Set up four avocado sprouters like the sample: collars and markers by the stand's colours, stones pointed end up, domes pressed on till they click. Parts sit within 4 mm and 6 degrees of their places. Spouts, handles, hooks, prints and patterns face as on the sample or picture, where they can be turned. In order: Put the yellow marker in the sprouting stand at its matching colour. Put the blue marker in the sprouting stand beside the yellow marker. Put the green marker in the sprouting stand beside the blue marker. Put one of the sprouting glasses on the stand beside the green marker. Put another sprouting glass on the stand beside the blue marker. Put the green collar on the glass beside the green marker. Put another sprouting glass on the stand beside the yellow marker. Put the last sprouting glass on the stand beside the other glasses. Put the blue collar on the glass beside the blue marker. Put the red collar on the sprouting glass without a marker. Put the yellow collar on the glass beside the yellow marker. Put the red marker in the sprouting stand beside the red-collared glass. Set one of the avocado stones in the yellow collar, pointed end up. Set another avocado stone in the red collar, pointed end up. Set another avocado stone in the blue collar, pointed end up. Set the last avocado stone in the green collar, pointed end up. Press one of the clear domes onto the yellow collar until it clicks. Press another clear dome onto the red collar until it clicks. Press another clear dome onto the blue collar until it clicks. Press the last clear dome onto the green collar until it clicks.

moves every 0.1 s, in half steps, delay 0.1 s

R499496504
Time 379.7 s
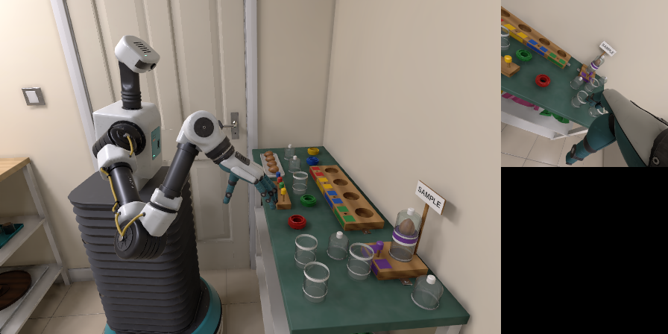C525 R499599410500600500600500493096t515488623i521606624m504606625r487607622l472604602e432616396

R499492504
R497482503e494486499
R498470501e492474500
R496458501499500498500e489464501
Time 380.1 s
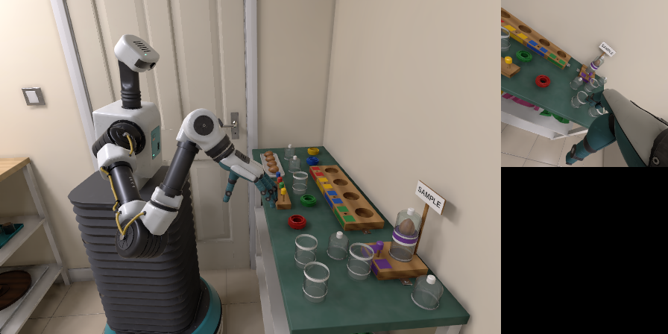C525 R499597410500600500600500493096t515488623i521606624m504606625r487607622l472604602e432615396

R495452503e493460504
R495438503500500498500e497450503
R493424504501500496500e498440500
R493426504499500496500e493440496
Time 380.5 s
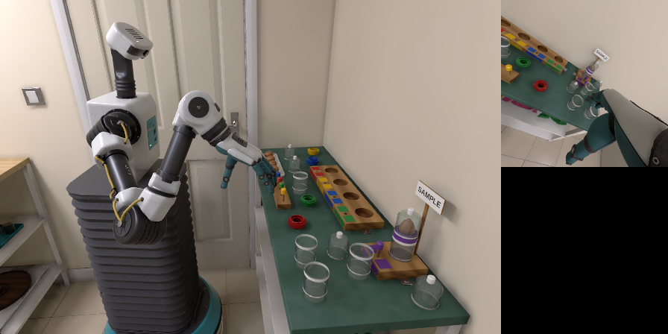C525 R498585410502600500600498493096t515488623i521606624m504606625r487607622l472604602e432606398

R491432504499500496500e489444495
R493438504499500496500e489446495
R493438504e489446495
R495440505499500498500e489448495
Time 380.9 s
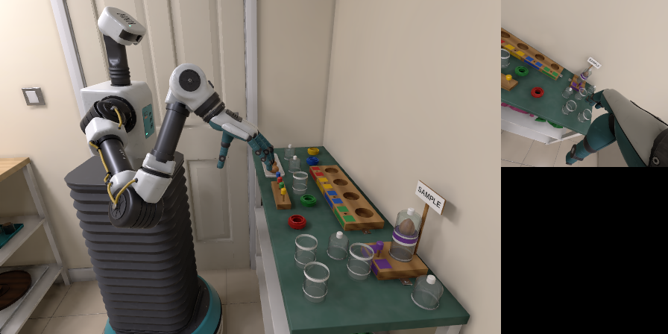C525 R496572410505600500600495493096t515488623i521606624m504606625r487607622l472604602e432594398

R495440503499500498500e489446495
R495438503500500498500e489446493
R495440505500500498500e489446493
R495442505e489448493
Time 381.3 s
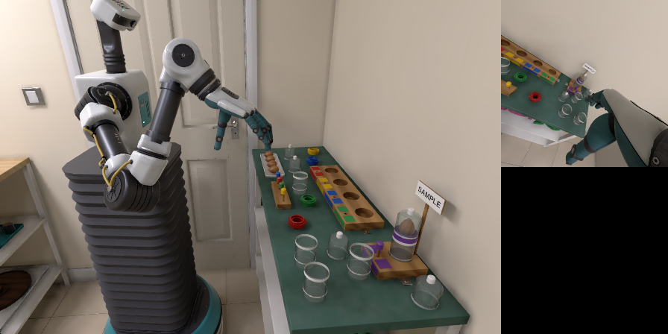C525 R495559410507600500600493493096t515488623i521606624m504606625r487607622l472604602e431583398

R495442505499500498500e489448493
R497442503e489448493
R497446503e489450493
R499450504e489452495
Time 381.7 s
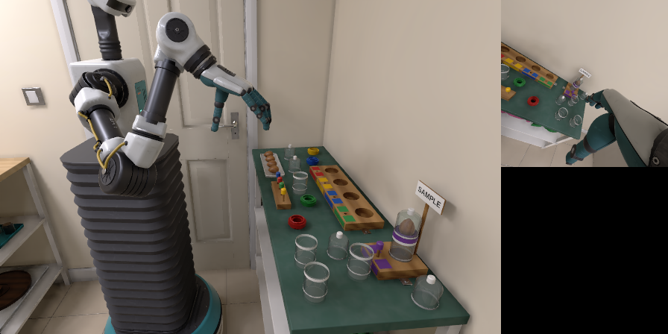C525 R494548410508600500599492494096t515488623i521606624m504606625r487607622l472604602e431573398

R499458504e482456491
R499472504500500500500e480466489
R499482504e484480490
hold
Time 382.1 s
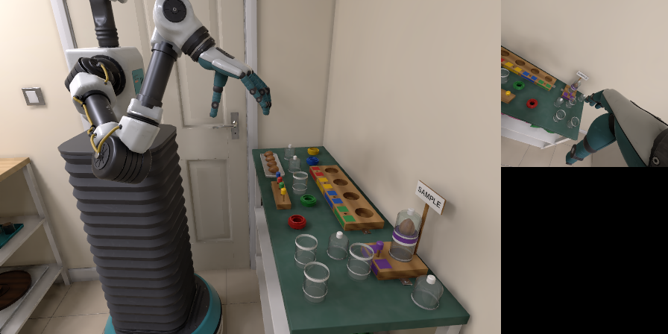C525 R494541411508600500599492494096t515488623i521606624m504606625r487607622l472604602e429564398

hold
hold
hold
hold
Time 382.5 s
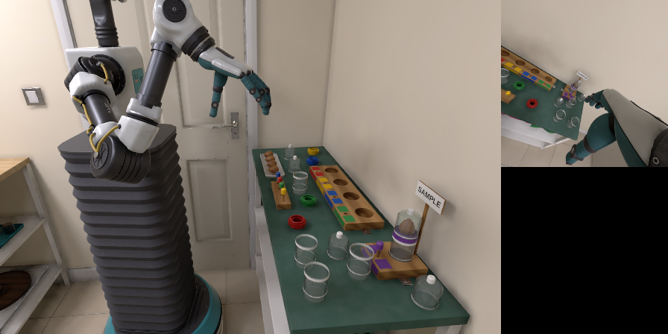C525 R494541410508600500599492494096t515488623i521606624m504606625r487607622l472604602e429564398

hold
Ri501500500r500492501l500499501
Ri502500500m501500500r500462496l502480507
Rm502500500r502437471l505448498
Ri502500500m502500500r502446450l507438471
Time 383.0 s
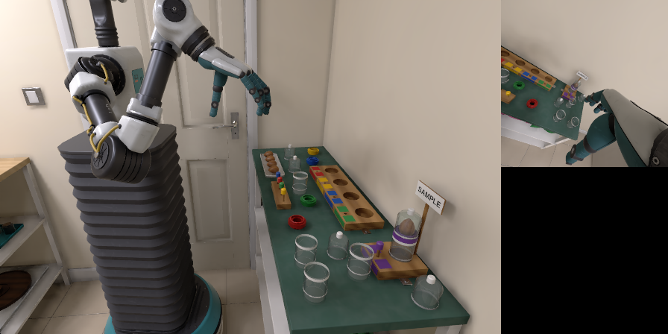C525 R494541411508600500599492494096t515488623i522605624m504606625r487581621l473592607e429564398

Rr502473451l505458452
Rr501495473l502486464
Rl500500482
Rr500501497
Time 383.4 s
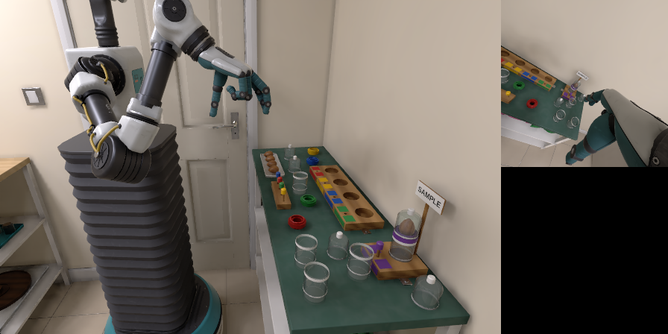C525 R494541410508600500599492494096t515488623i524605624m506606625r490540568l478538564e429564398

Rr500500498l500501497 B502501504
Rr500500499l501500498 B506505515
Rl501500499 B513511531
B519517547
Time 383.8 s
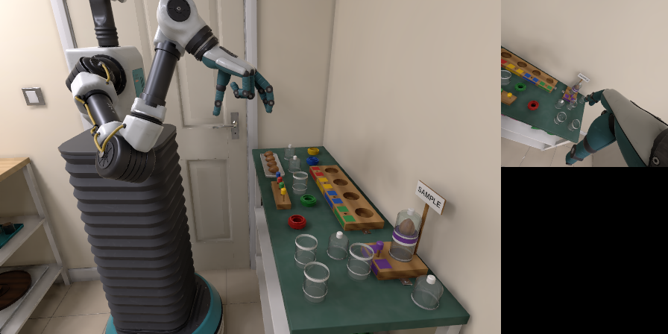C525 R497540414509600500600491496096t515488623i524605624m506606625r490540566l479539560e432564399

B524522559
B528525567
B529526570
B527525568
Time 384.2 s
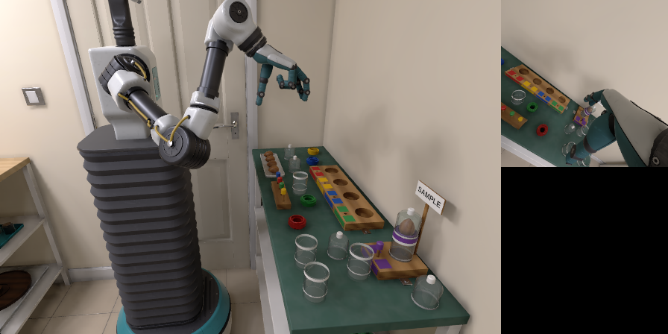C525 R528541450508600502598492517096t515488623i524605624m506606625r490540566l479539560e468564423

B525523562
B521519552
B515513538
B509507522
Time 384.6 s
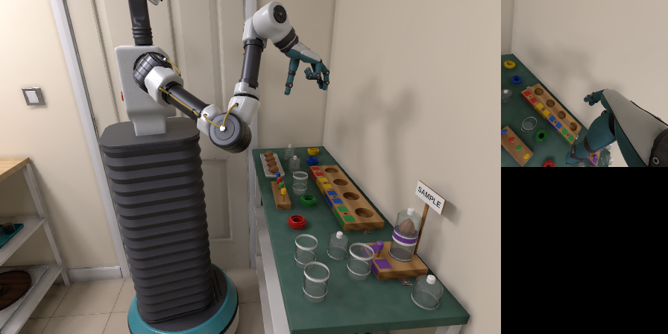C525 R544540479508600503595492531096t515488623i524605624m506606625r490540566l479539560e486563439

hold
hold
hold
hold
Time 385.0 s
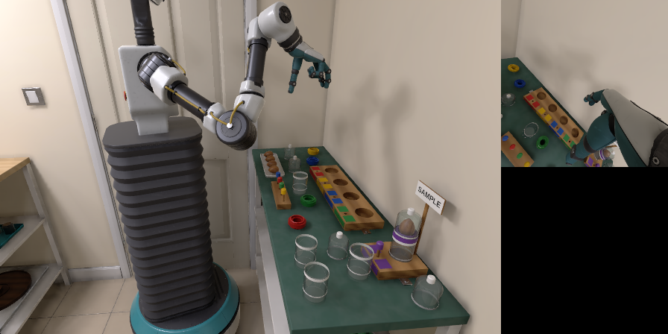C525 R545540482508600503594492533096t515488623i524605624m506606625r490540566l479539560e490563444

hold
hold
hold
hold
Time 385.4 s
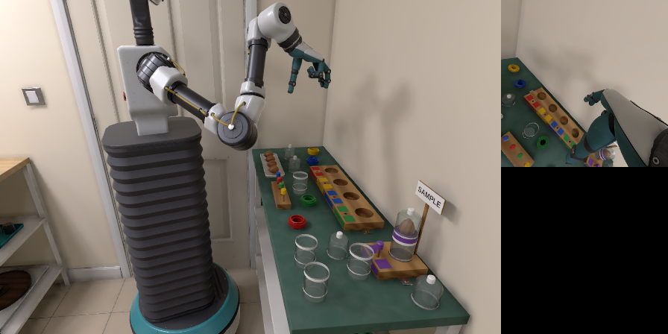C525 R546540483508600503594492533096t515488623i524605624m506606625r490540566l479539560e491564446

hold
hold
R490516508500502500500t500504501i500494501m500495500
R484540513500504500500t500512501i500485501m500488500
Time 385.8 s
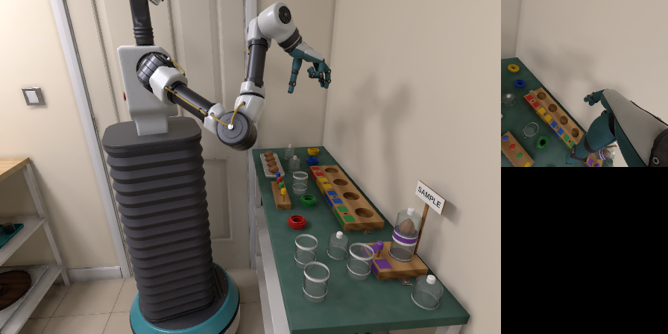C525 R545542483508600503594492533096t515489623i524604625m506605625r490540566l479539560e490564444

R478566515500506502500i500486501m500488500
R471580515500510502500t500513500i500489500m500488500
R467592516500512502500t500512500i500489500m500488500
R467596514499512504500t500513500i500489500m500488500
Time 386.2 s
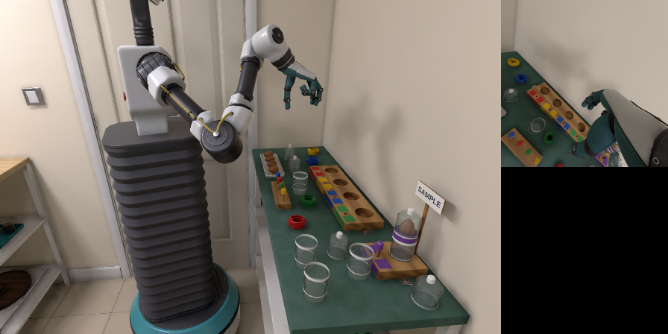C525 R541556485507600502596493527072t515502624i524588626m506591625r490540566l479539560e481568437

R470600511499514504500t500513500i500489500m500488500
R473604508499516504500t500512500i500489500m500488500
R475606502499516504500t500509500i500495500m500495500
R477604494499516504500t500502500i500496500m500495500
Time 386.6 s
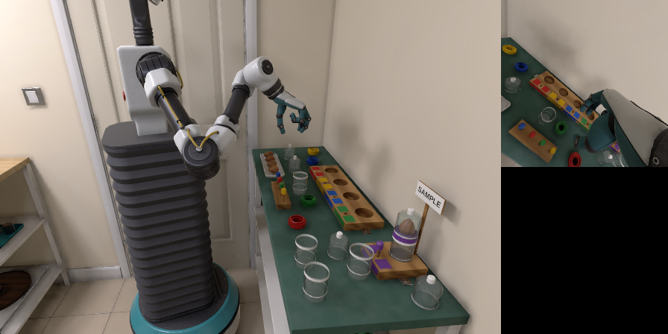C525 R534578486504600501598495517042t515518624i524574626m506576625r490540566l479539560e467578433

R477604484499516504500t500502500m500497500
R480606474499516504500t500504499i500495499m500496499r500501499
R485604471499514504500t501519496i499489498m500491497r500501498l500501498
R486602474499512504500t500505499i499497499m500497499r500500499l500500499
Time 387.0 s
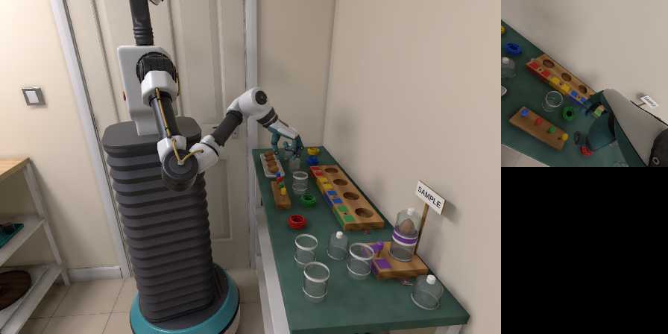C525 R530601481502600501600498506033t515522624i524570625m506572625r490540566l479539560e451587432

R489588485498510501500t500496501i500504501m500502501r500500501l500500501
R496574493498508501500l500500501
R500548500r500500501
R500524502i500501500
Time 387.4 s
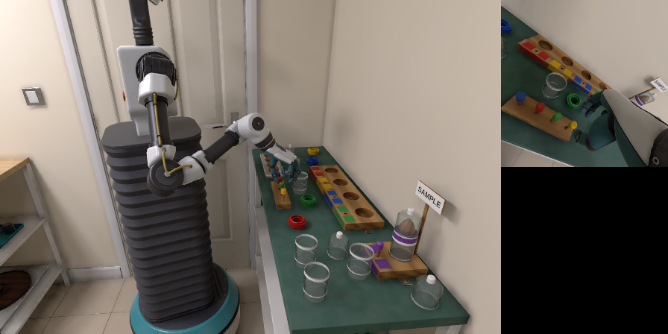C525 R528619477500600500600500499033t515523624i524571626m506572625r490540566l479539560e438595438

R500508502
hold
hold
hold
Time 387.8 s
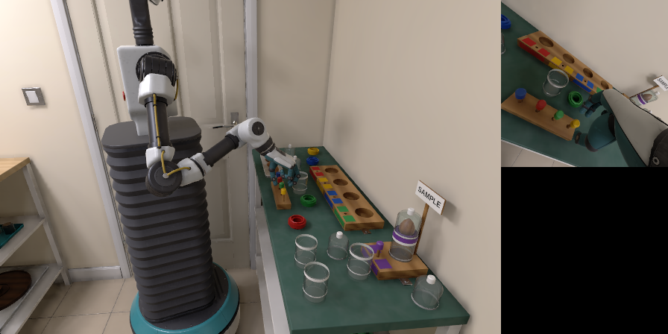C525 R528621477500600500600500499035t515522624i524572626m506572625r490540566l478539560e436597440

hold
R501498504
hold
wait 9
R503522503t500505500i500494500m500495500
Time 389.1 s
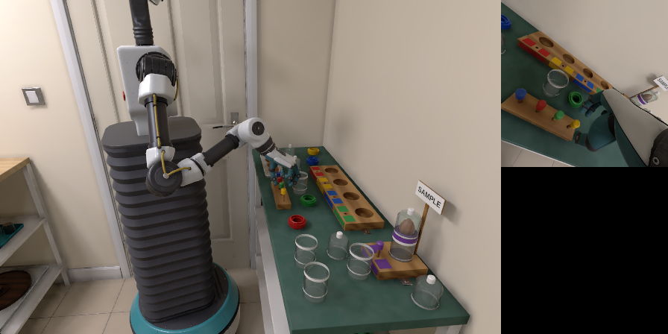C525 R528621477500600500600500499035t515522624i523572626m506572625r490540566l478539560e436597440

R505542503
R503540505t500505500i500494500m500495500
R501522504t500504500i500494500m500495500
R500508502t500504500i500494500m500495500
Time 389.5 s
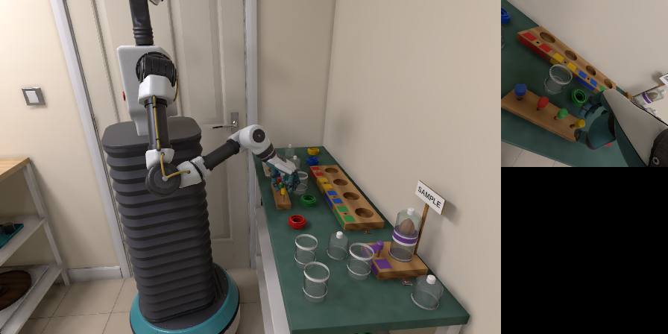C525 R529628477500600500600500499024t515527624i524565626m506567625r490540566l478539560e433601446

Rt500504500i500494500m500495500
Rt500504500i500494500m500495500
Rt500504500i500494500m500495500
Rt499504500i500494500m500495500
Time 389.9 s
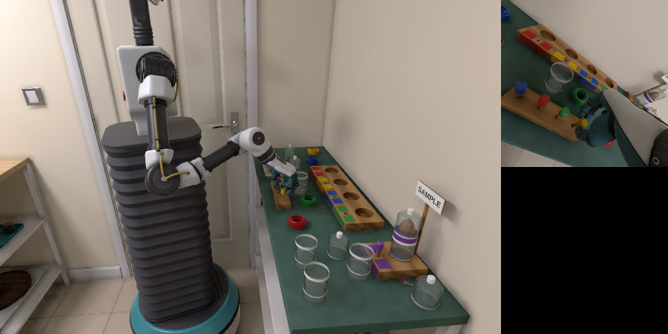C525 R529629477500600500600500499014t516531624i524559626m506561625r490540566l478539560e433601445

Rt499501500m500499500
Rt500505498i499497498m500498498r500500499
Rt501510497i499497498m500496498r500500497l500500498
Rt502513496i499496498m500495498l501500497
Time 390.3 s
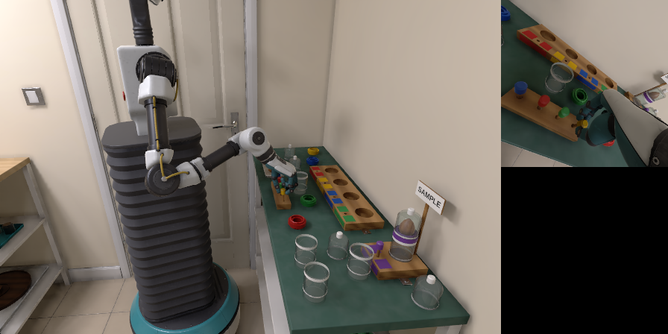C525 R529628477500600500600500499010t515531624i524555626m506559625r490540566l478539559e433601446

R500494502t501510497i499496498m500496498r500500497
R500478502m500495498r500500497l501501497
R501464502r500500497
R507458504r500500497l500500498
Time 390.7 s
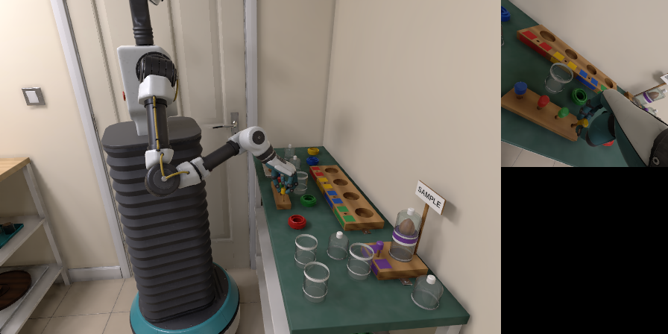C525 R528626477500600500600500499009t515533624i524555625m506560625r490540562l479540556e435599443

R516462508r500500497l500500498
R538470512500500500500
R563478518t501510497m500494497r500501497l500501498
R582484525l500501498
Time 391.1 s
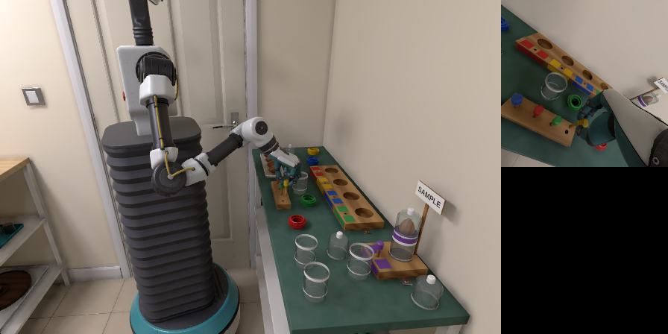C525 R532620478500600500600500499009t515533624i524555625m506560625r490540559l479540553e440600445

R591490532500500500500
R593492538r500501499l500501499
R585492547
R578490557
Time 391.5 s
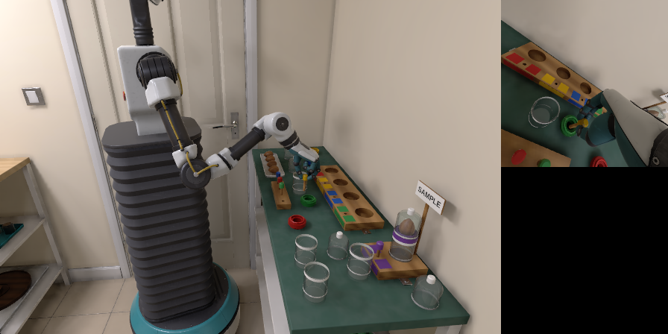C525 R553618485499600500600501499009t515533624i524555625m506559625r490541557l478541551e461604469

R571492568r499502499
R563494576
R556496578
R547502568
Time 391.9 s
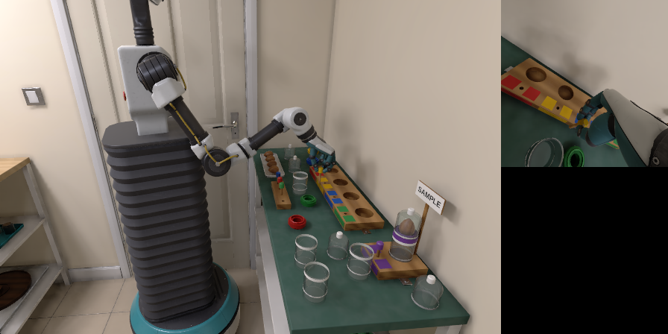C525 R566617497499600500600501499009t515533624i524555625m506559625r490543556l478542551e470601486

R531510547
R514516524
R502516509
R498512501
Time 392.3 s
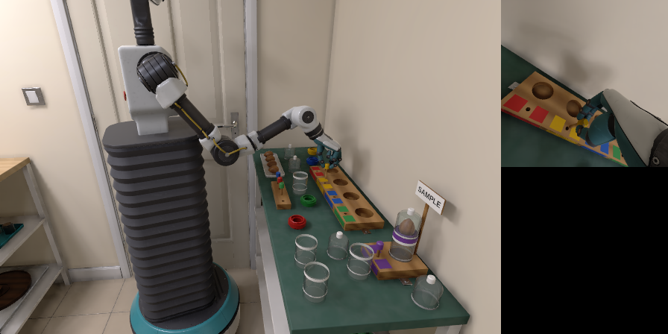C525 R574619508499600500600501499009t515533624i524555625m506559625r490543556l478542551e475597497

R498508501
hold
hold
hold
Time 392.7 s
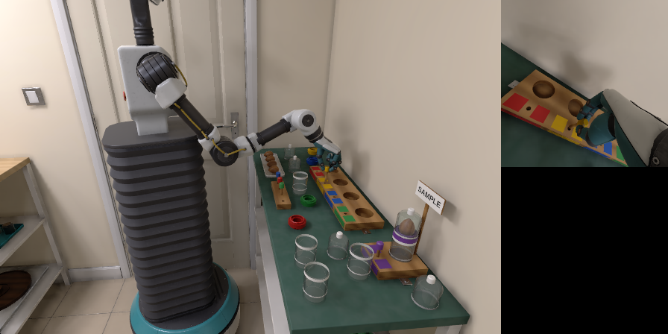C525 R574622508500600500600500499009t515533624i524555625m506559625r490543556l478542551e475598497

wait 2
R496494501
R493492502
hold
Rt502510497
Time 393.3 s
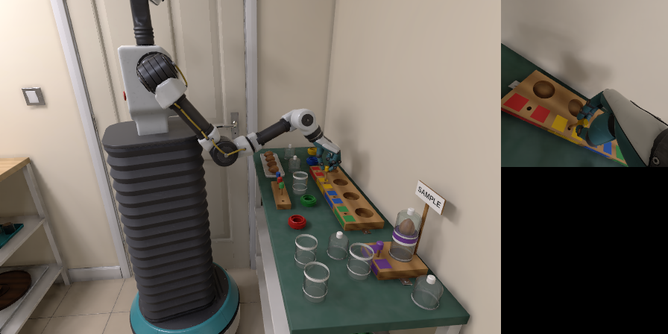C525 R574621508500600500600500499009t515533624i524555625m506559625r490543556l478542551e474598497

hold
hold
hold
hold
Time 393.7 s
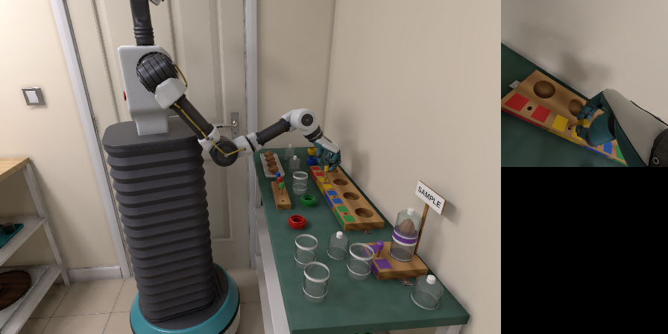C525 R574621508500600500600500499009t516533624i524555625m506559625r490543556l478542551e474598497

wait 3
R498500501494500500500
R498502501490500499500
R499502504490500499500
R497500503
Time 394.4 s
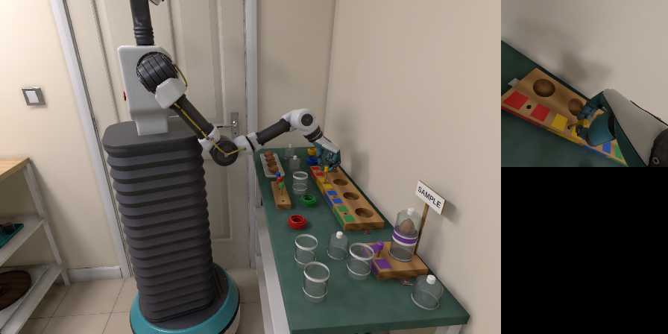C525 R574622508500600496600500499009t516533624i524555625m506559625r490543556l478542551e474598499

R498502501
R498504500
R498506501
R498508501
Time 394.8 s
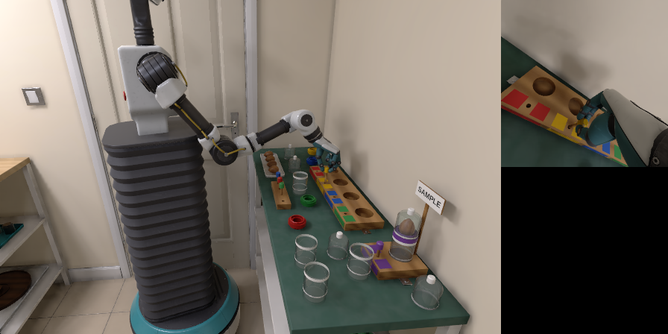C525 R574623508500600494600500499009t516533624i524555625m506559625r490543556l478542551e474598499

hold
hold
hold
R496506501
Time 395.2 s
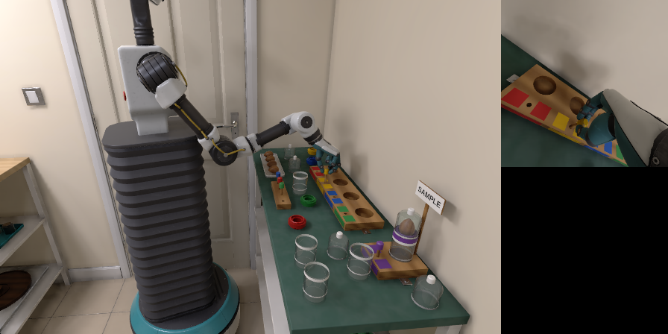C525 R574625508500600494600500499009t516533624i524555625m506559625r490543556l478542551e474598499

R496514501
R498516501
R498510501
R498504501
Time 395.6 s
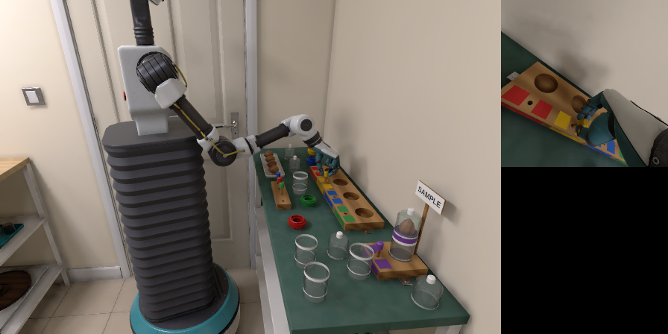C525 R574628508500600494600500499009t516533624i524555625m506559625r490543556l478542551e473599499

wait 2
R498494501t500508498i499497499m500495498
Rt500503500i500499500m500498500
R498492501t500499500i500501500m500501500
R498488501t500497500i500503500m500503500
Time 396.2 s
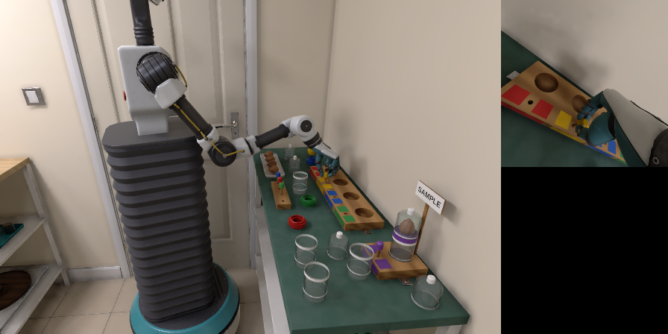C525 R574628508500600494600500499010t516533624i524556625m507560625r490543556l478542551e473599499

R498478501t500495500i500505500m500505500
R498470501t500488500i500516500m500512500r500498504l501498503
R496464501500496500500t499492500i500514500m500510500r500499504l500499502
R489464501502492500500i500509500m500506500r500498507l501498505
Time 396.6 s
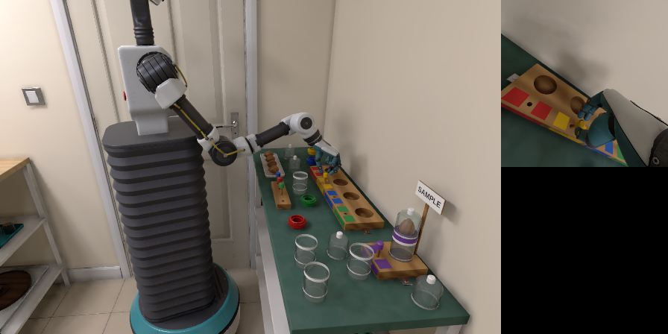C525 R574624508500600494600500499028t516524624i524566625m507568625r490542558l478541553e474598499

R470470503502488500500r500500504l500499503
R450478504502482500500r500500504
R433486505502474500500r500500502l500500502
R424488505502470500500r500500502
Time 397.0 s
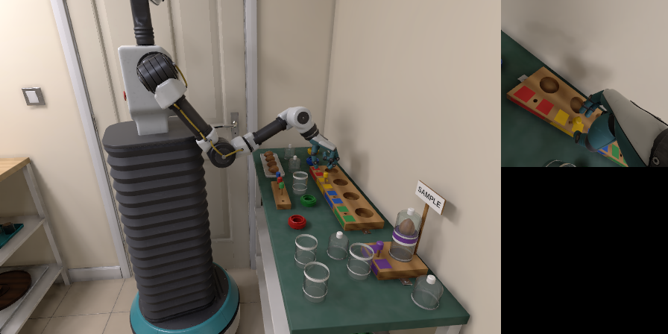C525 R567619508501600496599500510035t515522624i524572625m507572625r490541563l478539556e468602496

R422492505502466500500r500500502
R422494505502464500500l501500502
R422496505503464503500r500499501
R422498505503464503500
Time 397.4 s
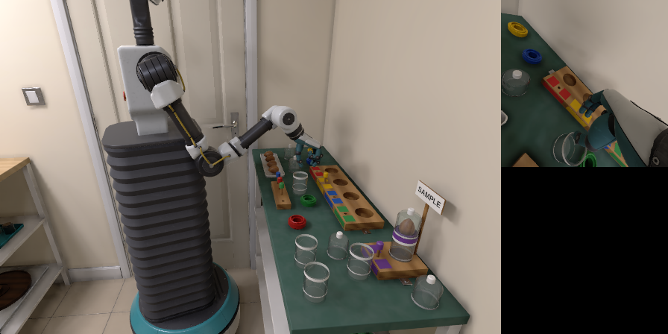C525 R553618509502600497595499531035t515522624i524572625m507572625r490541565l478539558e460606491

R418500504503462503500
R416502505503464503500
R422506505503470503500
R436510506501478502500
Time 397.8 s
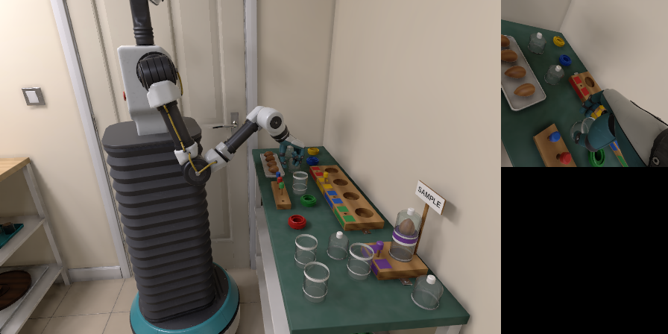C525 R536618510501600499584500555035t515522624i524572625m507572625r490540566l479539559e450609481

R460512504502486500500
R483510504
R495504503
hold
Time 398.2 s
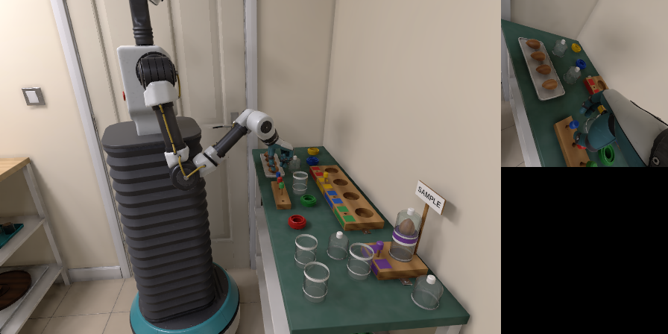C525 R527621510501600500577499564035t515522624i524572625m507572625r490540566l479539559e442610476

hold
R500498502
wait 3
R501500504
hold
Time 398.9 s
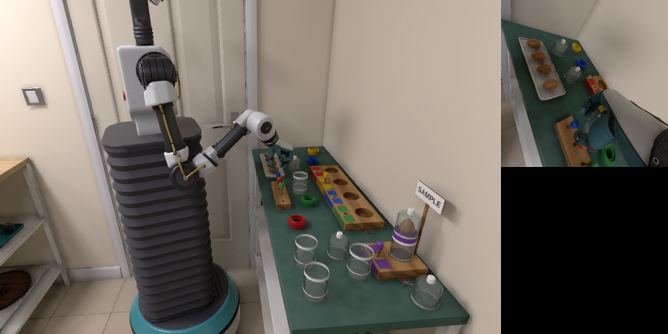C525 R527621510500600501577499564035t515522624i524572625m507572625r490540566l479539559e442610475

hold
hold
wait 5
R500520502t500505500i500495500m500495500
R500540502498500501500
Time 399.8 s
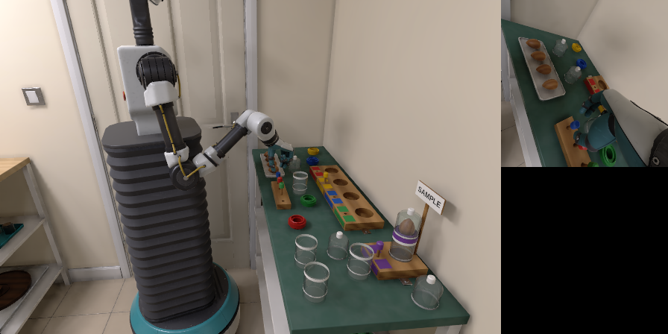C525 R527621510500600501577499564035t515522624i524572625m507572625r490540566l479539559e442611476

R500538502i500495500m500495500
R499520504t500504500i500495500m500495500
Rt500504500i500495500m500495500
Rt500504500i500494500m500495500
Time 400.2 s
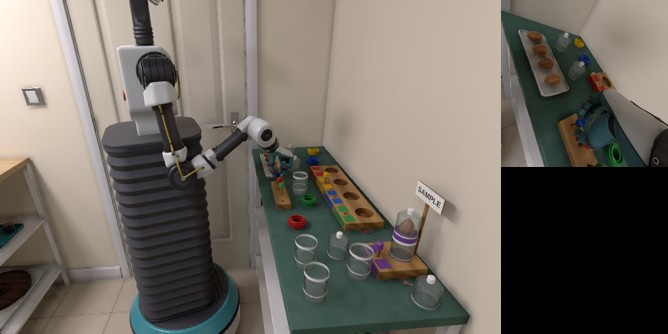C525 R527628511499600500577501564024t515527624i524566626m507566625r490540566l479539559e440611477

Rt500504500i500494500m500495500
Rt500504500i500494500m500495500
Rt500504500i500494500m500494500
Rt499500500i500497500m500499500
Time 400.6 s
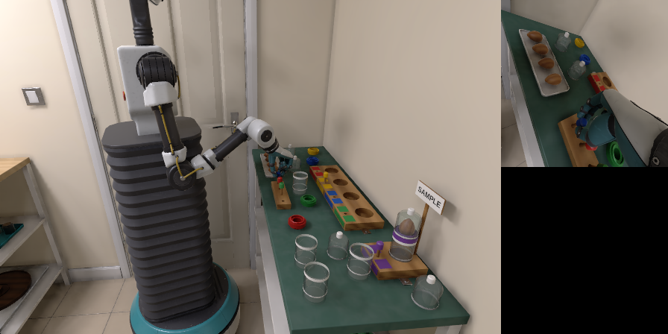C525 R527628511500600500577501564013t515531624i524559626m507560626r490540566l479539559e439611477

Rt500505499i499498499m500498499
Rt501511497i498497498m499497498r500500497l500500498
Rt501514496i498496498m499495497
R500494502t501512496i499495498r500500497l501500497
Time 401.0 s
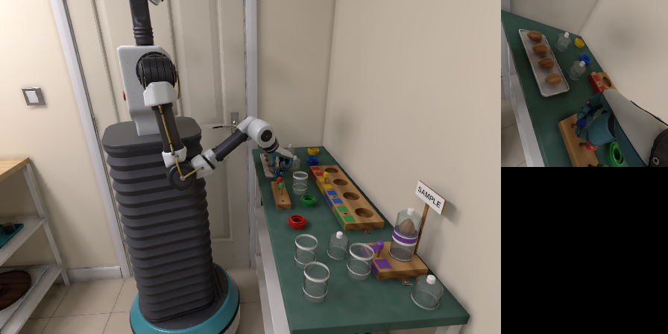C525 R527628511500600500577501564011t515532625i524557626m506558626r490540565l479539559e439611477

R500478502t501512497i499492498m500494498r500500497
R500462502l501501498
R500448500r500500497l500500498
R502438499
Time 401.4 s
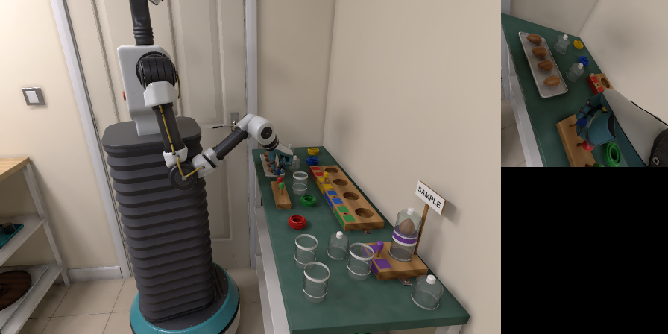C525 R527625511500600500577501564010t515533624i524557626m506558626r490540561l479540556e441611477

R512430495t501512496m500494497r500501497l500500498
R521426491
R534436482r500501498l500501498
R544450474
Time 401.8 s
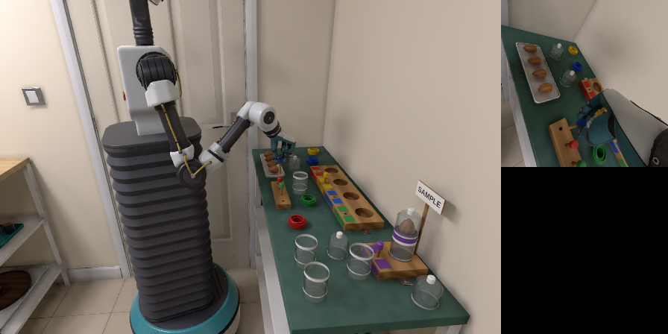C525 R529611509500600500577500564010t515532624i524557626m506558626r490541558l479540553e450608474

R554468466r500501498l500501498
R564480461
R576494455
R583506451r499501499l500501499
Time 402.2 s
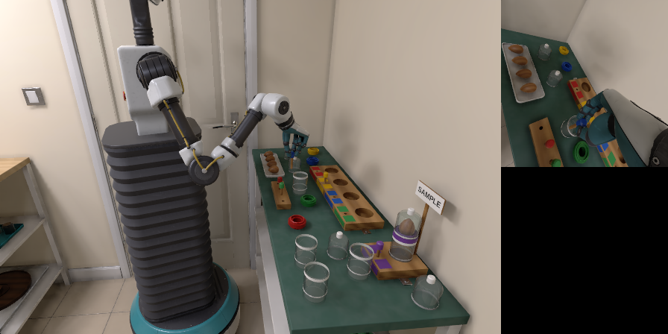C525 R543604501499600499577501564010t515532624i524557626m506558625r490542556l478541551e465598460

R583514449
R581516449500500498500
R576518453
R571522456
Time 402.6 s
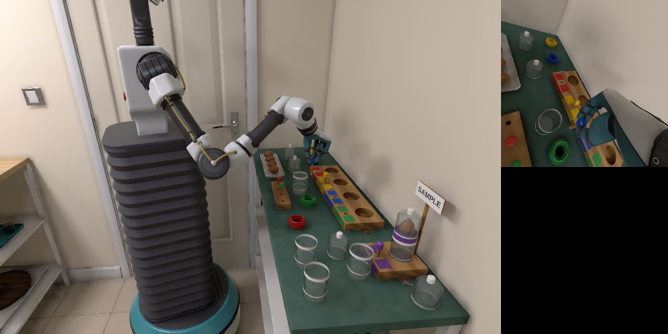C525 R560607490499600500577501564010t515532624i524557626m506558625r489542556l478542551e474591457

R563530463
R554534466
R539538477
R522538485
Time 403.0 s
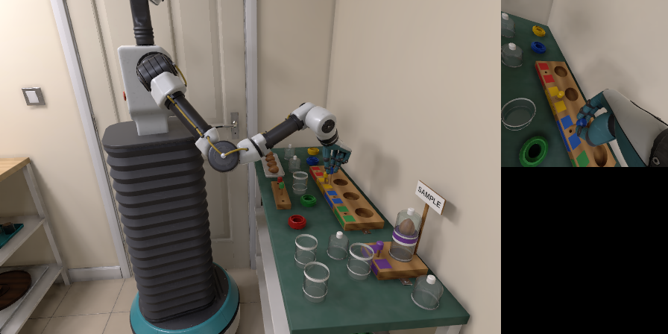C525 R572613482499600500577501564010t515532624i524557626m506558625r489542556l478542551e480588459

R510532494
R500520498
R498512501
R498508501
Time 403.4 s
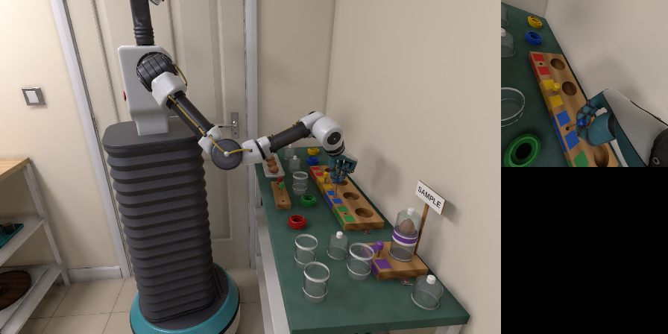C525 R576620480499600500577500564010t515532624i524557626m506558625r489542556l478542551e481588462

hold
hold
hold
hold
R495496503
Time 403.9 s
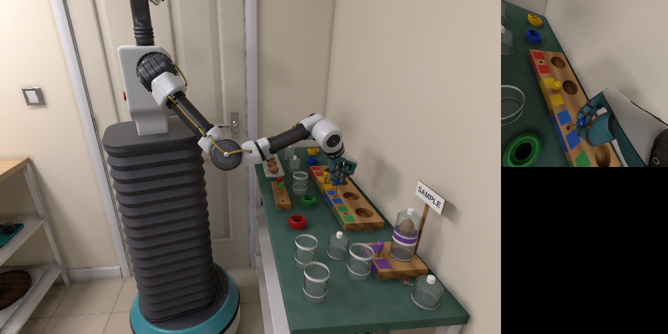C525 R576622480500600500577500564010t515532624i524557626m506558625r489542556l478542551e481588462

R493494502
hold
hold
hold
hold
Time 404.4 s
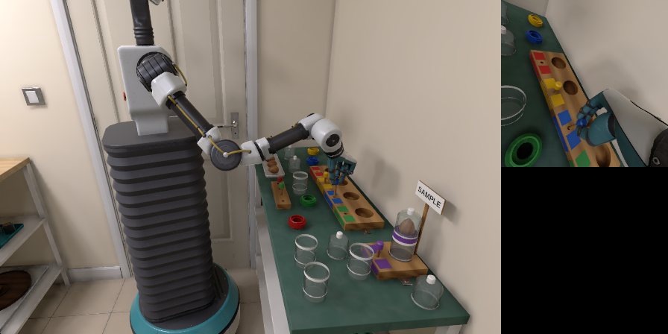C525 R576621480500600500577500564010t515532624i524557626m506558625r489542556l478542551e480588462

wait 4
R498498501502500500500
R496502499504500499500
R496504499
R496504501
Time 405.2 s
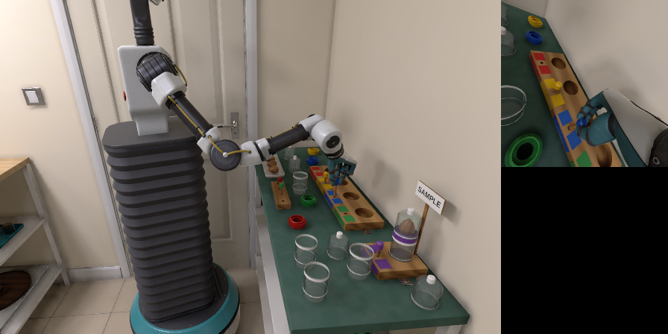C525 R575623480500600502577499564010t515532624i524557626m506558625r489542556l478542551e480588461

R498504501
R498508501
hold
hold
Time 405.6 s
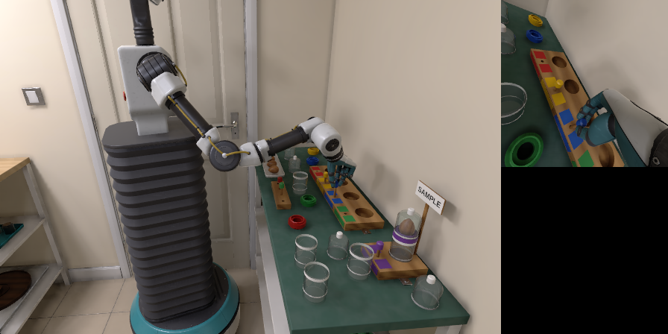C525 R575624480500600502577499564010t515532624i524557626m506558625r489542556l478542551e480589461

hold
R498504501
R498514501
R497516503
R498510501
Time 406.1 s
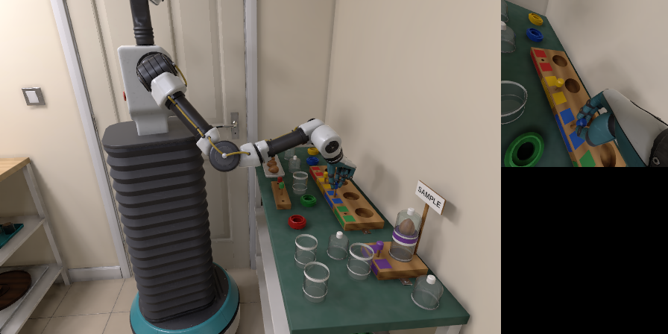C525 R576626480500600502577499564010t515532624i524557626m506558625r489542556l478542551e479589461

R498504501
hold
hold
hold
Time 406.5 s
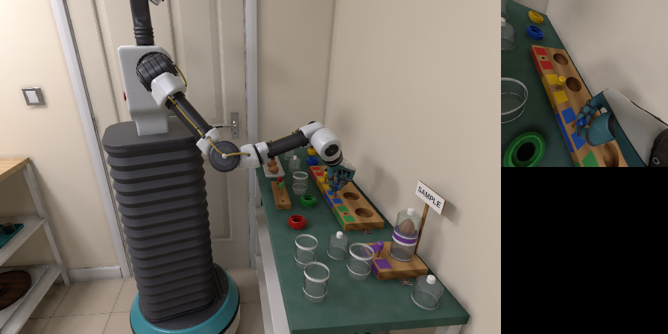C525 R576628480500600502577499564010t515532624i524557626m506558625r489542556l478542551e479590462

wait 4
Rt500506499i499497499m500498499
R498496501t500501500i500499500m500499500
R498492501t500498500i500502500m500502500
R498488501t500496500i500504500m500504500
R498480500t500490499i501514499m500512499r500499502l500499501
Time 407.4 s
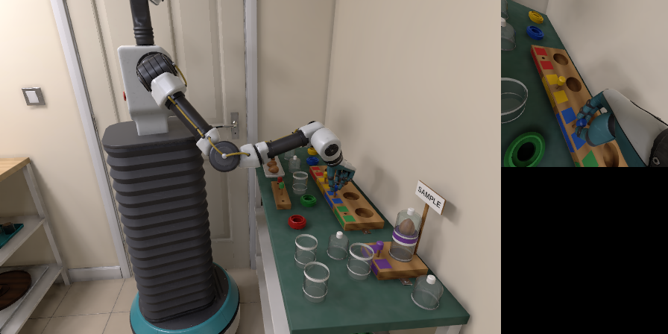C525 R576628480500600502577499564012t515531625i524558626m507559626r489542556l478542551e479589462

R498470501t500489499i500515499m500513499r500498506l501497503
R495464503t500494500i500511500m500509500r500499505l501499504
R489464503500502500500i499504500r500499503l501499506
R472472505r500500502
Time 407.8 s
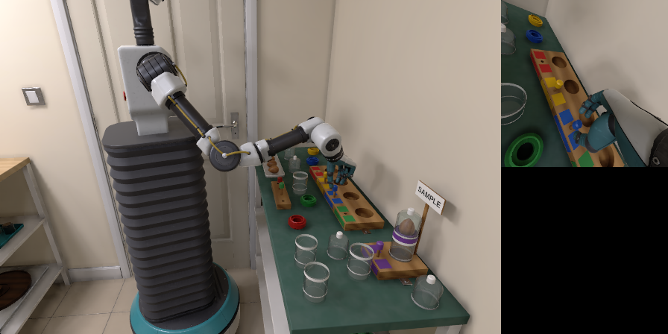C525 R575623480500600502577499564036t515521624i524572625m507571625r490541560l478540553e480589461

R455480507500504500500t500501500i500499500r500500502l501499504
R442486510500506500500
R433488512500508500500r500500502
R426490514500508502500r500500502l500500501
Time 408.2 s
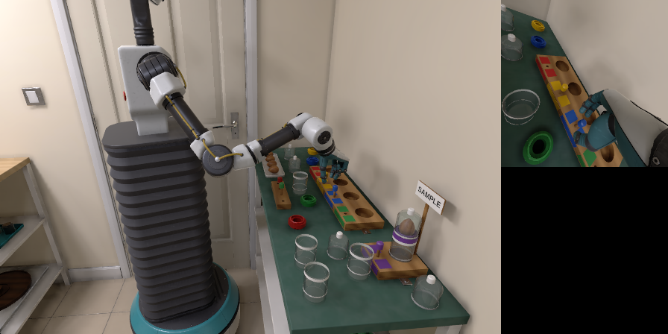C525 R568619481500600502579499561036t515521624i524572626m507572625r490541563l479539558e473591455

R422494515500508502500r500500502
R418496514498508500500r500500502
R414496515498510500500
R409498518500510502500
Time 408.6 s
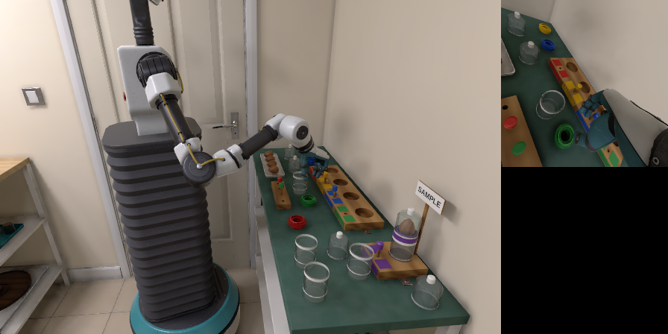C525 R552618484501600500583499556035t515521624i524572626m507572625r490541565l478539559e460593445

R404502519500510502500
R417508516500508500500
R436510515
R465510509500502502500
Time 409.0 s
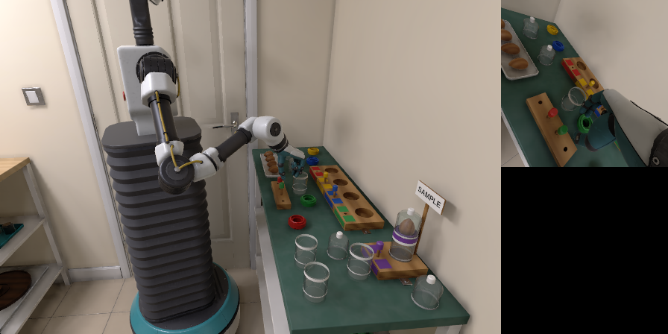C525 R533619487501600500586499550035t515521624i524572626m507572625r490540566l478539559e445592436

R484510506
hold
hold
hold
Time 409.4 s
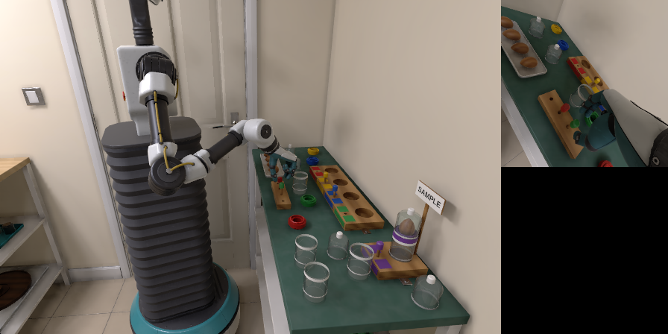C525 R528621488500600500587500549035t515521624i524572626m507572625r490540566l479539559e441592435

hold
R499498504
hold
hold
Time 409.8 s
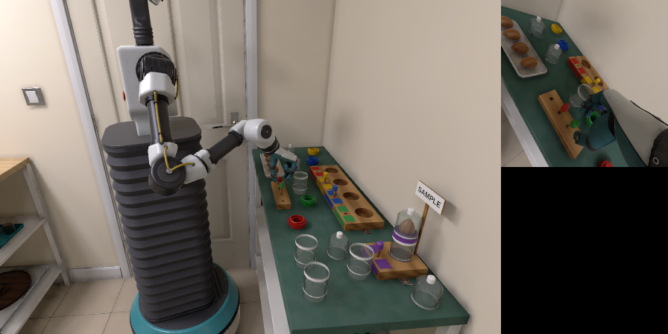C525 R528621488500600500587500549035t515521624i524572626m507572625r490540566l479539559e441593435

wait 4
R501522504t500505500i500494500m500495500
R502542507
R502538507t500505500i500494500m500495500
R501520504t500504500i500494500m500495500
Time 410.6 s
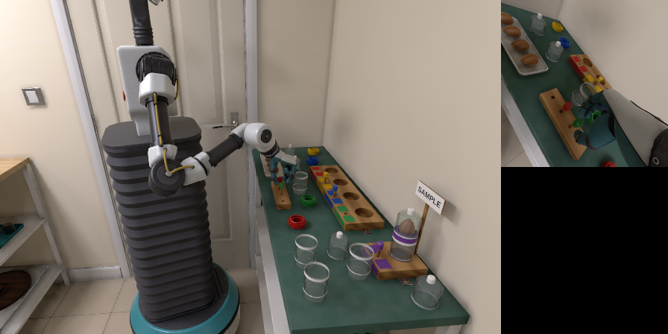C525 R528626488500600500587500550028t515525624i524568626m507568625r490540566l479539559e439596439

R500508502t500504500i500494500m500495500
Rt500504500i500494500m500495500
Rt500504500i500494500m500495500
Rt500504500i500494500m500495500
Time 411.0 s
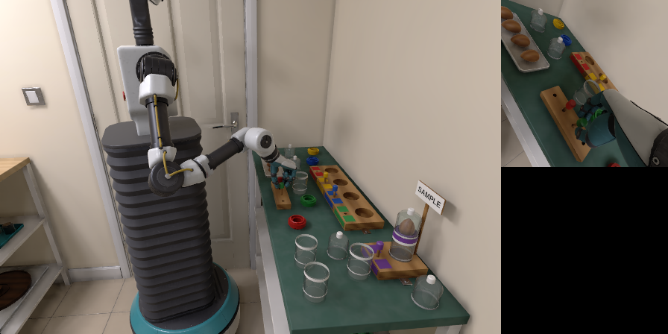C525 R528629488500600500587500549017t515530624i524561626m507563625r490540566l479539559e437598442

Rt500505500i500493500m500495500
Rt500501500i499496500m500499500
Rt500506498i499497498m500498498
Rt501510497i498496498m499496498r500500497l500500498
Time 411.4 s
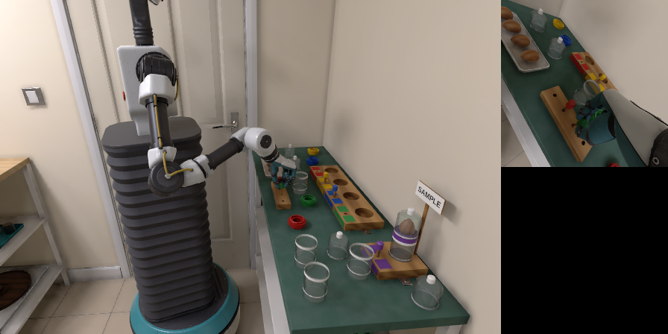C525 R528629488500600500587500549012t515531625i524555627m507559626r490540566l479539559e437598442

R500496502t501512497i499496498m499495498l501500497
R500492502t501508498i499497499m500496499r500500497
R499478504i499496498m500496498r500500497l501501497
R501464502
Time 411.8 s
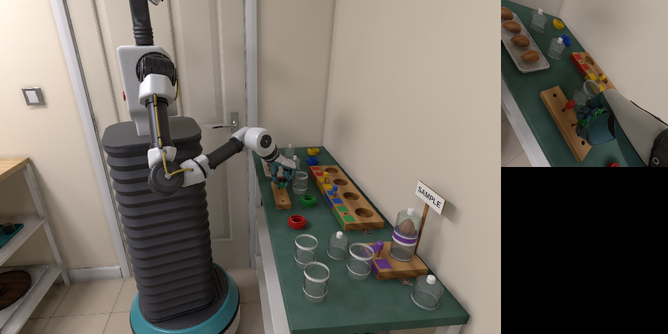C525 R528628488500600500587500550010t515533624i524556626m506559626r490540563l479539557e437598441

R509458496t501508498m500495498r500500497l500500498
R521462489r500501497l500500498
R547470471t501509497l500500498
R570478452r500501497l500501498
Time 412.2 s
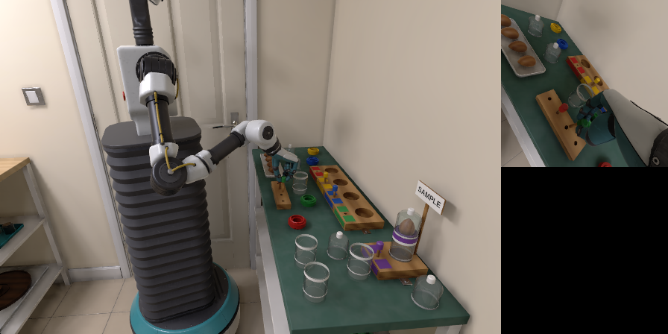C525 R530621487500600500587500550010t515532624i524556625m506559625r490541560l479540554e442592435

R588484440l500501498
R593488435t501510497i499495498m499494497r500501498
R593490437t501511497l500501499
R588492438r500501499
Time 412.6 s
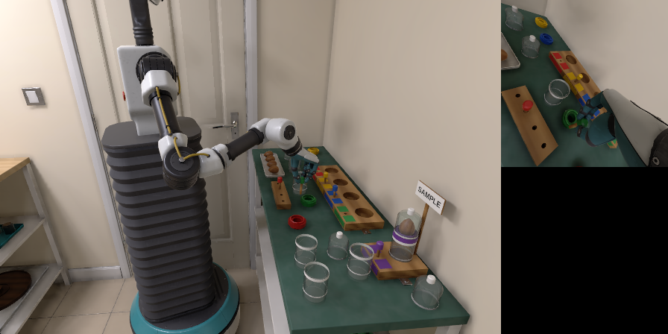C525 R547618475499600500587500550010t515533624i524556625m506559625r490542557l478541552e454584431

R580494444r500501499
R576494447
R570496452
R563498454
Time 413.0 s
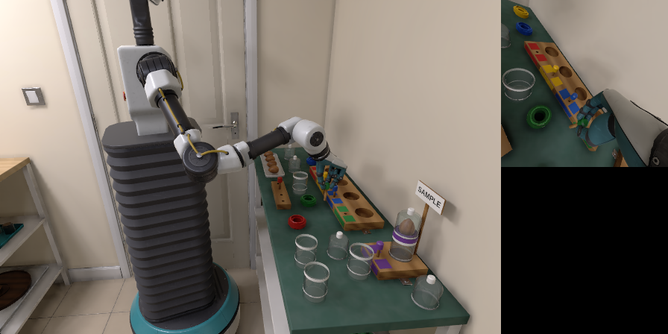C525 R567617461499600500587500550009t515533624i524555625m506559625r490543556l478542551e470582439

R551504463
R540508471
R523514483
R508514494
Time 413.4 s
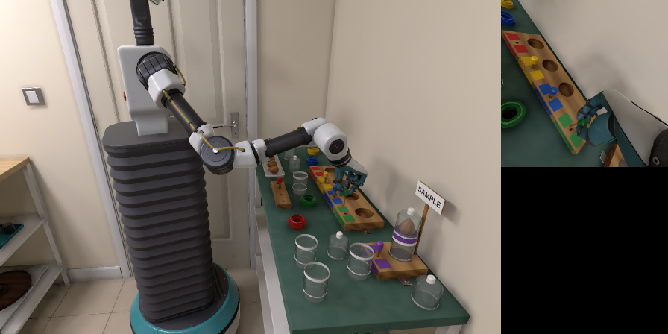C525 R576618454499600500587500550009t515533624i524555625m506559625r490543556l478542551e478581445

R498512501
R498506501
hold
hold
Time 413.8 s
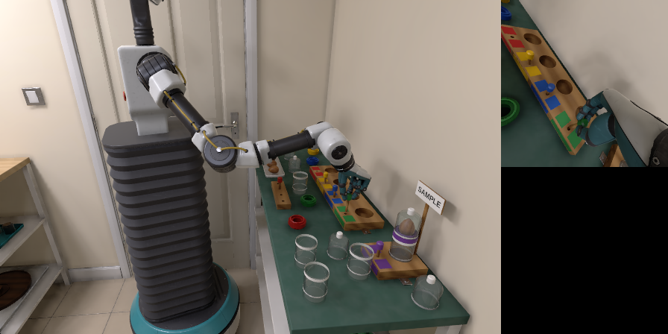C525 R578622453500600500587500550009t515533624i524555625m506559625r490543556l478542551e479581447

hold
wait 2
Rt500511497
hold
hold
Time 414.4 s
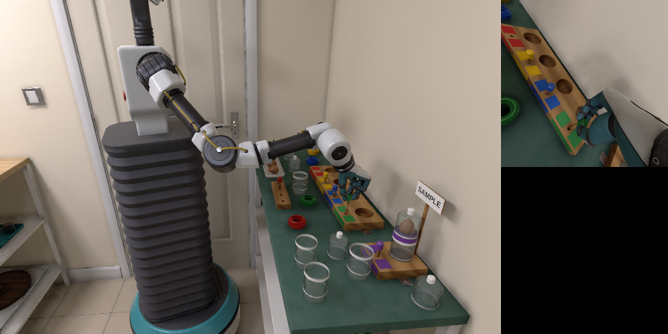C525 R578622453500600500587500549009t515533624i524555625m506559625r490543556l478542551e479581447

hold
R493498502495500497500
R489498503491500494500
R490498506
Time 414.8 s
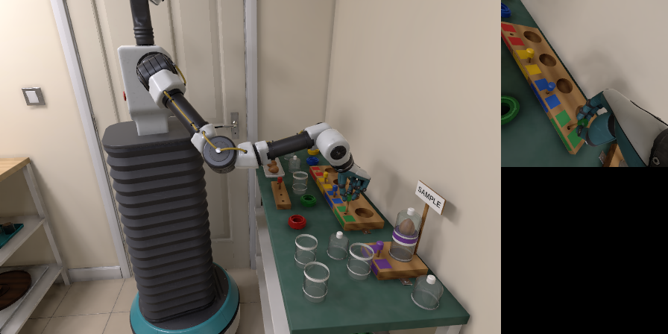C525 R578622453501600498587500550009t515533624i524555625m506559625r490543556l478542551e478582447

R495498503
R498502501
R498504501
R498506501
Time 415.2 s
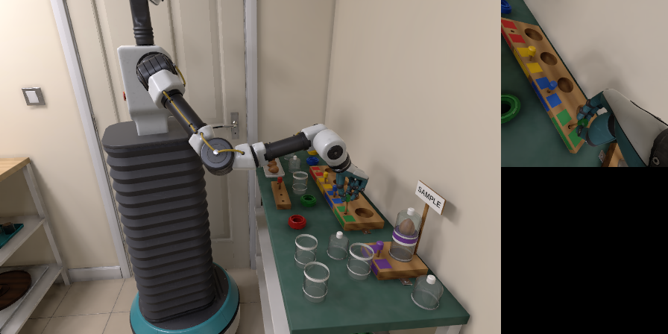C525 R577623453503600496587500549009t515533624i524555625m506559625r490543556l478542551e476583446

R498506501
R497504503498500500500
hold
hold
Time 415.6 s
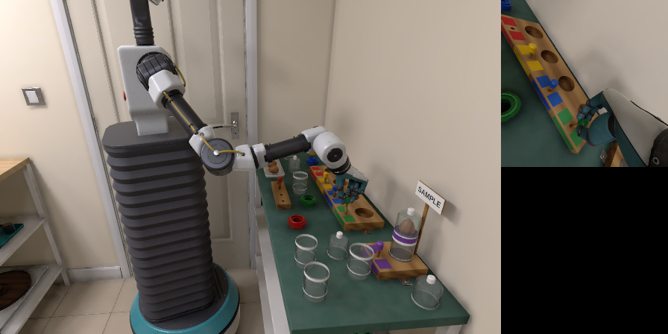C525 R577625453503600495587500549009t515533624i524555625m506559625r490543556l478542551e476583447

hold
R498504501
R498514501
R498516501
R498510500
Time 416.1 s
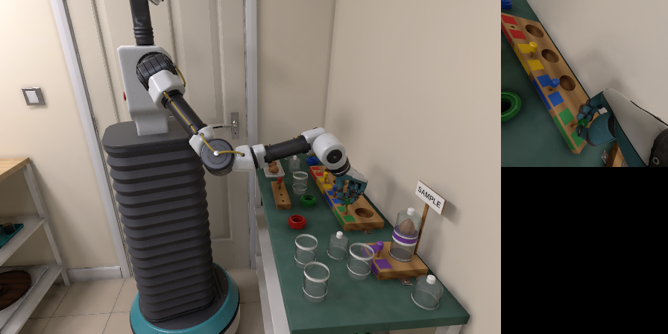C525 R577627453503600496587500549009t515533624i524555625m506559625r490543556l478542551e476584448

R498502501
R498498501
hold
hold
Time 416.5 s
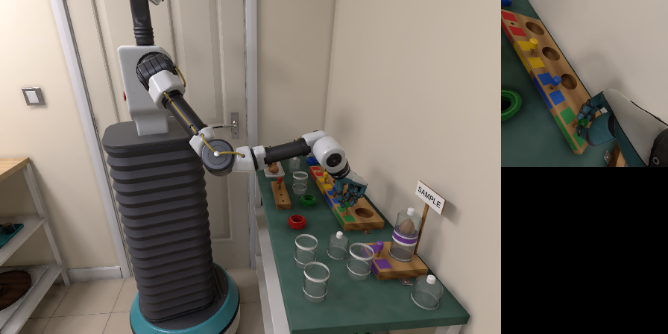C525 R577628453503600495587500549009t515533624i524555625m506559625r490543556l478542551e476584448

Rt500508498i499497499m500495498
R498494501t500503499i500499499m500498499
R498490501t500499500i500501500m500501500
R498486501t500497500i500503500m500503500
R496478501t500495500i500505500m500505500
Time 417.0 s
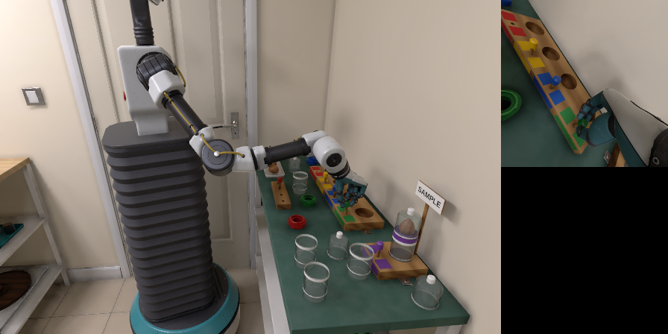C525 R577628453503600495587500549011t515532624i524556625m506560625r490543556l478542551e476584448

R496468501t500483500i501521500m500517500r500500503l501498502
R496466501500504500500t500474500i500530500m500527500r500499504l501497503
R496468499502510500500t501475500i499529500m500526500r500498507l500499504
R488474482502518500500i499517500r500499504l500499503
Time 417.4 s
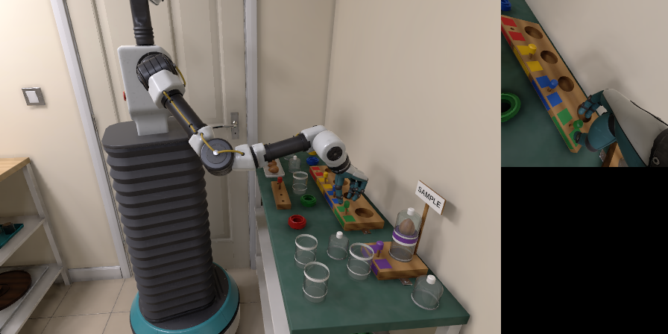C525 R577622453503600496588500548055t514512625i525581626m506582626r490542559l479539553e476583446

R481478468500524500500t500494500r500500504
R476482459500530500500r500500502l500500502
R474486458500532500500r500500502l501500502
R476490459500534500500m501500500r500500502
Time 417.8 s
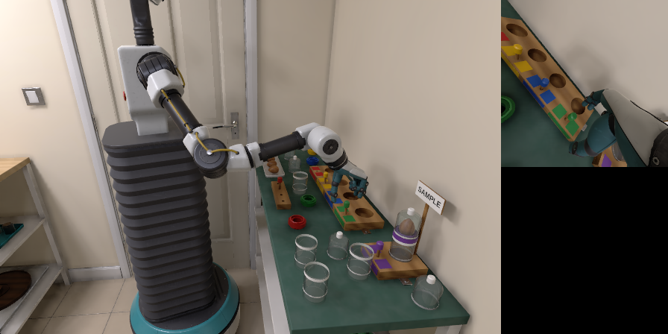C525 R574619447502600496594500533076t515501625i524592626m506592625r490541563l478539556e471582440

R476492463500534500500l501500502
R478494465500534500500r500499501l500500502
R478494465500534500500r500499501
R480494464500534500500
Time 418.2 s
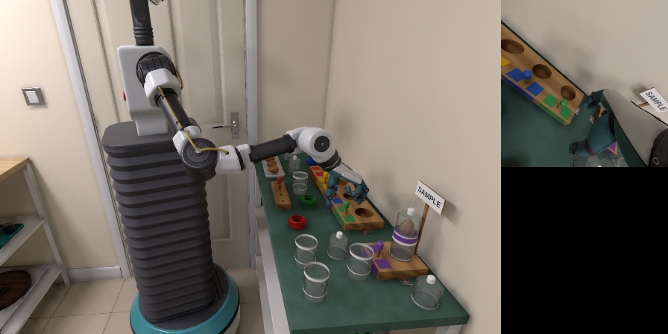C525 R569618438500600496600500506076t515501625i524592626m507592625r490541566l479539559e464578431

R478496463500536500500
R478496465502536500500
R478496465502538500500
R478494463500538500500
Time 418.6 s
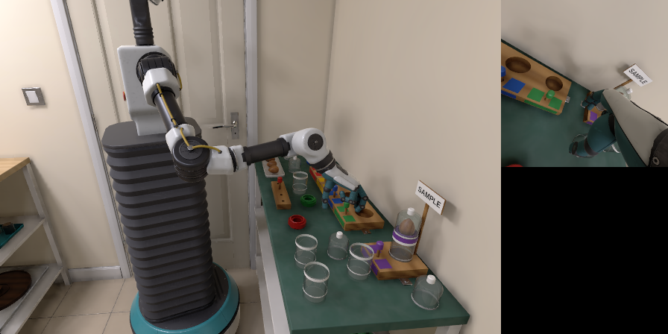C525 R565617431500600497599500484076t515501625i524592626m507592625r490540566l479539559e461576427

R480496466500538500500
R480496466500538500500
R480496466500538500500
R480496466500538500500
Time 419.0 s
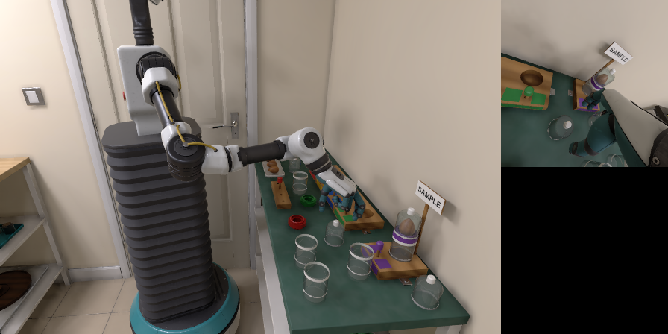C525 R561617423499600497590500457076t515501625i524592626m507592625r490540566l479539559e458573424

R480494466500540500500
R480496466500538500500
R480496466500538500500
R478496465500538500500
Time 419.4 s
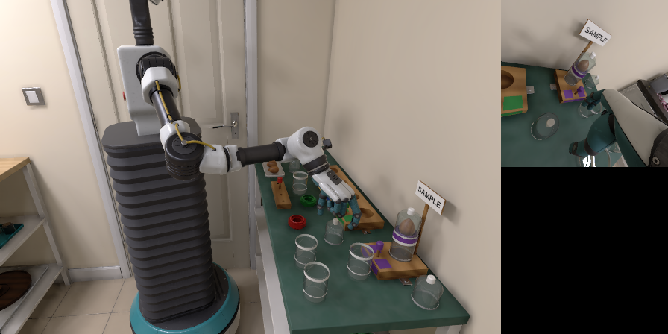C525 R557617415499600498575500434076t515502625i524592626m507592625r490540566l479539559e458572423

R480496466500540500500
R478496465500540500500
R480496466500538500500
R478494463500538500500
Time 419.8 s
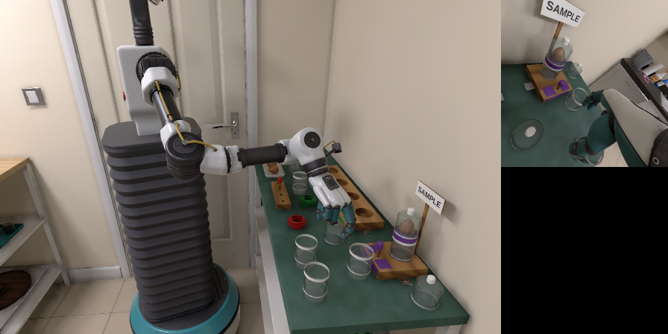C525 R552617407499600499550500413076t515502625i524592626m507592625r490540566l479539559e459572423

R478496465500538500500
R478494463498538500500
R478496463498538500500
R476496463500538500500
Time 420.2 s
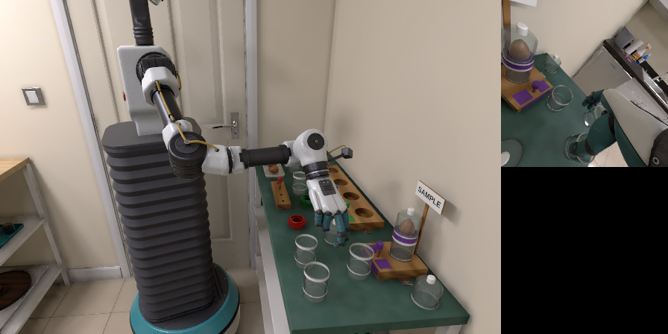C525 R549617400499600500527500404076t515502625i524592626m507592625r490540566l479539559e460572424

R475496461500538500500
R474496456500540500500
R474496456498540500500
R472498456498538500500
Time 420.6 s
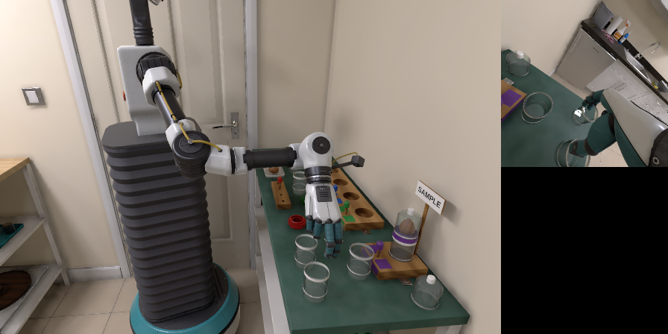C525 R544617391499600500499500400076t515502625i524592626m507592625r490540566l479539559e463572426

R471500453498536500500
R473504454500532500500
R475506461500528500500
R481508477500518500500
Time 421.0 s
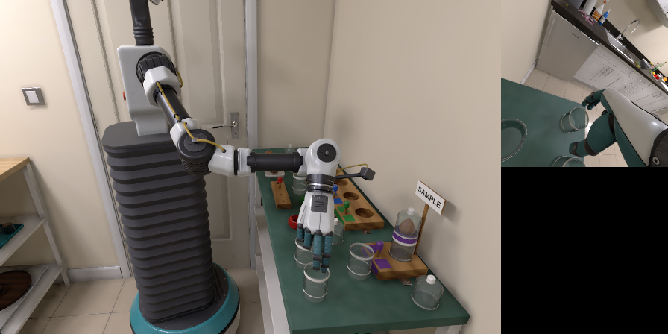C525 R539617380500600500473500404076t515502625i524592626m507592625r490540566l479539559e467571427

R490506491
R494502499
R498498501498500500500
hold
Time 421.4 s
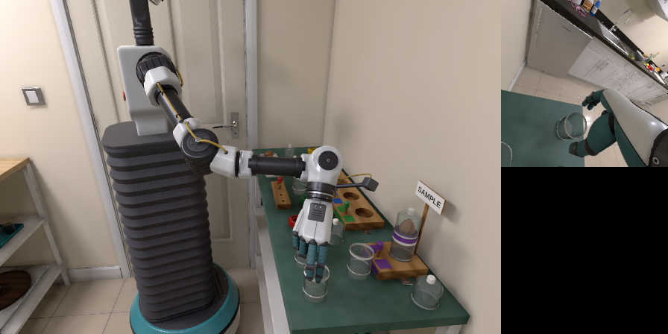C525 R537620377499600500465500406076t515502625i524592626m507592625r490540566l479539559e468571428

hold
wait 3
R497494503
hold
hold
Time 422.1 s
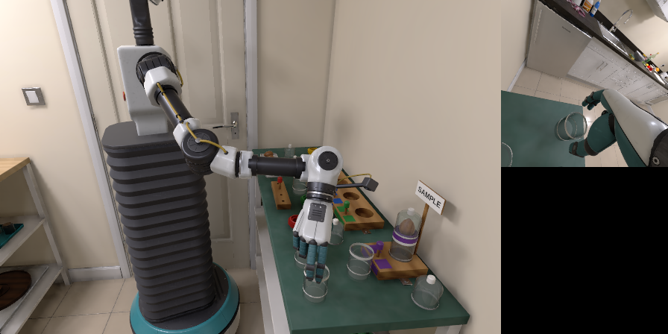C525 R537619377500600500465500406076t515502625i524592626m507592625r490540566l479539559e468572428

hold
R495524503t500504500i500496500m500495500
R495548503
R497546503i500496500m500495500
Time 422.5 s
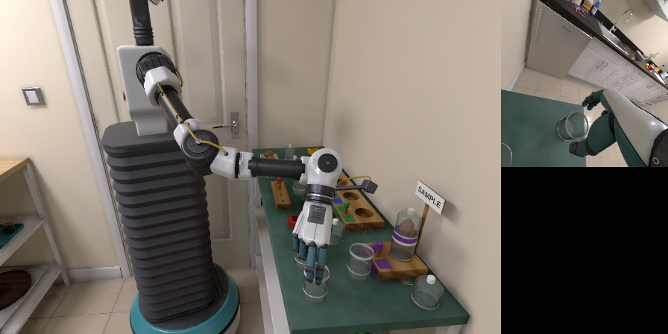C525 R537623377500600500465500406072t515503625i524590626m507590625r490540566l479539559e468572429

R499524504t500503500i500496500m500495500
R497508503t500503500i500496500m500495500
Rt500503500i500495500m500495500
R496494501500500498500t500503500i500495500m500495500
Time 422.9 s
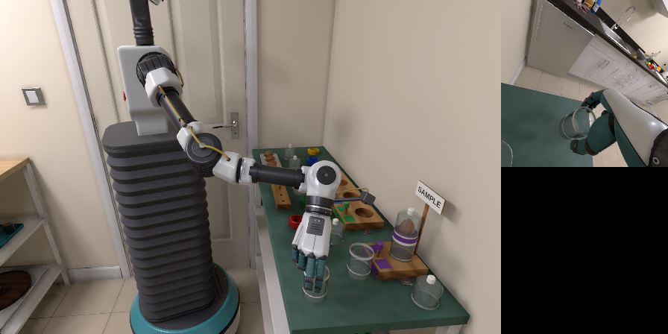C525 R537629377500600500465500406062t515507625i524585626m507584625r490540566l479539559e470575432

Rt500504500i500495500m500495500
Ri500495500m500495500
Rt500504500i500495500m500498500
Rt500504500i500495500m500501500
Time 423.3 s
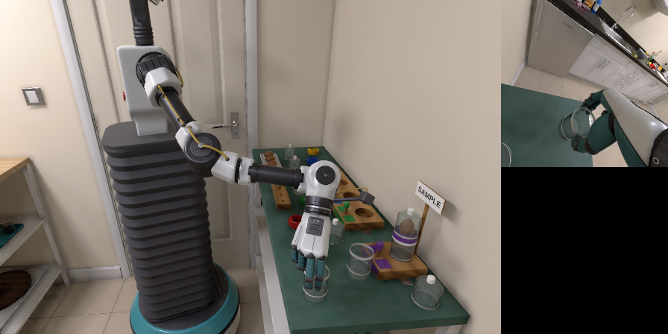C525 R537628377500600500465500406053t515510625i524579626m507579626r490540566l479539559e469575432

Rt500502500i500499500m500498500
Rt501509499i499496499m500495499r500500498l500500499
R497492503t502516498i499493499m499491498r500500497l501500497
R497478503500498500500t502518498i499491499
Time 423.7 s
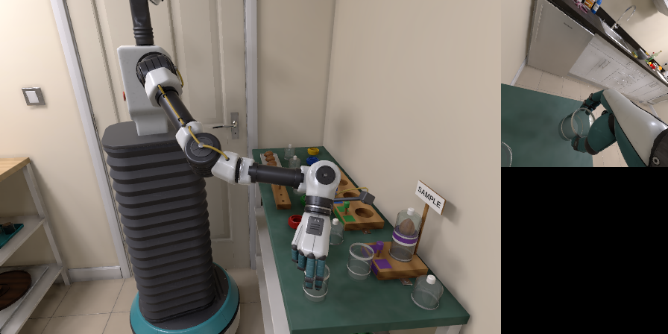C525 R537628377500600500465500406051t515512625i524578625m507578625r490540565l479539559e469575432

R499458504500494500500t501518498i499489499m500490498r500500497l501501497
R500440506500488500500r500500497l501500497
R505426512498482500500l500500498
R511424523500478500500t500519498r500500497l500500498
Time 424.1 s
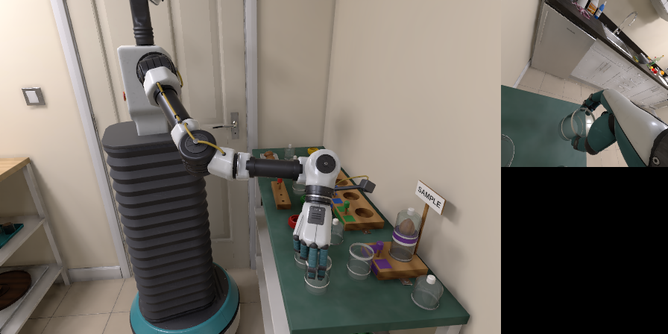C525 R538620377500600500471500404050t515512625i524577626m506577625r491540561l479539555e466572428

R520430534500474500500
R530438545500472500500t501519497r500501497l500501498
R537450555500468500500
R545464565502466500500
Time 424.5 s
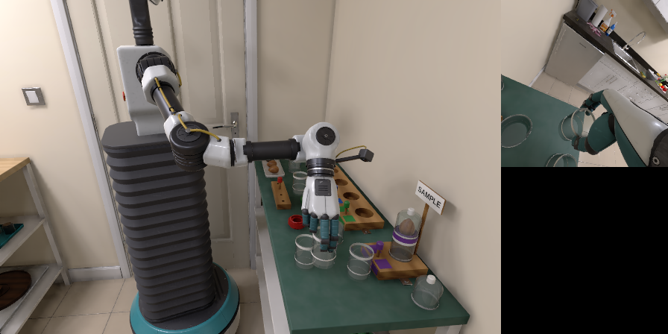C525 R543607385500600499490500400050t514512625i524577626m506577625r491541558l479540553e463564421

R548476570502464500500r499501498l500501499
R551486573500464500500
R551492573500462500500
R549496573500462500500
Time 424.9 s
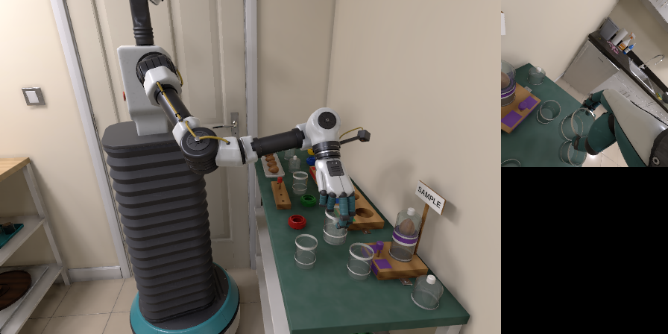C525 R553603399500600500516500401050t514512624i524577626m506577626r490542556l478541551e468570428

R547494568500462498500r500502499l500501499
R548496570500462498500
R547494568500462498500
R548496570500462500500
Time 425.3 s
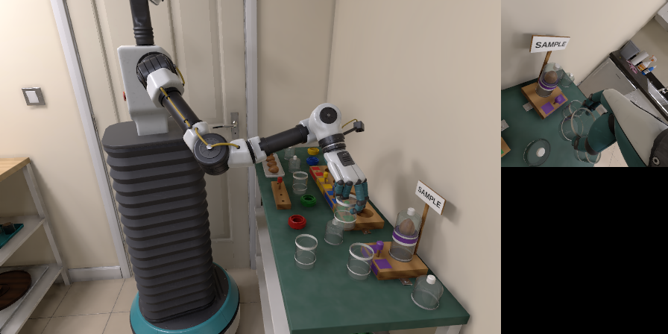C525 R564603414500600500543500410050t514512624i524577626m506577626r490543556l478542551e474577437

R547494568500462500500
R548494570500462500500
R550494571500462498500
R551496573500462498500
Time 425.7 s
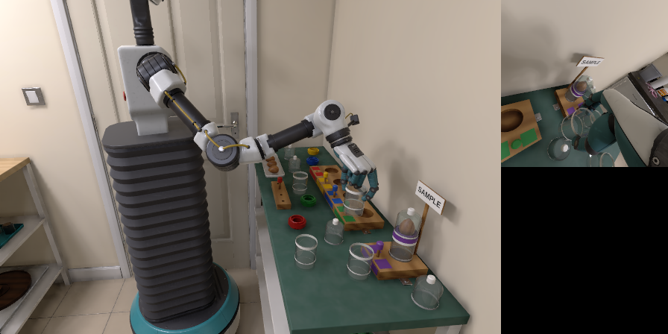C525 R574602428499600500566500425050t514512624i524577626m506577626r490543555l478542551e480581448

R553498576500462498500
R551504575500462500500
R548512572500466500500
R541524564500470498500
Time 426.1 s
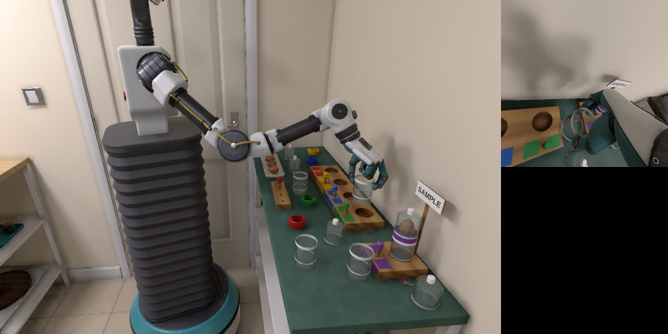C525 R586604443499600500584501446050t515512624i524577626m506577626r490543555l478542550e488581461

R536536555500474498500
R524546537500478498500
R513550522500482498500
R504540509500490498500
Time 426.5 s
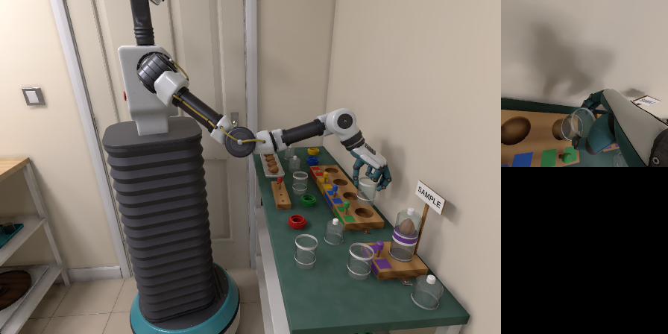C525 R593613453500600500593500462050t515512624i524577626m506577626r490543555l478542550e491580469

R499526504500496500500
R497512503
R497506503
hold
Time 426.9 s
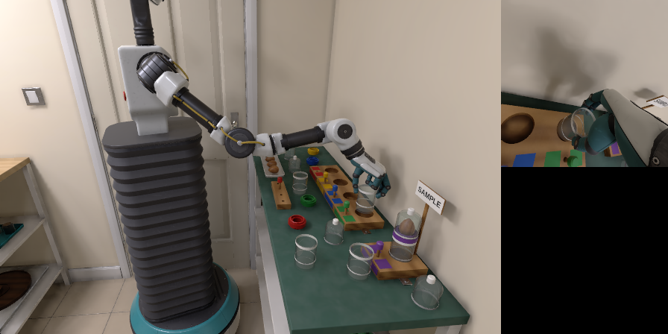C525 R593619454500600500594500465050t515512624i524577626m506577626r490543555l478542550e491581471

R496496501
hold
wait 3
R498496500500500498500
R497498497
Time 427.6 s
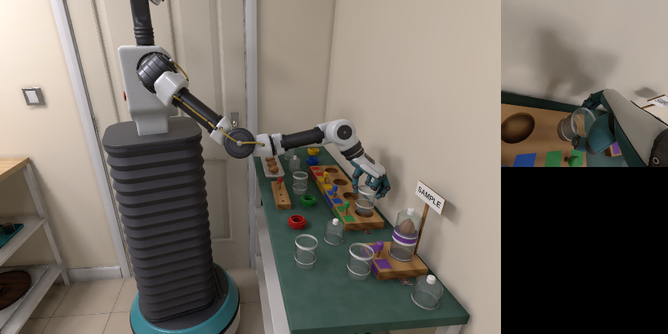C525 R593619454500600500594500465050t515512624i524577626m506577626r490543555l478542550e491581471

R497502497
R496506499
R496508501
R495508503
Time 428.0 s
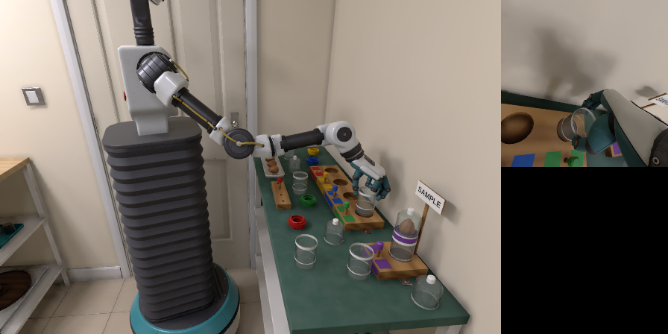C525 R593620453500600501594500465050t515512624i524577626m506577626r490543555l478542550e490581470

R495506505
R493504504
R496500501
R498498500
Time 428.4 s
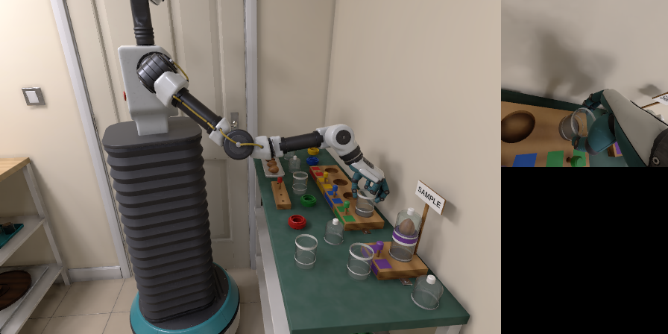C525 R593623454501600500594500465050t515512624i524577626m506577626r490543555l478542550e490582470

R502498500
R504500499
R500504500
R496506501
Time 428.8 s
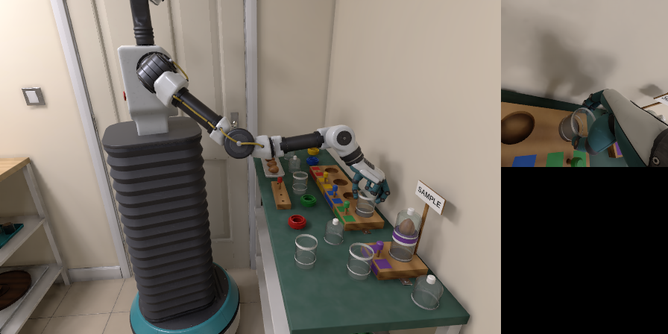C525 R594624453500600501594500465050t515512624i524577626m506577626r490543555l478542550e491581471

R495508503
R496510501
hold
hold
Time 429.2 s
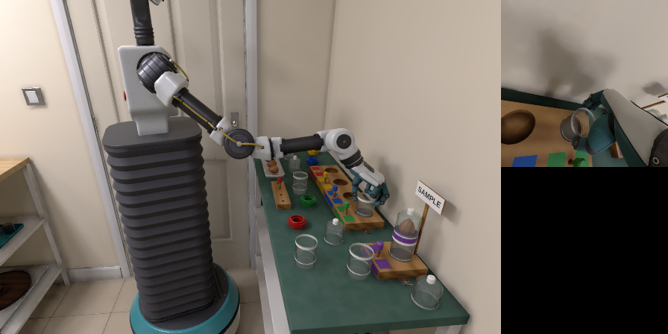C525 R594626453500600501594500465050t515512624i524577626m506577626r490543555l478542550e490582471

hold
R496496501
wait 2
Rt502514499i499493499m500493499
Rt501505500i500498500m500498500
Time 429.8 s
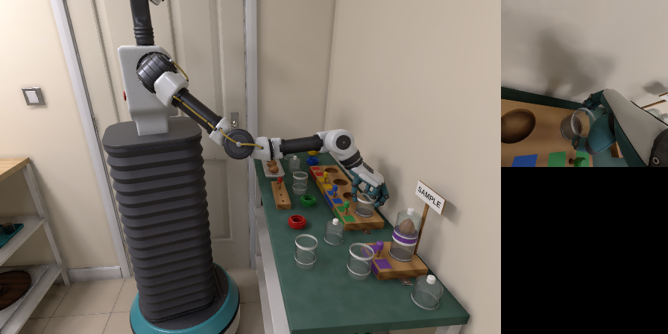C525 R593626453500600501594500465050t515512624i524577626m506577626r490543555l478542550e490582471

R498492501t500499500i500501500m500501500
R498488501t499497500i500503500m500503500
R498478501t499495500i500505500m500505500
R498466501t500487499i500516499m500516499r500498504l500498504
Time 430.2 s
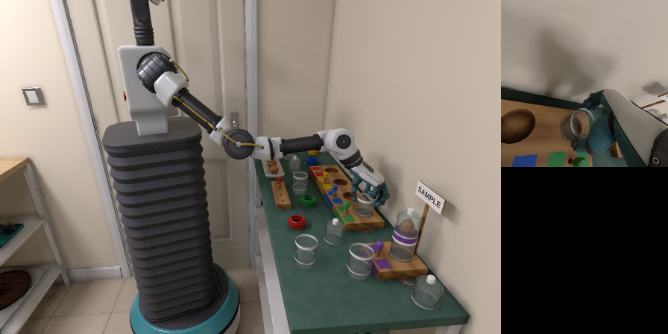C525 R594625453500600501594500465055t515509624i524579626m506579626r490543555l478542550e490582471

R496458501t500491500i500513500m500513500l500499503
R492458498500502500500t501496500r500498507l501498506
R483464485500506500500m500502500r500500504l500499502
R471474470500508500500i500499500r500500503l501498503
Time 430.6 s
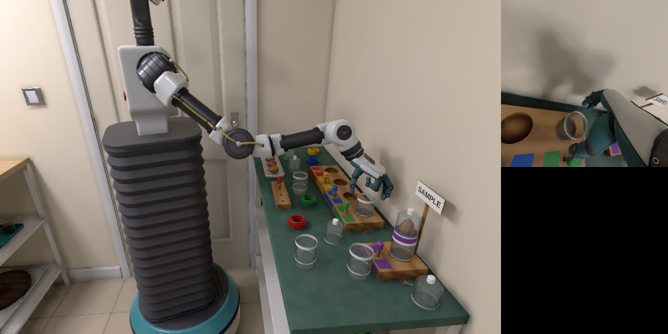C525 R593618453501600501593500464078t515500624i524593626m506592626r490541561l478540555e490581470

R452482446500514500500t500501500r500500502l501499503
R437488430500520500500r500500502
R432492419500524500500r500500502
R435496415500524500500r500500502l500500501
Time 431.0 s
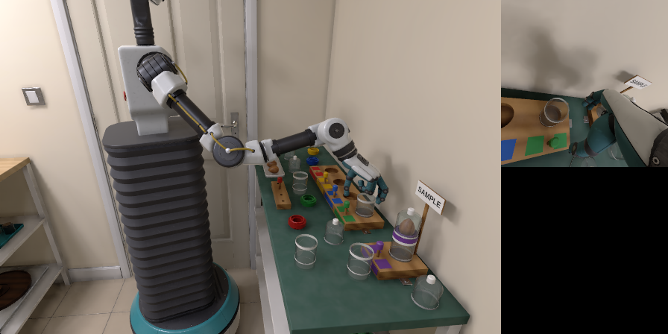C525 R583615440501600500588499453076t515501624i524592626m506593626r490541564l479539558e483584459

R443498409500526500500
R452498405500528502500r500499501
R464496400500528502500
R474496400500526500500
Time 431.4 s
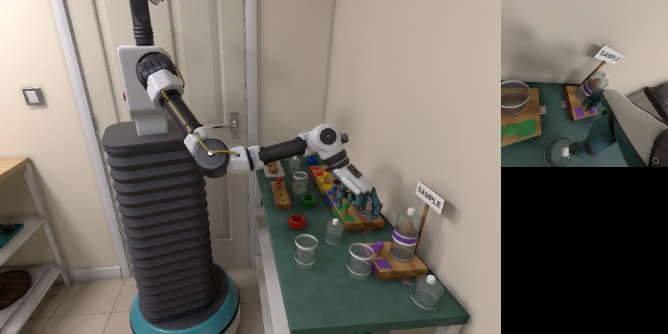C525 R572615421500600500578500437076t515501624i524592626m506593626r490540566l479539559e473582442

R481500398500522500500
R484502401500520502500
R487506420500516500500
R492510442498512500500
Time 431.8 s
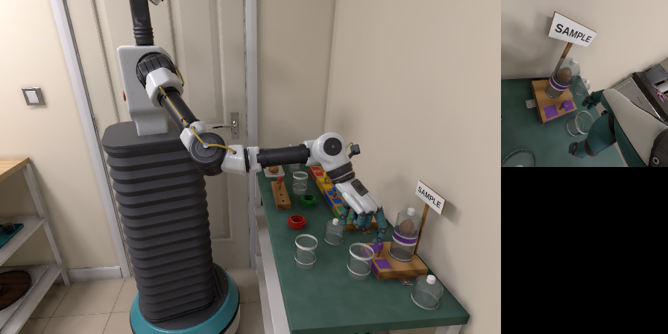C525 R569617398500600501566501425076t515501624i524592626m506593626r490540566l479539559e472575434

R493512469
R497508489
R496502499
hold
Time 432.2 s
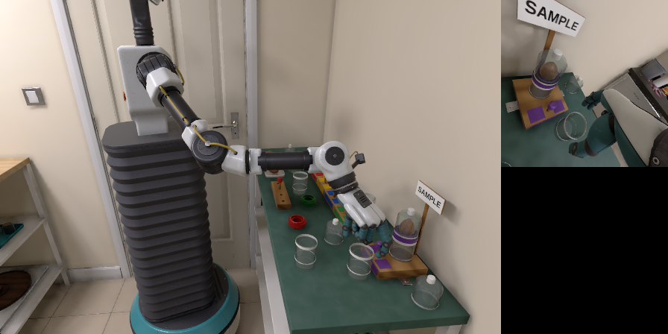C525 R568619393500600500564500423076t515501624i524592626m506593626r490540566l479539559e474575435

hold
R498496501
R500500502t500505500i500496500m500495500
R500524502
R499546504t500505500m500495500
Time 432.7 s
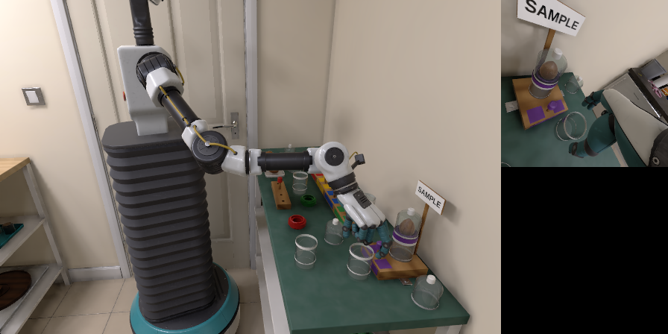C525 R568620393500600500564500423074t515502624i524591626m506592626r490540566l479539559e474575435

R497544503t500505500i500496500m500495500
R497524503t500505500m500495500
R498506501t500505500i500496500m500495500
Rt500505500i500496500m500495500
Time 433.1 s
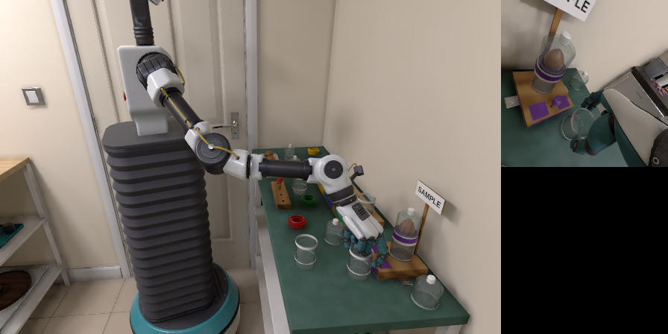C525 R568628393500600500564500423062t515509624i524586626m506585626r490540566l479539559e475577439

Rt500504500i500496500m500495500
Rt500504500i500495500m500495500
Rt500499500i500495500m500498500
Ri500495500m500500499
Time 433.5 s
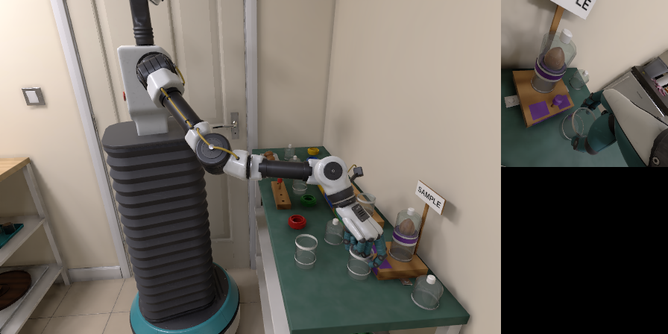C525 R568628393500600500564500423053t515512624i524580626m506579626r490540566l479539559e475577439

Rt500503500i499499500m500498499
Rt500511499i499497499m500495499r500500498l500501499
Rt501518498i499494499m500492499r500500497l501500497
R498490501t501519498i499492499m500491499l501501497
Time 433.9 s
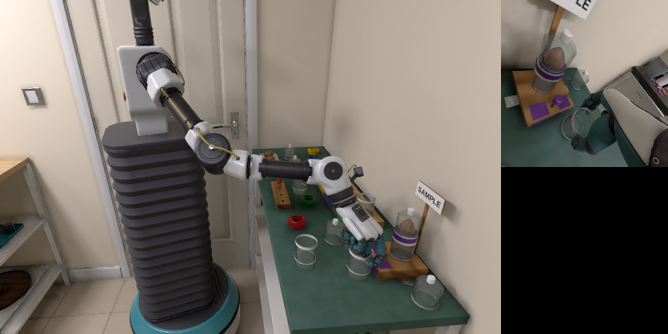C525 R568628393500600500564500423051t515512624i524579625m506579625r490540565l479539559e475577439

R497472503t501519498i499491499m500490498r500500497
R499448506500498500500r500500497l501500498
R499430512500494500500l500500498
R501418521500492500500r500500497l500500498
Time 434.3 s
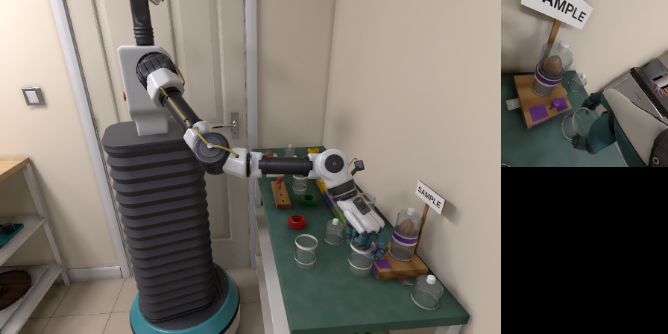C525 R569622394500600500565500424050t515513625i524579625m506578626r490540561l479539555e474576437

R506422534500492500500
R510430548500490500500r500501497l500501498
R515446564500490500500
R518460575500488500500
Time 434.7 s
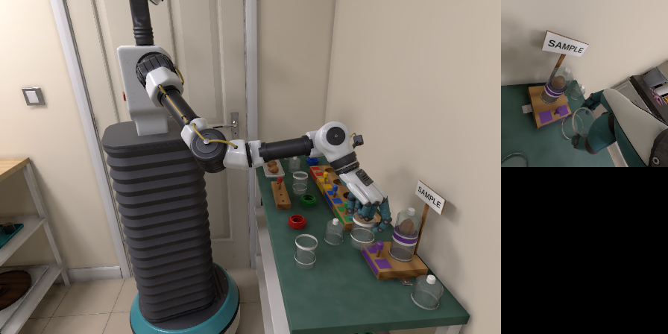C525 R571608401500600500570500428050t515513625i524579625m506578626r490540558l479540553e473573433

R521472588502486500500r499501498l500501498
R523482597500486500500
R525490603500484500500
R526492608500482500500r500502499
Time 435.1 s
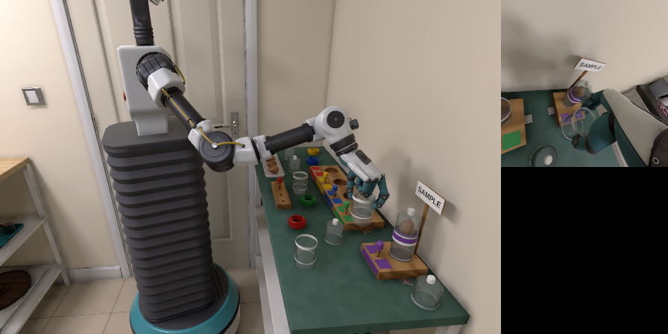C525 R575603420500600500576500435050t515513625i524579625m506578626r490541556l478541551e477576440

R526492608500482500500
R526494606500482500500
R526494606502482500500
R526494608502484500500
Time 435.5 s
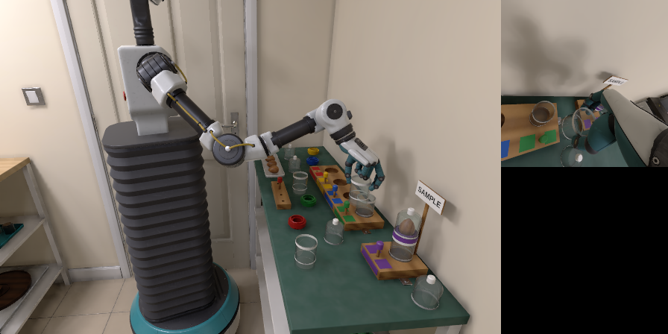C525 R581603442500600500584500446050t515513625i524579625m506578626r490543556l478541551e484582456

R526496608500484500500
R524498605500484500500
R524504599500486498500
R520512590500488498500
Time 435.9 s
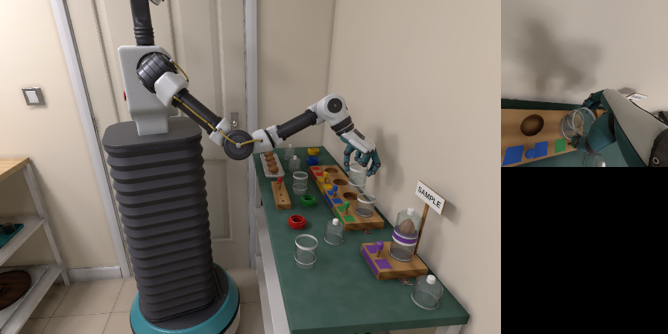C525 R587603464500600500590500456050t515513625i524579625m506578626r490543556l478541551e489583473

R516526574500490500500
R512536559500492500500
R507546539500492498500
R504552526500494498500
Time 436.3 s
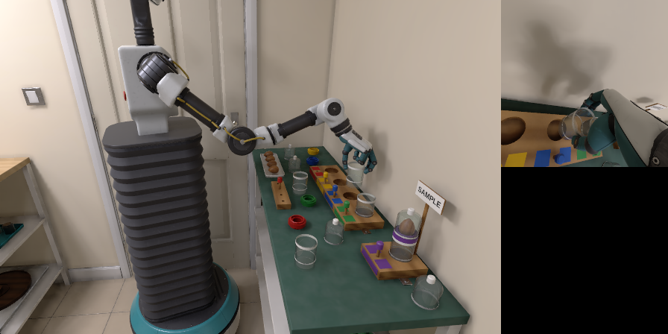C525 R591611480500600500593500463050t515513625i524579625m506578626r490543556l478541551e491584486

R501542513500496500500
R499526506
R498510501
R496504501
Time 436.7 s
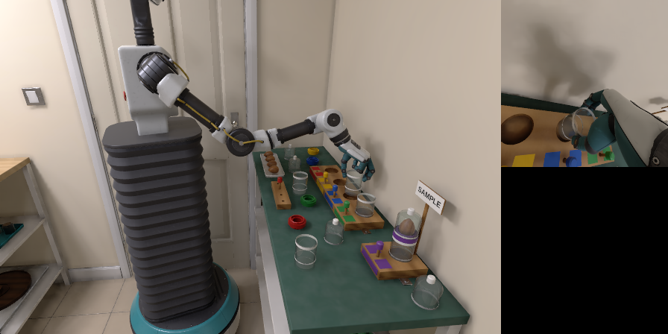C525 R592618481500600500594500465050t515513625i524579625m506578626r490543556l478541551e490585487

R496500501
hold
hold
Rt500518497i500491499m500489497
hold
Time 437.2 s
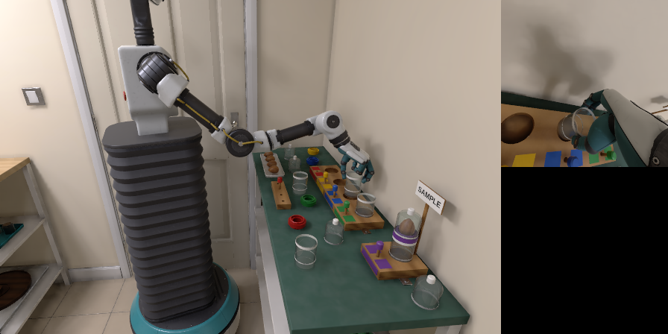C525 R592619481500600500594500465050t515513625i524579625m506578626r490543556l478541551e489586487

R498496501496500501500
R495498503494500500500
R495502505496500501500
R495504503
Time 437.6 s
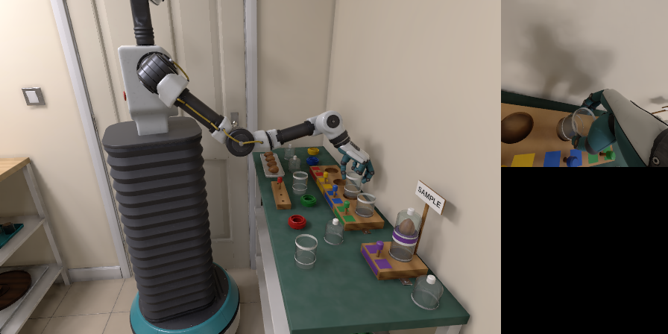C525 R591620481499600498594500465050t515513624i525578625m507578625r490543556l478541551e489586488

R498506501
R498508501
R494506500
R493504502
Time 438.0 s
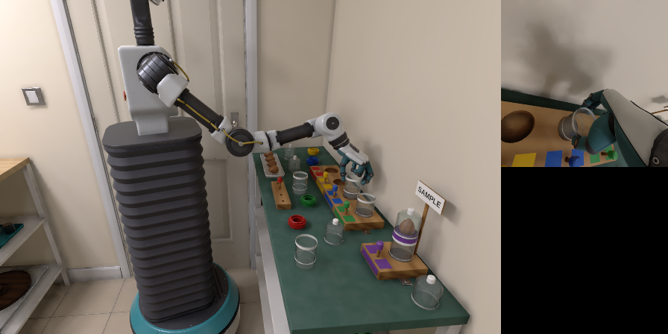C525 R591622481499600497594500465050t515513624i525578625m507578625r490543556l478541551e489586488

R496500501
R498500501
R502498499
R504500499
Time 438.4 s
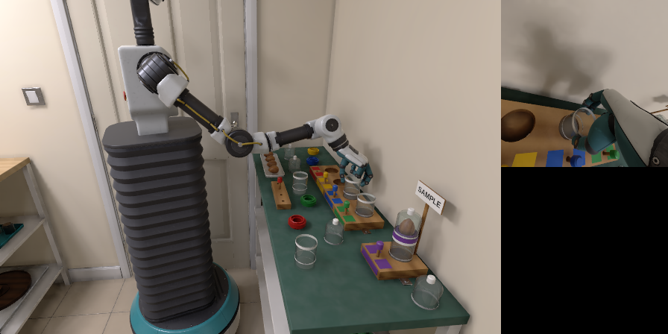C525 R591623481499600497594500465050t515513624i525578625m507578625r490543556l478541551e489586488

R502504500
R498506501
R496510501
R494510500t502519497
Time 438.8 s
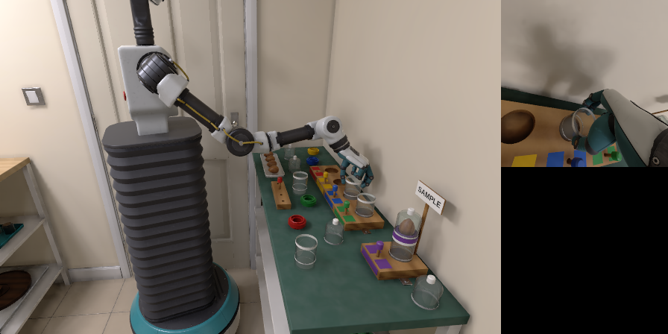C525 R592625481499600497594500465050t515513624i525578625m507578625r490543556l478541551e489586489

R495504503
hold
hold
hold
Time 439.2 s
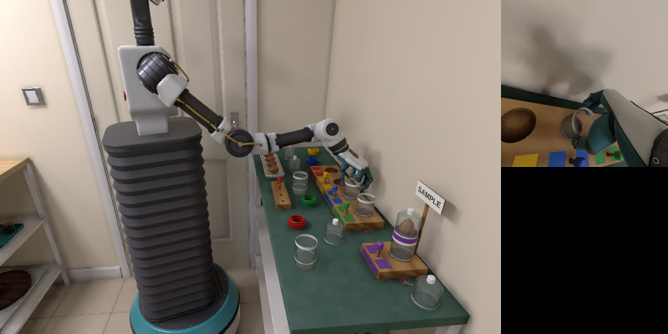C525 R591626481499600497594500465050t515513624i525578625m507578625r490543556l478541551e489586489

Rt501510499i499496500m500495499
R496494501t499500500i500500501m500499500
R496492501t500498500i500502500m500502500
R498488500t500496500i500504500m500504500
R498478501t500491500i500511499m500511500r500499502l500499501
R498466501t500488500i500513500m500514500r500497503l500498505
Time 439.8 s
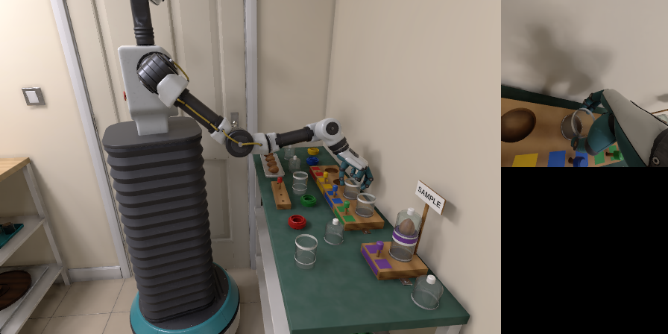C525 R591625481499600497594500465057t515509624i525582626m507581625r490543556l478541551e489586488

R496458501t500492500m500510500r500499505
R494454500t500497500i499504500r500499503
R485456500r500501505l501500502
R475460502r500499505l501500502
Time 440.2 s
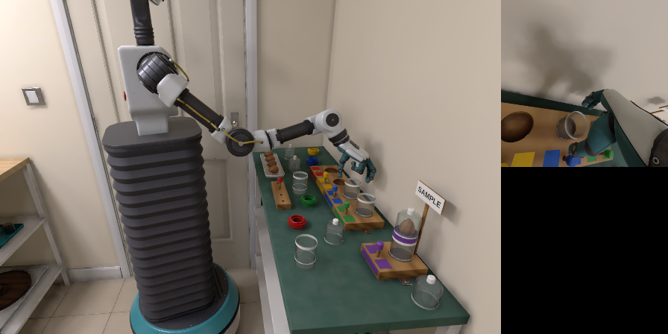C525 R591617481499600497594500465078t515500624i524593626m507593626r490541561l478539556e489586488

R458470502r500499505
R444482500l500500502
R432494499502500500500l500500502
R424500499
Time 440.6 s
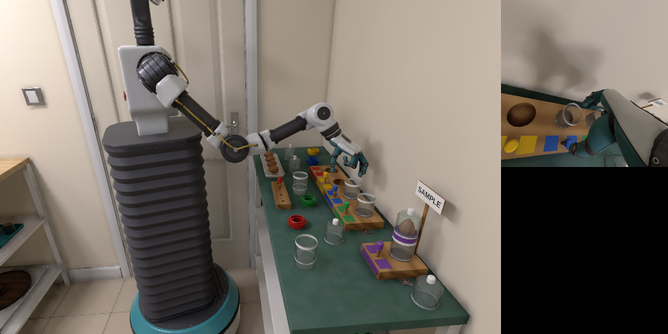C525 R580613481499600498594500465077t515500624i524593626m507593625r490540566l478539558e482593484

R419508500
R419514500502500499500
R424524499
R426532499
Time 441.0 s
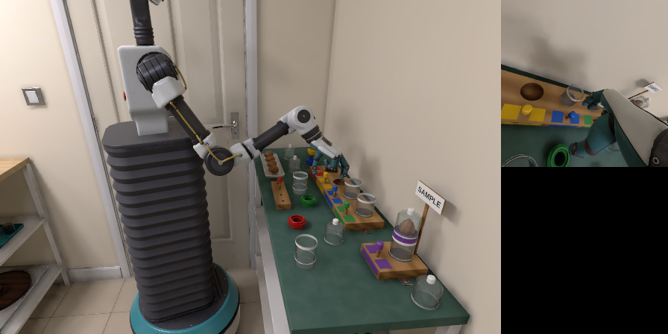C525 R566615481501600499594499465077t515500624i524593626m507593625r490540566l478539559e472599479

R436542500
R450548502
R465554501
R479552503
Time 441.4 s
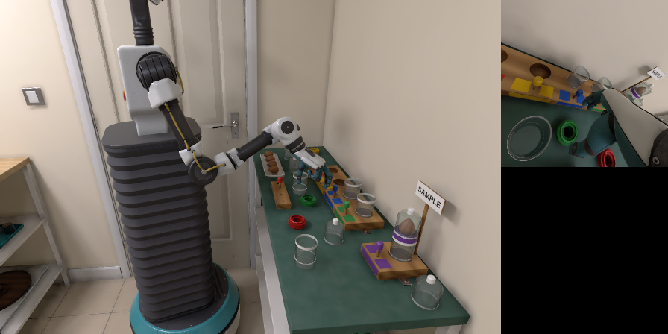C525 R553627480500600499594499465077t515500624i524593626m507593625r490540566l478539559e456607474

R489538501
R498520501
R500508502
hold
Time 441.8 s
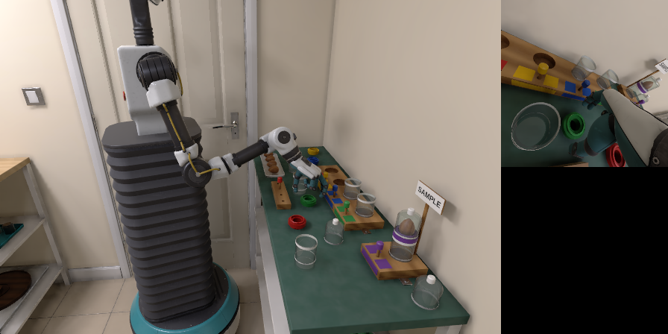C525 R552633480500600499594500465077t515500624i524593626m507593625r490540566l478539559e453608474

hold
hold
R500520502502500499500t500505500i500496500m500495500
R500540500
R498538500i500496500m500495500
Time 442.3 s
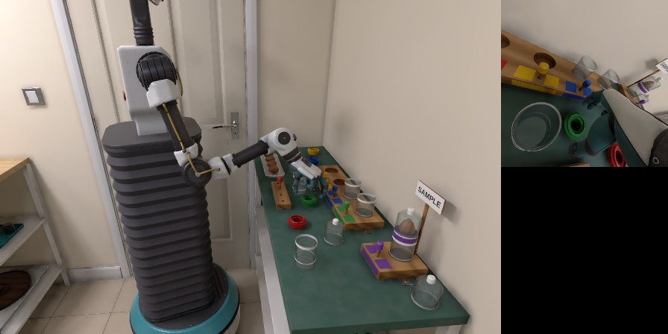C525 R552634480501600500594499465076t515501625i524592626m507592626r490540566l478539559e453608475

R500518502t500504500i500496500m500495500
R500506502t500504500i500496500m500495500
R498500501t500504500i500496500m500495500
Rt500504500i500496500m500495500
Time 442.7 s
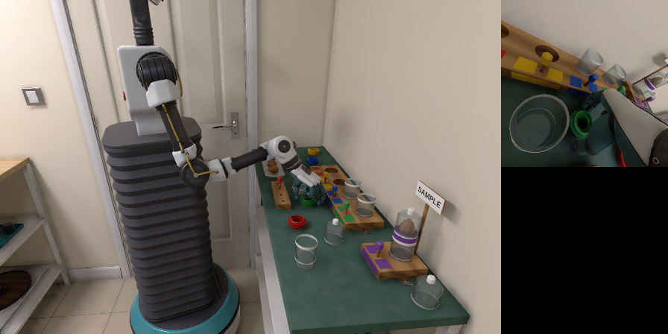C525 R552640480501600501594500465064t515507624i524587626m507585626r490540566l478539559e451608475

Rt500504500i500496500m500495500
Rt500504500i500496500m500495500
Rt500504500i500495500m500494500
Rt500499500i500495500m500499500
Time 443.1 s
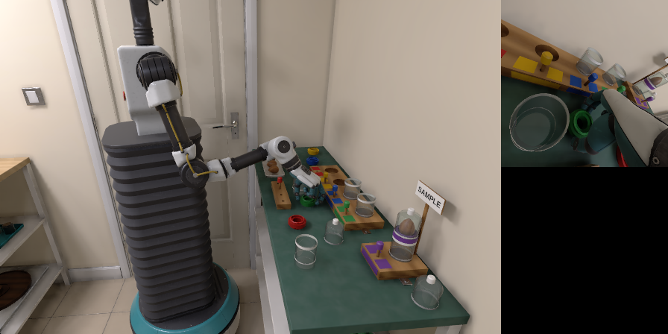C525 R552640480501600500594500465055t515511624i524582626m507580626r490540566l478539559e451608475

Ri500495500
R500496502t500501500i500499500m500498499
R500492502t500509500i500498500m500495499r500500499
R500474502t501517498i500495499m500492498r500500497l501500497
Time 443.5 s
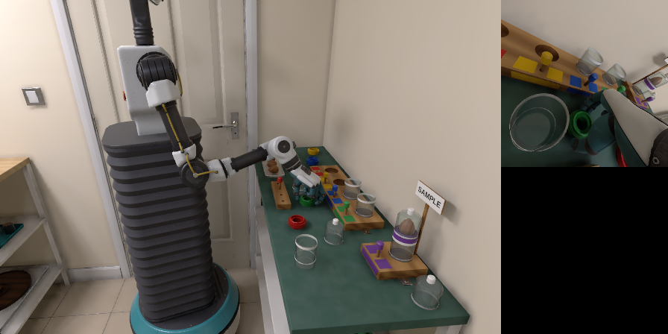C525 R552640480501600500594500465054t515509625i524578626m507578626r490540566l478539559e451608475

R502456500t501520498i499492499m500491498
R512440495r500500497
R522436487i499490499m499489498r500500497l501501498
R535436478r500500497l501501498
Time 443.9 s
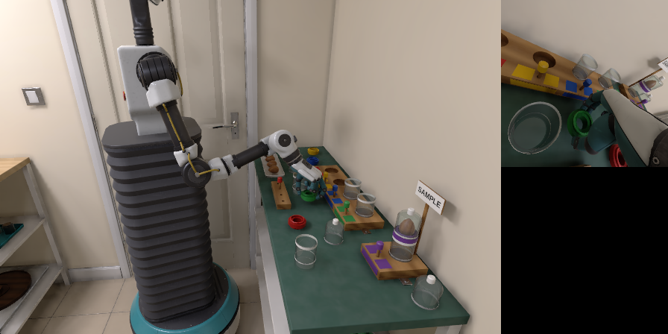C525 R554631479501600500594499465050t515512625i524578626m507577625r490540563l479539556e456606472

R544444472r500500497l500500498
R559448462t501519497r500500497l500500498
R569456456
R576462452r500501498l500501498
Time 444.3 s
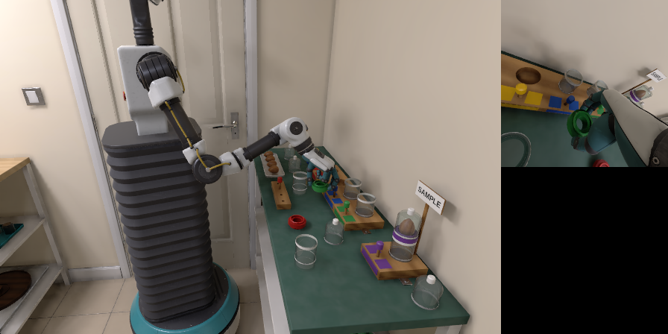C525 R563621473500600500594500465050t515512625i524577626m506577626r490540560l479540554e465601469

R576468452
R574472453
R567476455r499501499l500501499
R560482460
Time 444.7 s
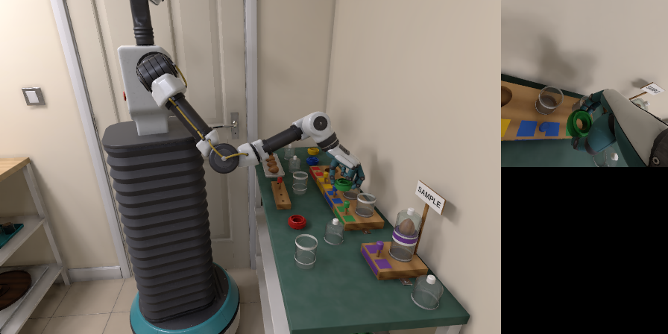C525 R581615462500600501594500465050t515512624i524577626m506577626r490541558l479541552e482589467

R555486464
R542494474r500501499
R530500481
R515508491
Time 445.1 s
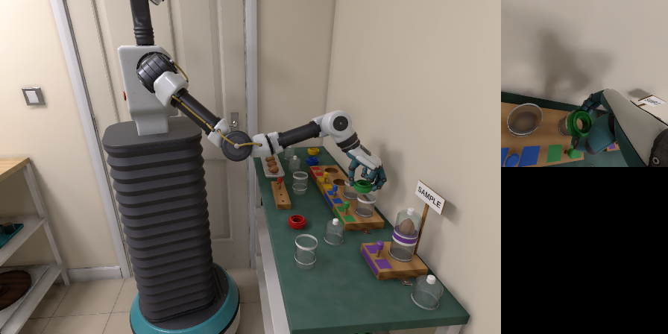C525 R592613455500600501594500465050t515512624i524577626m506577626r490542557l478542551e491581469

R503512497
R498510501
R496506501
hold
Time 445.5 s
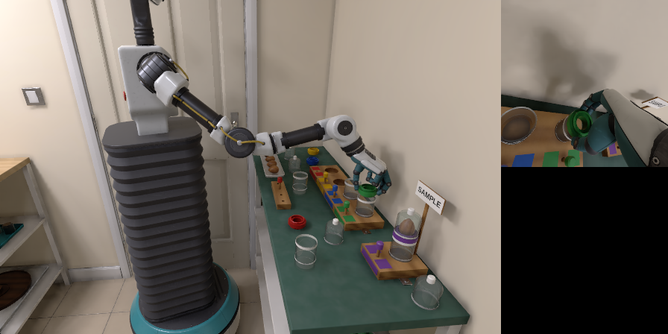C525 R594616454500600501594500465050t515512624i524577626m506577626r490542556l478542551e491581470

hold
hold
R498500501
R496504499
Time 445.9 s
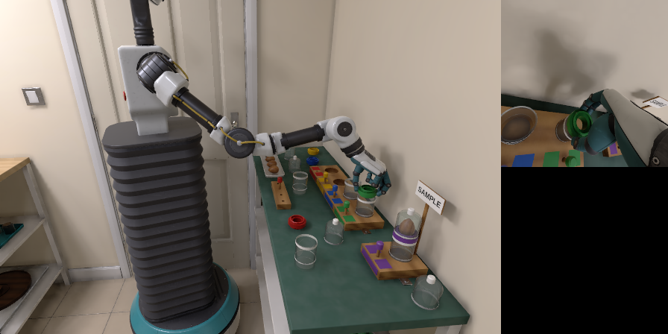C525 R594616454501600500594500465050t515512624i524577626m506577626r490542556l478542551e491581470

R496508499500500498500
R496512499
R496512501
R498508501t500519497m501490497r500501499
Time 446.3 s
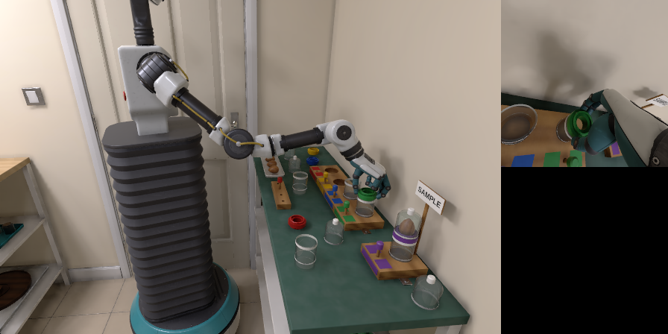C525 R593619453501600501594499465050t515512624i524577626m506577626r490542556l478542551e490582470

hold
hold
hold
Rt500510499i499496499m500495499
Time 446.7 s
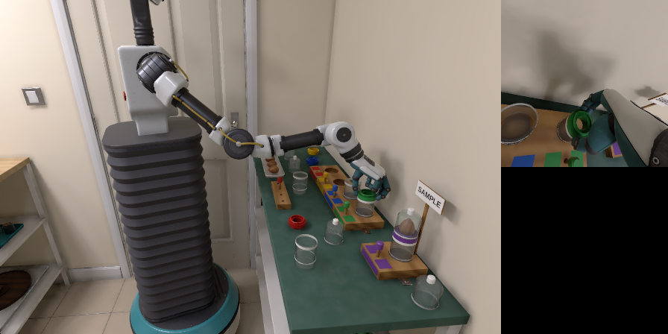C525 R594620453501600501594499465050t515512624i524577626m507577625r490543556l478542551e490582470

R495494503t501500500i499500500m499500500
R495492503t500498500i500502500m500502500
R498488501t500496500i500504500m500504500
R498476500t500491500i500512500m500512500r500499502l500499501
R496466499t500488500i500514500m500515500r500497503l500499503
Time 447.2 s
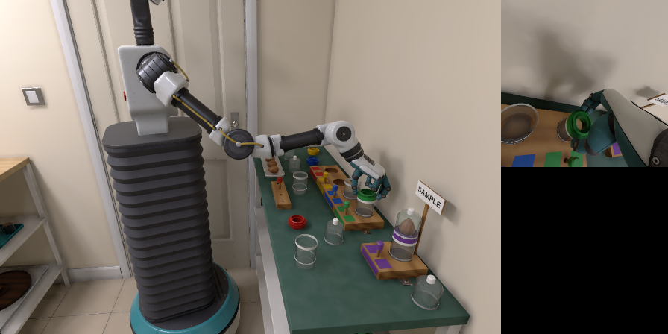C525 R594619453501600501594499465057t515508624i524580626m507580626r490543556l478542551e490582470

R491462496500504500500t500494500m500511500r500498506l500499503
R482466489500512500500t500499500i500504500r500499504l501498506
R464474472500522500500l500500503
R445484457500530500500r500500502l500500503
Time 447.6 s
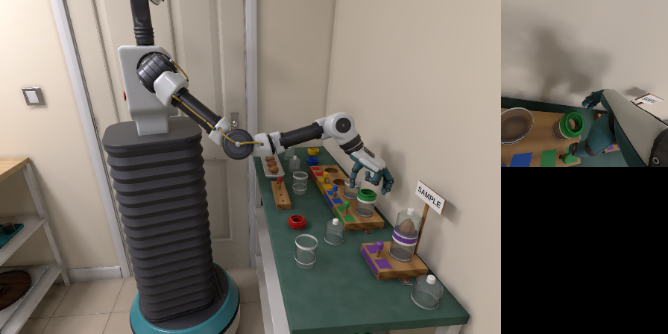C525 R591613452501600501591499460077t515500624i524593626m507593626r490540561l478539556e490581468

R437492449500536502500r500500502l500500502
R439496449500538502500m500499500r500500502
R442498454500538500500r500500502
R443500456500540500500r500500502l501500501
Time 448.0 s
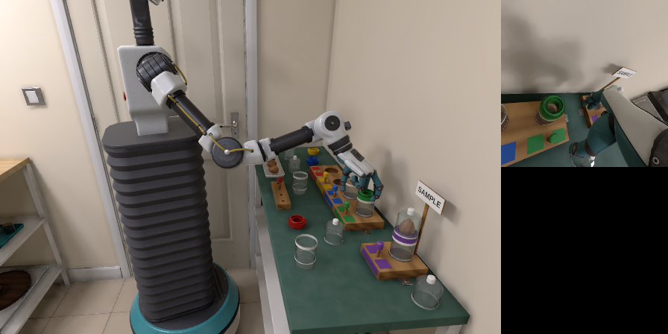C525 R578612440501600500576499435076t515501624i524593626m507592626r490540564l478539559e480586457

R446500459500540502500r500500502
R447500457500540502500
R449502458500540502500
R450502460500538502500
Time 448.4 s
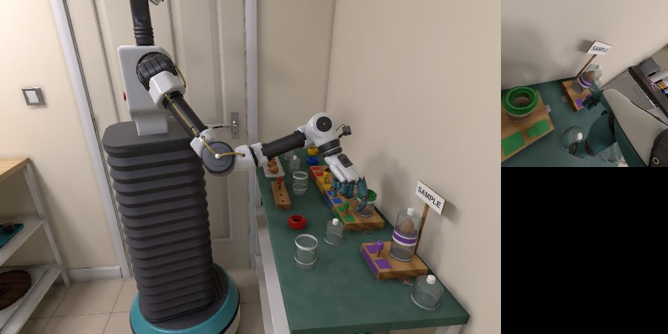C525 R568613432501600500557499418076t515501624i524593626m507592626r490540566l479539559e476587452

R448500460500538502500
R448500460500538500500
R448500460500540500500
R447502457500540502500
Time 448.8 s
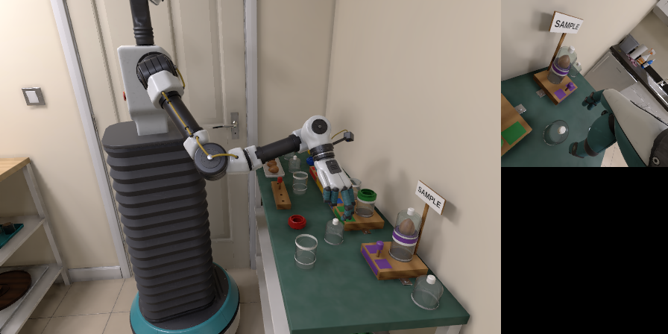C525 R557614422501600500528500404076t515501624i524593626m507592626r490540566l479540559e470586443

R446502455500540502500
R444502454500538500500
R440504452500538500500
R440506452500536502500
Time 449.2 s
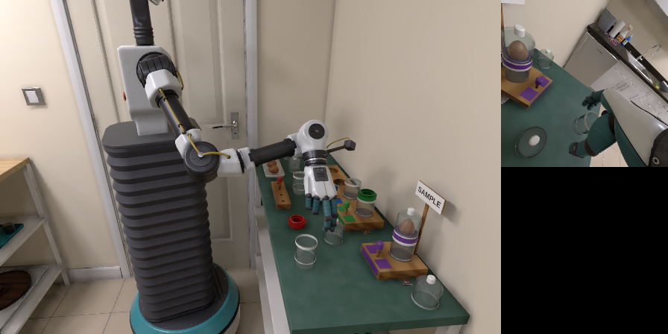C525 R545615411501600500500500400076t515501624i524593626m507592626r490540566l479540559e464581434

R445510457500530502500
R455512466500522500500
R473510478500512500500
R486508490500506500500
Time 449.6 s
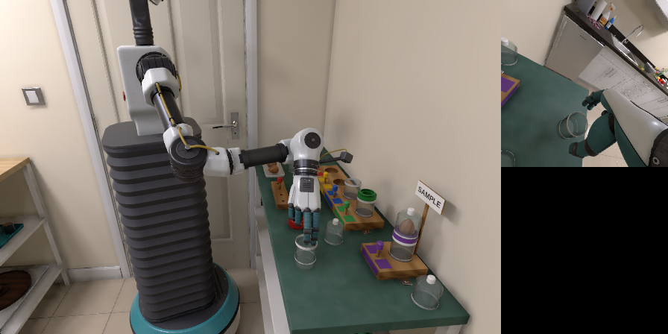C525 R537618404500600500484500401076t515501624i524593626m507592626r490540566l479540559e459575426

R494504499
hold
hold
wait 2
R500526502t500505500i500497500m500495500
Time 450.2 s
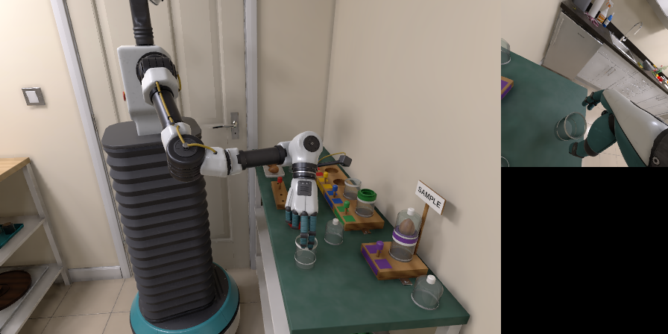C525 R536619403500600500482500402076t515501624i524593626m507592626r490540566l479540559e458574425

R500550502502500500500
R499546504t500505500m500495500
R501524502t500505500i500497500m500495500
R500508502t500505500m500495500
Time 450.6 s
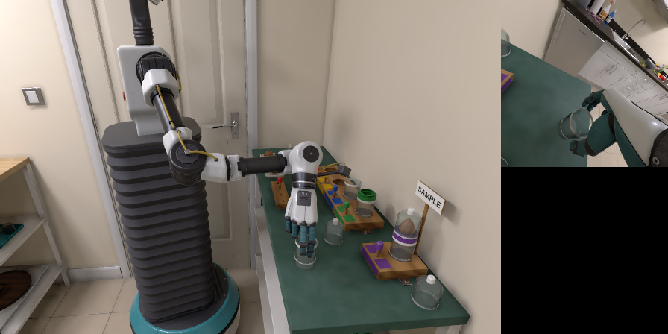C525 R536627403500600501482501402068t515505624i524590626m507587626r490540566l479540559e458579429

Rt500504500i500497500m500495500
Rt500504500i500497500m500495500
Rt500504500i500497500m500494500
Rt500504500i500497500m500498500
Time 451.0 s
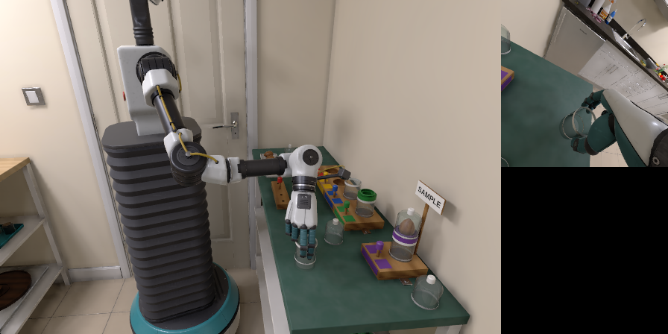C525 R536628403500600501482501402057t515511624i524586626m507581626r490540566l479540559e458580430

Rt500499500i500497500m500501500
Ri500496499
hold
Ri500495500
R498490501i500495500
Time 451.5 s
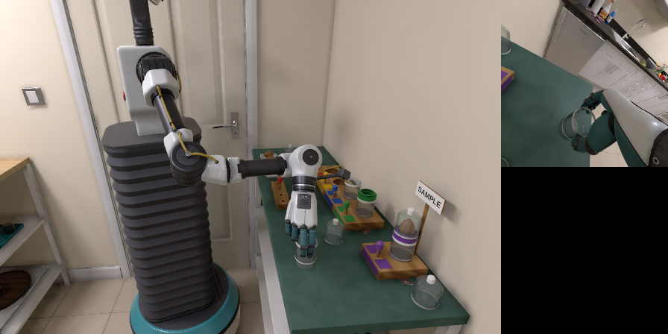C525 R536628403500600501482501402055t515511624i524581625m507581626r490540566l479540559e458580430

R499472504500498500500i500499500
R500452506500494500500t500507500i500498500m500496499
R504438517500488500500t501514499i499496500m500493498r500500497l500500497
R508436533500486500500t501519498i499492499m499491498
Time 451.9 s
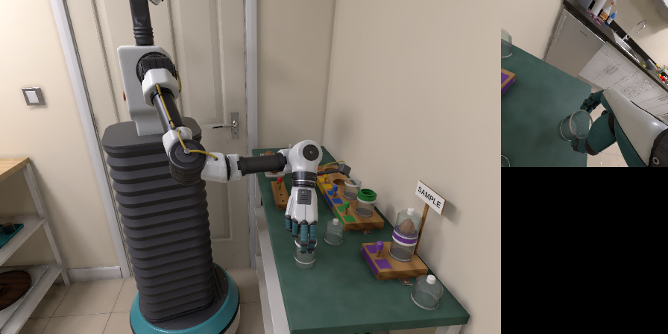C525 R536624403500600501484501401054t515511624i524579625m507581626r490540566l479540559e458577427

R514444551500482500500t501517497i499491499m499490498r500500497
R520454565500480500500t500513498i500491499m500491499r500500497l501500498
R519470563500482502500t499498502i501498501m500498502r500500503l500499503
R511484536t499496502i501498501m500499502
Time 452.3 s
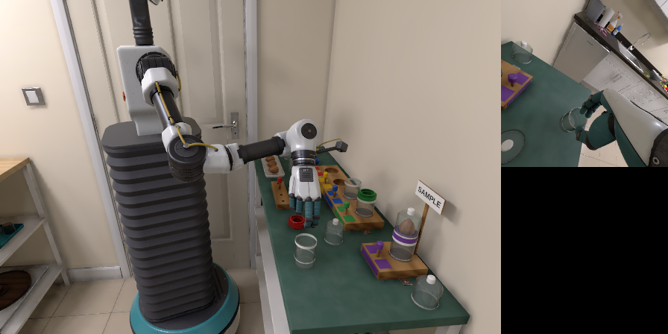C525 R539612414500600500498500400020t516533622i523568624m506567623r490540562l479540556e461578429

Rt499497502i501498501m500498502l500500503
R498498500t500502500i500495500m500495500
R498496501t500504500i500495500m500495500
Rt500504500i500495500m500495500
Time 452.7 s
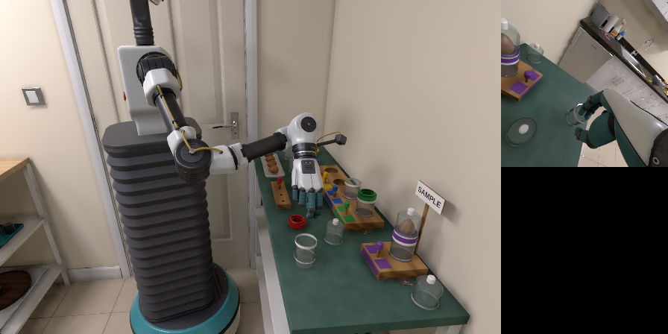C525 R540611417499600500501500400022t515529624i524566625m506566626r490540566l479539559e461579430

Rt500503500i500495500m500495500
Rt500503500i500495500m500495500
R500498502t500504500i500494500m500495500
Ri500495500m500495500
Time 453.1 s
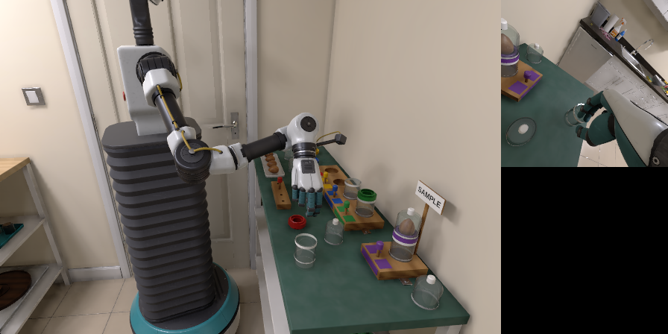C525 R540611417499600500500500400011t515533624i524560626m506560625r490540566l479539559e461579430

Rt500504500i500494500m500495500
Rt500504500i500494500m500495500
R497498497t500494500i500504500m500508500
R490510481500508500500t500481500i501521500m500521500
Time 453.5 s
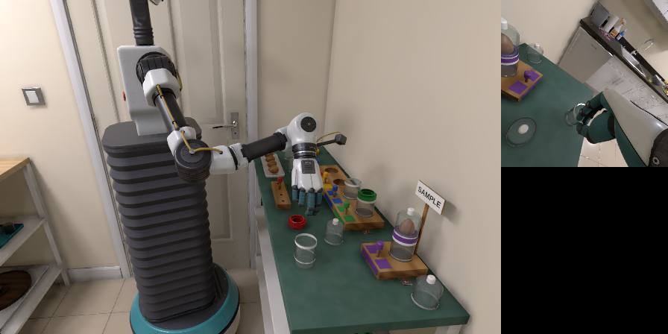C525 R540611417499600500500500400001t515538624i524553626m506554626r490540566l479539559e461579430

R483522461500516500500t500470500i500533500m500532500
R480532447500522498500t500470500i500533500m500530500
R479532445499524498500i499521499
R483522461498516500500
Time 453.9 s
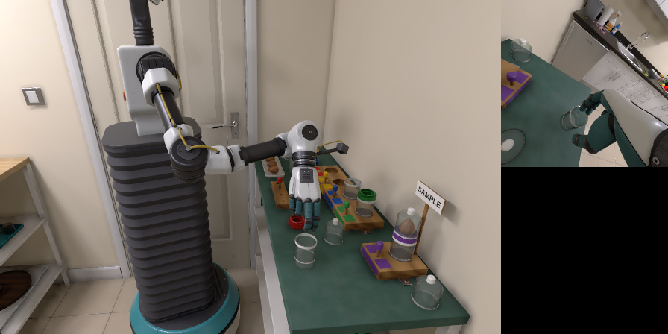C525 R538616410500600500491500400057t515511625i524583627m506584626r490540566l479539559e459576426

R491510479
R496500493500502500500
hold
hold
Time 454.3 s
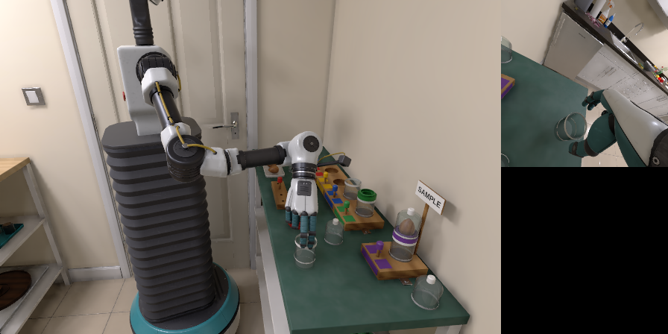C525 R535619404500600500483500401076t515501624i524592626m506592626r490540566l479539559e458574424

R499498504
R499502504t500505500i500496500m500495500
R500526502
R500548502t500505500i500495500m500495500
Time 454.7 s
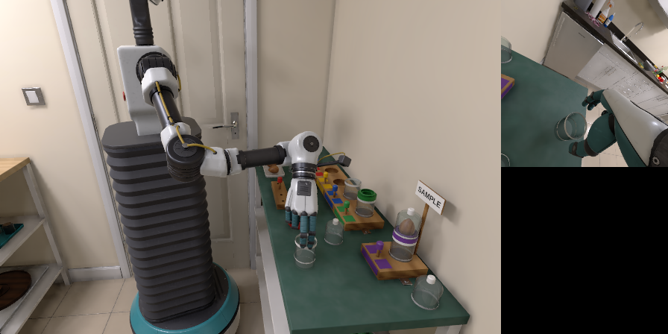C525 R536620404500600500483500401071t515503624i524590626m506590626r490540566l479539559e458576426

R499544504t500505500i500495500m500495500
R499524504t500505500m500495500
R500506502t500504500i500495500m500495500
Rt500504500i500495500m500495500
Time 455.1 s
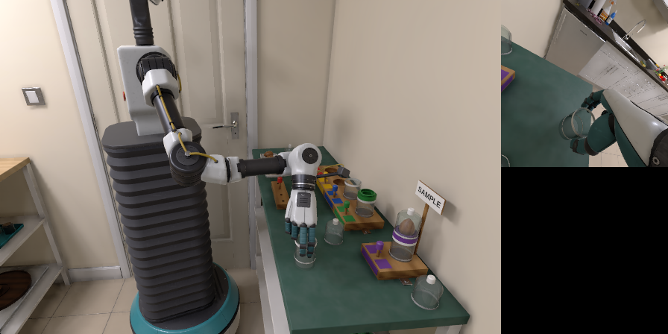C525 R536628404500600500483500401061t515509624i524585625m506584626r490540566l479539559e458580429

Rt500504500i500495500m500494500
Rt500504500i500495500m500494500
Rt500499500i500495500m500500499
Rt499500500i500499500m500499499
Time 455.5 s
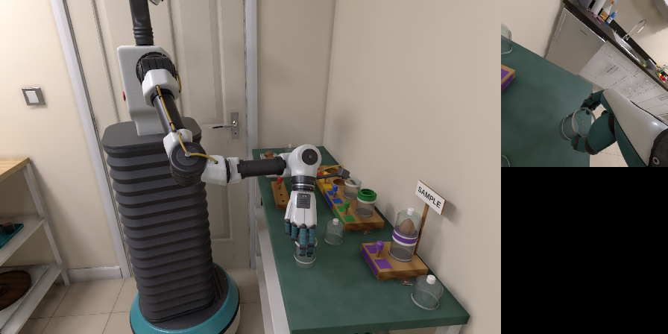C525 R536629404500600500483500401053t516511624i524579626m506579626r490540566l479539559e458581430

Rt500507500i500498500m500496499
Rt501515498i499495499m500492498r500500497l500500497
Rt501520497i499492499m500491498
R498492501500498500500t501518498m500491498r500500497l501500497
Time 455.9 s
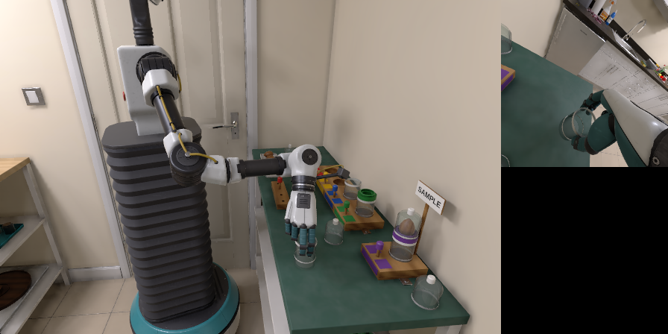C525 R536629404500600500483500401050t515513624i524578625m506578625r490540564l479539558e458581430

R500472502500496500500t501518498i499491499m500489498r500500497l501501498
R500450506500494500500r500500497l501501498
R503438519500490500500r500500497l500500498
R508436533500486500500m500490498r500500497l500500498
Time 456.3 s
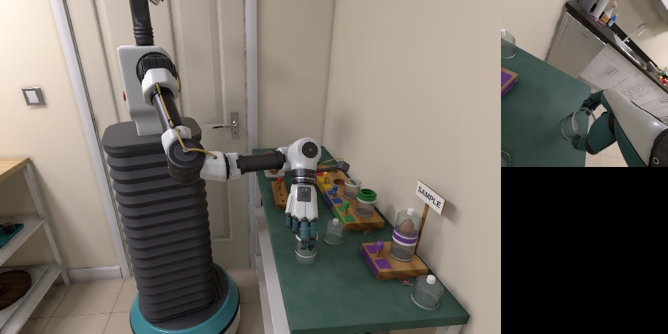C525 R536622404500600500486500401050t516513624i524578625m506578625r490540561l479540555e457577427

R514442549500482500500
R520452565500480500500t501519497r500501498l500501498
R525464579500476500500
R528472590500472500500
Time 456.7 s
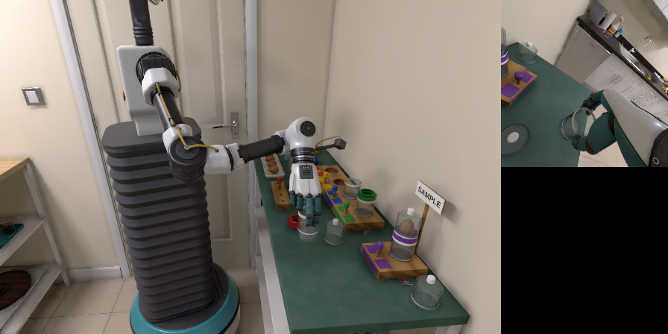C525 R539612415500600500500500400050t516513624i524578625m506578625r491540558l479540553e459576426

R529482594500470500500r499501499l500501499
R530486599500468500500
R532488599500466500500
R536490602500466500500r500501499
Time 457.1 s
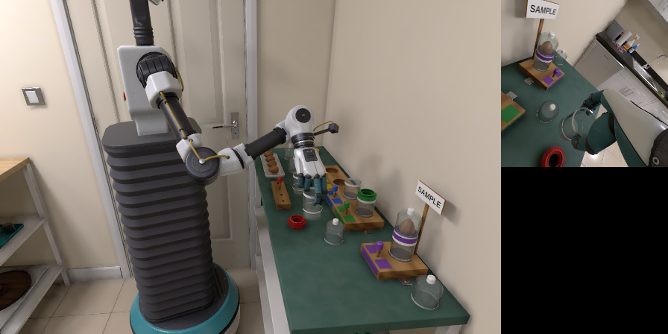C525 R546608435500600500522500402050t516513624i524578625m506578625r490541557l478542552e465588443

R540490601500464500500
R542488600500462500500
R545488598500462500500
R547488597500462498500
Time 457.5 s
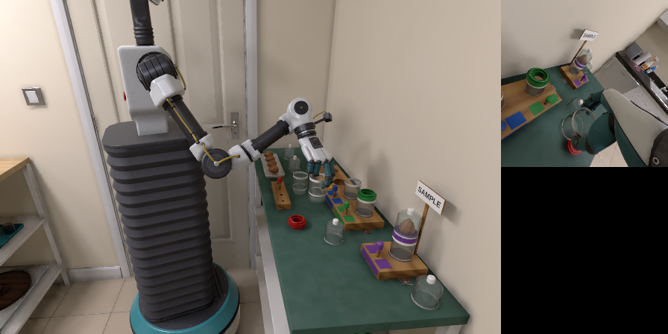C525 R554607456499600500547500412050t516513624i524578625m506578625r490542556l478542551e472596464

R552488596500460498500
R552488594500462498500
R558488595500462500500
R561488592500462500500
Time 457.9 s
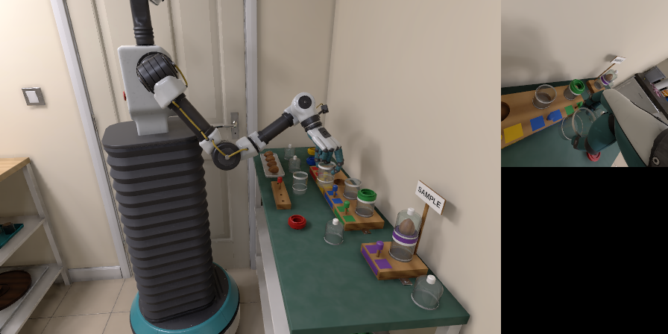C525 R566605476500600500569500428050t516513624i524578625m506578625r490542556l478542551e478596483

R561488590500464498500
R562490588502466499500
R558498581502472499500
R553508574500474498500
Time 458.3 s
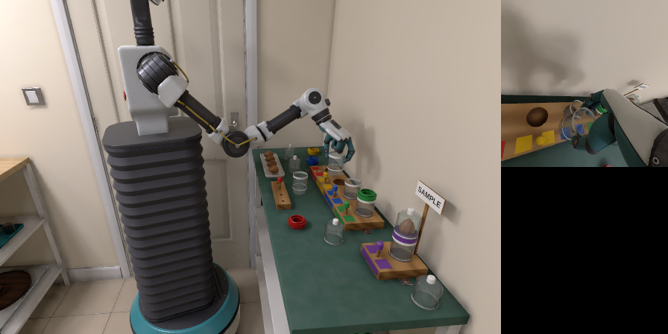C525 R579604495499600500586501448050t516513624i524578625m506578625r490542556l478542551e485590497

R542522560500478498500
R535532550500482498500
R522544535500486498500
R511550521500488498500
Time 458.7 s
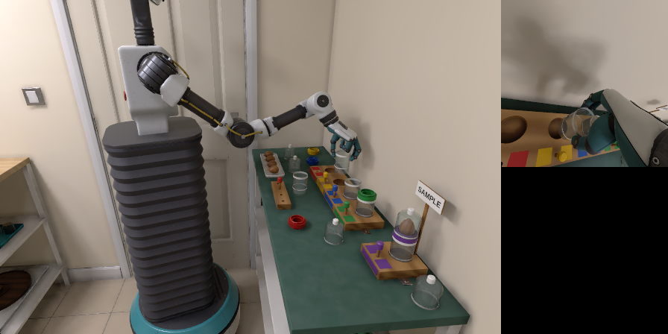C525 R588610507500600500592500462050t516513624i524578625m506578625r490542556l478542551e489583505

R504542509502492500500
R500528502
R498514500500500498500
R496508501
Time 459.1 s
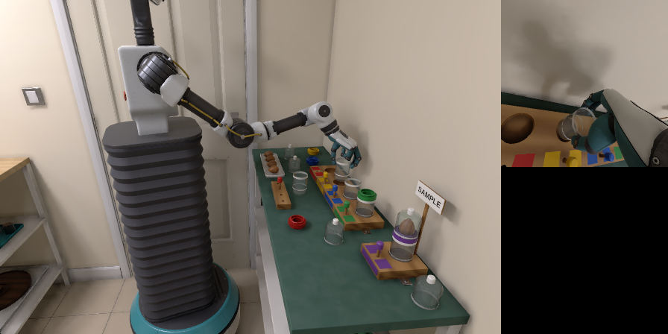C525 R590618509499600500594501466050t516513624i524578625m506578625r490542556l478542551e489584505

hold
hold
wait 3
R496496499
hold
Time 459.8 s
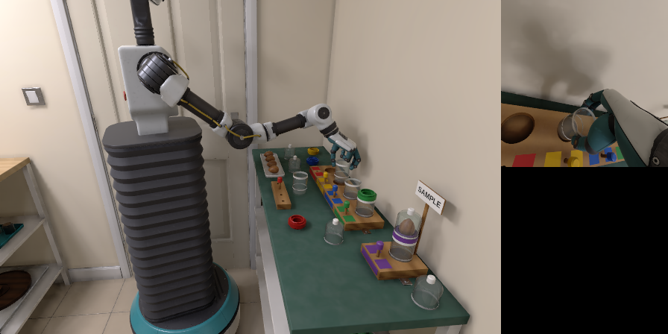C525 R590619509500600500594500466050t516513624i524578625m506578625r490542556l478542551e488585505

hold
R498494500
hold
hold
R495500503498500501500
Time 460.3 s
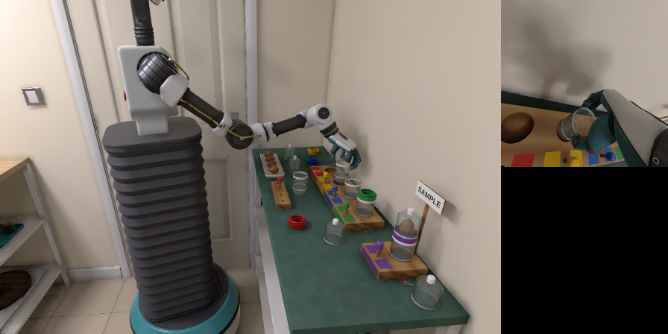C525 R590619508500600500594500466050t516513624i524578625m506578625r490542556l478542551e488585505

R495506503496500501500
R495510503
R495508503
R495506503
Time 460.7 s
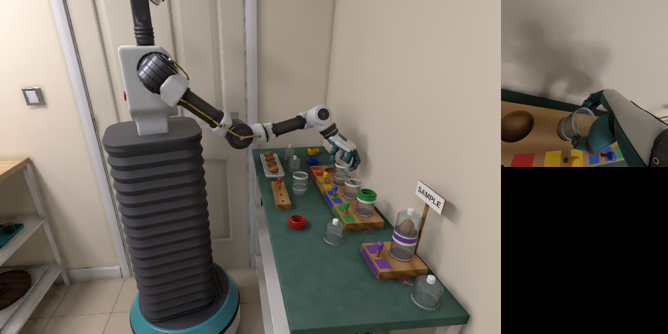C525 R589621508500600498594500466050t516513624i524578625m506578625r490542556l478542551e488585505

R493504502
R496502501
hold
R502498499
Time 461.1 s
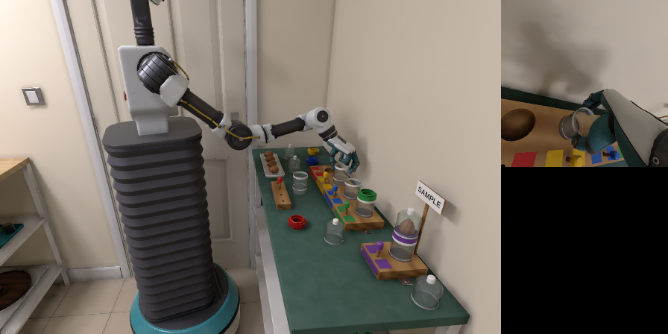C525 R589623509500600498594500466050t516513624i524578625m506578625r490542556l478542551e487585505

R504500499
R502504499
R498508500t499518497m500490497r500501499
R496510501
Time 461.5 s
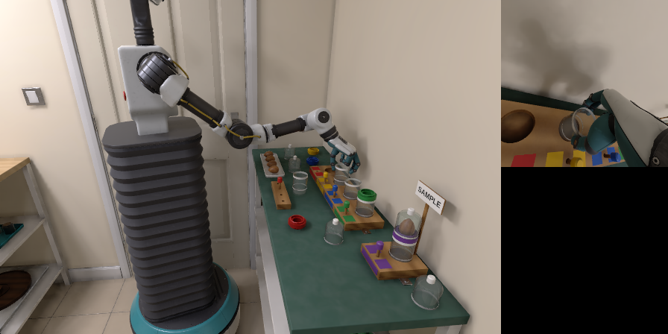C525 R590624508499600498594500466050t516513624i524578625m506577625r490542556l478542551e488584505

R495510503
R495506503
hold
hold
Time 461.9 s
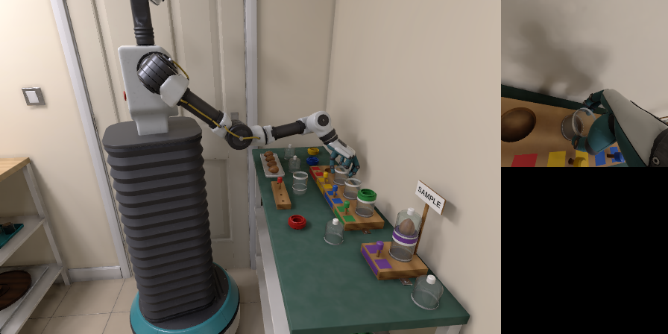C525 R590627508500600498594500466050t515512624i524577625m506577625r490543556l478542551e487585505

R498496501t500509499i500496499m500495499
R498494501t500499500i500499500m500499500
R498492501t500498500i500502500m500502500
R498488501t500496500i500504500m500504500
R498476501t500491500i500512500m500512500r500499502l500499501
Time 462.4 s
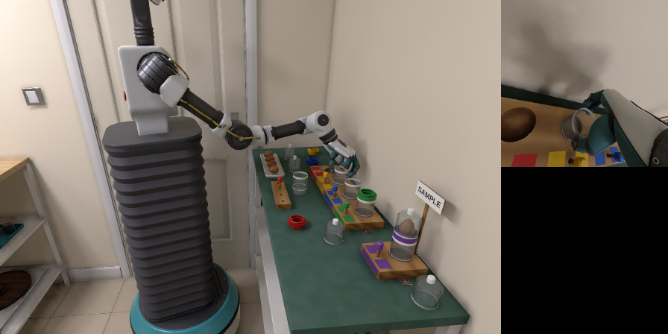C525 R590626508500600498594500466055t515510624i524579625m506580625r490543556l478542551e487585505

R498466501t500488500i500514500m500514500r500498506l500498504
R496460501500498500500t500493500i500510500m500510500r500498506l500499503
R492458500500496500500t500498500r500497504l501499505
R480466497500494500500r500499504l501499504
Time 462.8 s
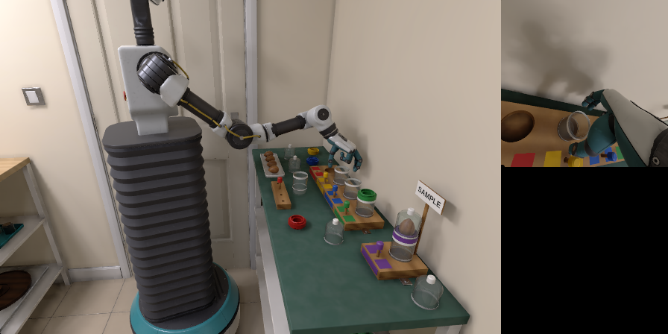C525 R589620508500600498594500467077t515500624i524592626m506592625r490541561l478540554e488585505

R468478496500494500500t500501500r500501503l501499504
R452484494500490500500r500501503l500500502
R442488491500488500500l500500501
R435492489500486500500l500500501
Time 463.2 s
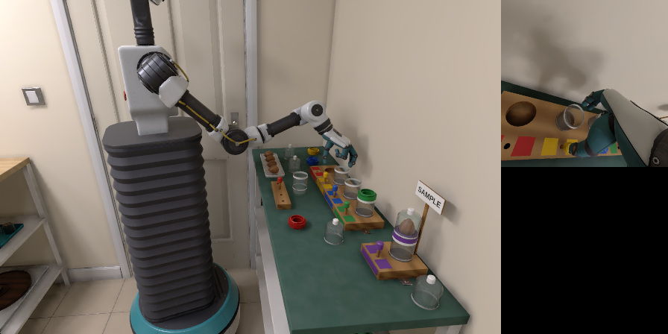C525 R581616507500600499597499474077t515501624i524592626m506593625r490540565l479539559e481592503

R432494491500484500500r500500501
R428498490501482502500
R424500489501480502500
R416500489502478500500
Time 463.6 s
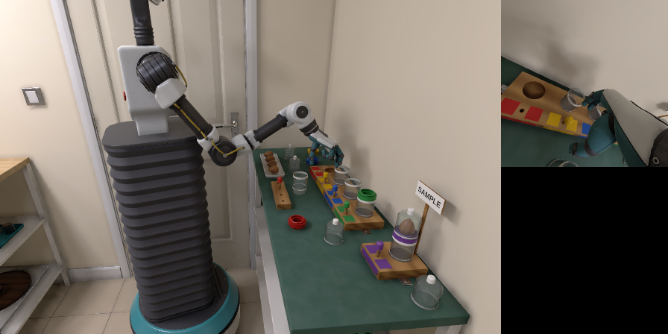C525 R568615505500600499599500485077t515501624i524592626m506593625r490540566l479539560e473598499

R416502489502480500500
R421508488500482500500
R432512491500486500500
R454512494
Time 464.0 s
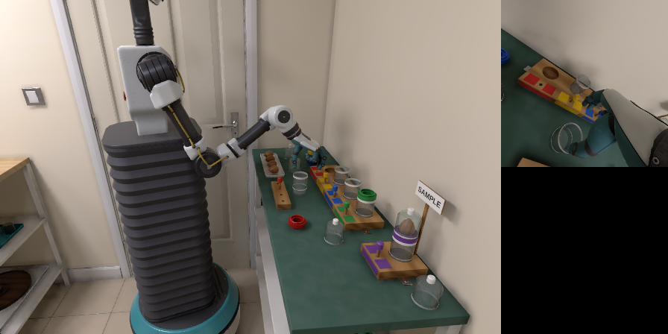C525 R551617502501600500600499499077t515501624i524592626m506593625r490540566l479539560e460606491

R478510498
R494506500500500502500
hold
hold
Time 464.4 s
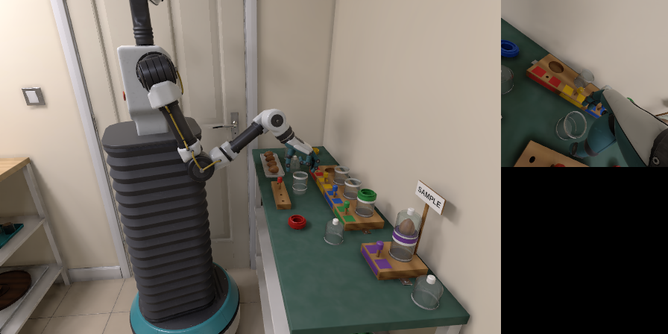C525 R547619501500600500600500501077t515501624i524592626m506593625r490540566l479539560e454609489

R500496502
hold
hold
R499498504
hold
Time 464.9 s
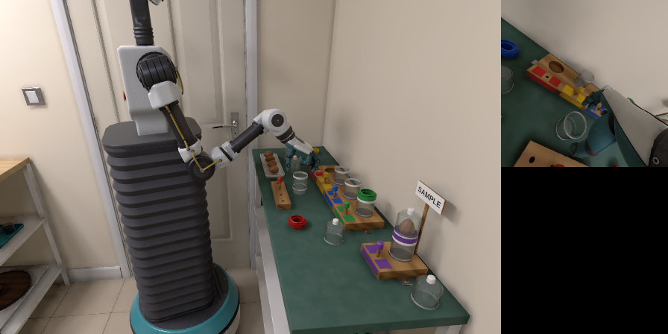C525 R547619501500600500600500500077t515501624i524592626m506593625r490540566l479539560e454608489

hold
hold
R500524502t500505500i499495500m500495500
R500550502
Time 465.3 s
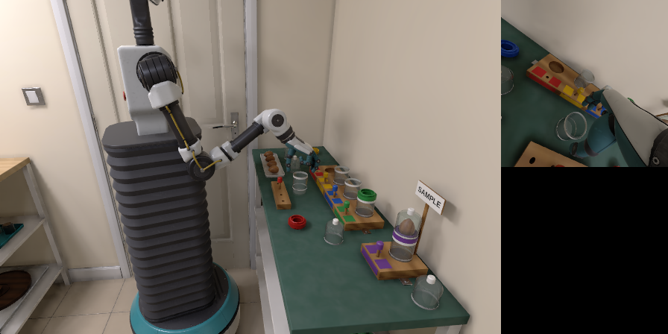C525 R547620501500600500600500500076t515501624i524592626m506592625r490540566l479539560e454608489

R498548501t500505500m500495500
R498524501t500505500i500496500m500495500
R500508502t500505500i500496500m501495500
Rt500505500i500496500m501495500
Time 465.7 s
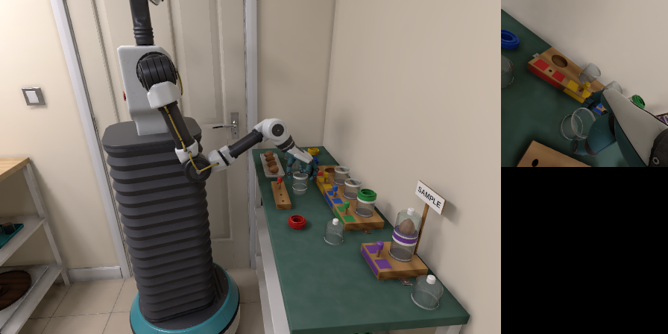C525 R547628501500600500600500500062t515508624i523585625m506585625r490540566l479539560e450610488

Rt500505500i500495500m500495500
Rt500504500i500495500m500495500
R498496501t500499500i500495500m500495500
Ri500495500m500498500
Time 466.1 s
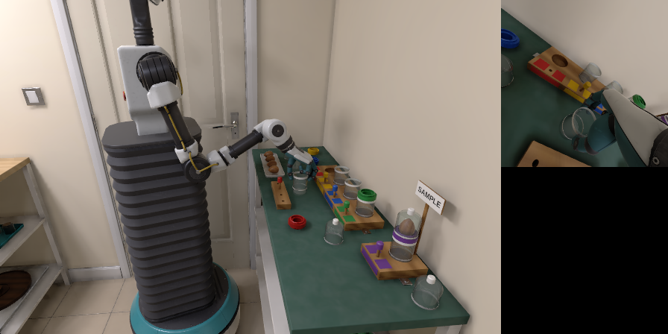C525 R547628501500600500600500500053t515512624i523581626m506580625r490540566l479539560e450610488

Rt500504500i500499500
Rt501513499i500498500m500497499r500500498l500500498
Rt501520498i500495499m500493498r500500497l501500497
R500492502i499493499m500492498
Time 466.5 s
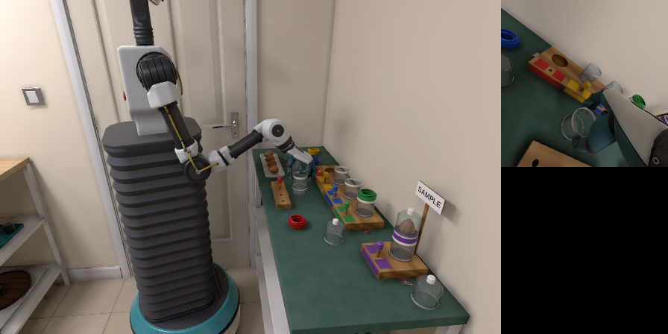C525 R547628501500600500600500500051t515513624i524580626m506579625r490540565l479539559e450610488

R499476504500498500500t501518498i499490499m500489498r500500497l501501497
R500458506500494500500r500500497
R506452516500492500500l500500498
R512454526500490500500r500500497l500500498
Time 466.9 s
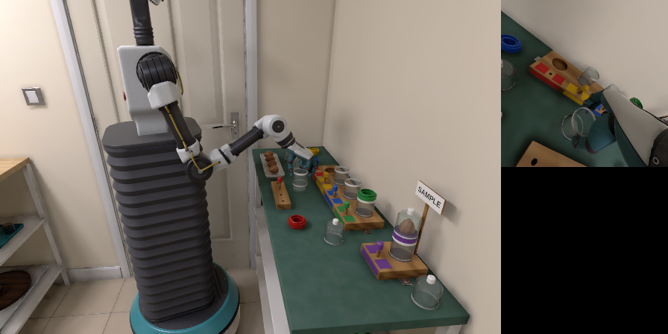C525 R548623502500600500600500503050t515513625i524579626m507578625r490540561l479540555e452609488

R520462542500488500500
R529470557500484500500t501519497m499491498r500501497l500501498
R540480570500480500500
R547486576500476500500
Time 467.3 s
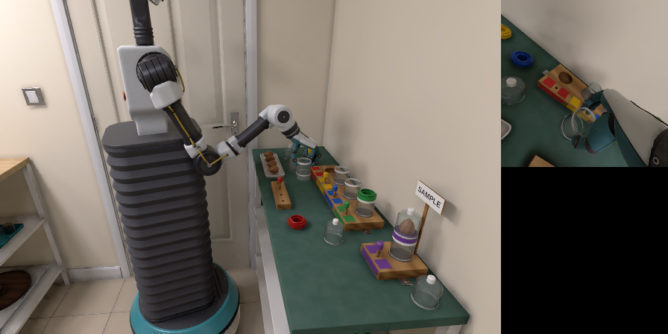C525 R553617512500600500599500513050t515513625i524579626m506578626r491541558l479540553e459606496

R553488574500474498500r499501498l500501498
R559488567500474498500
R565488554502476499500
R567488544502476499500r500502499
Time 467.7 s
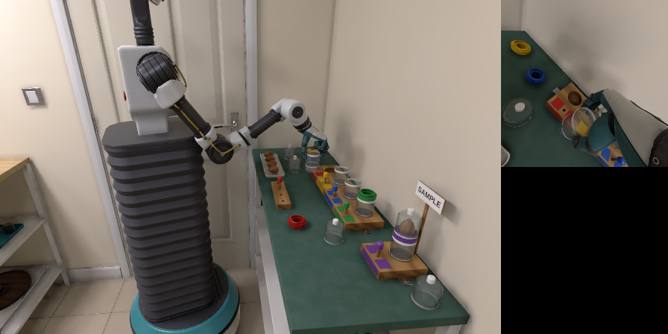C525 R565615526500600500595500531050t515513625i523579626m506578626r490542556l478542551e469599506

R566490533500480498500
R563492527500482498500
R558496523500486500500
R551498519500488500500
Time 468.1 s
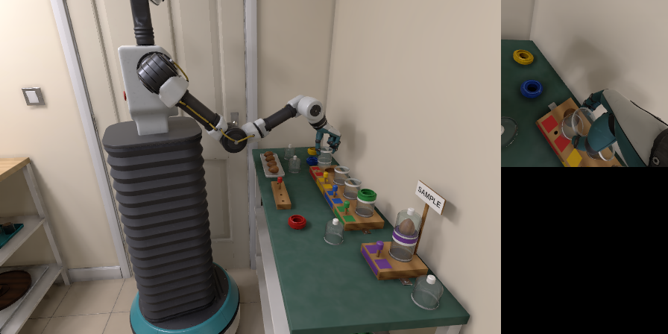C525 R581614534499600500589501546050t515513625i523579626m506578626r490543556l478542551e485586509

R542504515500490498500
R529508509500494498500
R513512505
R503512503500498498500
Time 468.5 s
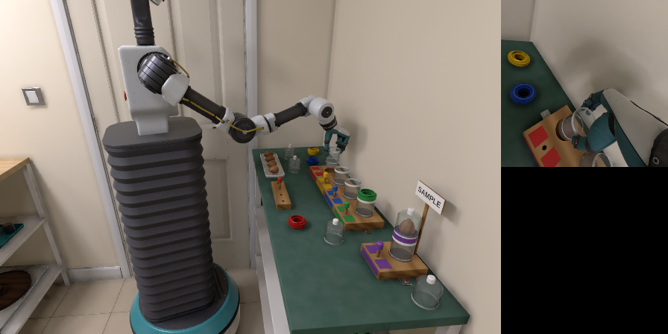C525 R588616536499600500586501550050t515514625i523579626m506578626r490543556l478542551e490580510

R498510501
R496506501
hold
hold
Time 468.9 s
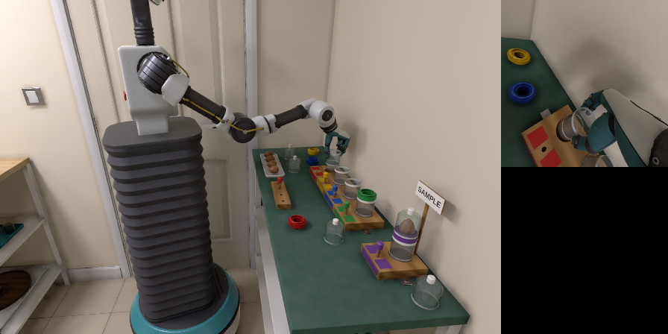C525 R588619536500600500586500551050t515513625i523579626m506578626r490543556l478542551e490580509

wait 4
R496496501
hold
hold
hold
R496496501498500500500
R494498500t500519497m501491498
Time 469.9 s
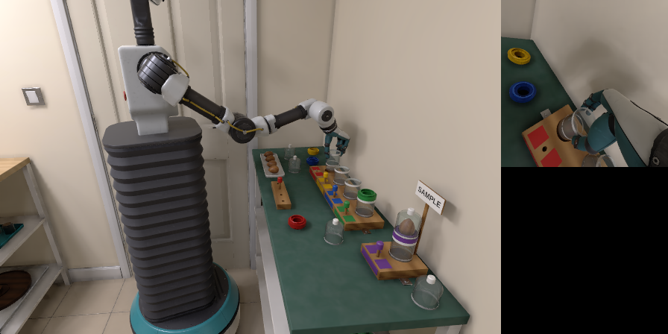C525 R588619536500600500586500551050t515513625i523579626m506578626r490543556l478542551e490581509

R494502500
R496506499
R498508500
R498508501
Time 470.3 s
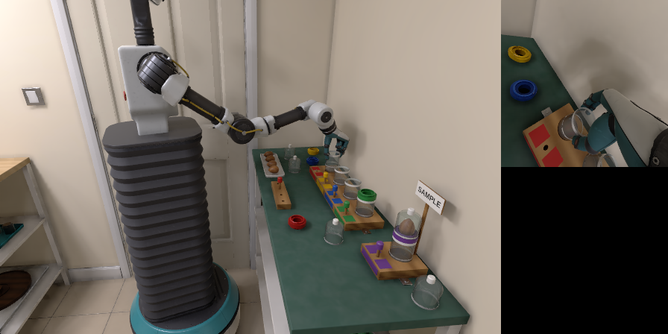C525 R587621536500600500586500551050t514514624i524579626m507578626r490543556l478542551e489581509

R494504500
R492502500
R496500499
R500500502
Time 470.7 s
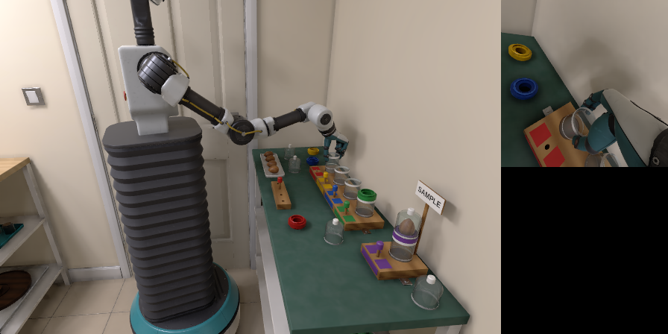C525 R587623536500600500586500551050t514514624i524579626m507578626r490543556l478542551e489582509

R503498503
R503500505
R501504504
R498510501
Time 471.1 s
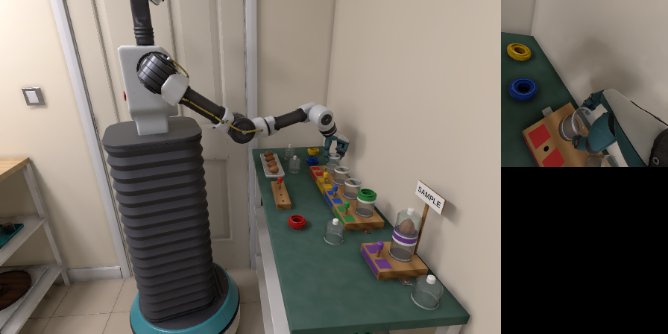C525 R588623536500600500586500551050t514513624i524578626m507578626r490543556l478542551e490581510

R496514499
R495518497t502519497
R497518495
hold
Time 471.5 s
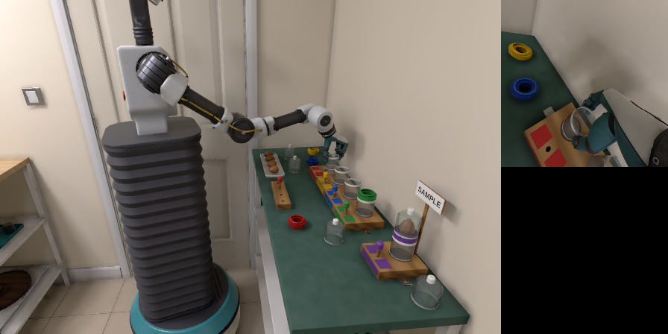C525 R587625536500600500586500551050t515513624i524579626m507578625r490543556l478542551e490581510

hold
hold
Rt501514498i499493499m500493498
R495494503t500505500i500498500m500498500
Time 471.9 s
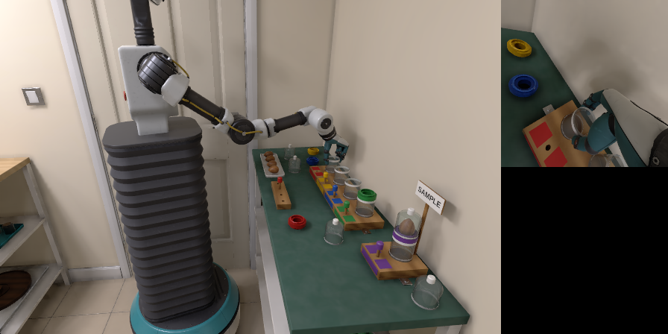C525 R587627536500600500586500551050t515513624i524579626m507578626r490543556l478542551e489582509

R497490503t500499500i500501500m500501500
R498488501t500497500i500503500m500503500
R498478501t500495500i500505500m500505500
R498468501t500486500i500514500m500515500r500498504l500500503
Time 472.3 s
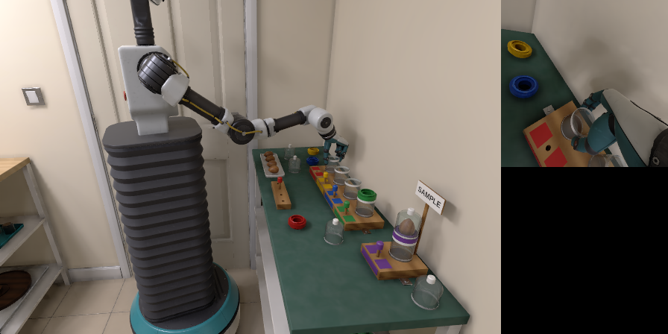C525 R587625536500600500586500551055t515511624i524581626m507580626r490543556l478542551e489582509

R498462501500498500500t500489500i500511500m500512500l500499503
R497460505t500494499r500498507l501498506
R491470518500494500500t500500499r500500504l500499503
R482486539500490500500t500501500r500500502
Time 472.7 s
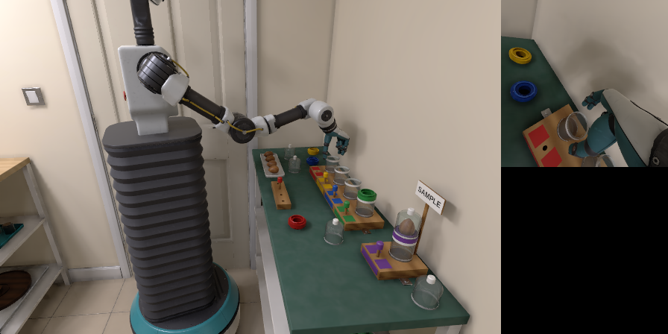C525 R587618537500600500586500552078t515500624i524593626m507593626r490541561l479540555e490581510

R471506563500484500500m499500500r500500502l500500502
R467520580500480500500
R464528592500474500500r500500502
R464532592500472500500r500500502l500500501
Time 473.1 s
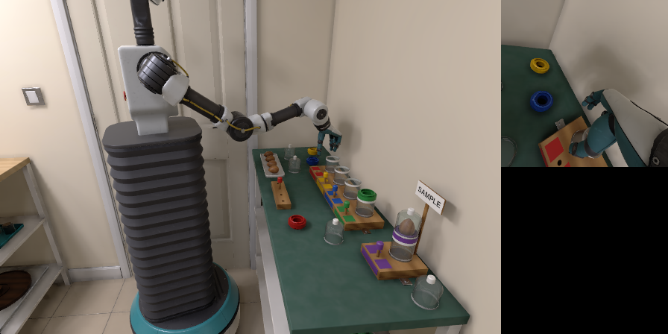C525 R582621550500600500578500562077t515501624i524593626m506593626r490541564l478540558e488580515

R465536588500474500500l500500501
R466538582500478500500
R474530561500484498500r500499501
R481524541500490498500l501499501
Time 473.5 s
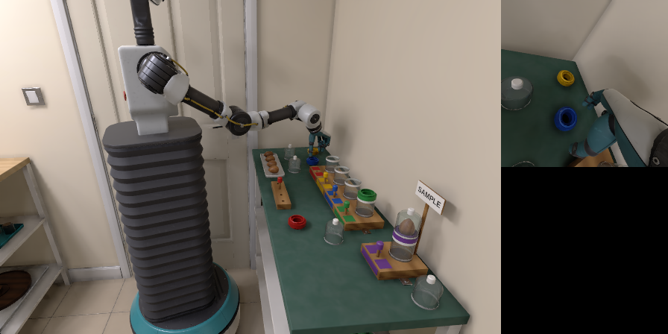C525 R575629568500600500566501575077t515501624i524593626m506593626r490541565l478540559e486577524

R488516522
R496508509500498500500
R498502501
R498498500
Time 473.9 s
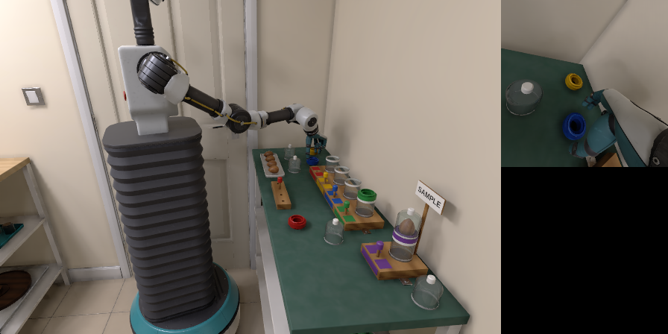C525 R574633572500600500563500577077t515501624i524593626m506593626r490540566l479539560e485576526

hold
hold
R498520500t500505500i500496500m500496500
R498540500
R498538500t500505500m500496500
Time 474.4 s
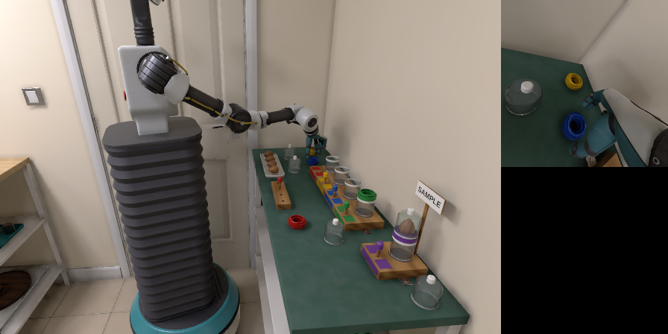C525 R574634572500600500563500577075t515502624i524592626m506592626r490540566l479539560e486575526

R498520501t500505500i500496500m500495500
Rt500505500m500495500
Rt500505500i500496500m500495500
R496496501t500504500i500496500m500495500
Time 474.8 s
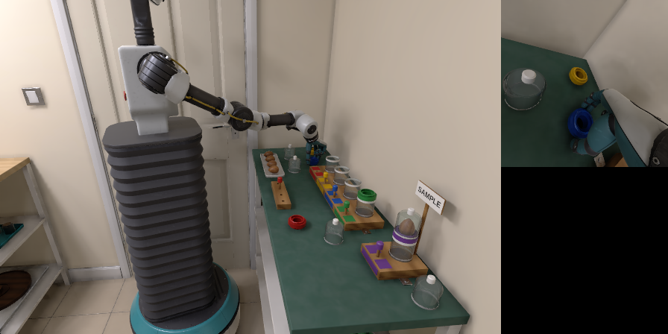C525 R574640572500600500563500577062t515509624i524586626m506585626r490540566l479539560e487574526

Rt500504500i500496500m500495500
Rt500504500i500496500m500495500
Rt500504500i500495500m500494500
Rt500499500i500495500m500500499
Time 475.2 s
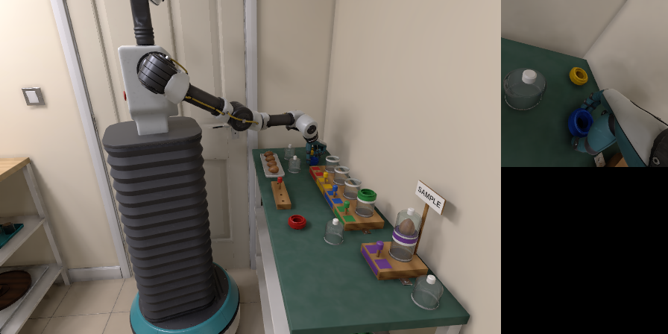C525 R574640572500600500563500577054t515512624i524582626m506581626r490540566l479539560e487574526

Ri500495500
Rt500507500i500498500m500496499r500500499l500500499
R496492501t501515499i499496499m500492499r500500497l500500498
R498482501t501521497i499494499m500490498l501500497
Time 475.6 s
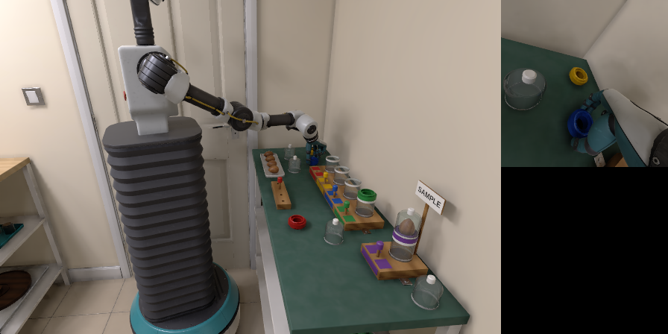C525 R574640572500600500563500577052t515512625i524579626m506579625r490540566l479539559e487574526

R498468500502502500500t501519497i499493499r500500497
R499446496502504500500i499491499m500490498r500500497l501501497
R499430489500504500500r500500497
R500424477498506500500r500500497l500500498
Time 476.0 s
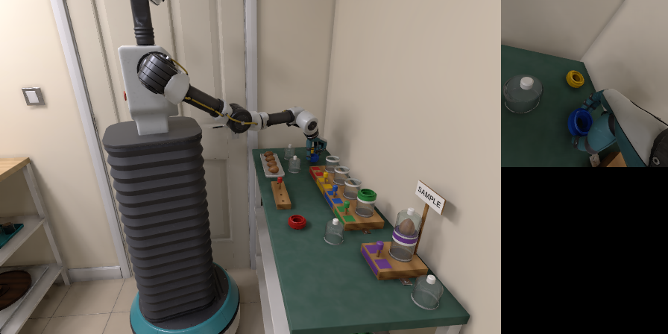C525 R574634571500600501564500576050t516514624i524580625m506579625r490540562l479539556e486576526

R503426466500506500500r500500497l500500498
R507438448500506500500
R513446435500508500500r500501497l500501498
R514462423500510502500
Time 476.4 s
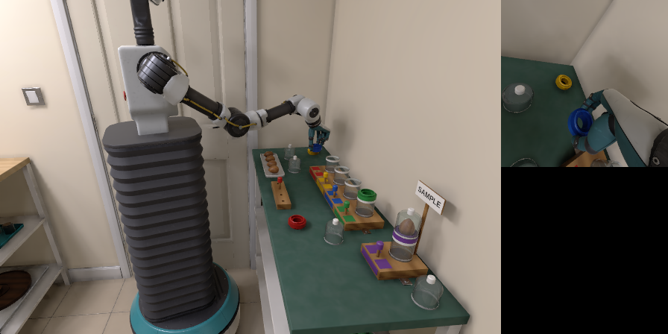C525 R575620564501600500568499574050t516514624i524579625m506579625r491540559l479540553e484579523

R515472411500510500500
R516482399500510500500r499501499l500501499
R517488393500512500500
R518490391500512502500
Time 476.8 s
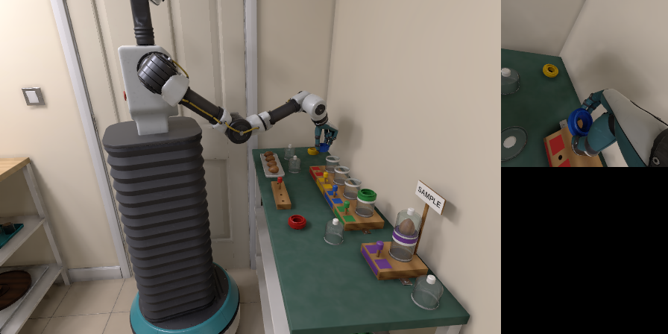C525 R579614546500600501573499569050t516514624i524579625m506579625r490541557l479541552e487583513

R518490389498512500500r500502499l500501499
R518490391498512500500
R518490389500514500500
R520488391500512500500
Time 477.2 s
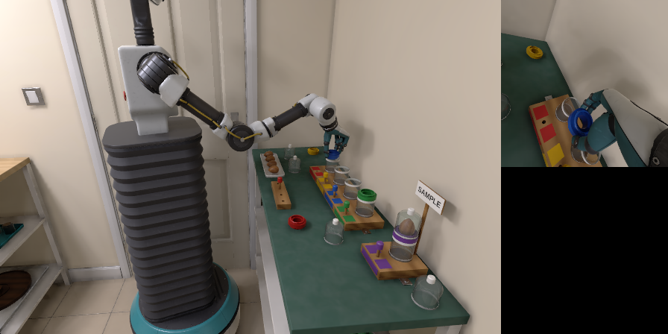C525 R583613522500600500579500562050t516514624i524579625m506579625r490543556l478542551e489585498

R518490389500512500500
R518492389500510500500
R518496391500510500500
R517500403498508500500
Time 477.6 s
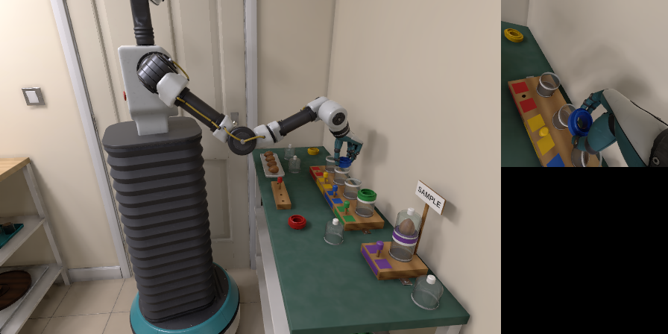C525 R588612499500600500584500555050t516514624i524579625m506579625r490543556l478542551e492583482

R511506424498506500500
R505512456
R501516482500502498500
R499514498
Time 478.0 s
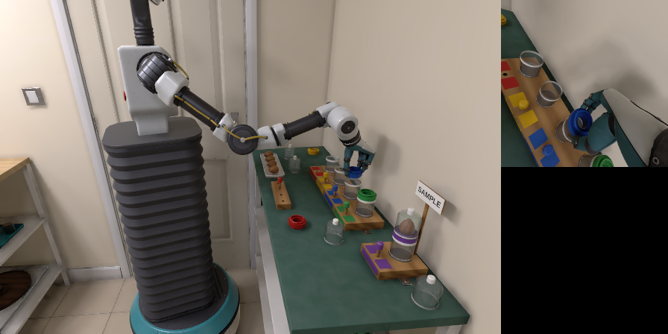C525 R591614482500600500586500551050t516514624i524579625m506579625r490543556l478542551e493579473

R496508501
hold
hold
hold
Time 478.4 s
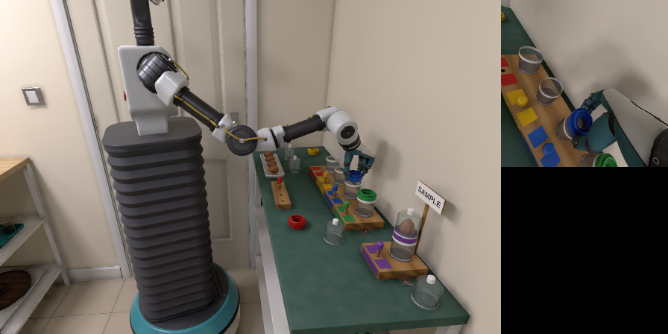C525 R591616481500600500586500551050t516514624i524579625m506579625r490543556l478542551e493580473

R498500501496500499500
R496504501495500497500t499518498
R496510501
R498512501
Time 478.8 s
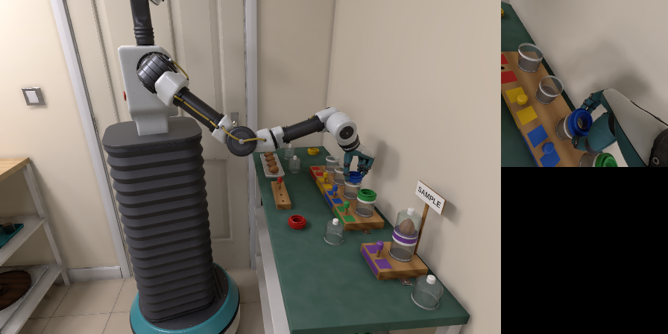C525 R591618481502600498586500551050t515514624i524579625m506579625r490543556l478542551e492580473

R498512501
R498506501
R496502501
Rt502518497
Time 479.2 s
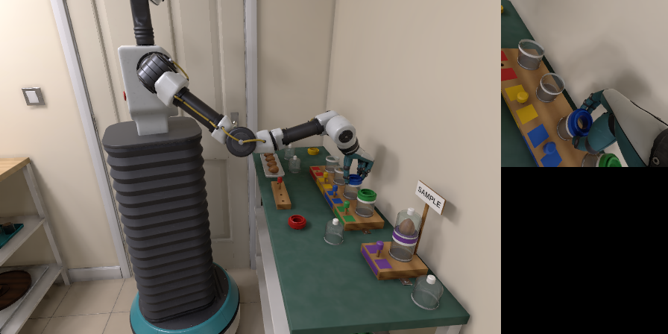C525 R591620481502600498586500551050t514514625i524579625m506579625r490543556l478542551e492581474

hold
hold
hold
Rt501512499i500495500m500493499
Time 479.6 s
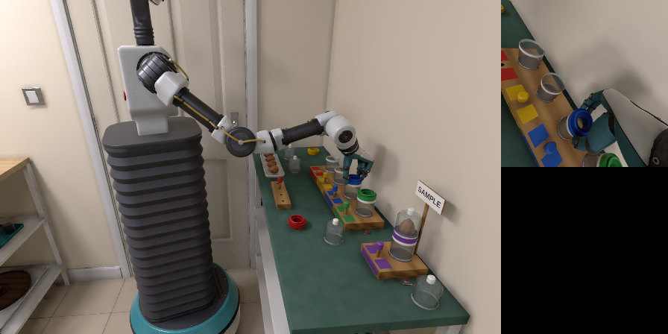C525 R591620481502600498586500551050t515514624i524579626m506579625r490543556l478542551e492581474

R498494501t500503500i500499500m500498500
R498492501t500498500i500501500m500502500
R498488501t500497500i500503500m500504500
R498476501t500494500i500507500m500507500r500500501l500500501
R496466501t500487500i500514500m500513500r500498504l500498504
R494458499500504500500t500490500i500510500m500510500r500499503l500499503
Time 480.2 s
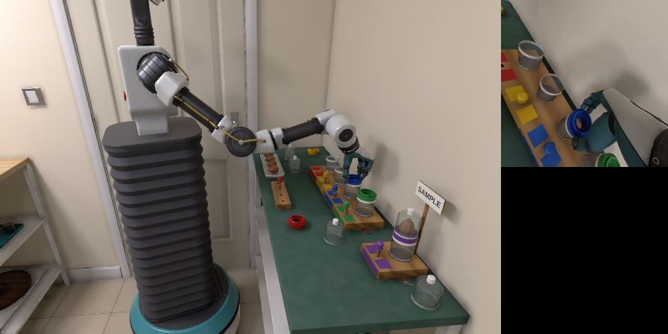C525 R591618481502600498586500551058t515510625i524583626m506583626r490543556l478542551e492581473

R488456497500510500500r500498506l500499504
R476462488500516500500t500499500
R460474477500520500500r500500504l501498504
R448486470500526500500r500500502
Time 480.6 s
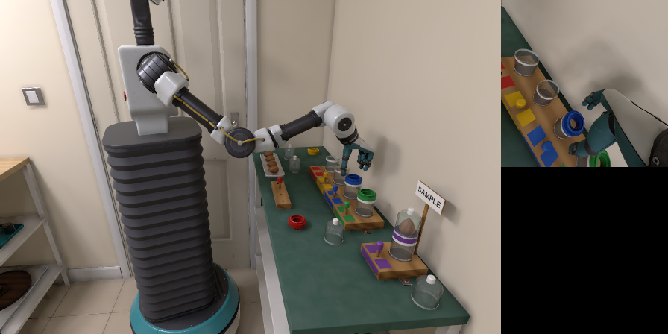C525 R589611480502600498589500545078t515500625i524593626m506593626r490540562l478541555e490582471

R440498468500530500500t500501500r500500502l501499503
R442506469502532500500r500500502
R444508469501532502500r500500502
R446512470500532502500
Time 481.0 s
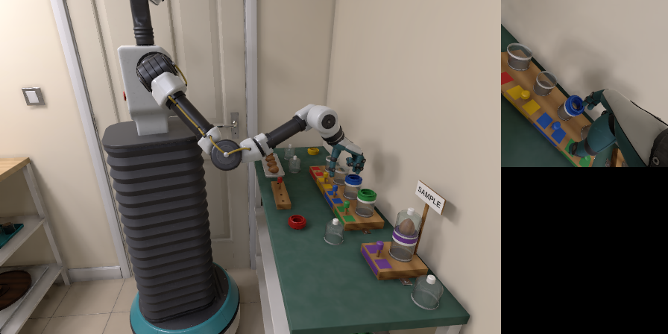C525 R578610473502600498597499525077t515501625i524593626m506593626r490540565l479539559e479589461

R446514470500534502500
R448514470502536500500
R448514470502536500500
R448514470500534500500
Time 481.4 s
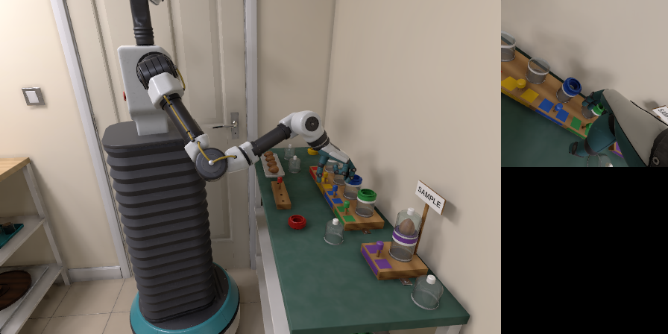C525 R567613466500600499600500501077t515501625i524593626m506593626r490540566l479539559e468593452

R446516470500536500500
R446516470500536500500
R444518469500536502500
R446518470500536502500
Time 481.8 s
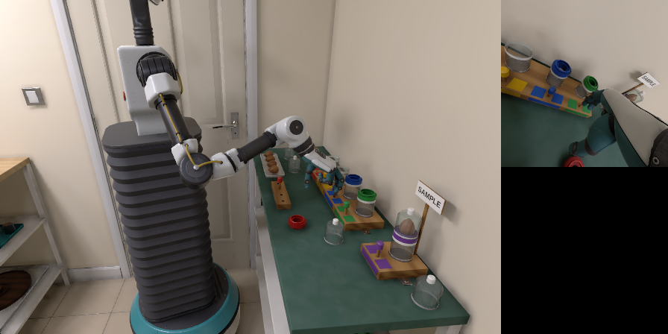C525 R556617459500600499597499475077t515501625i524593626m506593626r490540566l479539559e458593444

R444522467502536500500
R444528467502534500500
R444534469500532500500
R453542473500530500500
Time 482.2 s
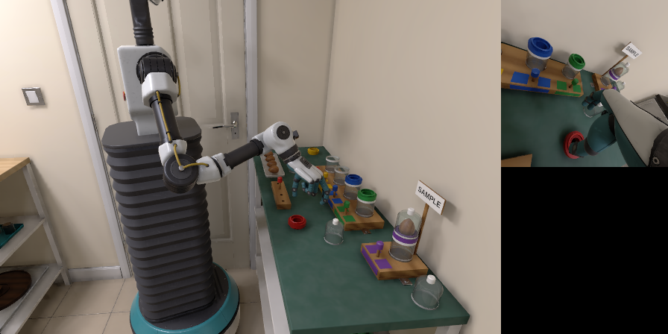C525 R545623452500600500587500451077t515501625i524593626m506593626r490540566l479539559e448591436

R464544480500524500500
R478536490500514502500
R492520498
R500508502500502500500
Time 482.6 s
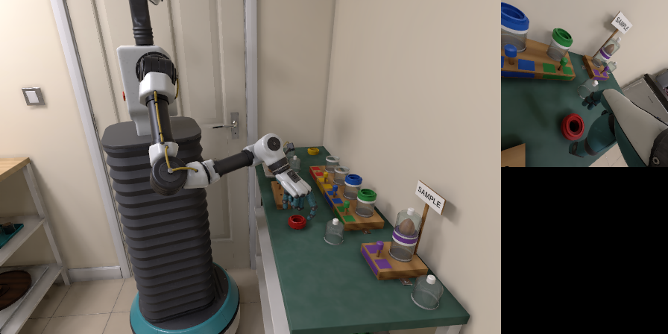C525 R537631447500600500578500437077t515501625i524593626m506593626r490540566l479539559e441592435

hold
hold
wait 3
R503498505
hold
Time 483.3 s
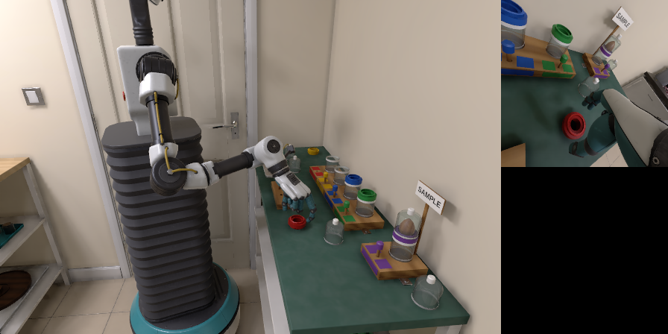C525 R537633447500600500577500436077t515501625i524593626m506593626r490540566l479539559e441593436

hold
hold
R500522502t500504500i500497500m500495500
R498542501
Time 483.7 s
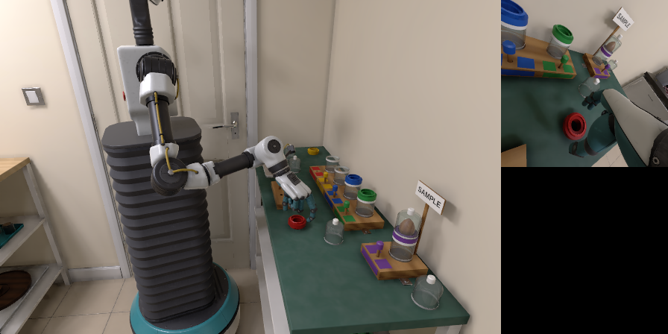C525 R537633448500600500577500436077t515501625i524593626m506593626r490540566l479539559e441594437

R498538501i500496500
R500520502t500503500i500497500m500495500
Rt500503500i500496500m500495500
Rt500503500m500495500
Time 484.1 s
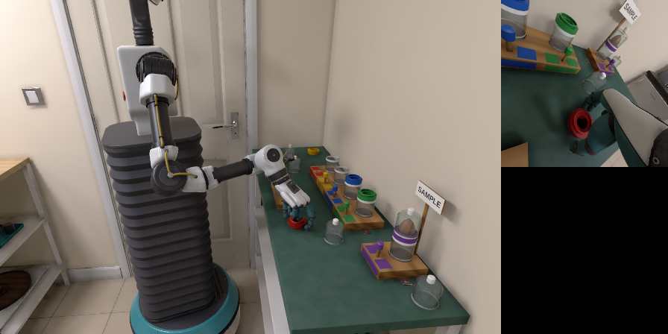C525 R537640448500600500577500436068t515505625i524589626m506587626r490540566l479539559e439597441

Rt500503500i500496500m500495500
Rt500503500i500496500m501495500
Rt500503500i500496500m501495500
Rt500503500i500496500m500495500
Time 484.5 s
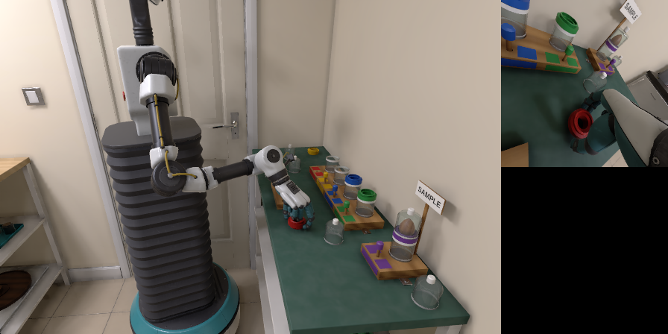C525 R537640448500600500577500436058t515509625i524584626m506580626r490540566l479539559e439597441

Rt500504500i500495500m500494500
Rt500499500i500495500m500499500
Ri500494500
R501492502i500494500
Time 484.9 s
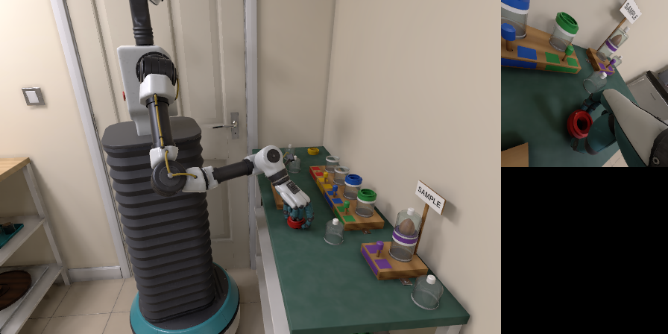C525 R537640448500600500577500436054t515509625i524578626m507578626r490540566l479539559e439597441

R501478504500496502500t500501500i500499500m500498500
R502462509500494500500t500509500i499498500m500495499r500500499
R508452525500492500500t501516499i499495499m500493498r500500497l500500497
R514452543500488500500t501520498i499492498m500492497l501500497
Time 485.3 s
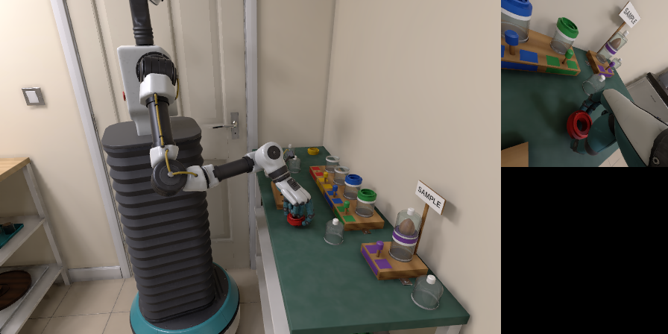C525 R537637448500600500579500438053t515508625i524576626m507576626r490540566l479539559e440596439

R521456563500484500500t501518498r500500497
R524462574500480500500t501519498i499490499m499490498r500500497l501501497
R528470586500476500500i499490499
R530474590500474500500r500500497l500500498
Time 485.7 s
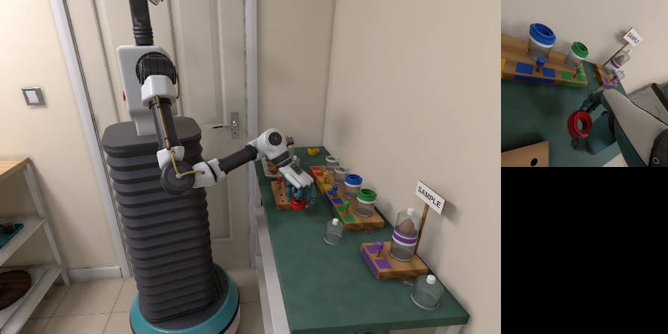C525 R541628459500600500585500447050t515511625i524576625m506576625r490540562l479539556e445600448

R533478595500472500500r500500497l500500498
R535478596500468500500
R537478596500466500500r500501497l500501498
R542478595500466500500
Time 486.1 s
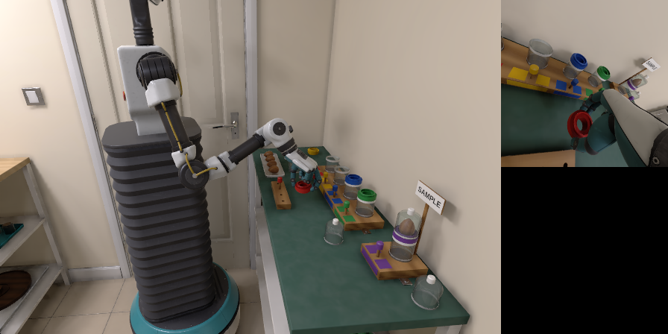C525 R548623479499600500594501466050t515510625i524576626m506576626r491540559l479540553e453607470

R547478597500466498500
R552478596500464498500t500519497r499501499l500501499
R555478591500464498500
R558476587500466500500
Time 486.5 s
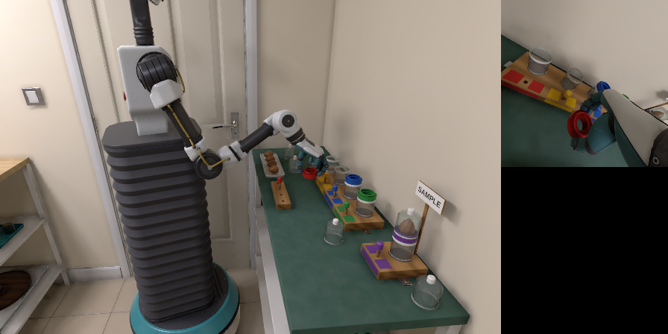C525 R558620499500600500600500490050t515510625i524576626m506576626r490541557l479541552e462605489

R561476586500468500500t500519498r500501499
R563476584500468498500
R563480578500472498500
R561482576500474498500
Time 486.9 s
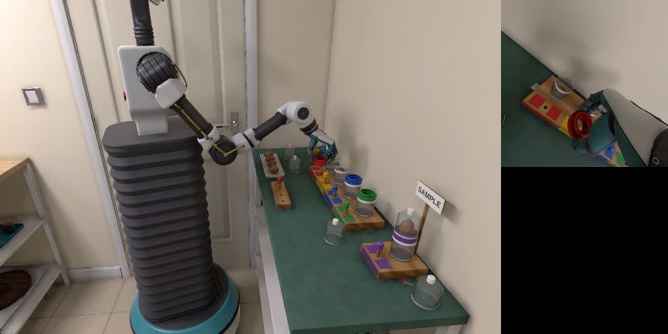C525 R571615517499600499599501515050t515510624i524576626m506576626r490542556l478541551e475597502

R555484568500478498500
R549488560502482499500
R538496547500488498500
R528502536500492498500
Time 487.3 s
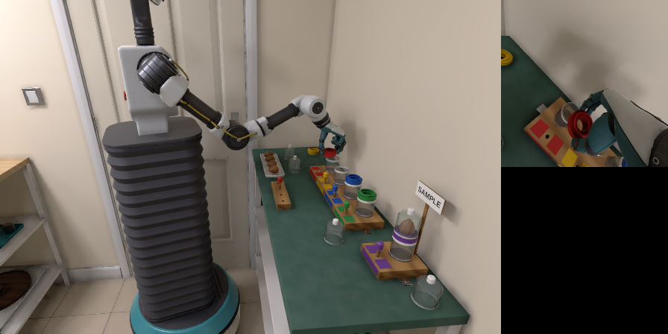C525 R583613531500600500595500531050t514510624i524575626m506576626r490542556l478541551e485586510

R513510522500496500500
R504512509
R500512502
R498506500500500498500
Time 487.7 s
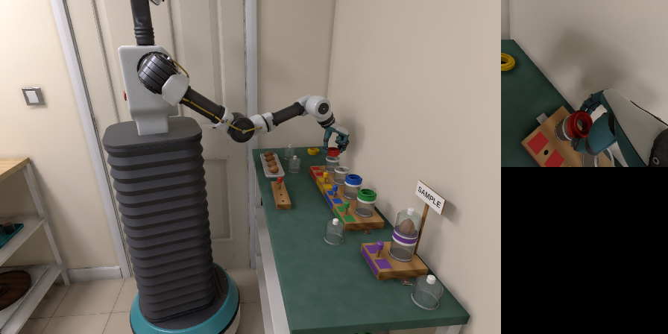C525 R588615536499600499594501535050t514510624i524575626m506576626r490542556l478541551e489581513

R496502499
hold
hold
hold
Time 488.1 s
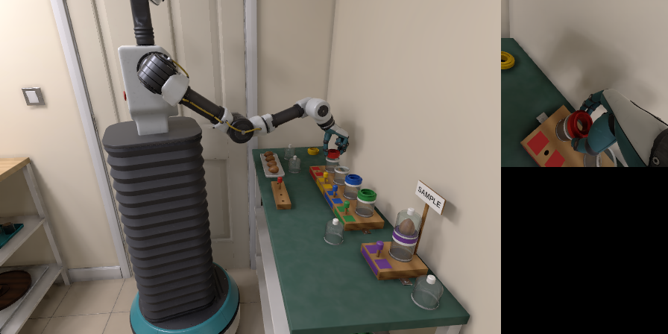C525 R588617536500600500594500535050t514510624i524575626m506576626r490542556l478541551e488581512

hold
hold
R496494501
hold
hold
R496496501
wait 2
R500498502498500500500
R501500504495500497500
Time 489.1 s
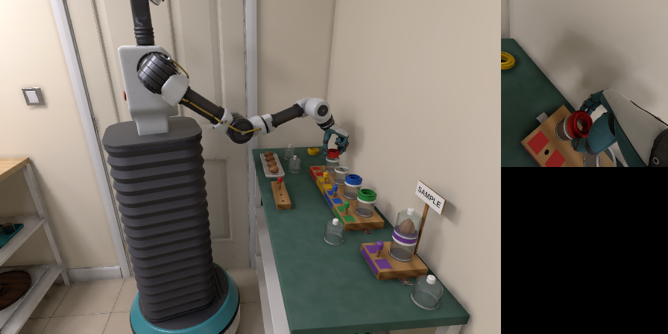C525 R587616536500600500594500535050t514510624i524575626m506576626r490542556l478541551e488582512

R501500504
R498502501
R498508500
R498512500
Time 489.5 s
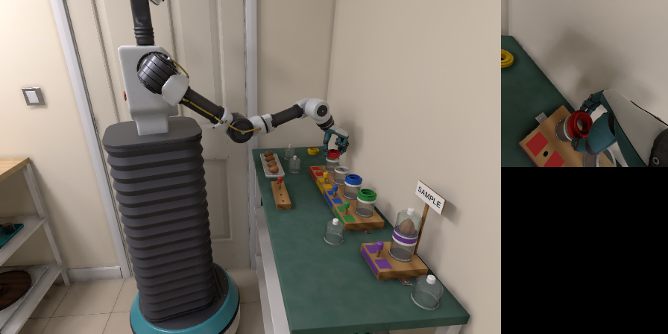C525 R588617537502600497594499535050t514510624i524575626m506576626r490542556l478541551e488581513

R498510501
R498508501
hold
hold
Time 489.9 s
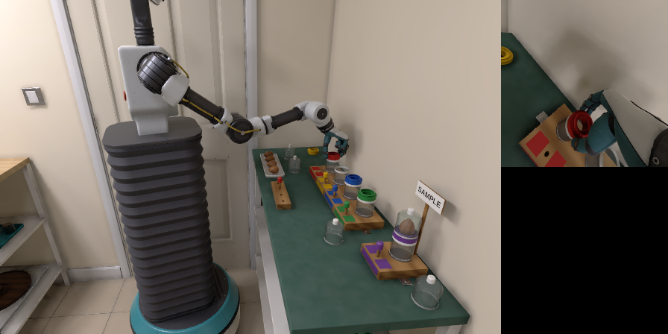C525 R588620536502600498594499535050t514510624i524575626m506576626r490542556l478541551e488582513

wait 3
R496498501
Rt502519498i499490498m501490497r500501500
hold
hold
Rt500510499i499495499m500495499
R498496501t499500500i500501500m499500500r500499500
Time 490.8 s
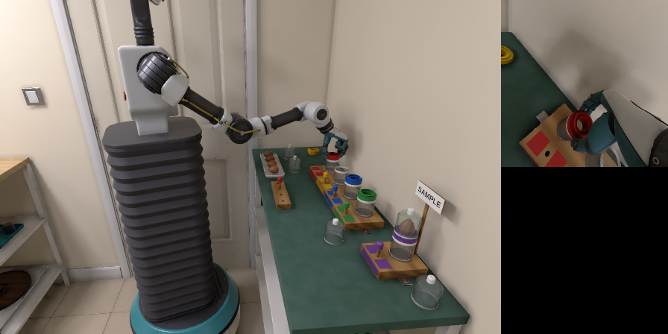C525 R588620536502600498594499535051t515509624i524575625m507575625r490543556l478541551e487582513

R498492501t499498500i500502500m499502500
R498488501t500496500i500504500m499505500
R498478500t500491500i500514500m500513500r500499502l500499501
R498470500t500489500i500516500m500516500r500499504l501497503
R496462499t500495500m500512500l500498505
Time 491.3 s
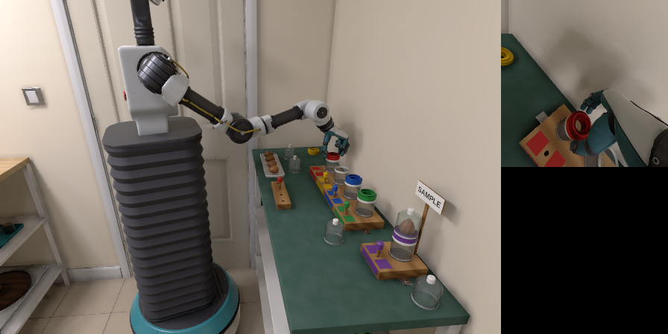C525 R588617536502600498594499535073t515500624i524588626m506588626r490541558l478540552e488582513

R495460495500502500500m500505500r500499506
R491462479500504500500t500502500i500501500l500500502
R485470461502506500500r500499505l501500502
R476476440501508502500r500500502
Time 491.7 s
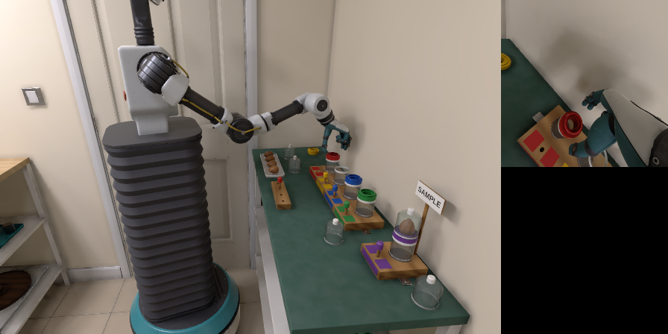C525 R586610532502600498595499533078t514500624i524593626m506593626r490540564l479539556e488583511

R471480427501510502500t501501500r500500502l500500502
R474484431500508500500l500500502
R479488447500504500500
R486492474
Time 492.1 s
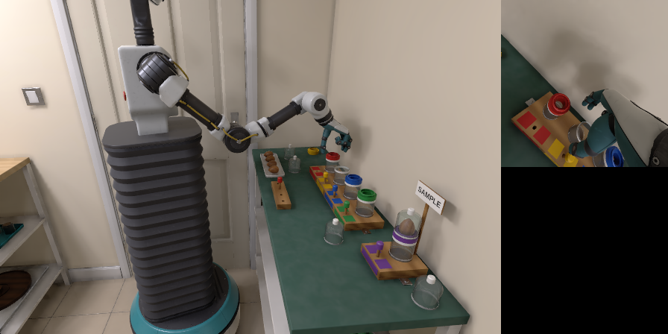C525 R582608519501600499596499528077t515501624i524593626m506593626r490540566l479539558e486587503

Rl500500501
hold
hold
hold
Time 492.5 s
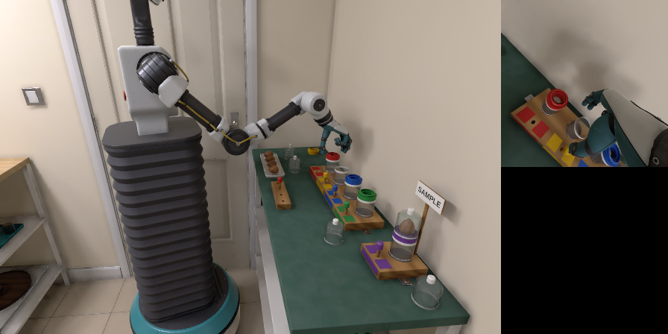C525 R581608517501600499596500528077t515501624i524593626m506593626r490540566l479539560e485589501

hold
B500500503
B500500513
B500500528
B499500543
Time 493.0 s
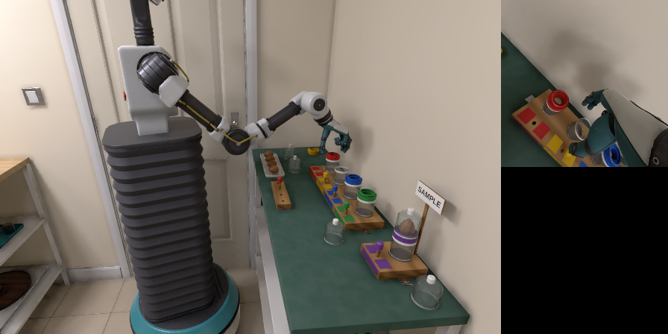C525 R581607519501600499596500529077t515501624i524593626m506593626r490540566l479539560e485589502

B499500554
B499500563
B499500570
B499500573
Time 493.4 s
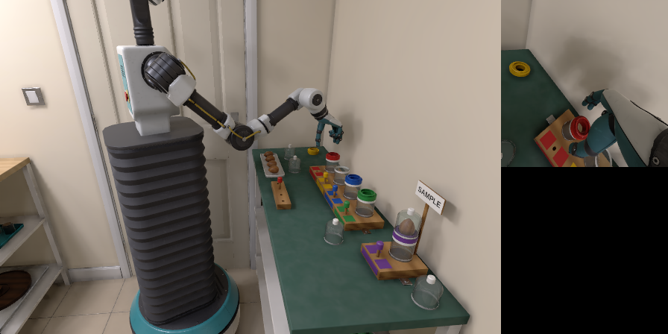C525 R581607546501600499590500543077t515501624i524593626m506593626r490540566l479539560e489589513

B499500573
B499500571
B499500564
B499500553
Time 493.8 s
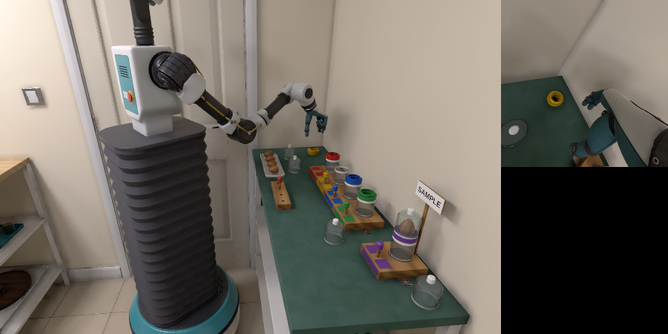C525 R572608586501600499577500564077t515501624i524593626m506593626r490540566l479539560e490589534

B499500541
B499500528
B500500513
hold
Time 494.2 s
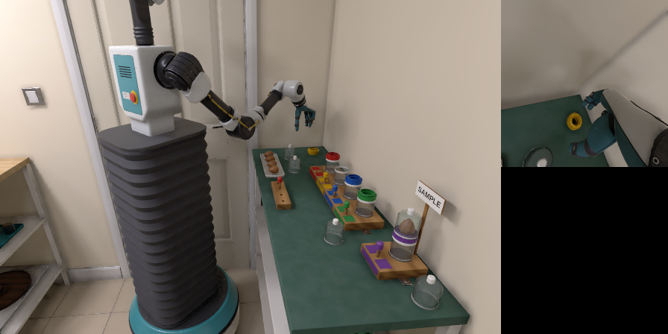C525 R564608602501600499570500571077t515501624i524593626m506593626r490540566l479539560e489589540

R498496500
hold
hold
hold
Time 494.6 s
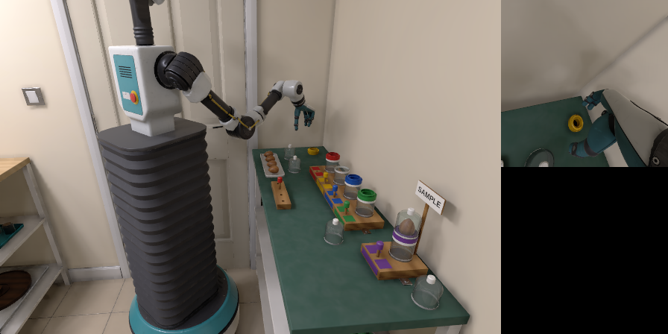C525 R564608603501600499570500572077t515501624i524593626m506593626r490540566l479539560e489589541

R510510501500502500500
R524526502500506500500
R539540502500510500500
R545546501500512500500
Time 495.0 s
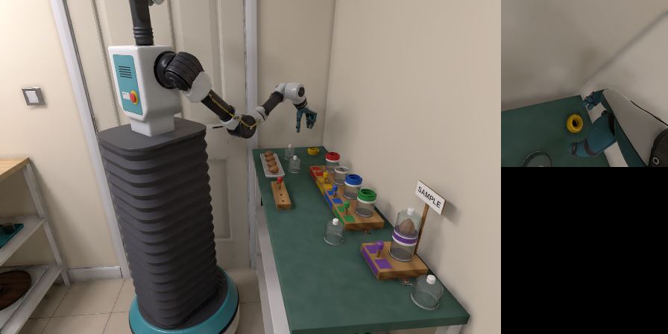C525 R568611603501600499572500570077t515501624i524593626m506593626r490540566l479539560e490588541

R545546501502512500500
R541546502502512500500
R531546502502512499500
R520548501500510498500
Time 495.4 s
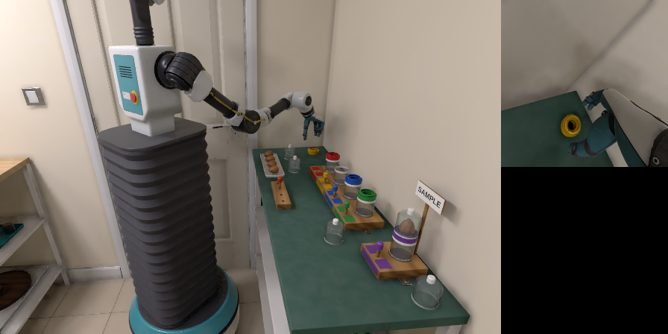C525 R579624603500600500578500562077t515501624i524593626m506593626r490540566l479539560e495582542

R512544501500508498500
R504536501500506500500
R500522500
R498510500500502498500
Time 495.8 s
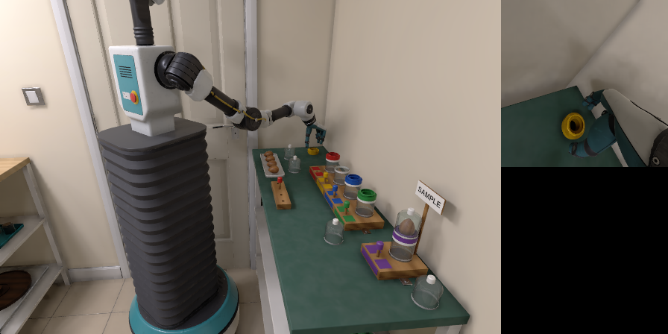C525 R581632604499600500581501559077t515501624i524593626m506593626r490540566l479539560e495581544

R496502499
hold
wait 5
R498494501
hold
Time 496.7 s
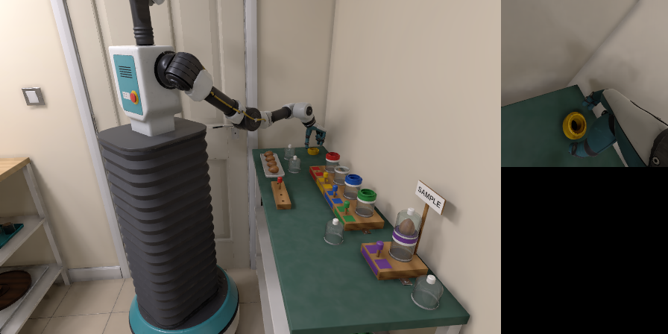C525 R581633604500600500581500558077t515501624i524593626m506593626r490540566l479539560e495581544

hold
hold
R496520499t500506500i500496500m500495500
R497542497
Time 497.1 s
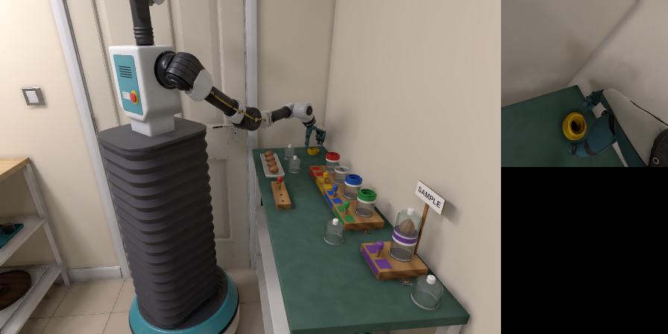C525 R581633604500600500581500558077t515501624i524593626m506593626r490540566l479539560e495581544

R497538497i500496500m500495500
R496518499t500505500i500496500m500495500
R496504499t500505500i500496500m500495500
R496500499t500505500i500496500m500495500
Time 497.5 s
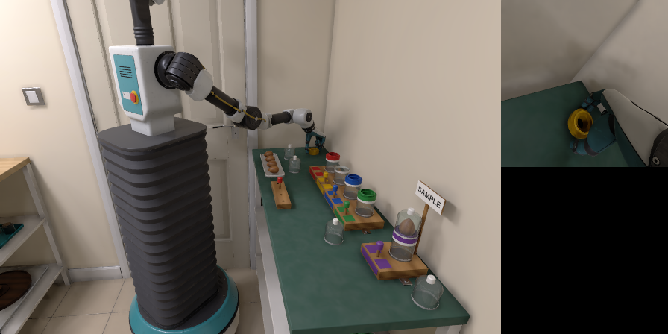C525 R581640604500600500581500558064t515508624i524588626m506586626r490540566l479539560e496580545

Rt500505500i500496500m500495500
Ri500495500m500495500
Rt500504500i500495500m500495500
Rt500499500i500495500m501500500
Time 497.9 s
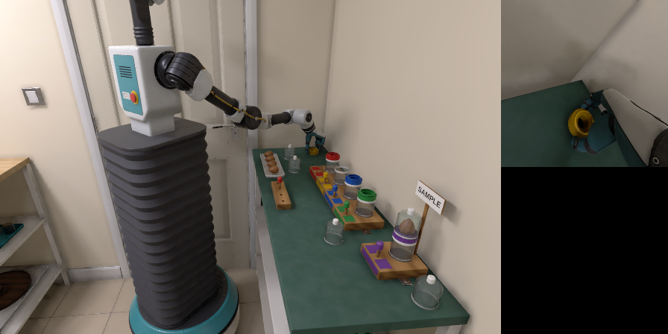C525 R581641604500600500581500558054t516512624i524582626m506581626r490540566l479539560e496580545

Ri500495500
Rt500503500i500499500m500498499
Rt500511499i499497499m500494498r500500498l500500499
R496492499t501518498i499495499m499491498r500500497l501500497
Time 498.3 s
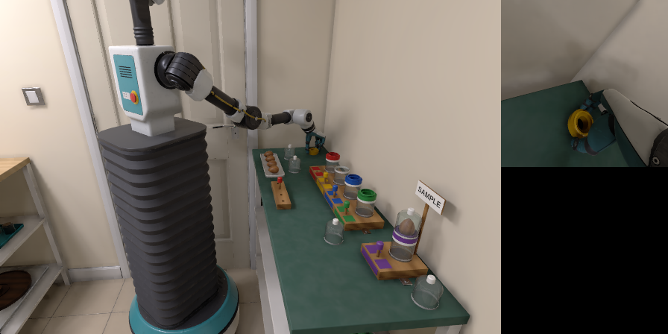C525 R581640604500600500581500558053t515512624i524580626m506580625r490540566l479539559e496580545

R496478499t501519497i499492499m500491498
R497462497500504500500i499491499m500490498r500500497l501501497
R498440491500510500500r500500497l501501497
R498424485500516500500
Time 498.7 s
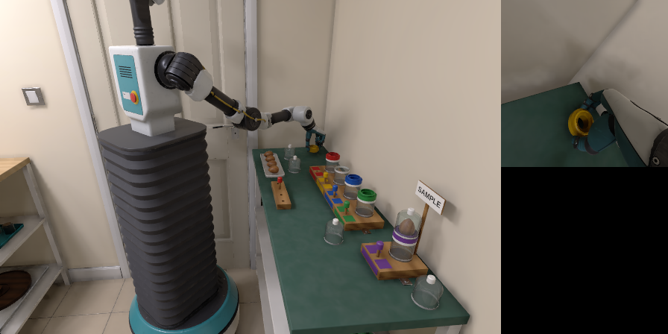C525 R581636603500600500582500557051t515514624i524579625m506580625r491540562l479539556e495581544

R501418473500520500500r500500497l500500498
R500428461500522502500
R502438445500524500500r499500497l500500498
R503448431498526500500
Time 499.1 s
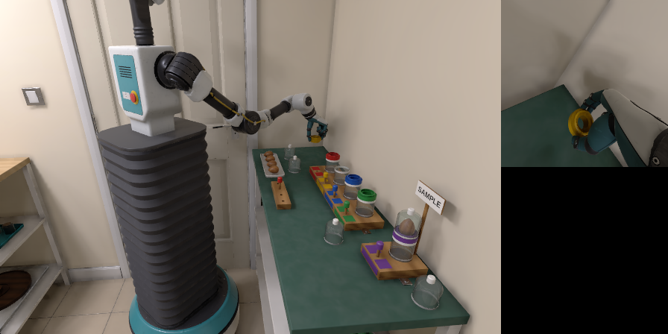C525 R581620597500600501590500544051t515514624i524579625m506579625r491540559l479540554e494584541

R505460417498530500500
R506468406500534502500r500501499l500501499
R506478398500536502500
R507482394500538500500
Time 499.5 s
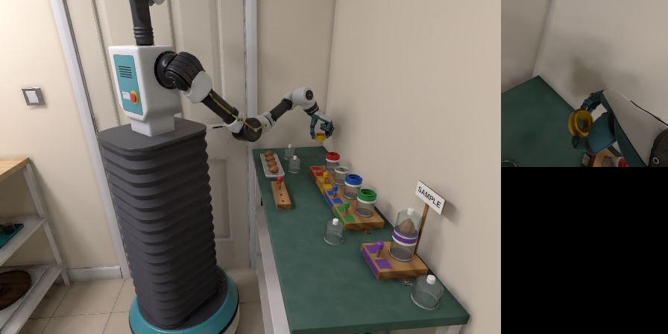C525 R583613576500600500598500519051t515514624i524579625m506579625r490541557l479541552e496590528

R505484394498538500500r500501499l500501499
R505484394498538500500
R506484396500538500500
R507484394500540500500r500502499
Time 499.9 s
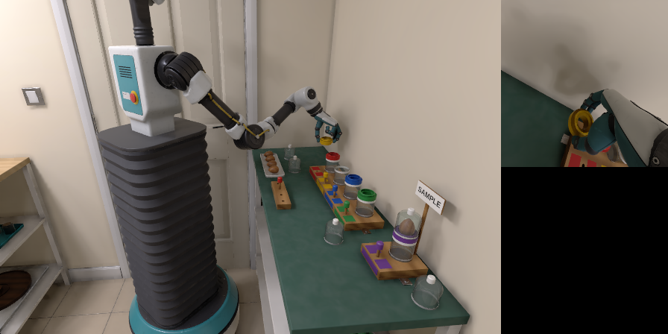C525 R585610554500600500600500491051t515514624i524579625m506579625r490541556l478542551e498593513

R507484392500540502500
R508484390498538501500
R506486388498536500500
R506490388498534500500
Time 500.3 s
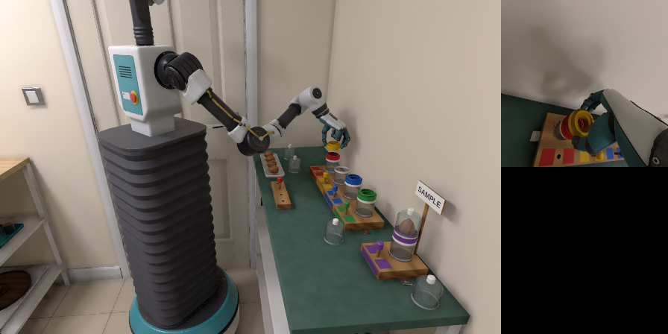C525 R587608534500600500594500467051t515514624i524579625m506579625r490543556l478542551e501591501

R506498398500530500500
R505506410500524500500
R501520432500518500500
R501528455500514500500
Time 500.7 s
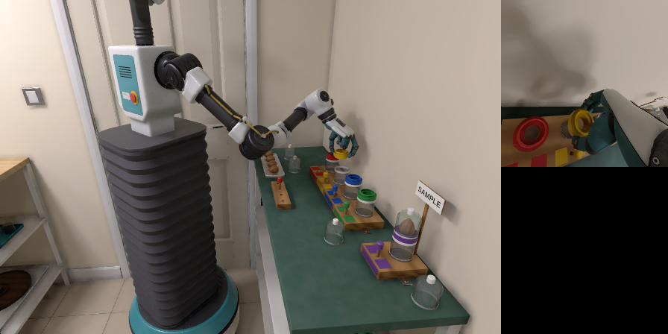C525 R589610512500600500585500448051t515514624i524579625m506579625r490543556l478542551e504584478

R500528477
R498522491498504500500
R498516501
R498510501
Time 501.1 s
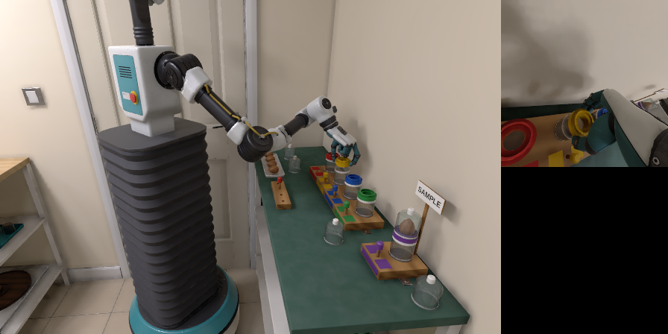C525 R589615508500600500583500444051t515514624i524579625m506579625r490543556l478542551e503584476

hold
hold
hold
R497498503
R499500504501500502500
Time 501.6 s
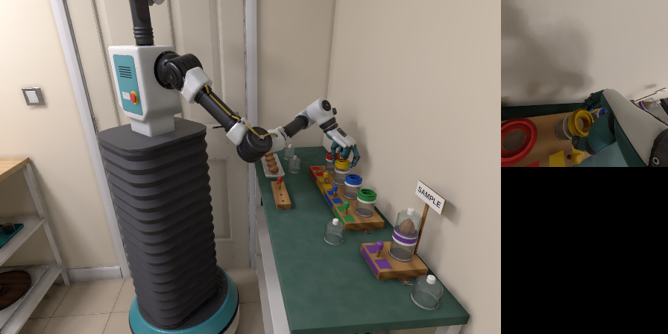C525 R589616508500600500583500444051t515514624i524579625m506579625r490543556l478542551e502585477

R499504504
R498504501
R498508501
R498510501
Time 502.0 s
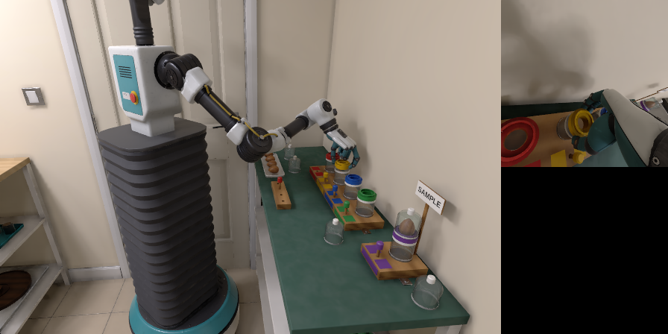C525 R589618509499600500583501444051t515514624i524579625m506579625r490543556l478542551e502586478

R498510501
R498508500t500518497
hold
hold
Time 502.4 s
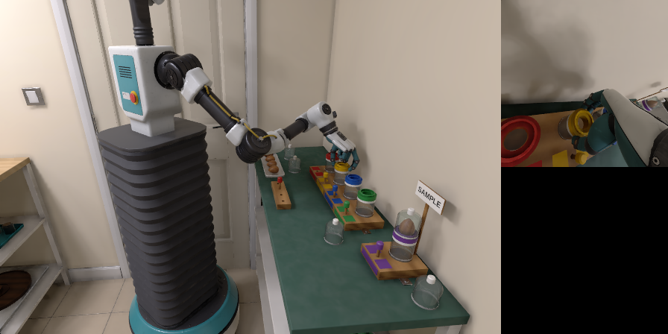C525 R589621509499600500583501444050t515514624i524579625m506579625r490543556l478542551e501587479

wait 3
R498498501
hold
hold
R500496502t501513499i499493500m500493499
R500494502t500504500i500498500m500497500
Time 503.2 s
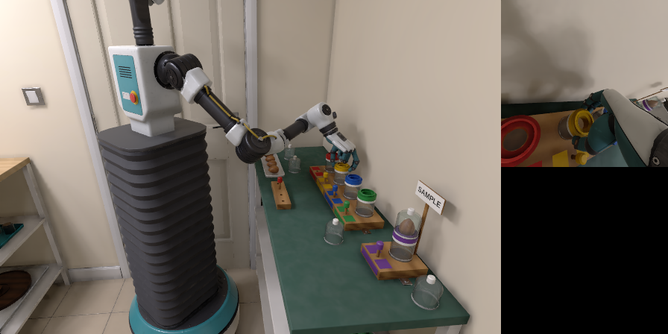C525 R589621509499600500583501444051t515514624i524579625m506579625r490543556l478542551e501587479

R498492501t500499500i500501500m500501500
R498490501t500497500i500503500m500503500
R498482501t500496500i500505500m500505500
R498474501t500492500i500509500m500509500r500498504l500499504
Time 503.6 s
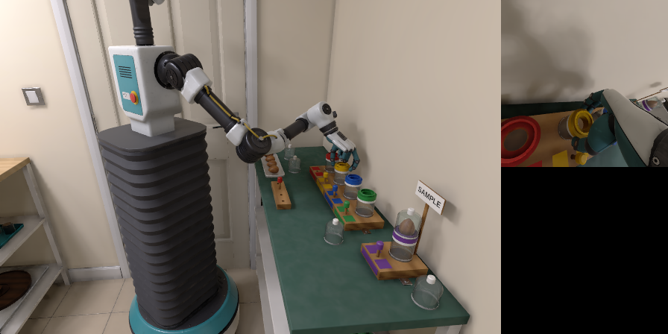C525 R589620509499600500583501444056t515511624i524581625m506582625r490543556l478542551e501587479

R498462500t500494500i500507500m500506500l500499503
R498456500i500504500r500498507l501498506
R498464501l500499503
R498478501l500500503
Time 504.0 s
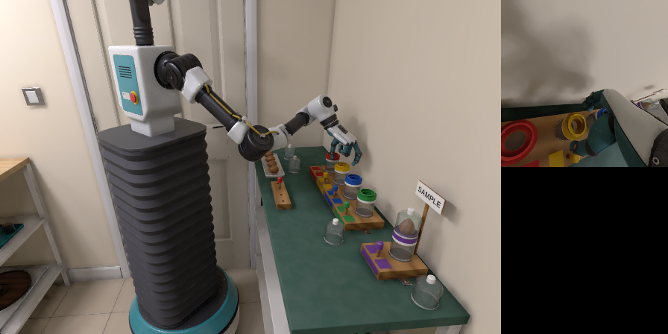C525 R589613509499600500583501444069t515505624i524589626m506588625r490541562l479540556e503584477

R498488501r500500502l500500502
Rr500500502
hold
Rr500500502l501500501
hold
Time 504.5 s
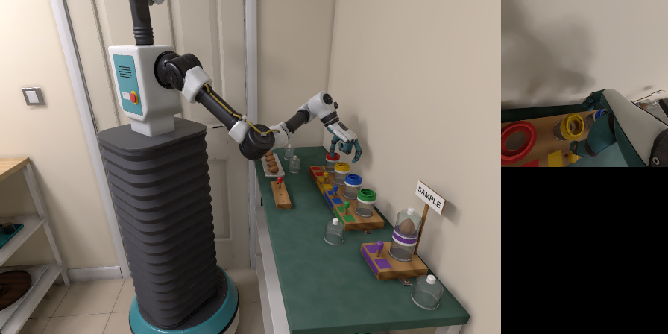C525 R589611509499600500583501444069t515504624i524589626m506588625r490540566l479539559e504583477

Rt501499500i499503500m500495499
Rt500494500i496508500m499478491
Rt500488500i493513499m499459469
Rt500485499i493513498m500463455
Rm501480461
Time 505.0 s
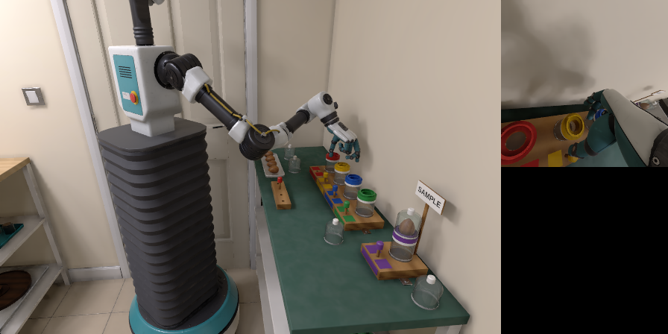C525 R589611509499600500583501444067t515495624i519600625m505555605r490540566l479540559e504583477

Rm501495479
hold
hold
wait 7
R490494498502506499500t500512501i499486501
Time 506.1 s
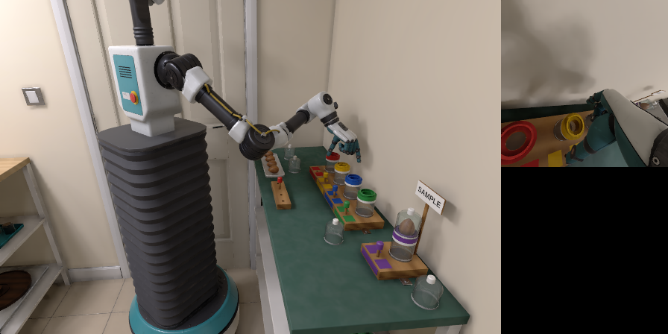C525 R589611509499600500583501444071t515488623i516605624m506544575r490540566l479540559e504583477

R483490496505512495500t500516501i499482501
R477486494508520494500t500514501i500485501
R473484491508524492500t500512500i500487500
R473484493508526492500t500513500i500486500
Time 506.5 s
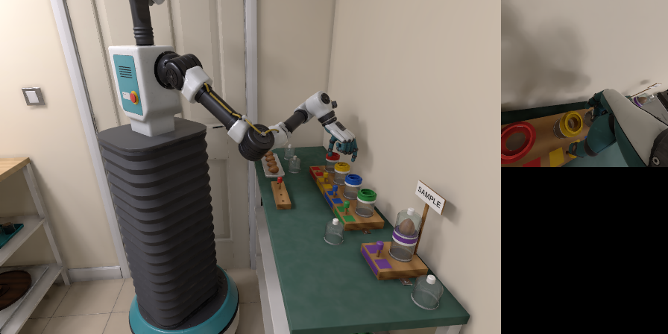C525 R587610508502600504578501437049t515502624i515589625m506544575r490540566l479540559e504582474

R473486493508524492500t500513500i500488500
R477488494506516493500t500511500i500495500
R481488495503510497500t500508500i500495500
R488492499t500501500i500496500m500500499r500500499
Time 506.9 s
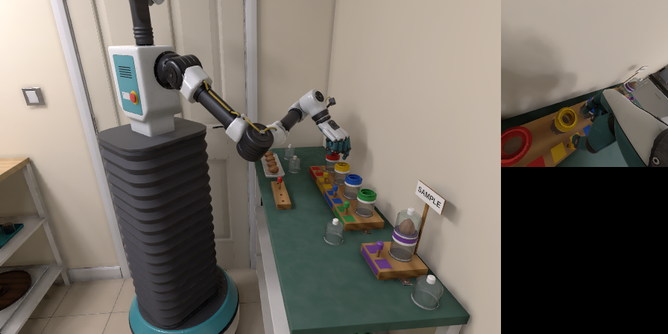C525 R582608507509599509567500426028t515517625i515575625m506544575r490540566l479540559e503579467

Rt500501500i500497500r499500500
Rt500504499i500496499
Rt501512498i501490498m500500497r500500498l500500498
Rt500503500i500498500m500500501r501500500l500499500 B499501500
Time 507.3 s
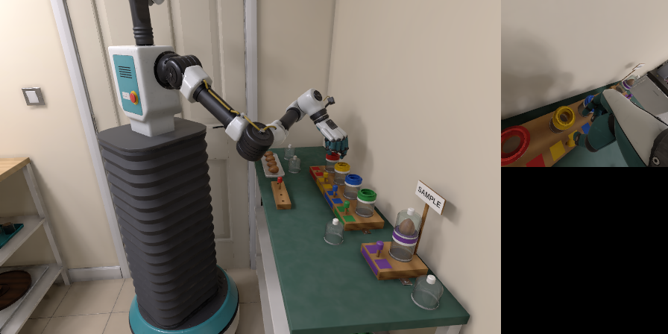C525 R581607506509599509565501424020t515522624i515570625m506543574r490540566l479540559e503578466

Rt500498501i500503501 B495505500
Ri499506501m500500502r500500501 B486514500
Rl500500501 B476524501
Rt500499500 B468531501
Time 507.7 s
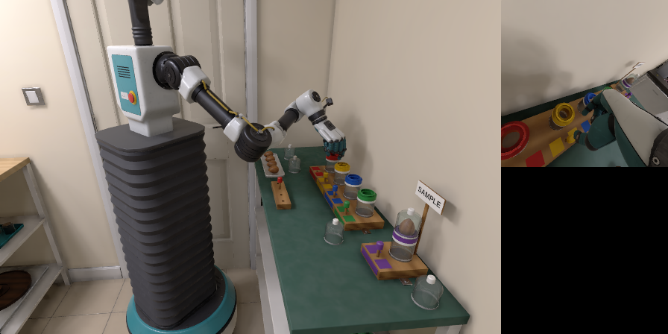C525 R577608506509599509565501424020t515523625i515571625m506543574r491540566l479539559e499578466

B465535501
B463537501
B466534501
B472528501
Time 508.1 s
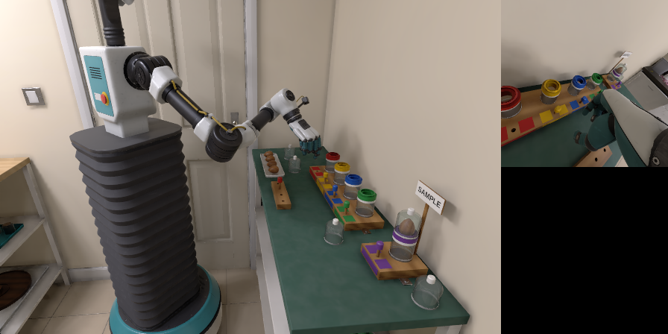C525 R553606505510599509566500425020t515522625i515572625m506543574r490540566l479539560e479578464

B481519501
B491509500
hold
hold
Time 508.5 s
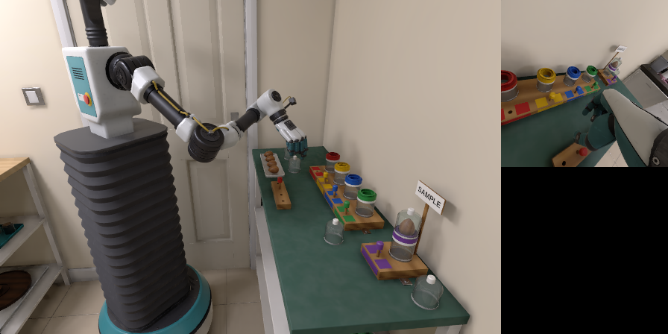C525 R543606504510599509566500425021t515522625i515572625m506543574r490540566l479539560e467579464

R501498504500500500500
hold
hold
hold
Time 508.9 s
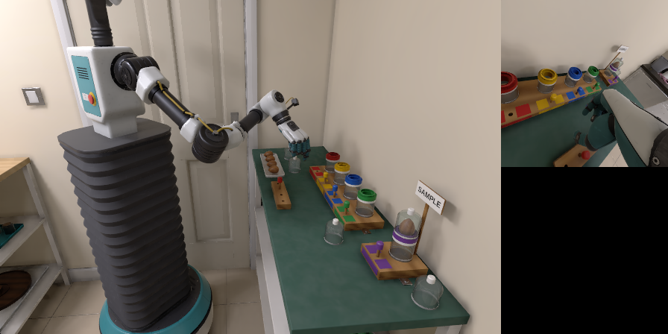C525 R545607504509599509566501425021t515522625i515572625m506543574r490540566l479539560e467578463

hold
hold
hold
hold
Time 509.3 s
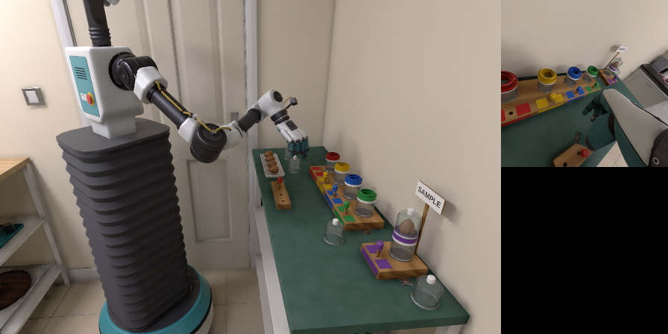C525 R544607504509599509566501425021t515522625i515572625m506543574r490540566l479539560e467578463

R488504499500504498500
R474514495503510497500
R463524491503518495500
R455530489506526491500
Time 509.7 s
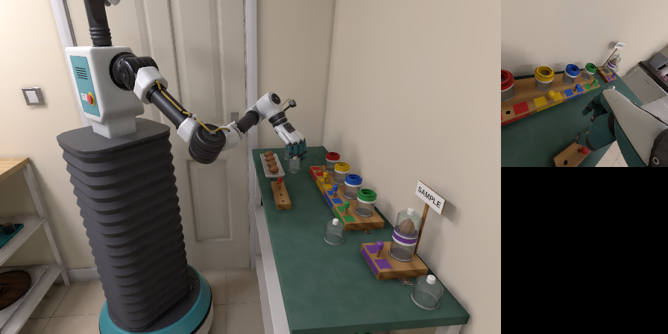C525 R542609504511599510562501422021t515522625i515572625m506543574r490540566l479539560e466578461

R452534488507530489500
R450536487505532489500
R453534490504528491500
R459530491503522495500
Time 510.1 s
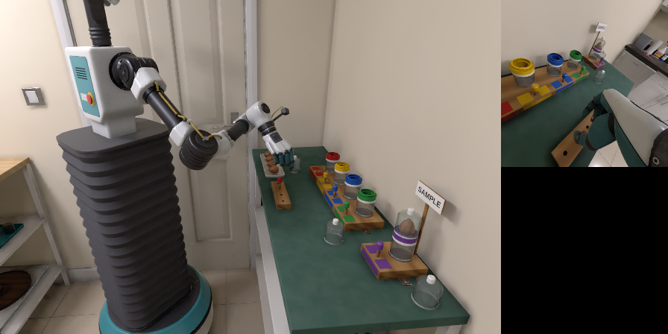C525 R532617501521597511544500410021t515522625i515572625m506543574r490540566l479539560e460581458

R470520494501514496500
R484510498
R494504500
hold
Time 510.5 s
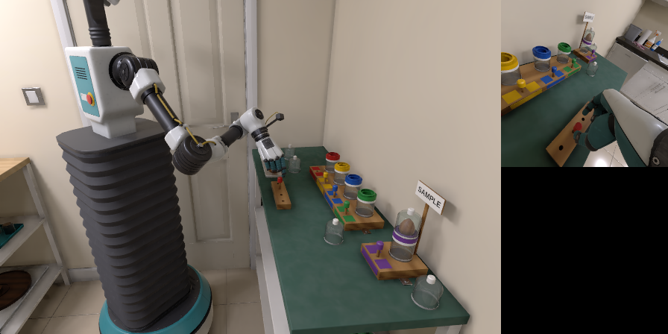C525 R527621499525596510536500407021t515522625i515572625m506543574r490540566l479539560e455585457

hold
hold
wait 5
R497520503t500506500i500496500
R497540503
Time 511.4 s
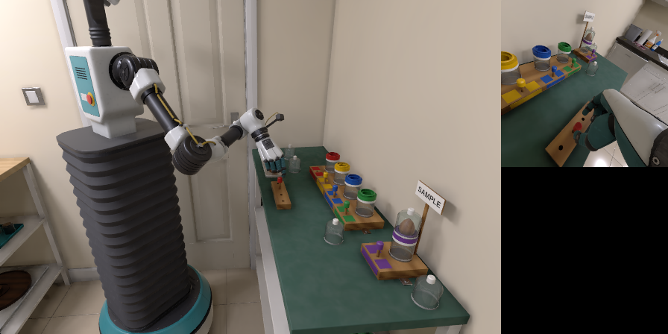C525 R527621499524597510536500407021t515522625i515572625m506543574r490540566l479539560e455585457

R498538501i500496500
R500518502t500505500i500496500
R500506502t500505500i500496500
Ri500496500
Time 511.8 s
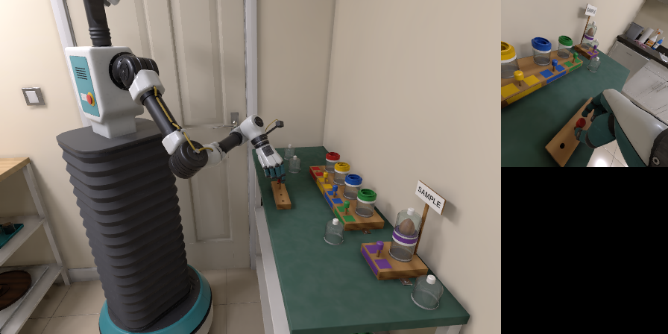C525 R527628499524597510536500407012t515528625i515568625m506543574r490540566l479539560e451590460

Rt500505500i500496500
Rt500505500i500496500
Ri500495500
Rt500502499i500497499
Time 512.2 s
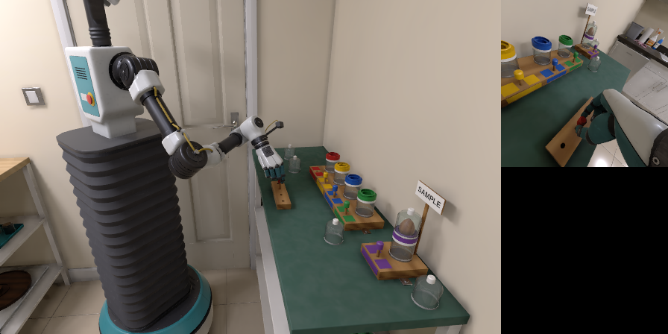C525 R527629499524597510536500407005t515533625i515564626m506543574r490540566l479539560e450591460

Rt500506497i501493497m500500498r500500498l500501498
Rt501511496i502489496m500500497r500500497l501500497
R500496502t501512496m500500497l501501497
R500492502m500500497r500500497l501501497
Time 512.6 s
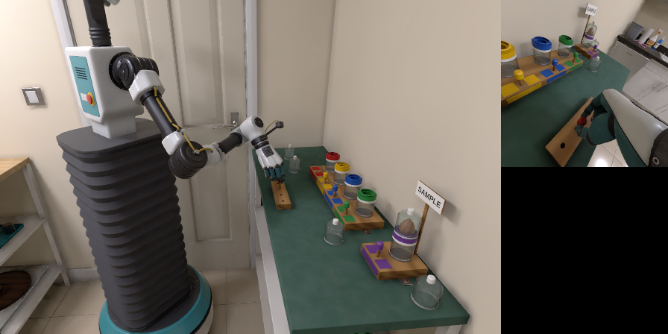C525 R527629499524597510536500407004t515534624i515562625m506543573r490540564l479539558e450591460

R500478502m500500497r500500497
R499466504m500500497l500500498
R502460507m500500497r500500497l500500498
R510464511500498500500
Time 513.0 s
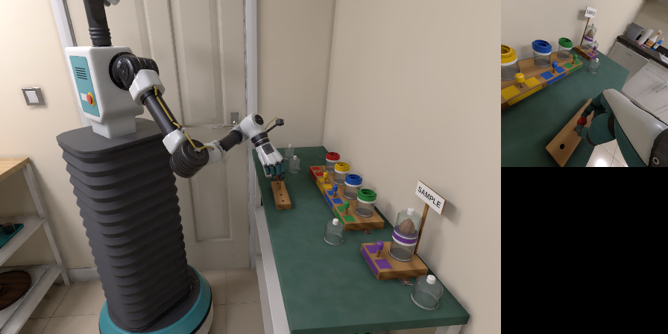C525 R527625499524596510536500407003t515534624i516562625m506544569r490540561l479540555e452589459

R525470523500494500500m500500497r500501497l500501498
R540478535500492502500
R554484547500488500500m500500497l500501498
R564488556500486500500r499501498
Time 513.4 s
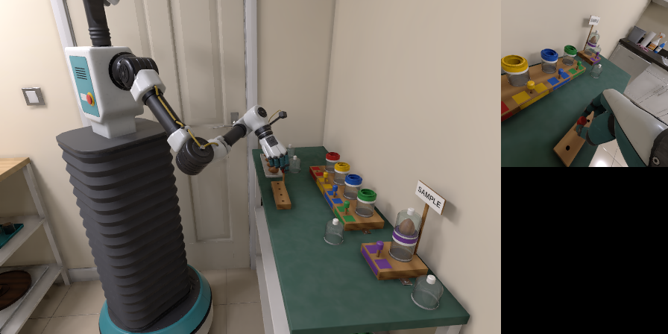C525 R532619503524597511540500408003t515534624i516562625m507544566r491541558l479541552e456589464

R573490560500482500500
R577490563500480498500m500501499r499501499
R573492560499480498500
R571492560499482498500
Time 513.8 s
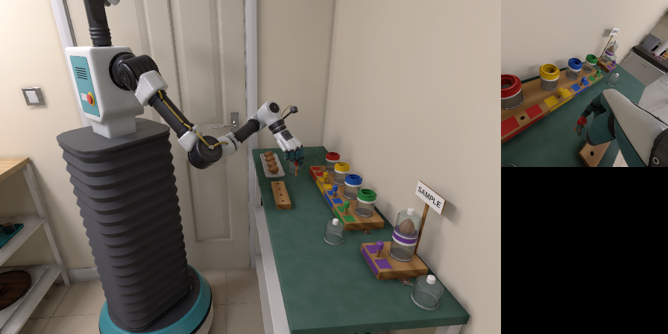C525 R547617515521597514550501414003t515534624i516562625m507544564r490542556l478541551e461593484

R566494556500484498500
R561496551500486498500
R556498546500488498500
R549500542500488498500
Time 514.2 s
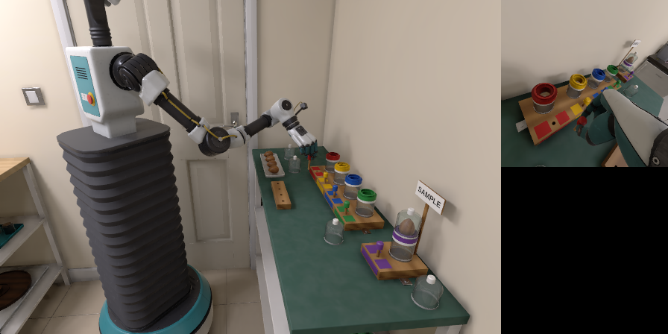C525 R561617527520597516560501420004t515534624i516562625m507545563r490542556l478541551e467590502

R539504533500492498500
R527510523500496498500
R513512512
R501514502500498498500
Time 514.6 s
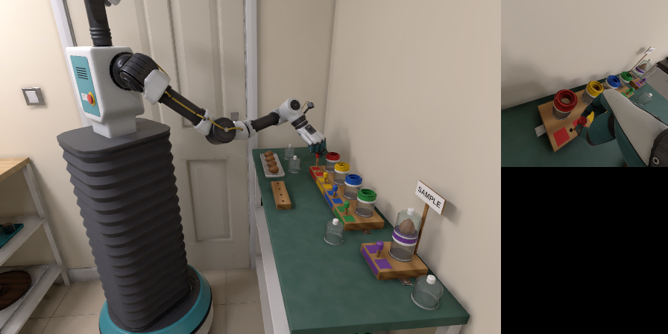C525 R571618535519597517565501424004t515534624i516562625m507545563r490542556l478541551e471584513

R499510498
R496506499
hold
R496498499
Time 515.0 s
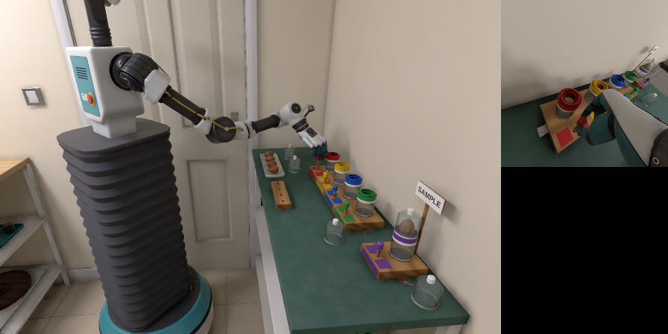C525 R571621535519597517566500425004t515534624i516562625m507545563r490542556l478541551e471584514

hold
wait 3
R497494497
hold
hold
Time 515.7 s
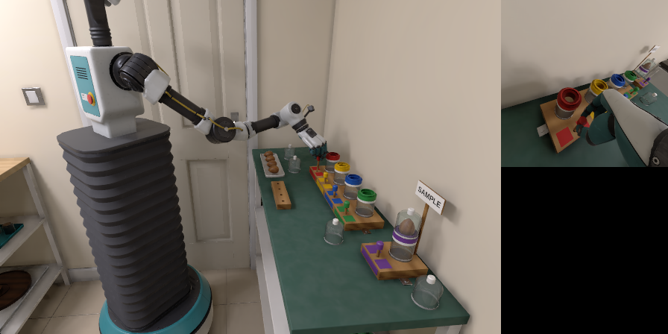C525 R571622535519597517566500425004t515534624i516562625m507545563r490542556l478541551e471584514

hold
hold
Rt502511497i501491497r500501499
hold
hold
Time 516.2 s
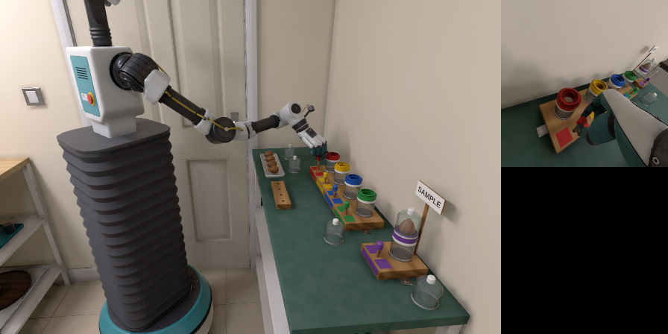C525 R571622535519597517566500425004t515535624i515562625m507545563r490542556l478541551e471584514

hold
R493498502494500499500
R491498504489500495500
R491500504
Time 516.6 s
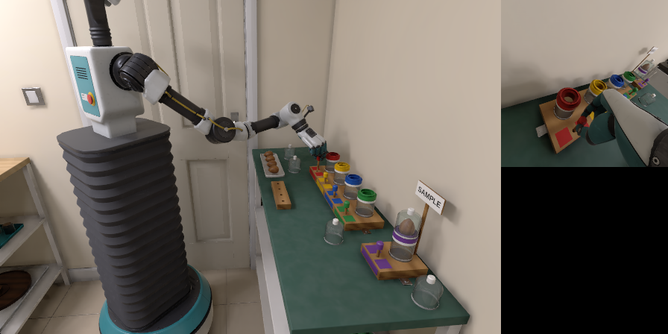C525 R571622535520597515566498425004t516535624i515562625m507545563r490543556l478541551e470584514

R493500502
R498502500
R498504500
R498504500
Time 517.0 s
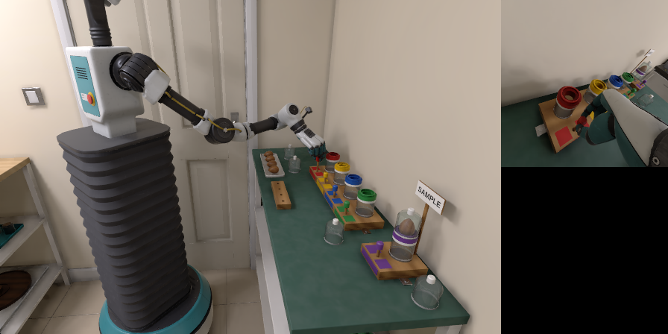C525 R571623535521597512566495425004t516535624i515562625m507545563r490543556l478541551e469585515

R496506501
hold
hold
hold
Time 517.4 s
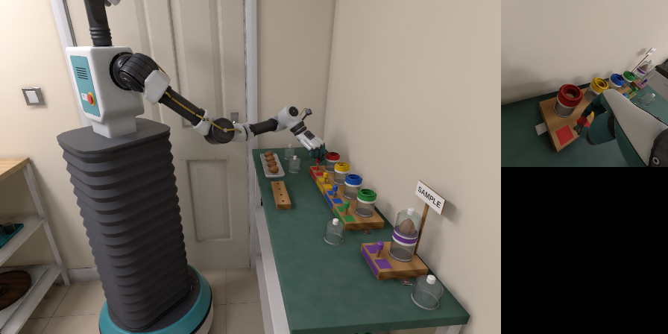C525 R571625535521597513566495425004t516535624i515562625m507545563r490543556l478541551e469585515

R496504499
R496514499
R496516499
R498510500
hold
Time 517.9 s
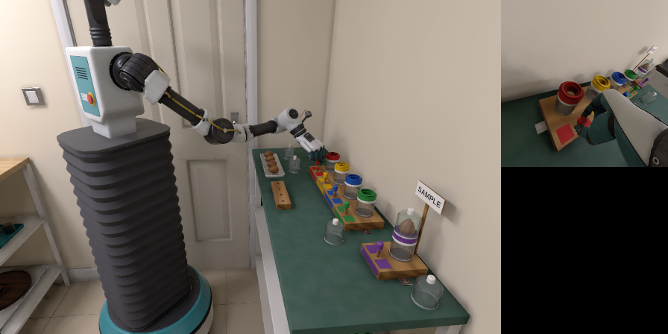C525 R570627535521597513566495425004t516535624i515562625m507545563r490543556l478541551e469586516

hold
hold
hold
Rt500507498i501492498
R498494500t500502499i500497499
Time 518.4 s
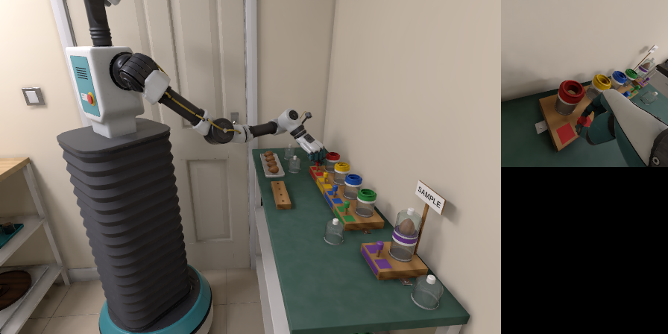C525 R571628535521597513566495425004t516535624i515562625m507545563r490543556l478541551e469586516

R498490500t500499500i500501500
R496486499t500497500i500503500
R496476499t500496500i500505500
R496468499t500480500i500518500m500500502r500499504l500500503
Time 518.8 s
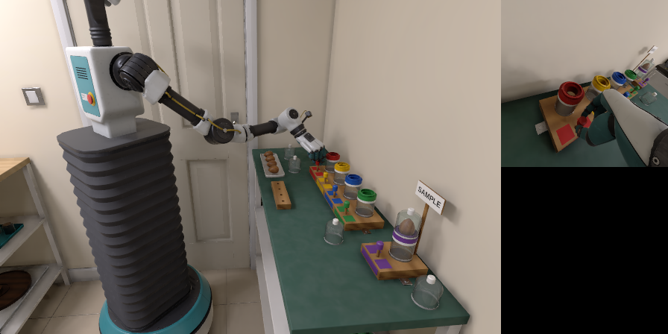C525 R571626535521597512566495425008t515532624i515566625m507545563r490543556l478541551e469585515

R495464503498494501500i500515500m500498507r500499503l500499503
R490468506495488505500t500486500i500510500m500498508r500498507l501498506
R478474513494478507500m500499507r500499504
R465478522492470508500m500501505l500500503
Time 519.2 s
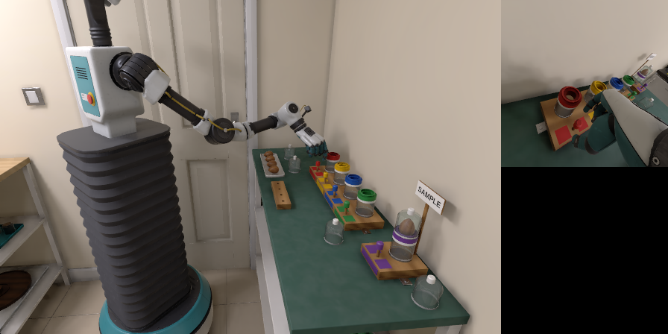C525 R570621536519598511570495429032t515514624i515580625m507543570r490541561l479540556e469585515

R458486526489466510500r500500502l500500502
R458490528489464510500r500500502l500500502
R460496527487464509500r500500502
R462496525485464509500r500500502
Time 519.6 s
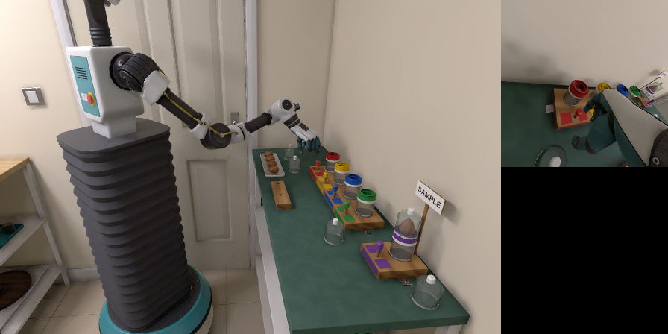C525 R561619541510599508586495449034t515513624i515580625m507544574r490541564l478539559e466589512

R462496525486464507500
R463498524486464507500
R465498524486464507500
R467498525486464505500
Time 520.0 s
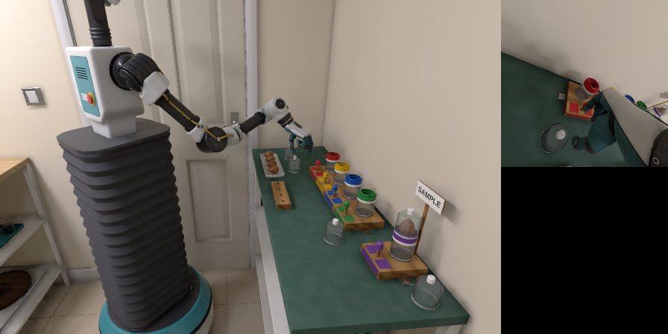C525 R554619546504600498596496474034t515513624i515580625m507544574r490541566l478539559e462593511

R467498525485464502500
R469498525485464502500
R469498525485464502500
R469498525485464500500
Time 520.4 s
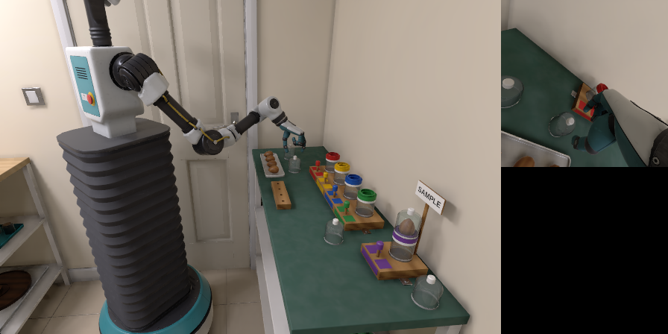C525 R548619551503599488600497500034t515513624i515580625m507544574r490541566l478539559e459595512

R468498527486464498500
R470498527484464498500
R472498528485464496500
R472498528486464497500
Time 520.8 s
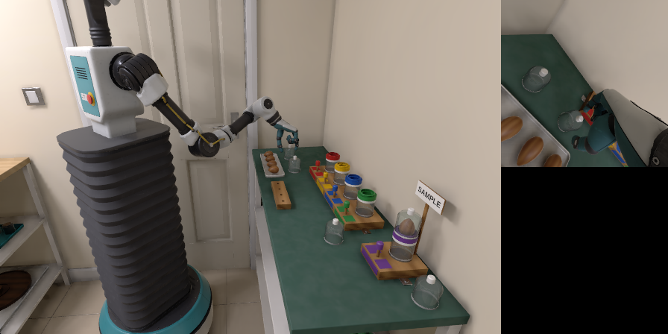C525 R541619557510597477595497530034t515513624i515580625m507544574r490541566l478539559e453599515

R472498528487464495500
R472498528487464495500
R472500528486464492500
R474498528486464492500
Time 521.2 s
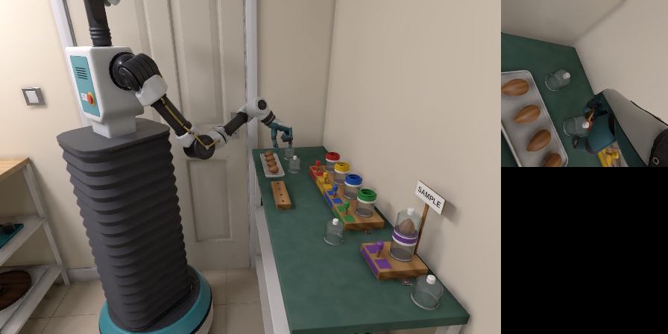C525 R536620562521594472584498554034t515513624i515580625m507544574r490541566l478539559e448601516

R474500530488464491500
R476498531490464491500
R473500532488462489500
R476498531488464489500
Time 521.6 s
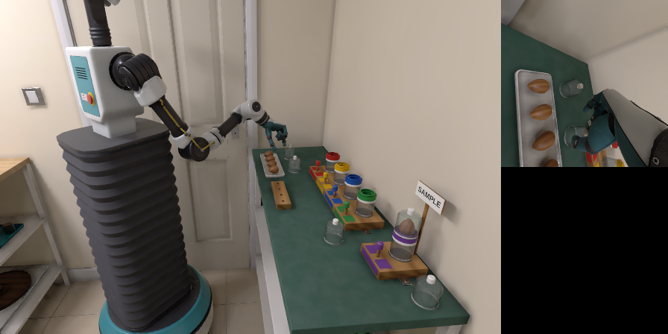C525 R533620568533590471569498572034t515513624i515580625m507544574r490541566l478539559e444603518

R475500533490464489500
R477500533493464488500
R476502535493464486500
R477502533493464486500
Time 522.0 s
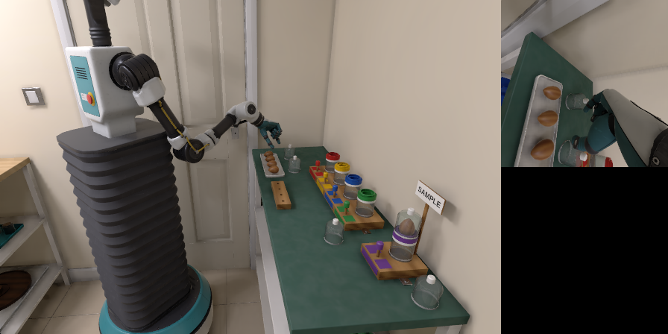C525 R529620575548584475547499588034t515513624i515580625m507544574r490541566l478539559e438605519

R475506535493464486500
R474508537493464486500
R474514539496462484500
R476520537498464485500
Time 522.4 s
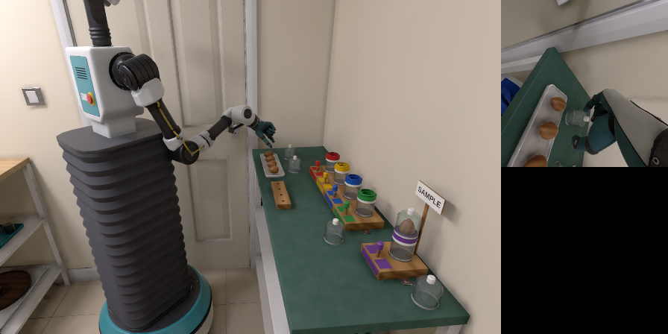C525 R524623585564576488519500598034t515513624i515580625m507544574r490541566l478539559e431607520

R478528527499468487500
R484528521499474489500
R491524510500484494500
R495514505501492496500
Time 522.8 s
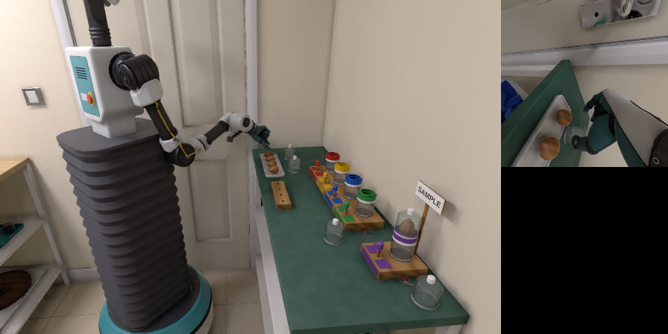C525 R521629590570571500500500600034t515513624i515580625m507544574r490541566l478539559e429608518

R498506501
R498500500500500500500
hold
hold
hold
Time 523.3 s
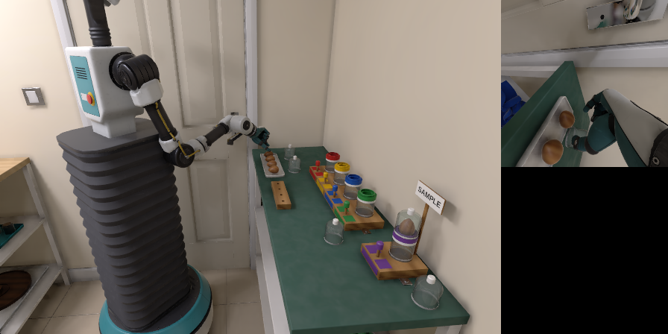C525 R521630590571571501499500600034t515513624i515580625m507544574r490541566l478539559e428608517

hold
R498498501
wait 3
R500524502t500505500i500495500
R500550500
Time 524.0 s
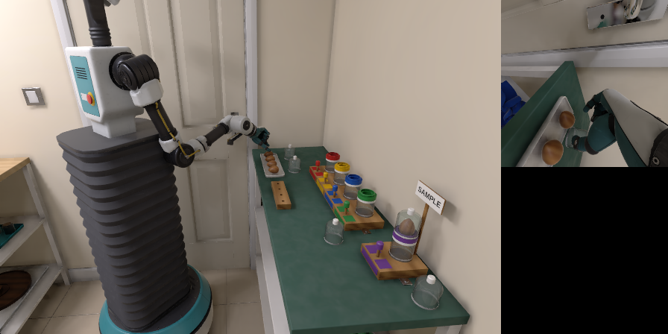C525 R521630590571571501499500600034t515513624i515580625m507544574r490541566l478539559e428608517

R498548500t500505500i500495500
R498526500t500504500i500496500
Rt500504500i500496500
Rt500504500i500496500
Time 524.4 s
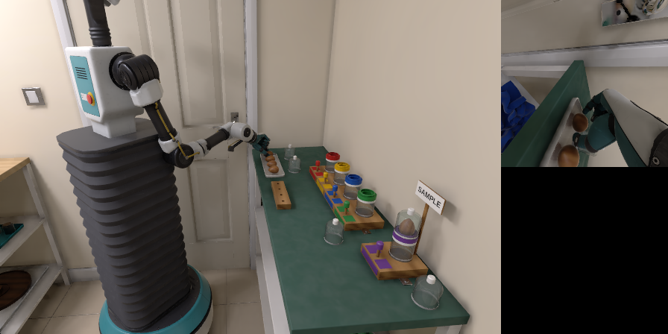C525 R521639590571571501499500600024t516519624i515574625m507544574r490541566l478539559e428609517

Rt500504500i500496500
Rt500504500i500496500
Rt500504500i500496500
Rt499500500i499500500
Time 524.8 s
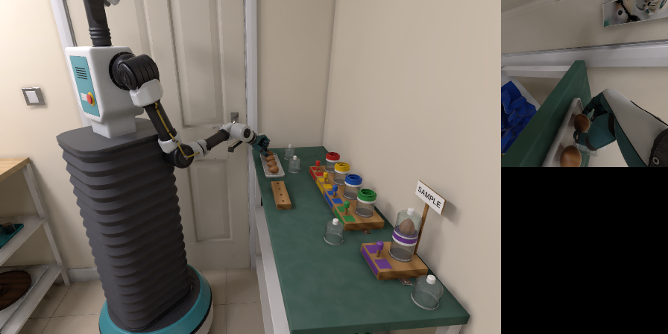C525 R521639590571571501499500600018t516523625i515570625m507544574r490541566l478539559e428609517

Rt500504499i501496499m500500499
R498494500t500509498i501492498m500500497r500500497l501500498
R498478500500502502500t501512497i502489497
R498462500499506504500i501490498m500500497r500500497l501500497
R505442495501512511500i501489498m500500497r500500497
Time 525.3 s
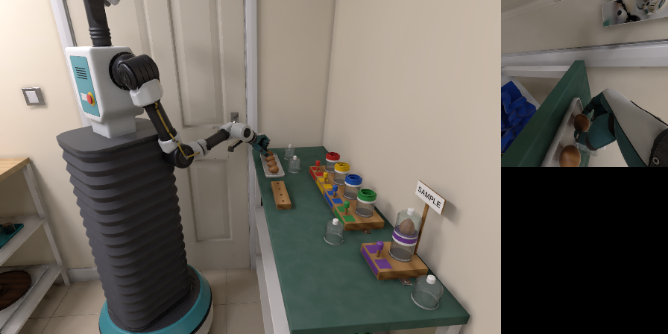C525 R521638590570571500500500600017t515525624i515569625m507544572r490541564l479540558e428609517

R514432487502520517500m500500497l501500498
R527430474503526521500m500500497r500500497l500500498
R535442461502528525500m500500497l500500498
R541454455504530526500m500500497r500501497l500500498
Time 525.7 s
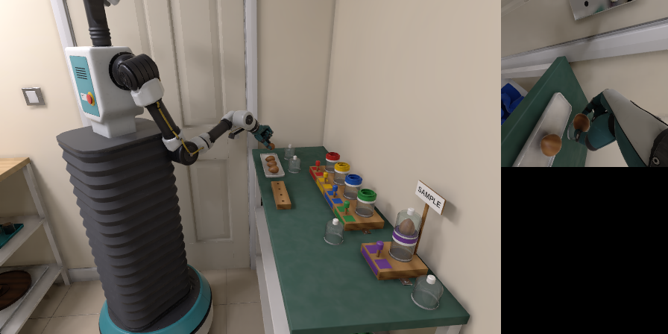C525 R524626587562578492513499599016t516525624i515569625m507544568r490540561l479540555e434606519

R541462453506530526500
R541472453508530525500m500500497r500501498l500501498
R541478453510530525500
R539482452511530523500
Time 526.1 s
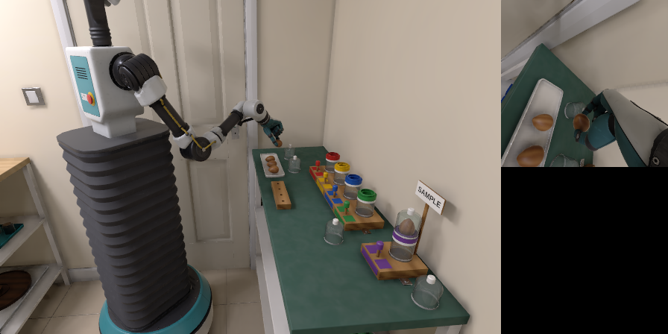C525 R533619577543589485534500594016t516525624i515569625m507544565r490541558l479540553e447602515

R537484454511528521500m500501499r499501499l500501499
R538486456513530522500
R538486456515530522500
R536486456515530520500
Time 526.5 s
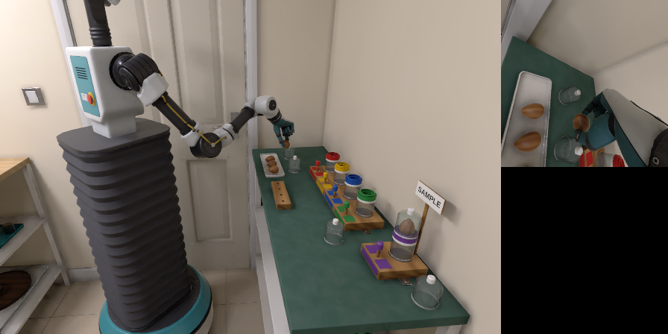C525 R542617566521597486556500583017t516525624i515568625m507545563r490542557l478541551e460595507

R535486453516528519500
R534488455518528519500
R534488455518530517500
R534488455518530517500
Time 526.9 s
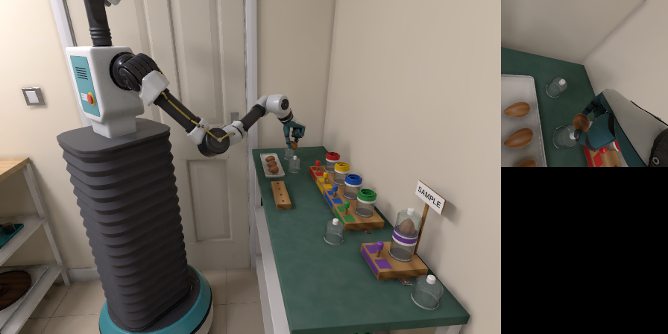C525 R548615558506600494570500571017t516525624i515569625m507545563r490542556l478541551e466590500

R535488453521530516500
R534488455521528514500
R533490453521530514500
R533488453524530512500
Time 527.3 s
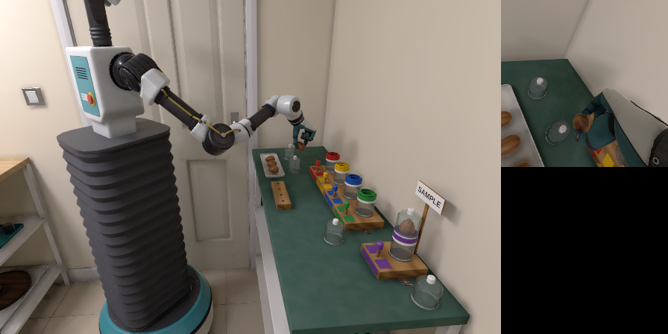C525 R556613549495600508584500555017t516525624i515569625m507545563r490542556l478541551e471585491

R533488453524530510500
R533488453525530508500
R531490452525528508500
R534488449525528506500
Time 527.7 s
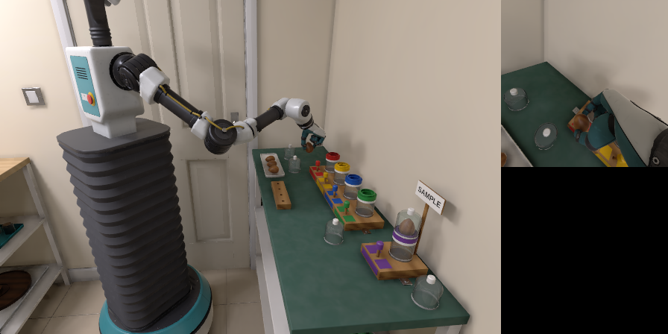C525 R563612540490596527594500535017t516525624i515569625m507545563r490542556l478541551e474579481

R534488449525530506500
R534488449524530504500
R534490447526530503500
R534490447527530501500
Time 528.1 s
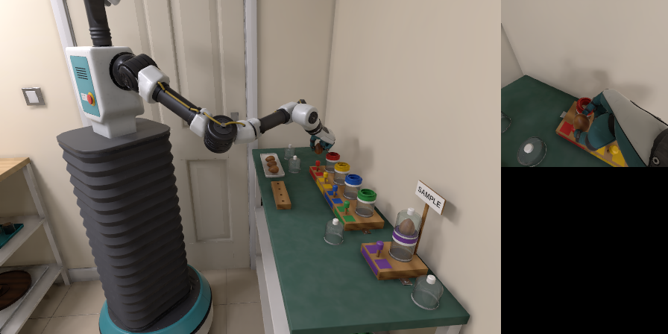C525 R571610530493588546599500515017t516525624i515569625m507545563r490542556l478541551e475574473

R537490444525530500500
R540492440525530498500
R543492439526530496500
R540500440524526496500
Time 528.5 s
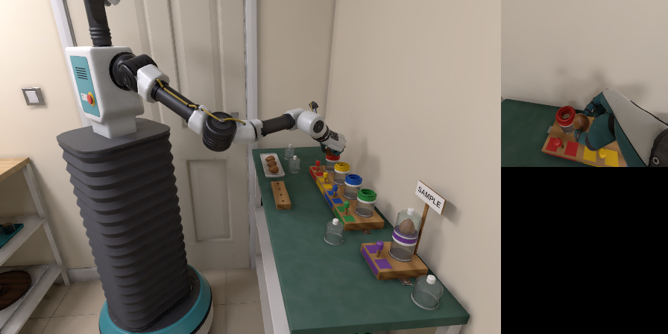C525 R580608519504578562600500493017t516525624i515569625m507545563r490542556l478541551e475570467

R534504447519522497500
R521510466511516497500
R507514487504508499500
R498512500
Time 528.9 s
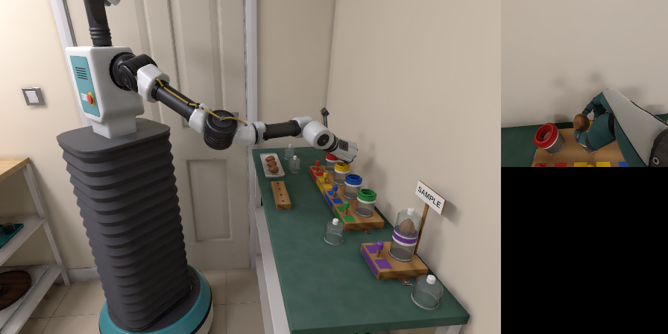C525 R589610508517568571597500477017t516525624i515569625m507545563r490542556l478541551e476569468

R495506503
hold
hold
hold
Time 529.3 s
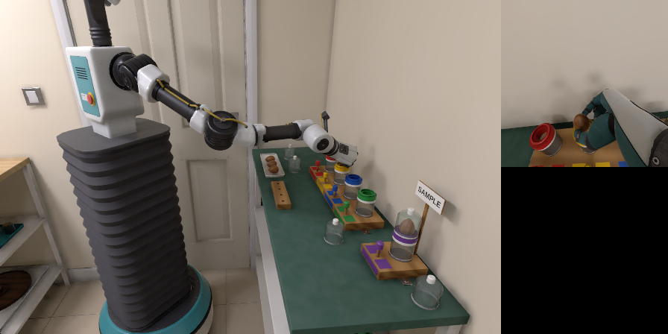C525 R589612508517568571597500476017t516525624i515569625m507545563r490542556l478541551e476570469

R496496501
hold
R494502500501500502500
R492508500
R492510500501500502500
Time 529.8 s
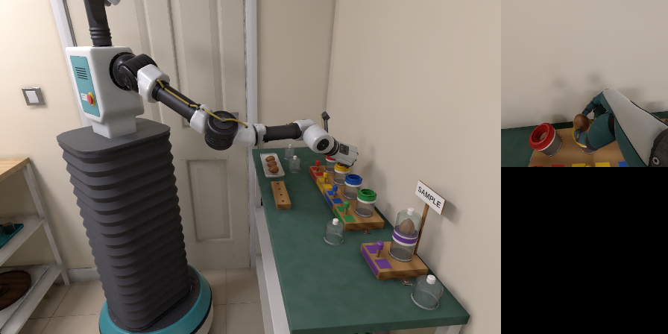C525 R589613508517568572597501476017t516525624i515569625m507545563r490542556l478541551e476570470

R494510499500502502500
R494506499500508502500
R493502502500516500500
R491500504498526500500
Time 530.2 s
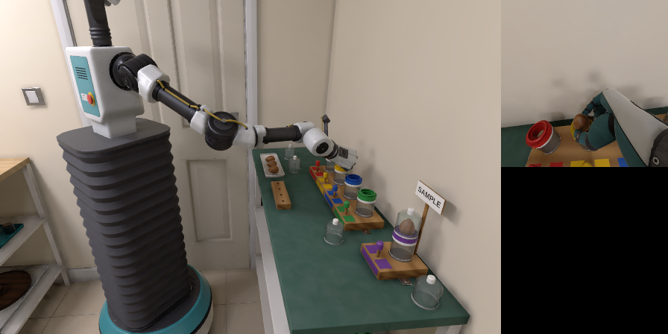C525 R589615507518568571596503473017t516525624i515568625m507545563r490542556l478541551e475572470

R489500503500532500500
R489500503500536500500
R490500506500538500500
R492500506500540500500
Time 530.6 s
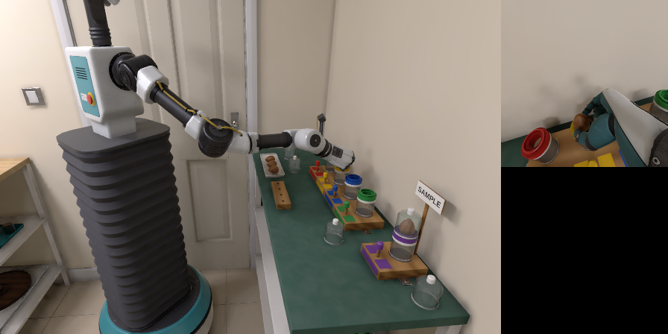C525 R588615507532568566589502455017t516525624i515569625m507545563r490542556l478541551e471577469

R492500506500540498500
R492500506500540498500
R492500506500540500500
R494500507500542500500
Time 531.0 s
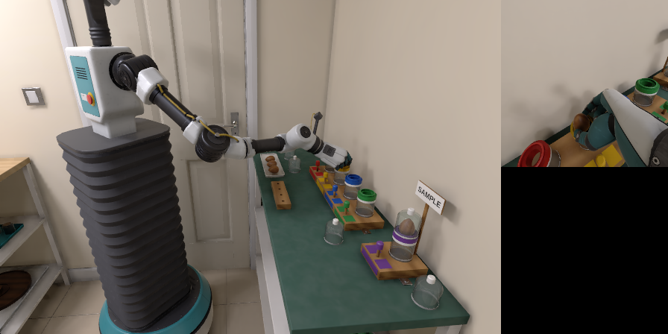C525 R588616508551568553571502429017t516525624i515569625m507545563r490542556l478541551e468584475

R494500507500540500500
R494500507500528500500
hold
hold
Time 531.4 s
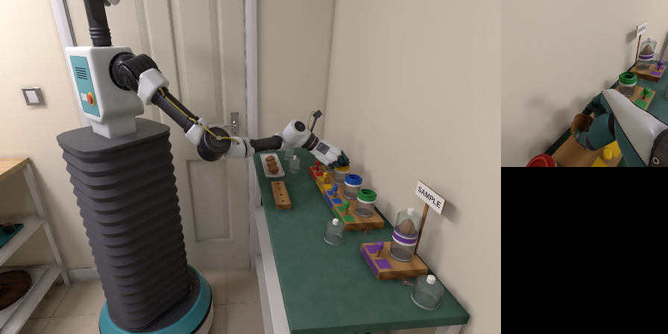C525 R588616508562567540552502415017t516525624i515569625m507545563r490542556l478541551e468586483

hold
Rt500508499i501490498r500501499
R498498501t500503499i500496499
R498496501t500499500i500501500r500499500
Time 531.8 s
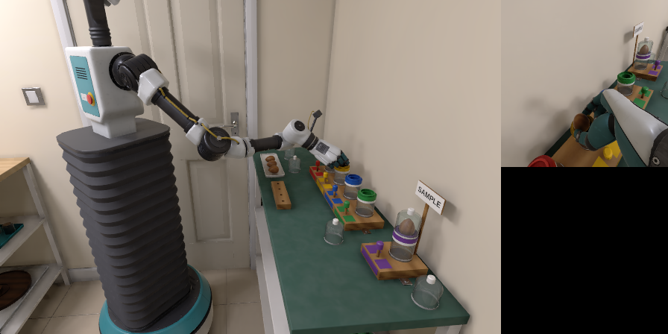C525 R588616508562567540552502415017t516525624i515569625m507545563r490543556l478541551e468586483

R496494499t500497500i500503500r500499500
R493486496t500496500i500505500
R486478492t500494500i500506500m500499504r500499502l500499503
R475468485m500499506r500499506
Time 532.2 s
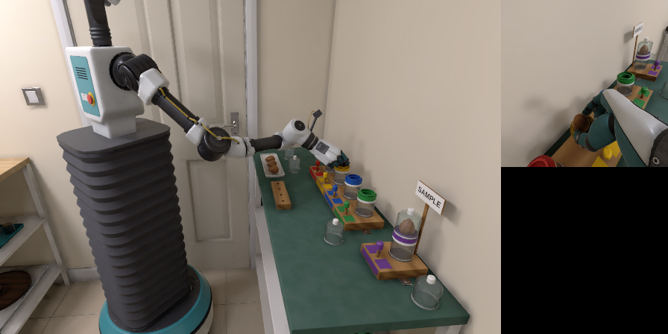C525 R587615508562568540552502415021t516522624i515572625m507545563r490542556l478541551e468586482

R468464481m500500506
R471470484m499500506l501498503
R482482491m499500505r500500502l501498503
Rm500499504r500500502l501499503
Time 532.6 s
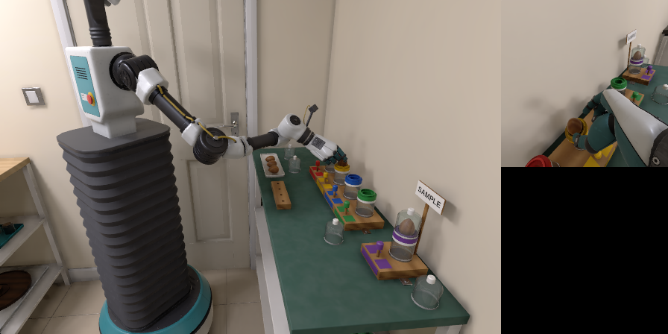C525 R582609505562568539552502415028t515518624i515576625m507544570r490541562l478540555e466584472

Rr500500502
Rr500500502l501500502
Rm500500501r500500502
R493498502t500496500i500504500l500500502
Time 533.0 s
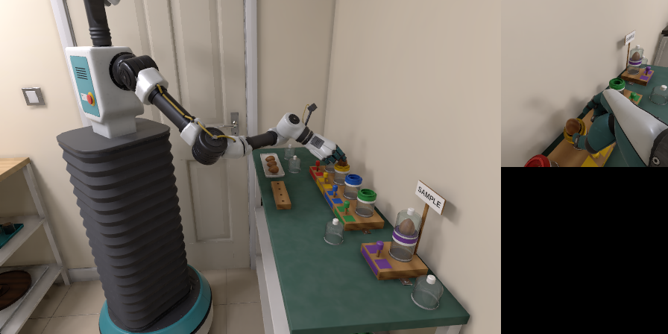C525 R581609504562568539552502415027t515517624i515576625m506543574r490541564l479539558e466583470

R476502512500504500500
R454508527500508500500
R433516545500512502500
R417522557498516501500
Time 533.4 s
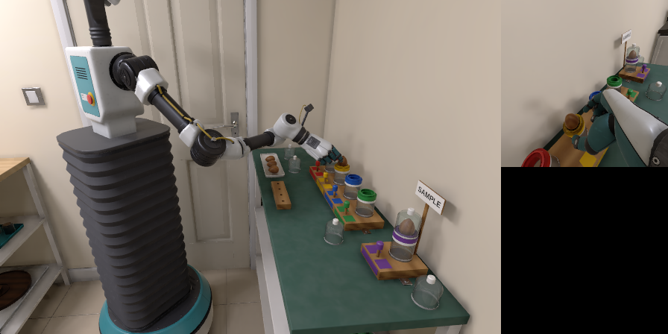C525 R577610507563568538550502413033t515514624i515580625m506543574r490541566l479539560e464585470

R411524564498518501500
R412524568498520500500
R418524572500522502500
R421524573500524502500
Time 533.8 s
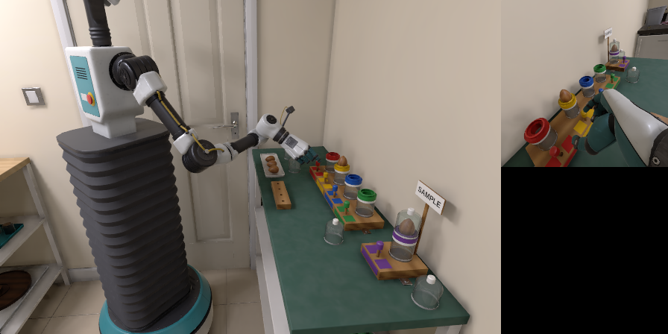C525 R560615519567569529538501408033t515514624i515580625m506543574r490541566l479539560e454597481

R423526575498524501500
R424526578498524501500
R426526580500522502500
R429524583500522500500
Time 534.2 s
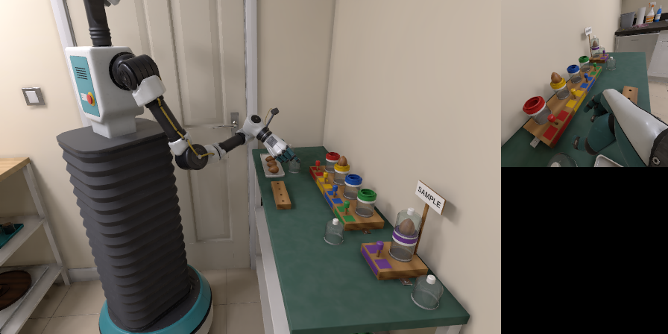C525 R544621533570570516522501402033t515514624i515580625m506543574r490541566l479539560e443606503

R433526584500522502500
R435524584500520502500
R446520575500514502500
R457516561500510500500
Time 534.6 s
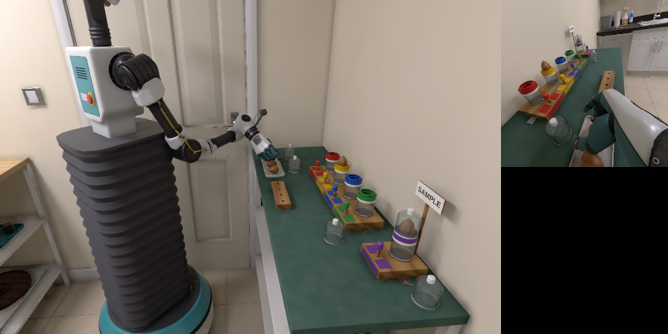C525 R529627550571571504506500400033t515514624i515580625m506543574r490541566l479539560e434605524

R474510539
R484504521500502500500
hold
R496498501
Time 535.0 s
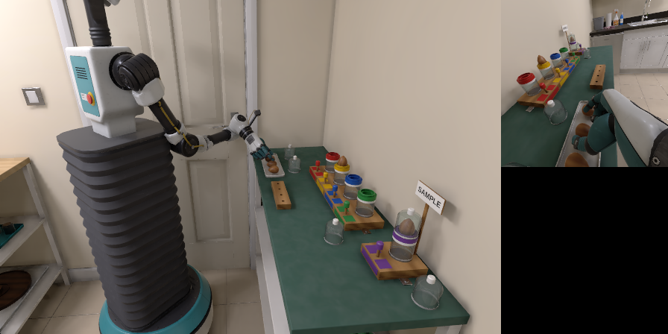C525 R523630560571571501501500400033t515514624i515580625m506543574r490541566l479539560e431603532

hold
hold
R498524500500502500500t500506500i500495500
R500550500
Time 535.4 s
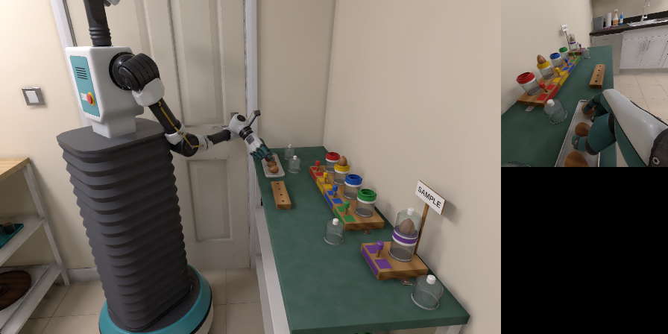C525 R523630560571571501501500400033t515514624i515580625m506543574r490541566l479539560e431603532

R500548500500502500500i500495500
R498524500t500504500i500495500
R496508499i500495500
Rt500503500i500495500
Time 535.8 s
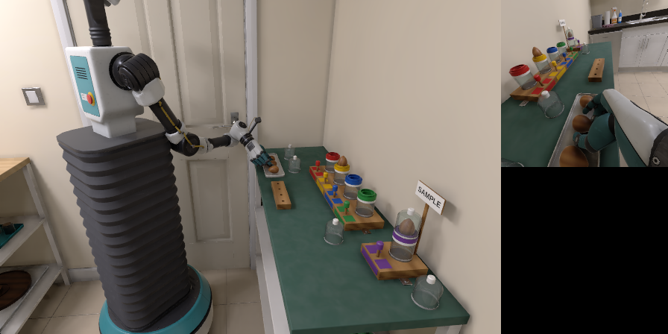C525 R523639560571571500500500400023t516520624i515573625m506543574r490541566l479539560e432602532

Rt500503500i500495500
Rt500503500i500495500
Rt500503500i500495500
Rt500501500i500497499
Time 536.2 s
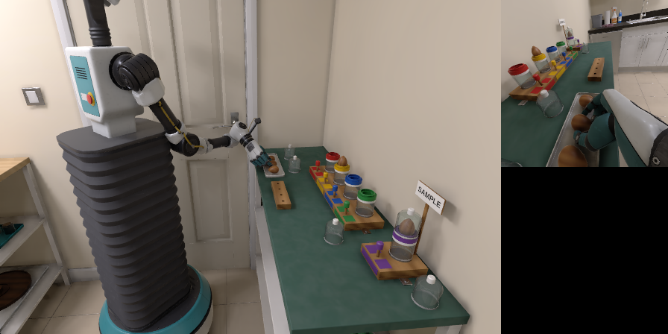C525 R523639560571571500500500400019t516522624i515569626m506543574r490541566l479539560e432602532

Rt500506499i501493498m500500498r500500499l500501499
R498492501t500510498i501490497m500500497r500500497l501500497
R498482501500498500500t500512498i501490498m500500497l501501497
R498470500500496502500i501489498m500500497r500500497
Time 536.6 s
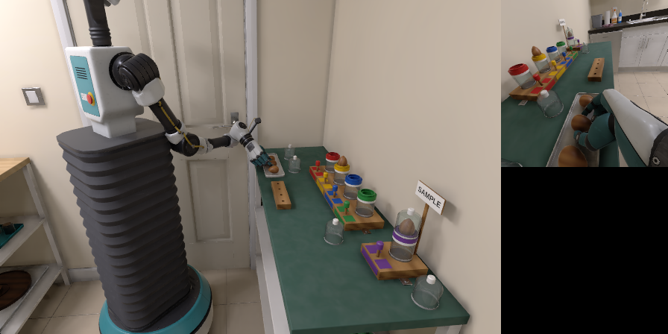C525 R523639560570571500500500400017t515523624i515567625m506543572r490541564l479539558e432602532

R500464498500490508500t501512498m500500497r500500497l501501498
R503460497499484512500m500500497l500500498
R508460494498478514500m500500497r500500497l500500498
R512460493498476516500
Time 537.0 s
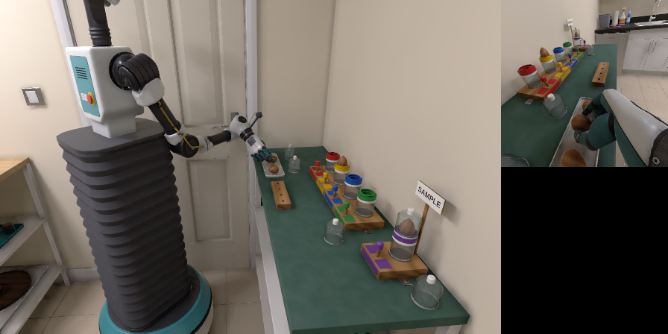C525 R524632560566575506509500400017t515524624i515568626m507543568r490541561l479540555e431603531

R517460492498474516500m500500497r500501497l500501498
R518464492496472517500
R523468489495470519500m500500497r500501498l500501498
R526468488493470519500
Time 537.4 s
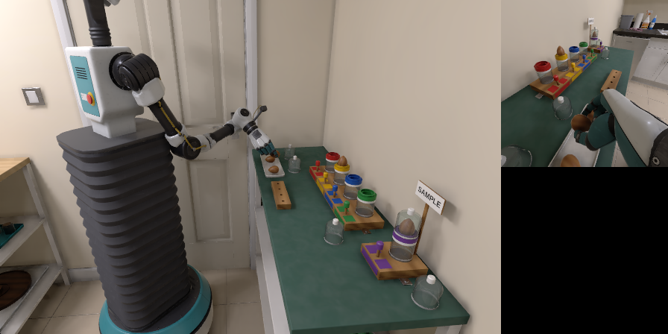C525 R527625558553583515528500404017t515524624i515568626m507543565r490541558l478541553e434604527

R528470489493470519500i502488497m500501498r500501498l500501498
R530474489491468518500
R530476489489468520500
R530478489489468520500
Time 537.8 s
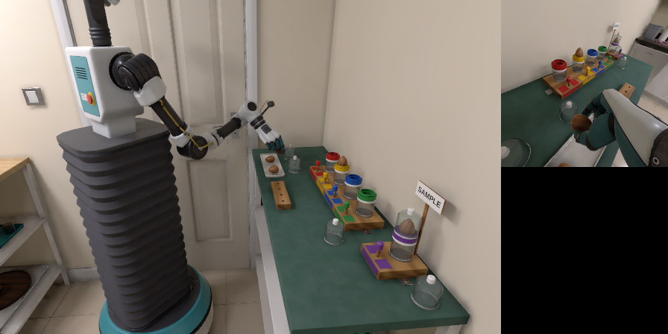C525 R533621556537591521549500413017t515524624i515568626m507544563r490542556l478542551e441603522

R530480489487468517500
R530482489485468517500
R529484491486468515500
R529484491486468515500
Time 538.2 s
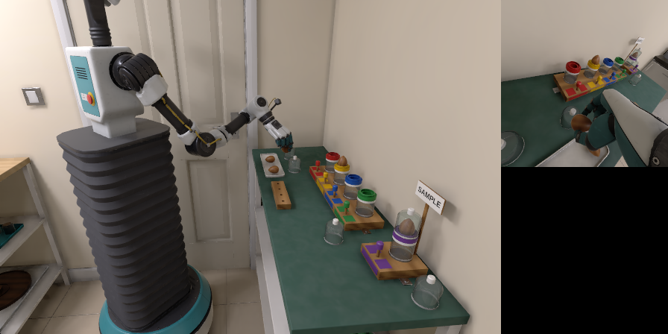C525 R540618554520596518568500426017t515524624i515568626m507544563r490542556l478542551e450599519

R527486490484468514500
R527486490482468512500
R527486492482468512500
R527488492482468512500
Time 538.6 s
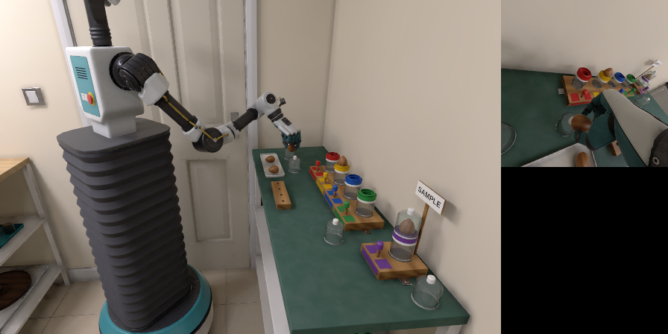C525 R546616552506599509583500444017t515524624i515568626m507544563r490542556l478542551e457595518

R527488492481468510500
R527490492480468507500
R525490492480470507500
R527488492480468505500
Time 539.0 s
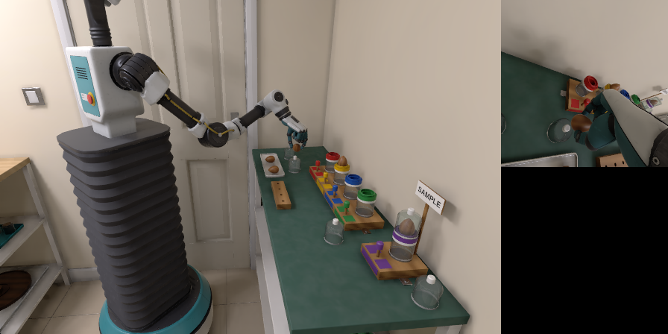C525 R552614550498600495594500465017t515524624i515568626m507544563r490542556l478542551e463590519

R527488492480468505500
R525490492479468503500
R525488492479468503500
R523490491479468501500
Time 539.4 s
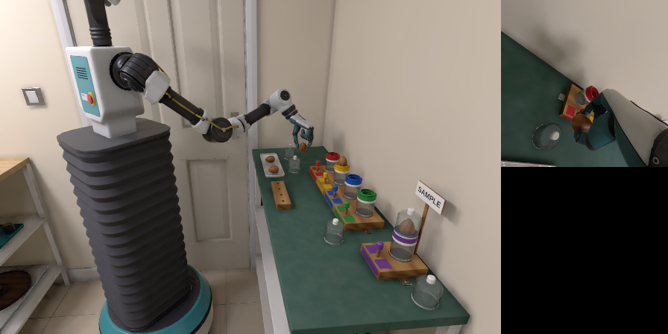C525 R558613547497597477600501491017t515524624i515568626m507544563r490542556l478542551e467585521

R525488492480468499500
R525490492478468498500t502511498i501489497m500501500r499501500
R525490492478468496500
R525490492478468496500
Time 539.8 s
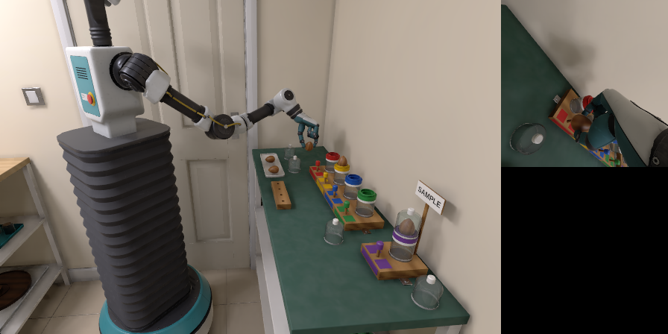C525 R564611545504593464599500511017t516524624i515567626m507545563r490543556l478542551e469583522

R525490492479468495500
R525490490479468493500
R525492490481468493500
R526492488482468491500
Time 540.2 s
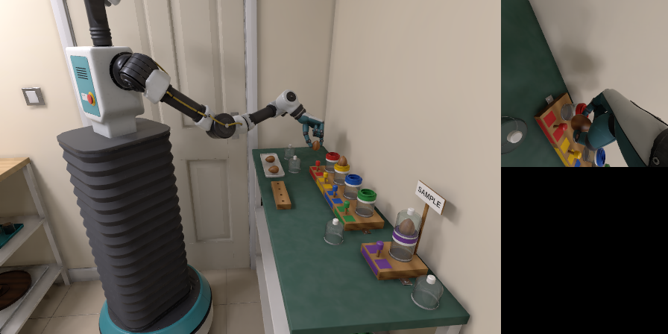C525 R570610543517586452594500534018t516524625i515567625m507545563r489543556l478542551e470582521

R528490487480468489500
R530492487480468489500
R533492486482468489500
R533494484483468487500
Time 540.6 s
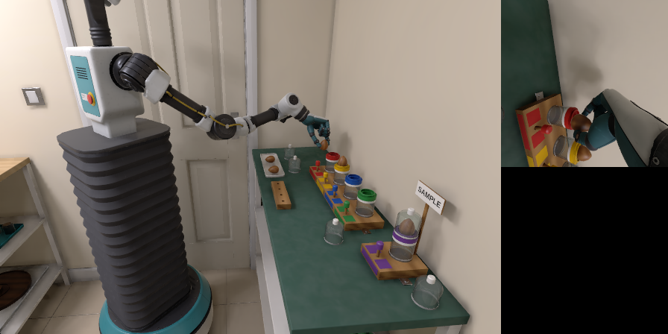C525 R578609540535577447584500555018t516524625i515567625m507545563r489543556l478542551e471582518

R533498484485472486500
R529504485488476489500
R517508490494484492500
R505510497497492495500t500511497
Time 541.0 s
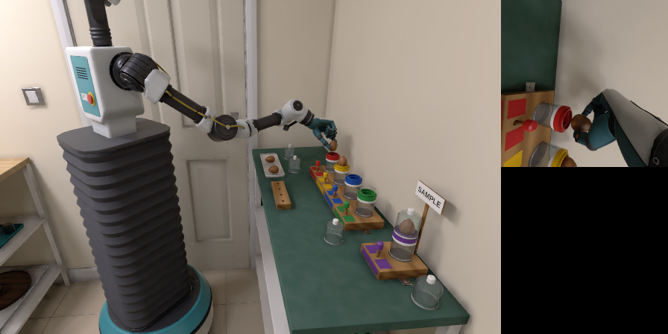C525 R586609537551568447572501570018t516524625i515567625m507545563r489543556l478542551e472582514

R496510501
R496506501
hold
hold
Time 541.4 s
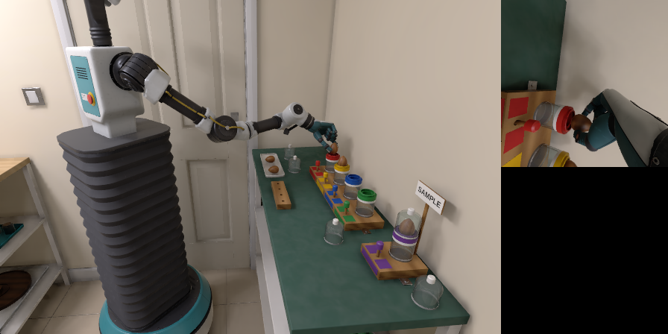C525 R586612537552567448570500571018t516524624i515567625m507545563r489543556l478542551e472583514

hold
R496496499500498500500
hold
R496502499
R496508501502502500500
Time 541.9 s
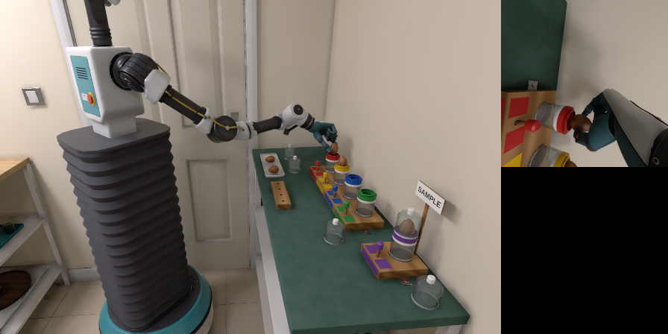C525 R586612537553567448570500572018t516524624i515567625m507545563r489543556l478542551e472583513

R496510501
R496508499500500498500t499511498
R496506499500492498500
R494504499500482500500
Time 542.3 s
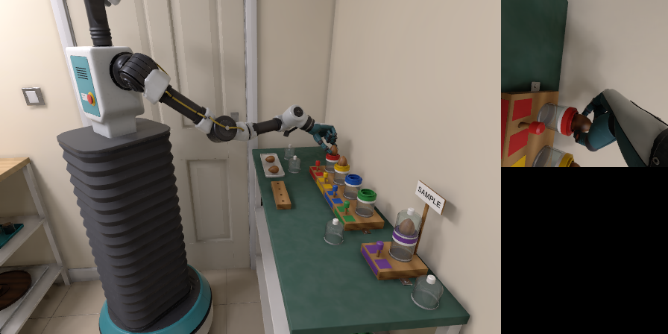C525 R586615537553568449570499571018t516524624i515567625m507545563r489543556l478542551e471583514

R495498497500472500500
R493498494500466500500
R493498494500462500500
R493498494500460500500
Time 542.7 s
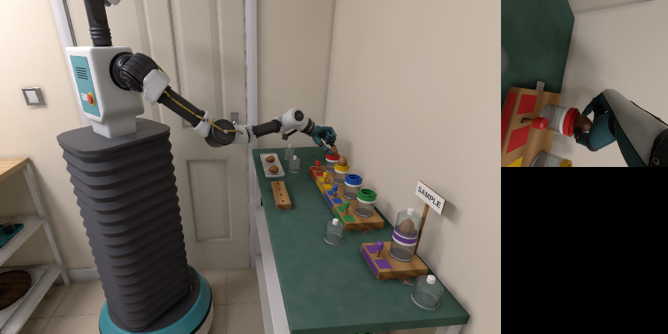C525 R586615537561568459556499583018t514524624i515567625m507545563r489543556l478542551e471585506

R495498495500460500500
R495498495500460500500
R495498495502462500500
R495500495501462502500
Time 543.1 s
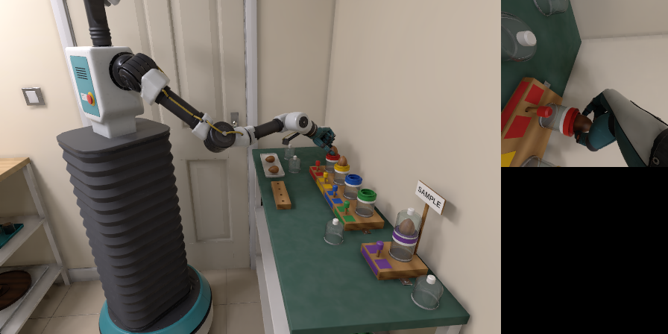C525 R586616537571567478530500595018t514524624i515567625m507545563r489543556l478542551e472585496

R497500495500460502500
R497498495500462500500t503511498
R497498497502476500500
hold
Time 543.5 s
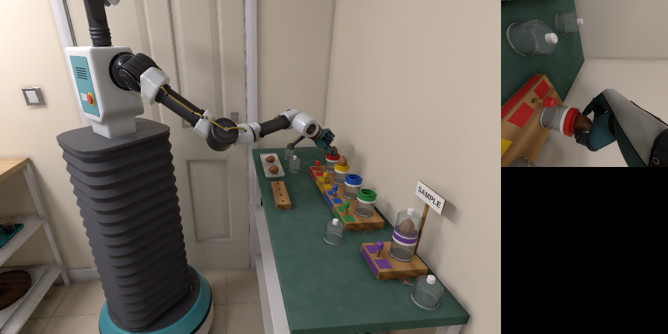C525 R586616536574567499501500600018t514524624i515568625m507545563r489543556l478542551e476579488

hold
hold
R496498501t501506499i501494499
R496496501t500501500i500500501
R496494501t500498500i500502500
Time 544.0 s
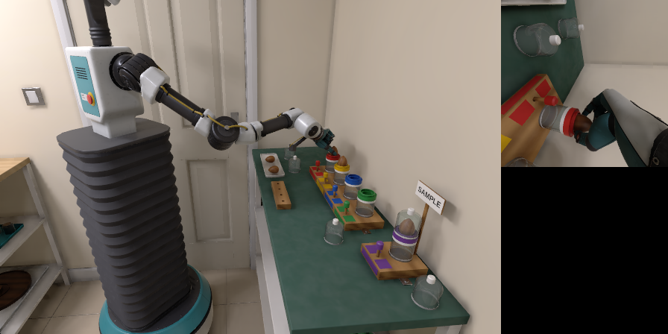C525 R586616536574567501499499600018t514523624i515568626m507545563r489543556l478542551e476578488

R496492501t500496500i500504500
R492484500t500493500i500508499m500499503r500499502l500499501
R484476500t501494500m500499506r500500504l501497503
R469468498t501497500r500499503l500499504
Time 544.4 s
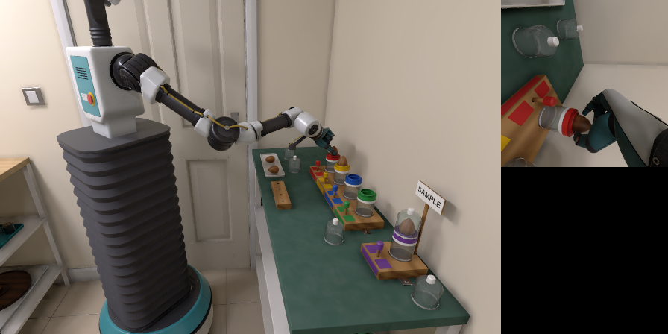C525 R585614536574568501500499600026t514518624i514574626m507545565r490542557l478541551e476579487

R461466500t501500500i501501500m500500506r500498506l501499503
R467472500m500500505l501499506
R479482501m500499505r500500503
R489490501r500500502
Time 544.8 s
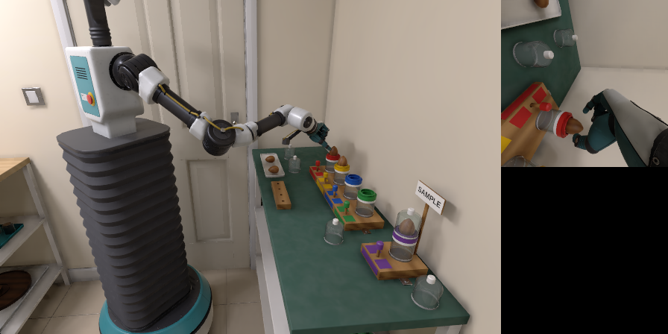C525 R579609536574568501500499600028t515517624i515577625m507544572r490540563l479539557e473579479

Rr500500502
hold
hold
Rr500500501
hold
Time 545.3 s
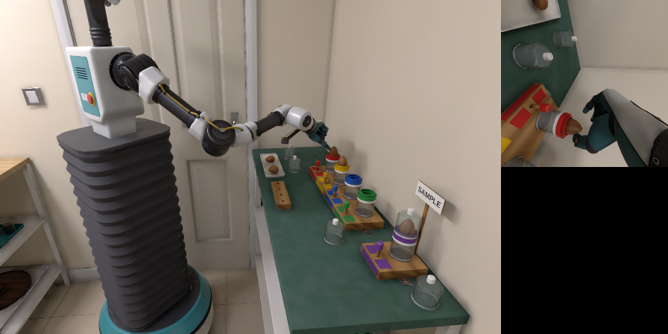C525 R578608536574568501500499600028t515517624i515577625m507543574r490540565l479539559e473579477

R493498504t500496500i500504500
R476502514
R455510530
R433518545500498502500
R415522557
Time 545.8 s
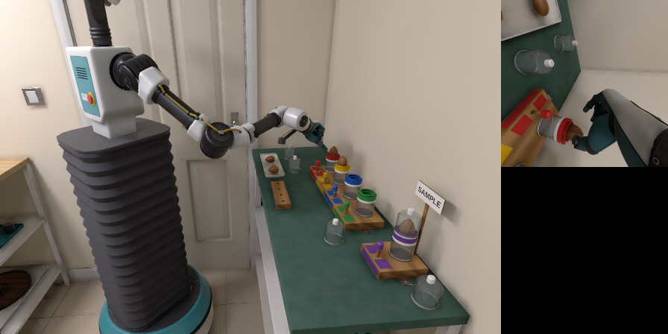C525 R574610539574568501500499600033t515514624i515580625m507543574r490540566l479539559e470581477

R408524561500500502500
R407526563
R412524562500500502500
R412526562
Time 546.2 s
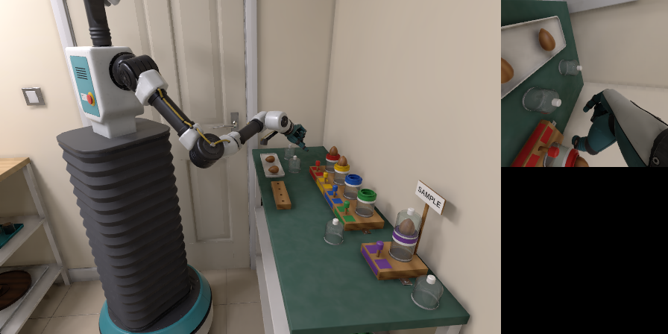C525 R556615551573569501499499600033t515513624i515581625m507543574r490540566l479539559e461592479

R410526561500500502500
R412526562500500502500
R412528562
R417530557500500502500
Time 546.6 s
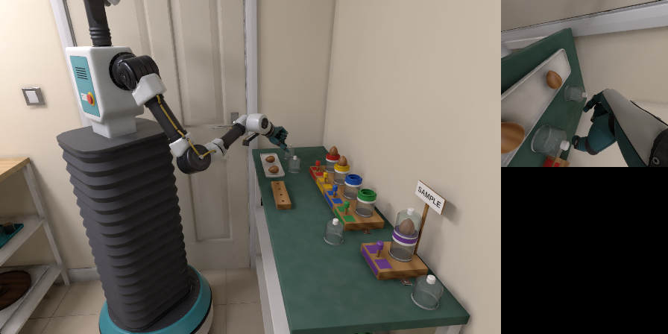C525 R538621564572570501499500600033t515513624i515581625m507543574r490540566l479539559e447603489

R432530547
R452524533500498502500
R473520518
R488512507
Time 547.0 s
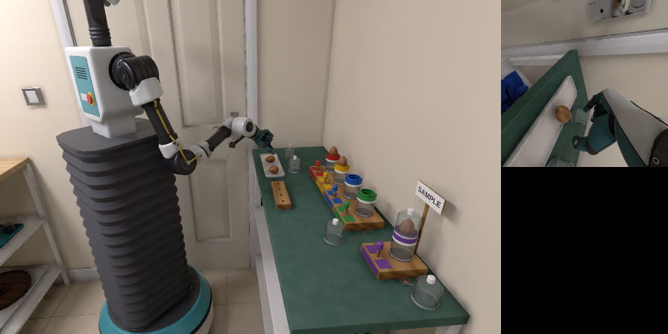C525 R523628574571571501499500600033t515513624i515581625m507543574r490540566l479539559e432610501

hold
hold
hold
hold
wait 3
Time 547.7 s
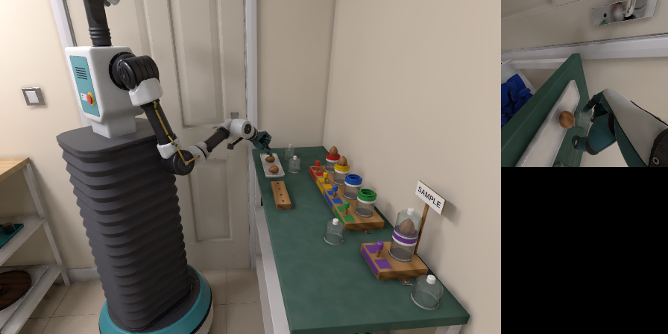C525 R522630575571571501499500600033t515513624i515581625m507543574r490540566l479539559e431610501

hold
R498526501500496500500t500506500i500495500
R500552502498490500500
R498550500i500495500
R498524501t500504500i500495500
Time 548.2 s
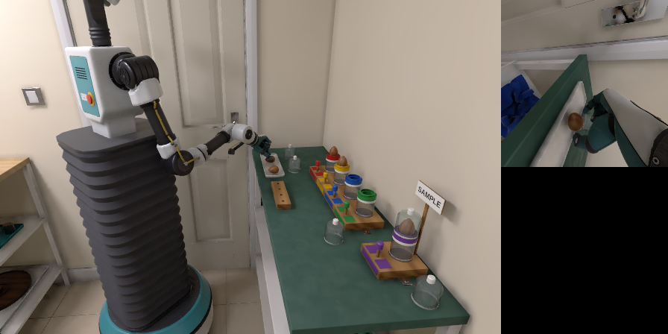C525 R522637575570571503494501600027t515518624i515576625m507543574r490540566l479539559e431610500

R498508501t500504500i500495500
Ri500495500
Rt500504500i500495500
Rt500504500i500495500
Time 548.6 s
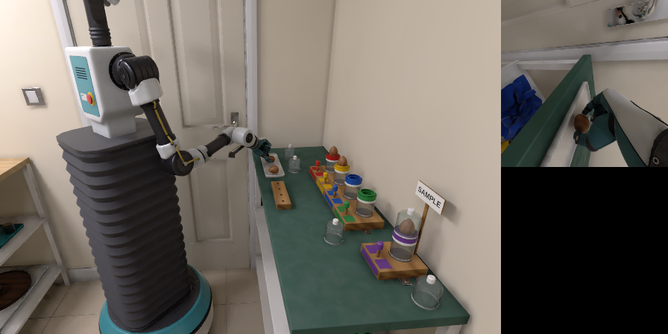C525 R522639575571571504494501600020t515522624i515571625m507543574r490540566l479539559e430610500

Rt500504500i500495500
Rt500502499i500497499
R498496501t501507498i501493498m500500498r500500498l500501498
R498492501t501511497i501489497m500500497r500500497l501500497
R498480501501502502500m500500497l501500497
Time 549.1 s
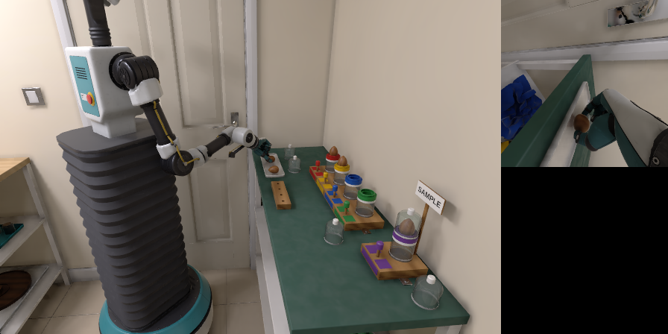C525 R522639575571571504494501600018t515523624i515568625m507543574r490540566l479539559e430610500

R502466499501504504500t500511498m500500497r500500497l501501497
R513456491499512512500m500500497r500500497l501500497
R525452484499520520500m500500497l500500498
R535454478502524525500t501511498m500500497r500501497l500500498
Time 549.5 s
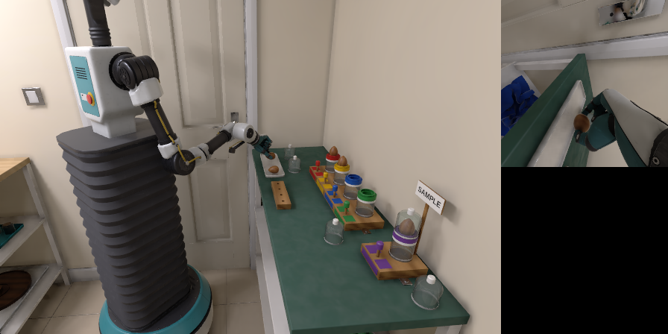C525 R523634574567574501498500600016t515524624i515568625m507543570r490540561l479540555e433609500

R535460476503526528500
R535462476503528528500m500500497r500501497l500501498
R533464477505528528500
R532466479505526528500m500500497r500501498
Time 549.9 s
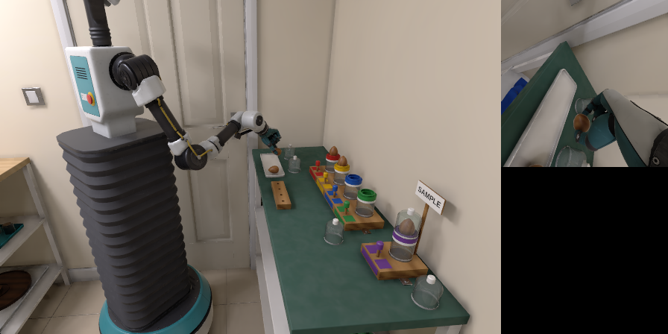C525 R530626569551585491517500599016t515524624i515568625m507543567r490541559l479540553e445605501

R532468479508526527500m500501498l500501499
R531470477508528525500
R531470477510528525500m500501499r500501499l500501499
R531472477512526526500
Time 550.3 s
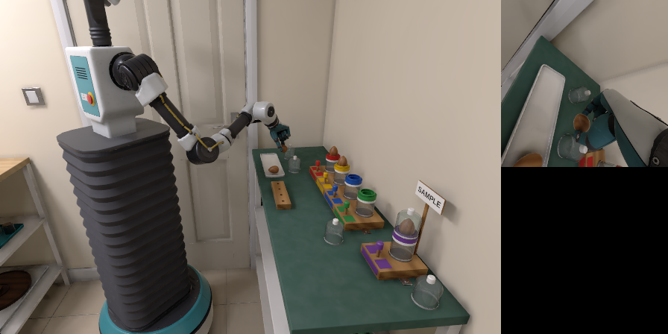C525 R537620564531594488536500593017t515524624i515568625m507544564r490542557l478541551e456598500

R531470477514526524500
R529470474514526524500
R529470474515526522500
R531470475517528523500
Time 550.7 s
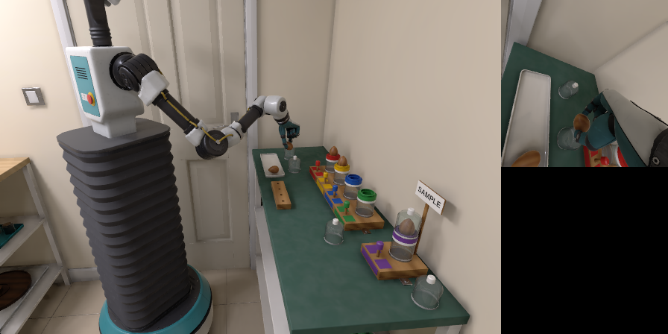C525 R544615559508599494555500583017t515524624i515568625m507545563r490543556l478541551e467590496

R532472473517528521500
R532470471518526519500
R533468469520526520500
R535464468522526520500
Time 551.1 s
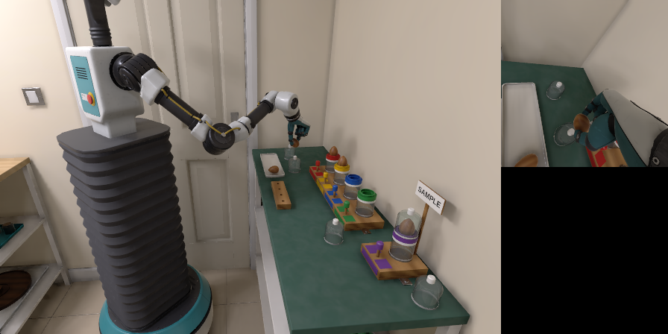C525 R550610554494600505569500573017t515524624i515568625m507545563r490543556l478541551e472584492

R535464468520526518500
R533468469515520512500
R527472476511514507500
R514482487
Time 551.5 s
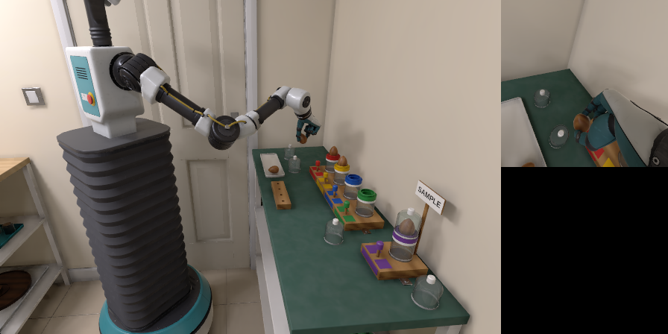C525 R558603547484596522581501559017t515524624i515568625m507545563r490543556l478541551e477576486

R501492496502502500500
hold
hold
B500500499
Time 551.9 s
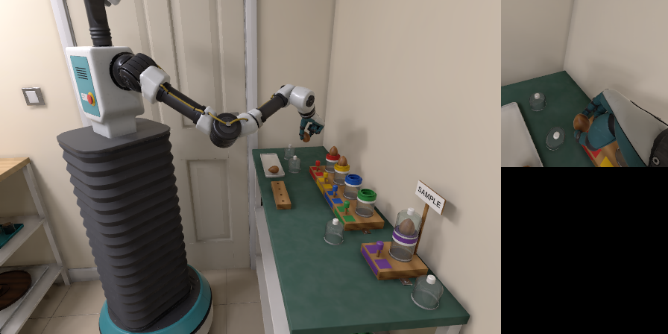C525 R559602547483596524582500557017t515524624i515568625m507545563r490543556l478541551e478575486

B504497490
B511491473
B518484455
B523480443
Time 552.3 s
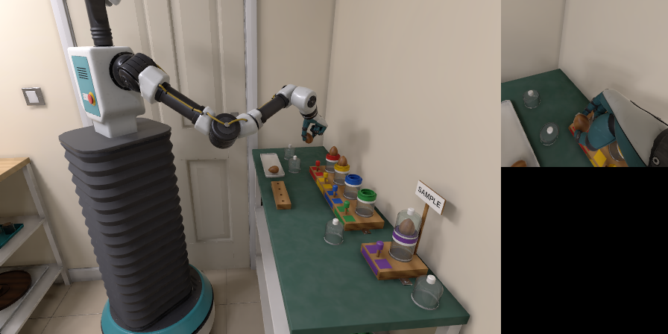C525 R562601537485596524585500553017t515524624i515568625m507545563r490543556l478541551e479575483

B524479440
B523479442
B519483453
Rt500511498i502489498 B512490469
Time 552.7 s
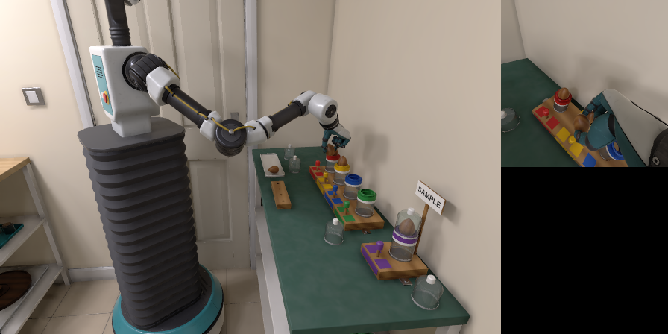C525 R577603506488596527593501537017t515524624i515568625m507545563r490543556l478541551e483575467

B505496486
R489490503
hold
hold
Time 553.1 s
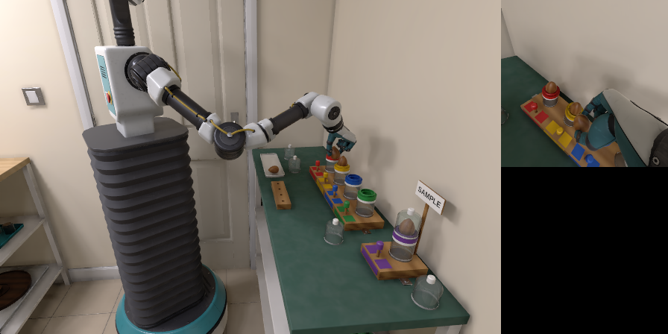C525 R577601499490596527594500534017t514524624i516568626m507545563r490543556l478541551e483575460

hold
hold
hold
hold
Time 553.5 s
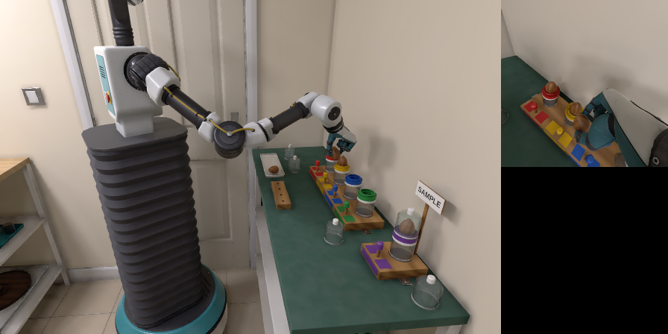C525 R578602499490596527594501534017t514524624i516568626m507545563r490543556l478541551e483575461

hold
hold
R498496500
R505498489506504501500
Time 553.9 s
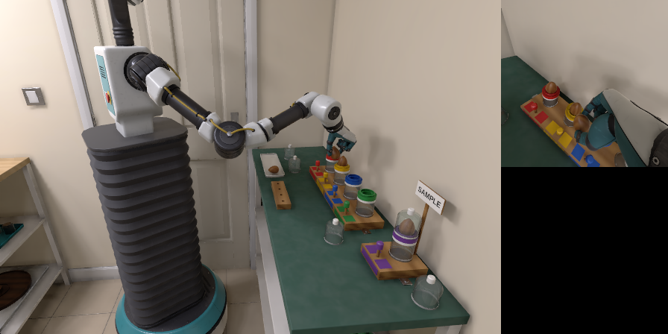C525 R578602499490596527594500534017t514524624i516568626m507545563r490543556l478541551e483575461

R512502478514510503500
R519504468519516505500
R520504462523520506500
R520504464528522505500
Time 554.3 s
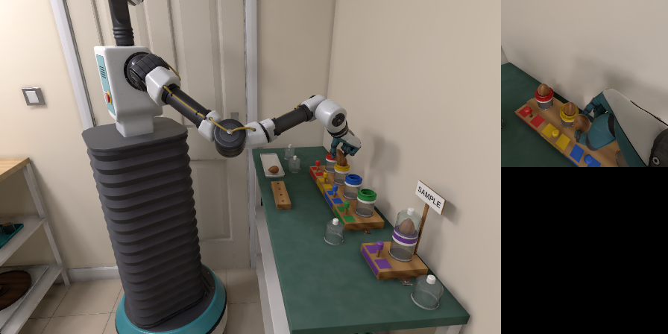C525 R581603494490592538597500526017t514524624i516568626m507545563r490543556l478541551e484573459

R517504465528522505500
R517506467528522503500t502511497
R517506467526522503500
R517510465527522501500
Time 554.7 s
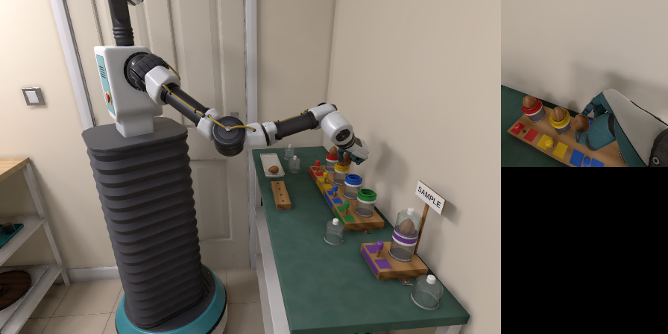C525 R587605487495581559600500508017t515524624i516568626m507545563r490543556l478541551e484570455

R517512467527522501500
R514516471523520500500
R510518478519516499500
R503518488511510499500
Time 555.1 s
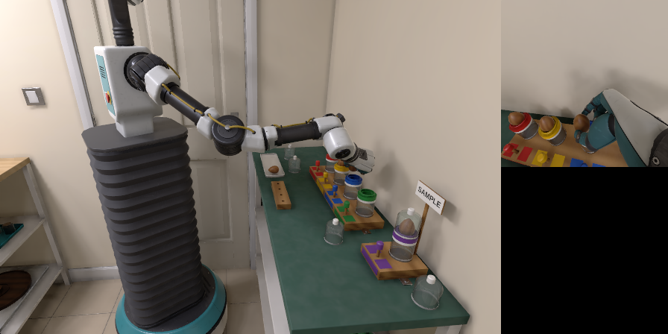C525 R591608481503571571600500496017t515524624i516568626m507545563r490543556l478541551e484569454

R499514498504504499500
R496510501
R495506503
hold
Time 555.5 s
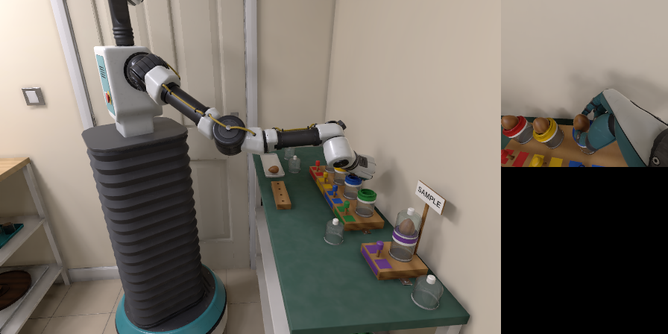C525 R591612480505568573600500493017t515524624i516568626m507545563r490543556l478541551e484570455

hold
hold
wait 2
R493494502
hold
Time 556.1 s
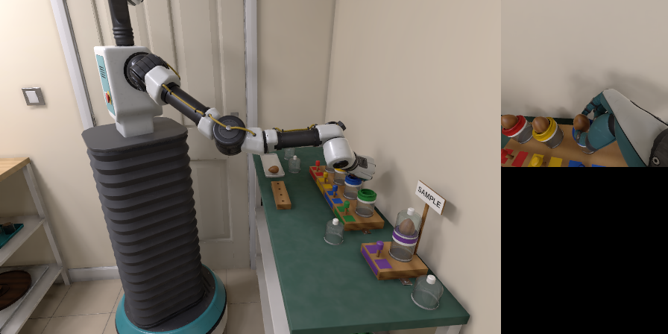C525 R591612480505568573600500493017t515524624i516568626m507545563r490543556l478541551e484570456

hold
hold
R494500500497500497500
R494506500493500494500
R493508502495500495500
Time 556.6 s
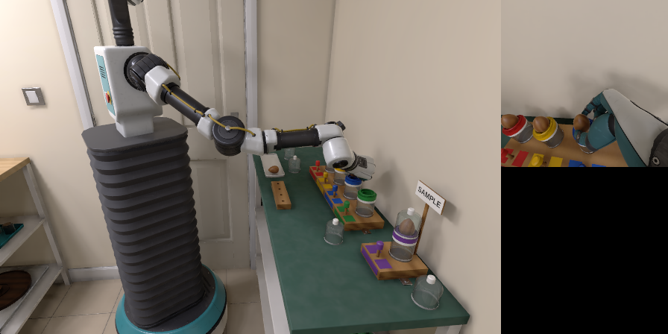C525 R591612480506568573600499493017t515524624i516568626m507545563r490543556l478541551e483570455

R495508503499502498500
R496506501500508500500
R494504500500516500500t502511498i501489497
R491500502500528500500
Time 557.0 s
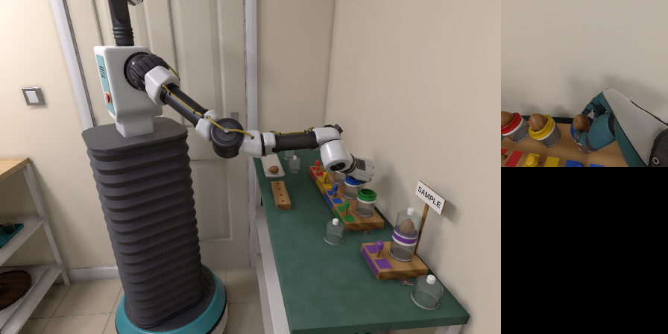C525 R591615480509570571600497491017t515524624i516568626m507545563r490543556l478541551e482572454

R489498501500536500500
R489498503500538500500
R490498506500540500500
R492498506500540500500
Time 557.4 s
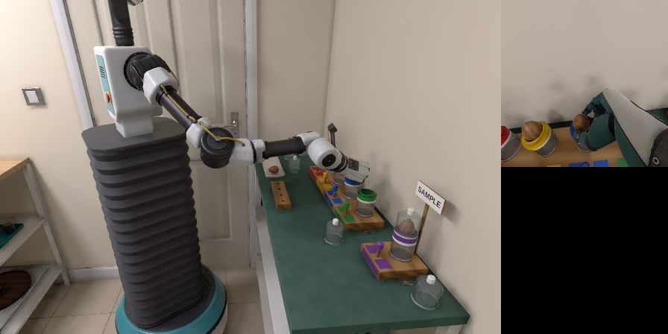C525 R590615480524570567595497469017t516524624i515568625m507545563r490543556l478541551e474578450

R492500506500540500500
R492500506500540500500
R492498506500540498500
R494498507500540498500
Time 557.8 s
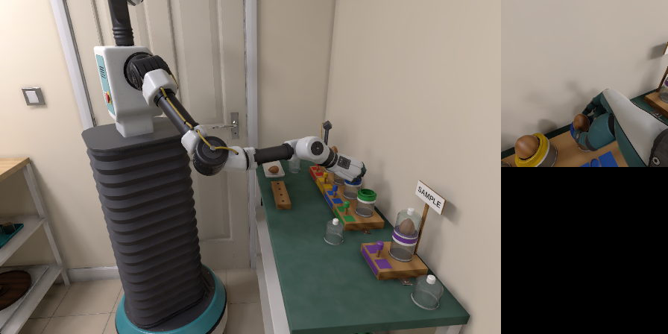C525 R590615480542570558582497443017t516524624i515568625m507545563r490543556l478541551e469585452

R494498507500538500500
R497500505500526500500
hold
hold
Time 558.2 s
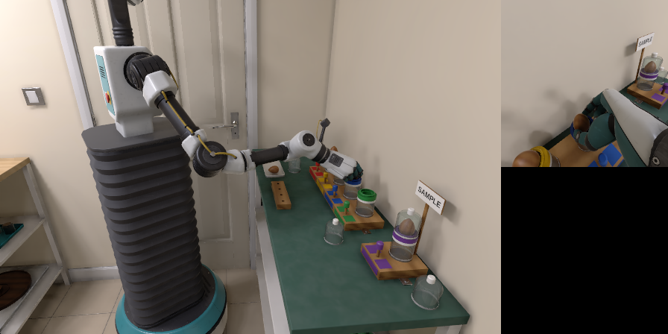C525 R590615481555570546566497425017t516524624i515568625m507545563r490543556l478541551e467590459

hold
R498498501t500505499i501494499
R500496502t499500500i500499500
R500496502t500498500i500502500
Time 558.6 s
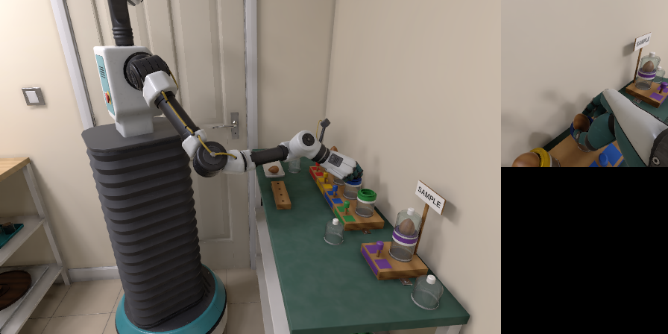C525 R590615480556569545565497424017t516524624i515568625m507545563r490543556l478541551e468590460

R498492501t500496500i500504500
R493486496t500493500i500507500m500499503r500499502l500499501
R488476491t500495500i500507500m500500506r500498504l501497503
R477468484t499497500i500504500m500500506r500499503l501498505
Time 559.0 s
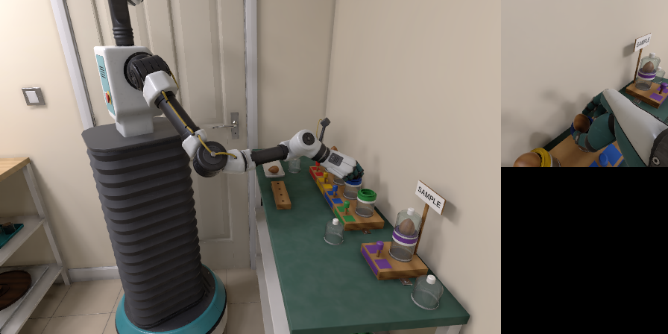C525 R589614480556570545565497424023t516520624i515573626m507544564r490542557l478541551e467590459

R470464480m499500506r500499507
R475472483m499499505r500499505l500500502
R486482492m500499504r500499505l500501503
R492492498
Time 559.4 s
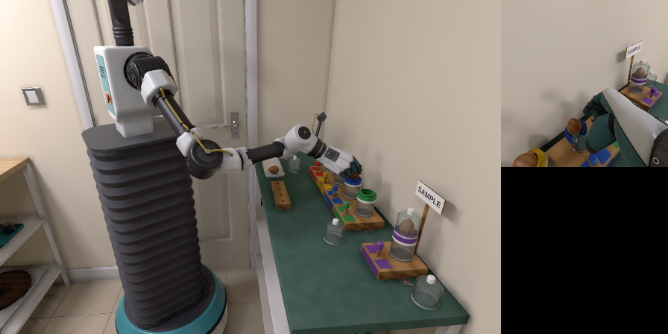C525 R585609476556570545565497424028t515517624i515577626m506544571r490540563l479539556e465585449

Rl500500503
R500496502
Rm500500501
R497494503500498502500t500496500i500504500
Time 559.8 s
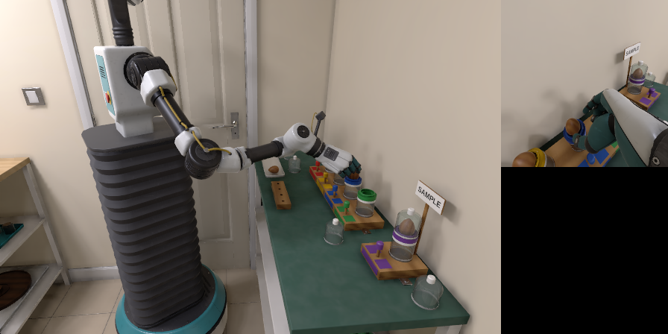C525 R584608476556570545565497424028t515517624i515577626m507543574r490540566l478539559e464584447

R495484505497494503500
R492474508495488505500t500497500i500503500
R484474521492480508500
R475476533489474512500
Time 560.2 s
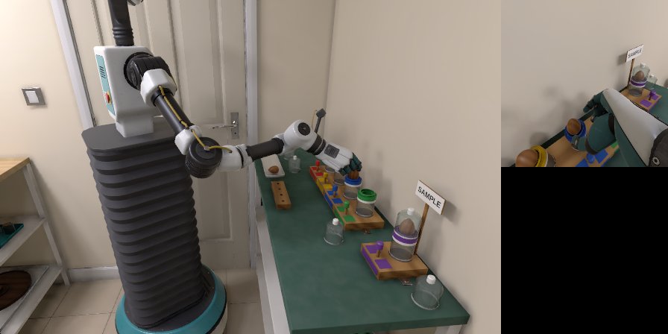C525 R583606477552572546569497427033t515514624i515580626m507543574r490540566l478539559e465582445

R467486541486468513500
R466496543485466511500
R469504540485466511500
R472506538483468510500
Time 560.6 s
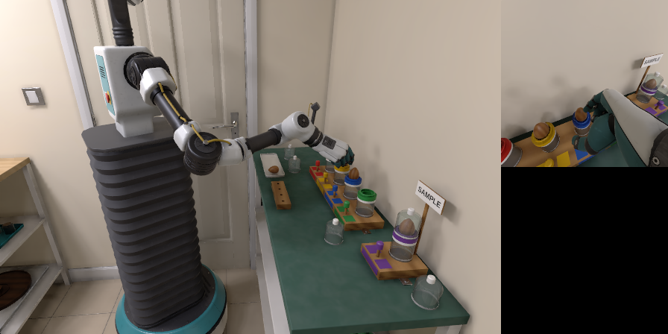C525 R577604484536580548583497444033t515513624i515580626m507543574r490540566l478539559e466578441

R474506537483468510500
R474506537483466508500
R474508537482466508500
R475510535480466505500
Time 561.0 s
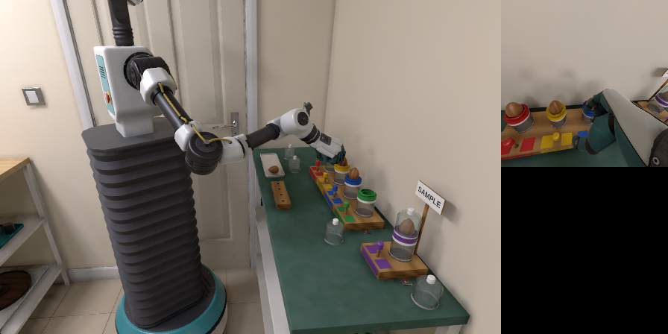C525 R571606492519587545594497466033t515513624i515580626m507543574r490540566l478539559e466578442

R475508535480466505500
R475508533480466505500
R475508533481466503500
R475510533481468501500
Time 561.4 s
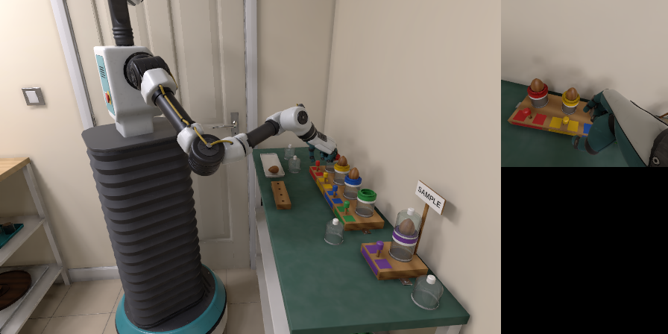C525 R565609498506594535599498490033t515513624i515580626m507543574r490540566l478539559e467581446

R475508535480468499500
R475508533480466499500
R475508533480466497500
R476508531481468495500
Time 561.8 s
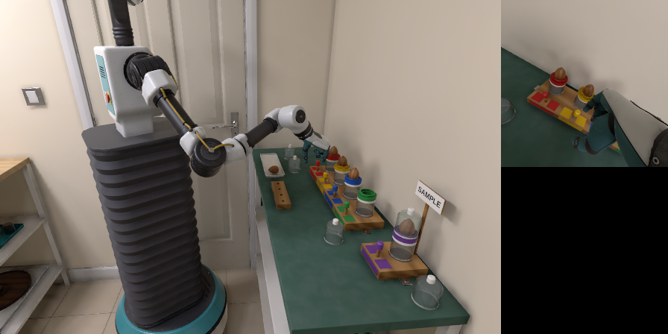C525 R559612505498598519598498517033t515513624i515580626m507543574r490540566l478539559e468587454

R475510533481468495500
R475508533483466496500
R473508532483466494500
R474510530482466491500
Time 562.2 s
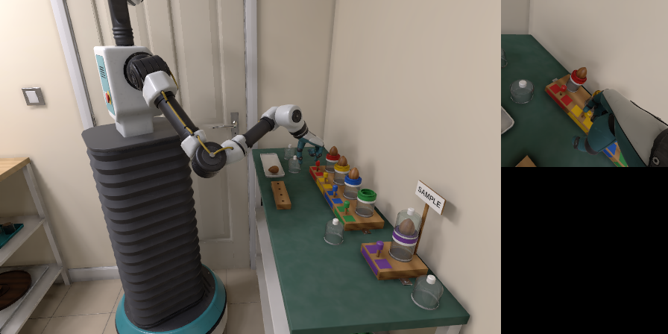C525 R555614510499600507593498538033t515513624i515580626m507543574r490540566l478539559e467591460

R471510532482466491500
R471510532482468489500
R471510532485468488500
R471510532485466488500
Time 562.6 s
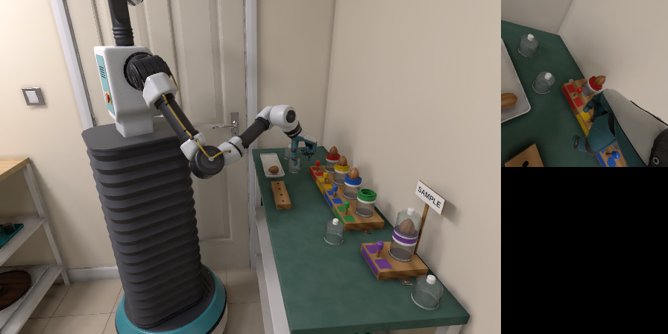C525 R549617517507600493579499561033t515513624i515580626m507543574r490540566l478539559e462597468

R471510532485466488500
R469510531487466486500
R469512531487468484500
R469512533487468484500
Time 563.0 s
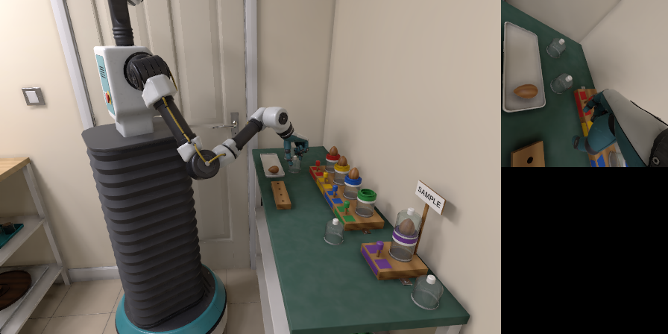C525 R544620523519597486561499579033t515513624i515580626m507543574r490540566l478539559e457602473

R469512533489468485500
R469512533492466483500
R467512533492466482500
R464514534492466482500
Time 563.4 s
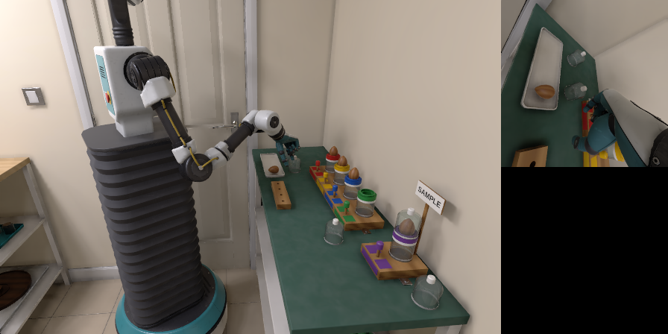C525 R539622529532594485544499590033t515513624i515580626m507543574r490540566l478539559e451606477

R464514536492466482500
R463516538494468482500
R461516540496468483500
R461516540497468481500
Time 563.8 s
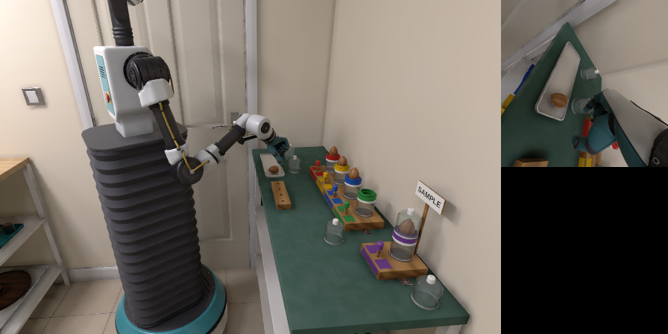C525 R532626536547587490521500598033t515513624i515580626m507543574r490540566l478539559e442609482

R466516535498474485500
R472512528499480489500
R480506520500488494500
R488502513
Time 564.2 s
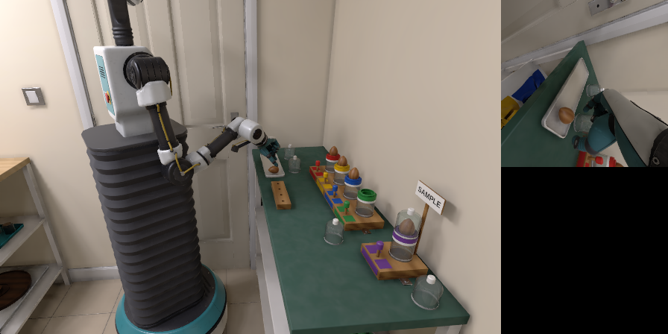C525 R526629543558582499502500600033t515513624i515580626m507543574r490540566l478539559e433612486

R496500507
hold
hold
hold
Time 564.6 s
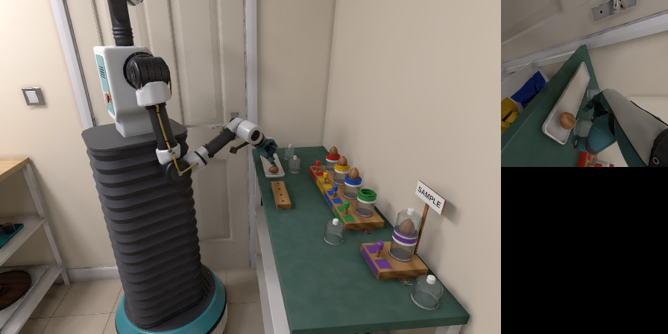C525 R525630545559581500499500600033t515513624i515580626m507543574r490540566l478539559e431612488

hold
hold
R500500500
R502500500
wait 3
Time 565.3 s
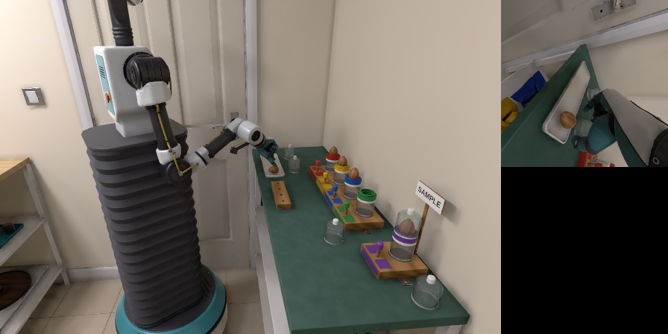C525 R525630545559581500500500600033t515513624i515580626m507543574r490540566l478539559e432612487

R497526503t500506500i500495500
R495550505
R495548503i500495500
R498526501t500504500i500494500
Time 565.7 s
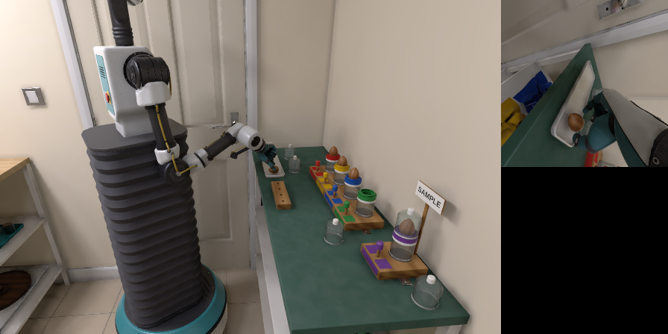C525 R525637545559581500500500600026t515518624i515576626m507543574r490540566l478539559e430612488

R498510501t500504500i500494500
Ri500494500
Rt500504500i500494500
Rt500504500i500494500
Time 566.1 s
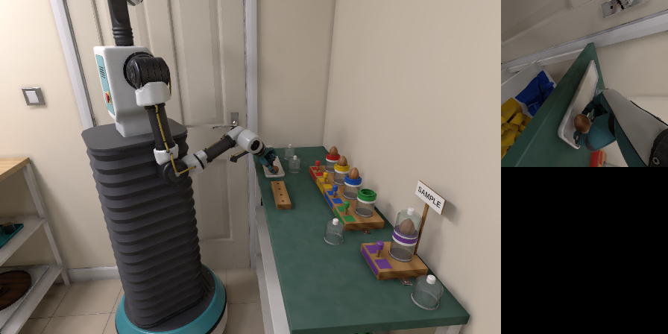C525 R524639545559581500500500600019t515522624i515570626m507543574r490540566l478539559e429612487

Rt500500499i500498499
Rt500504499i500494498m500500499
R500496502t500509498i501490497m500500497r500500497l501500498
R500492502t501512498i502489498
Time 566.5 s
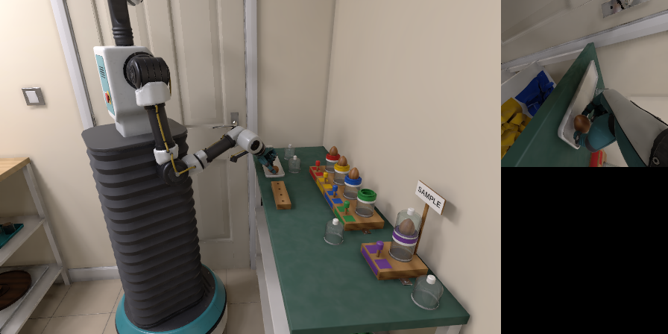C525 R524639545559581500500500600018t515522624i515567625m507543573r490540565l479539559e429612488

R500480500500502500500t501512498i502490498m500500497r500500497l501501497
R503468497501506502500t501512498m500500497r500500497
R512464487500512508500i501489497m500500497r500500497l500500498
R523466473501520513500m500500497r500500497l500500498
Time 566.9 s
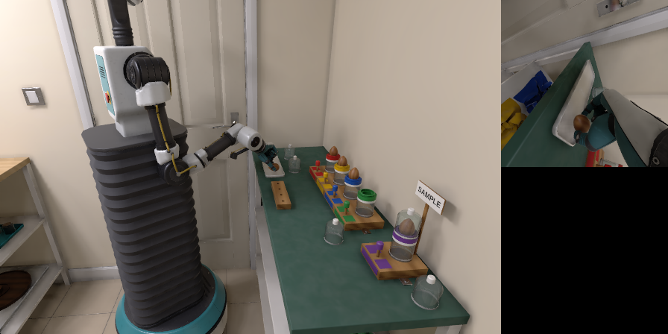C525 R525634544557582498504500600017t515523624i516567625m507543569r490540561l479540556e431612487

R533472461502526517500
R536476456503530519500m500500497r500501497l500501498
R536478456503532519500
R536478456503532519500m500500497l500501498
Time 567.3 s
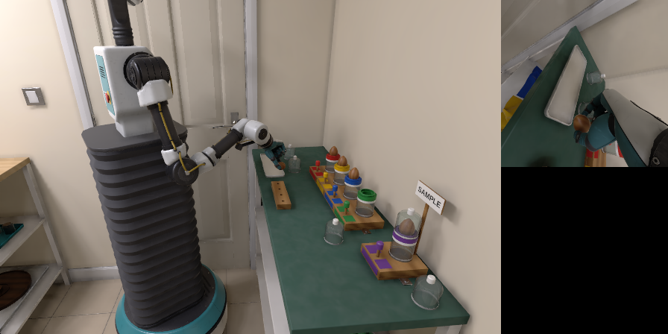C525 R533630534544589489525499597017t515523624i515567625m507543566r491541558l479541553e442609480

R536480458505532520500m500501497r499501498l500501498
R535480460508532518500
R533484461510534519500
R531484459510534519500m500501499r500502499
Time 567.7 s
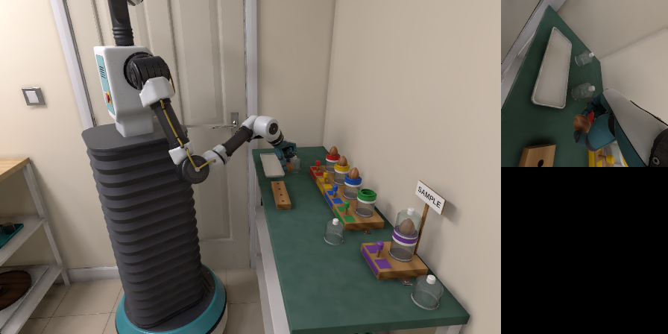C525 R539627526530594486544500590017t515523624i515567625m507544563r490541556l478542551e449606475

R531484460510534517500
R530484462513532516500
R528484462513532516500
R528486462515532514500
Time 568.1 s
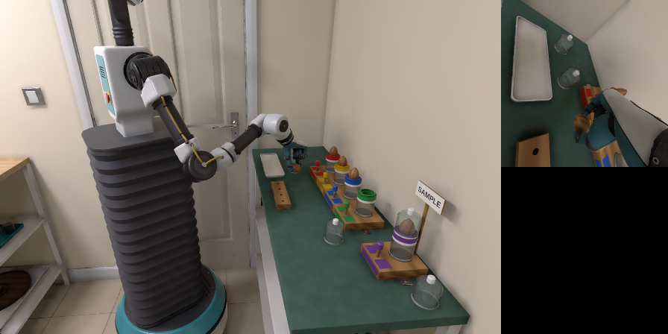C525 R545624518514598489564500577018t515523624i515567625m507545563r490543556l478542551e457600467

R528486462515534514500
R526486461515534514500
R526486463515532512500
R526486461518532511500
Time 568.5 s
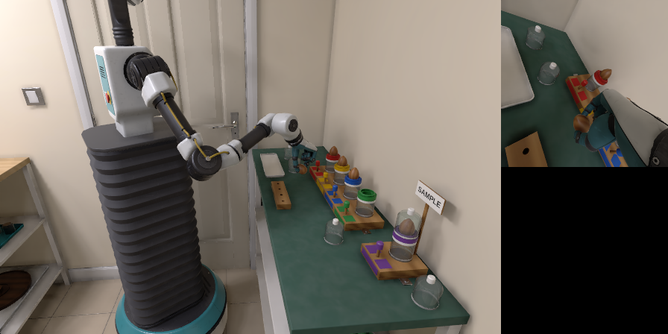C525 R551622510501600498581500559018t515523624i515567625m507545563r490543556l478542551e463593459

R526486461518532509500
R524486463518532509500
R524488463519534507500
R524488463519534507500
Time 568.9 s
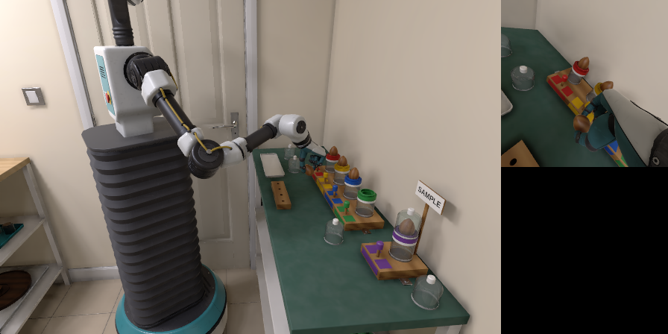C525 R556620502495599512592500539018t515523624i515567625m507545563r490543556l478542551e466586451

R524488463519532505500
R524486463520532503500
R524486463522534504500
R522488462522532504500
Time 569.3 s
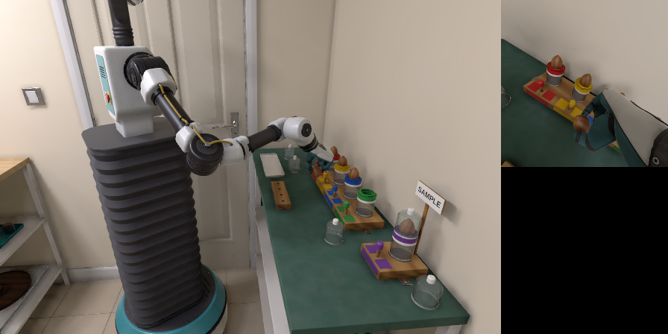C525 R563618494497595530599500512018t515523624i515567625m507545563r490543556l478542551e466578442

R522488462520532501500
R522488462521534499500
R522486462519534497500
R522488462519532497500
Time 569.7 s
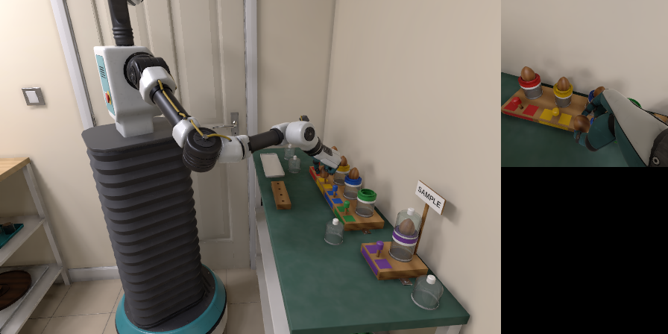C525 R568616487504590542600500491018t515523624i515567625m507545563r490543556l478542551e466573437

R522488462520530495500
R520488464520530495500
R520488464518530494500
R519488466516530494500
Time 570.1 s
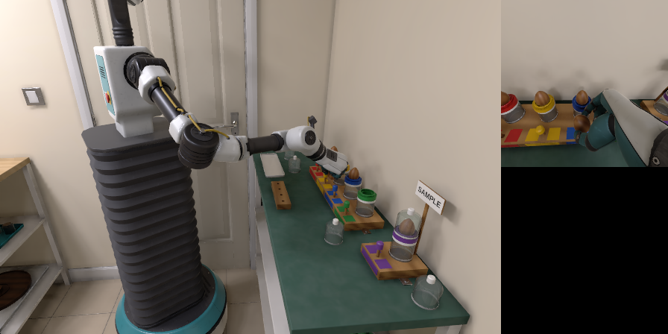C525 R574613478519582554594500467018t515523624i515567625m507545563r490543556l478542551e464568433

R519490466517530492500
R521488466517530492500
R522490464517528492500
R522488464515528489500
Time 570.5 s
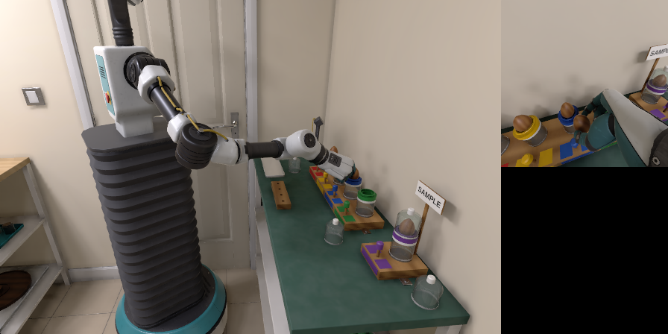C525 R579611471535574557585500448018t515523624i515567625m507545563r490543556l478542551e463569432

R525488459516530487500
R526488457516532487500
R528490454514532485500
R531490452514532485500
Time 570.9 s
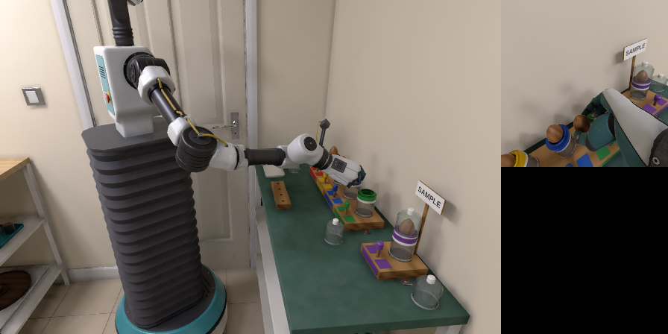C525 R585610463551565556574500432018t515523624i515567625m507545563r490543556l478542551e463571434

R530498454512528487500
R526502463509522488500
R513510481504514493500
R503512495
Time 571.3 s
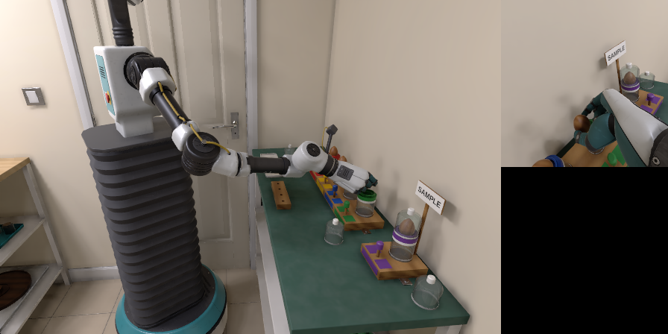C525 R592610453567556549560500420018t515523624i515567625m507545563r490543556l478542551e465578441

R498510501500502498500
R498506501
hold
hold
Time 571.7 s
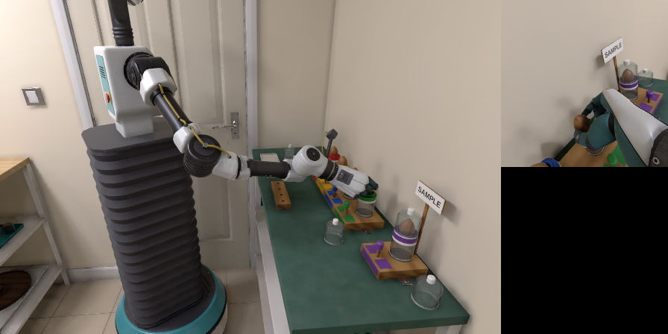C525 R592612453568555549559500419018t515523624i515567625m507545563r490543556l478542551e465580442

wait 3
R495496503
hold
hold
R498494501
hold
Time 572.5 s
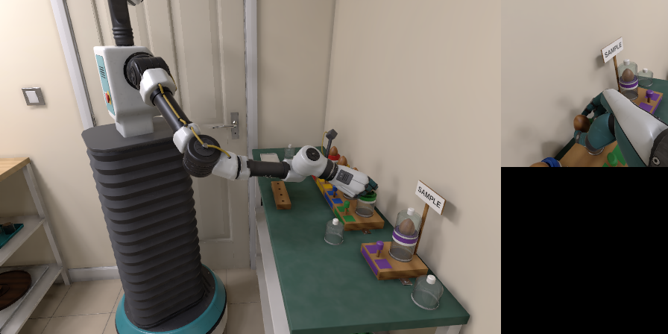C525 R592612453568555549559500419018t515523624i515567625m507545563r490543556l478542551e465580442

R498496501
R498504500501500502500
R498510500
R498510501
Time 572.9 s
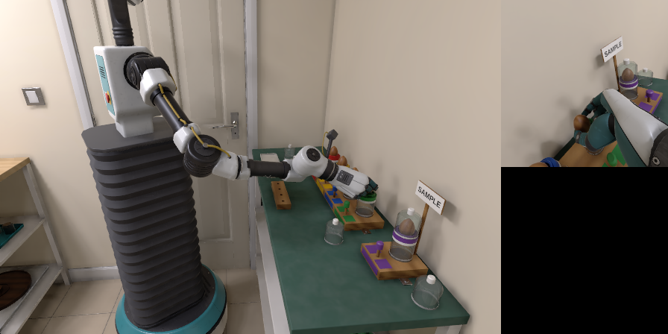C525 R592613453567555549559501419018t515523624i515567625m507545563r490543556l478542551e465580442

R498510501500502500500
R498506501500508500500
R497504503500516500500
R494500507500526500500
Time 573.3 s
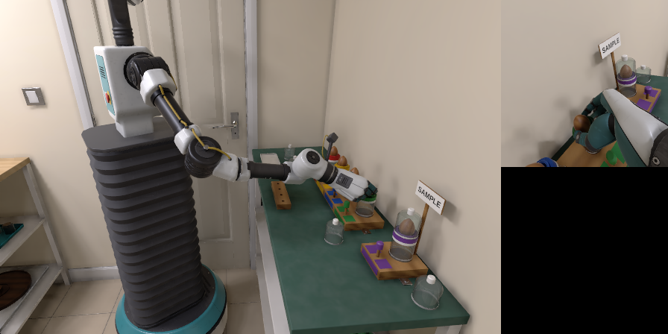C525 R592616453570555546554501416018t515523624i515566625m507545563r490543556l478542551e465583445

R494500507500534500500
R494500507500540500500
R496500507500540500500t501512497i501490497
R498500508500540500500
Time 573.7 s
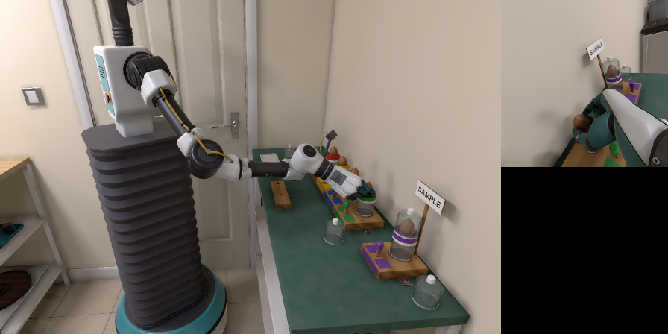C525 R592616453578555529534501406018t515523624i515567625m507545563r490543556l478542551e466586451

R498500508500540500500
R496500507500540500500
R496500507500542500500
R498500508500542500500
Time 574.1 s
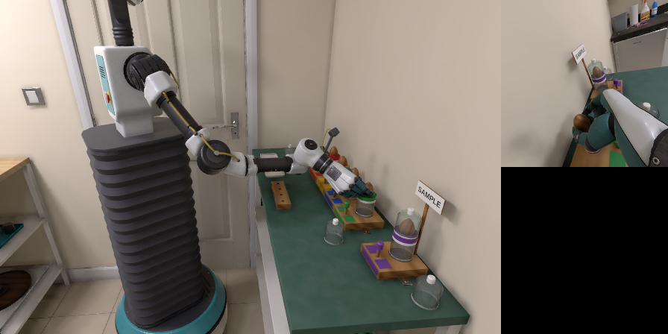C525 R592616453583555506506501400018t516523624i515567625m507545563r490543556l478542551e470590463

R498500508500536500500
R499500506500522500500
R498500501500510502500
hold
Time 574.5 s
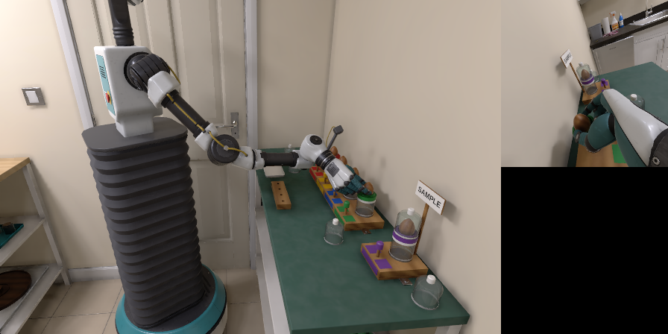C525 R592616454583555488485501401017t516524624i515567625m507545563r490543556l478542551e476589476

R498498500500500500500
Rt499508499i501492499
Rt500503500i501497500
R496496501t500499500i500501500
Rt500497500i500503500
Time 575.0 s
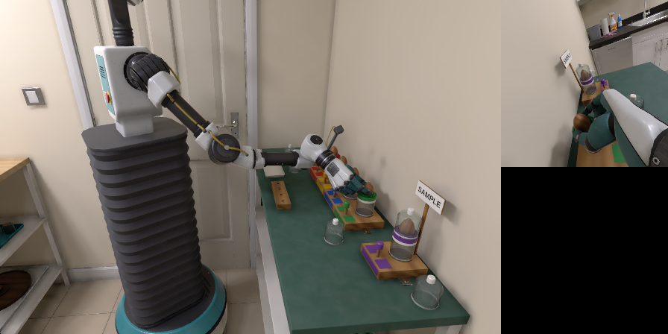C525 R592616454583555488484501401019t516523624i515568626m507545563r490543556l478542551e477589477

R498494500t500495500i500505500
R492486500t499494500i500508500m500499505r500498504l500499501
R481476503t499497500i500506500m500498507r500499504l501498505
R466472506m500499508r500498507l500499504
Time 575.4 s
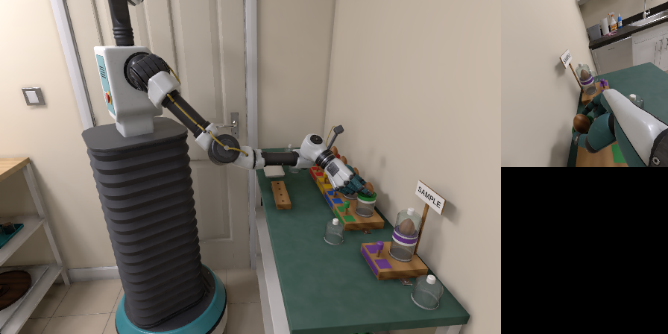C525 R591615454582555488484501401027t516517624i515575626m507544565r490542558l478541552e475590475

R457472507m499500506l500499503
R464478505m499500505r500500503l500500502
R479484503r500500502
Rr500500502l500500502
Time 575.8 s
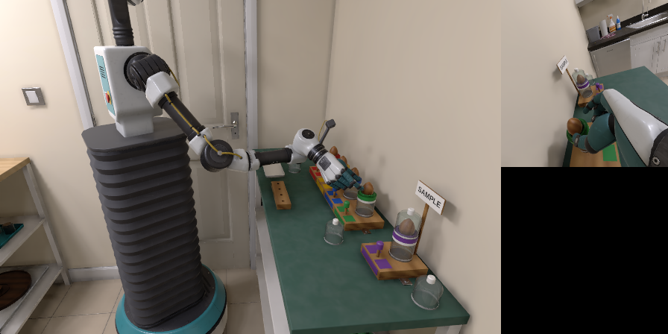C525 R584611455583555488485501401028t515517624i515576626m506544573r490541563l478540556e471592470

hold
Rr500500502l500500502
hold
R494496500500500502500t500505500i500495500l501499502
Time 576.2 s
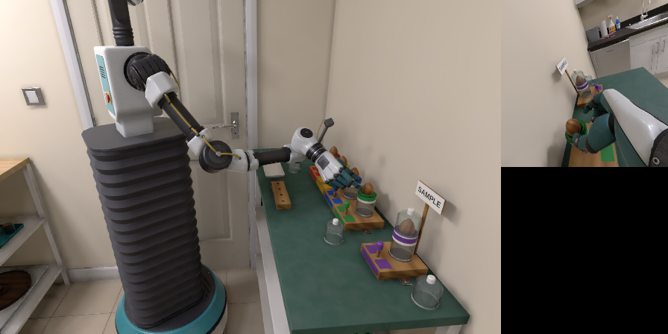C525 R584610455582555488485501401028t515517624i515577626m506543574r490541566l478540558e470592469

R488498491500498508500t500504500l501499500
R482500481502498515500t500504500l501500500
R477500469504496524500t500503499i500496499
R472502464504494532500t500499500i500499500
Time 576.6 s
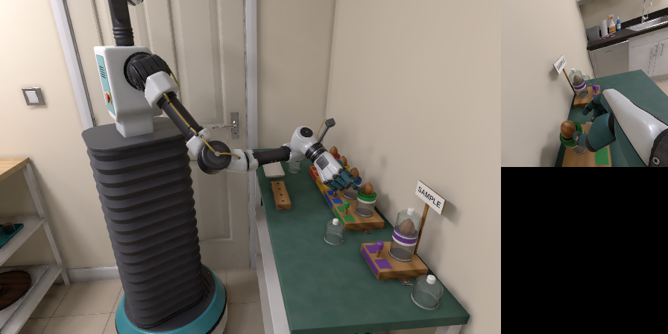C525 R581611452578562489486501401021t515521624i515572626m506543574r490541566l479539559e470592466

R472502464505492536500t500503500i500495499r500500499
R473502468505494538500t500507499i501492498m500500497r500500497l500500498
R474500471503494538500t500500501i500501500m500500501r500499500l500500501
R476502471503492538500m500500501
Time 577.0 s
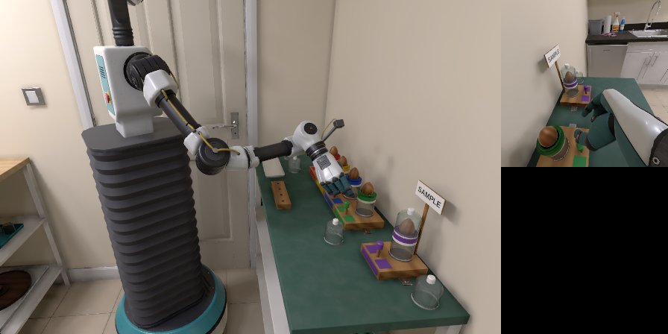C525 R575613445560580495490501400014t515526624i516566624m506543572r490541564l479539558e470587457

R478502472503492538500r500500502
R478502472503494538500t500498500
R478504472501494537500
R477506469500494539500
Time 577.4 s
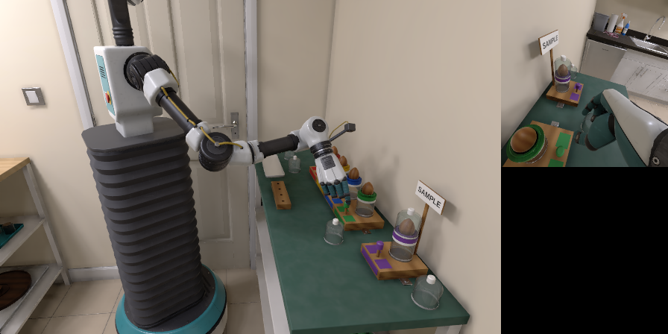C525 R570615439536593499495501400020t515522625i516572625m506543574r490540566l479539560e473582453

R477508469501494537500
R477510469499494535500
R476514471500494533500
R477516476499494527500
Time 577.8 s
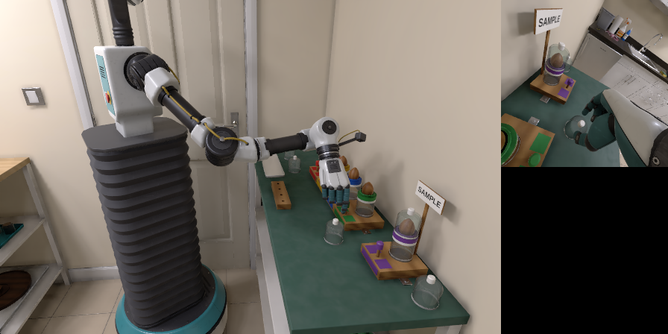C525 R565618432510599500500500400021t515521625i516572625m506543574r490540566l479539560e477578455

R483514485498496516500
R491510494
hold
hold
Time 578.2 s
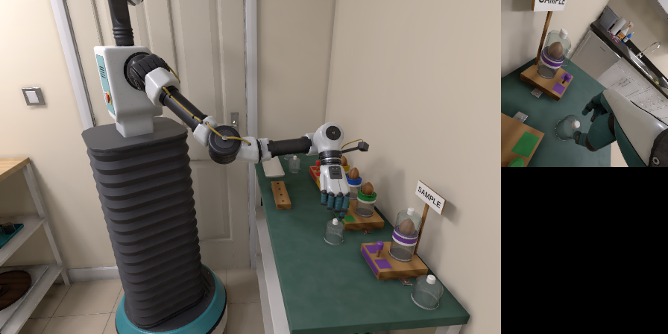C525 R562621429500600500502500400021t515521625i516572625m506543574r490540566l479539560e479578457

R496496501
hold
hold
R498512500t500506500i500496500
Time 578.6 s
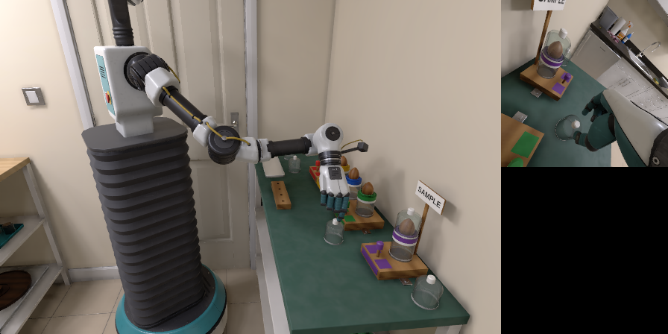C525 R562622429500600500502500400021t515521625i516572625m506543574r490540566l479539560e479578457

R498526500
R498526501502500500500t500506500i500496500
R498512501t500505500i500496500
R498504501t500505500i500496500
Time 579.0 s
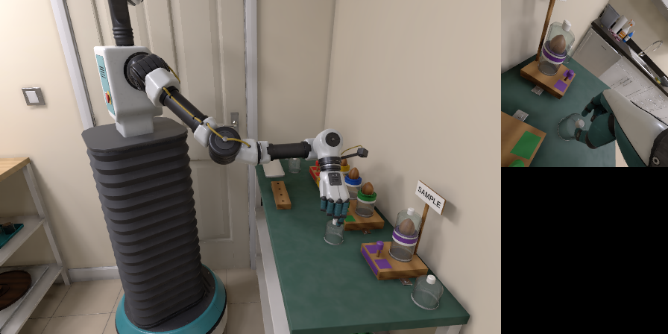C525 R562627429500600501502501400012t515528625i516568625m506543574r490540566l479539560e479579459

Rt500504500i500496500
Rt500505500i500495500
Rt500505500i500495500
Rt500505500i500495500
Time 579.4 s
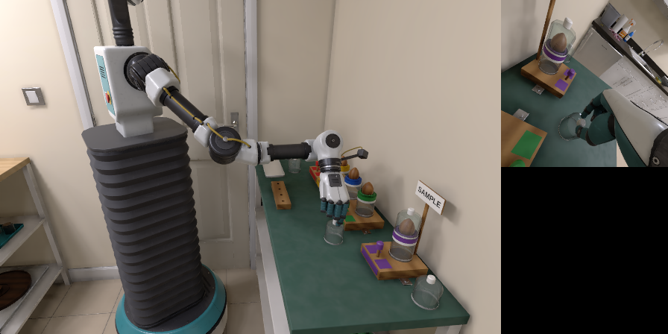C525 R562627429500600501502501400005t515533625i516563626m506543574r490540566l479539560e479579459

Rt500501500i500498500
R496494501t500506498i500494498m500500499r500500499l500500499
R496490501t501512496i502489496m500500497r500500497l500500497
R498476501500498500500t501515494i502486495
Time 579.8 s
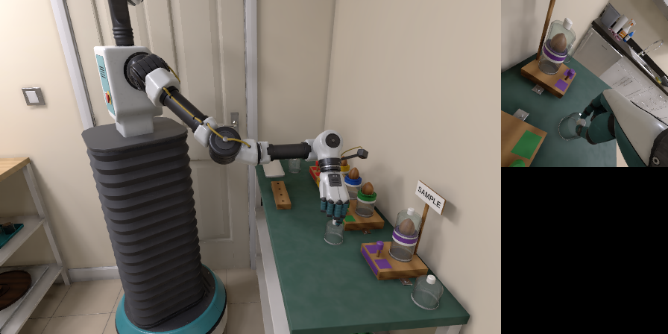C525 R562627429500600500502501400003t515534625i516561626m506543574r490540566l479539560e479579459

R497460503500494500500m500500497r500500497l501500497
R497442514500488500500t501515495i502486495m500500497r500500497l501501498
R498432524500484500500m500500497l501501498
R500432539500480500500m500500497r500500497l500500498
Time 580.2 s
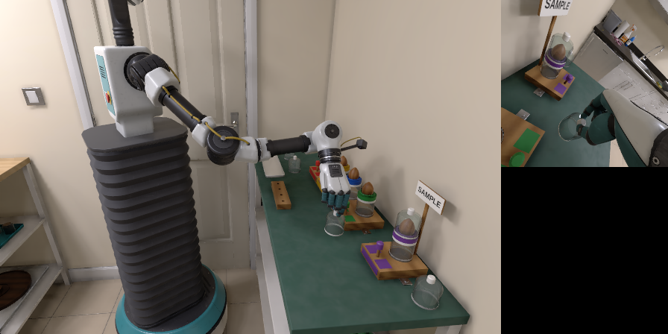C525 R562618430500600500508500400002t515535624i516560625m506543570r490540562l479540556e478577456

R503436554500474500500
R504446571500470500500m500500497r500500497l500500498
R506452582500466500500
R508460591500464500500m500500497r500501498l500501498
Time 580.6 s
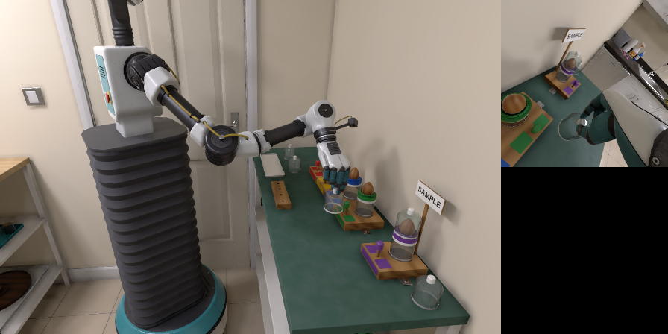C525 R563606442500600500527500404002t515535624i516560625m506544567r491540559l479540554e478576453

R511464594500462500500
R513468592502462500500t502514495m500501498r499501498l500501498
R516470591502460500500
R521470588500460500500
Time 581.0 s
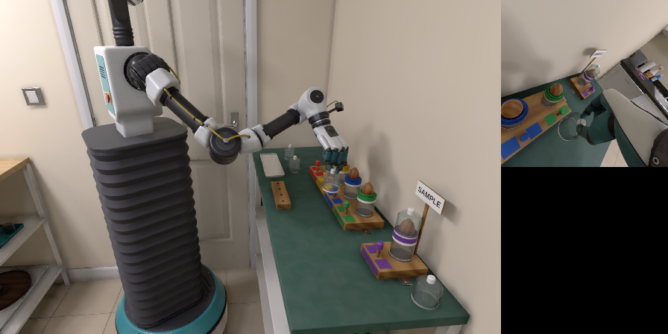C525 R566599464500600500556500417002t515535624i516560625m506544564r490541557l478541551e480581464

R524470585500462500500m500501499r500502499
R530468584500462500500
R534468583500462500500
R540468585500462498500
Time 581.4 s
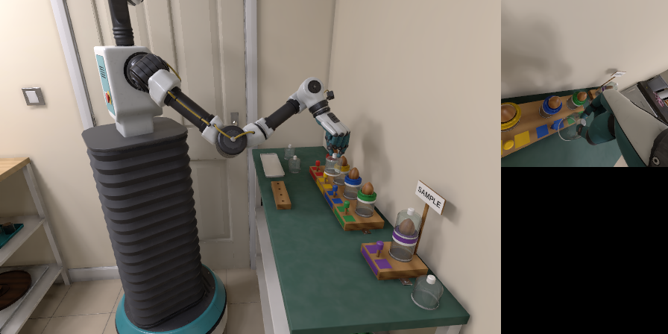C525 R572594480499600500574500433002t515535624i516560625m506545563r490543556l478541551e483582475

R546468586500462498500
R549468589500462498500
R551470590500464498500
R546478578500472500500
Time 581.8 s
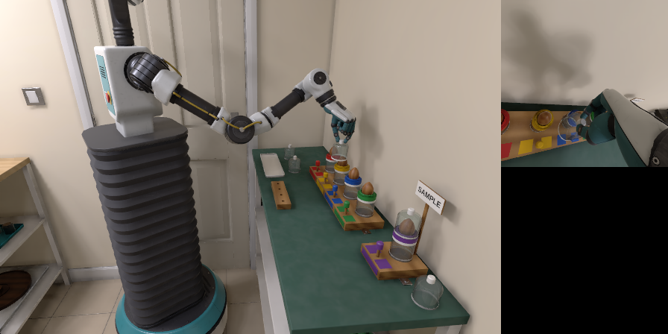C525 R582588498500600500590500456002t515535624i516560625m506545563r490543556l478541551e489577492

R534490560500482500500
R518502536500490498500
R503512513
R498512500
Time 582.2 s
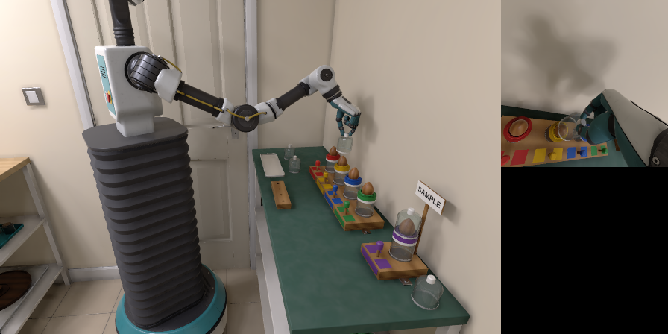C525 R589587509499600499595500467002t515535624i516560625m506545563r490543556l478541551e493570503

R496506499
R496502501
hold
hold
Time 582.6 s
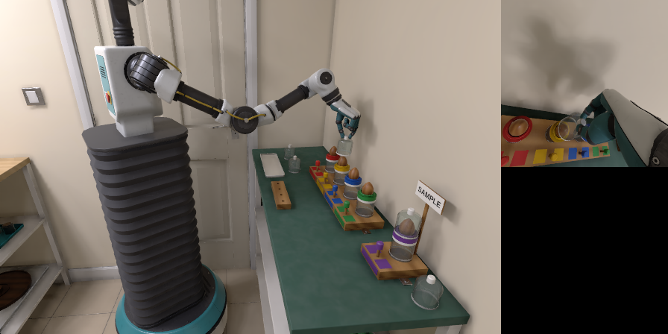C525 R589589509500600500595500467002t515535624i516560625m506545563r490543556l478541551e492571503

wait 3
R496494499
R496494499
hold
R496496499
hold
hold
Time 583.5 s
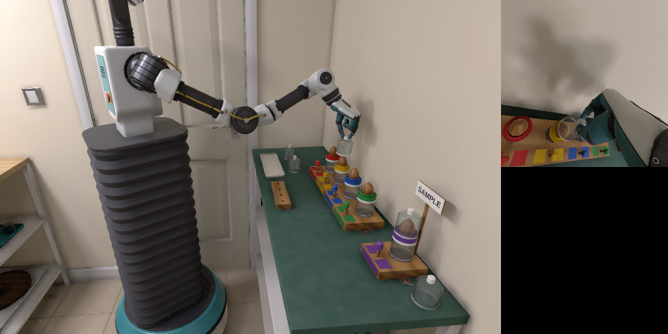C525 R589589508500600500594500467002t515535624i516560625m506545563r490543556l478541551e492571502

R496504501499500498500
R493514502499500496500
R493524502499500496500
R496530501t503514495
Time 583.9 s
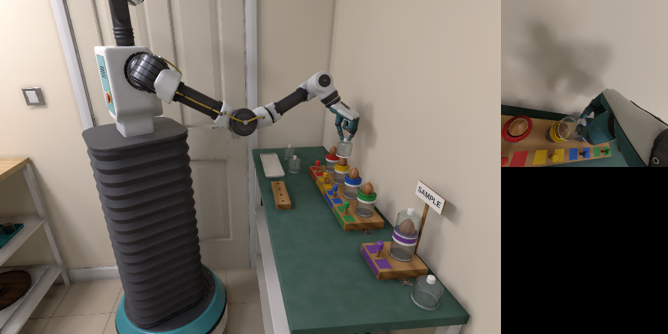C525 R589593509502600499594498467002t515535624i516560625m506545563r490543556l478541551e491574502

R496532501
R496530501
R496524501
R498516501
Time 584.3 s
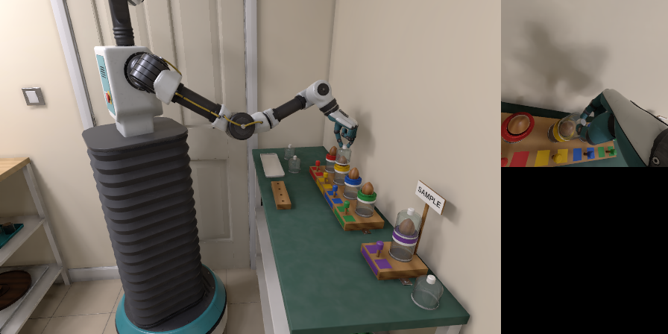C525 R589599509502600499594498467003t516535624i516560625m506545563r490543556l478541551e489576501

R498512501
R496510501
R494512500
R490518499500500502500
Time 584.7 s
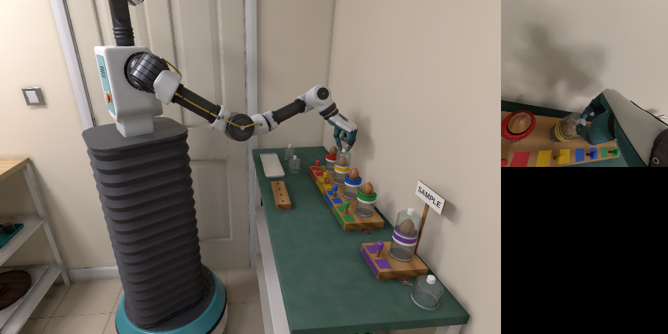C525 R589602509502600499594497467003t516535624i516560625m506545563r490543556l478541551e488577501

R490526499499498504500
R487534501499498506500
R487538501498500508500
R487538501t500513496
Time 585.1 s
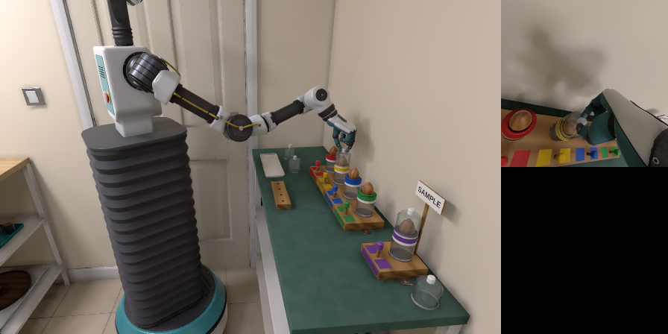C525 R588603509503600499595497468002t517537623i516562625m506545563r490543556l478541551e488578501

hold
R490536499
R494524499500500506500
R498510500501500504500
R500500500500500502500
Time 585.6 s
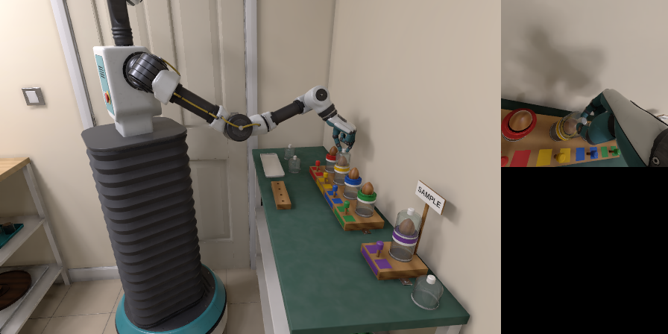C525 R588603509503600499595497468001t517537623i516562625m506545563r490543556l478541551e488578501

R500492500500500500500
R498488500
R496486499
R496486501
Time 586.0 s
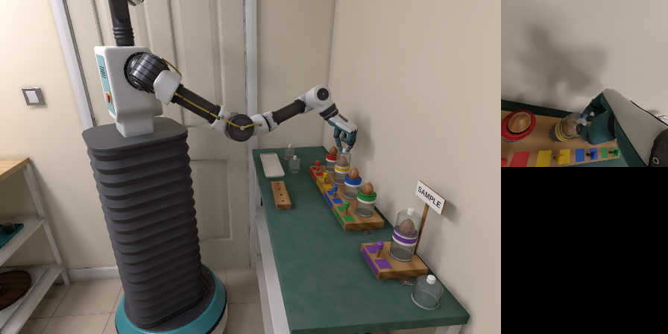C525 R589602509502600499595498468002t516536624i516561625m506545563r490543556l478541551e488577501

R496488501
hold
hold
hold
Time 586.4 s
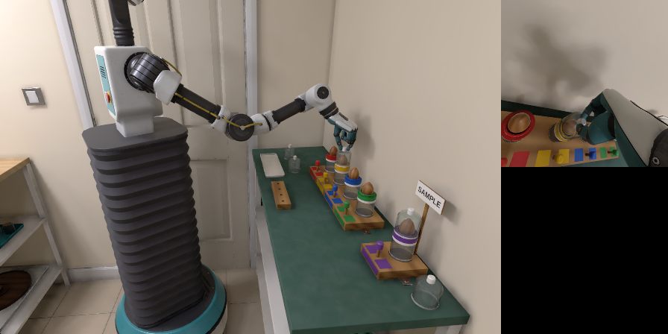C525 R589601509502600499595498468002t516536624i516561625m506545563r490543556l478541551e488577501

hold
R498500501t502515495i502486496
R496504501
R496504501
R496500501
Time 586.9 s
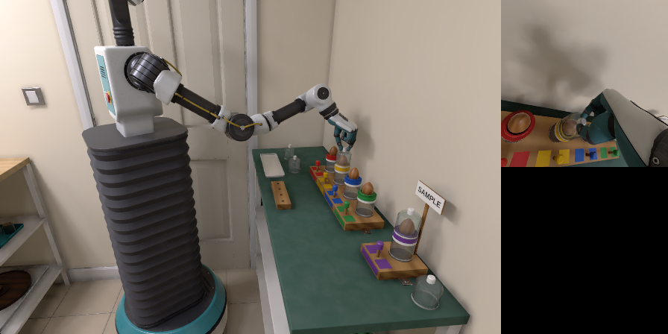C525 R589602509502600499595498468002t516536624i516561626m506545563r490543556l478541551e488577501

R498498501500502500500
hold
hold
hold
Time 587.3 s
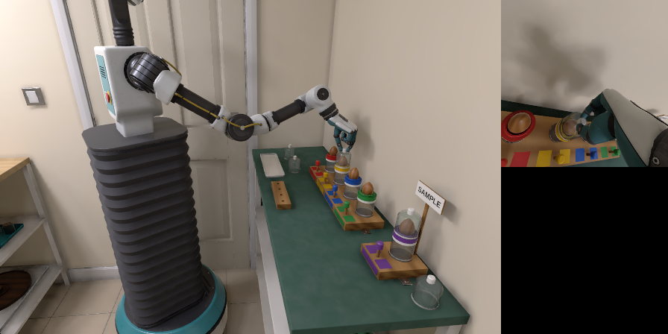C525 R589602509502600499594498467002t516536624i516561626m506545563r490543556l478541551e488577501

hold
hold
R496496501t501511497i501489497
R496494501t500504499i500496499
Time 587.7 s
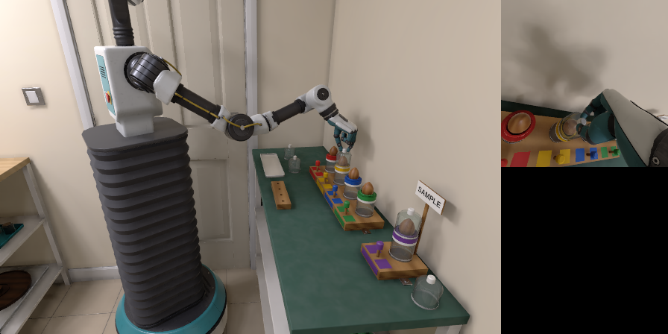C525 R589602509502600499594498467002t516536624i516561626m506545563r490543556l478541551e488577501

R496492501t500499500i500501500
R496488499t500497500i500503500
R498478500t500495500i500505500
R498470500t500482499i500516499m500498503r500498504l500500503
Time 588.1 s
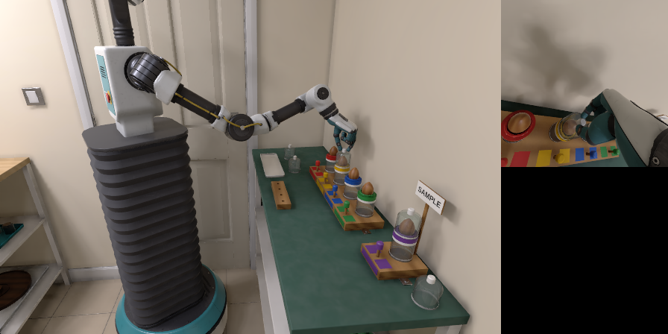C525 R589602509502600499594498467006t516533624i516564626m506545563r490543556l478541551e488577501

R498468493t500480500i500516500m500499504r500499504l500499503
R497474479500500502500m500499508r500498507l501498506
R501488457499500504500m500499507
R502504435499500506500m500500506r500500504l500500503
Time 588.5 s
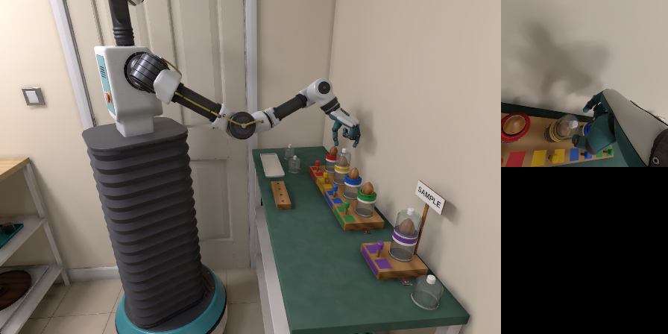C525 R589596504501600499594499467033t515514624i516580626m506543570r490540563l479539557e490575498

R504518419498500508500m500500504r500500502l500500502
R506524413498500510500r500500502l500500502
R503522422498500508500
R501516440499500504500r500500501
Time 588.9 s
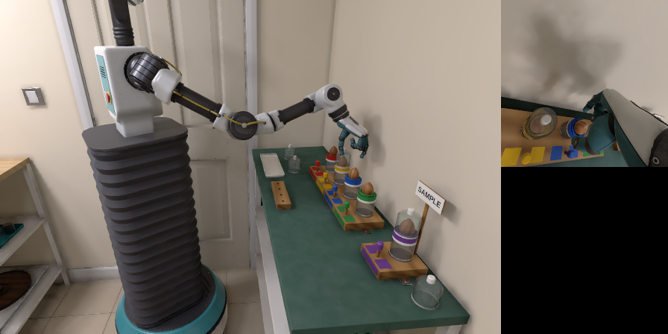C525 R591601488495600497594504467034t515513624i516580626m506543574r490541565l479539559e492573491

R499510465500500502500r500500501
R499502481
hold
R496496499
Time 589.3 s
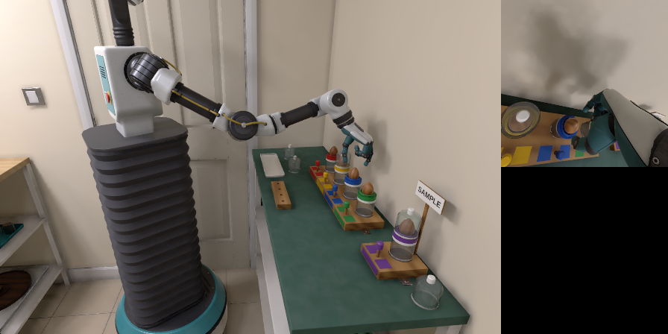C525 R591603481494600497594505467034t515513624i516580626m506543574r490540566l479539559e492572486

hold
hold
R496510499t499505500i499496500
R498526500502500500500t500505500i500496500
R498538500
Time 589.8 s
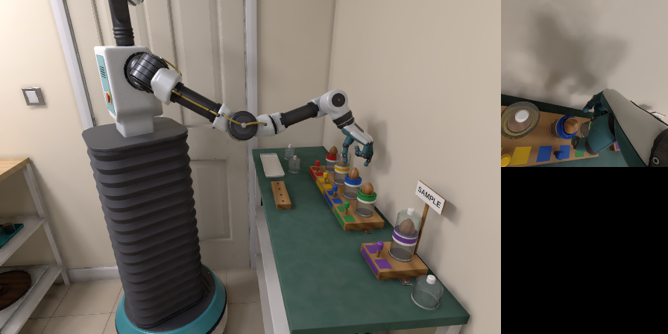C525 R591604481494600497594505467033t515513624i515580626m506543574r490540566l479539559e492572485

R498538501t500505500i500494499
R496532501t500501500i500499500
R496520501i500501500
R496508501t500498500
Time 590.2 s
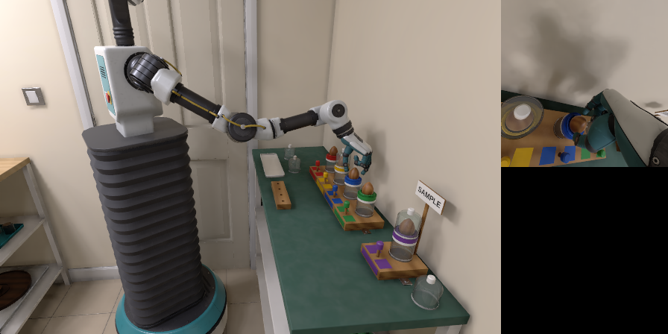C525 R591613481493600498594506467025t515519624i515574625m506543574r490540566l479539559e491574486

R496500501
hold
hold
Rt500505500i500494500
hold
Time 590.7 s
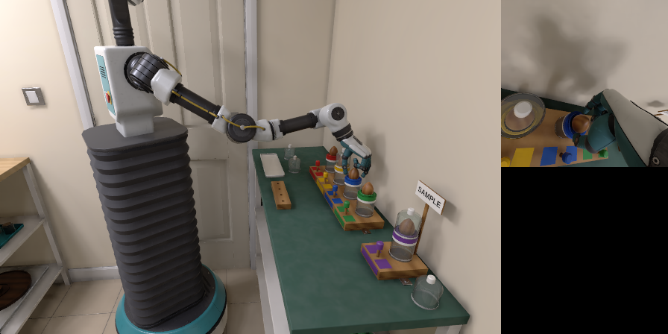C525 R591615481493600498594506467028t515517624i515576626m506543574r490540566l479539559e491574486

Rt500505500i500494500
Rt500504500i500494500
Rt500504500i500494500
Rt500499500i500497500
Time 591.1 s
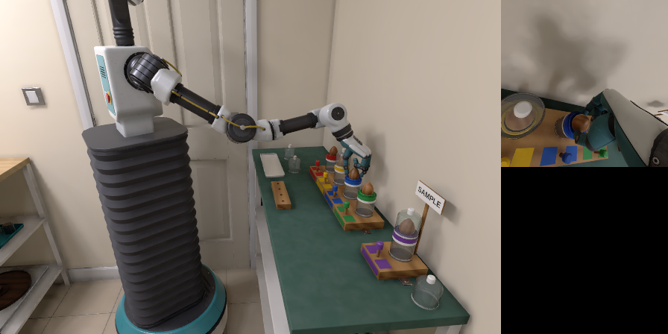C525 R591615481493600498594506467019t515522625i515569626m506543574r490540566l479539559e491574486

Rt500504499i500495499
Rt501509498i501491497m500500497r500500497l500500498
R496494501t501513497i501489496
R496482501i501489497m500500497r500500497l501500497
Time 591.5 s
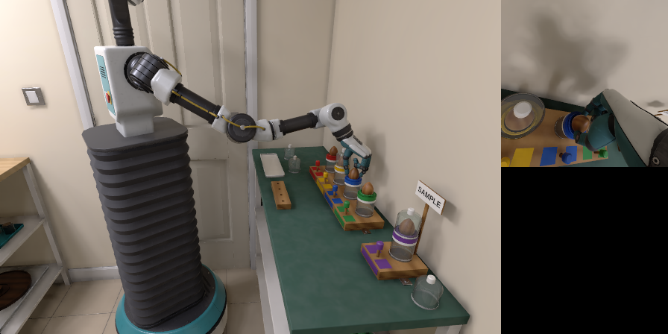C525 R591614481493600498594506467018t515523624i515568626m506543574r490541565l479539559e491574486

R496466501500500498500t500513498m500500497r500500497
R496456501501500494500m500500497r500500497l501501498
R494458500502500492500t501512498m500500497r500500497l500500498
R492480498502500492500
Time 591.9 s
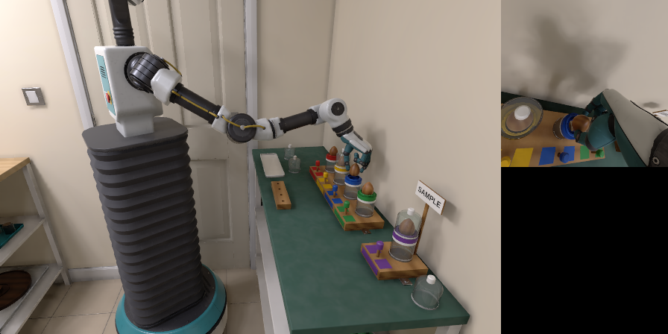C525 R591609481496600499594504467016t515524624i515568625m506544569r490540561l479540555e490575484

R494504499502500492500i502488497m500500497r500500497l500500498
R496516501
R496514501
R498508501m500500497r499501498l500501498
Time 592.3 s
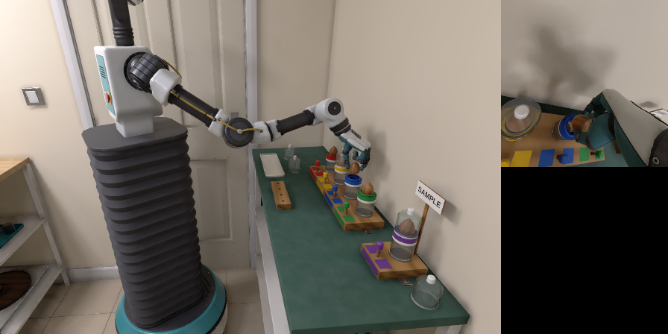C525 R591609481500600500594500467016t515524625i515568625m506544566r490540558l479540553e489577482

R498504501
hold
R496496501t500511497m500501499r500502499l500501499
hold
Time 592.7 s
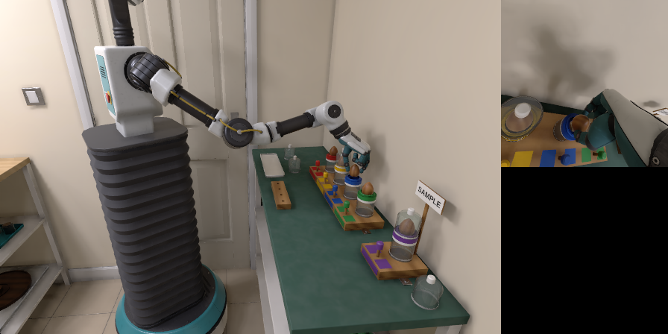C525 R591611481500600500594500467016t515524625i515568625m506544563r490541557l478541552e488577482

hold
R496502499502500500500
R496508499501500502500
R496510499501500502500
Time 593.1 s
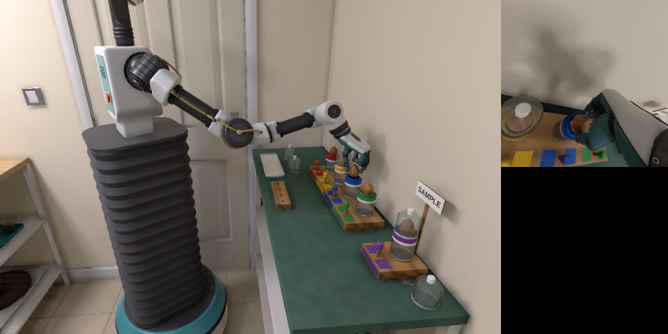C525 R591612481499600501594501467017t515524624i515568625m506544563r490543556l478542551e488577482

R498508501500498500500
R496506501500492500500
R496504501500484500500
R496498499500474500500
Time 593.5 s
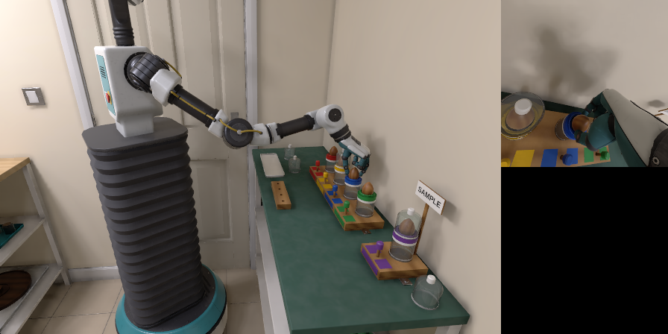C525 R591614481498600501595502469017t515524624i515568625m506545563r490543556l478542551e488577482

R496498499500464500500
R496498499500460500500
R498498501500460498500
R498498501500462498500
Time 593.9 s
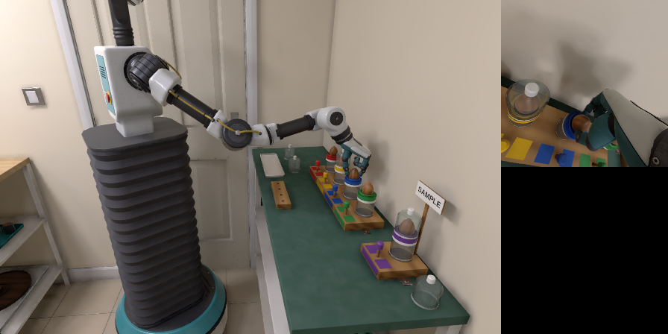C525 R591615481498600500600502496017t515524624i515568625m506545563r490543556l478542551e488577476

R496498501500462500500
R496498501502460500500
R496498501502460500500
R498498501500462500500
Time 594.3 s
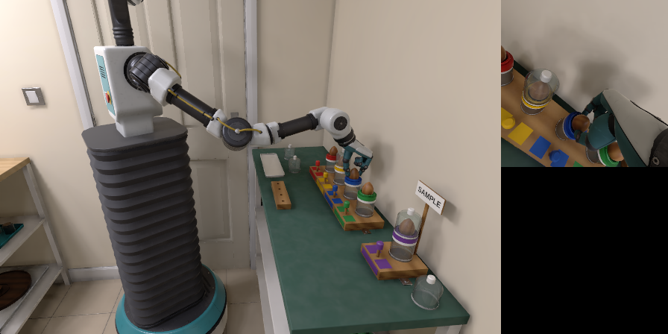C525 R591615481498600500597502524017t515524624i515568625m506545563r490543556l478542551e489573473

R496498501500464500500
R496498501500476500500
hold
hold
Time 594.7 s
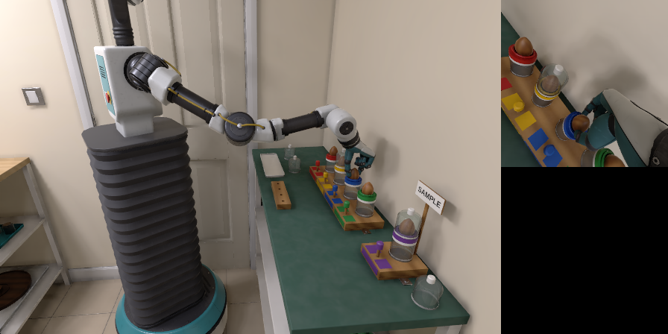C525 R591615481498600500590502543017t515524624i515568625m506545563r490543556l478542551e491570473

hold
Rt501506499i501494499
R496496501t501500500i500499500
Rt500498500i500502500
R496494501t500496500i500504500
R496486501t500494500i500507500m500499503r500499502l500499501
R496474501i500507500m500499506r500497503l501497503
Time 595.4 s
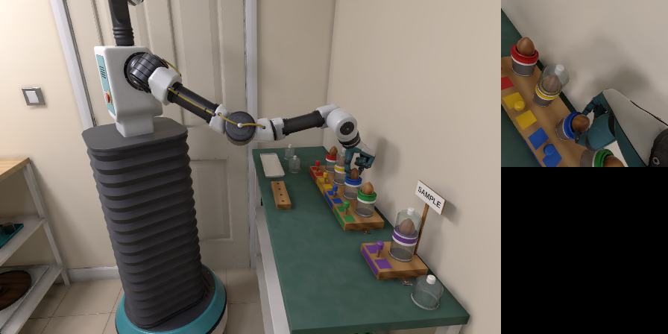C525 R591615481498600500590502544021t515522624i515570625m506545563r490543556l478542551e491570473

R498458500t500497500i500504500m500500507r500498506l500499504
R498446500m500500506r500499504l500499503
R498444501m500500505l500501504
R496450501m500500504r500500502l501499504
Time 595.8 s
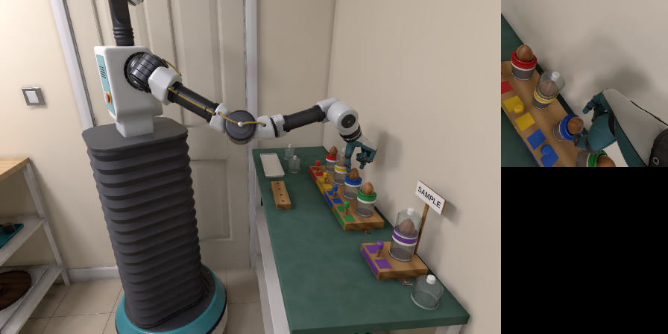C525 R591608481498600500590502544028t515517624i515576625m506544570r490540561l478540555e492569472

R496466501r500500502l501499504
R498478501r500500502
R496490501r500500502
Rr500500502
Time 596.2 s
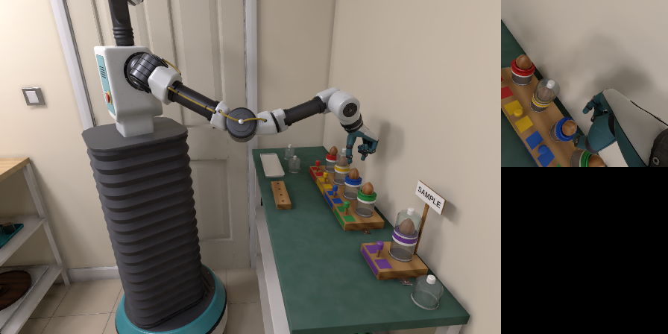C525 R591601481498600500590502544028t515517624i515576625m506544574r490540564l479539559e493567472

Rr500500502
hold
R496494501t500505500i500495500
R493482504t500504500i500496500
R487470511t500504500
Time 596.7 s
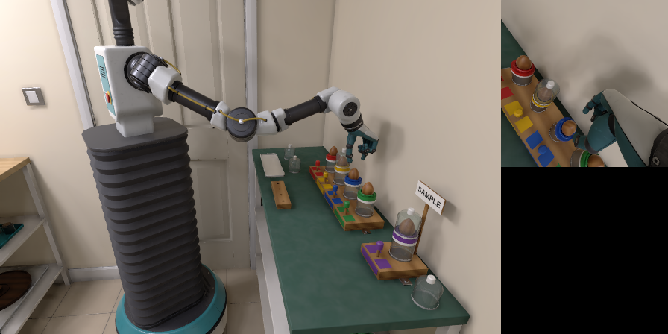C525 R591601481498600500590502544027t515518624i515575625m506544574r490540566l479539559e493567472

R476470521t500503500i500496500
R465480530t500501500i500499500
R457492540t500503499i500496499
R448504551t499500500i500501500
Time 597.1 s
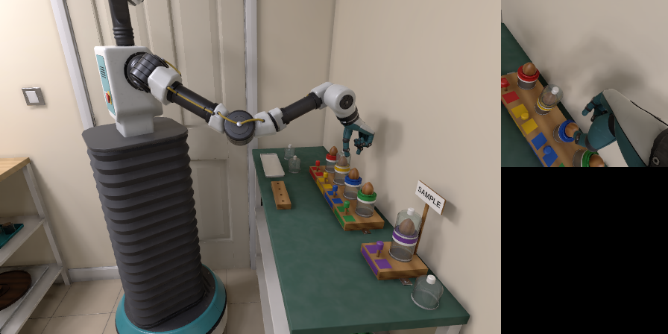C525 R586596486498600500590502544020t515522624i515571625m506544574r490540566l479539559e489571468

R441516559t500499500
R436524566
R435528574
R438530581500500498500
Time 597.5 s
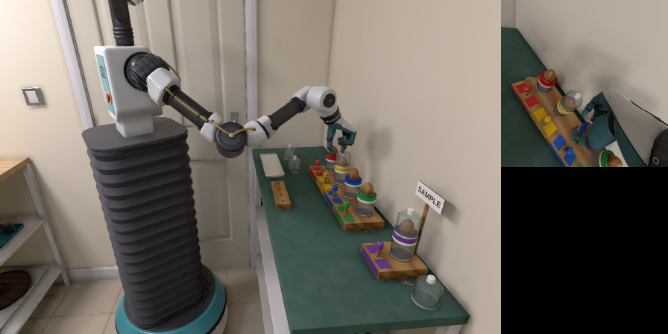C525 R575600498499600500590501544021t515522624i515572625m506544574r490540566l479539559e481581466

R443532584
R447532587
R452532591
R456532590
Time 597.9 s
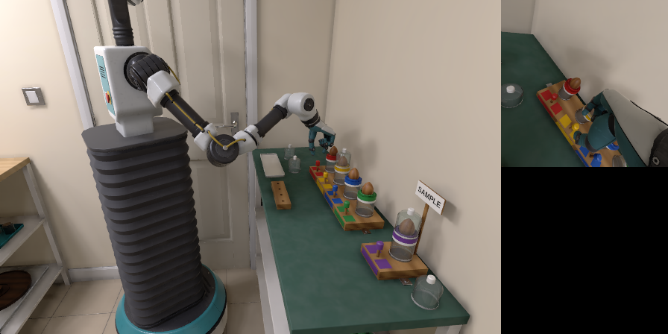C525 R564607514500600500590500544021t515522624i515572625m506544574r490540566l479539559e475590474

R460532593
R462532593
R461532595
R464530592500500498500
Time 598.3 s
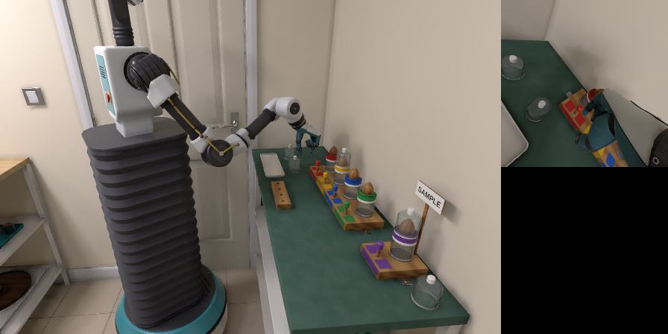C525 R556614533499600500590501544021t515522624i515572625m506544574r490540566l479539559e468598493

R471526579
R478518560
R486510540
R491504520
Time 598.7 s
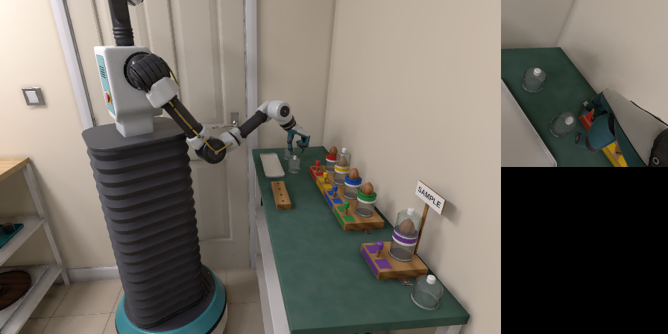C525 R550620550500600500590500544021t515522624i515572625m506544574r490540566l479539559e461600509

R496500507
hold
R498496501
hold
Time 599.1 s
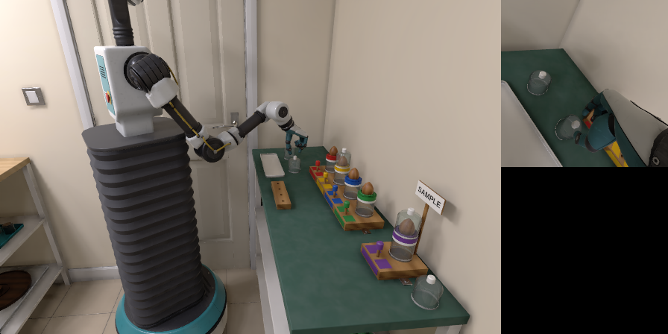C525 R549621552500600500590500544021t515522624i515572625m506544574r490540566l479539559e460600511

hold
hold
R498514501t500504500i500495500
R498528501
R498528501t500504500i500495500
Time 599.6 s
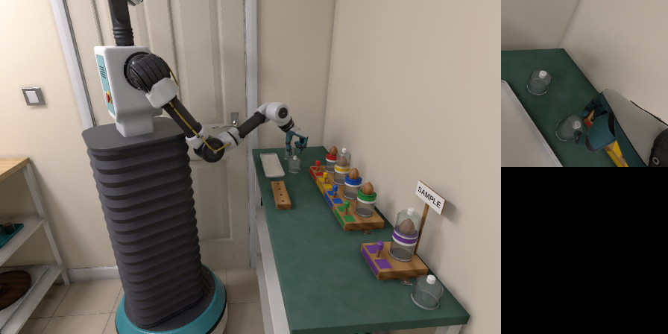C525 R549623553500600500590500544018t515523624i515569626m506544574r490540566l479539559e459601511

R498514500t500503500i500495500
R498504500t500503500i500495500
Rt500503500i500495500
Rt499503500i500494500
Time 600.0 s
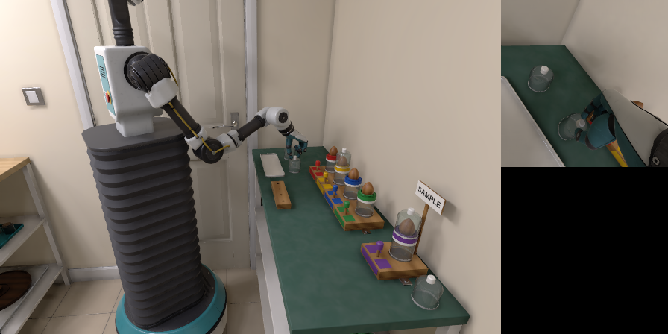C525 R550627552500600500590500544011t515527624i515563626m506544574r490540566l479539559e458601511

Rt499503500i500494500
Rt500504500i501494500
Rt500499501i501494500
R498494501t501502500i501496499
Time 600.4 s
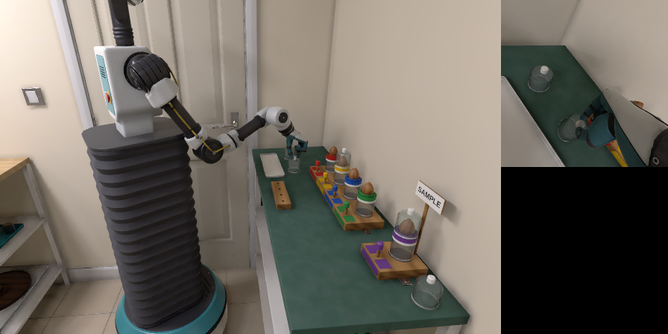C525 R550627552500600500590500544006t515530624i516558626m506544574r490540566l479539559e458601511

R498490501t501508498i501491497m500500498r500500498l500500499
R498474501t502515495i502488494m500500497r500500497l501500497
R500454500t501516495i502487495m500500497
R507434496t501517495i502486495m500500497r500500497l501501497
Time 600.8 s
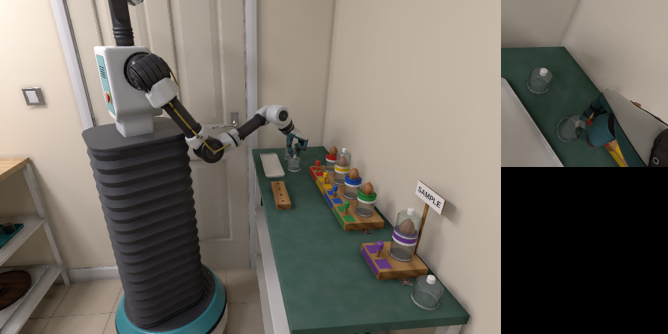C525 R550622553500600500590500544004t515531624i516556625m507544571r490540563l479539557e460600511

R517422492t502515496m500500497r500500497l501500497
R531416485m500500497
R542418480i503484494m500500497r500500497l500500498
R554422475
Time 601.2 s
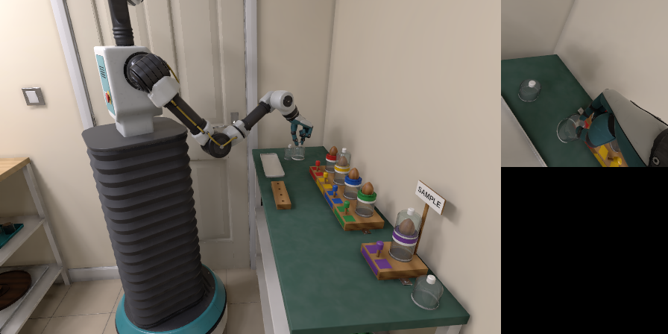C525 R555608550500600500590500544004t514531624i516556626m507544568r490540561l480539555e466596512

R563424471m500500497r500501497l500501498
R568428468
R570430468i502485494m500500497l500501498
R570436468
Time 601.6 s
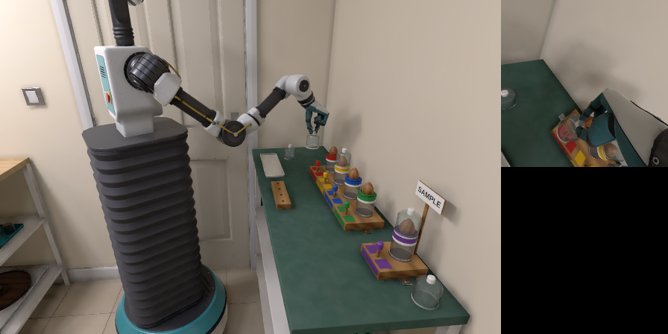C525 R569594544500600500590500544004t514531624i517556626m507544565r491541558l479540552e480585510

R566446469m500501498r499501499l500501499
R559460472
R547476477
R533498484r500502499l500501500
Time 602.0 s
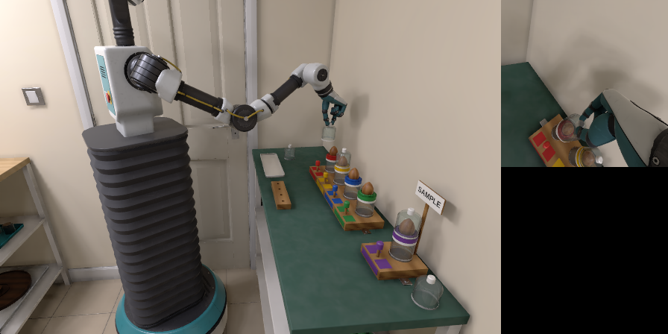C525 R583585538499600500590500544005t514531624i516556626m507545563r490541557l478541551e491571509

R518514492
R507520496
R500516500
R496512501
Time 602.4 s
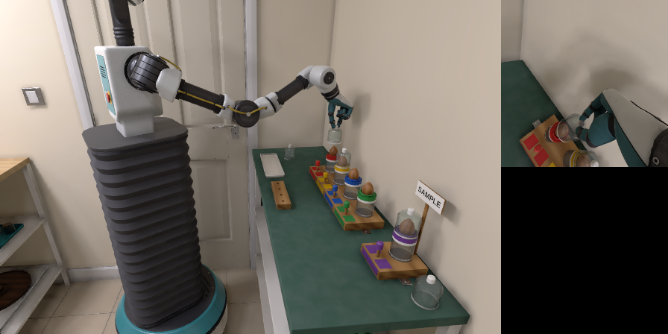C525 R588588536500600500590500544005t514531624i516556626m507545563r490543556l478542551e493567509

R496506501
hold
hold
hold
R498504500501498496500
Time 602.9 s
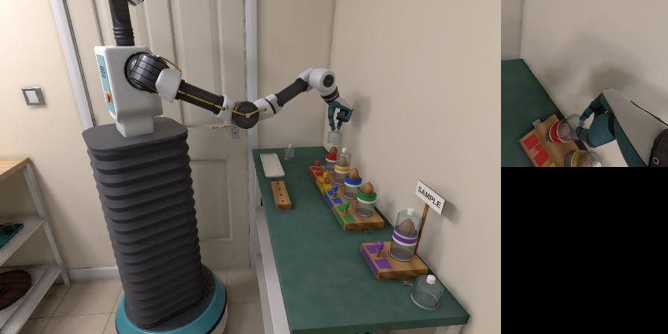C525 R587589536500600500590500544005t514531624i516556626m507545563r490543556l478542551e493568508

R498514500501498494500
R498524500501500496500
R498528501
R498532501
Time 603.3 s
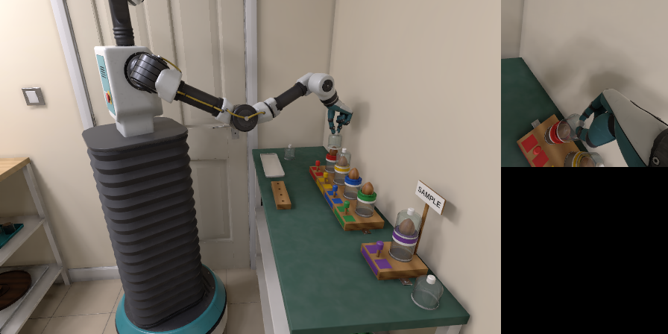C525 R588594536502600501590497544005t514531624i516556626m507545563r490543556l478542551e492570507

R496530501
R496524501
R496518501
R496512501
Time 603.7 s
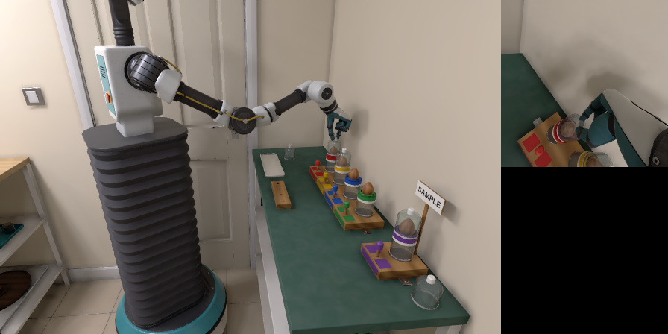C525 R588600536502600501590498544005t514531624i516556626m507545563r490543556l478542551e490573507

R496510501
R494514500500500502500
R490522499
R488532499499500504500t504515496
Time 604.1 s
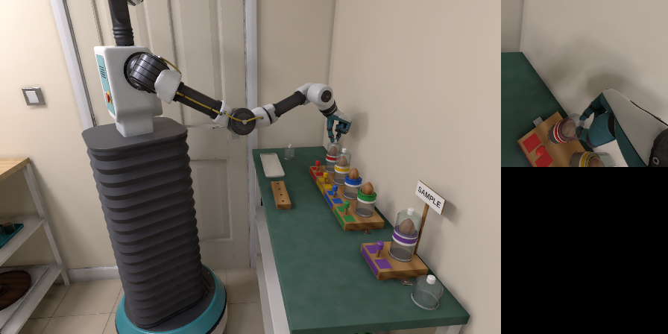C525 R588602536503600501590497544004t514531624i516556626m507545563r490543556l478542551e490573507

R486540498497500505500
R486542497496500507500t502514496i503484494
R486546497
hold
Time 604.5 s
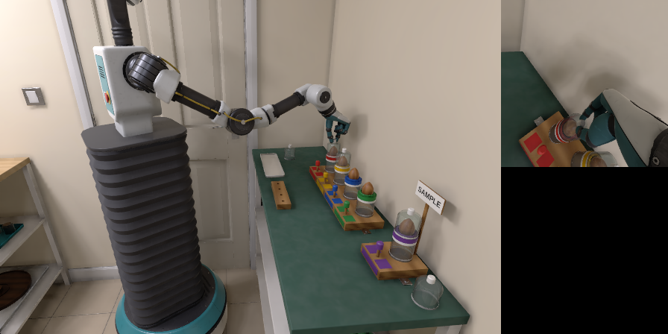C525 R587603536503600501590497544004t515532624i516556626m507545563r490543556l478542551e490574507

R488542497
R492528498
R496514499499500504500
R498502500
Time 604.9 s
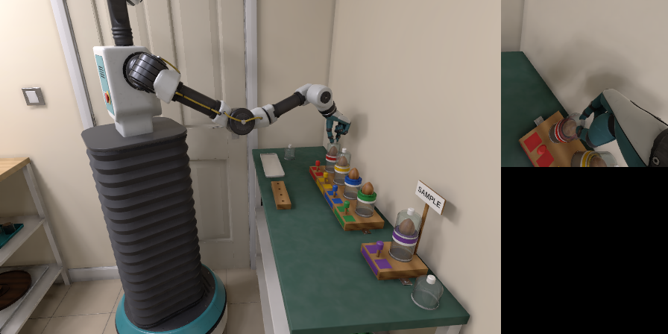C525 R587603536502600501590497544004t515532624i517556626m507545563r490543556l478542551e490573507

R500494500500500500500
R500490502
R496488501
R494488500
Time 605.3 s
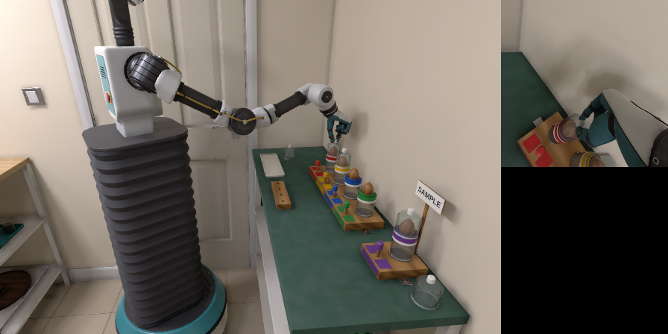C525 R588602536502600501590498544004t515531624i517556626m507545563r490543556l478542551e490573507

R496488501
hold
hold
R496496499
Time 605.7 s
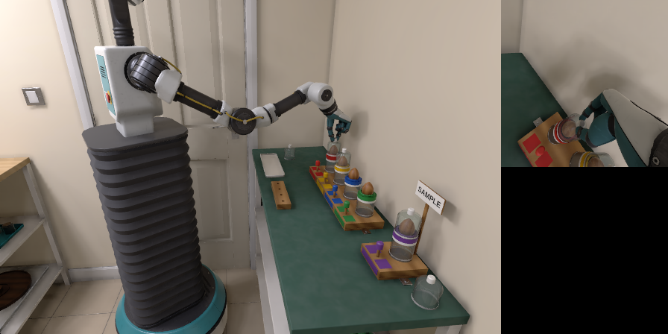C525 R588601536502600501590497544004t515531624i517556626m507545563r490543556l478542551e490573507

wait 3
R496500501
R496504501
R496504501
R498502501
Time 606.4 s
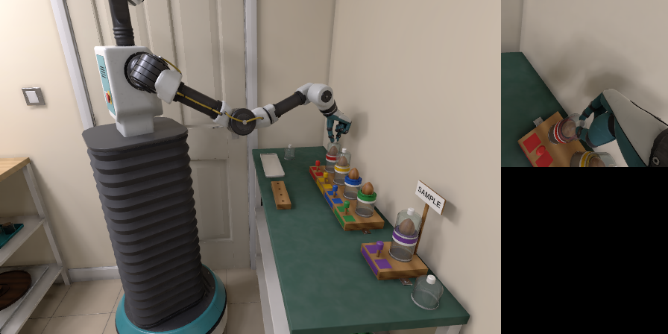C525 R588602536502600501590498544005t515531624i517556626m507545563r490543556l478542551e490573507

hold
hold
Ri502486495
hold
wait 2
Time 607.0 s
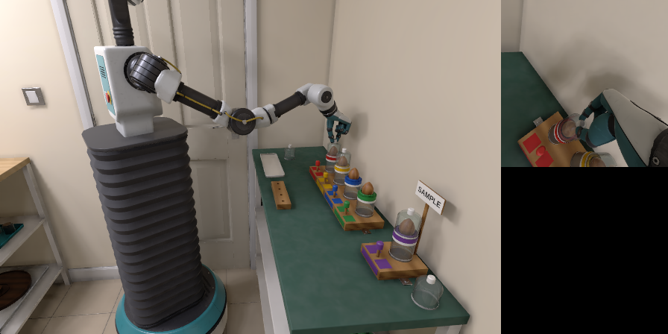C525 R588602536502600501590497544005t515531624i517556626m507545563r490543556l478542551e490573507

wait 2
Rt501507499i501493498
R496496501t500499500i500501500
R496494501t500498500i500502500
R496490499t500496500i499504500
R496478499t500489499i499515499m500499503r500498502l500499502
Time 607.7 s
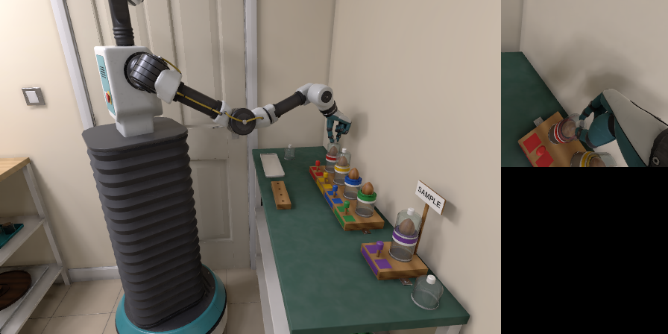C525 R588602536502600501590498544008t515528625i517558626m507545563r490543556l478542551e490573507

R495468503i498515499m500500504r500497504
R488470513498496500500t500496500i498511500m500499504r500498506l501498505
R476480529498492500500i499503500m500500506l500499503
R459502554500488500500m500500506r500500503
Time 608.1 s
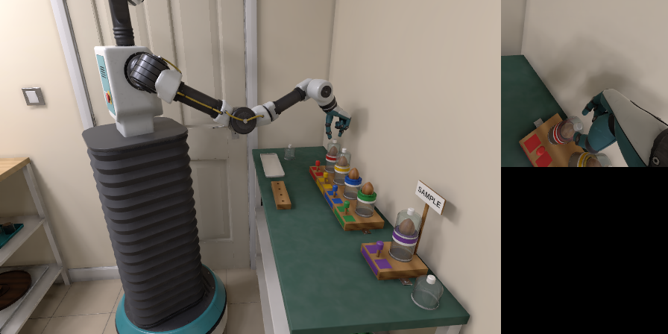C525 R587598538502600501589498545024t515520624i515572626m507544567r490540561l478540555e490572507

R444520572500482500500m500500506r500500502l501499503
R435532582500478502500t500501500r500500502
R437534583500476502500r500500502l501499503
R437536583500474500500r500500502
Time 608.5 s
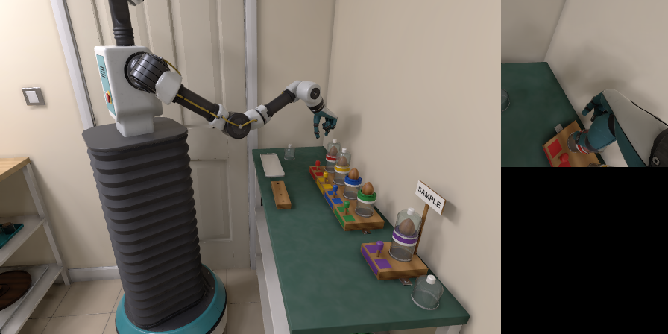C525 R576603553502600501582498557021t515521624i515572625m507544573r490540564l479539558e485578513

R437538583500472500500r500500502
R437538583500472502500l500500501
R437540583500472502500
R437538583500474500500
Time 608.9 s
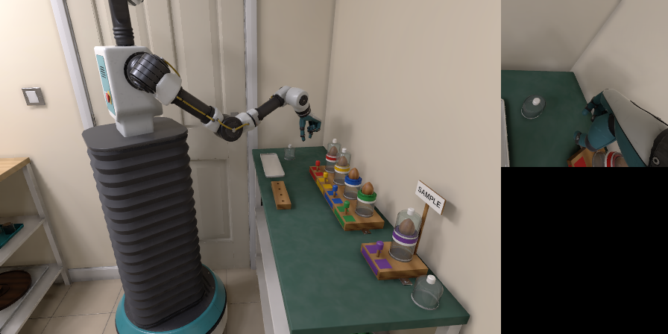C525 R561612572501600500567499574021t515522624i515572625m507544574r490540566l479539560e475584523

R438538581500478500500
R444532572500482500500
R454524556500488500500
R470514538500492500500
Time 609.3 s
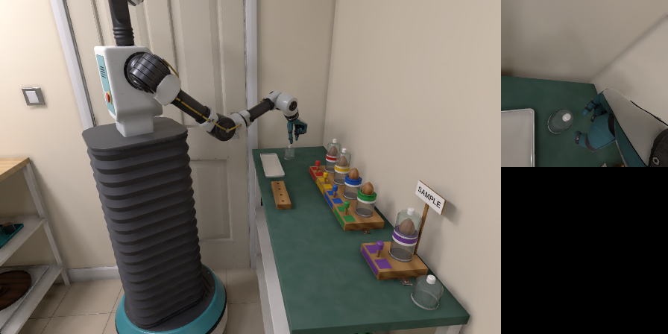C525 R551619586501600500557500582021t515522624i515572625m507544574r490540566l479539560e469585530

R483506518
R494500507
hold
R498496501
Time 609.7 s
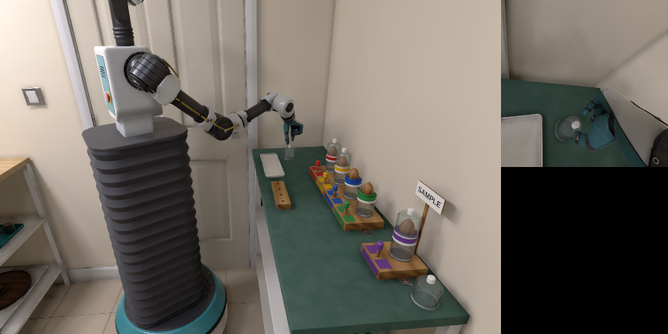C525 R548621589500600500556500583021t515522624i515572625m507544574r490540566l479539560e467585533

hold
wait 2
R496514501t500505500i500495500
R498528501
R498528500t500505500i500495500
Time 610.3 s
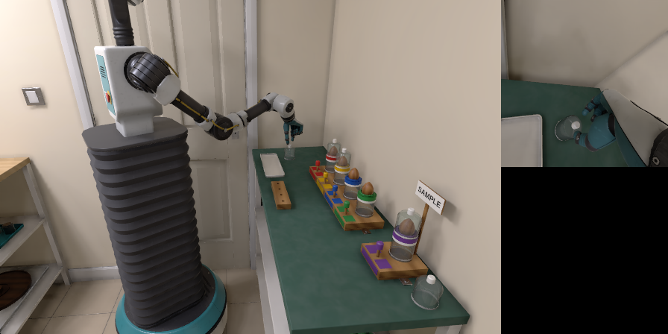C525 R548624590500600500556500583018t515524624i515569626m507544574r490540566l479539560e467586532

R498514500500502500500t500505500i500495500
Rt500504500i500495500
R496498501500500500500t500504500i500495500
Rt500504500i500494500
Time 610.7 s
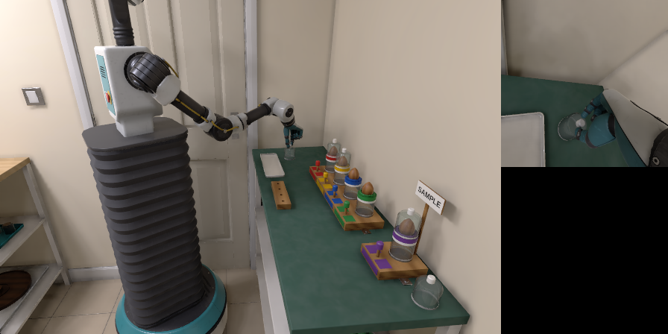C525 R548627590500600500556500583010t515529624i515564626m507544574r490540566l479539560e466586532

Rt500505500i500494500
Rt500505500i501494500
Rt500503499i501496499
Rt501508497i502491497m500500499r500500498l500500498
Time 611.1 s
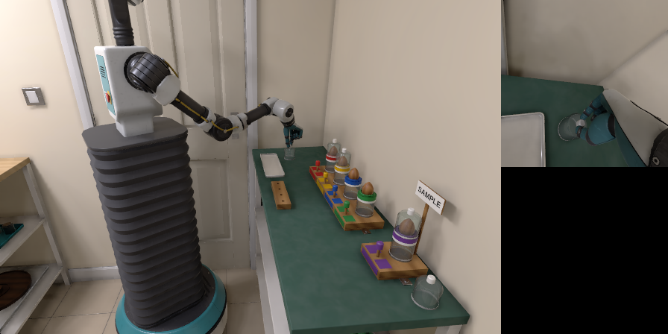C525 R548627590500600500556500583005t515532625i515560626m507544574r490540566l479539560e466586532

R498494500t501513495i502486494m500500497r500500497l501500497
R497480495t501515495i502486494
R497466489500502500500t501516495i502486495m500500497r500500497l501501497
R496460466500504500500m500500497r500500497
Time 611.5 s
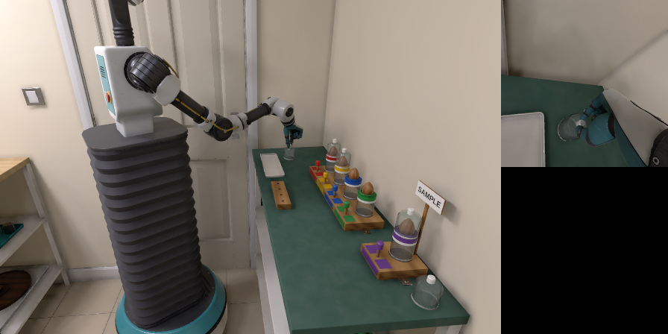C525 R548626589500600500556500583003t515533624i516558625m507544571r490540564l479539557e467586532

R499460440500506500500m500500497l500500498
R501460418500508500500m500500497r500500497l500500498
R500462405500510500500
R500462397500512500500t502515496m500500497r500501497l500501498
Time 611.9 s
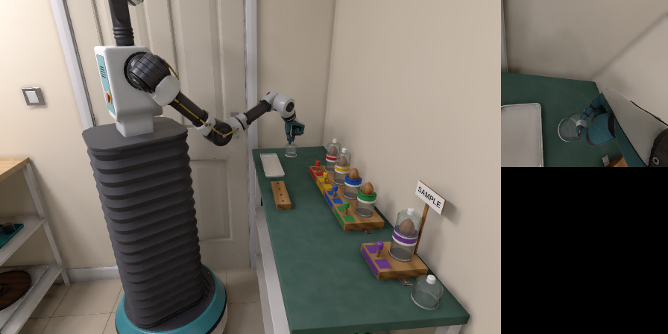C525 R549618578500600500560500580003t515533624i516558626m507544568r490540560l479539555e466590525

R500464397500512502500
R502464397500512502500
R504464396498514500500m500500497r500501498l500501498
R510464397498514500500
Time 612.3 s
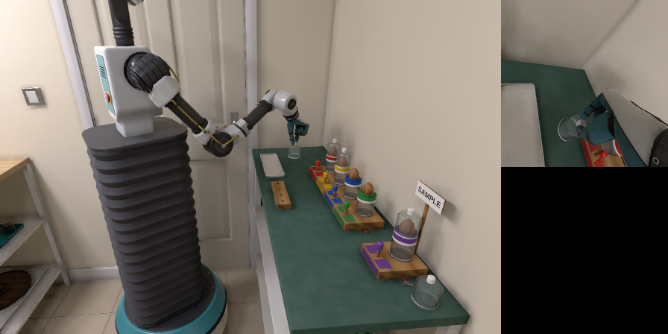C525 R550610553500600500567500574003t515534624i516559626m507544565r490541558l479540552e469596504

R516464399500516500500
R524462399500516500500t503514495m500501499r499501499l500501500
R529462402500514502500
R537462404500514502500
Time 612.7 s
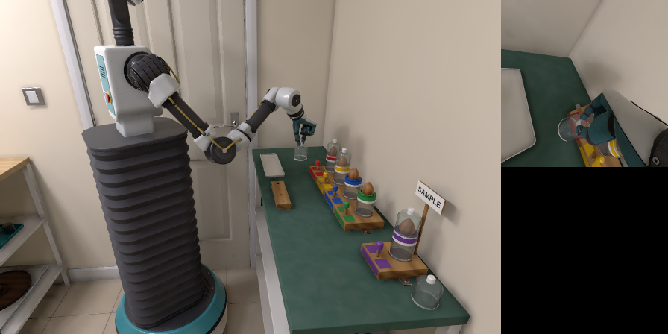C525 R554603532501600500575500566003t515534624i516559626m507545562r490542556l478542551e475592482

R545462406500516500500
R550464412500516500500
R555464415500514500500
R560462420500514498500
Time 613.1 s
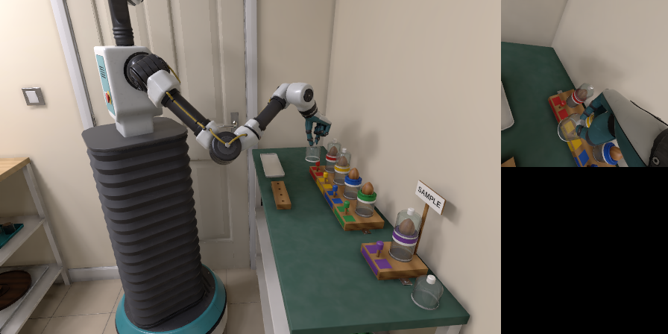C525 R563597514500600500581500558003t516533624i516559626m507545562r490542556l478542551e479584470

R564464419499514498500
R563466423498512500500
R563466423500512500500
R559472431500510498500
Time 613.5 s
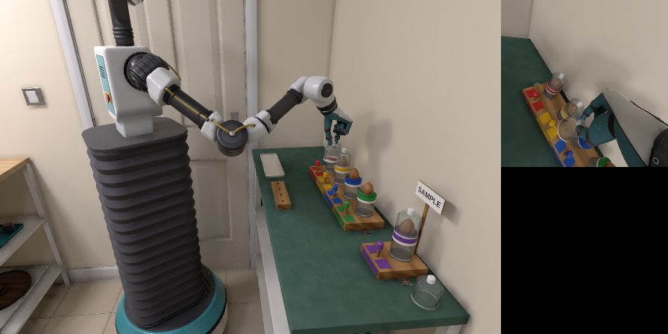C525 R577590497500600500586500550003t516533624i516559626m507545562r490542556l478542551e486574465

R553478437499508498500
R540486450498506500500
R528494464498504500500
R513504481
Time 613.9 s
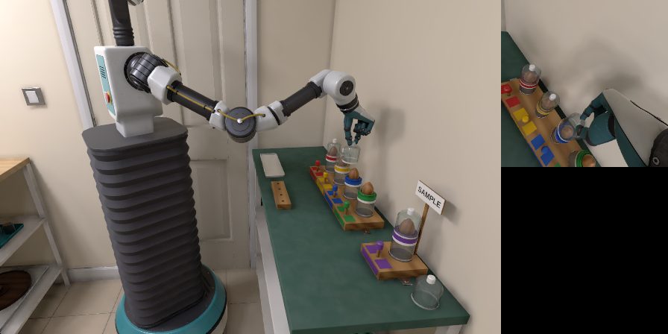C525 R589586484499600500589500545003t516534624i516559626m507545562r490542556l478542551e493565469

R504512493499502498500
R498510500
R496506501
R495500503
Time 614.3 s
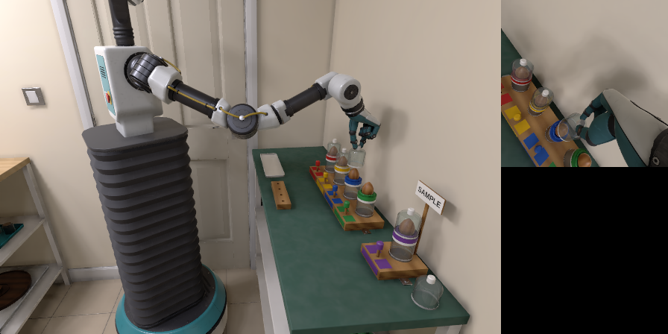C525 R591589481500600500590500544003t516534624i516559626m507545562r490542556l478542551e493564470

hold
hold
R496496501
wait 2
R494504500502500499500
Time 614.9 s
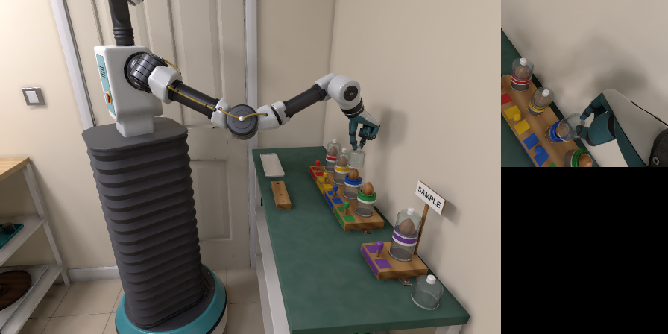C525 R591589481500600500590500544003t516534624i516559626m507545562r490542556l478542551e493564470

R494512500503500497500
R494522500
R496528501500500498500
R498532501
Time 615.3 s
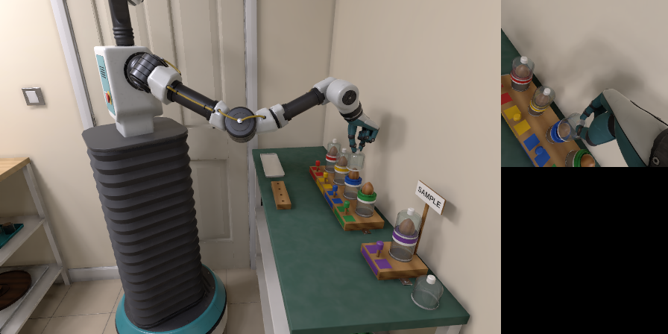C525 R591594481501600501590498544003t516534624i516559626m507545562r490542556l478542551e491567468

R496530501
R496524501
R496516501
R496512501
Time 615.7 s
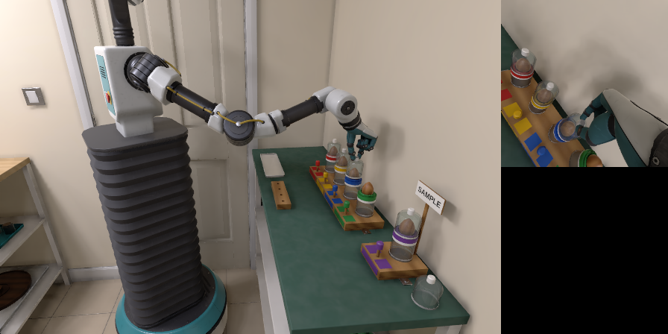C525 R591600481502600501590498544003t516534624i516559626m507545562r490542556l478542551e490568468

R496510501
R493512502
R491520502500500502500
R489528501499500504500
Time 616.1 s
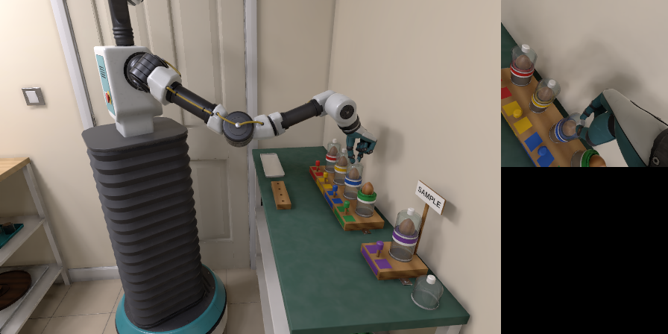C525 R591602481502600501590497544003t516534624i516559626m507545562r490542556l478542551e490569468

R489534503499500506500
R489536503
R489538501500500508500
hold
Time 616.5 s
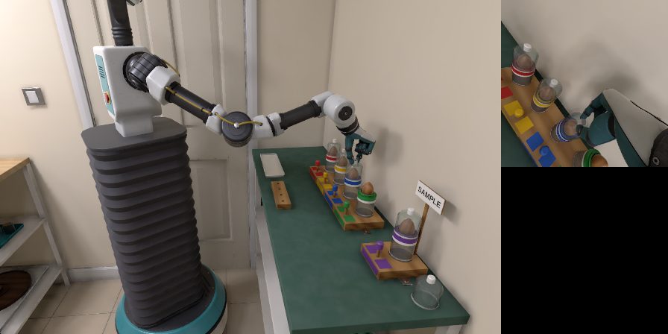C525 R590603482503600501590497544003t515534624i516559626m507545562r490542556l478542551e490570468

R489534501498498508500
R494524500499498506500
R498510500499500504500
R498500500500502502500
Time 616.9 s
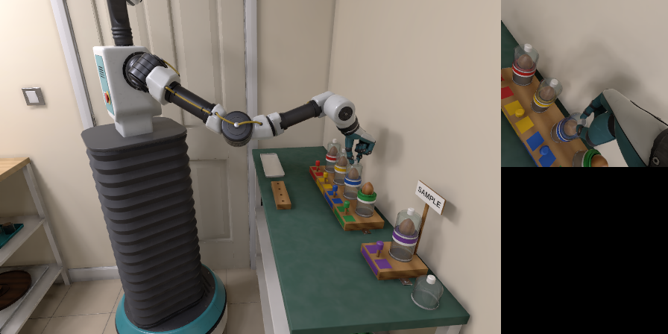C525 R590603481502600501590497544003t515534624i516559626m507545562r490542556l478542551e490569468

R498492500498500500500
R498488500t501513496r500501500
R496488501
R495488503
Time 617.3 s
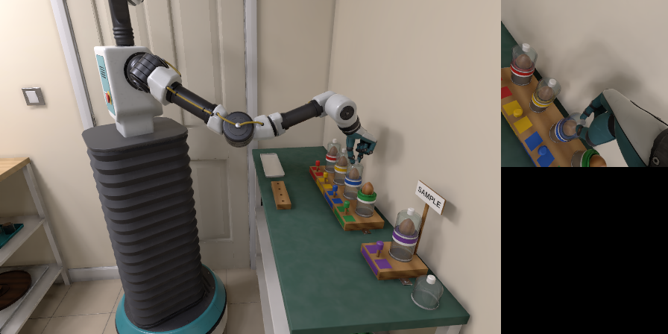C525 R591602481502600501590498544003t516534624i516559626m507545562r490543556l478542551e490569468

R496488501
R496490501
hold
hold
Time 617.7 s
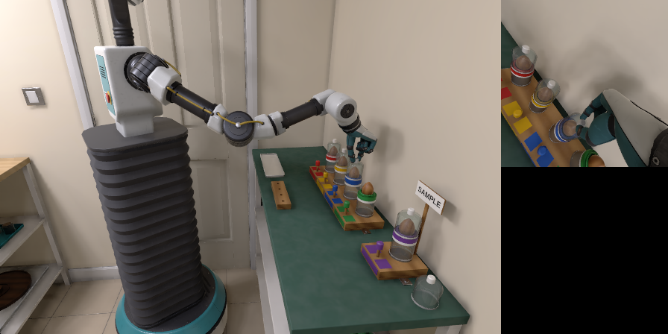C525 R591601481502600501590498544003t516534624i516559626m507545562r490543556l478542551e490569468

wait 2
R496500501
R496504501
R496504501500502500500
R496500501
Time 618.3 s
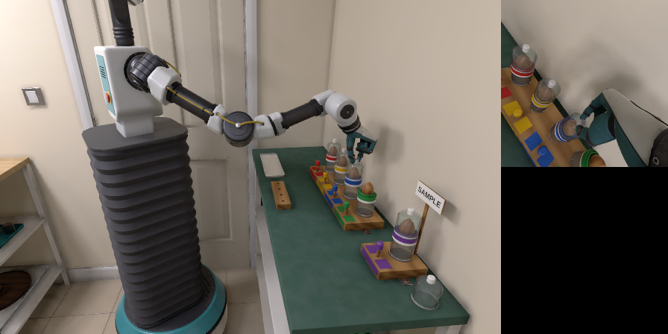C525 R591602481502600501590498544003t516534624i516559626m507545562r490543556l478542551e490569468

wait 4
R496498501
hold
hold
Rt500507498i501492498
R496496501t501500500i500499500
R496494501t500498500i500502500
R496490499t500496500i499504500
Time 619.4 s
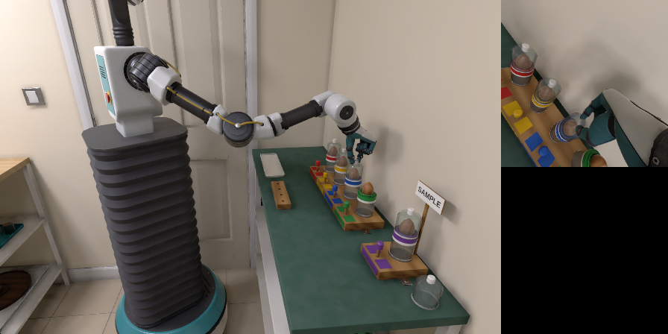C525 R591602481502600501590498543005t516533624i515560626m507545562r490543556l478542551e490570468

R498478500t500490500i500511499m500500502r500499502l500499501
R496466501t500489500i500512499m500497504r500500504l501498505
R491458502500502500500t500493500i500508499m499498508r500499504l500499503
R487456503500506500500i500503500m499500506r500497504l501498505
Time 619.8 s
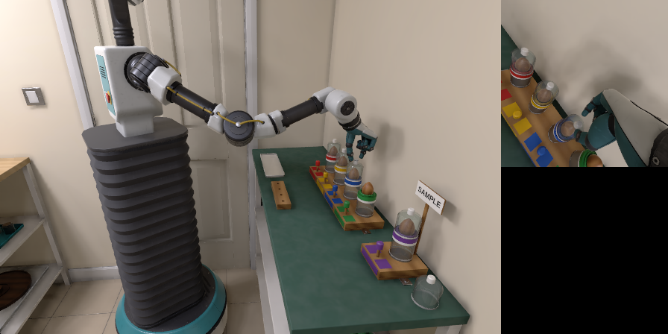C525 R591598481502600501590498543019t515523624i515571625m507544565r490543559l478540554e490569468

R477452502500512500500m500500506r500498504l501499504
R467448502500514500500m500500505r500499504l501499504
R458444502500516500500m500500502r500501503
R454444503500516502500m500500502r500500502
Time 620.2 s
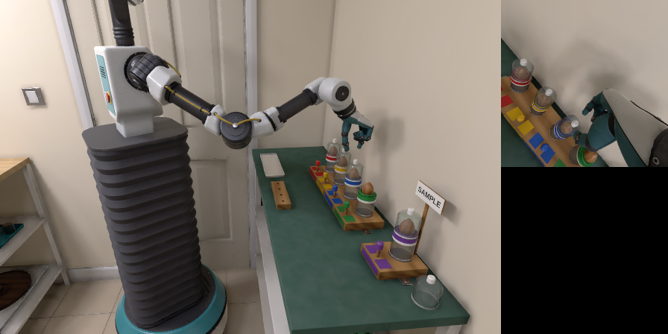C525 R586589482502600500593498535021t515522624i515572625m506543573r490540564l479539559e489569463

R458452504500512502500r500500502l500500501
R466460504501508502500m500500501
R479476503
R491490502500502500500
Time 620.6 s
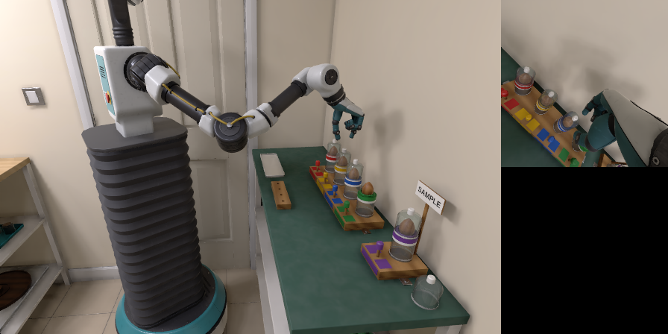C525 R578580482501600501596499528021t515522624i515572625m506543574r490541566l479539560e485568456

hold
hold
hold
hold
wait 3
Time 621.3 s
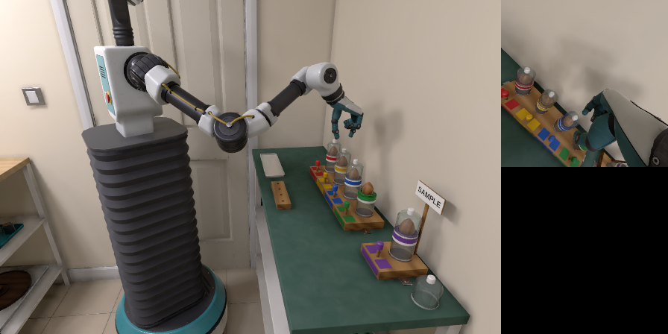C525 R578580482501600500596499527021t515522624i515572625m506543574r490541566l479539560e485567455

B501498499
B502491494
R500496500 B504481487
B506471480
B508463475
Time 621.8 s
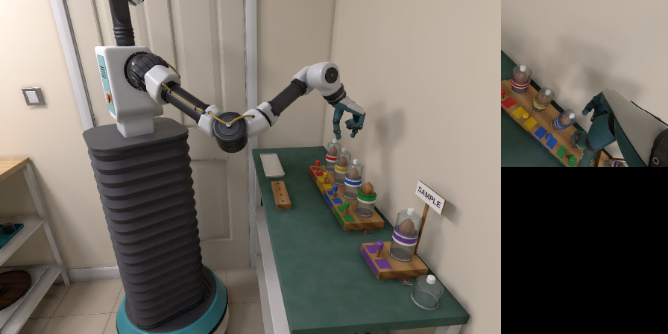C525 R579579477502600500597498525021t515522624i515572625m506543574r490541566l479539560e487567451

B509456471
B509451468
B510448465
B510448465
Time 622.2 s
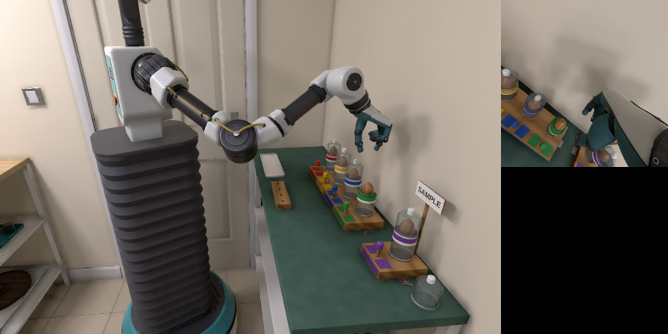C525 R589580447501600500599499517021t515522624i515572625m506543574r490541566l479539560e493567430

B510449465
B509453468
B508458471
B507465476
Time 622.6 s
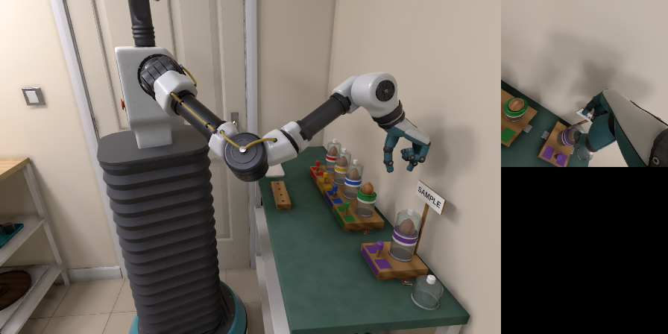C525 R595580408501600500600499506021t515522624i515572625m506543574r490541566l479539560e498567400

B505473482
B503483489
B501494495
hold
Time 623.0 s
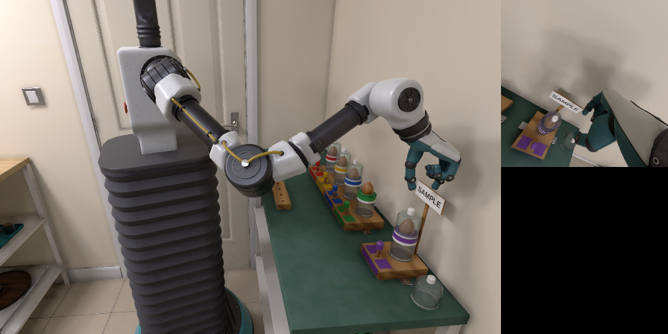C525 R596580391501600500600499501021t515522624i515572625m506543574r490541566l479539560e499567390

hold
hold
hold
hold
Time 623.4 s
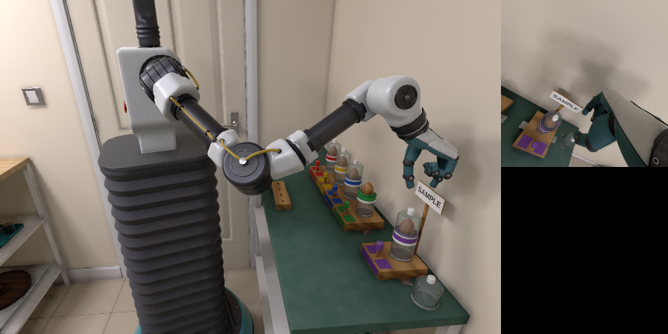C525 R595579393502600500600498501021t515522624i515572625m506543574r490541566l479539560e499567391

hold
hold
hold
hold
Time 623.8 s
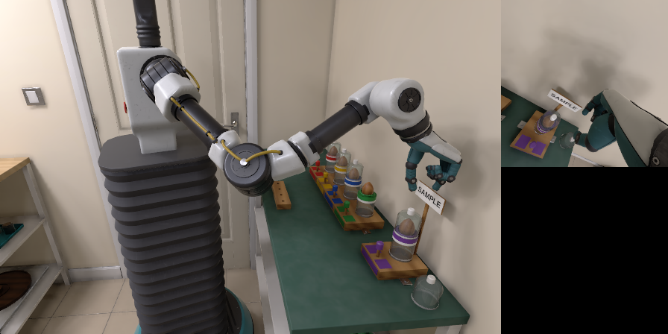C525 R596580392501600500600499501021t515522624i515572625m506543574r490541566l479539560e499567390

hold
R492512490
R485530478
R478548463
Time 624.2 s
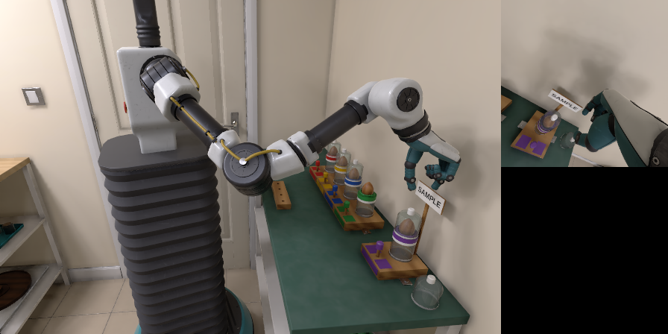C525 R596581391501600500600499501021t515522624i515572625m506543574r490541566l479539560e498567389

R478560455
R483566452500500500500
R493566457
R505556466
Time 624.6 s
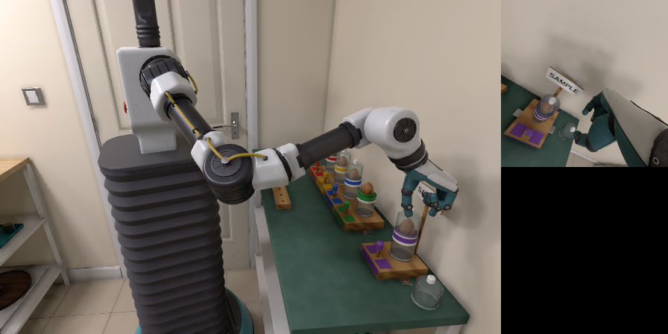C525 R592593382501600500600499501021t515522624i515572625m506543574r490541566l479539560e489565381

R515550475
R524548479500500500500
R527550482500500502500
R526550486
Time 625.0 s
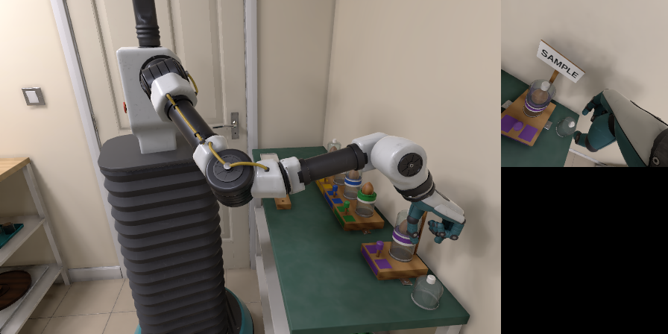C525 R595605376501600501600499501021t515522624i515572625m506543574r490541566l479539560e491569385

R521552489
R512548493
R505540497
R500526500
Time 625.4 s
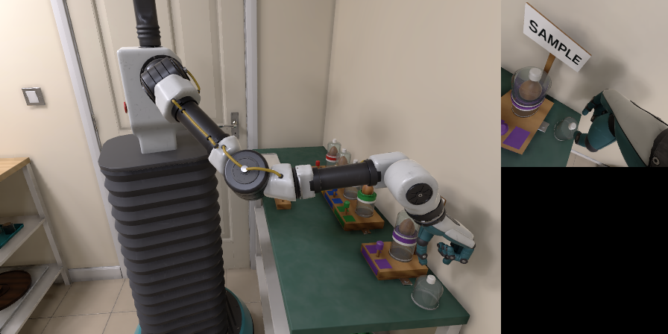C525 R600617373500600501600500502021t515522624i515572625m506543574r490541566l479539560e499572394

R498514501
R498504501
hold
hold
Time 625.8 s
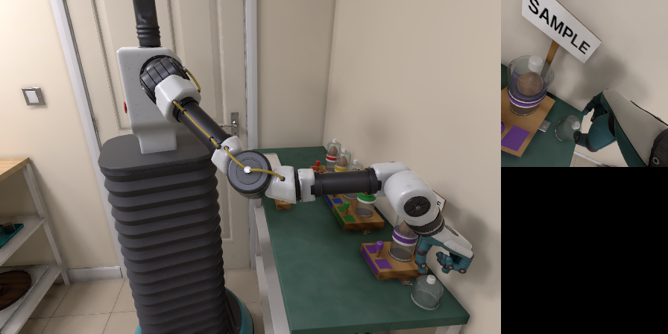C525 R601622372500600500600500501021t515522624i515572625m506543574r490541566l479539560e500573396

hold
R496512501t500505500i500496500
R496528501
R495526503i500496500
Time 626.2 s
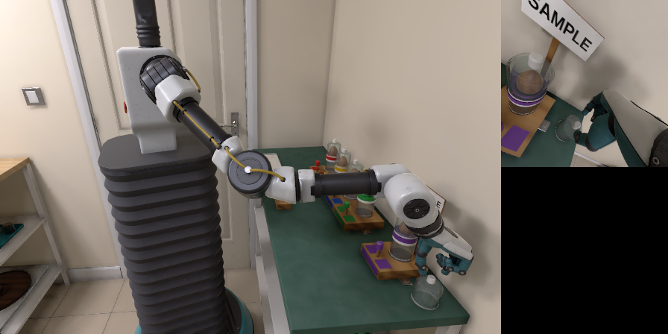C525 R601624372500600500600500501018t515524624i515570625m506543574r490541566l479539560e500574397

R497512503t500504500i500495500
hold
Rt500503500i500495500
Rt500503500i500495500
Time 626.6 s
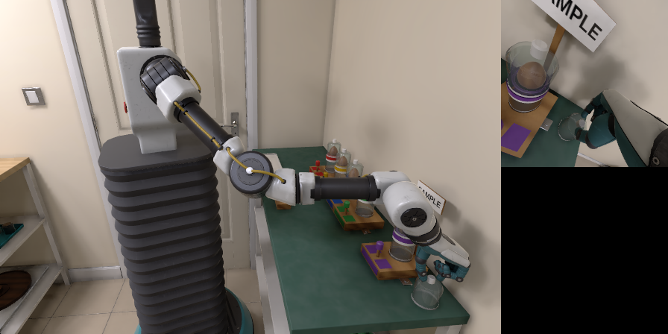C525 R601627372500600500600500501010t516529624i516565625m506543574r490541566l479539560e501574398

Rt499503500i500495500
Rt499504500i500495500
Rt499504500i500495500
Rt500500499i500499500
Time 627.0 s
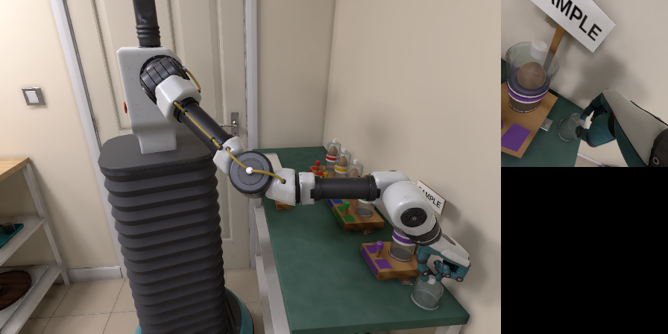C525 R601627372500600500600500501005t515531624i516560626m506543574r490541566l479539560e501574398

R498490501t501505499i501494498m500500499r500500499l500500499
R497470503t502511497i502489496m500500497r500500497l501500497
R495446503t502515496i503486495
R493416504i502487495m500500497r500500497
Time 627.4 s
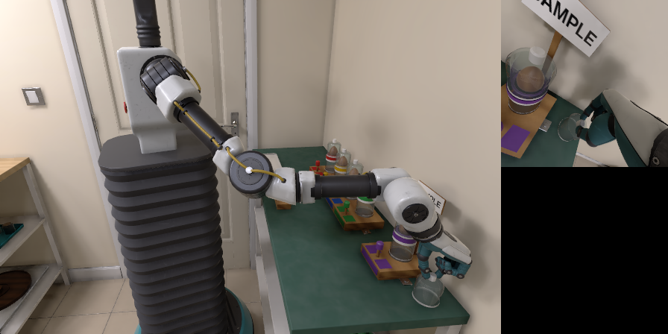C525 R601622372500600500600500501003t515533624i516558625m506544572r490541564l479539558e500574396

R492396508t501514495i502486495m500500497r500500497l501500497
R488386515m500500497
R482390522m500500497r500500497
R477398531t502512497i502488496m500500497r500500497l500500498
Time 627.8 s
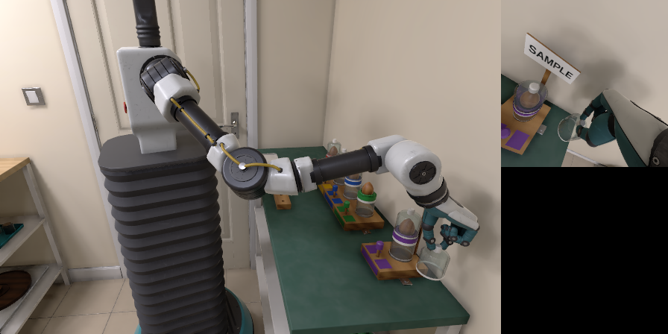C525 R599603374500600500600500501003t515533624i516558625m506544569r490540561l479539555e498570391

R474412539t502514496i502486495m500500497l500500498
R469432548m500500497r500501497l500501498
R463444556m500500497
R456464565l500501499
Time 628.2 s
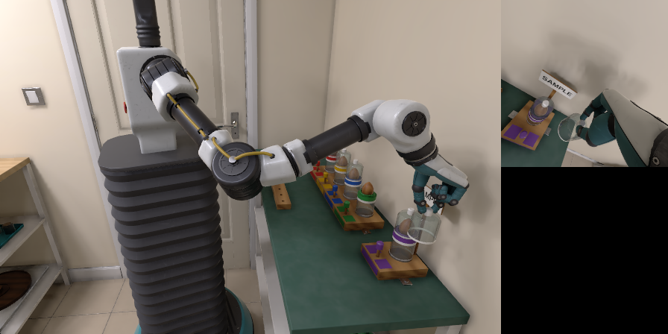C525 R594587383500600500600500501003t515533624i516558625m507544565r490541558l479540553e494565384

R452478572
R454492581m500501499r499501499l500501499
R459496588
R469498587
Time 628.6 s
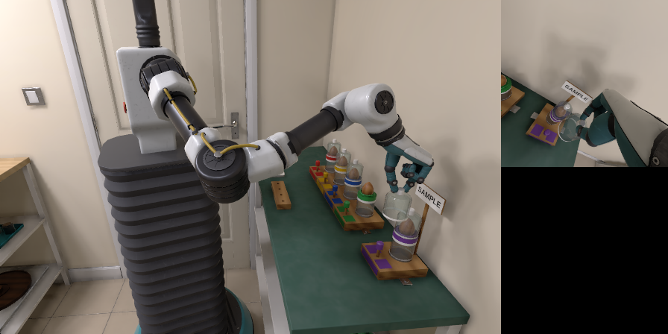C525 R584583401501600500600499501003t515533624i516558625m507545563r490542557l478541551e486563378

R479498581r500502499
R490498580
R498498580t502512497i502488496l500501500
R507498578t501507498i501493498
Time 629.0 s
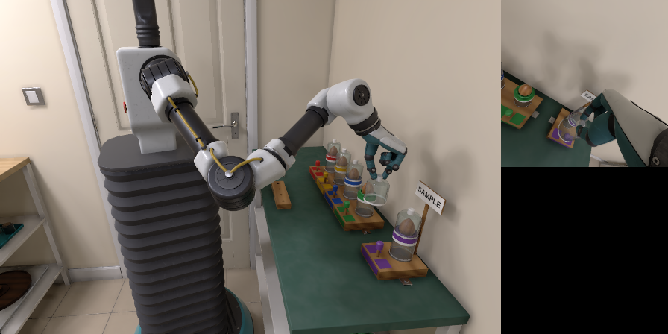C525 R581583415501600500600499501003t515533624i516558625m507545563r490543556l478541551e490574387

R513498580t501506498i501494498r500499501
R520496582m500500501l501499501
R526496585
R532500593m500500502r500500501
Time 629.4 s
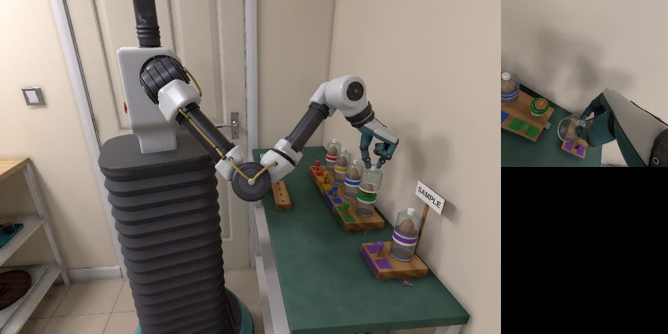C525 R584583432500600500600500501004t515532624i516559625m507545563r490542557l478541552e500586413

R535502596
R532508591
R527512573
R514516541
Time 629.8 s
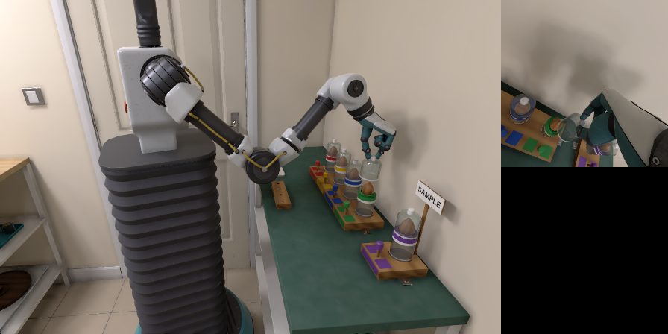C525 R592585451500600500600500501004t515532624i516559625m507545565r490543557l479541552e506587440

R504516516
R498514501
R498508501
hold
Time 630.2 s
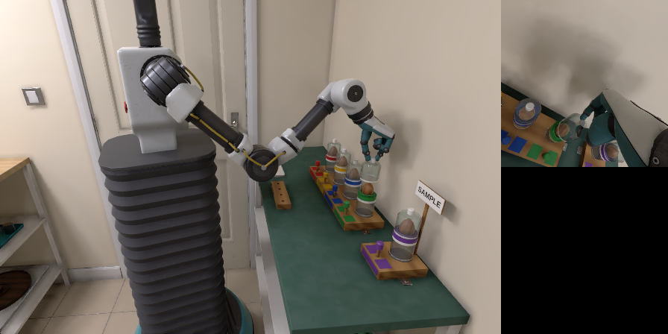C525 R593589454500600500600500501004t515532624i516559625m507545565r490543557l479541552e506588446

R497498503
hold
hold
R498504501500500498500
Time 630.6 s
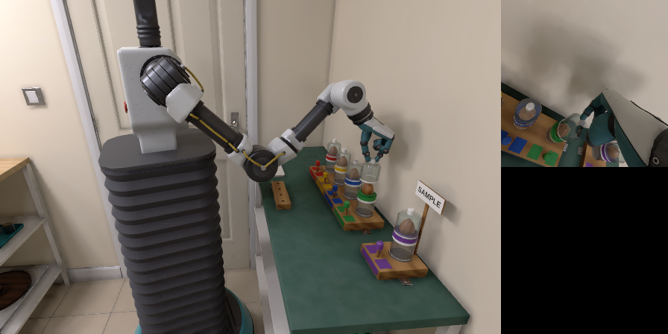C525 R593589454500600500600500501004t515532624i516559625m507545565r490543557l479541552e505588446

R498512501501500496500
R498524501
R498530501
R497532503
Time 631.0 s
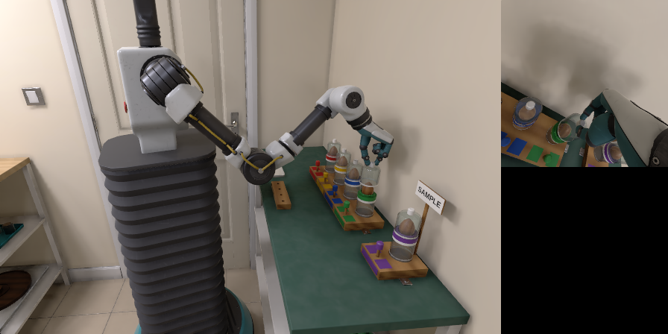C525 R593594454502600501600498501004t515532624i516559625m507545565r490543557l479541552e503590445

R497530503
R498524501
R496518501
R496512501
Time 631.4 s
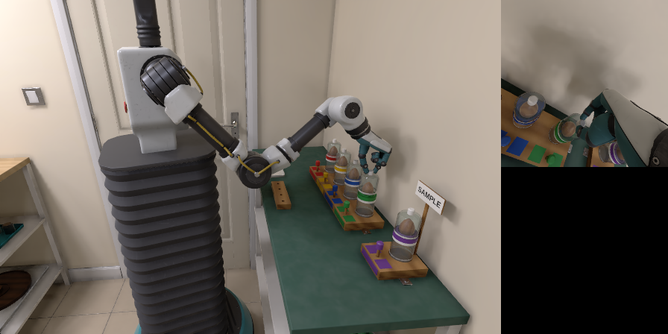C525 R593600454502600501600498501004t515532624i516559625m507545565r490543557l479541552e501592445

R496510501
R496510501
R493516502500500502500
R491522502499500504500t501508498i501492498
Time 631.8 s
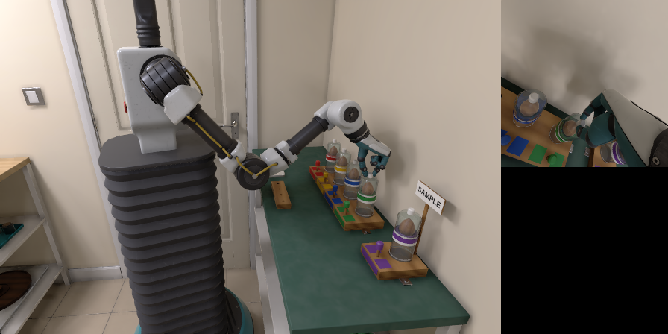C525 R593602454502600501600498501004t515533624i516559625m507545565r490543557l479541552e499594444

R490526499499500506500t501509498i501491497m500500499r500500499
R490530499t502510498i502489497m500500498
R490532499498500508500t501511497i502487496l500501499
R490532499t501512496i502486495r500501499
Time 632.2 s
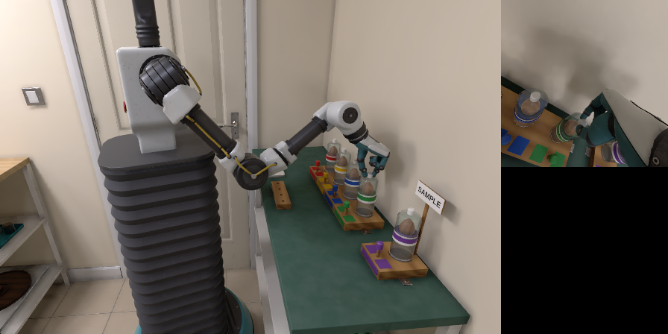C525 R593603454502600500600498501003t515534624i516559625m507545564r490542557l479541552e499594444

R492528500t501512496i503484495
R494518500499500506500
R498508500500500502500
R500498502
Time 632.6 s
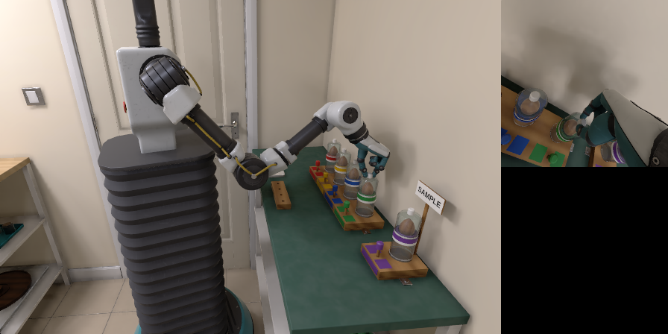C525 R593603454502600500600498501003t516534624i517559626m507545563r490543556l478542551e499594444

R500490502500500500500
R500488502
R498486501t500510498i500491497
Rt500506499i499495498
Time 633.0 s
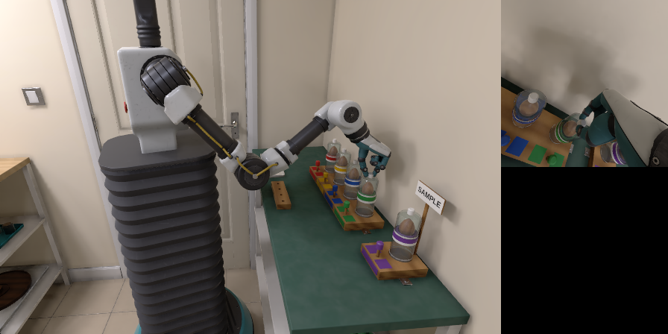C525 R593602454502600500600498501003t515533624i517558626m507545563r490543556l478542551e499594444

R498488501t501506498m500500501r500499501l500499501
R498492501
hold
hold
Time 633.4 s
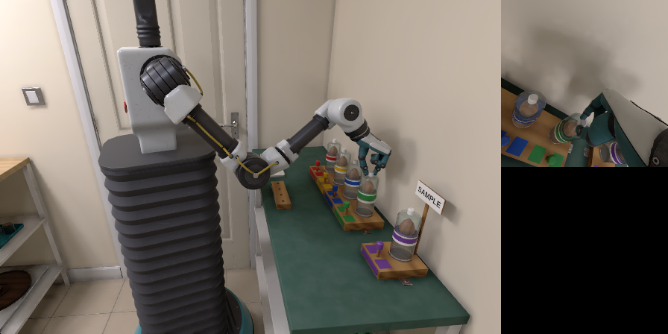C525 R593601454502600500600498501004t515533624i516559626m507545564r490542557l478541552e500593445

hold
R498500501
R498506501
R498506501
hold
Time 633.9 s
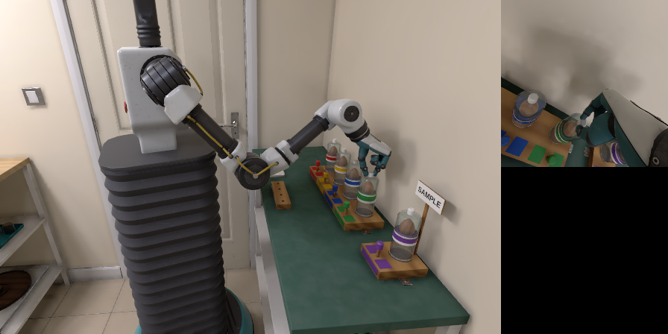C525 R593602454502600500600498501004t516533624i516559626m507545564r490542557l478541552e499594444

R498498501
hold
hold
hold
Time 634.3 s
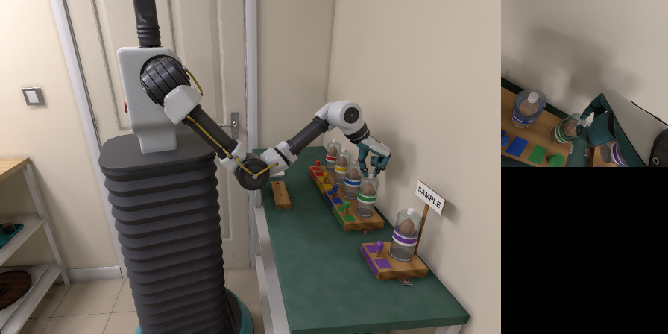C525 R593603454502600500600498501004t516533624i516559626m507545564r490542557l478541552e499594444

Rt500503499i500497499
R496494501t500501500i500500501
R496492501t500498500i500502500
R498488501t500496500i500504500
R498478501t500493500i499508499m500500502r500500502l500500502
R495468503m500498504
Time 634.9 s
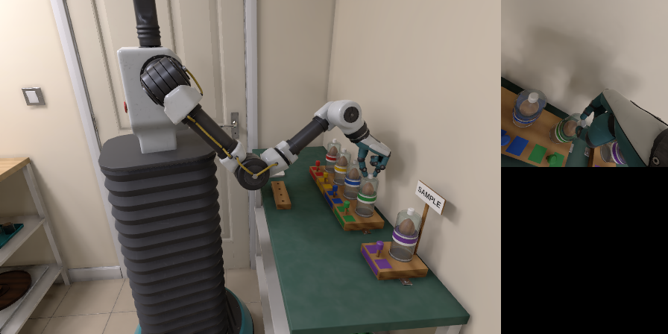C525 R593601454502600500600498501008t515530624i516562626m507545564r490542557l478541552e500593445

R487460501t500497501m500499503r500498506l501498505
R477460500i500501500m500498505
R455460499r500500504l500500503
R435460496m500499504r500500502l500500502
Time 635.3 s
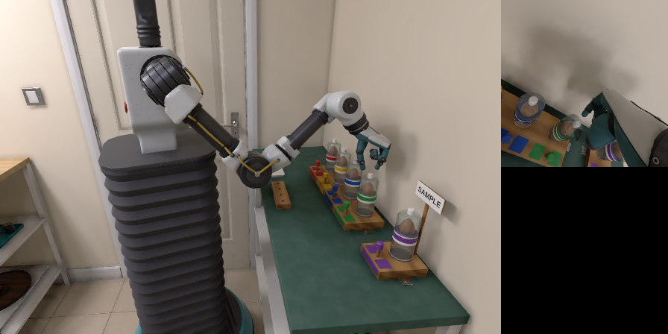C525 R591595454502600500600498501015t515525625i515568625m507543568r490540562l479539557e501592445

R419460494r500500502
R413464494m499500502
R422470497m499501502r500500502l501500501
R440478499
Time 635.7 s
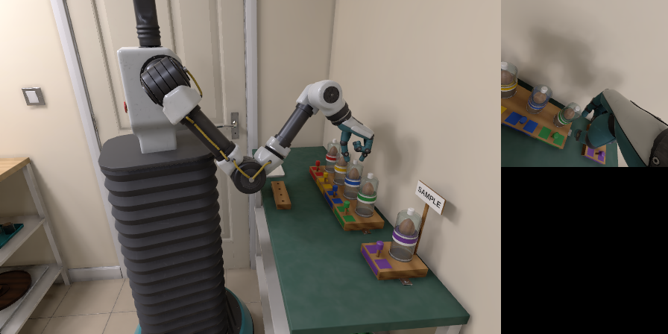C525 R574587452503600500600497501014t515526625i515568625m506542572r490541565l478539559e495597442

R467488500
R487494501m500501501
Rm500501501
hold
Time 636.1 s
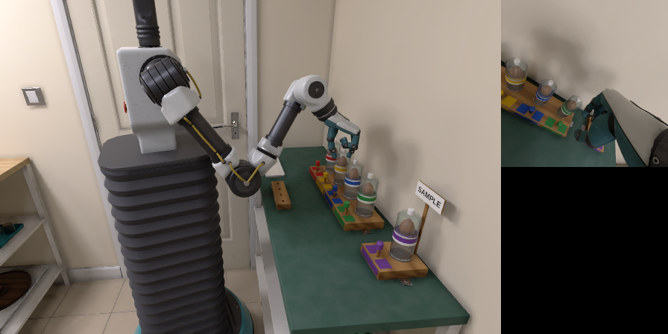C525 R568585452502600500600498501015t515526625i515568625m506543574r490541566l479539559e494598442

hold
hold
hold
hold
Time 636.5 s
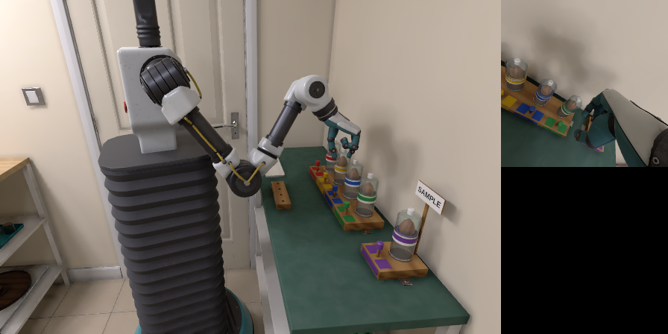C525 R568585452502600500600498501015t515526625i515568625m506543574r490541566l479539559e494598442

hold
hold
hold
hold
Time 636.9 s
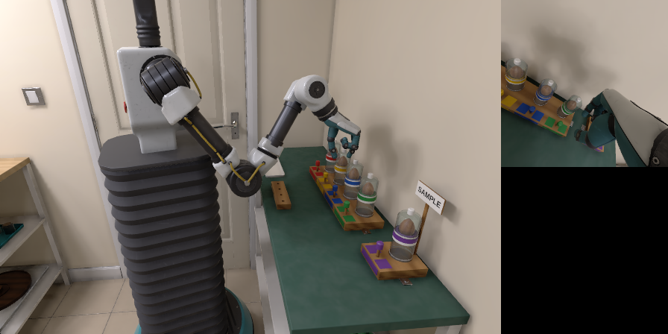C525 R568585452502600500600498501015t515526625i515568625m506543574r490541566l479539559e494598442

done
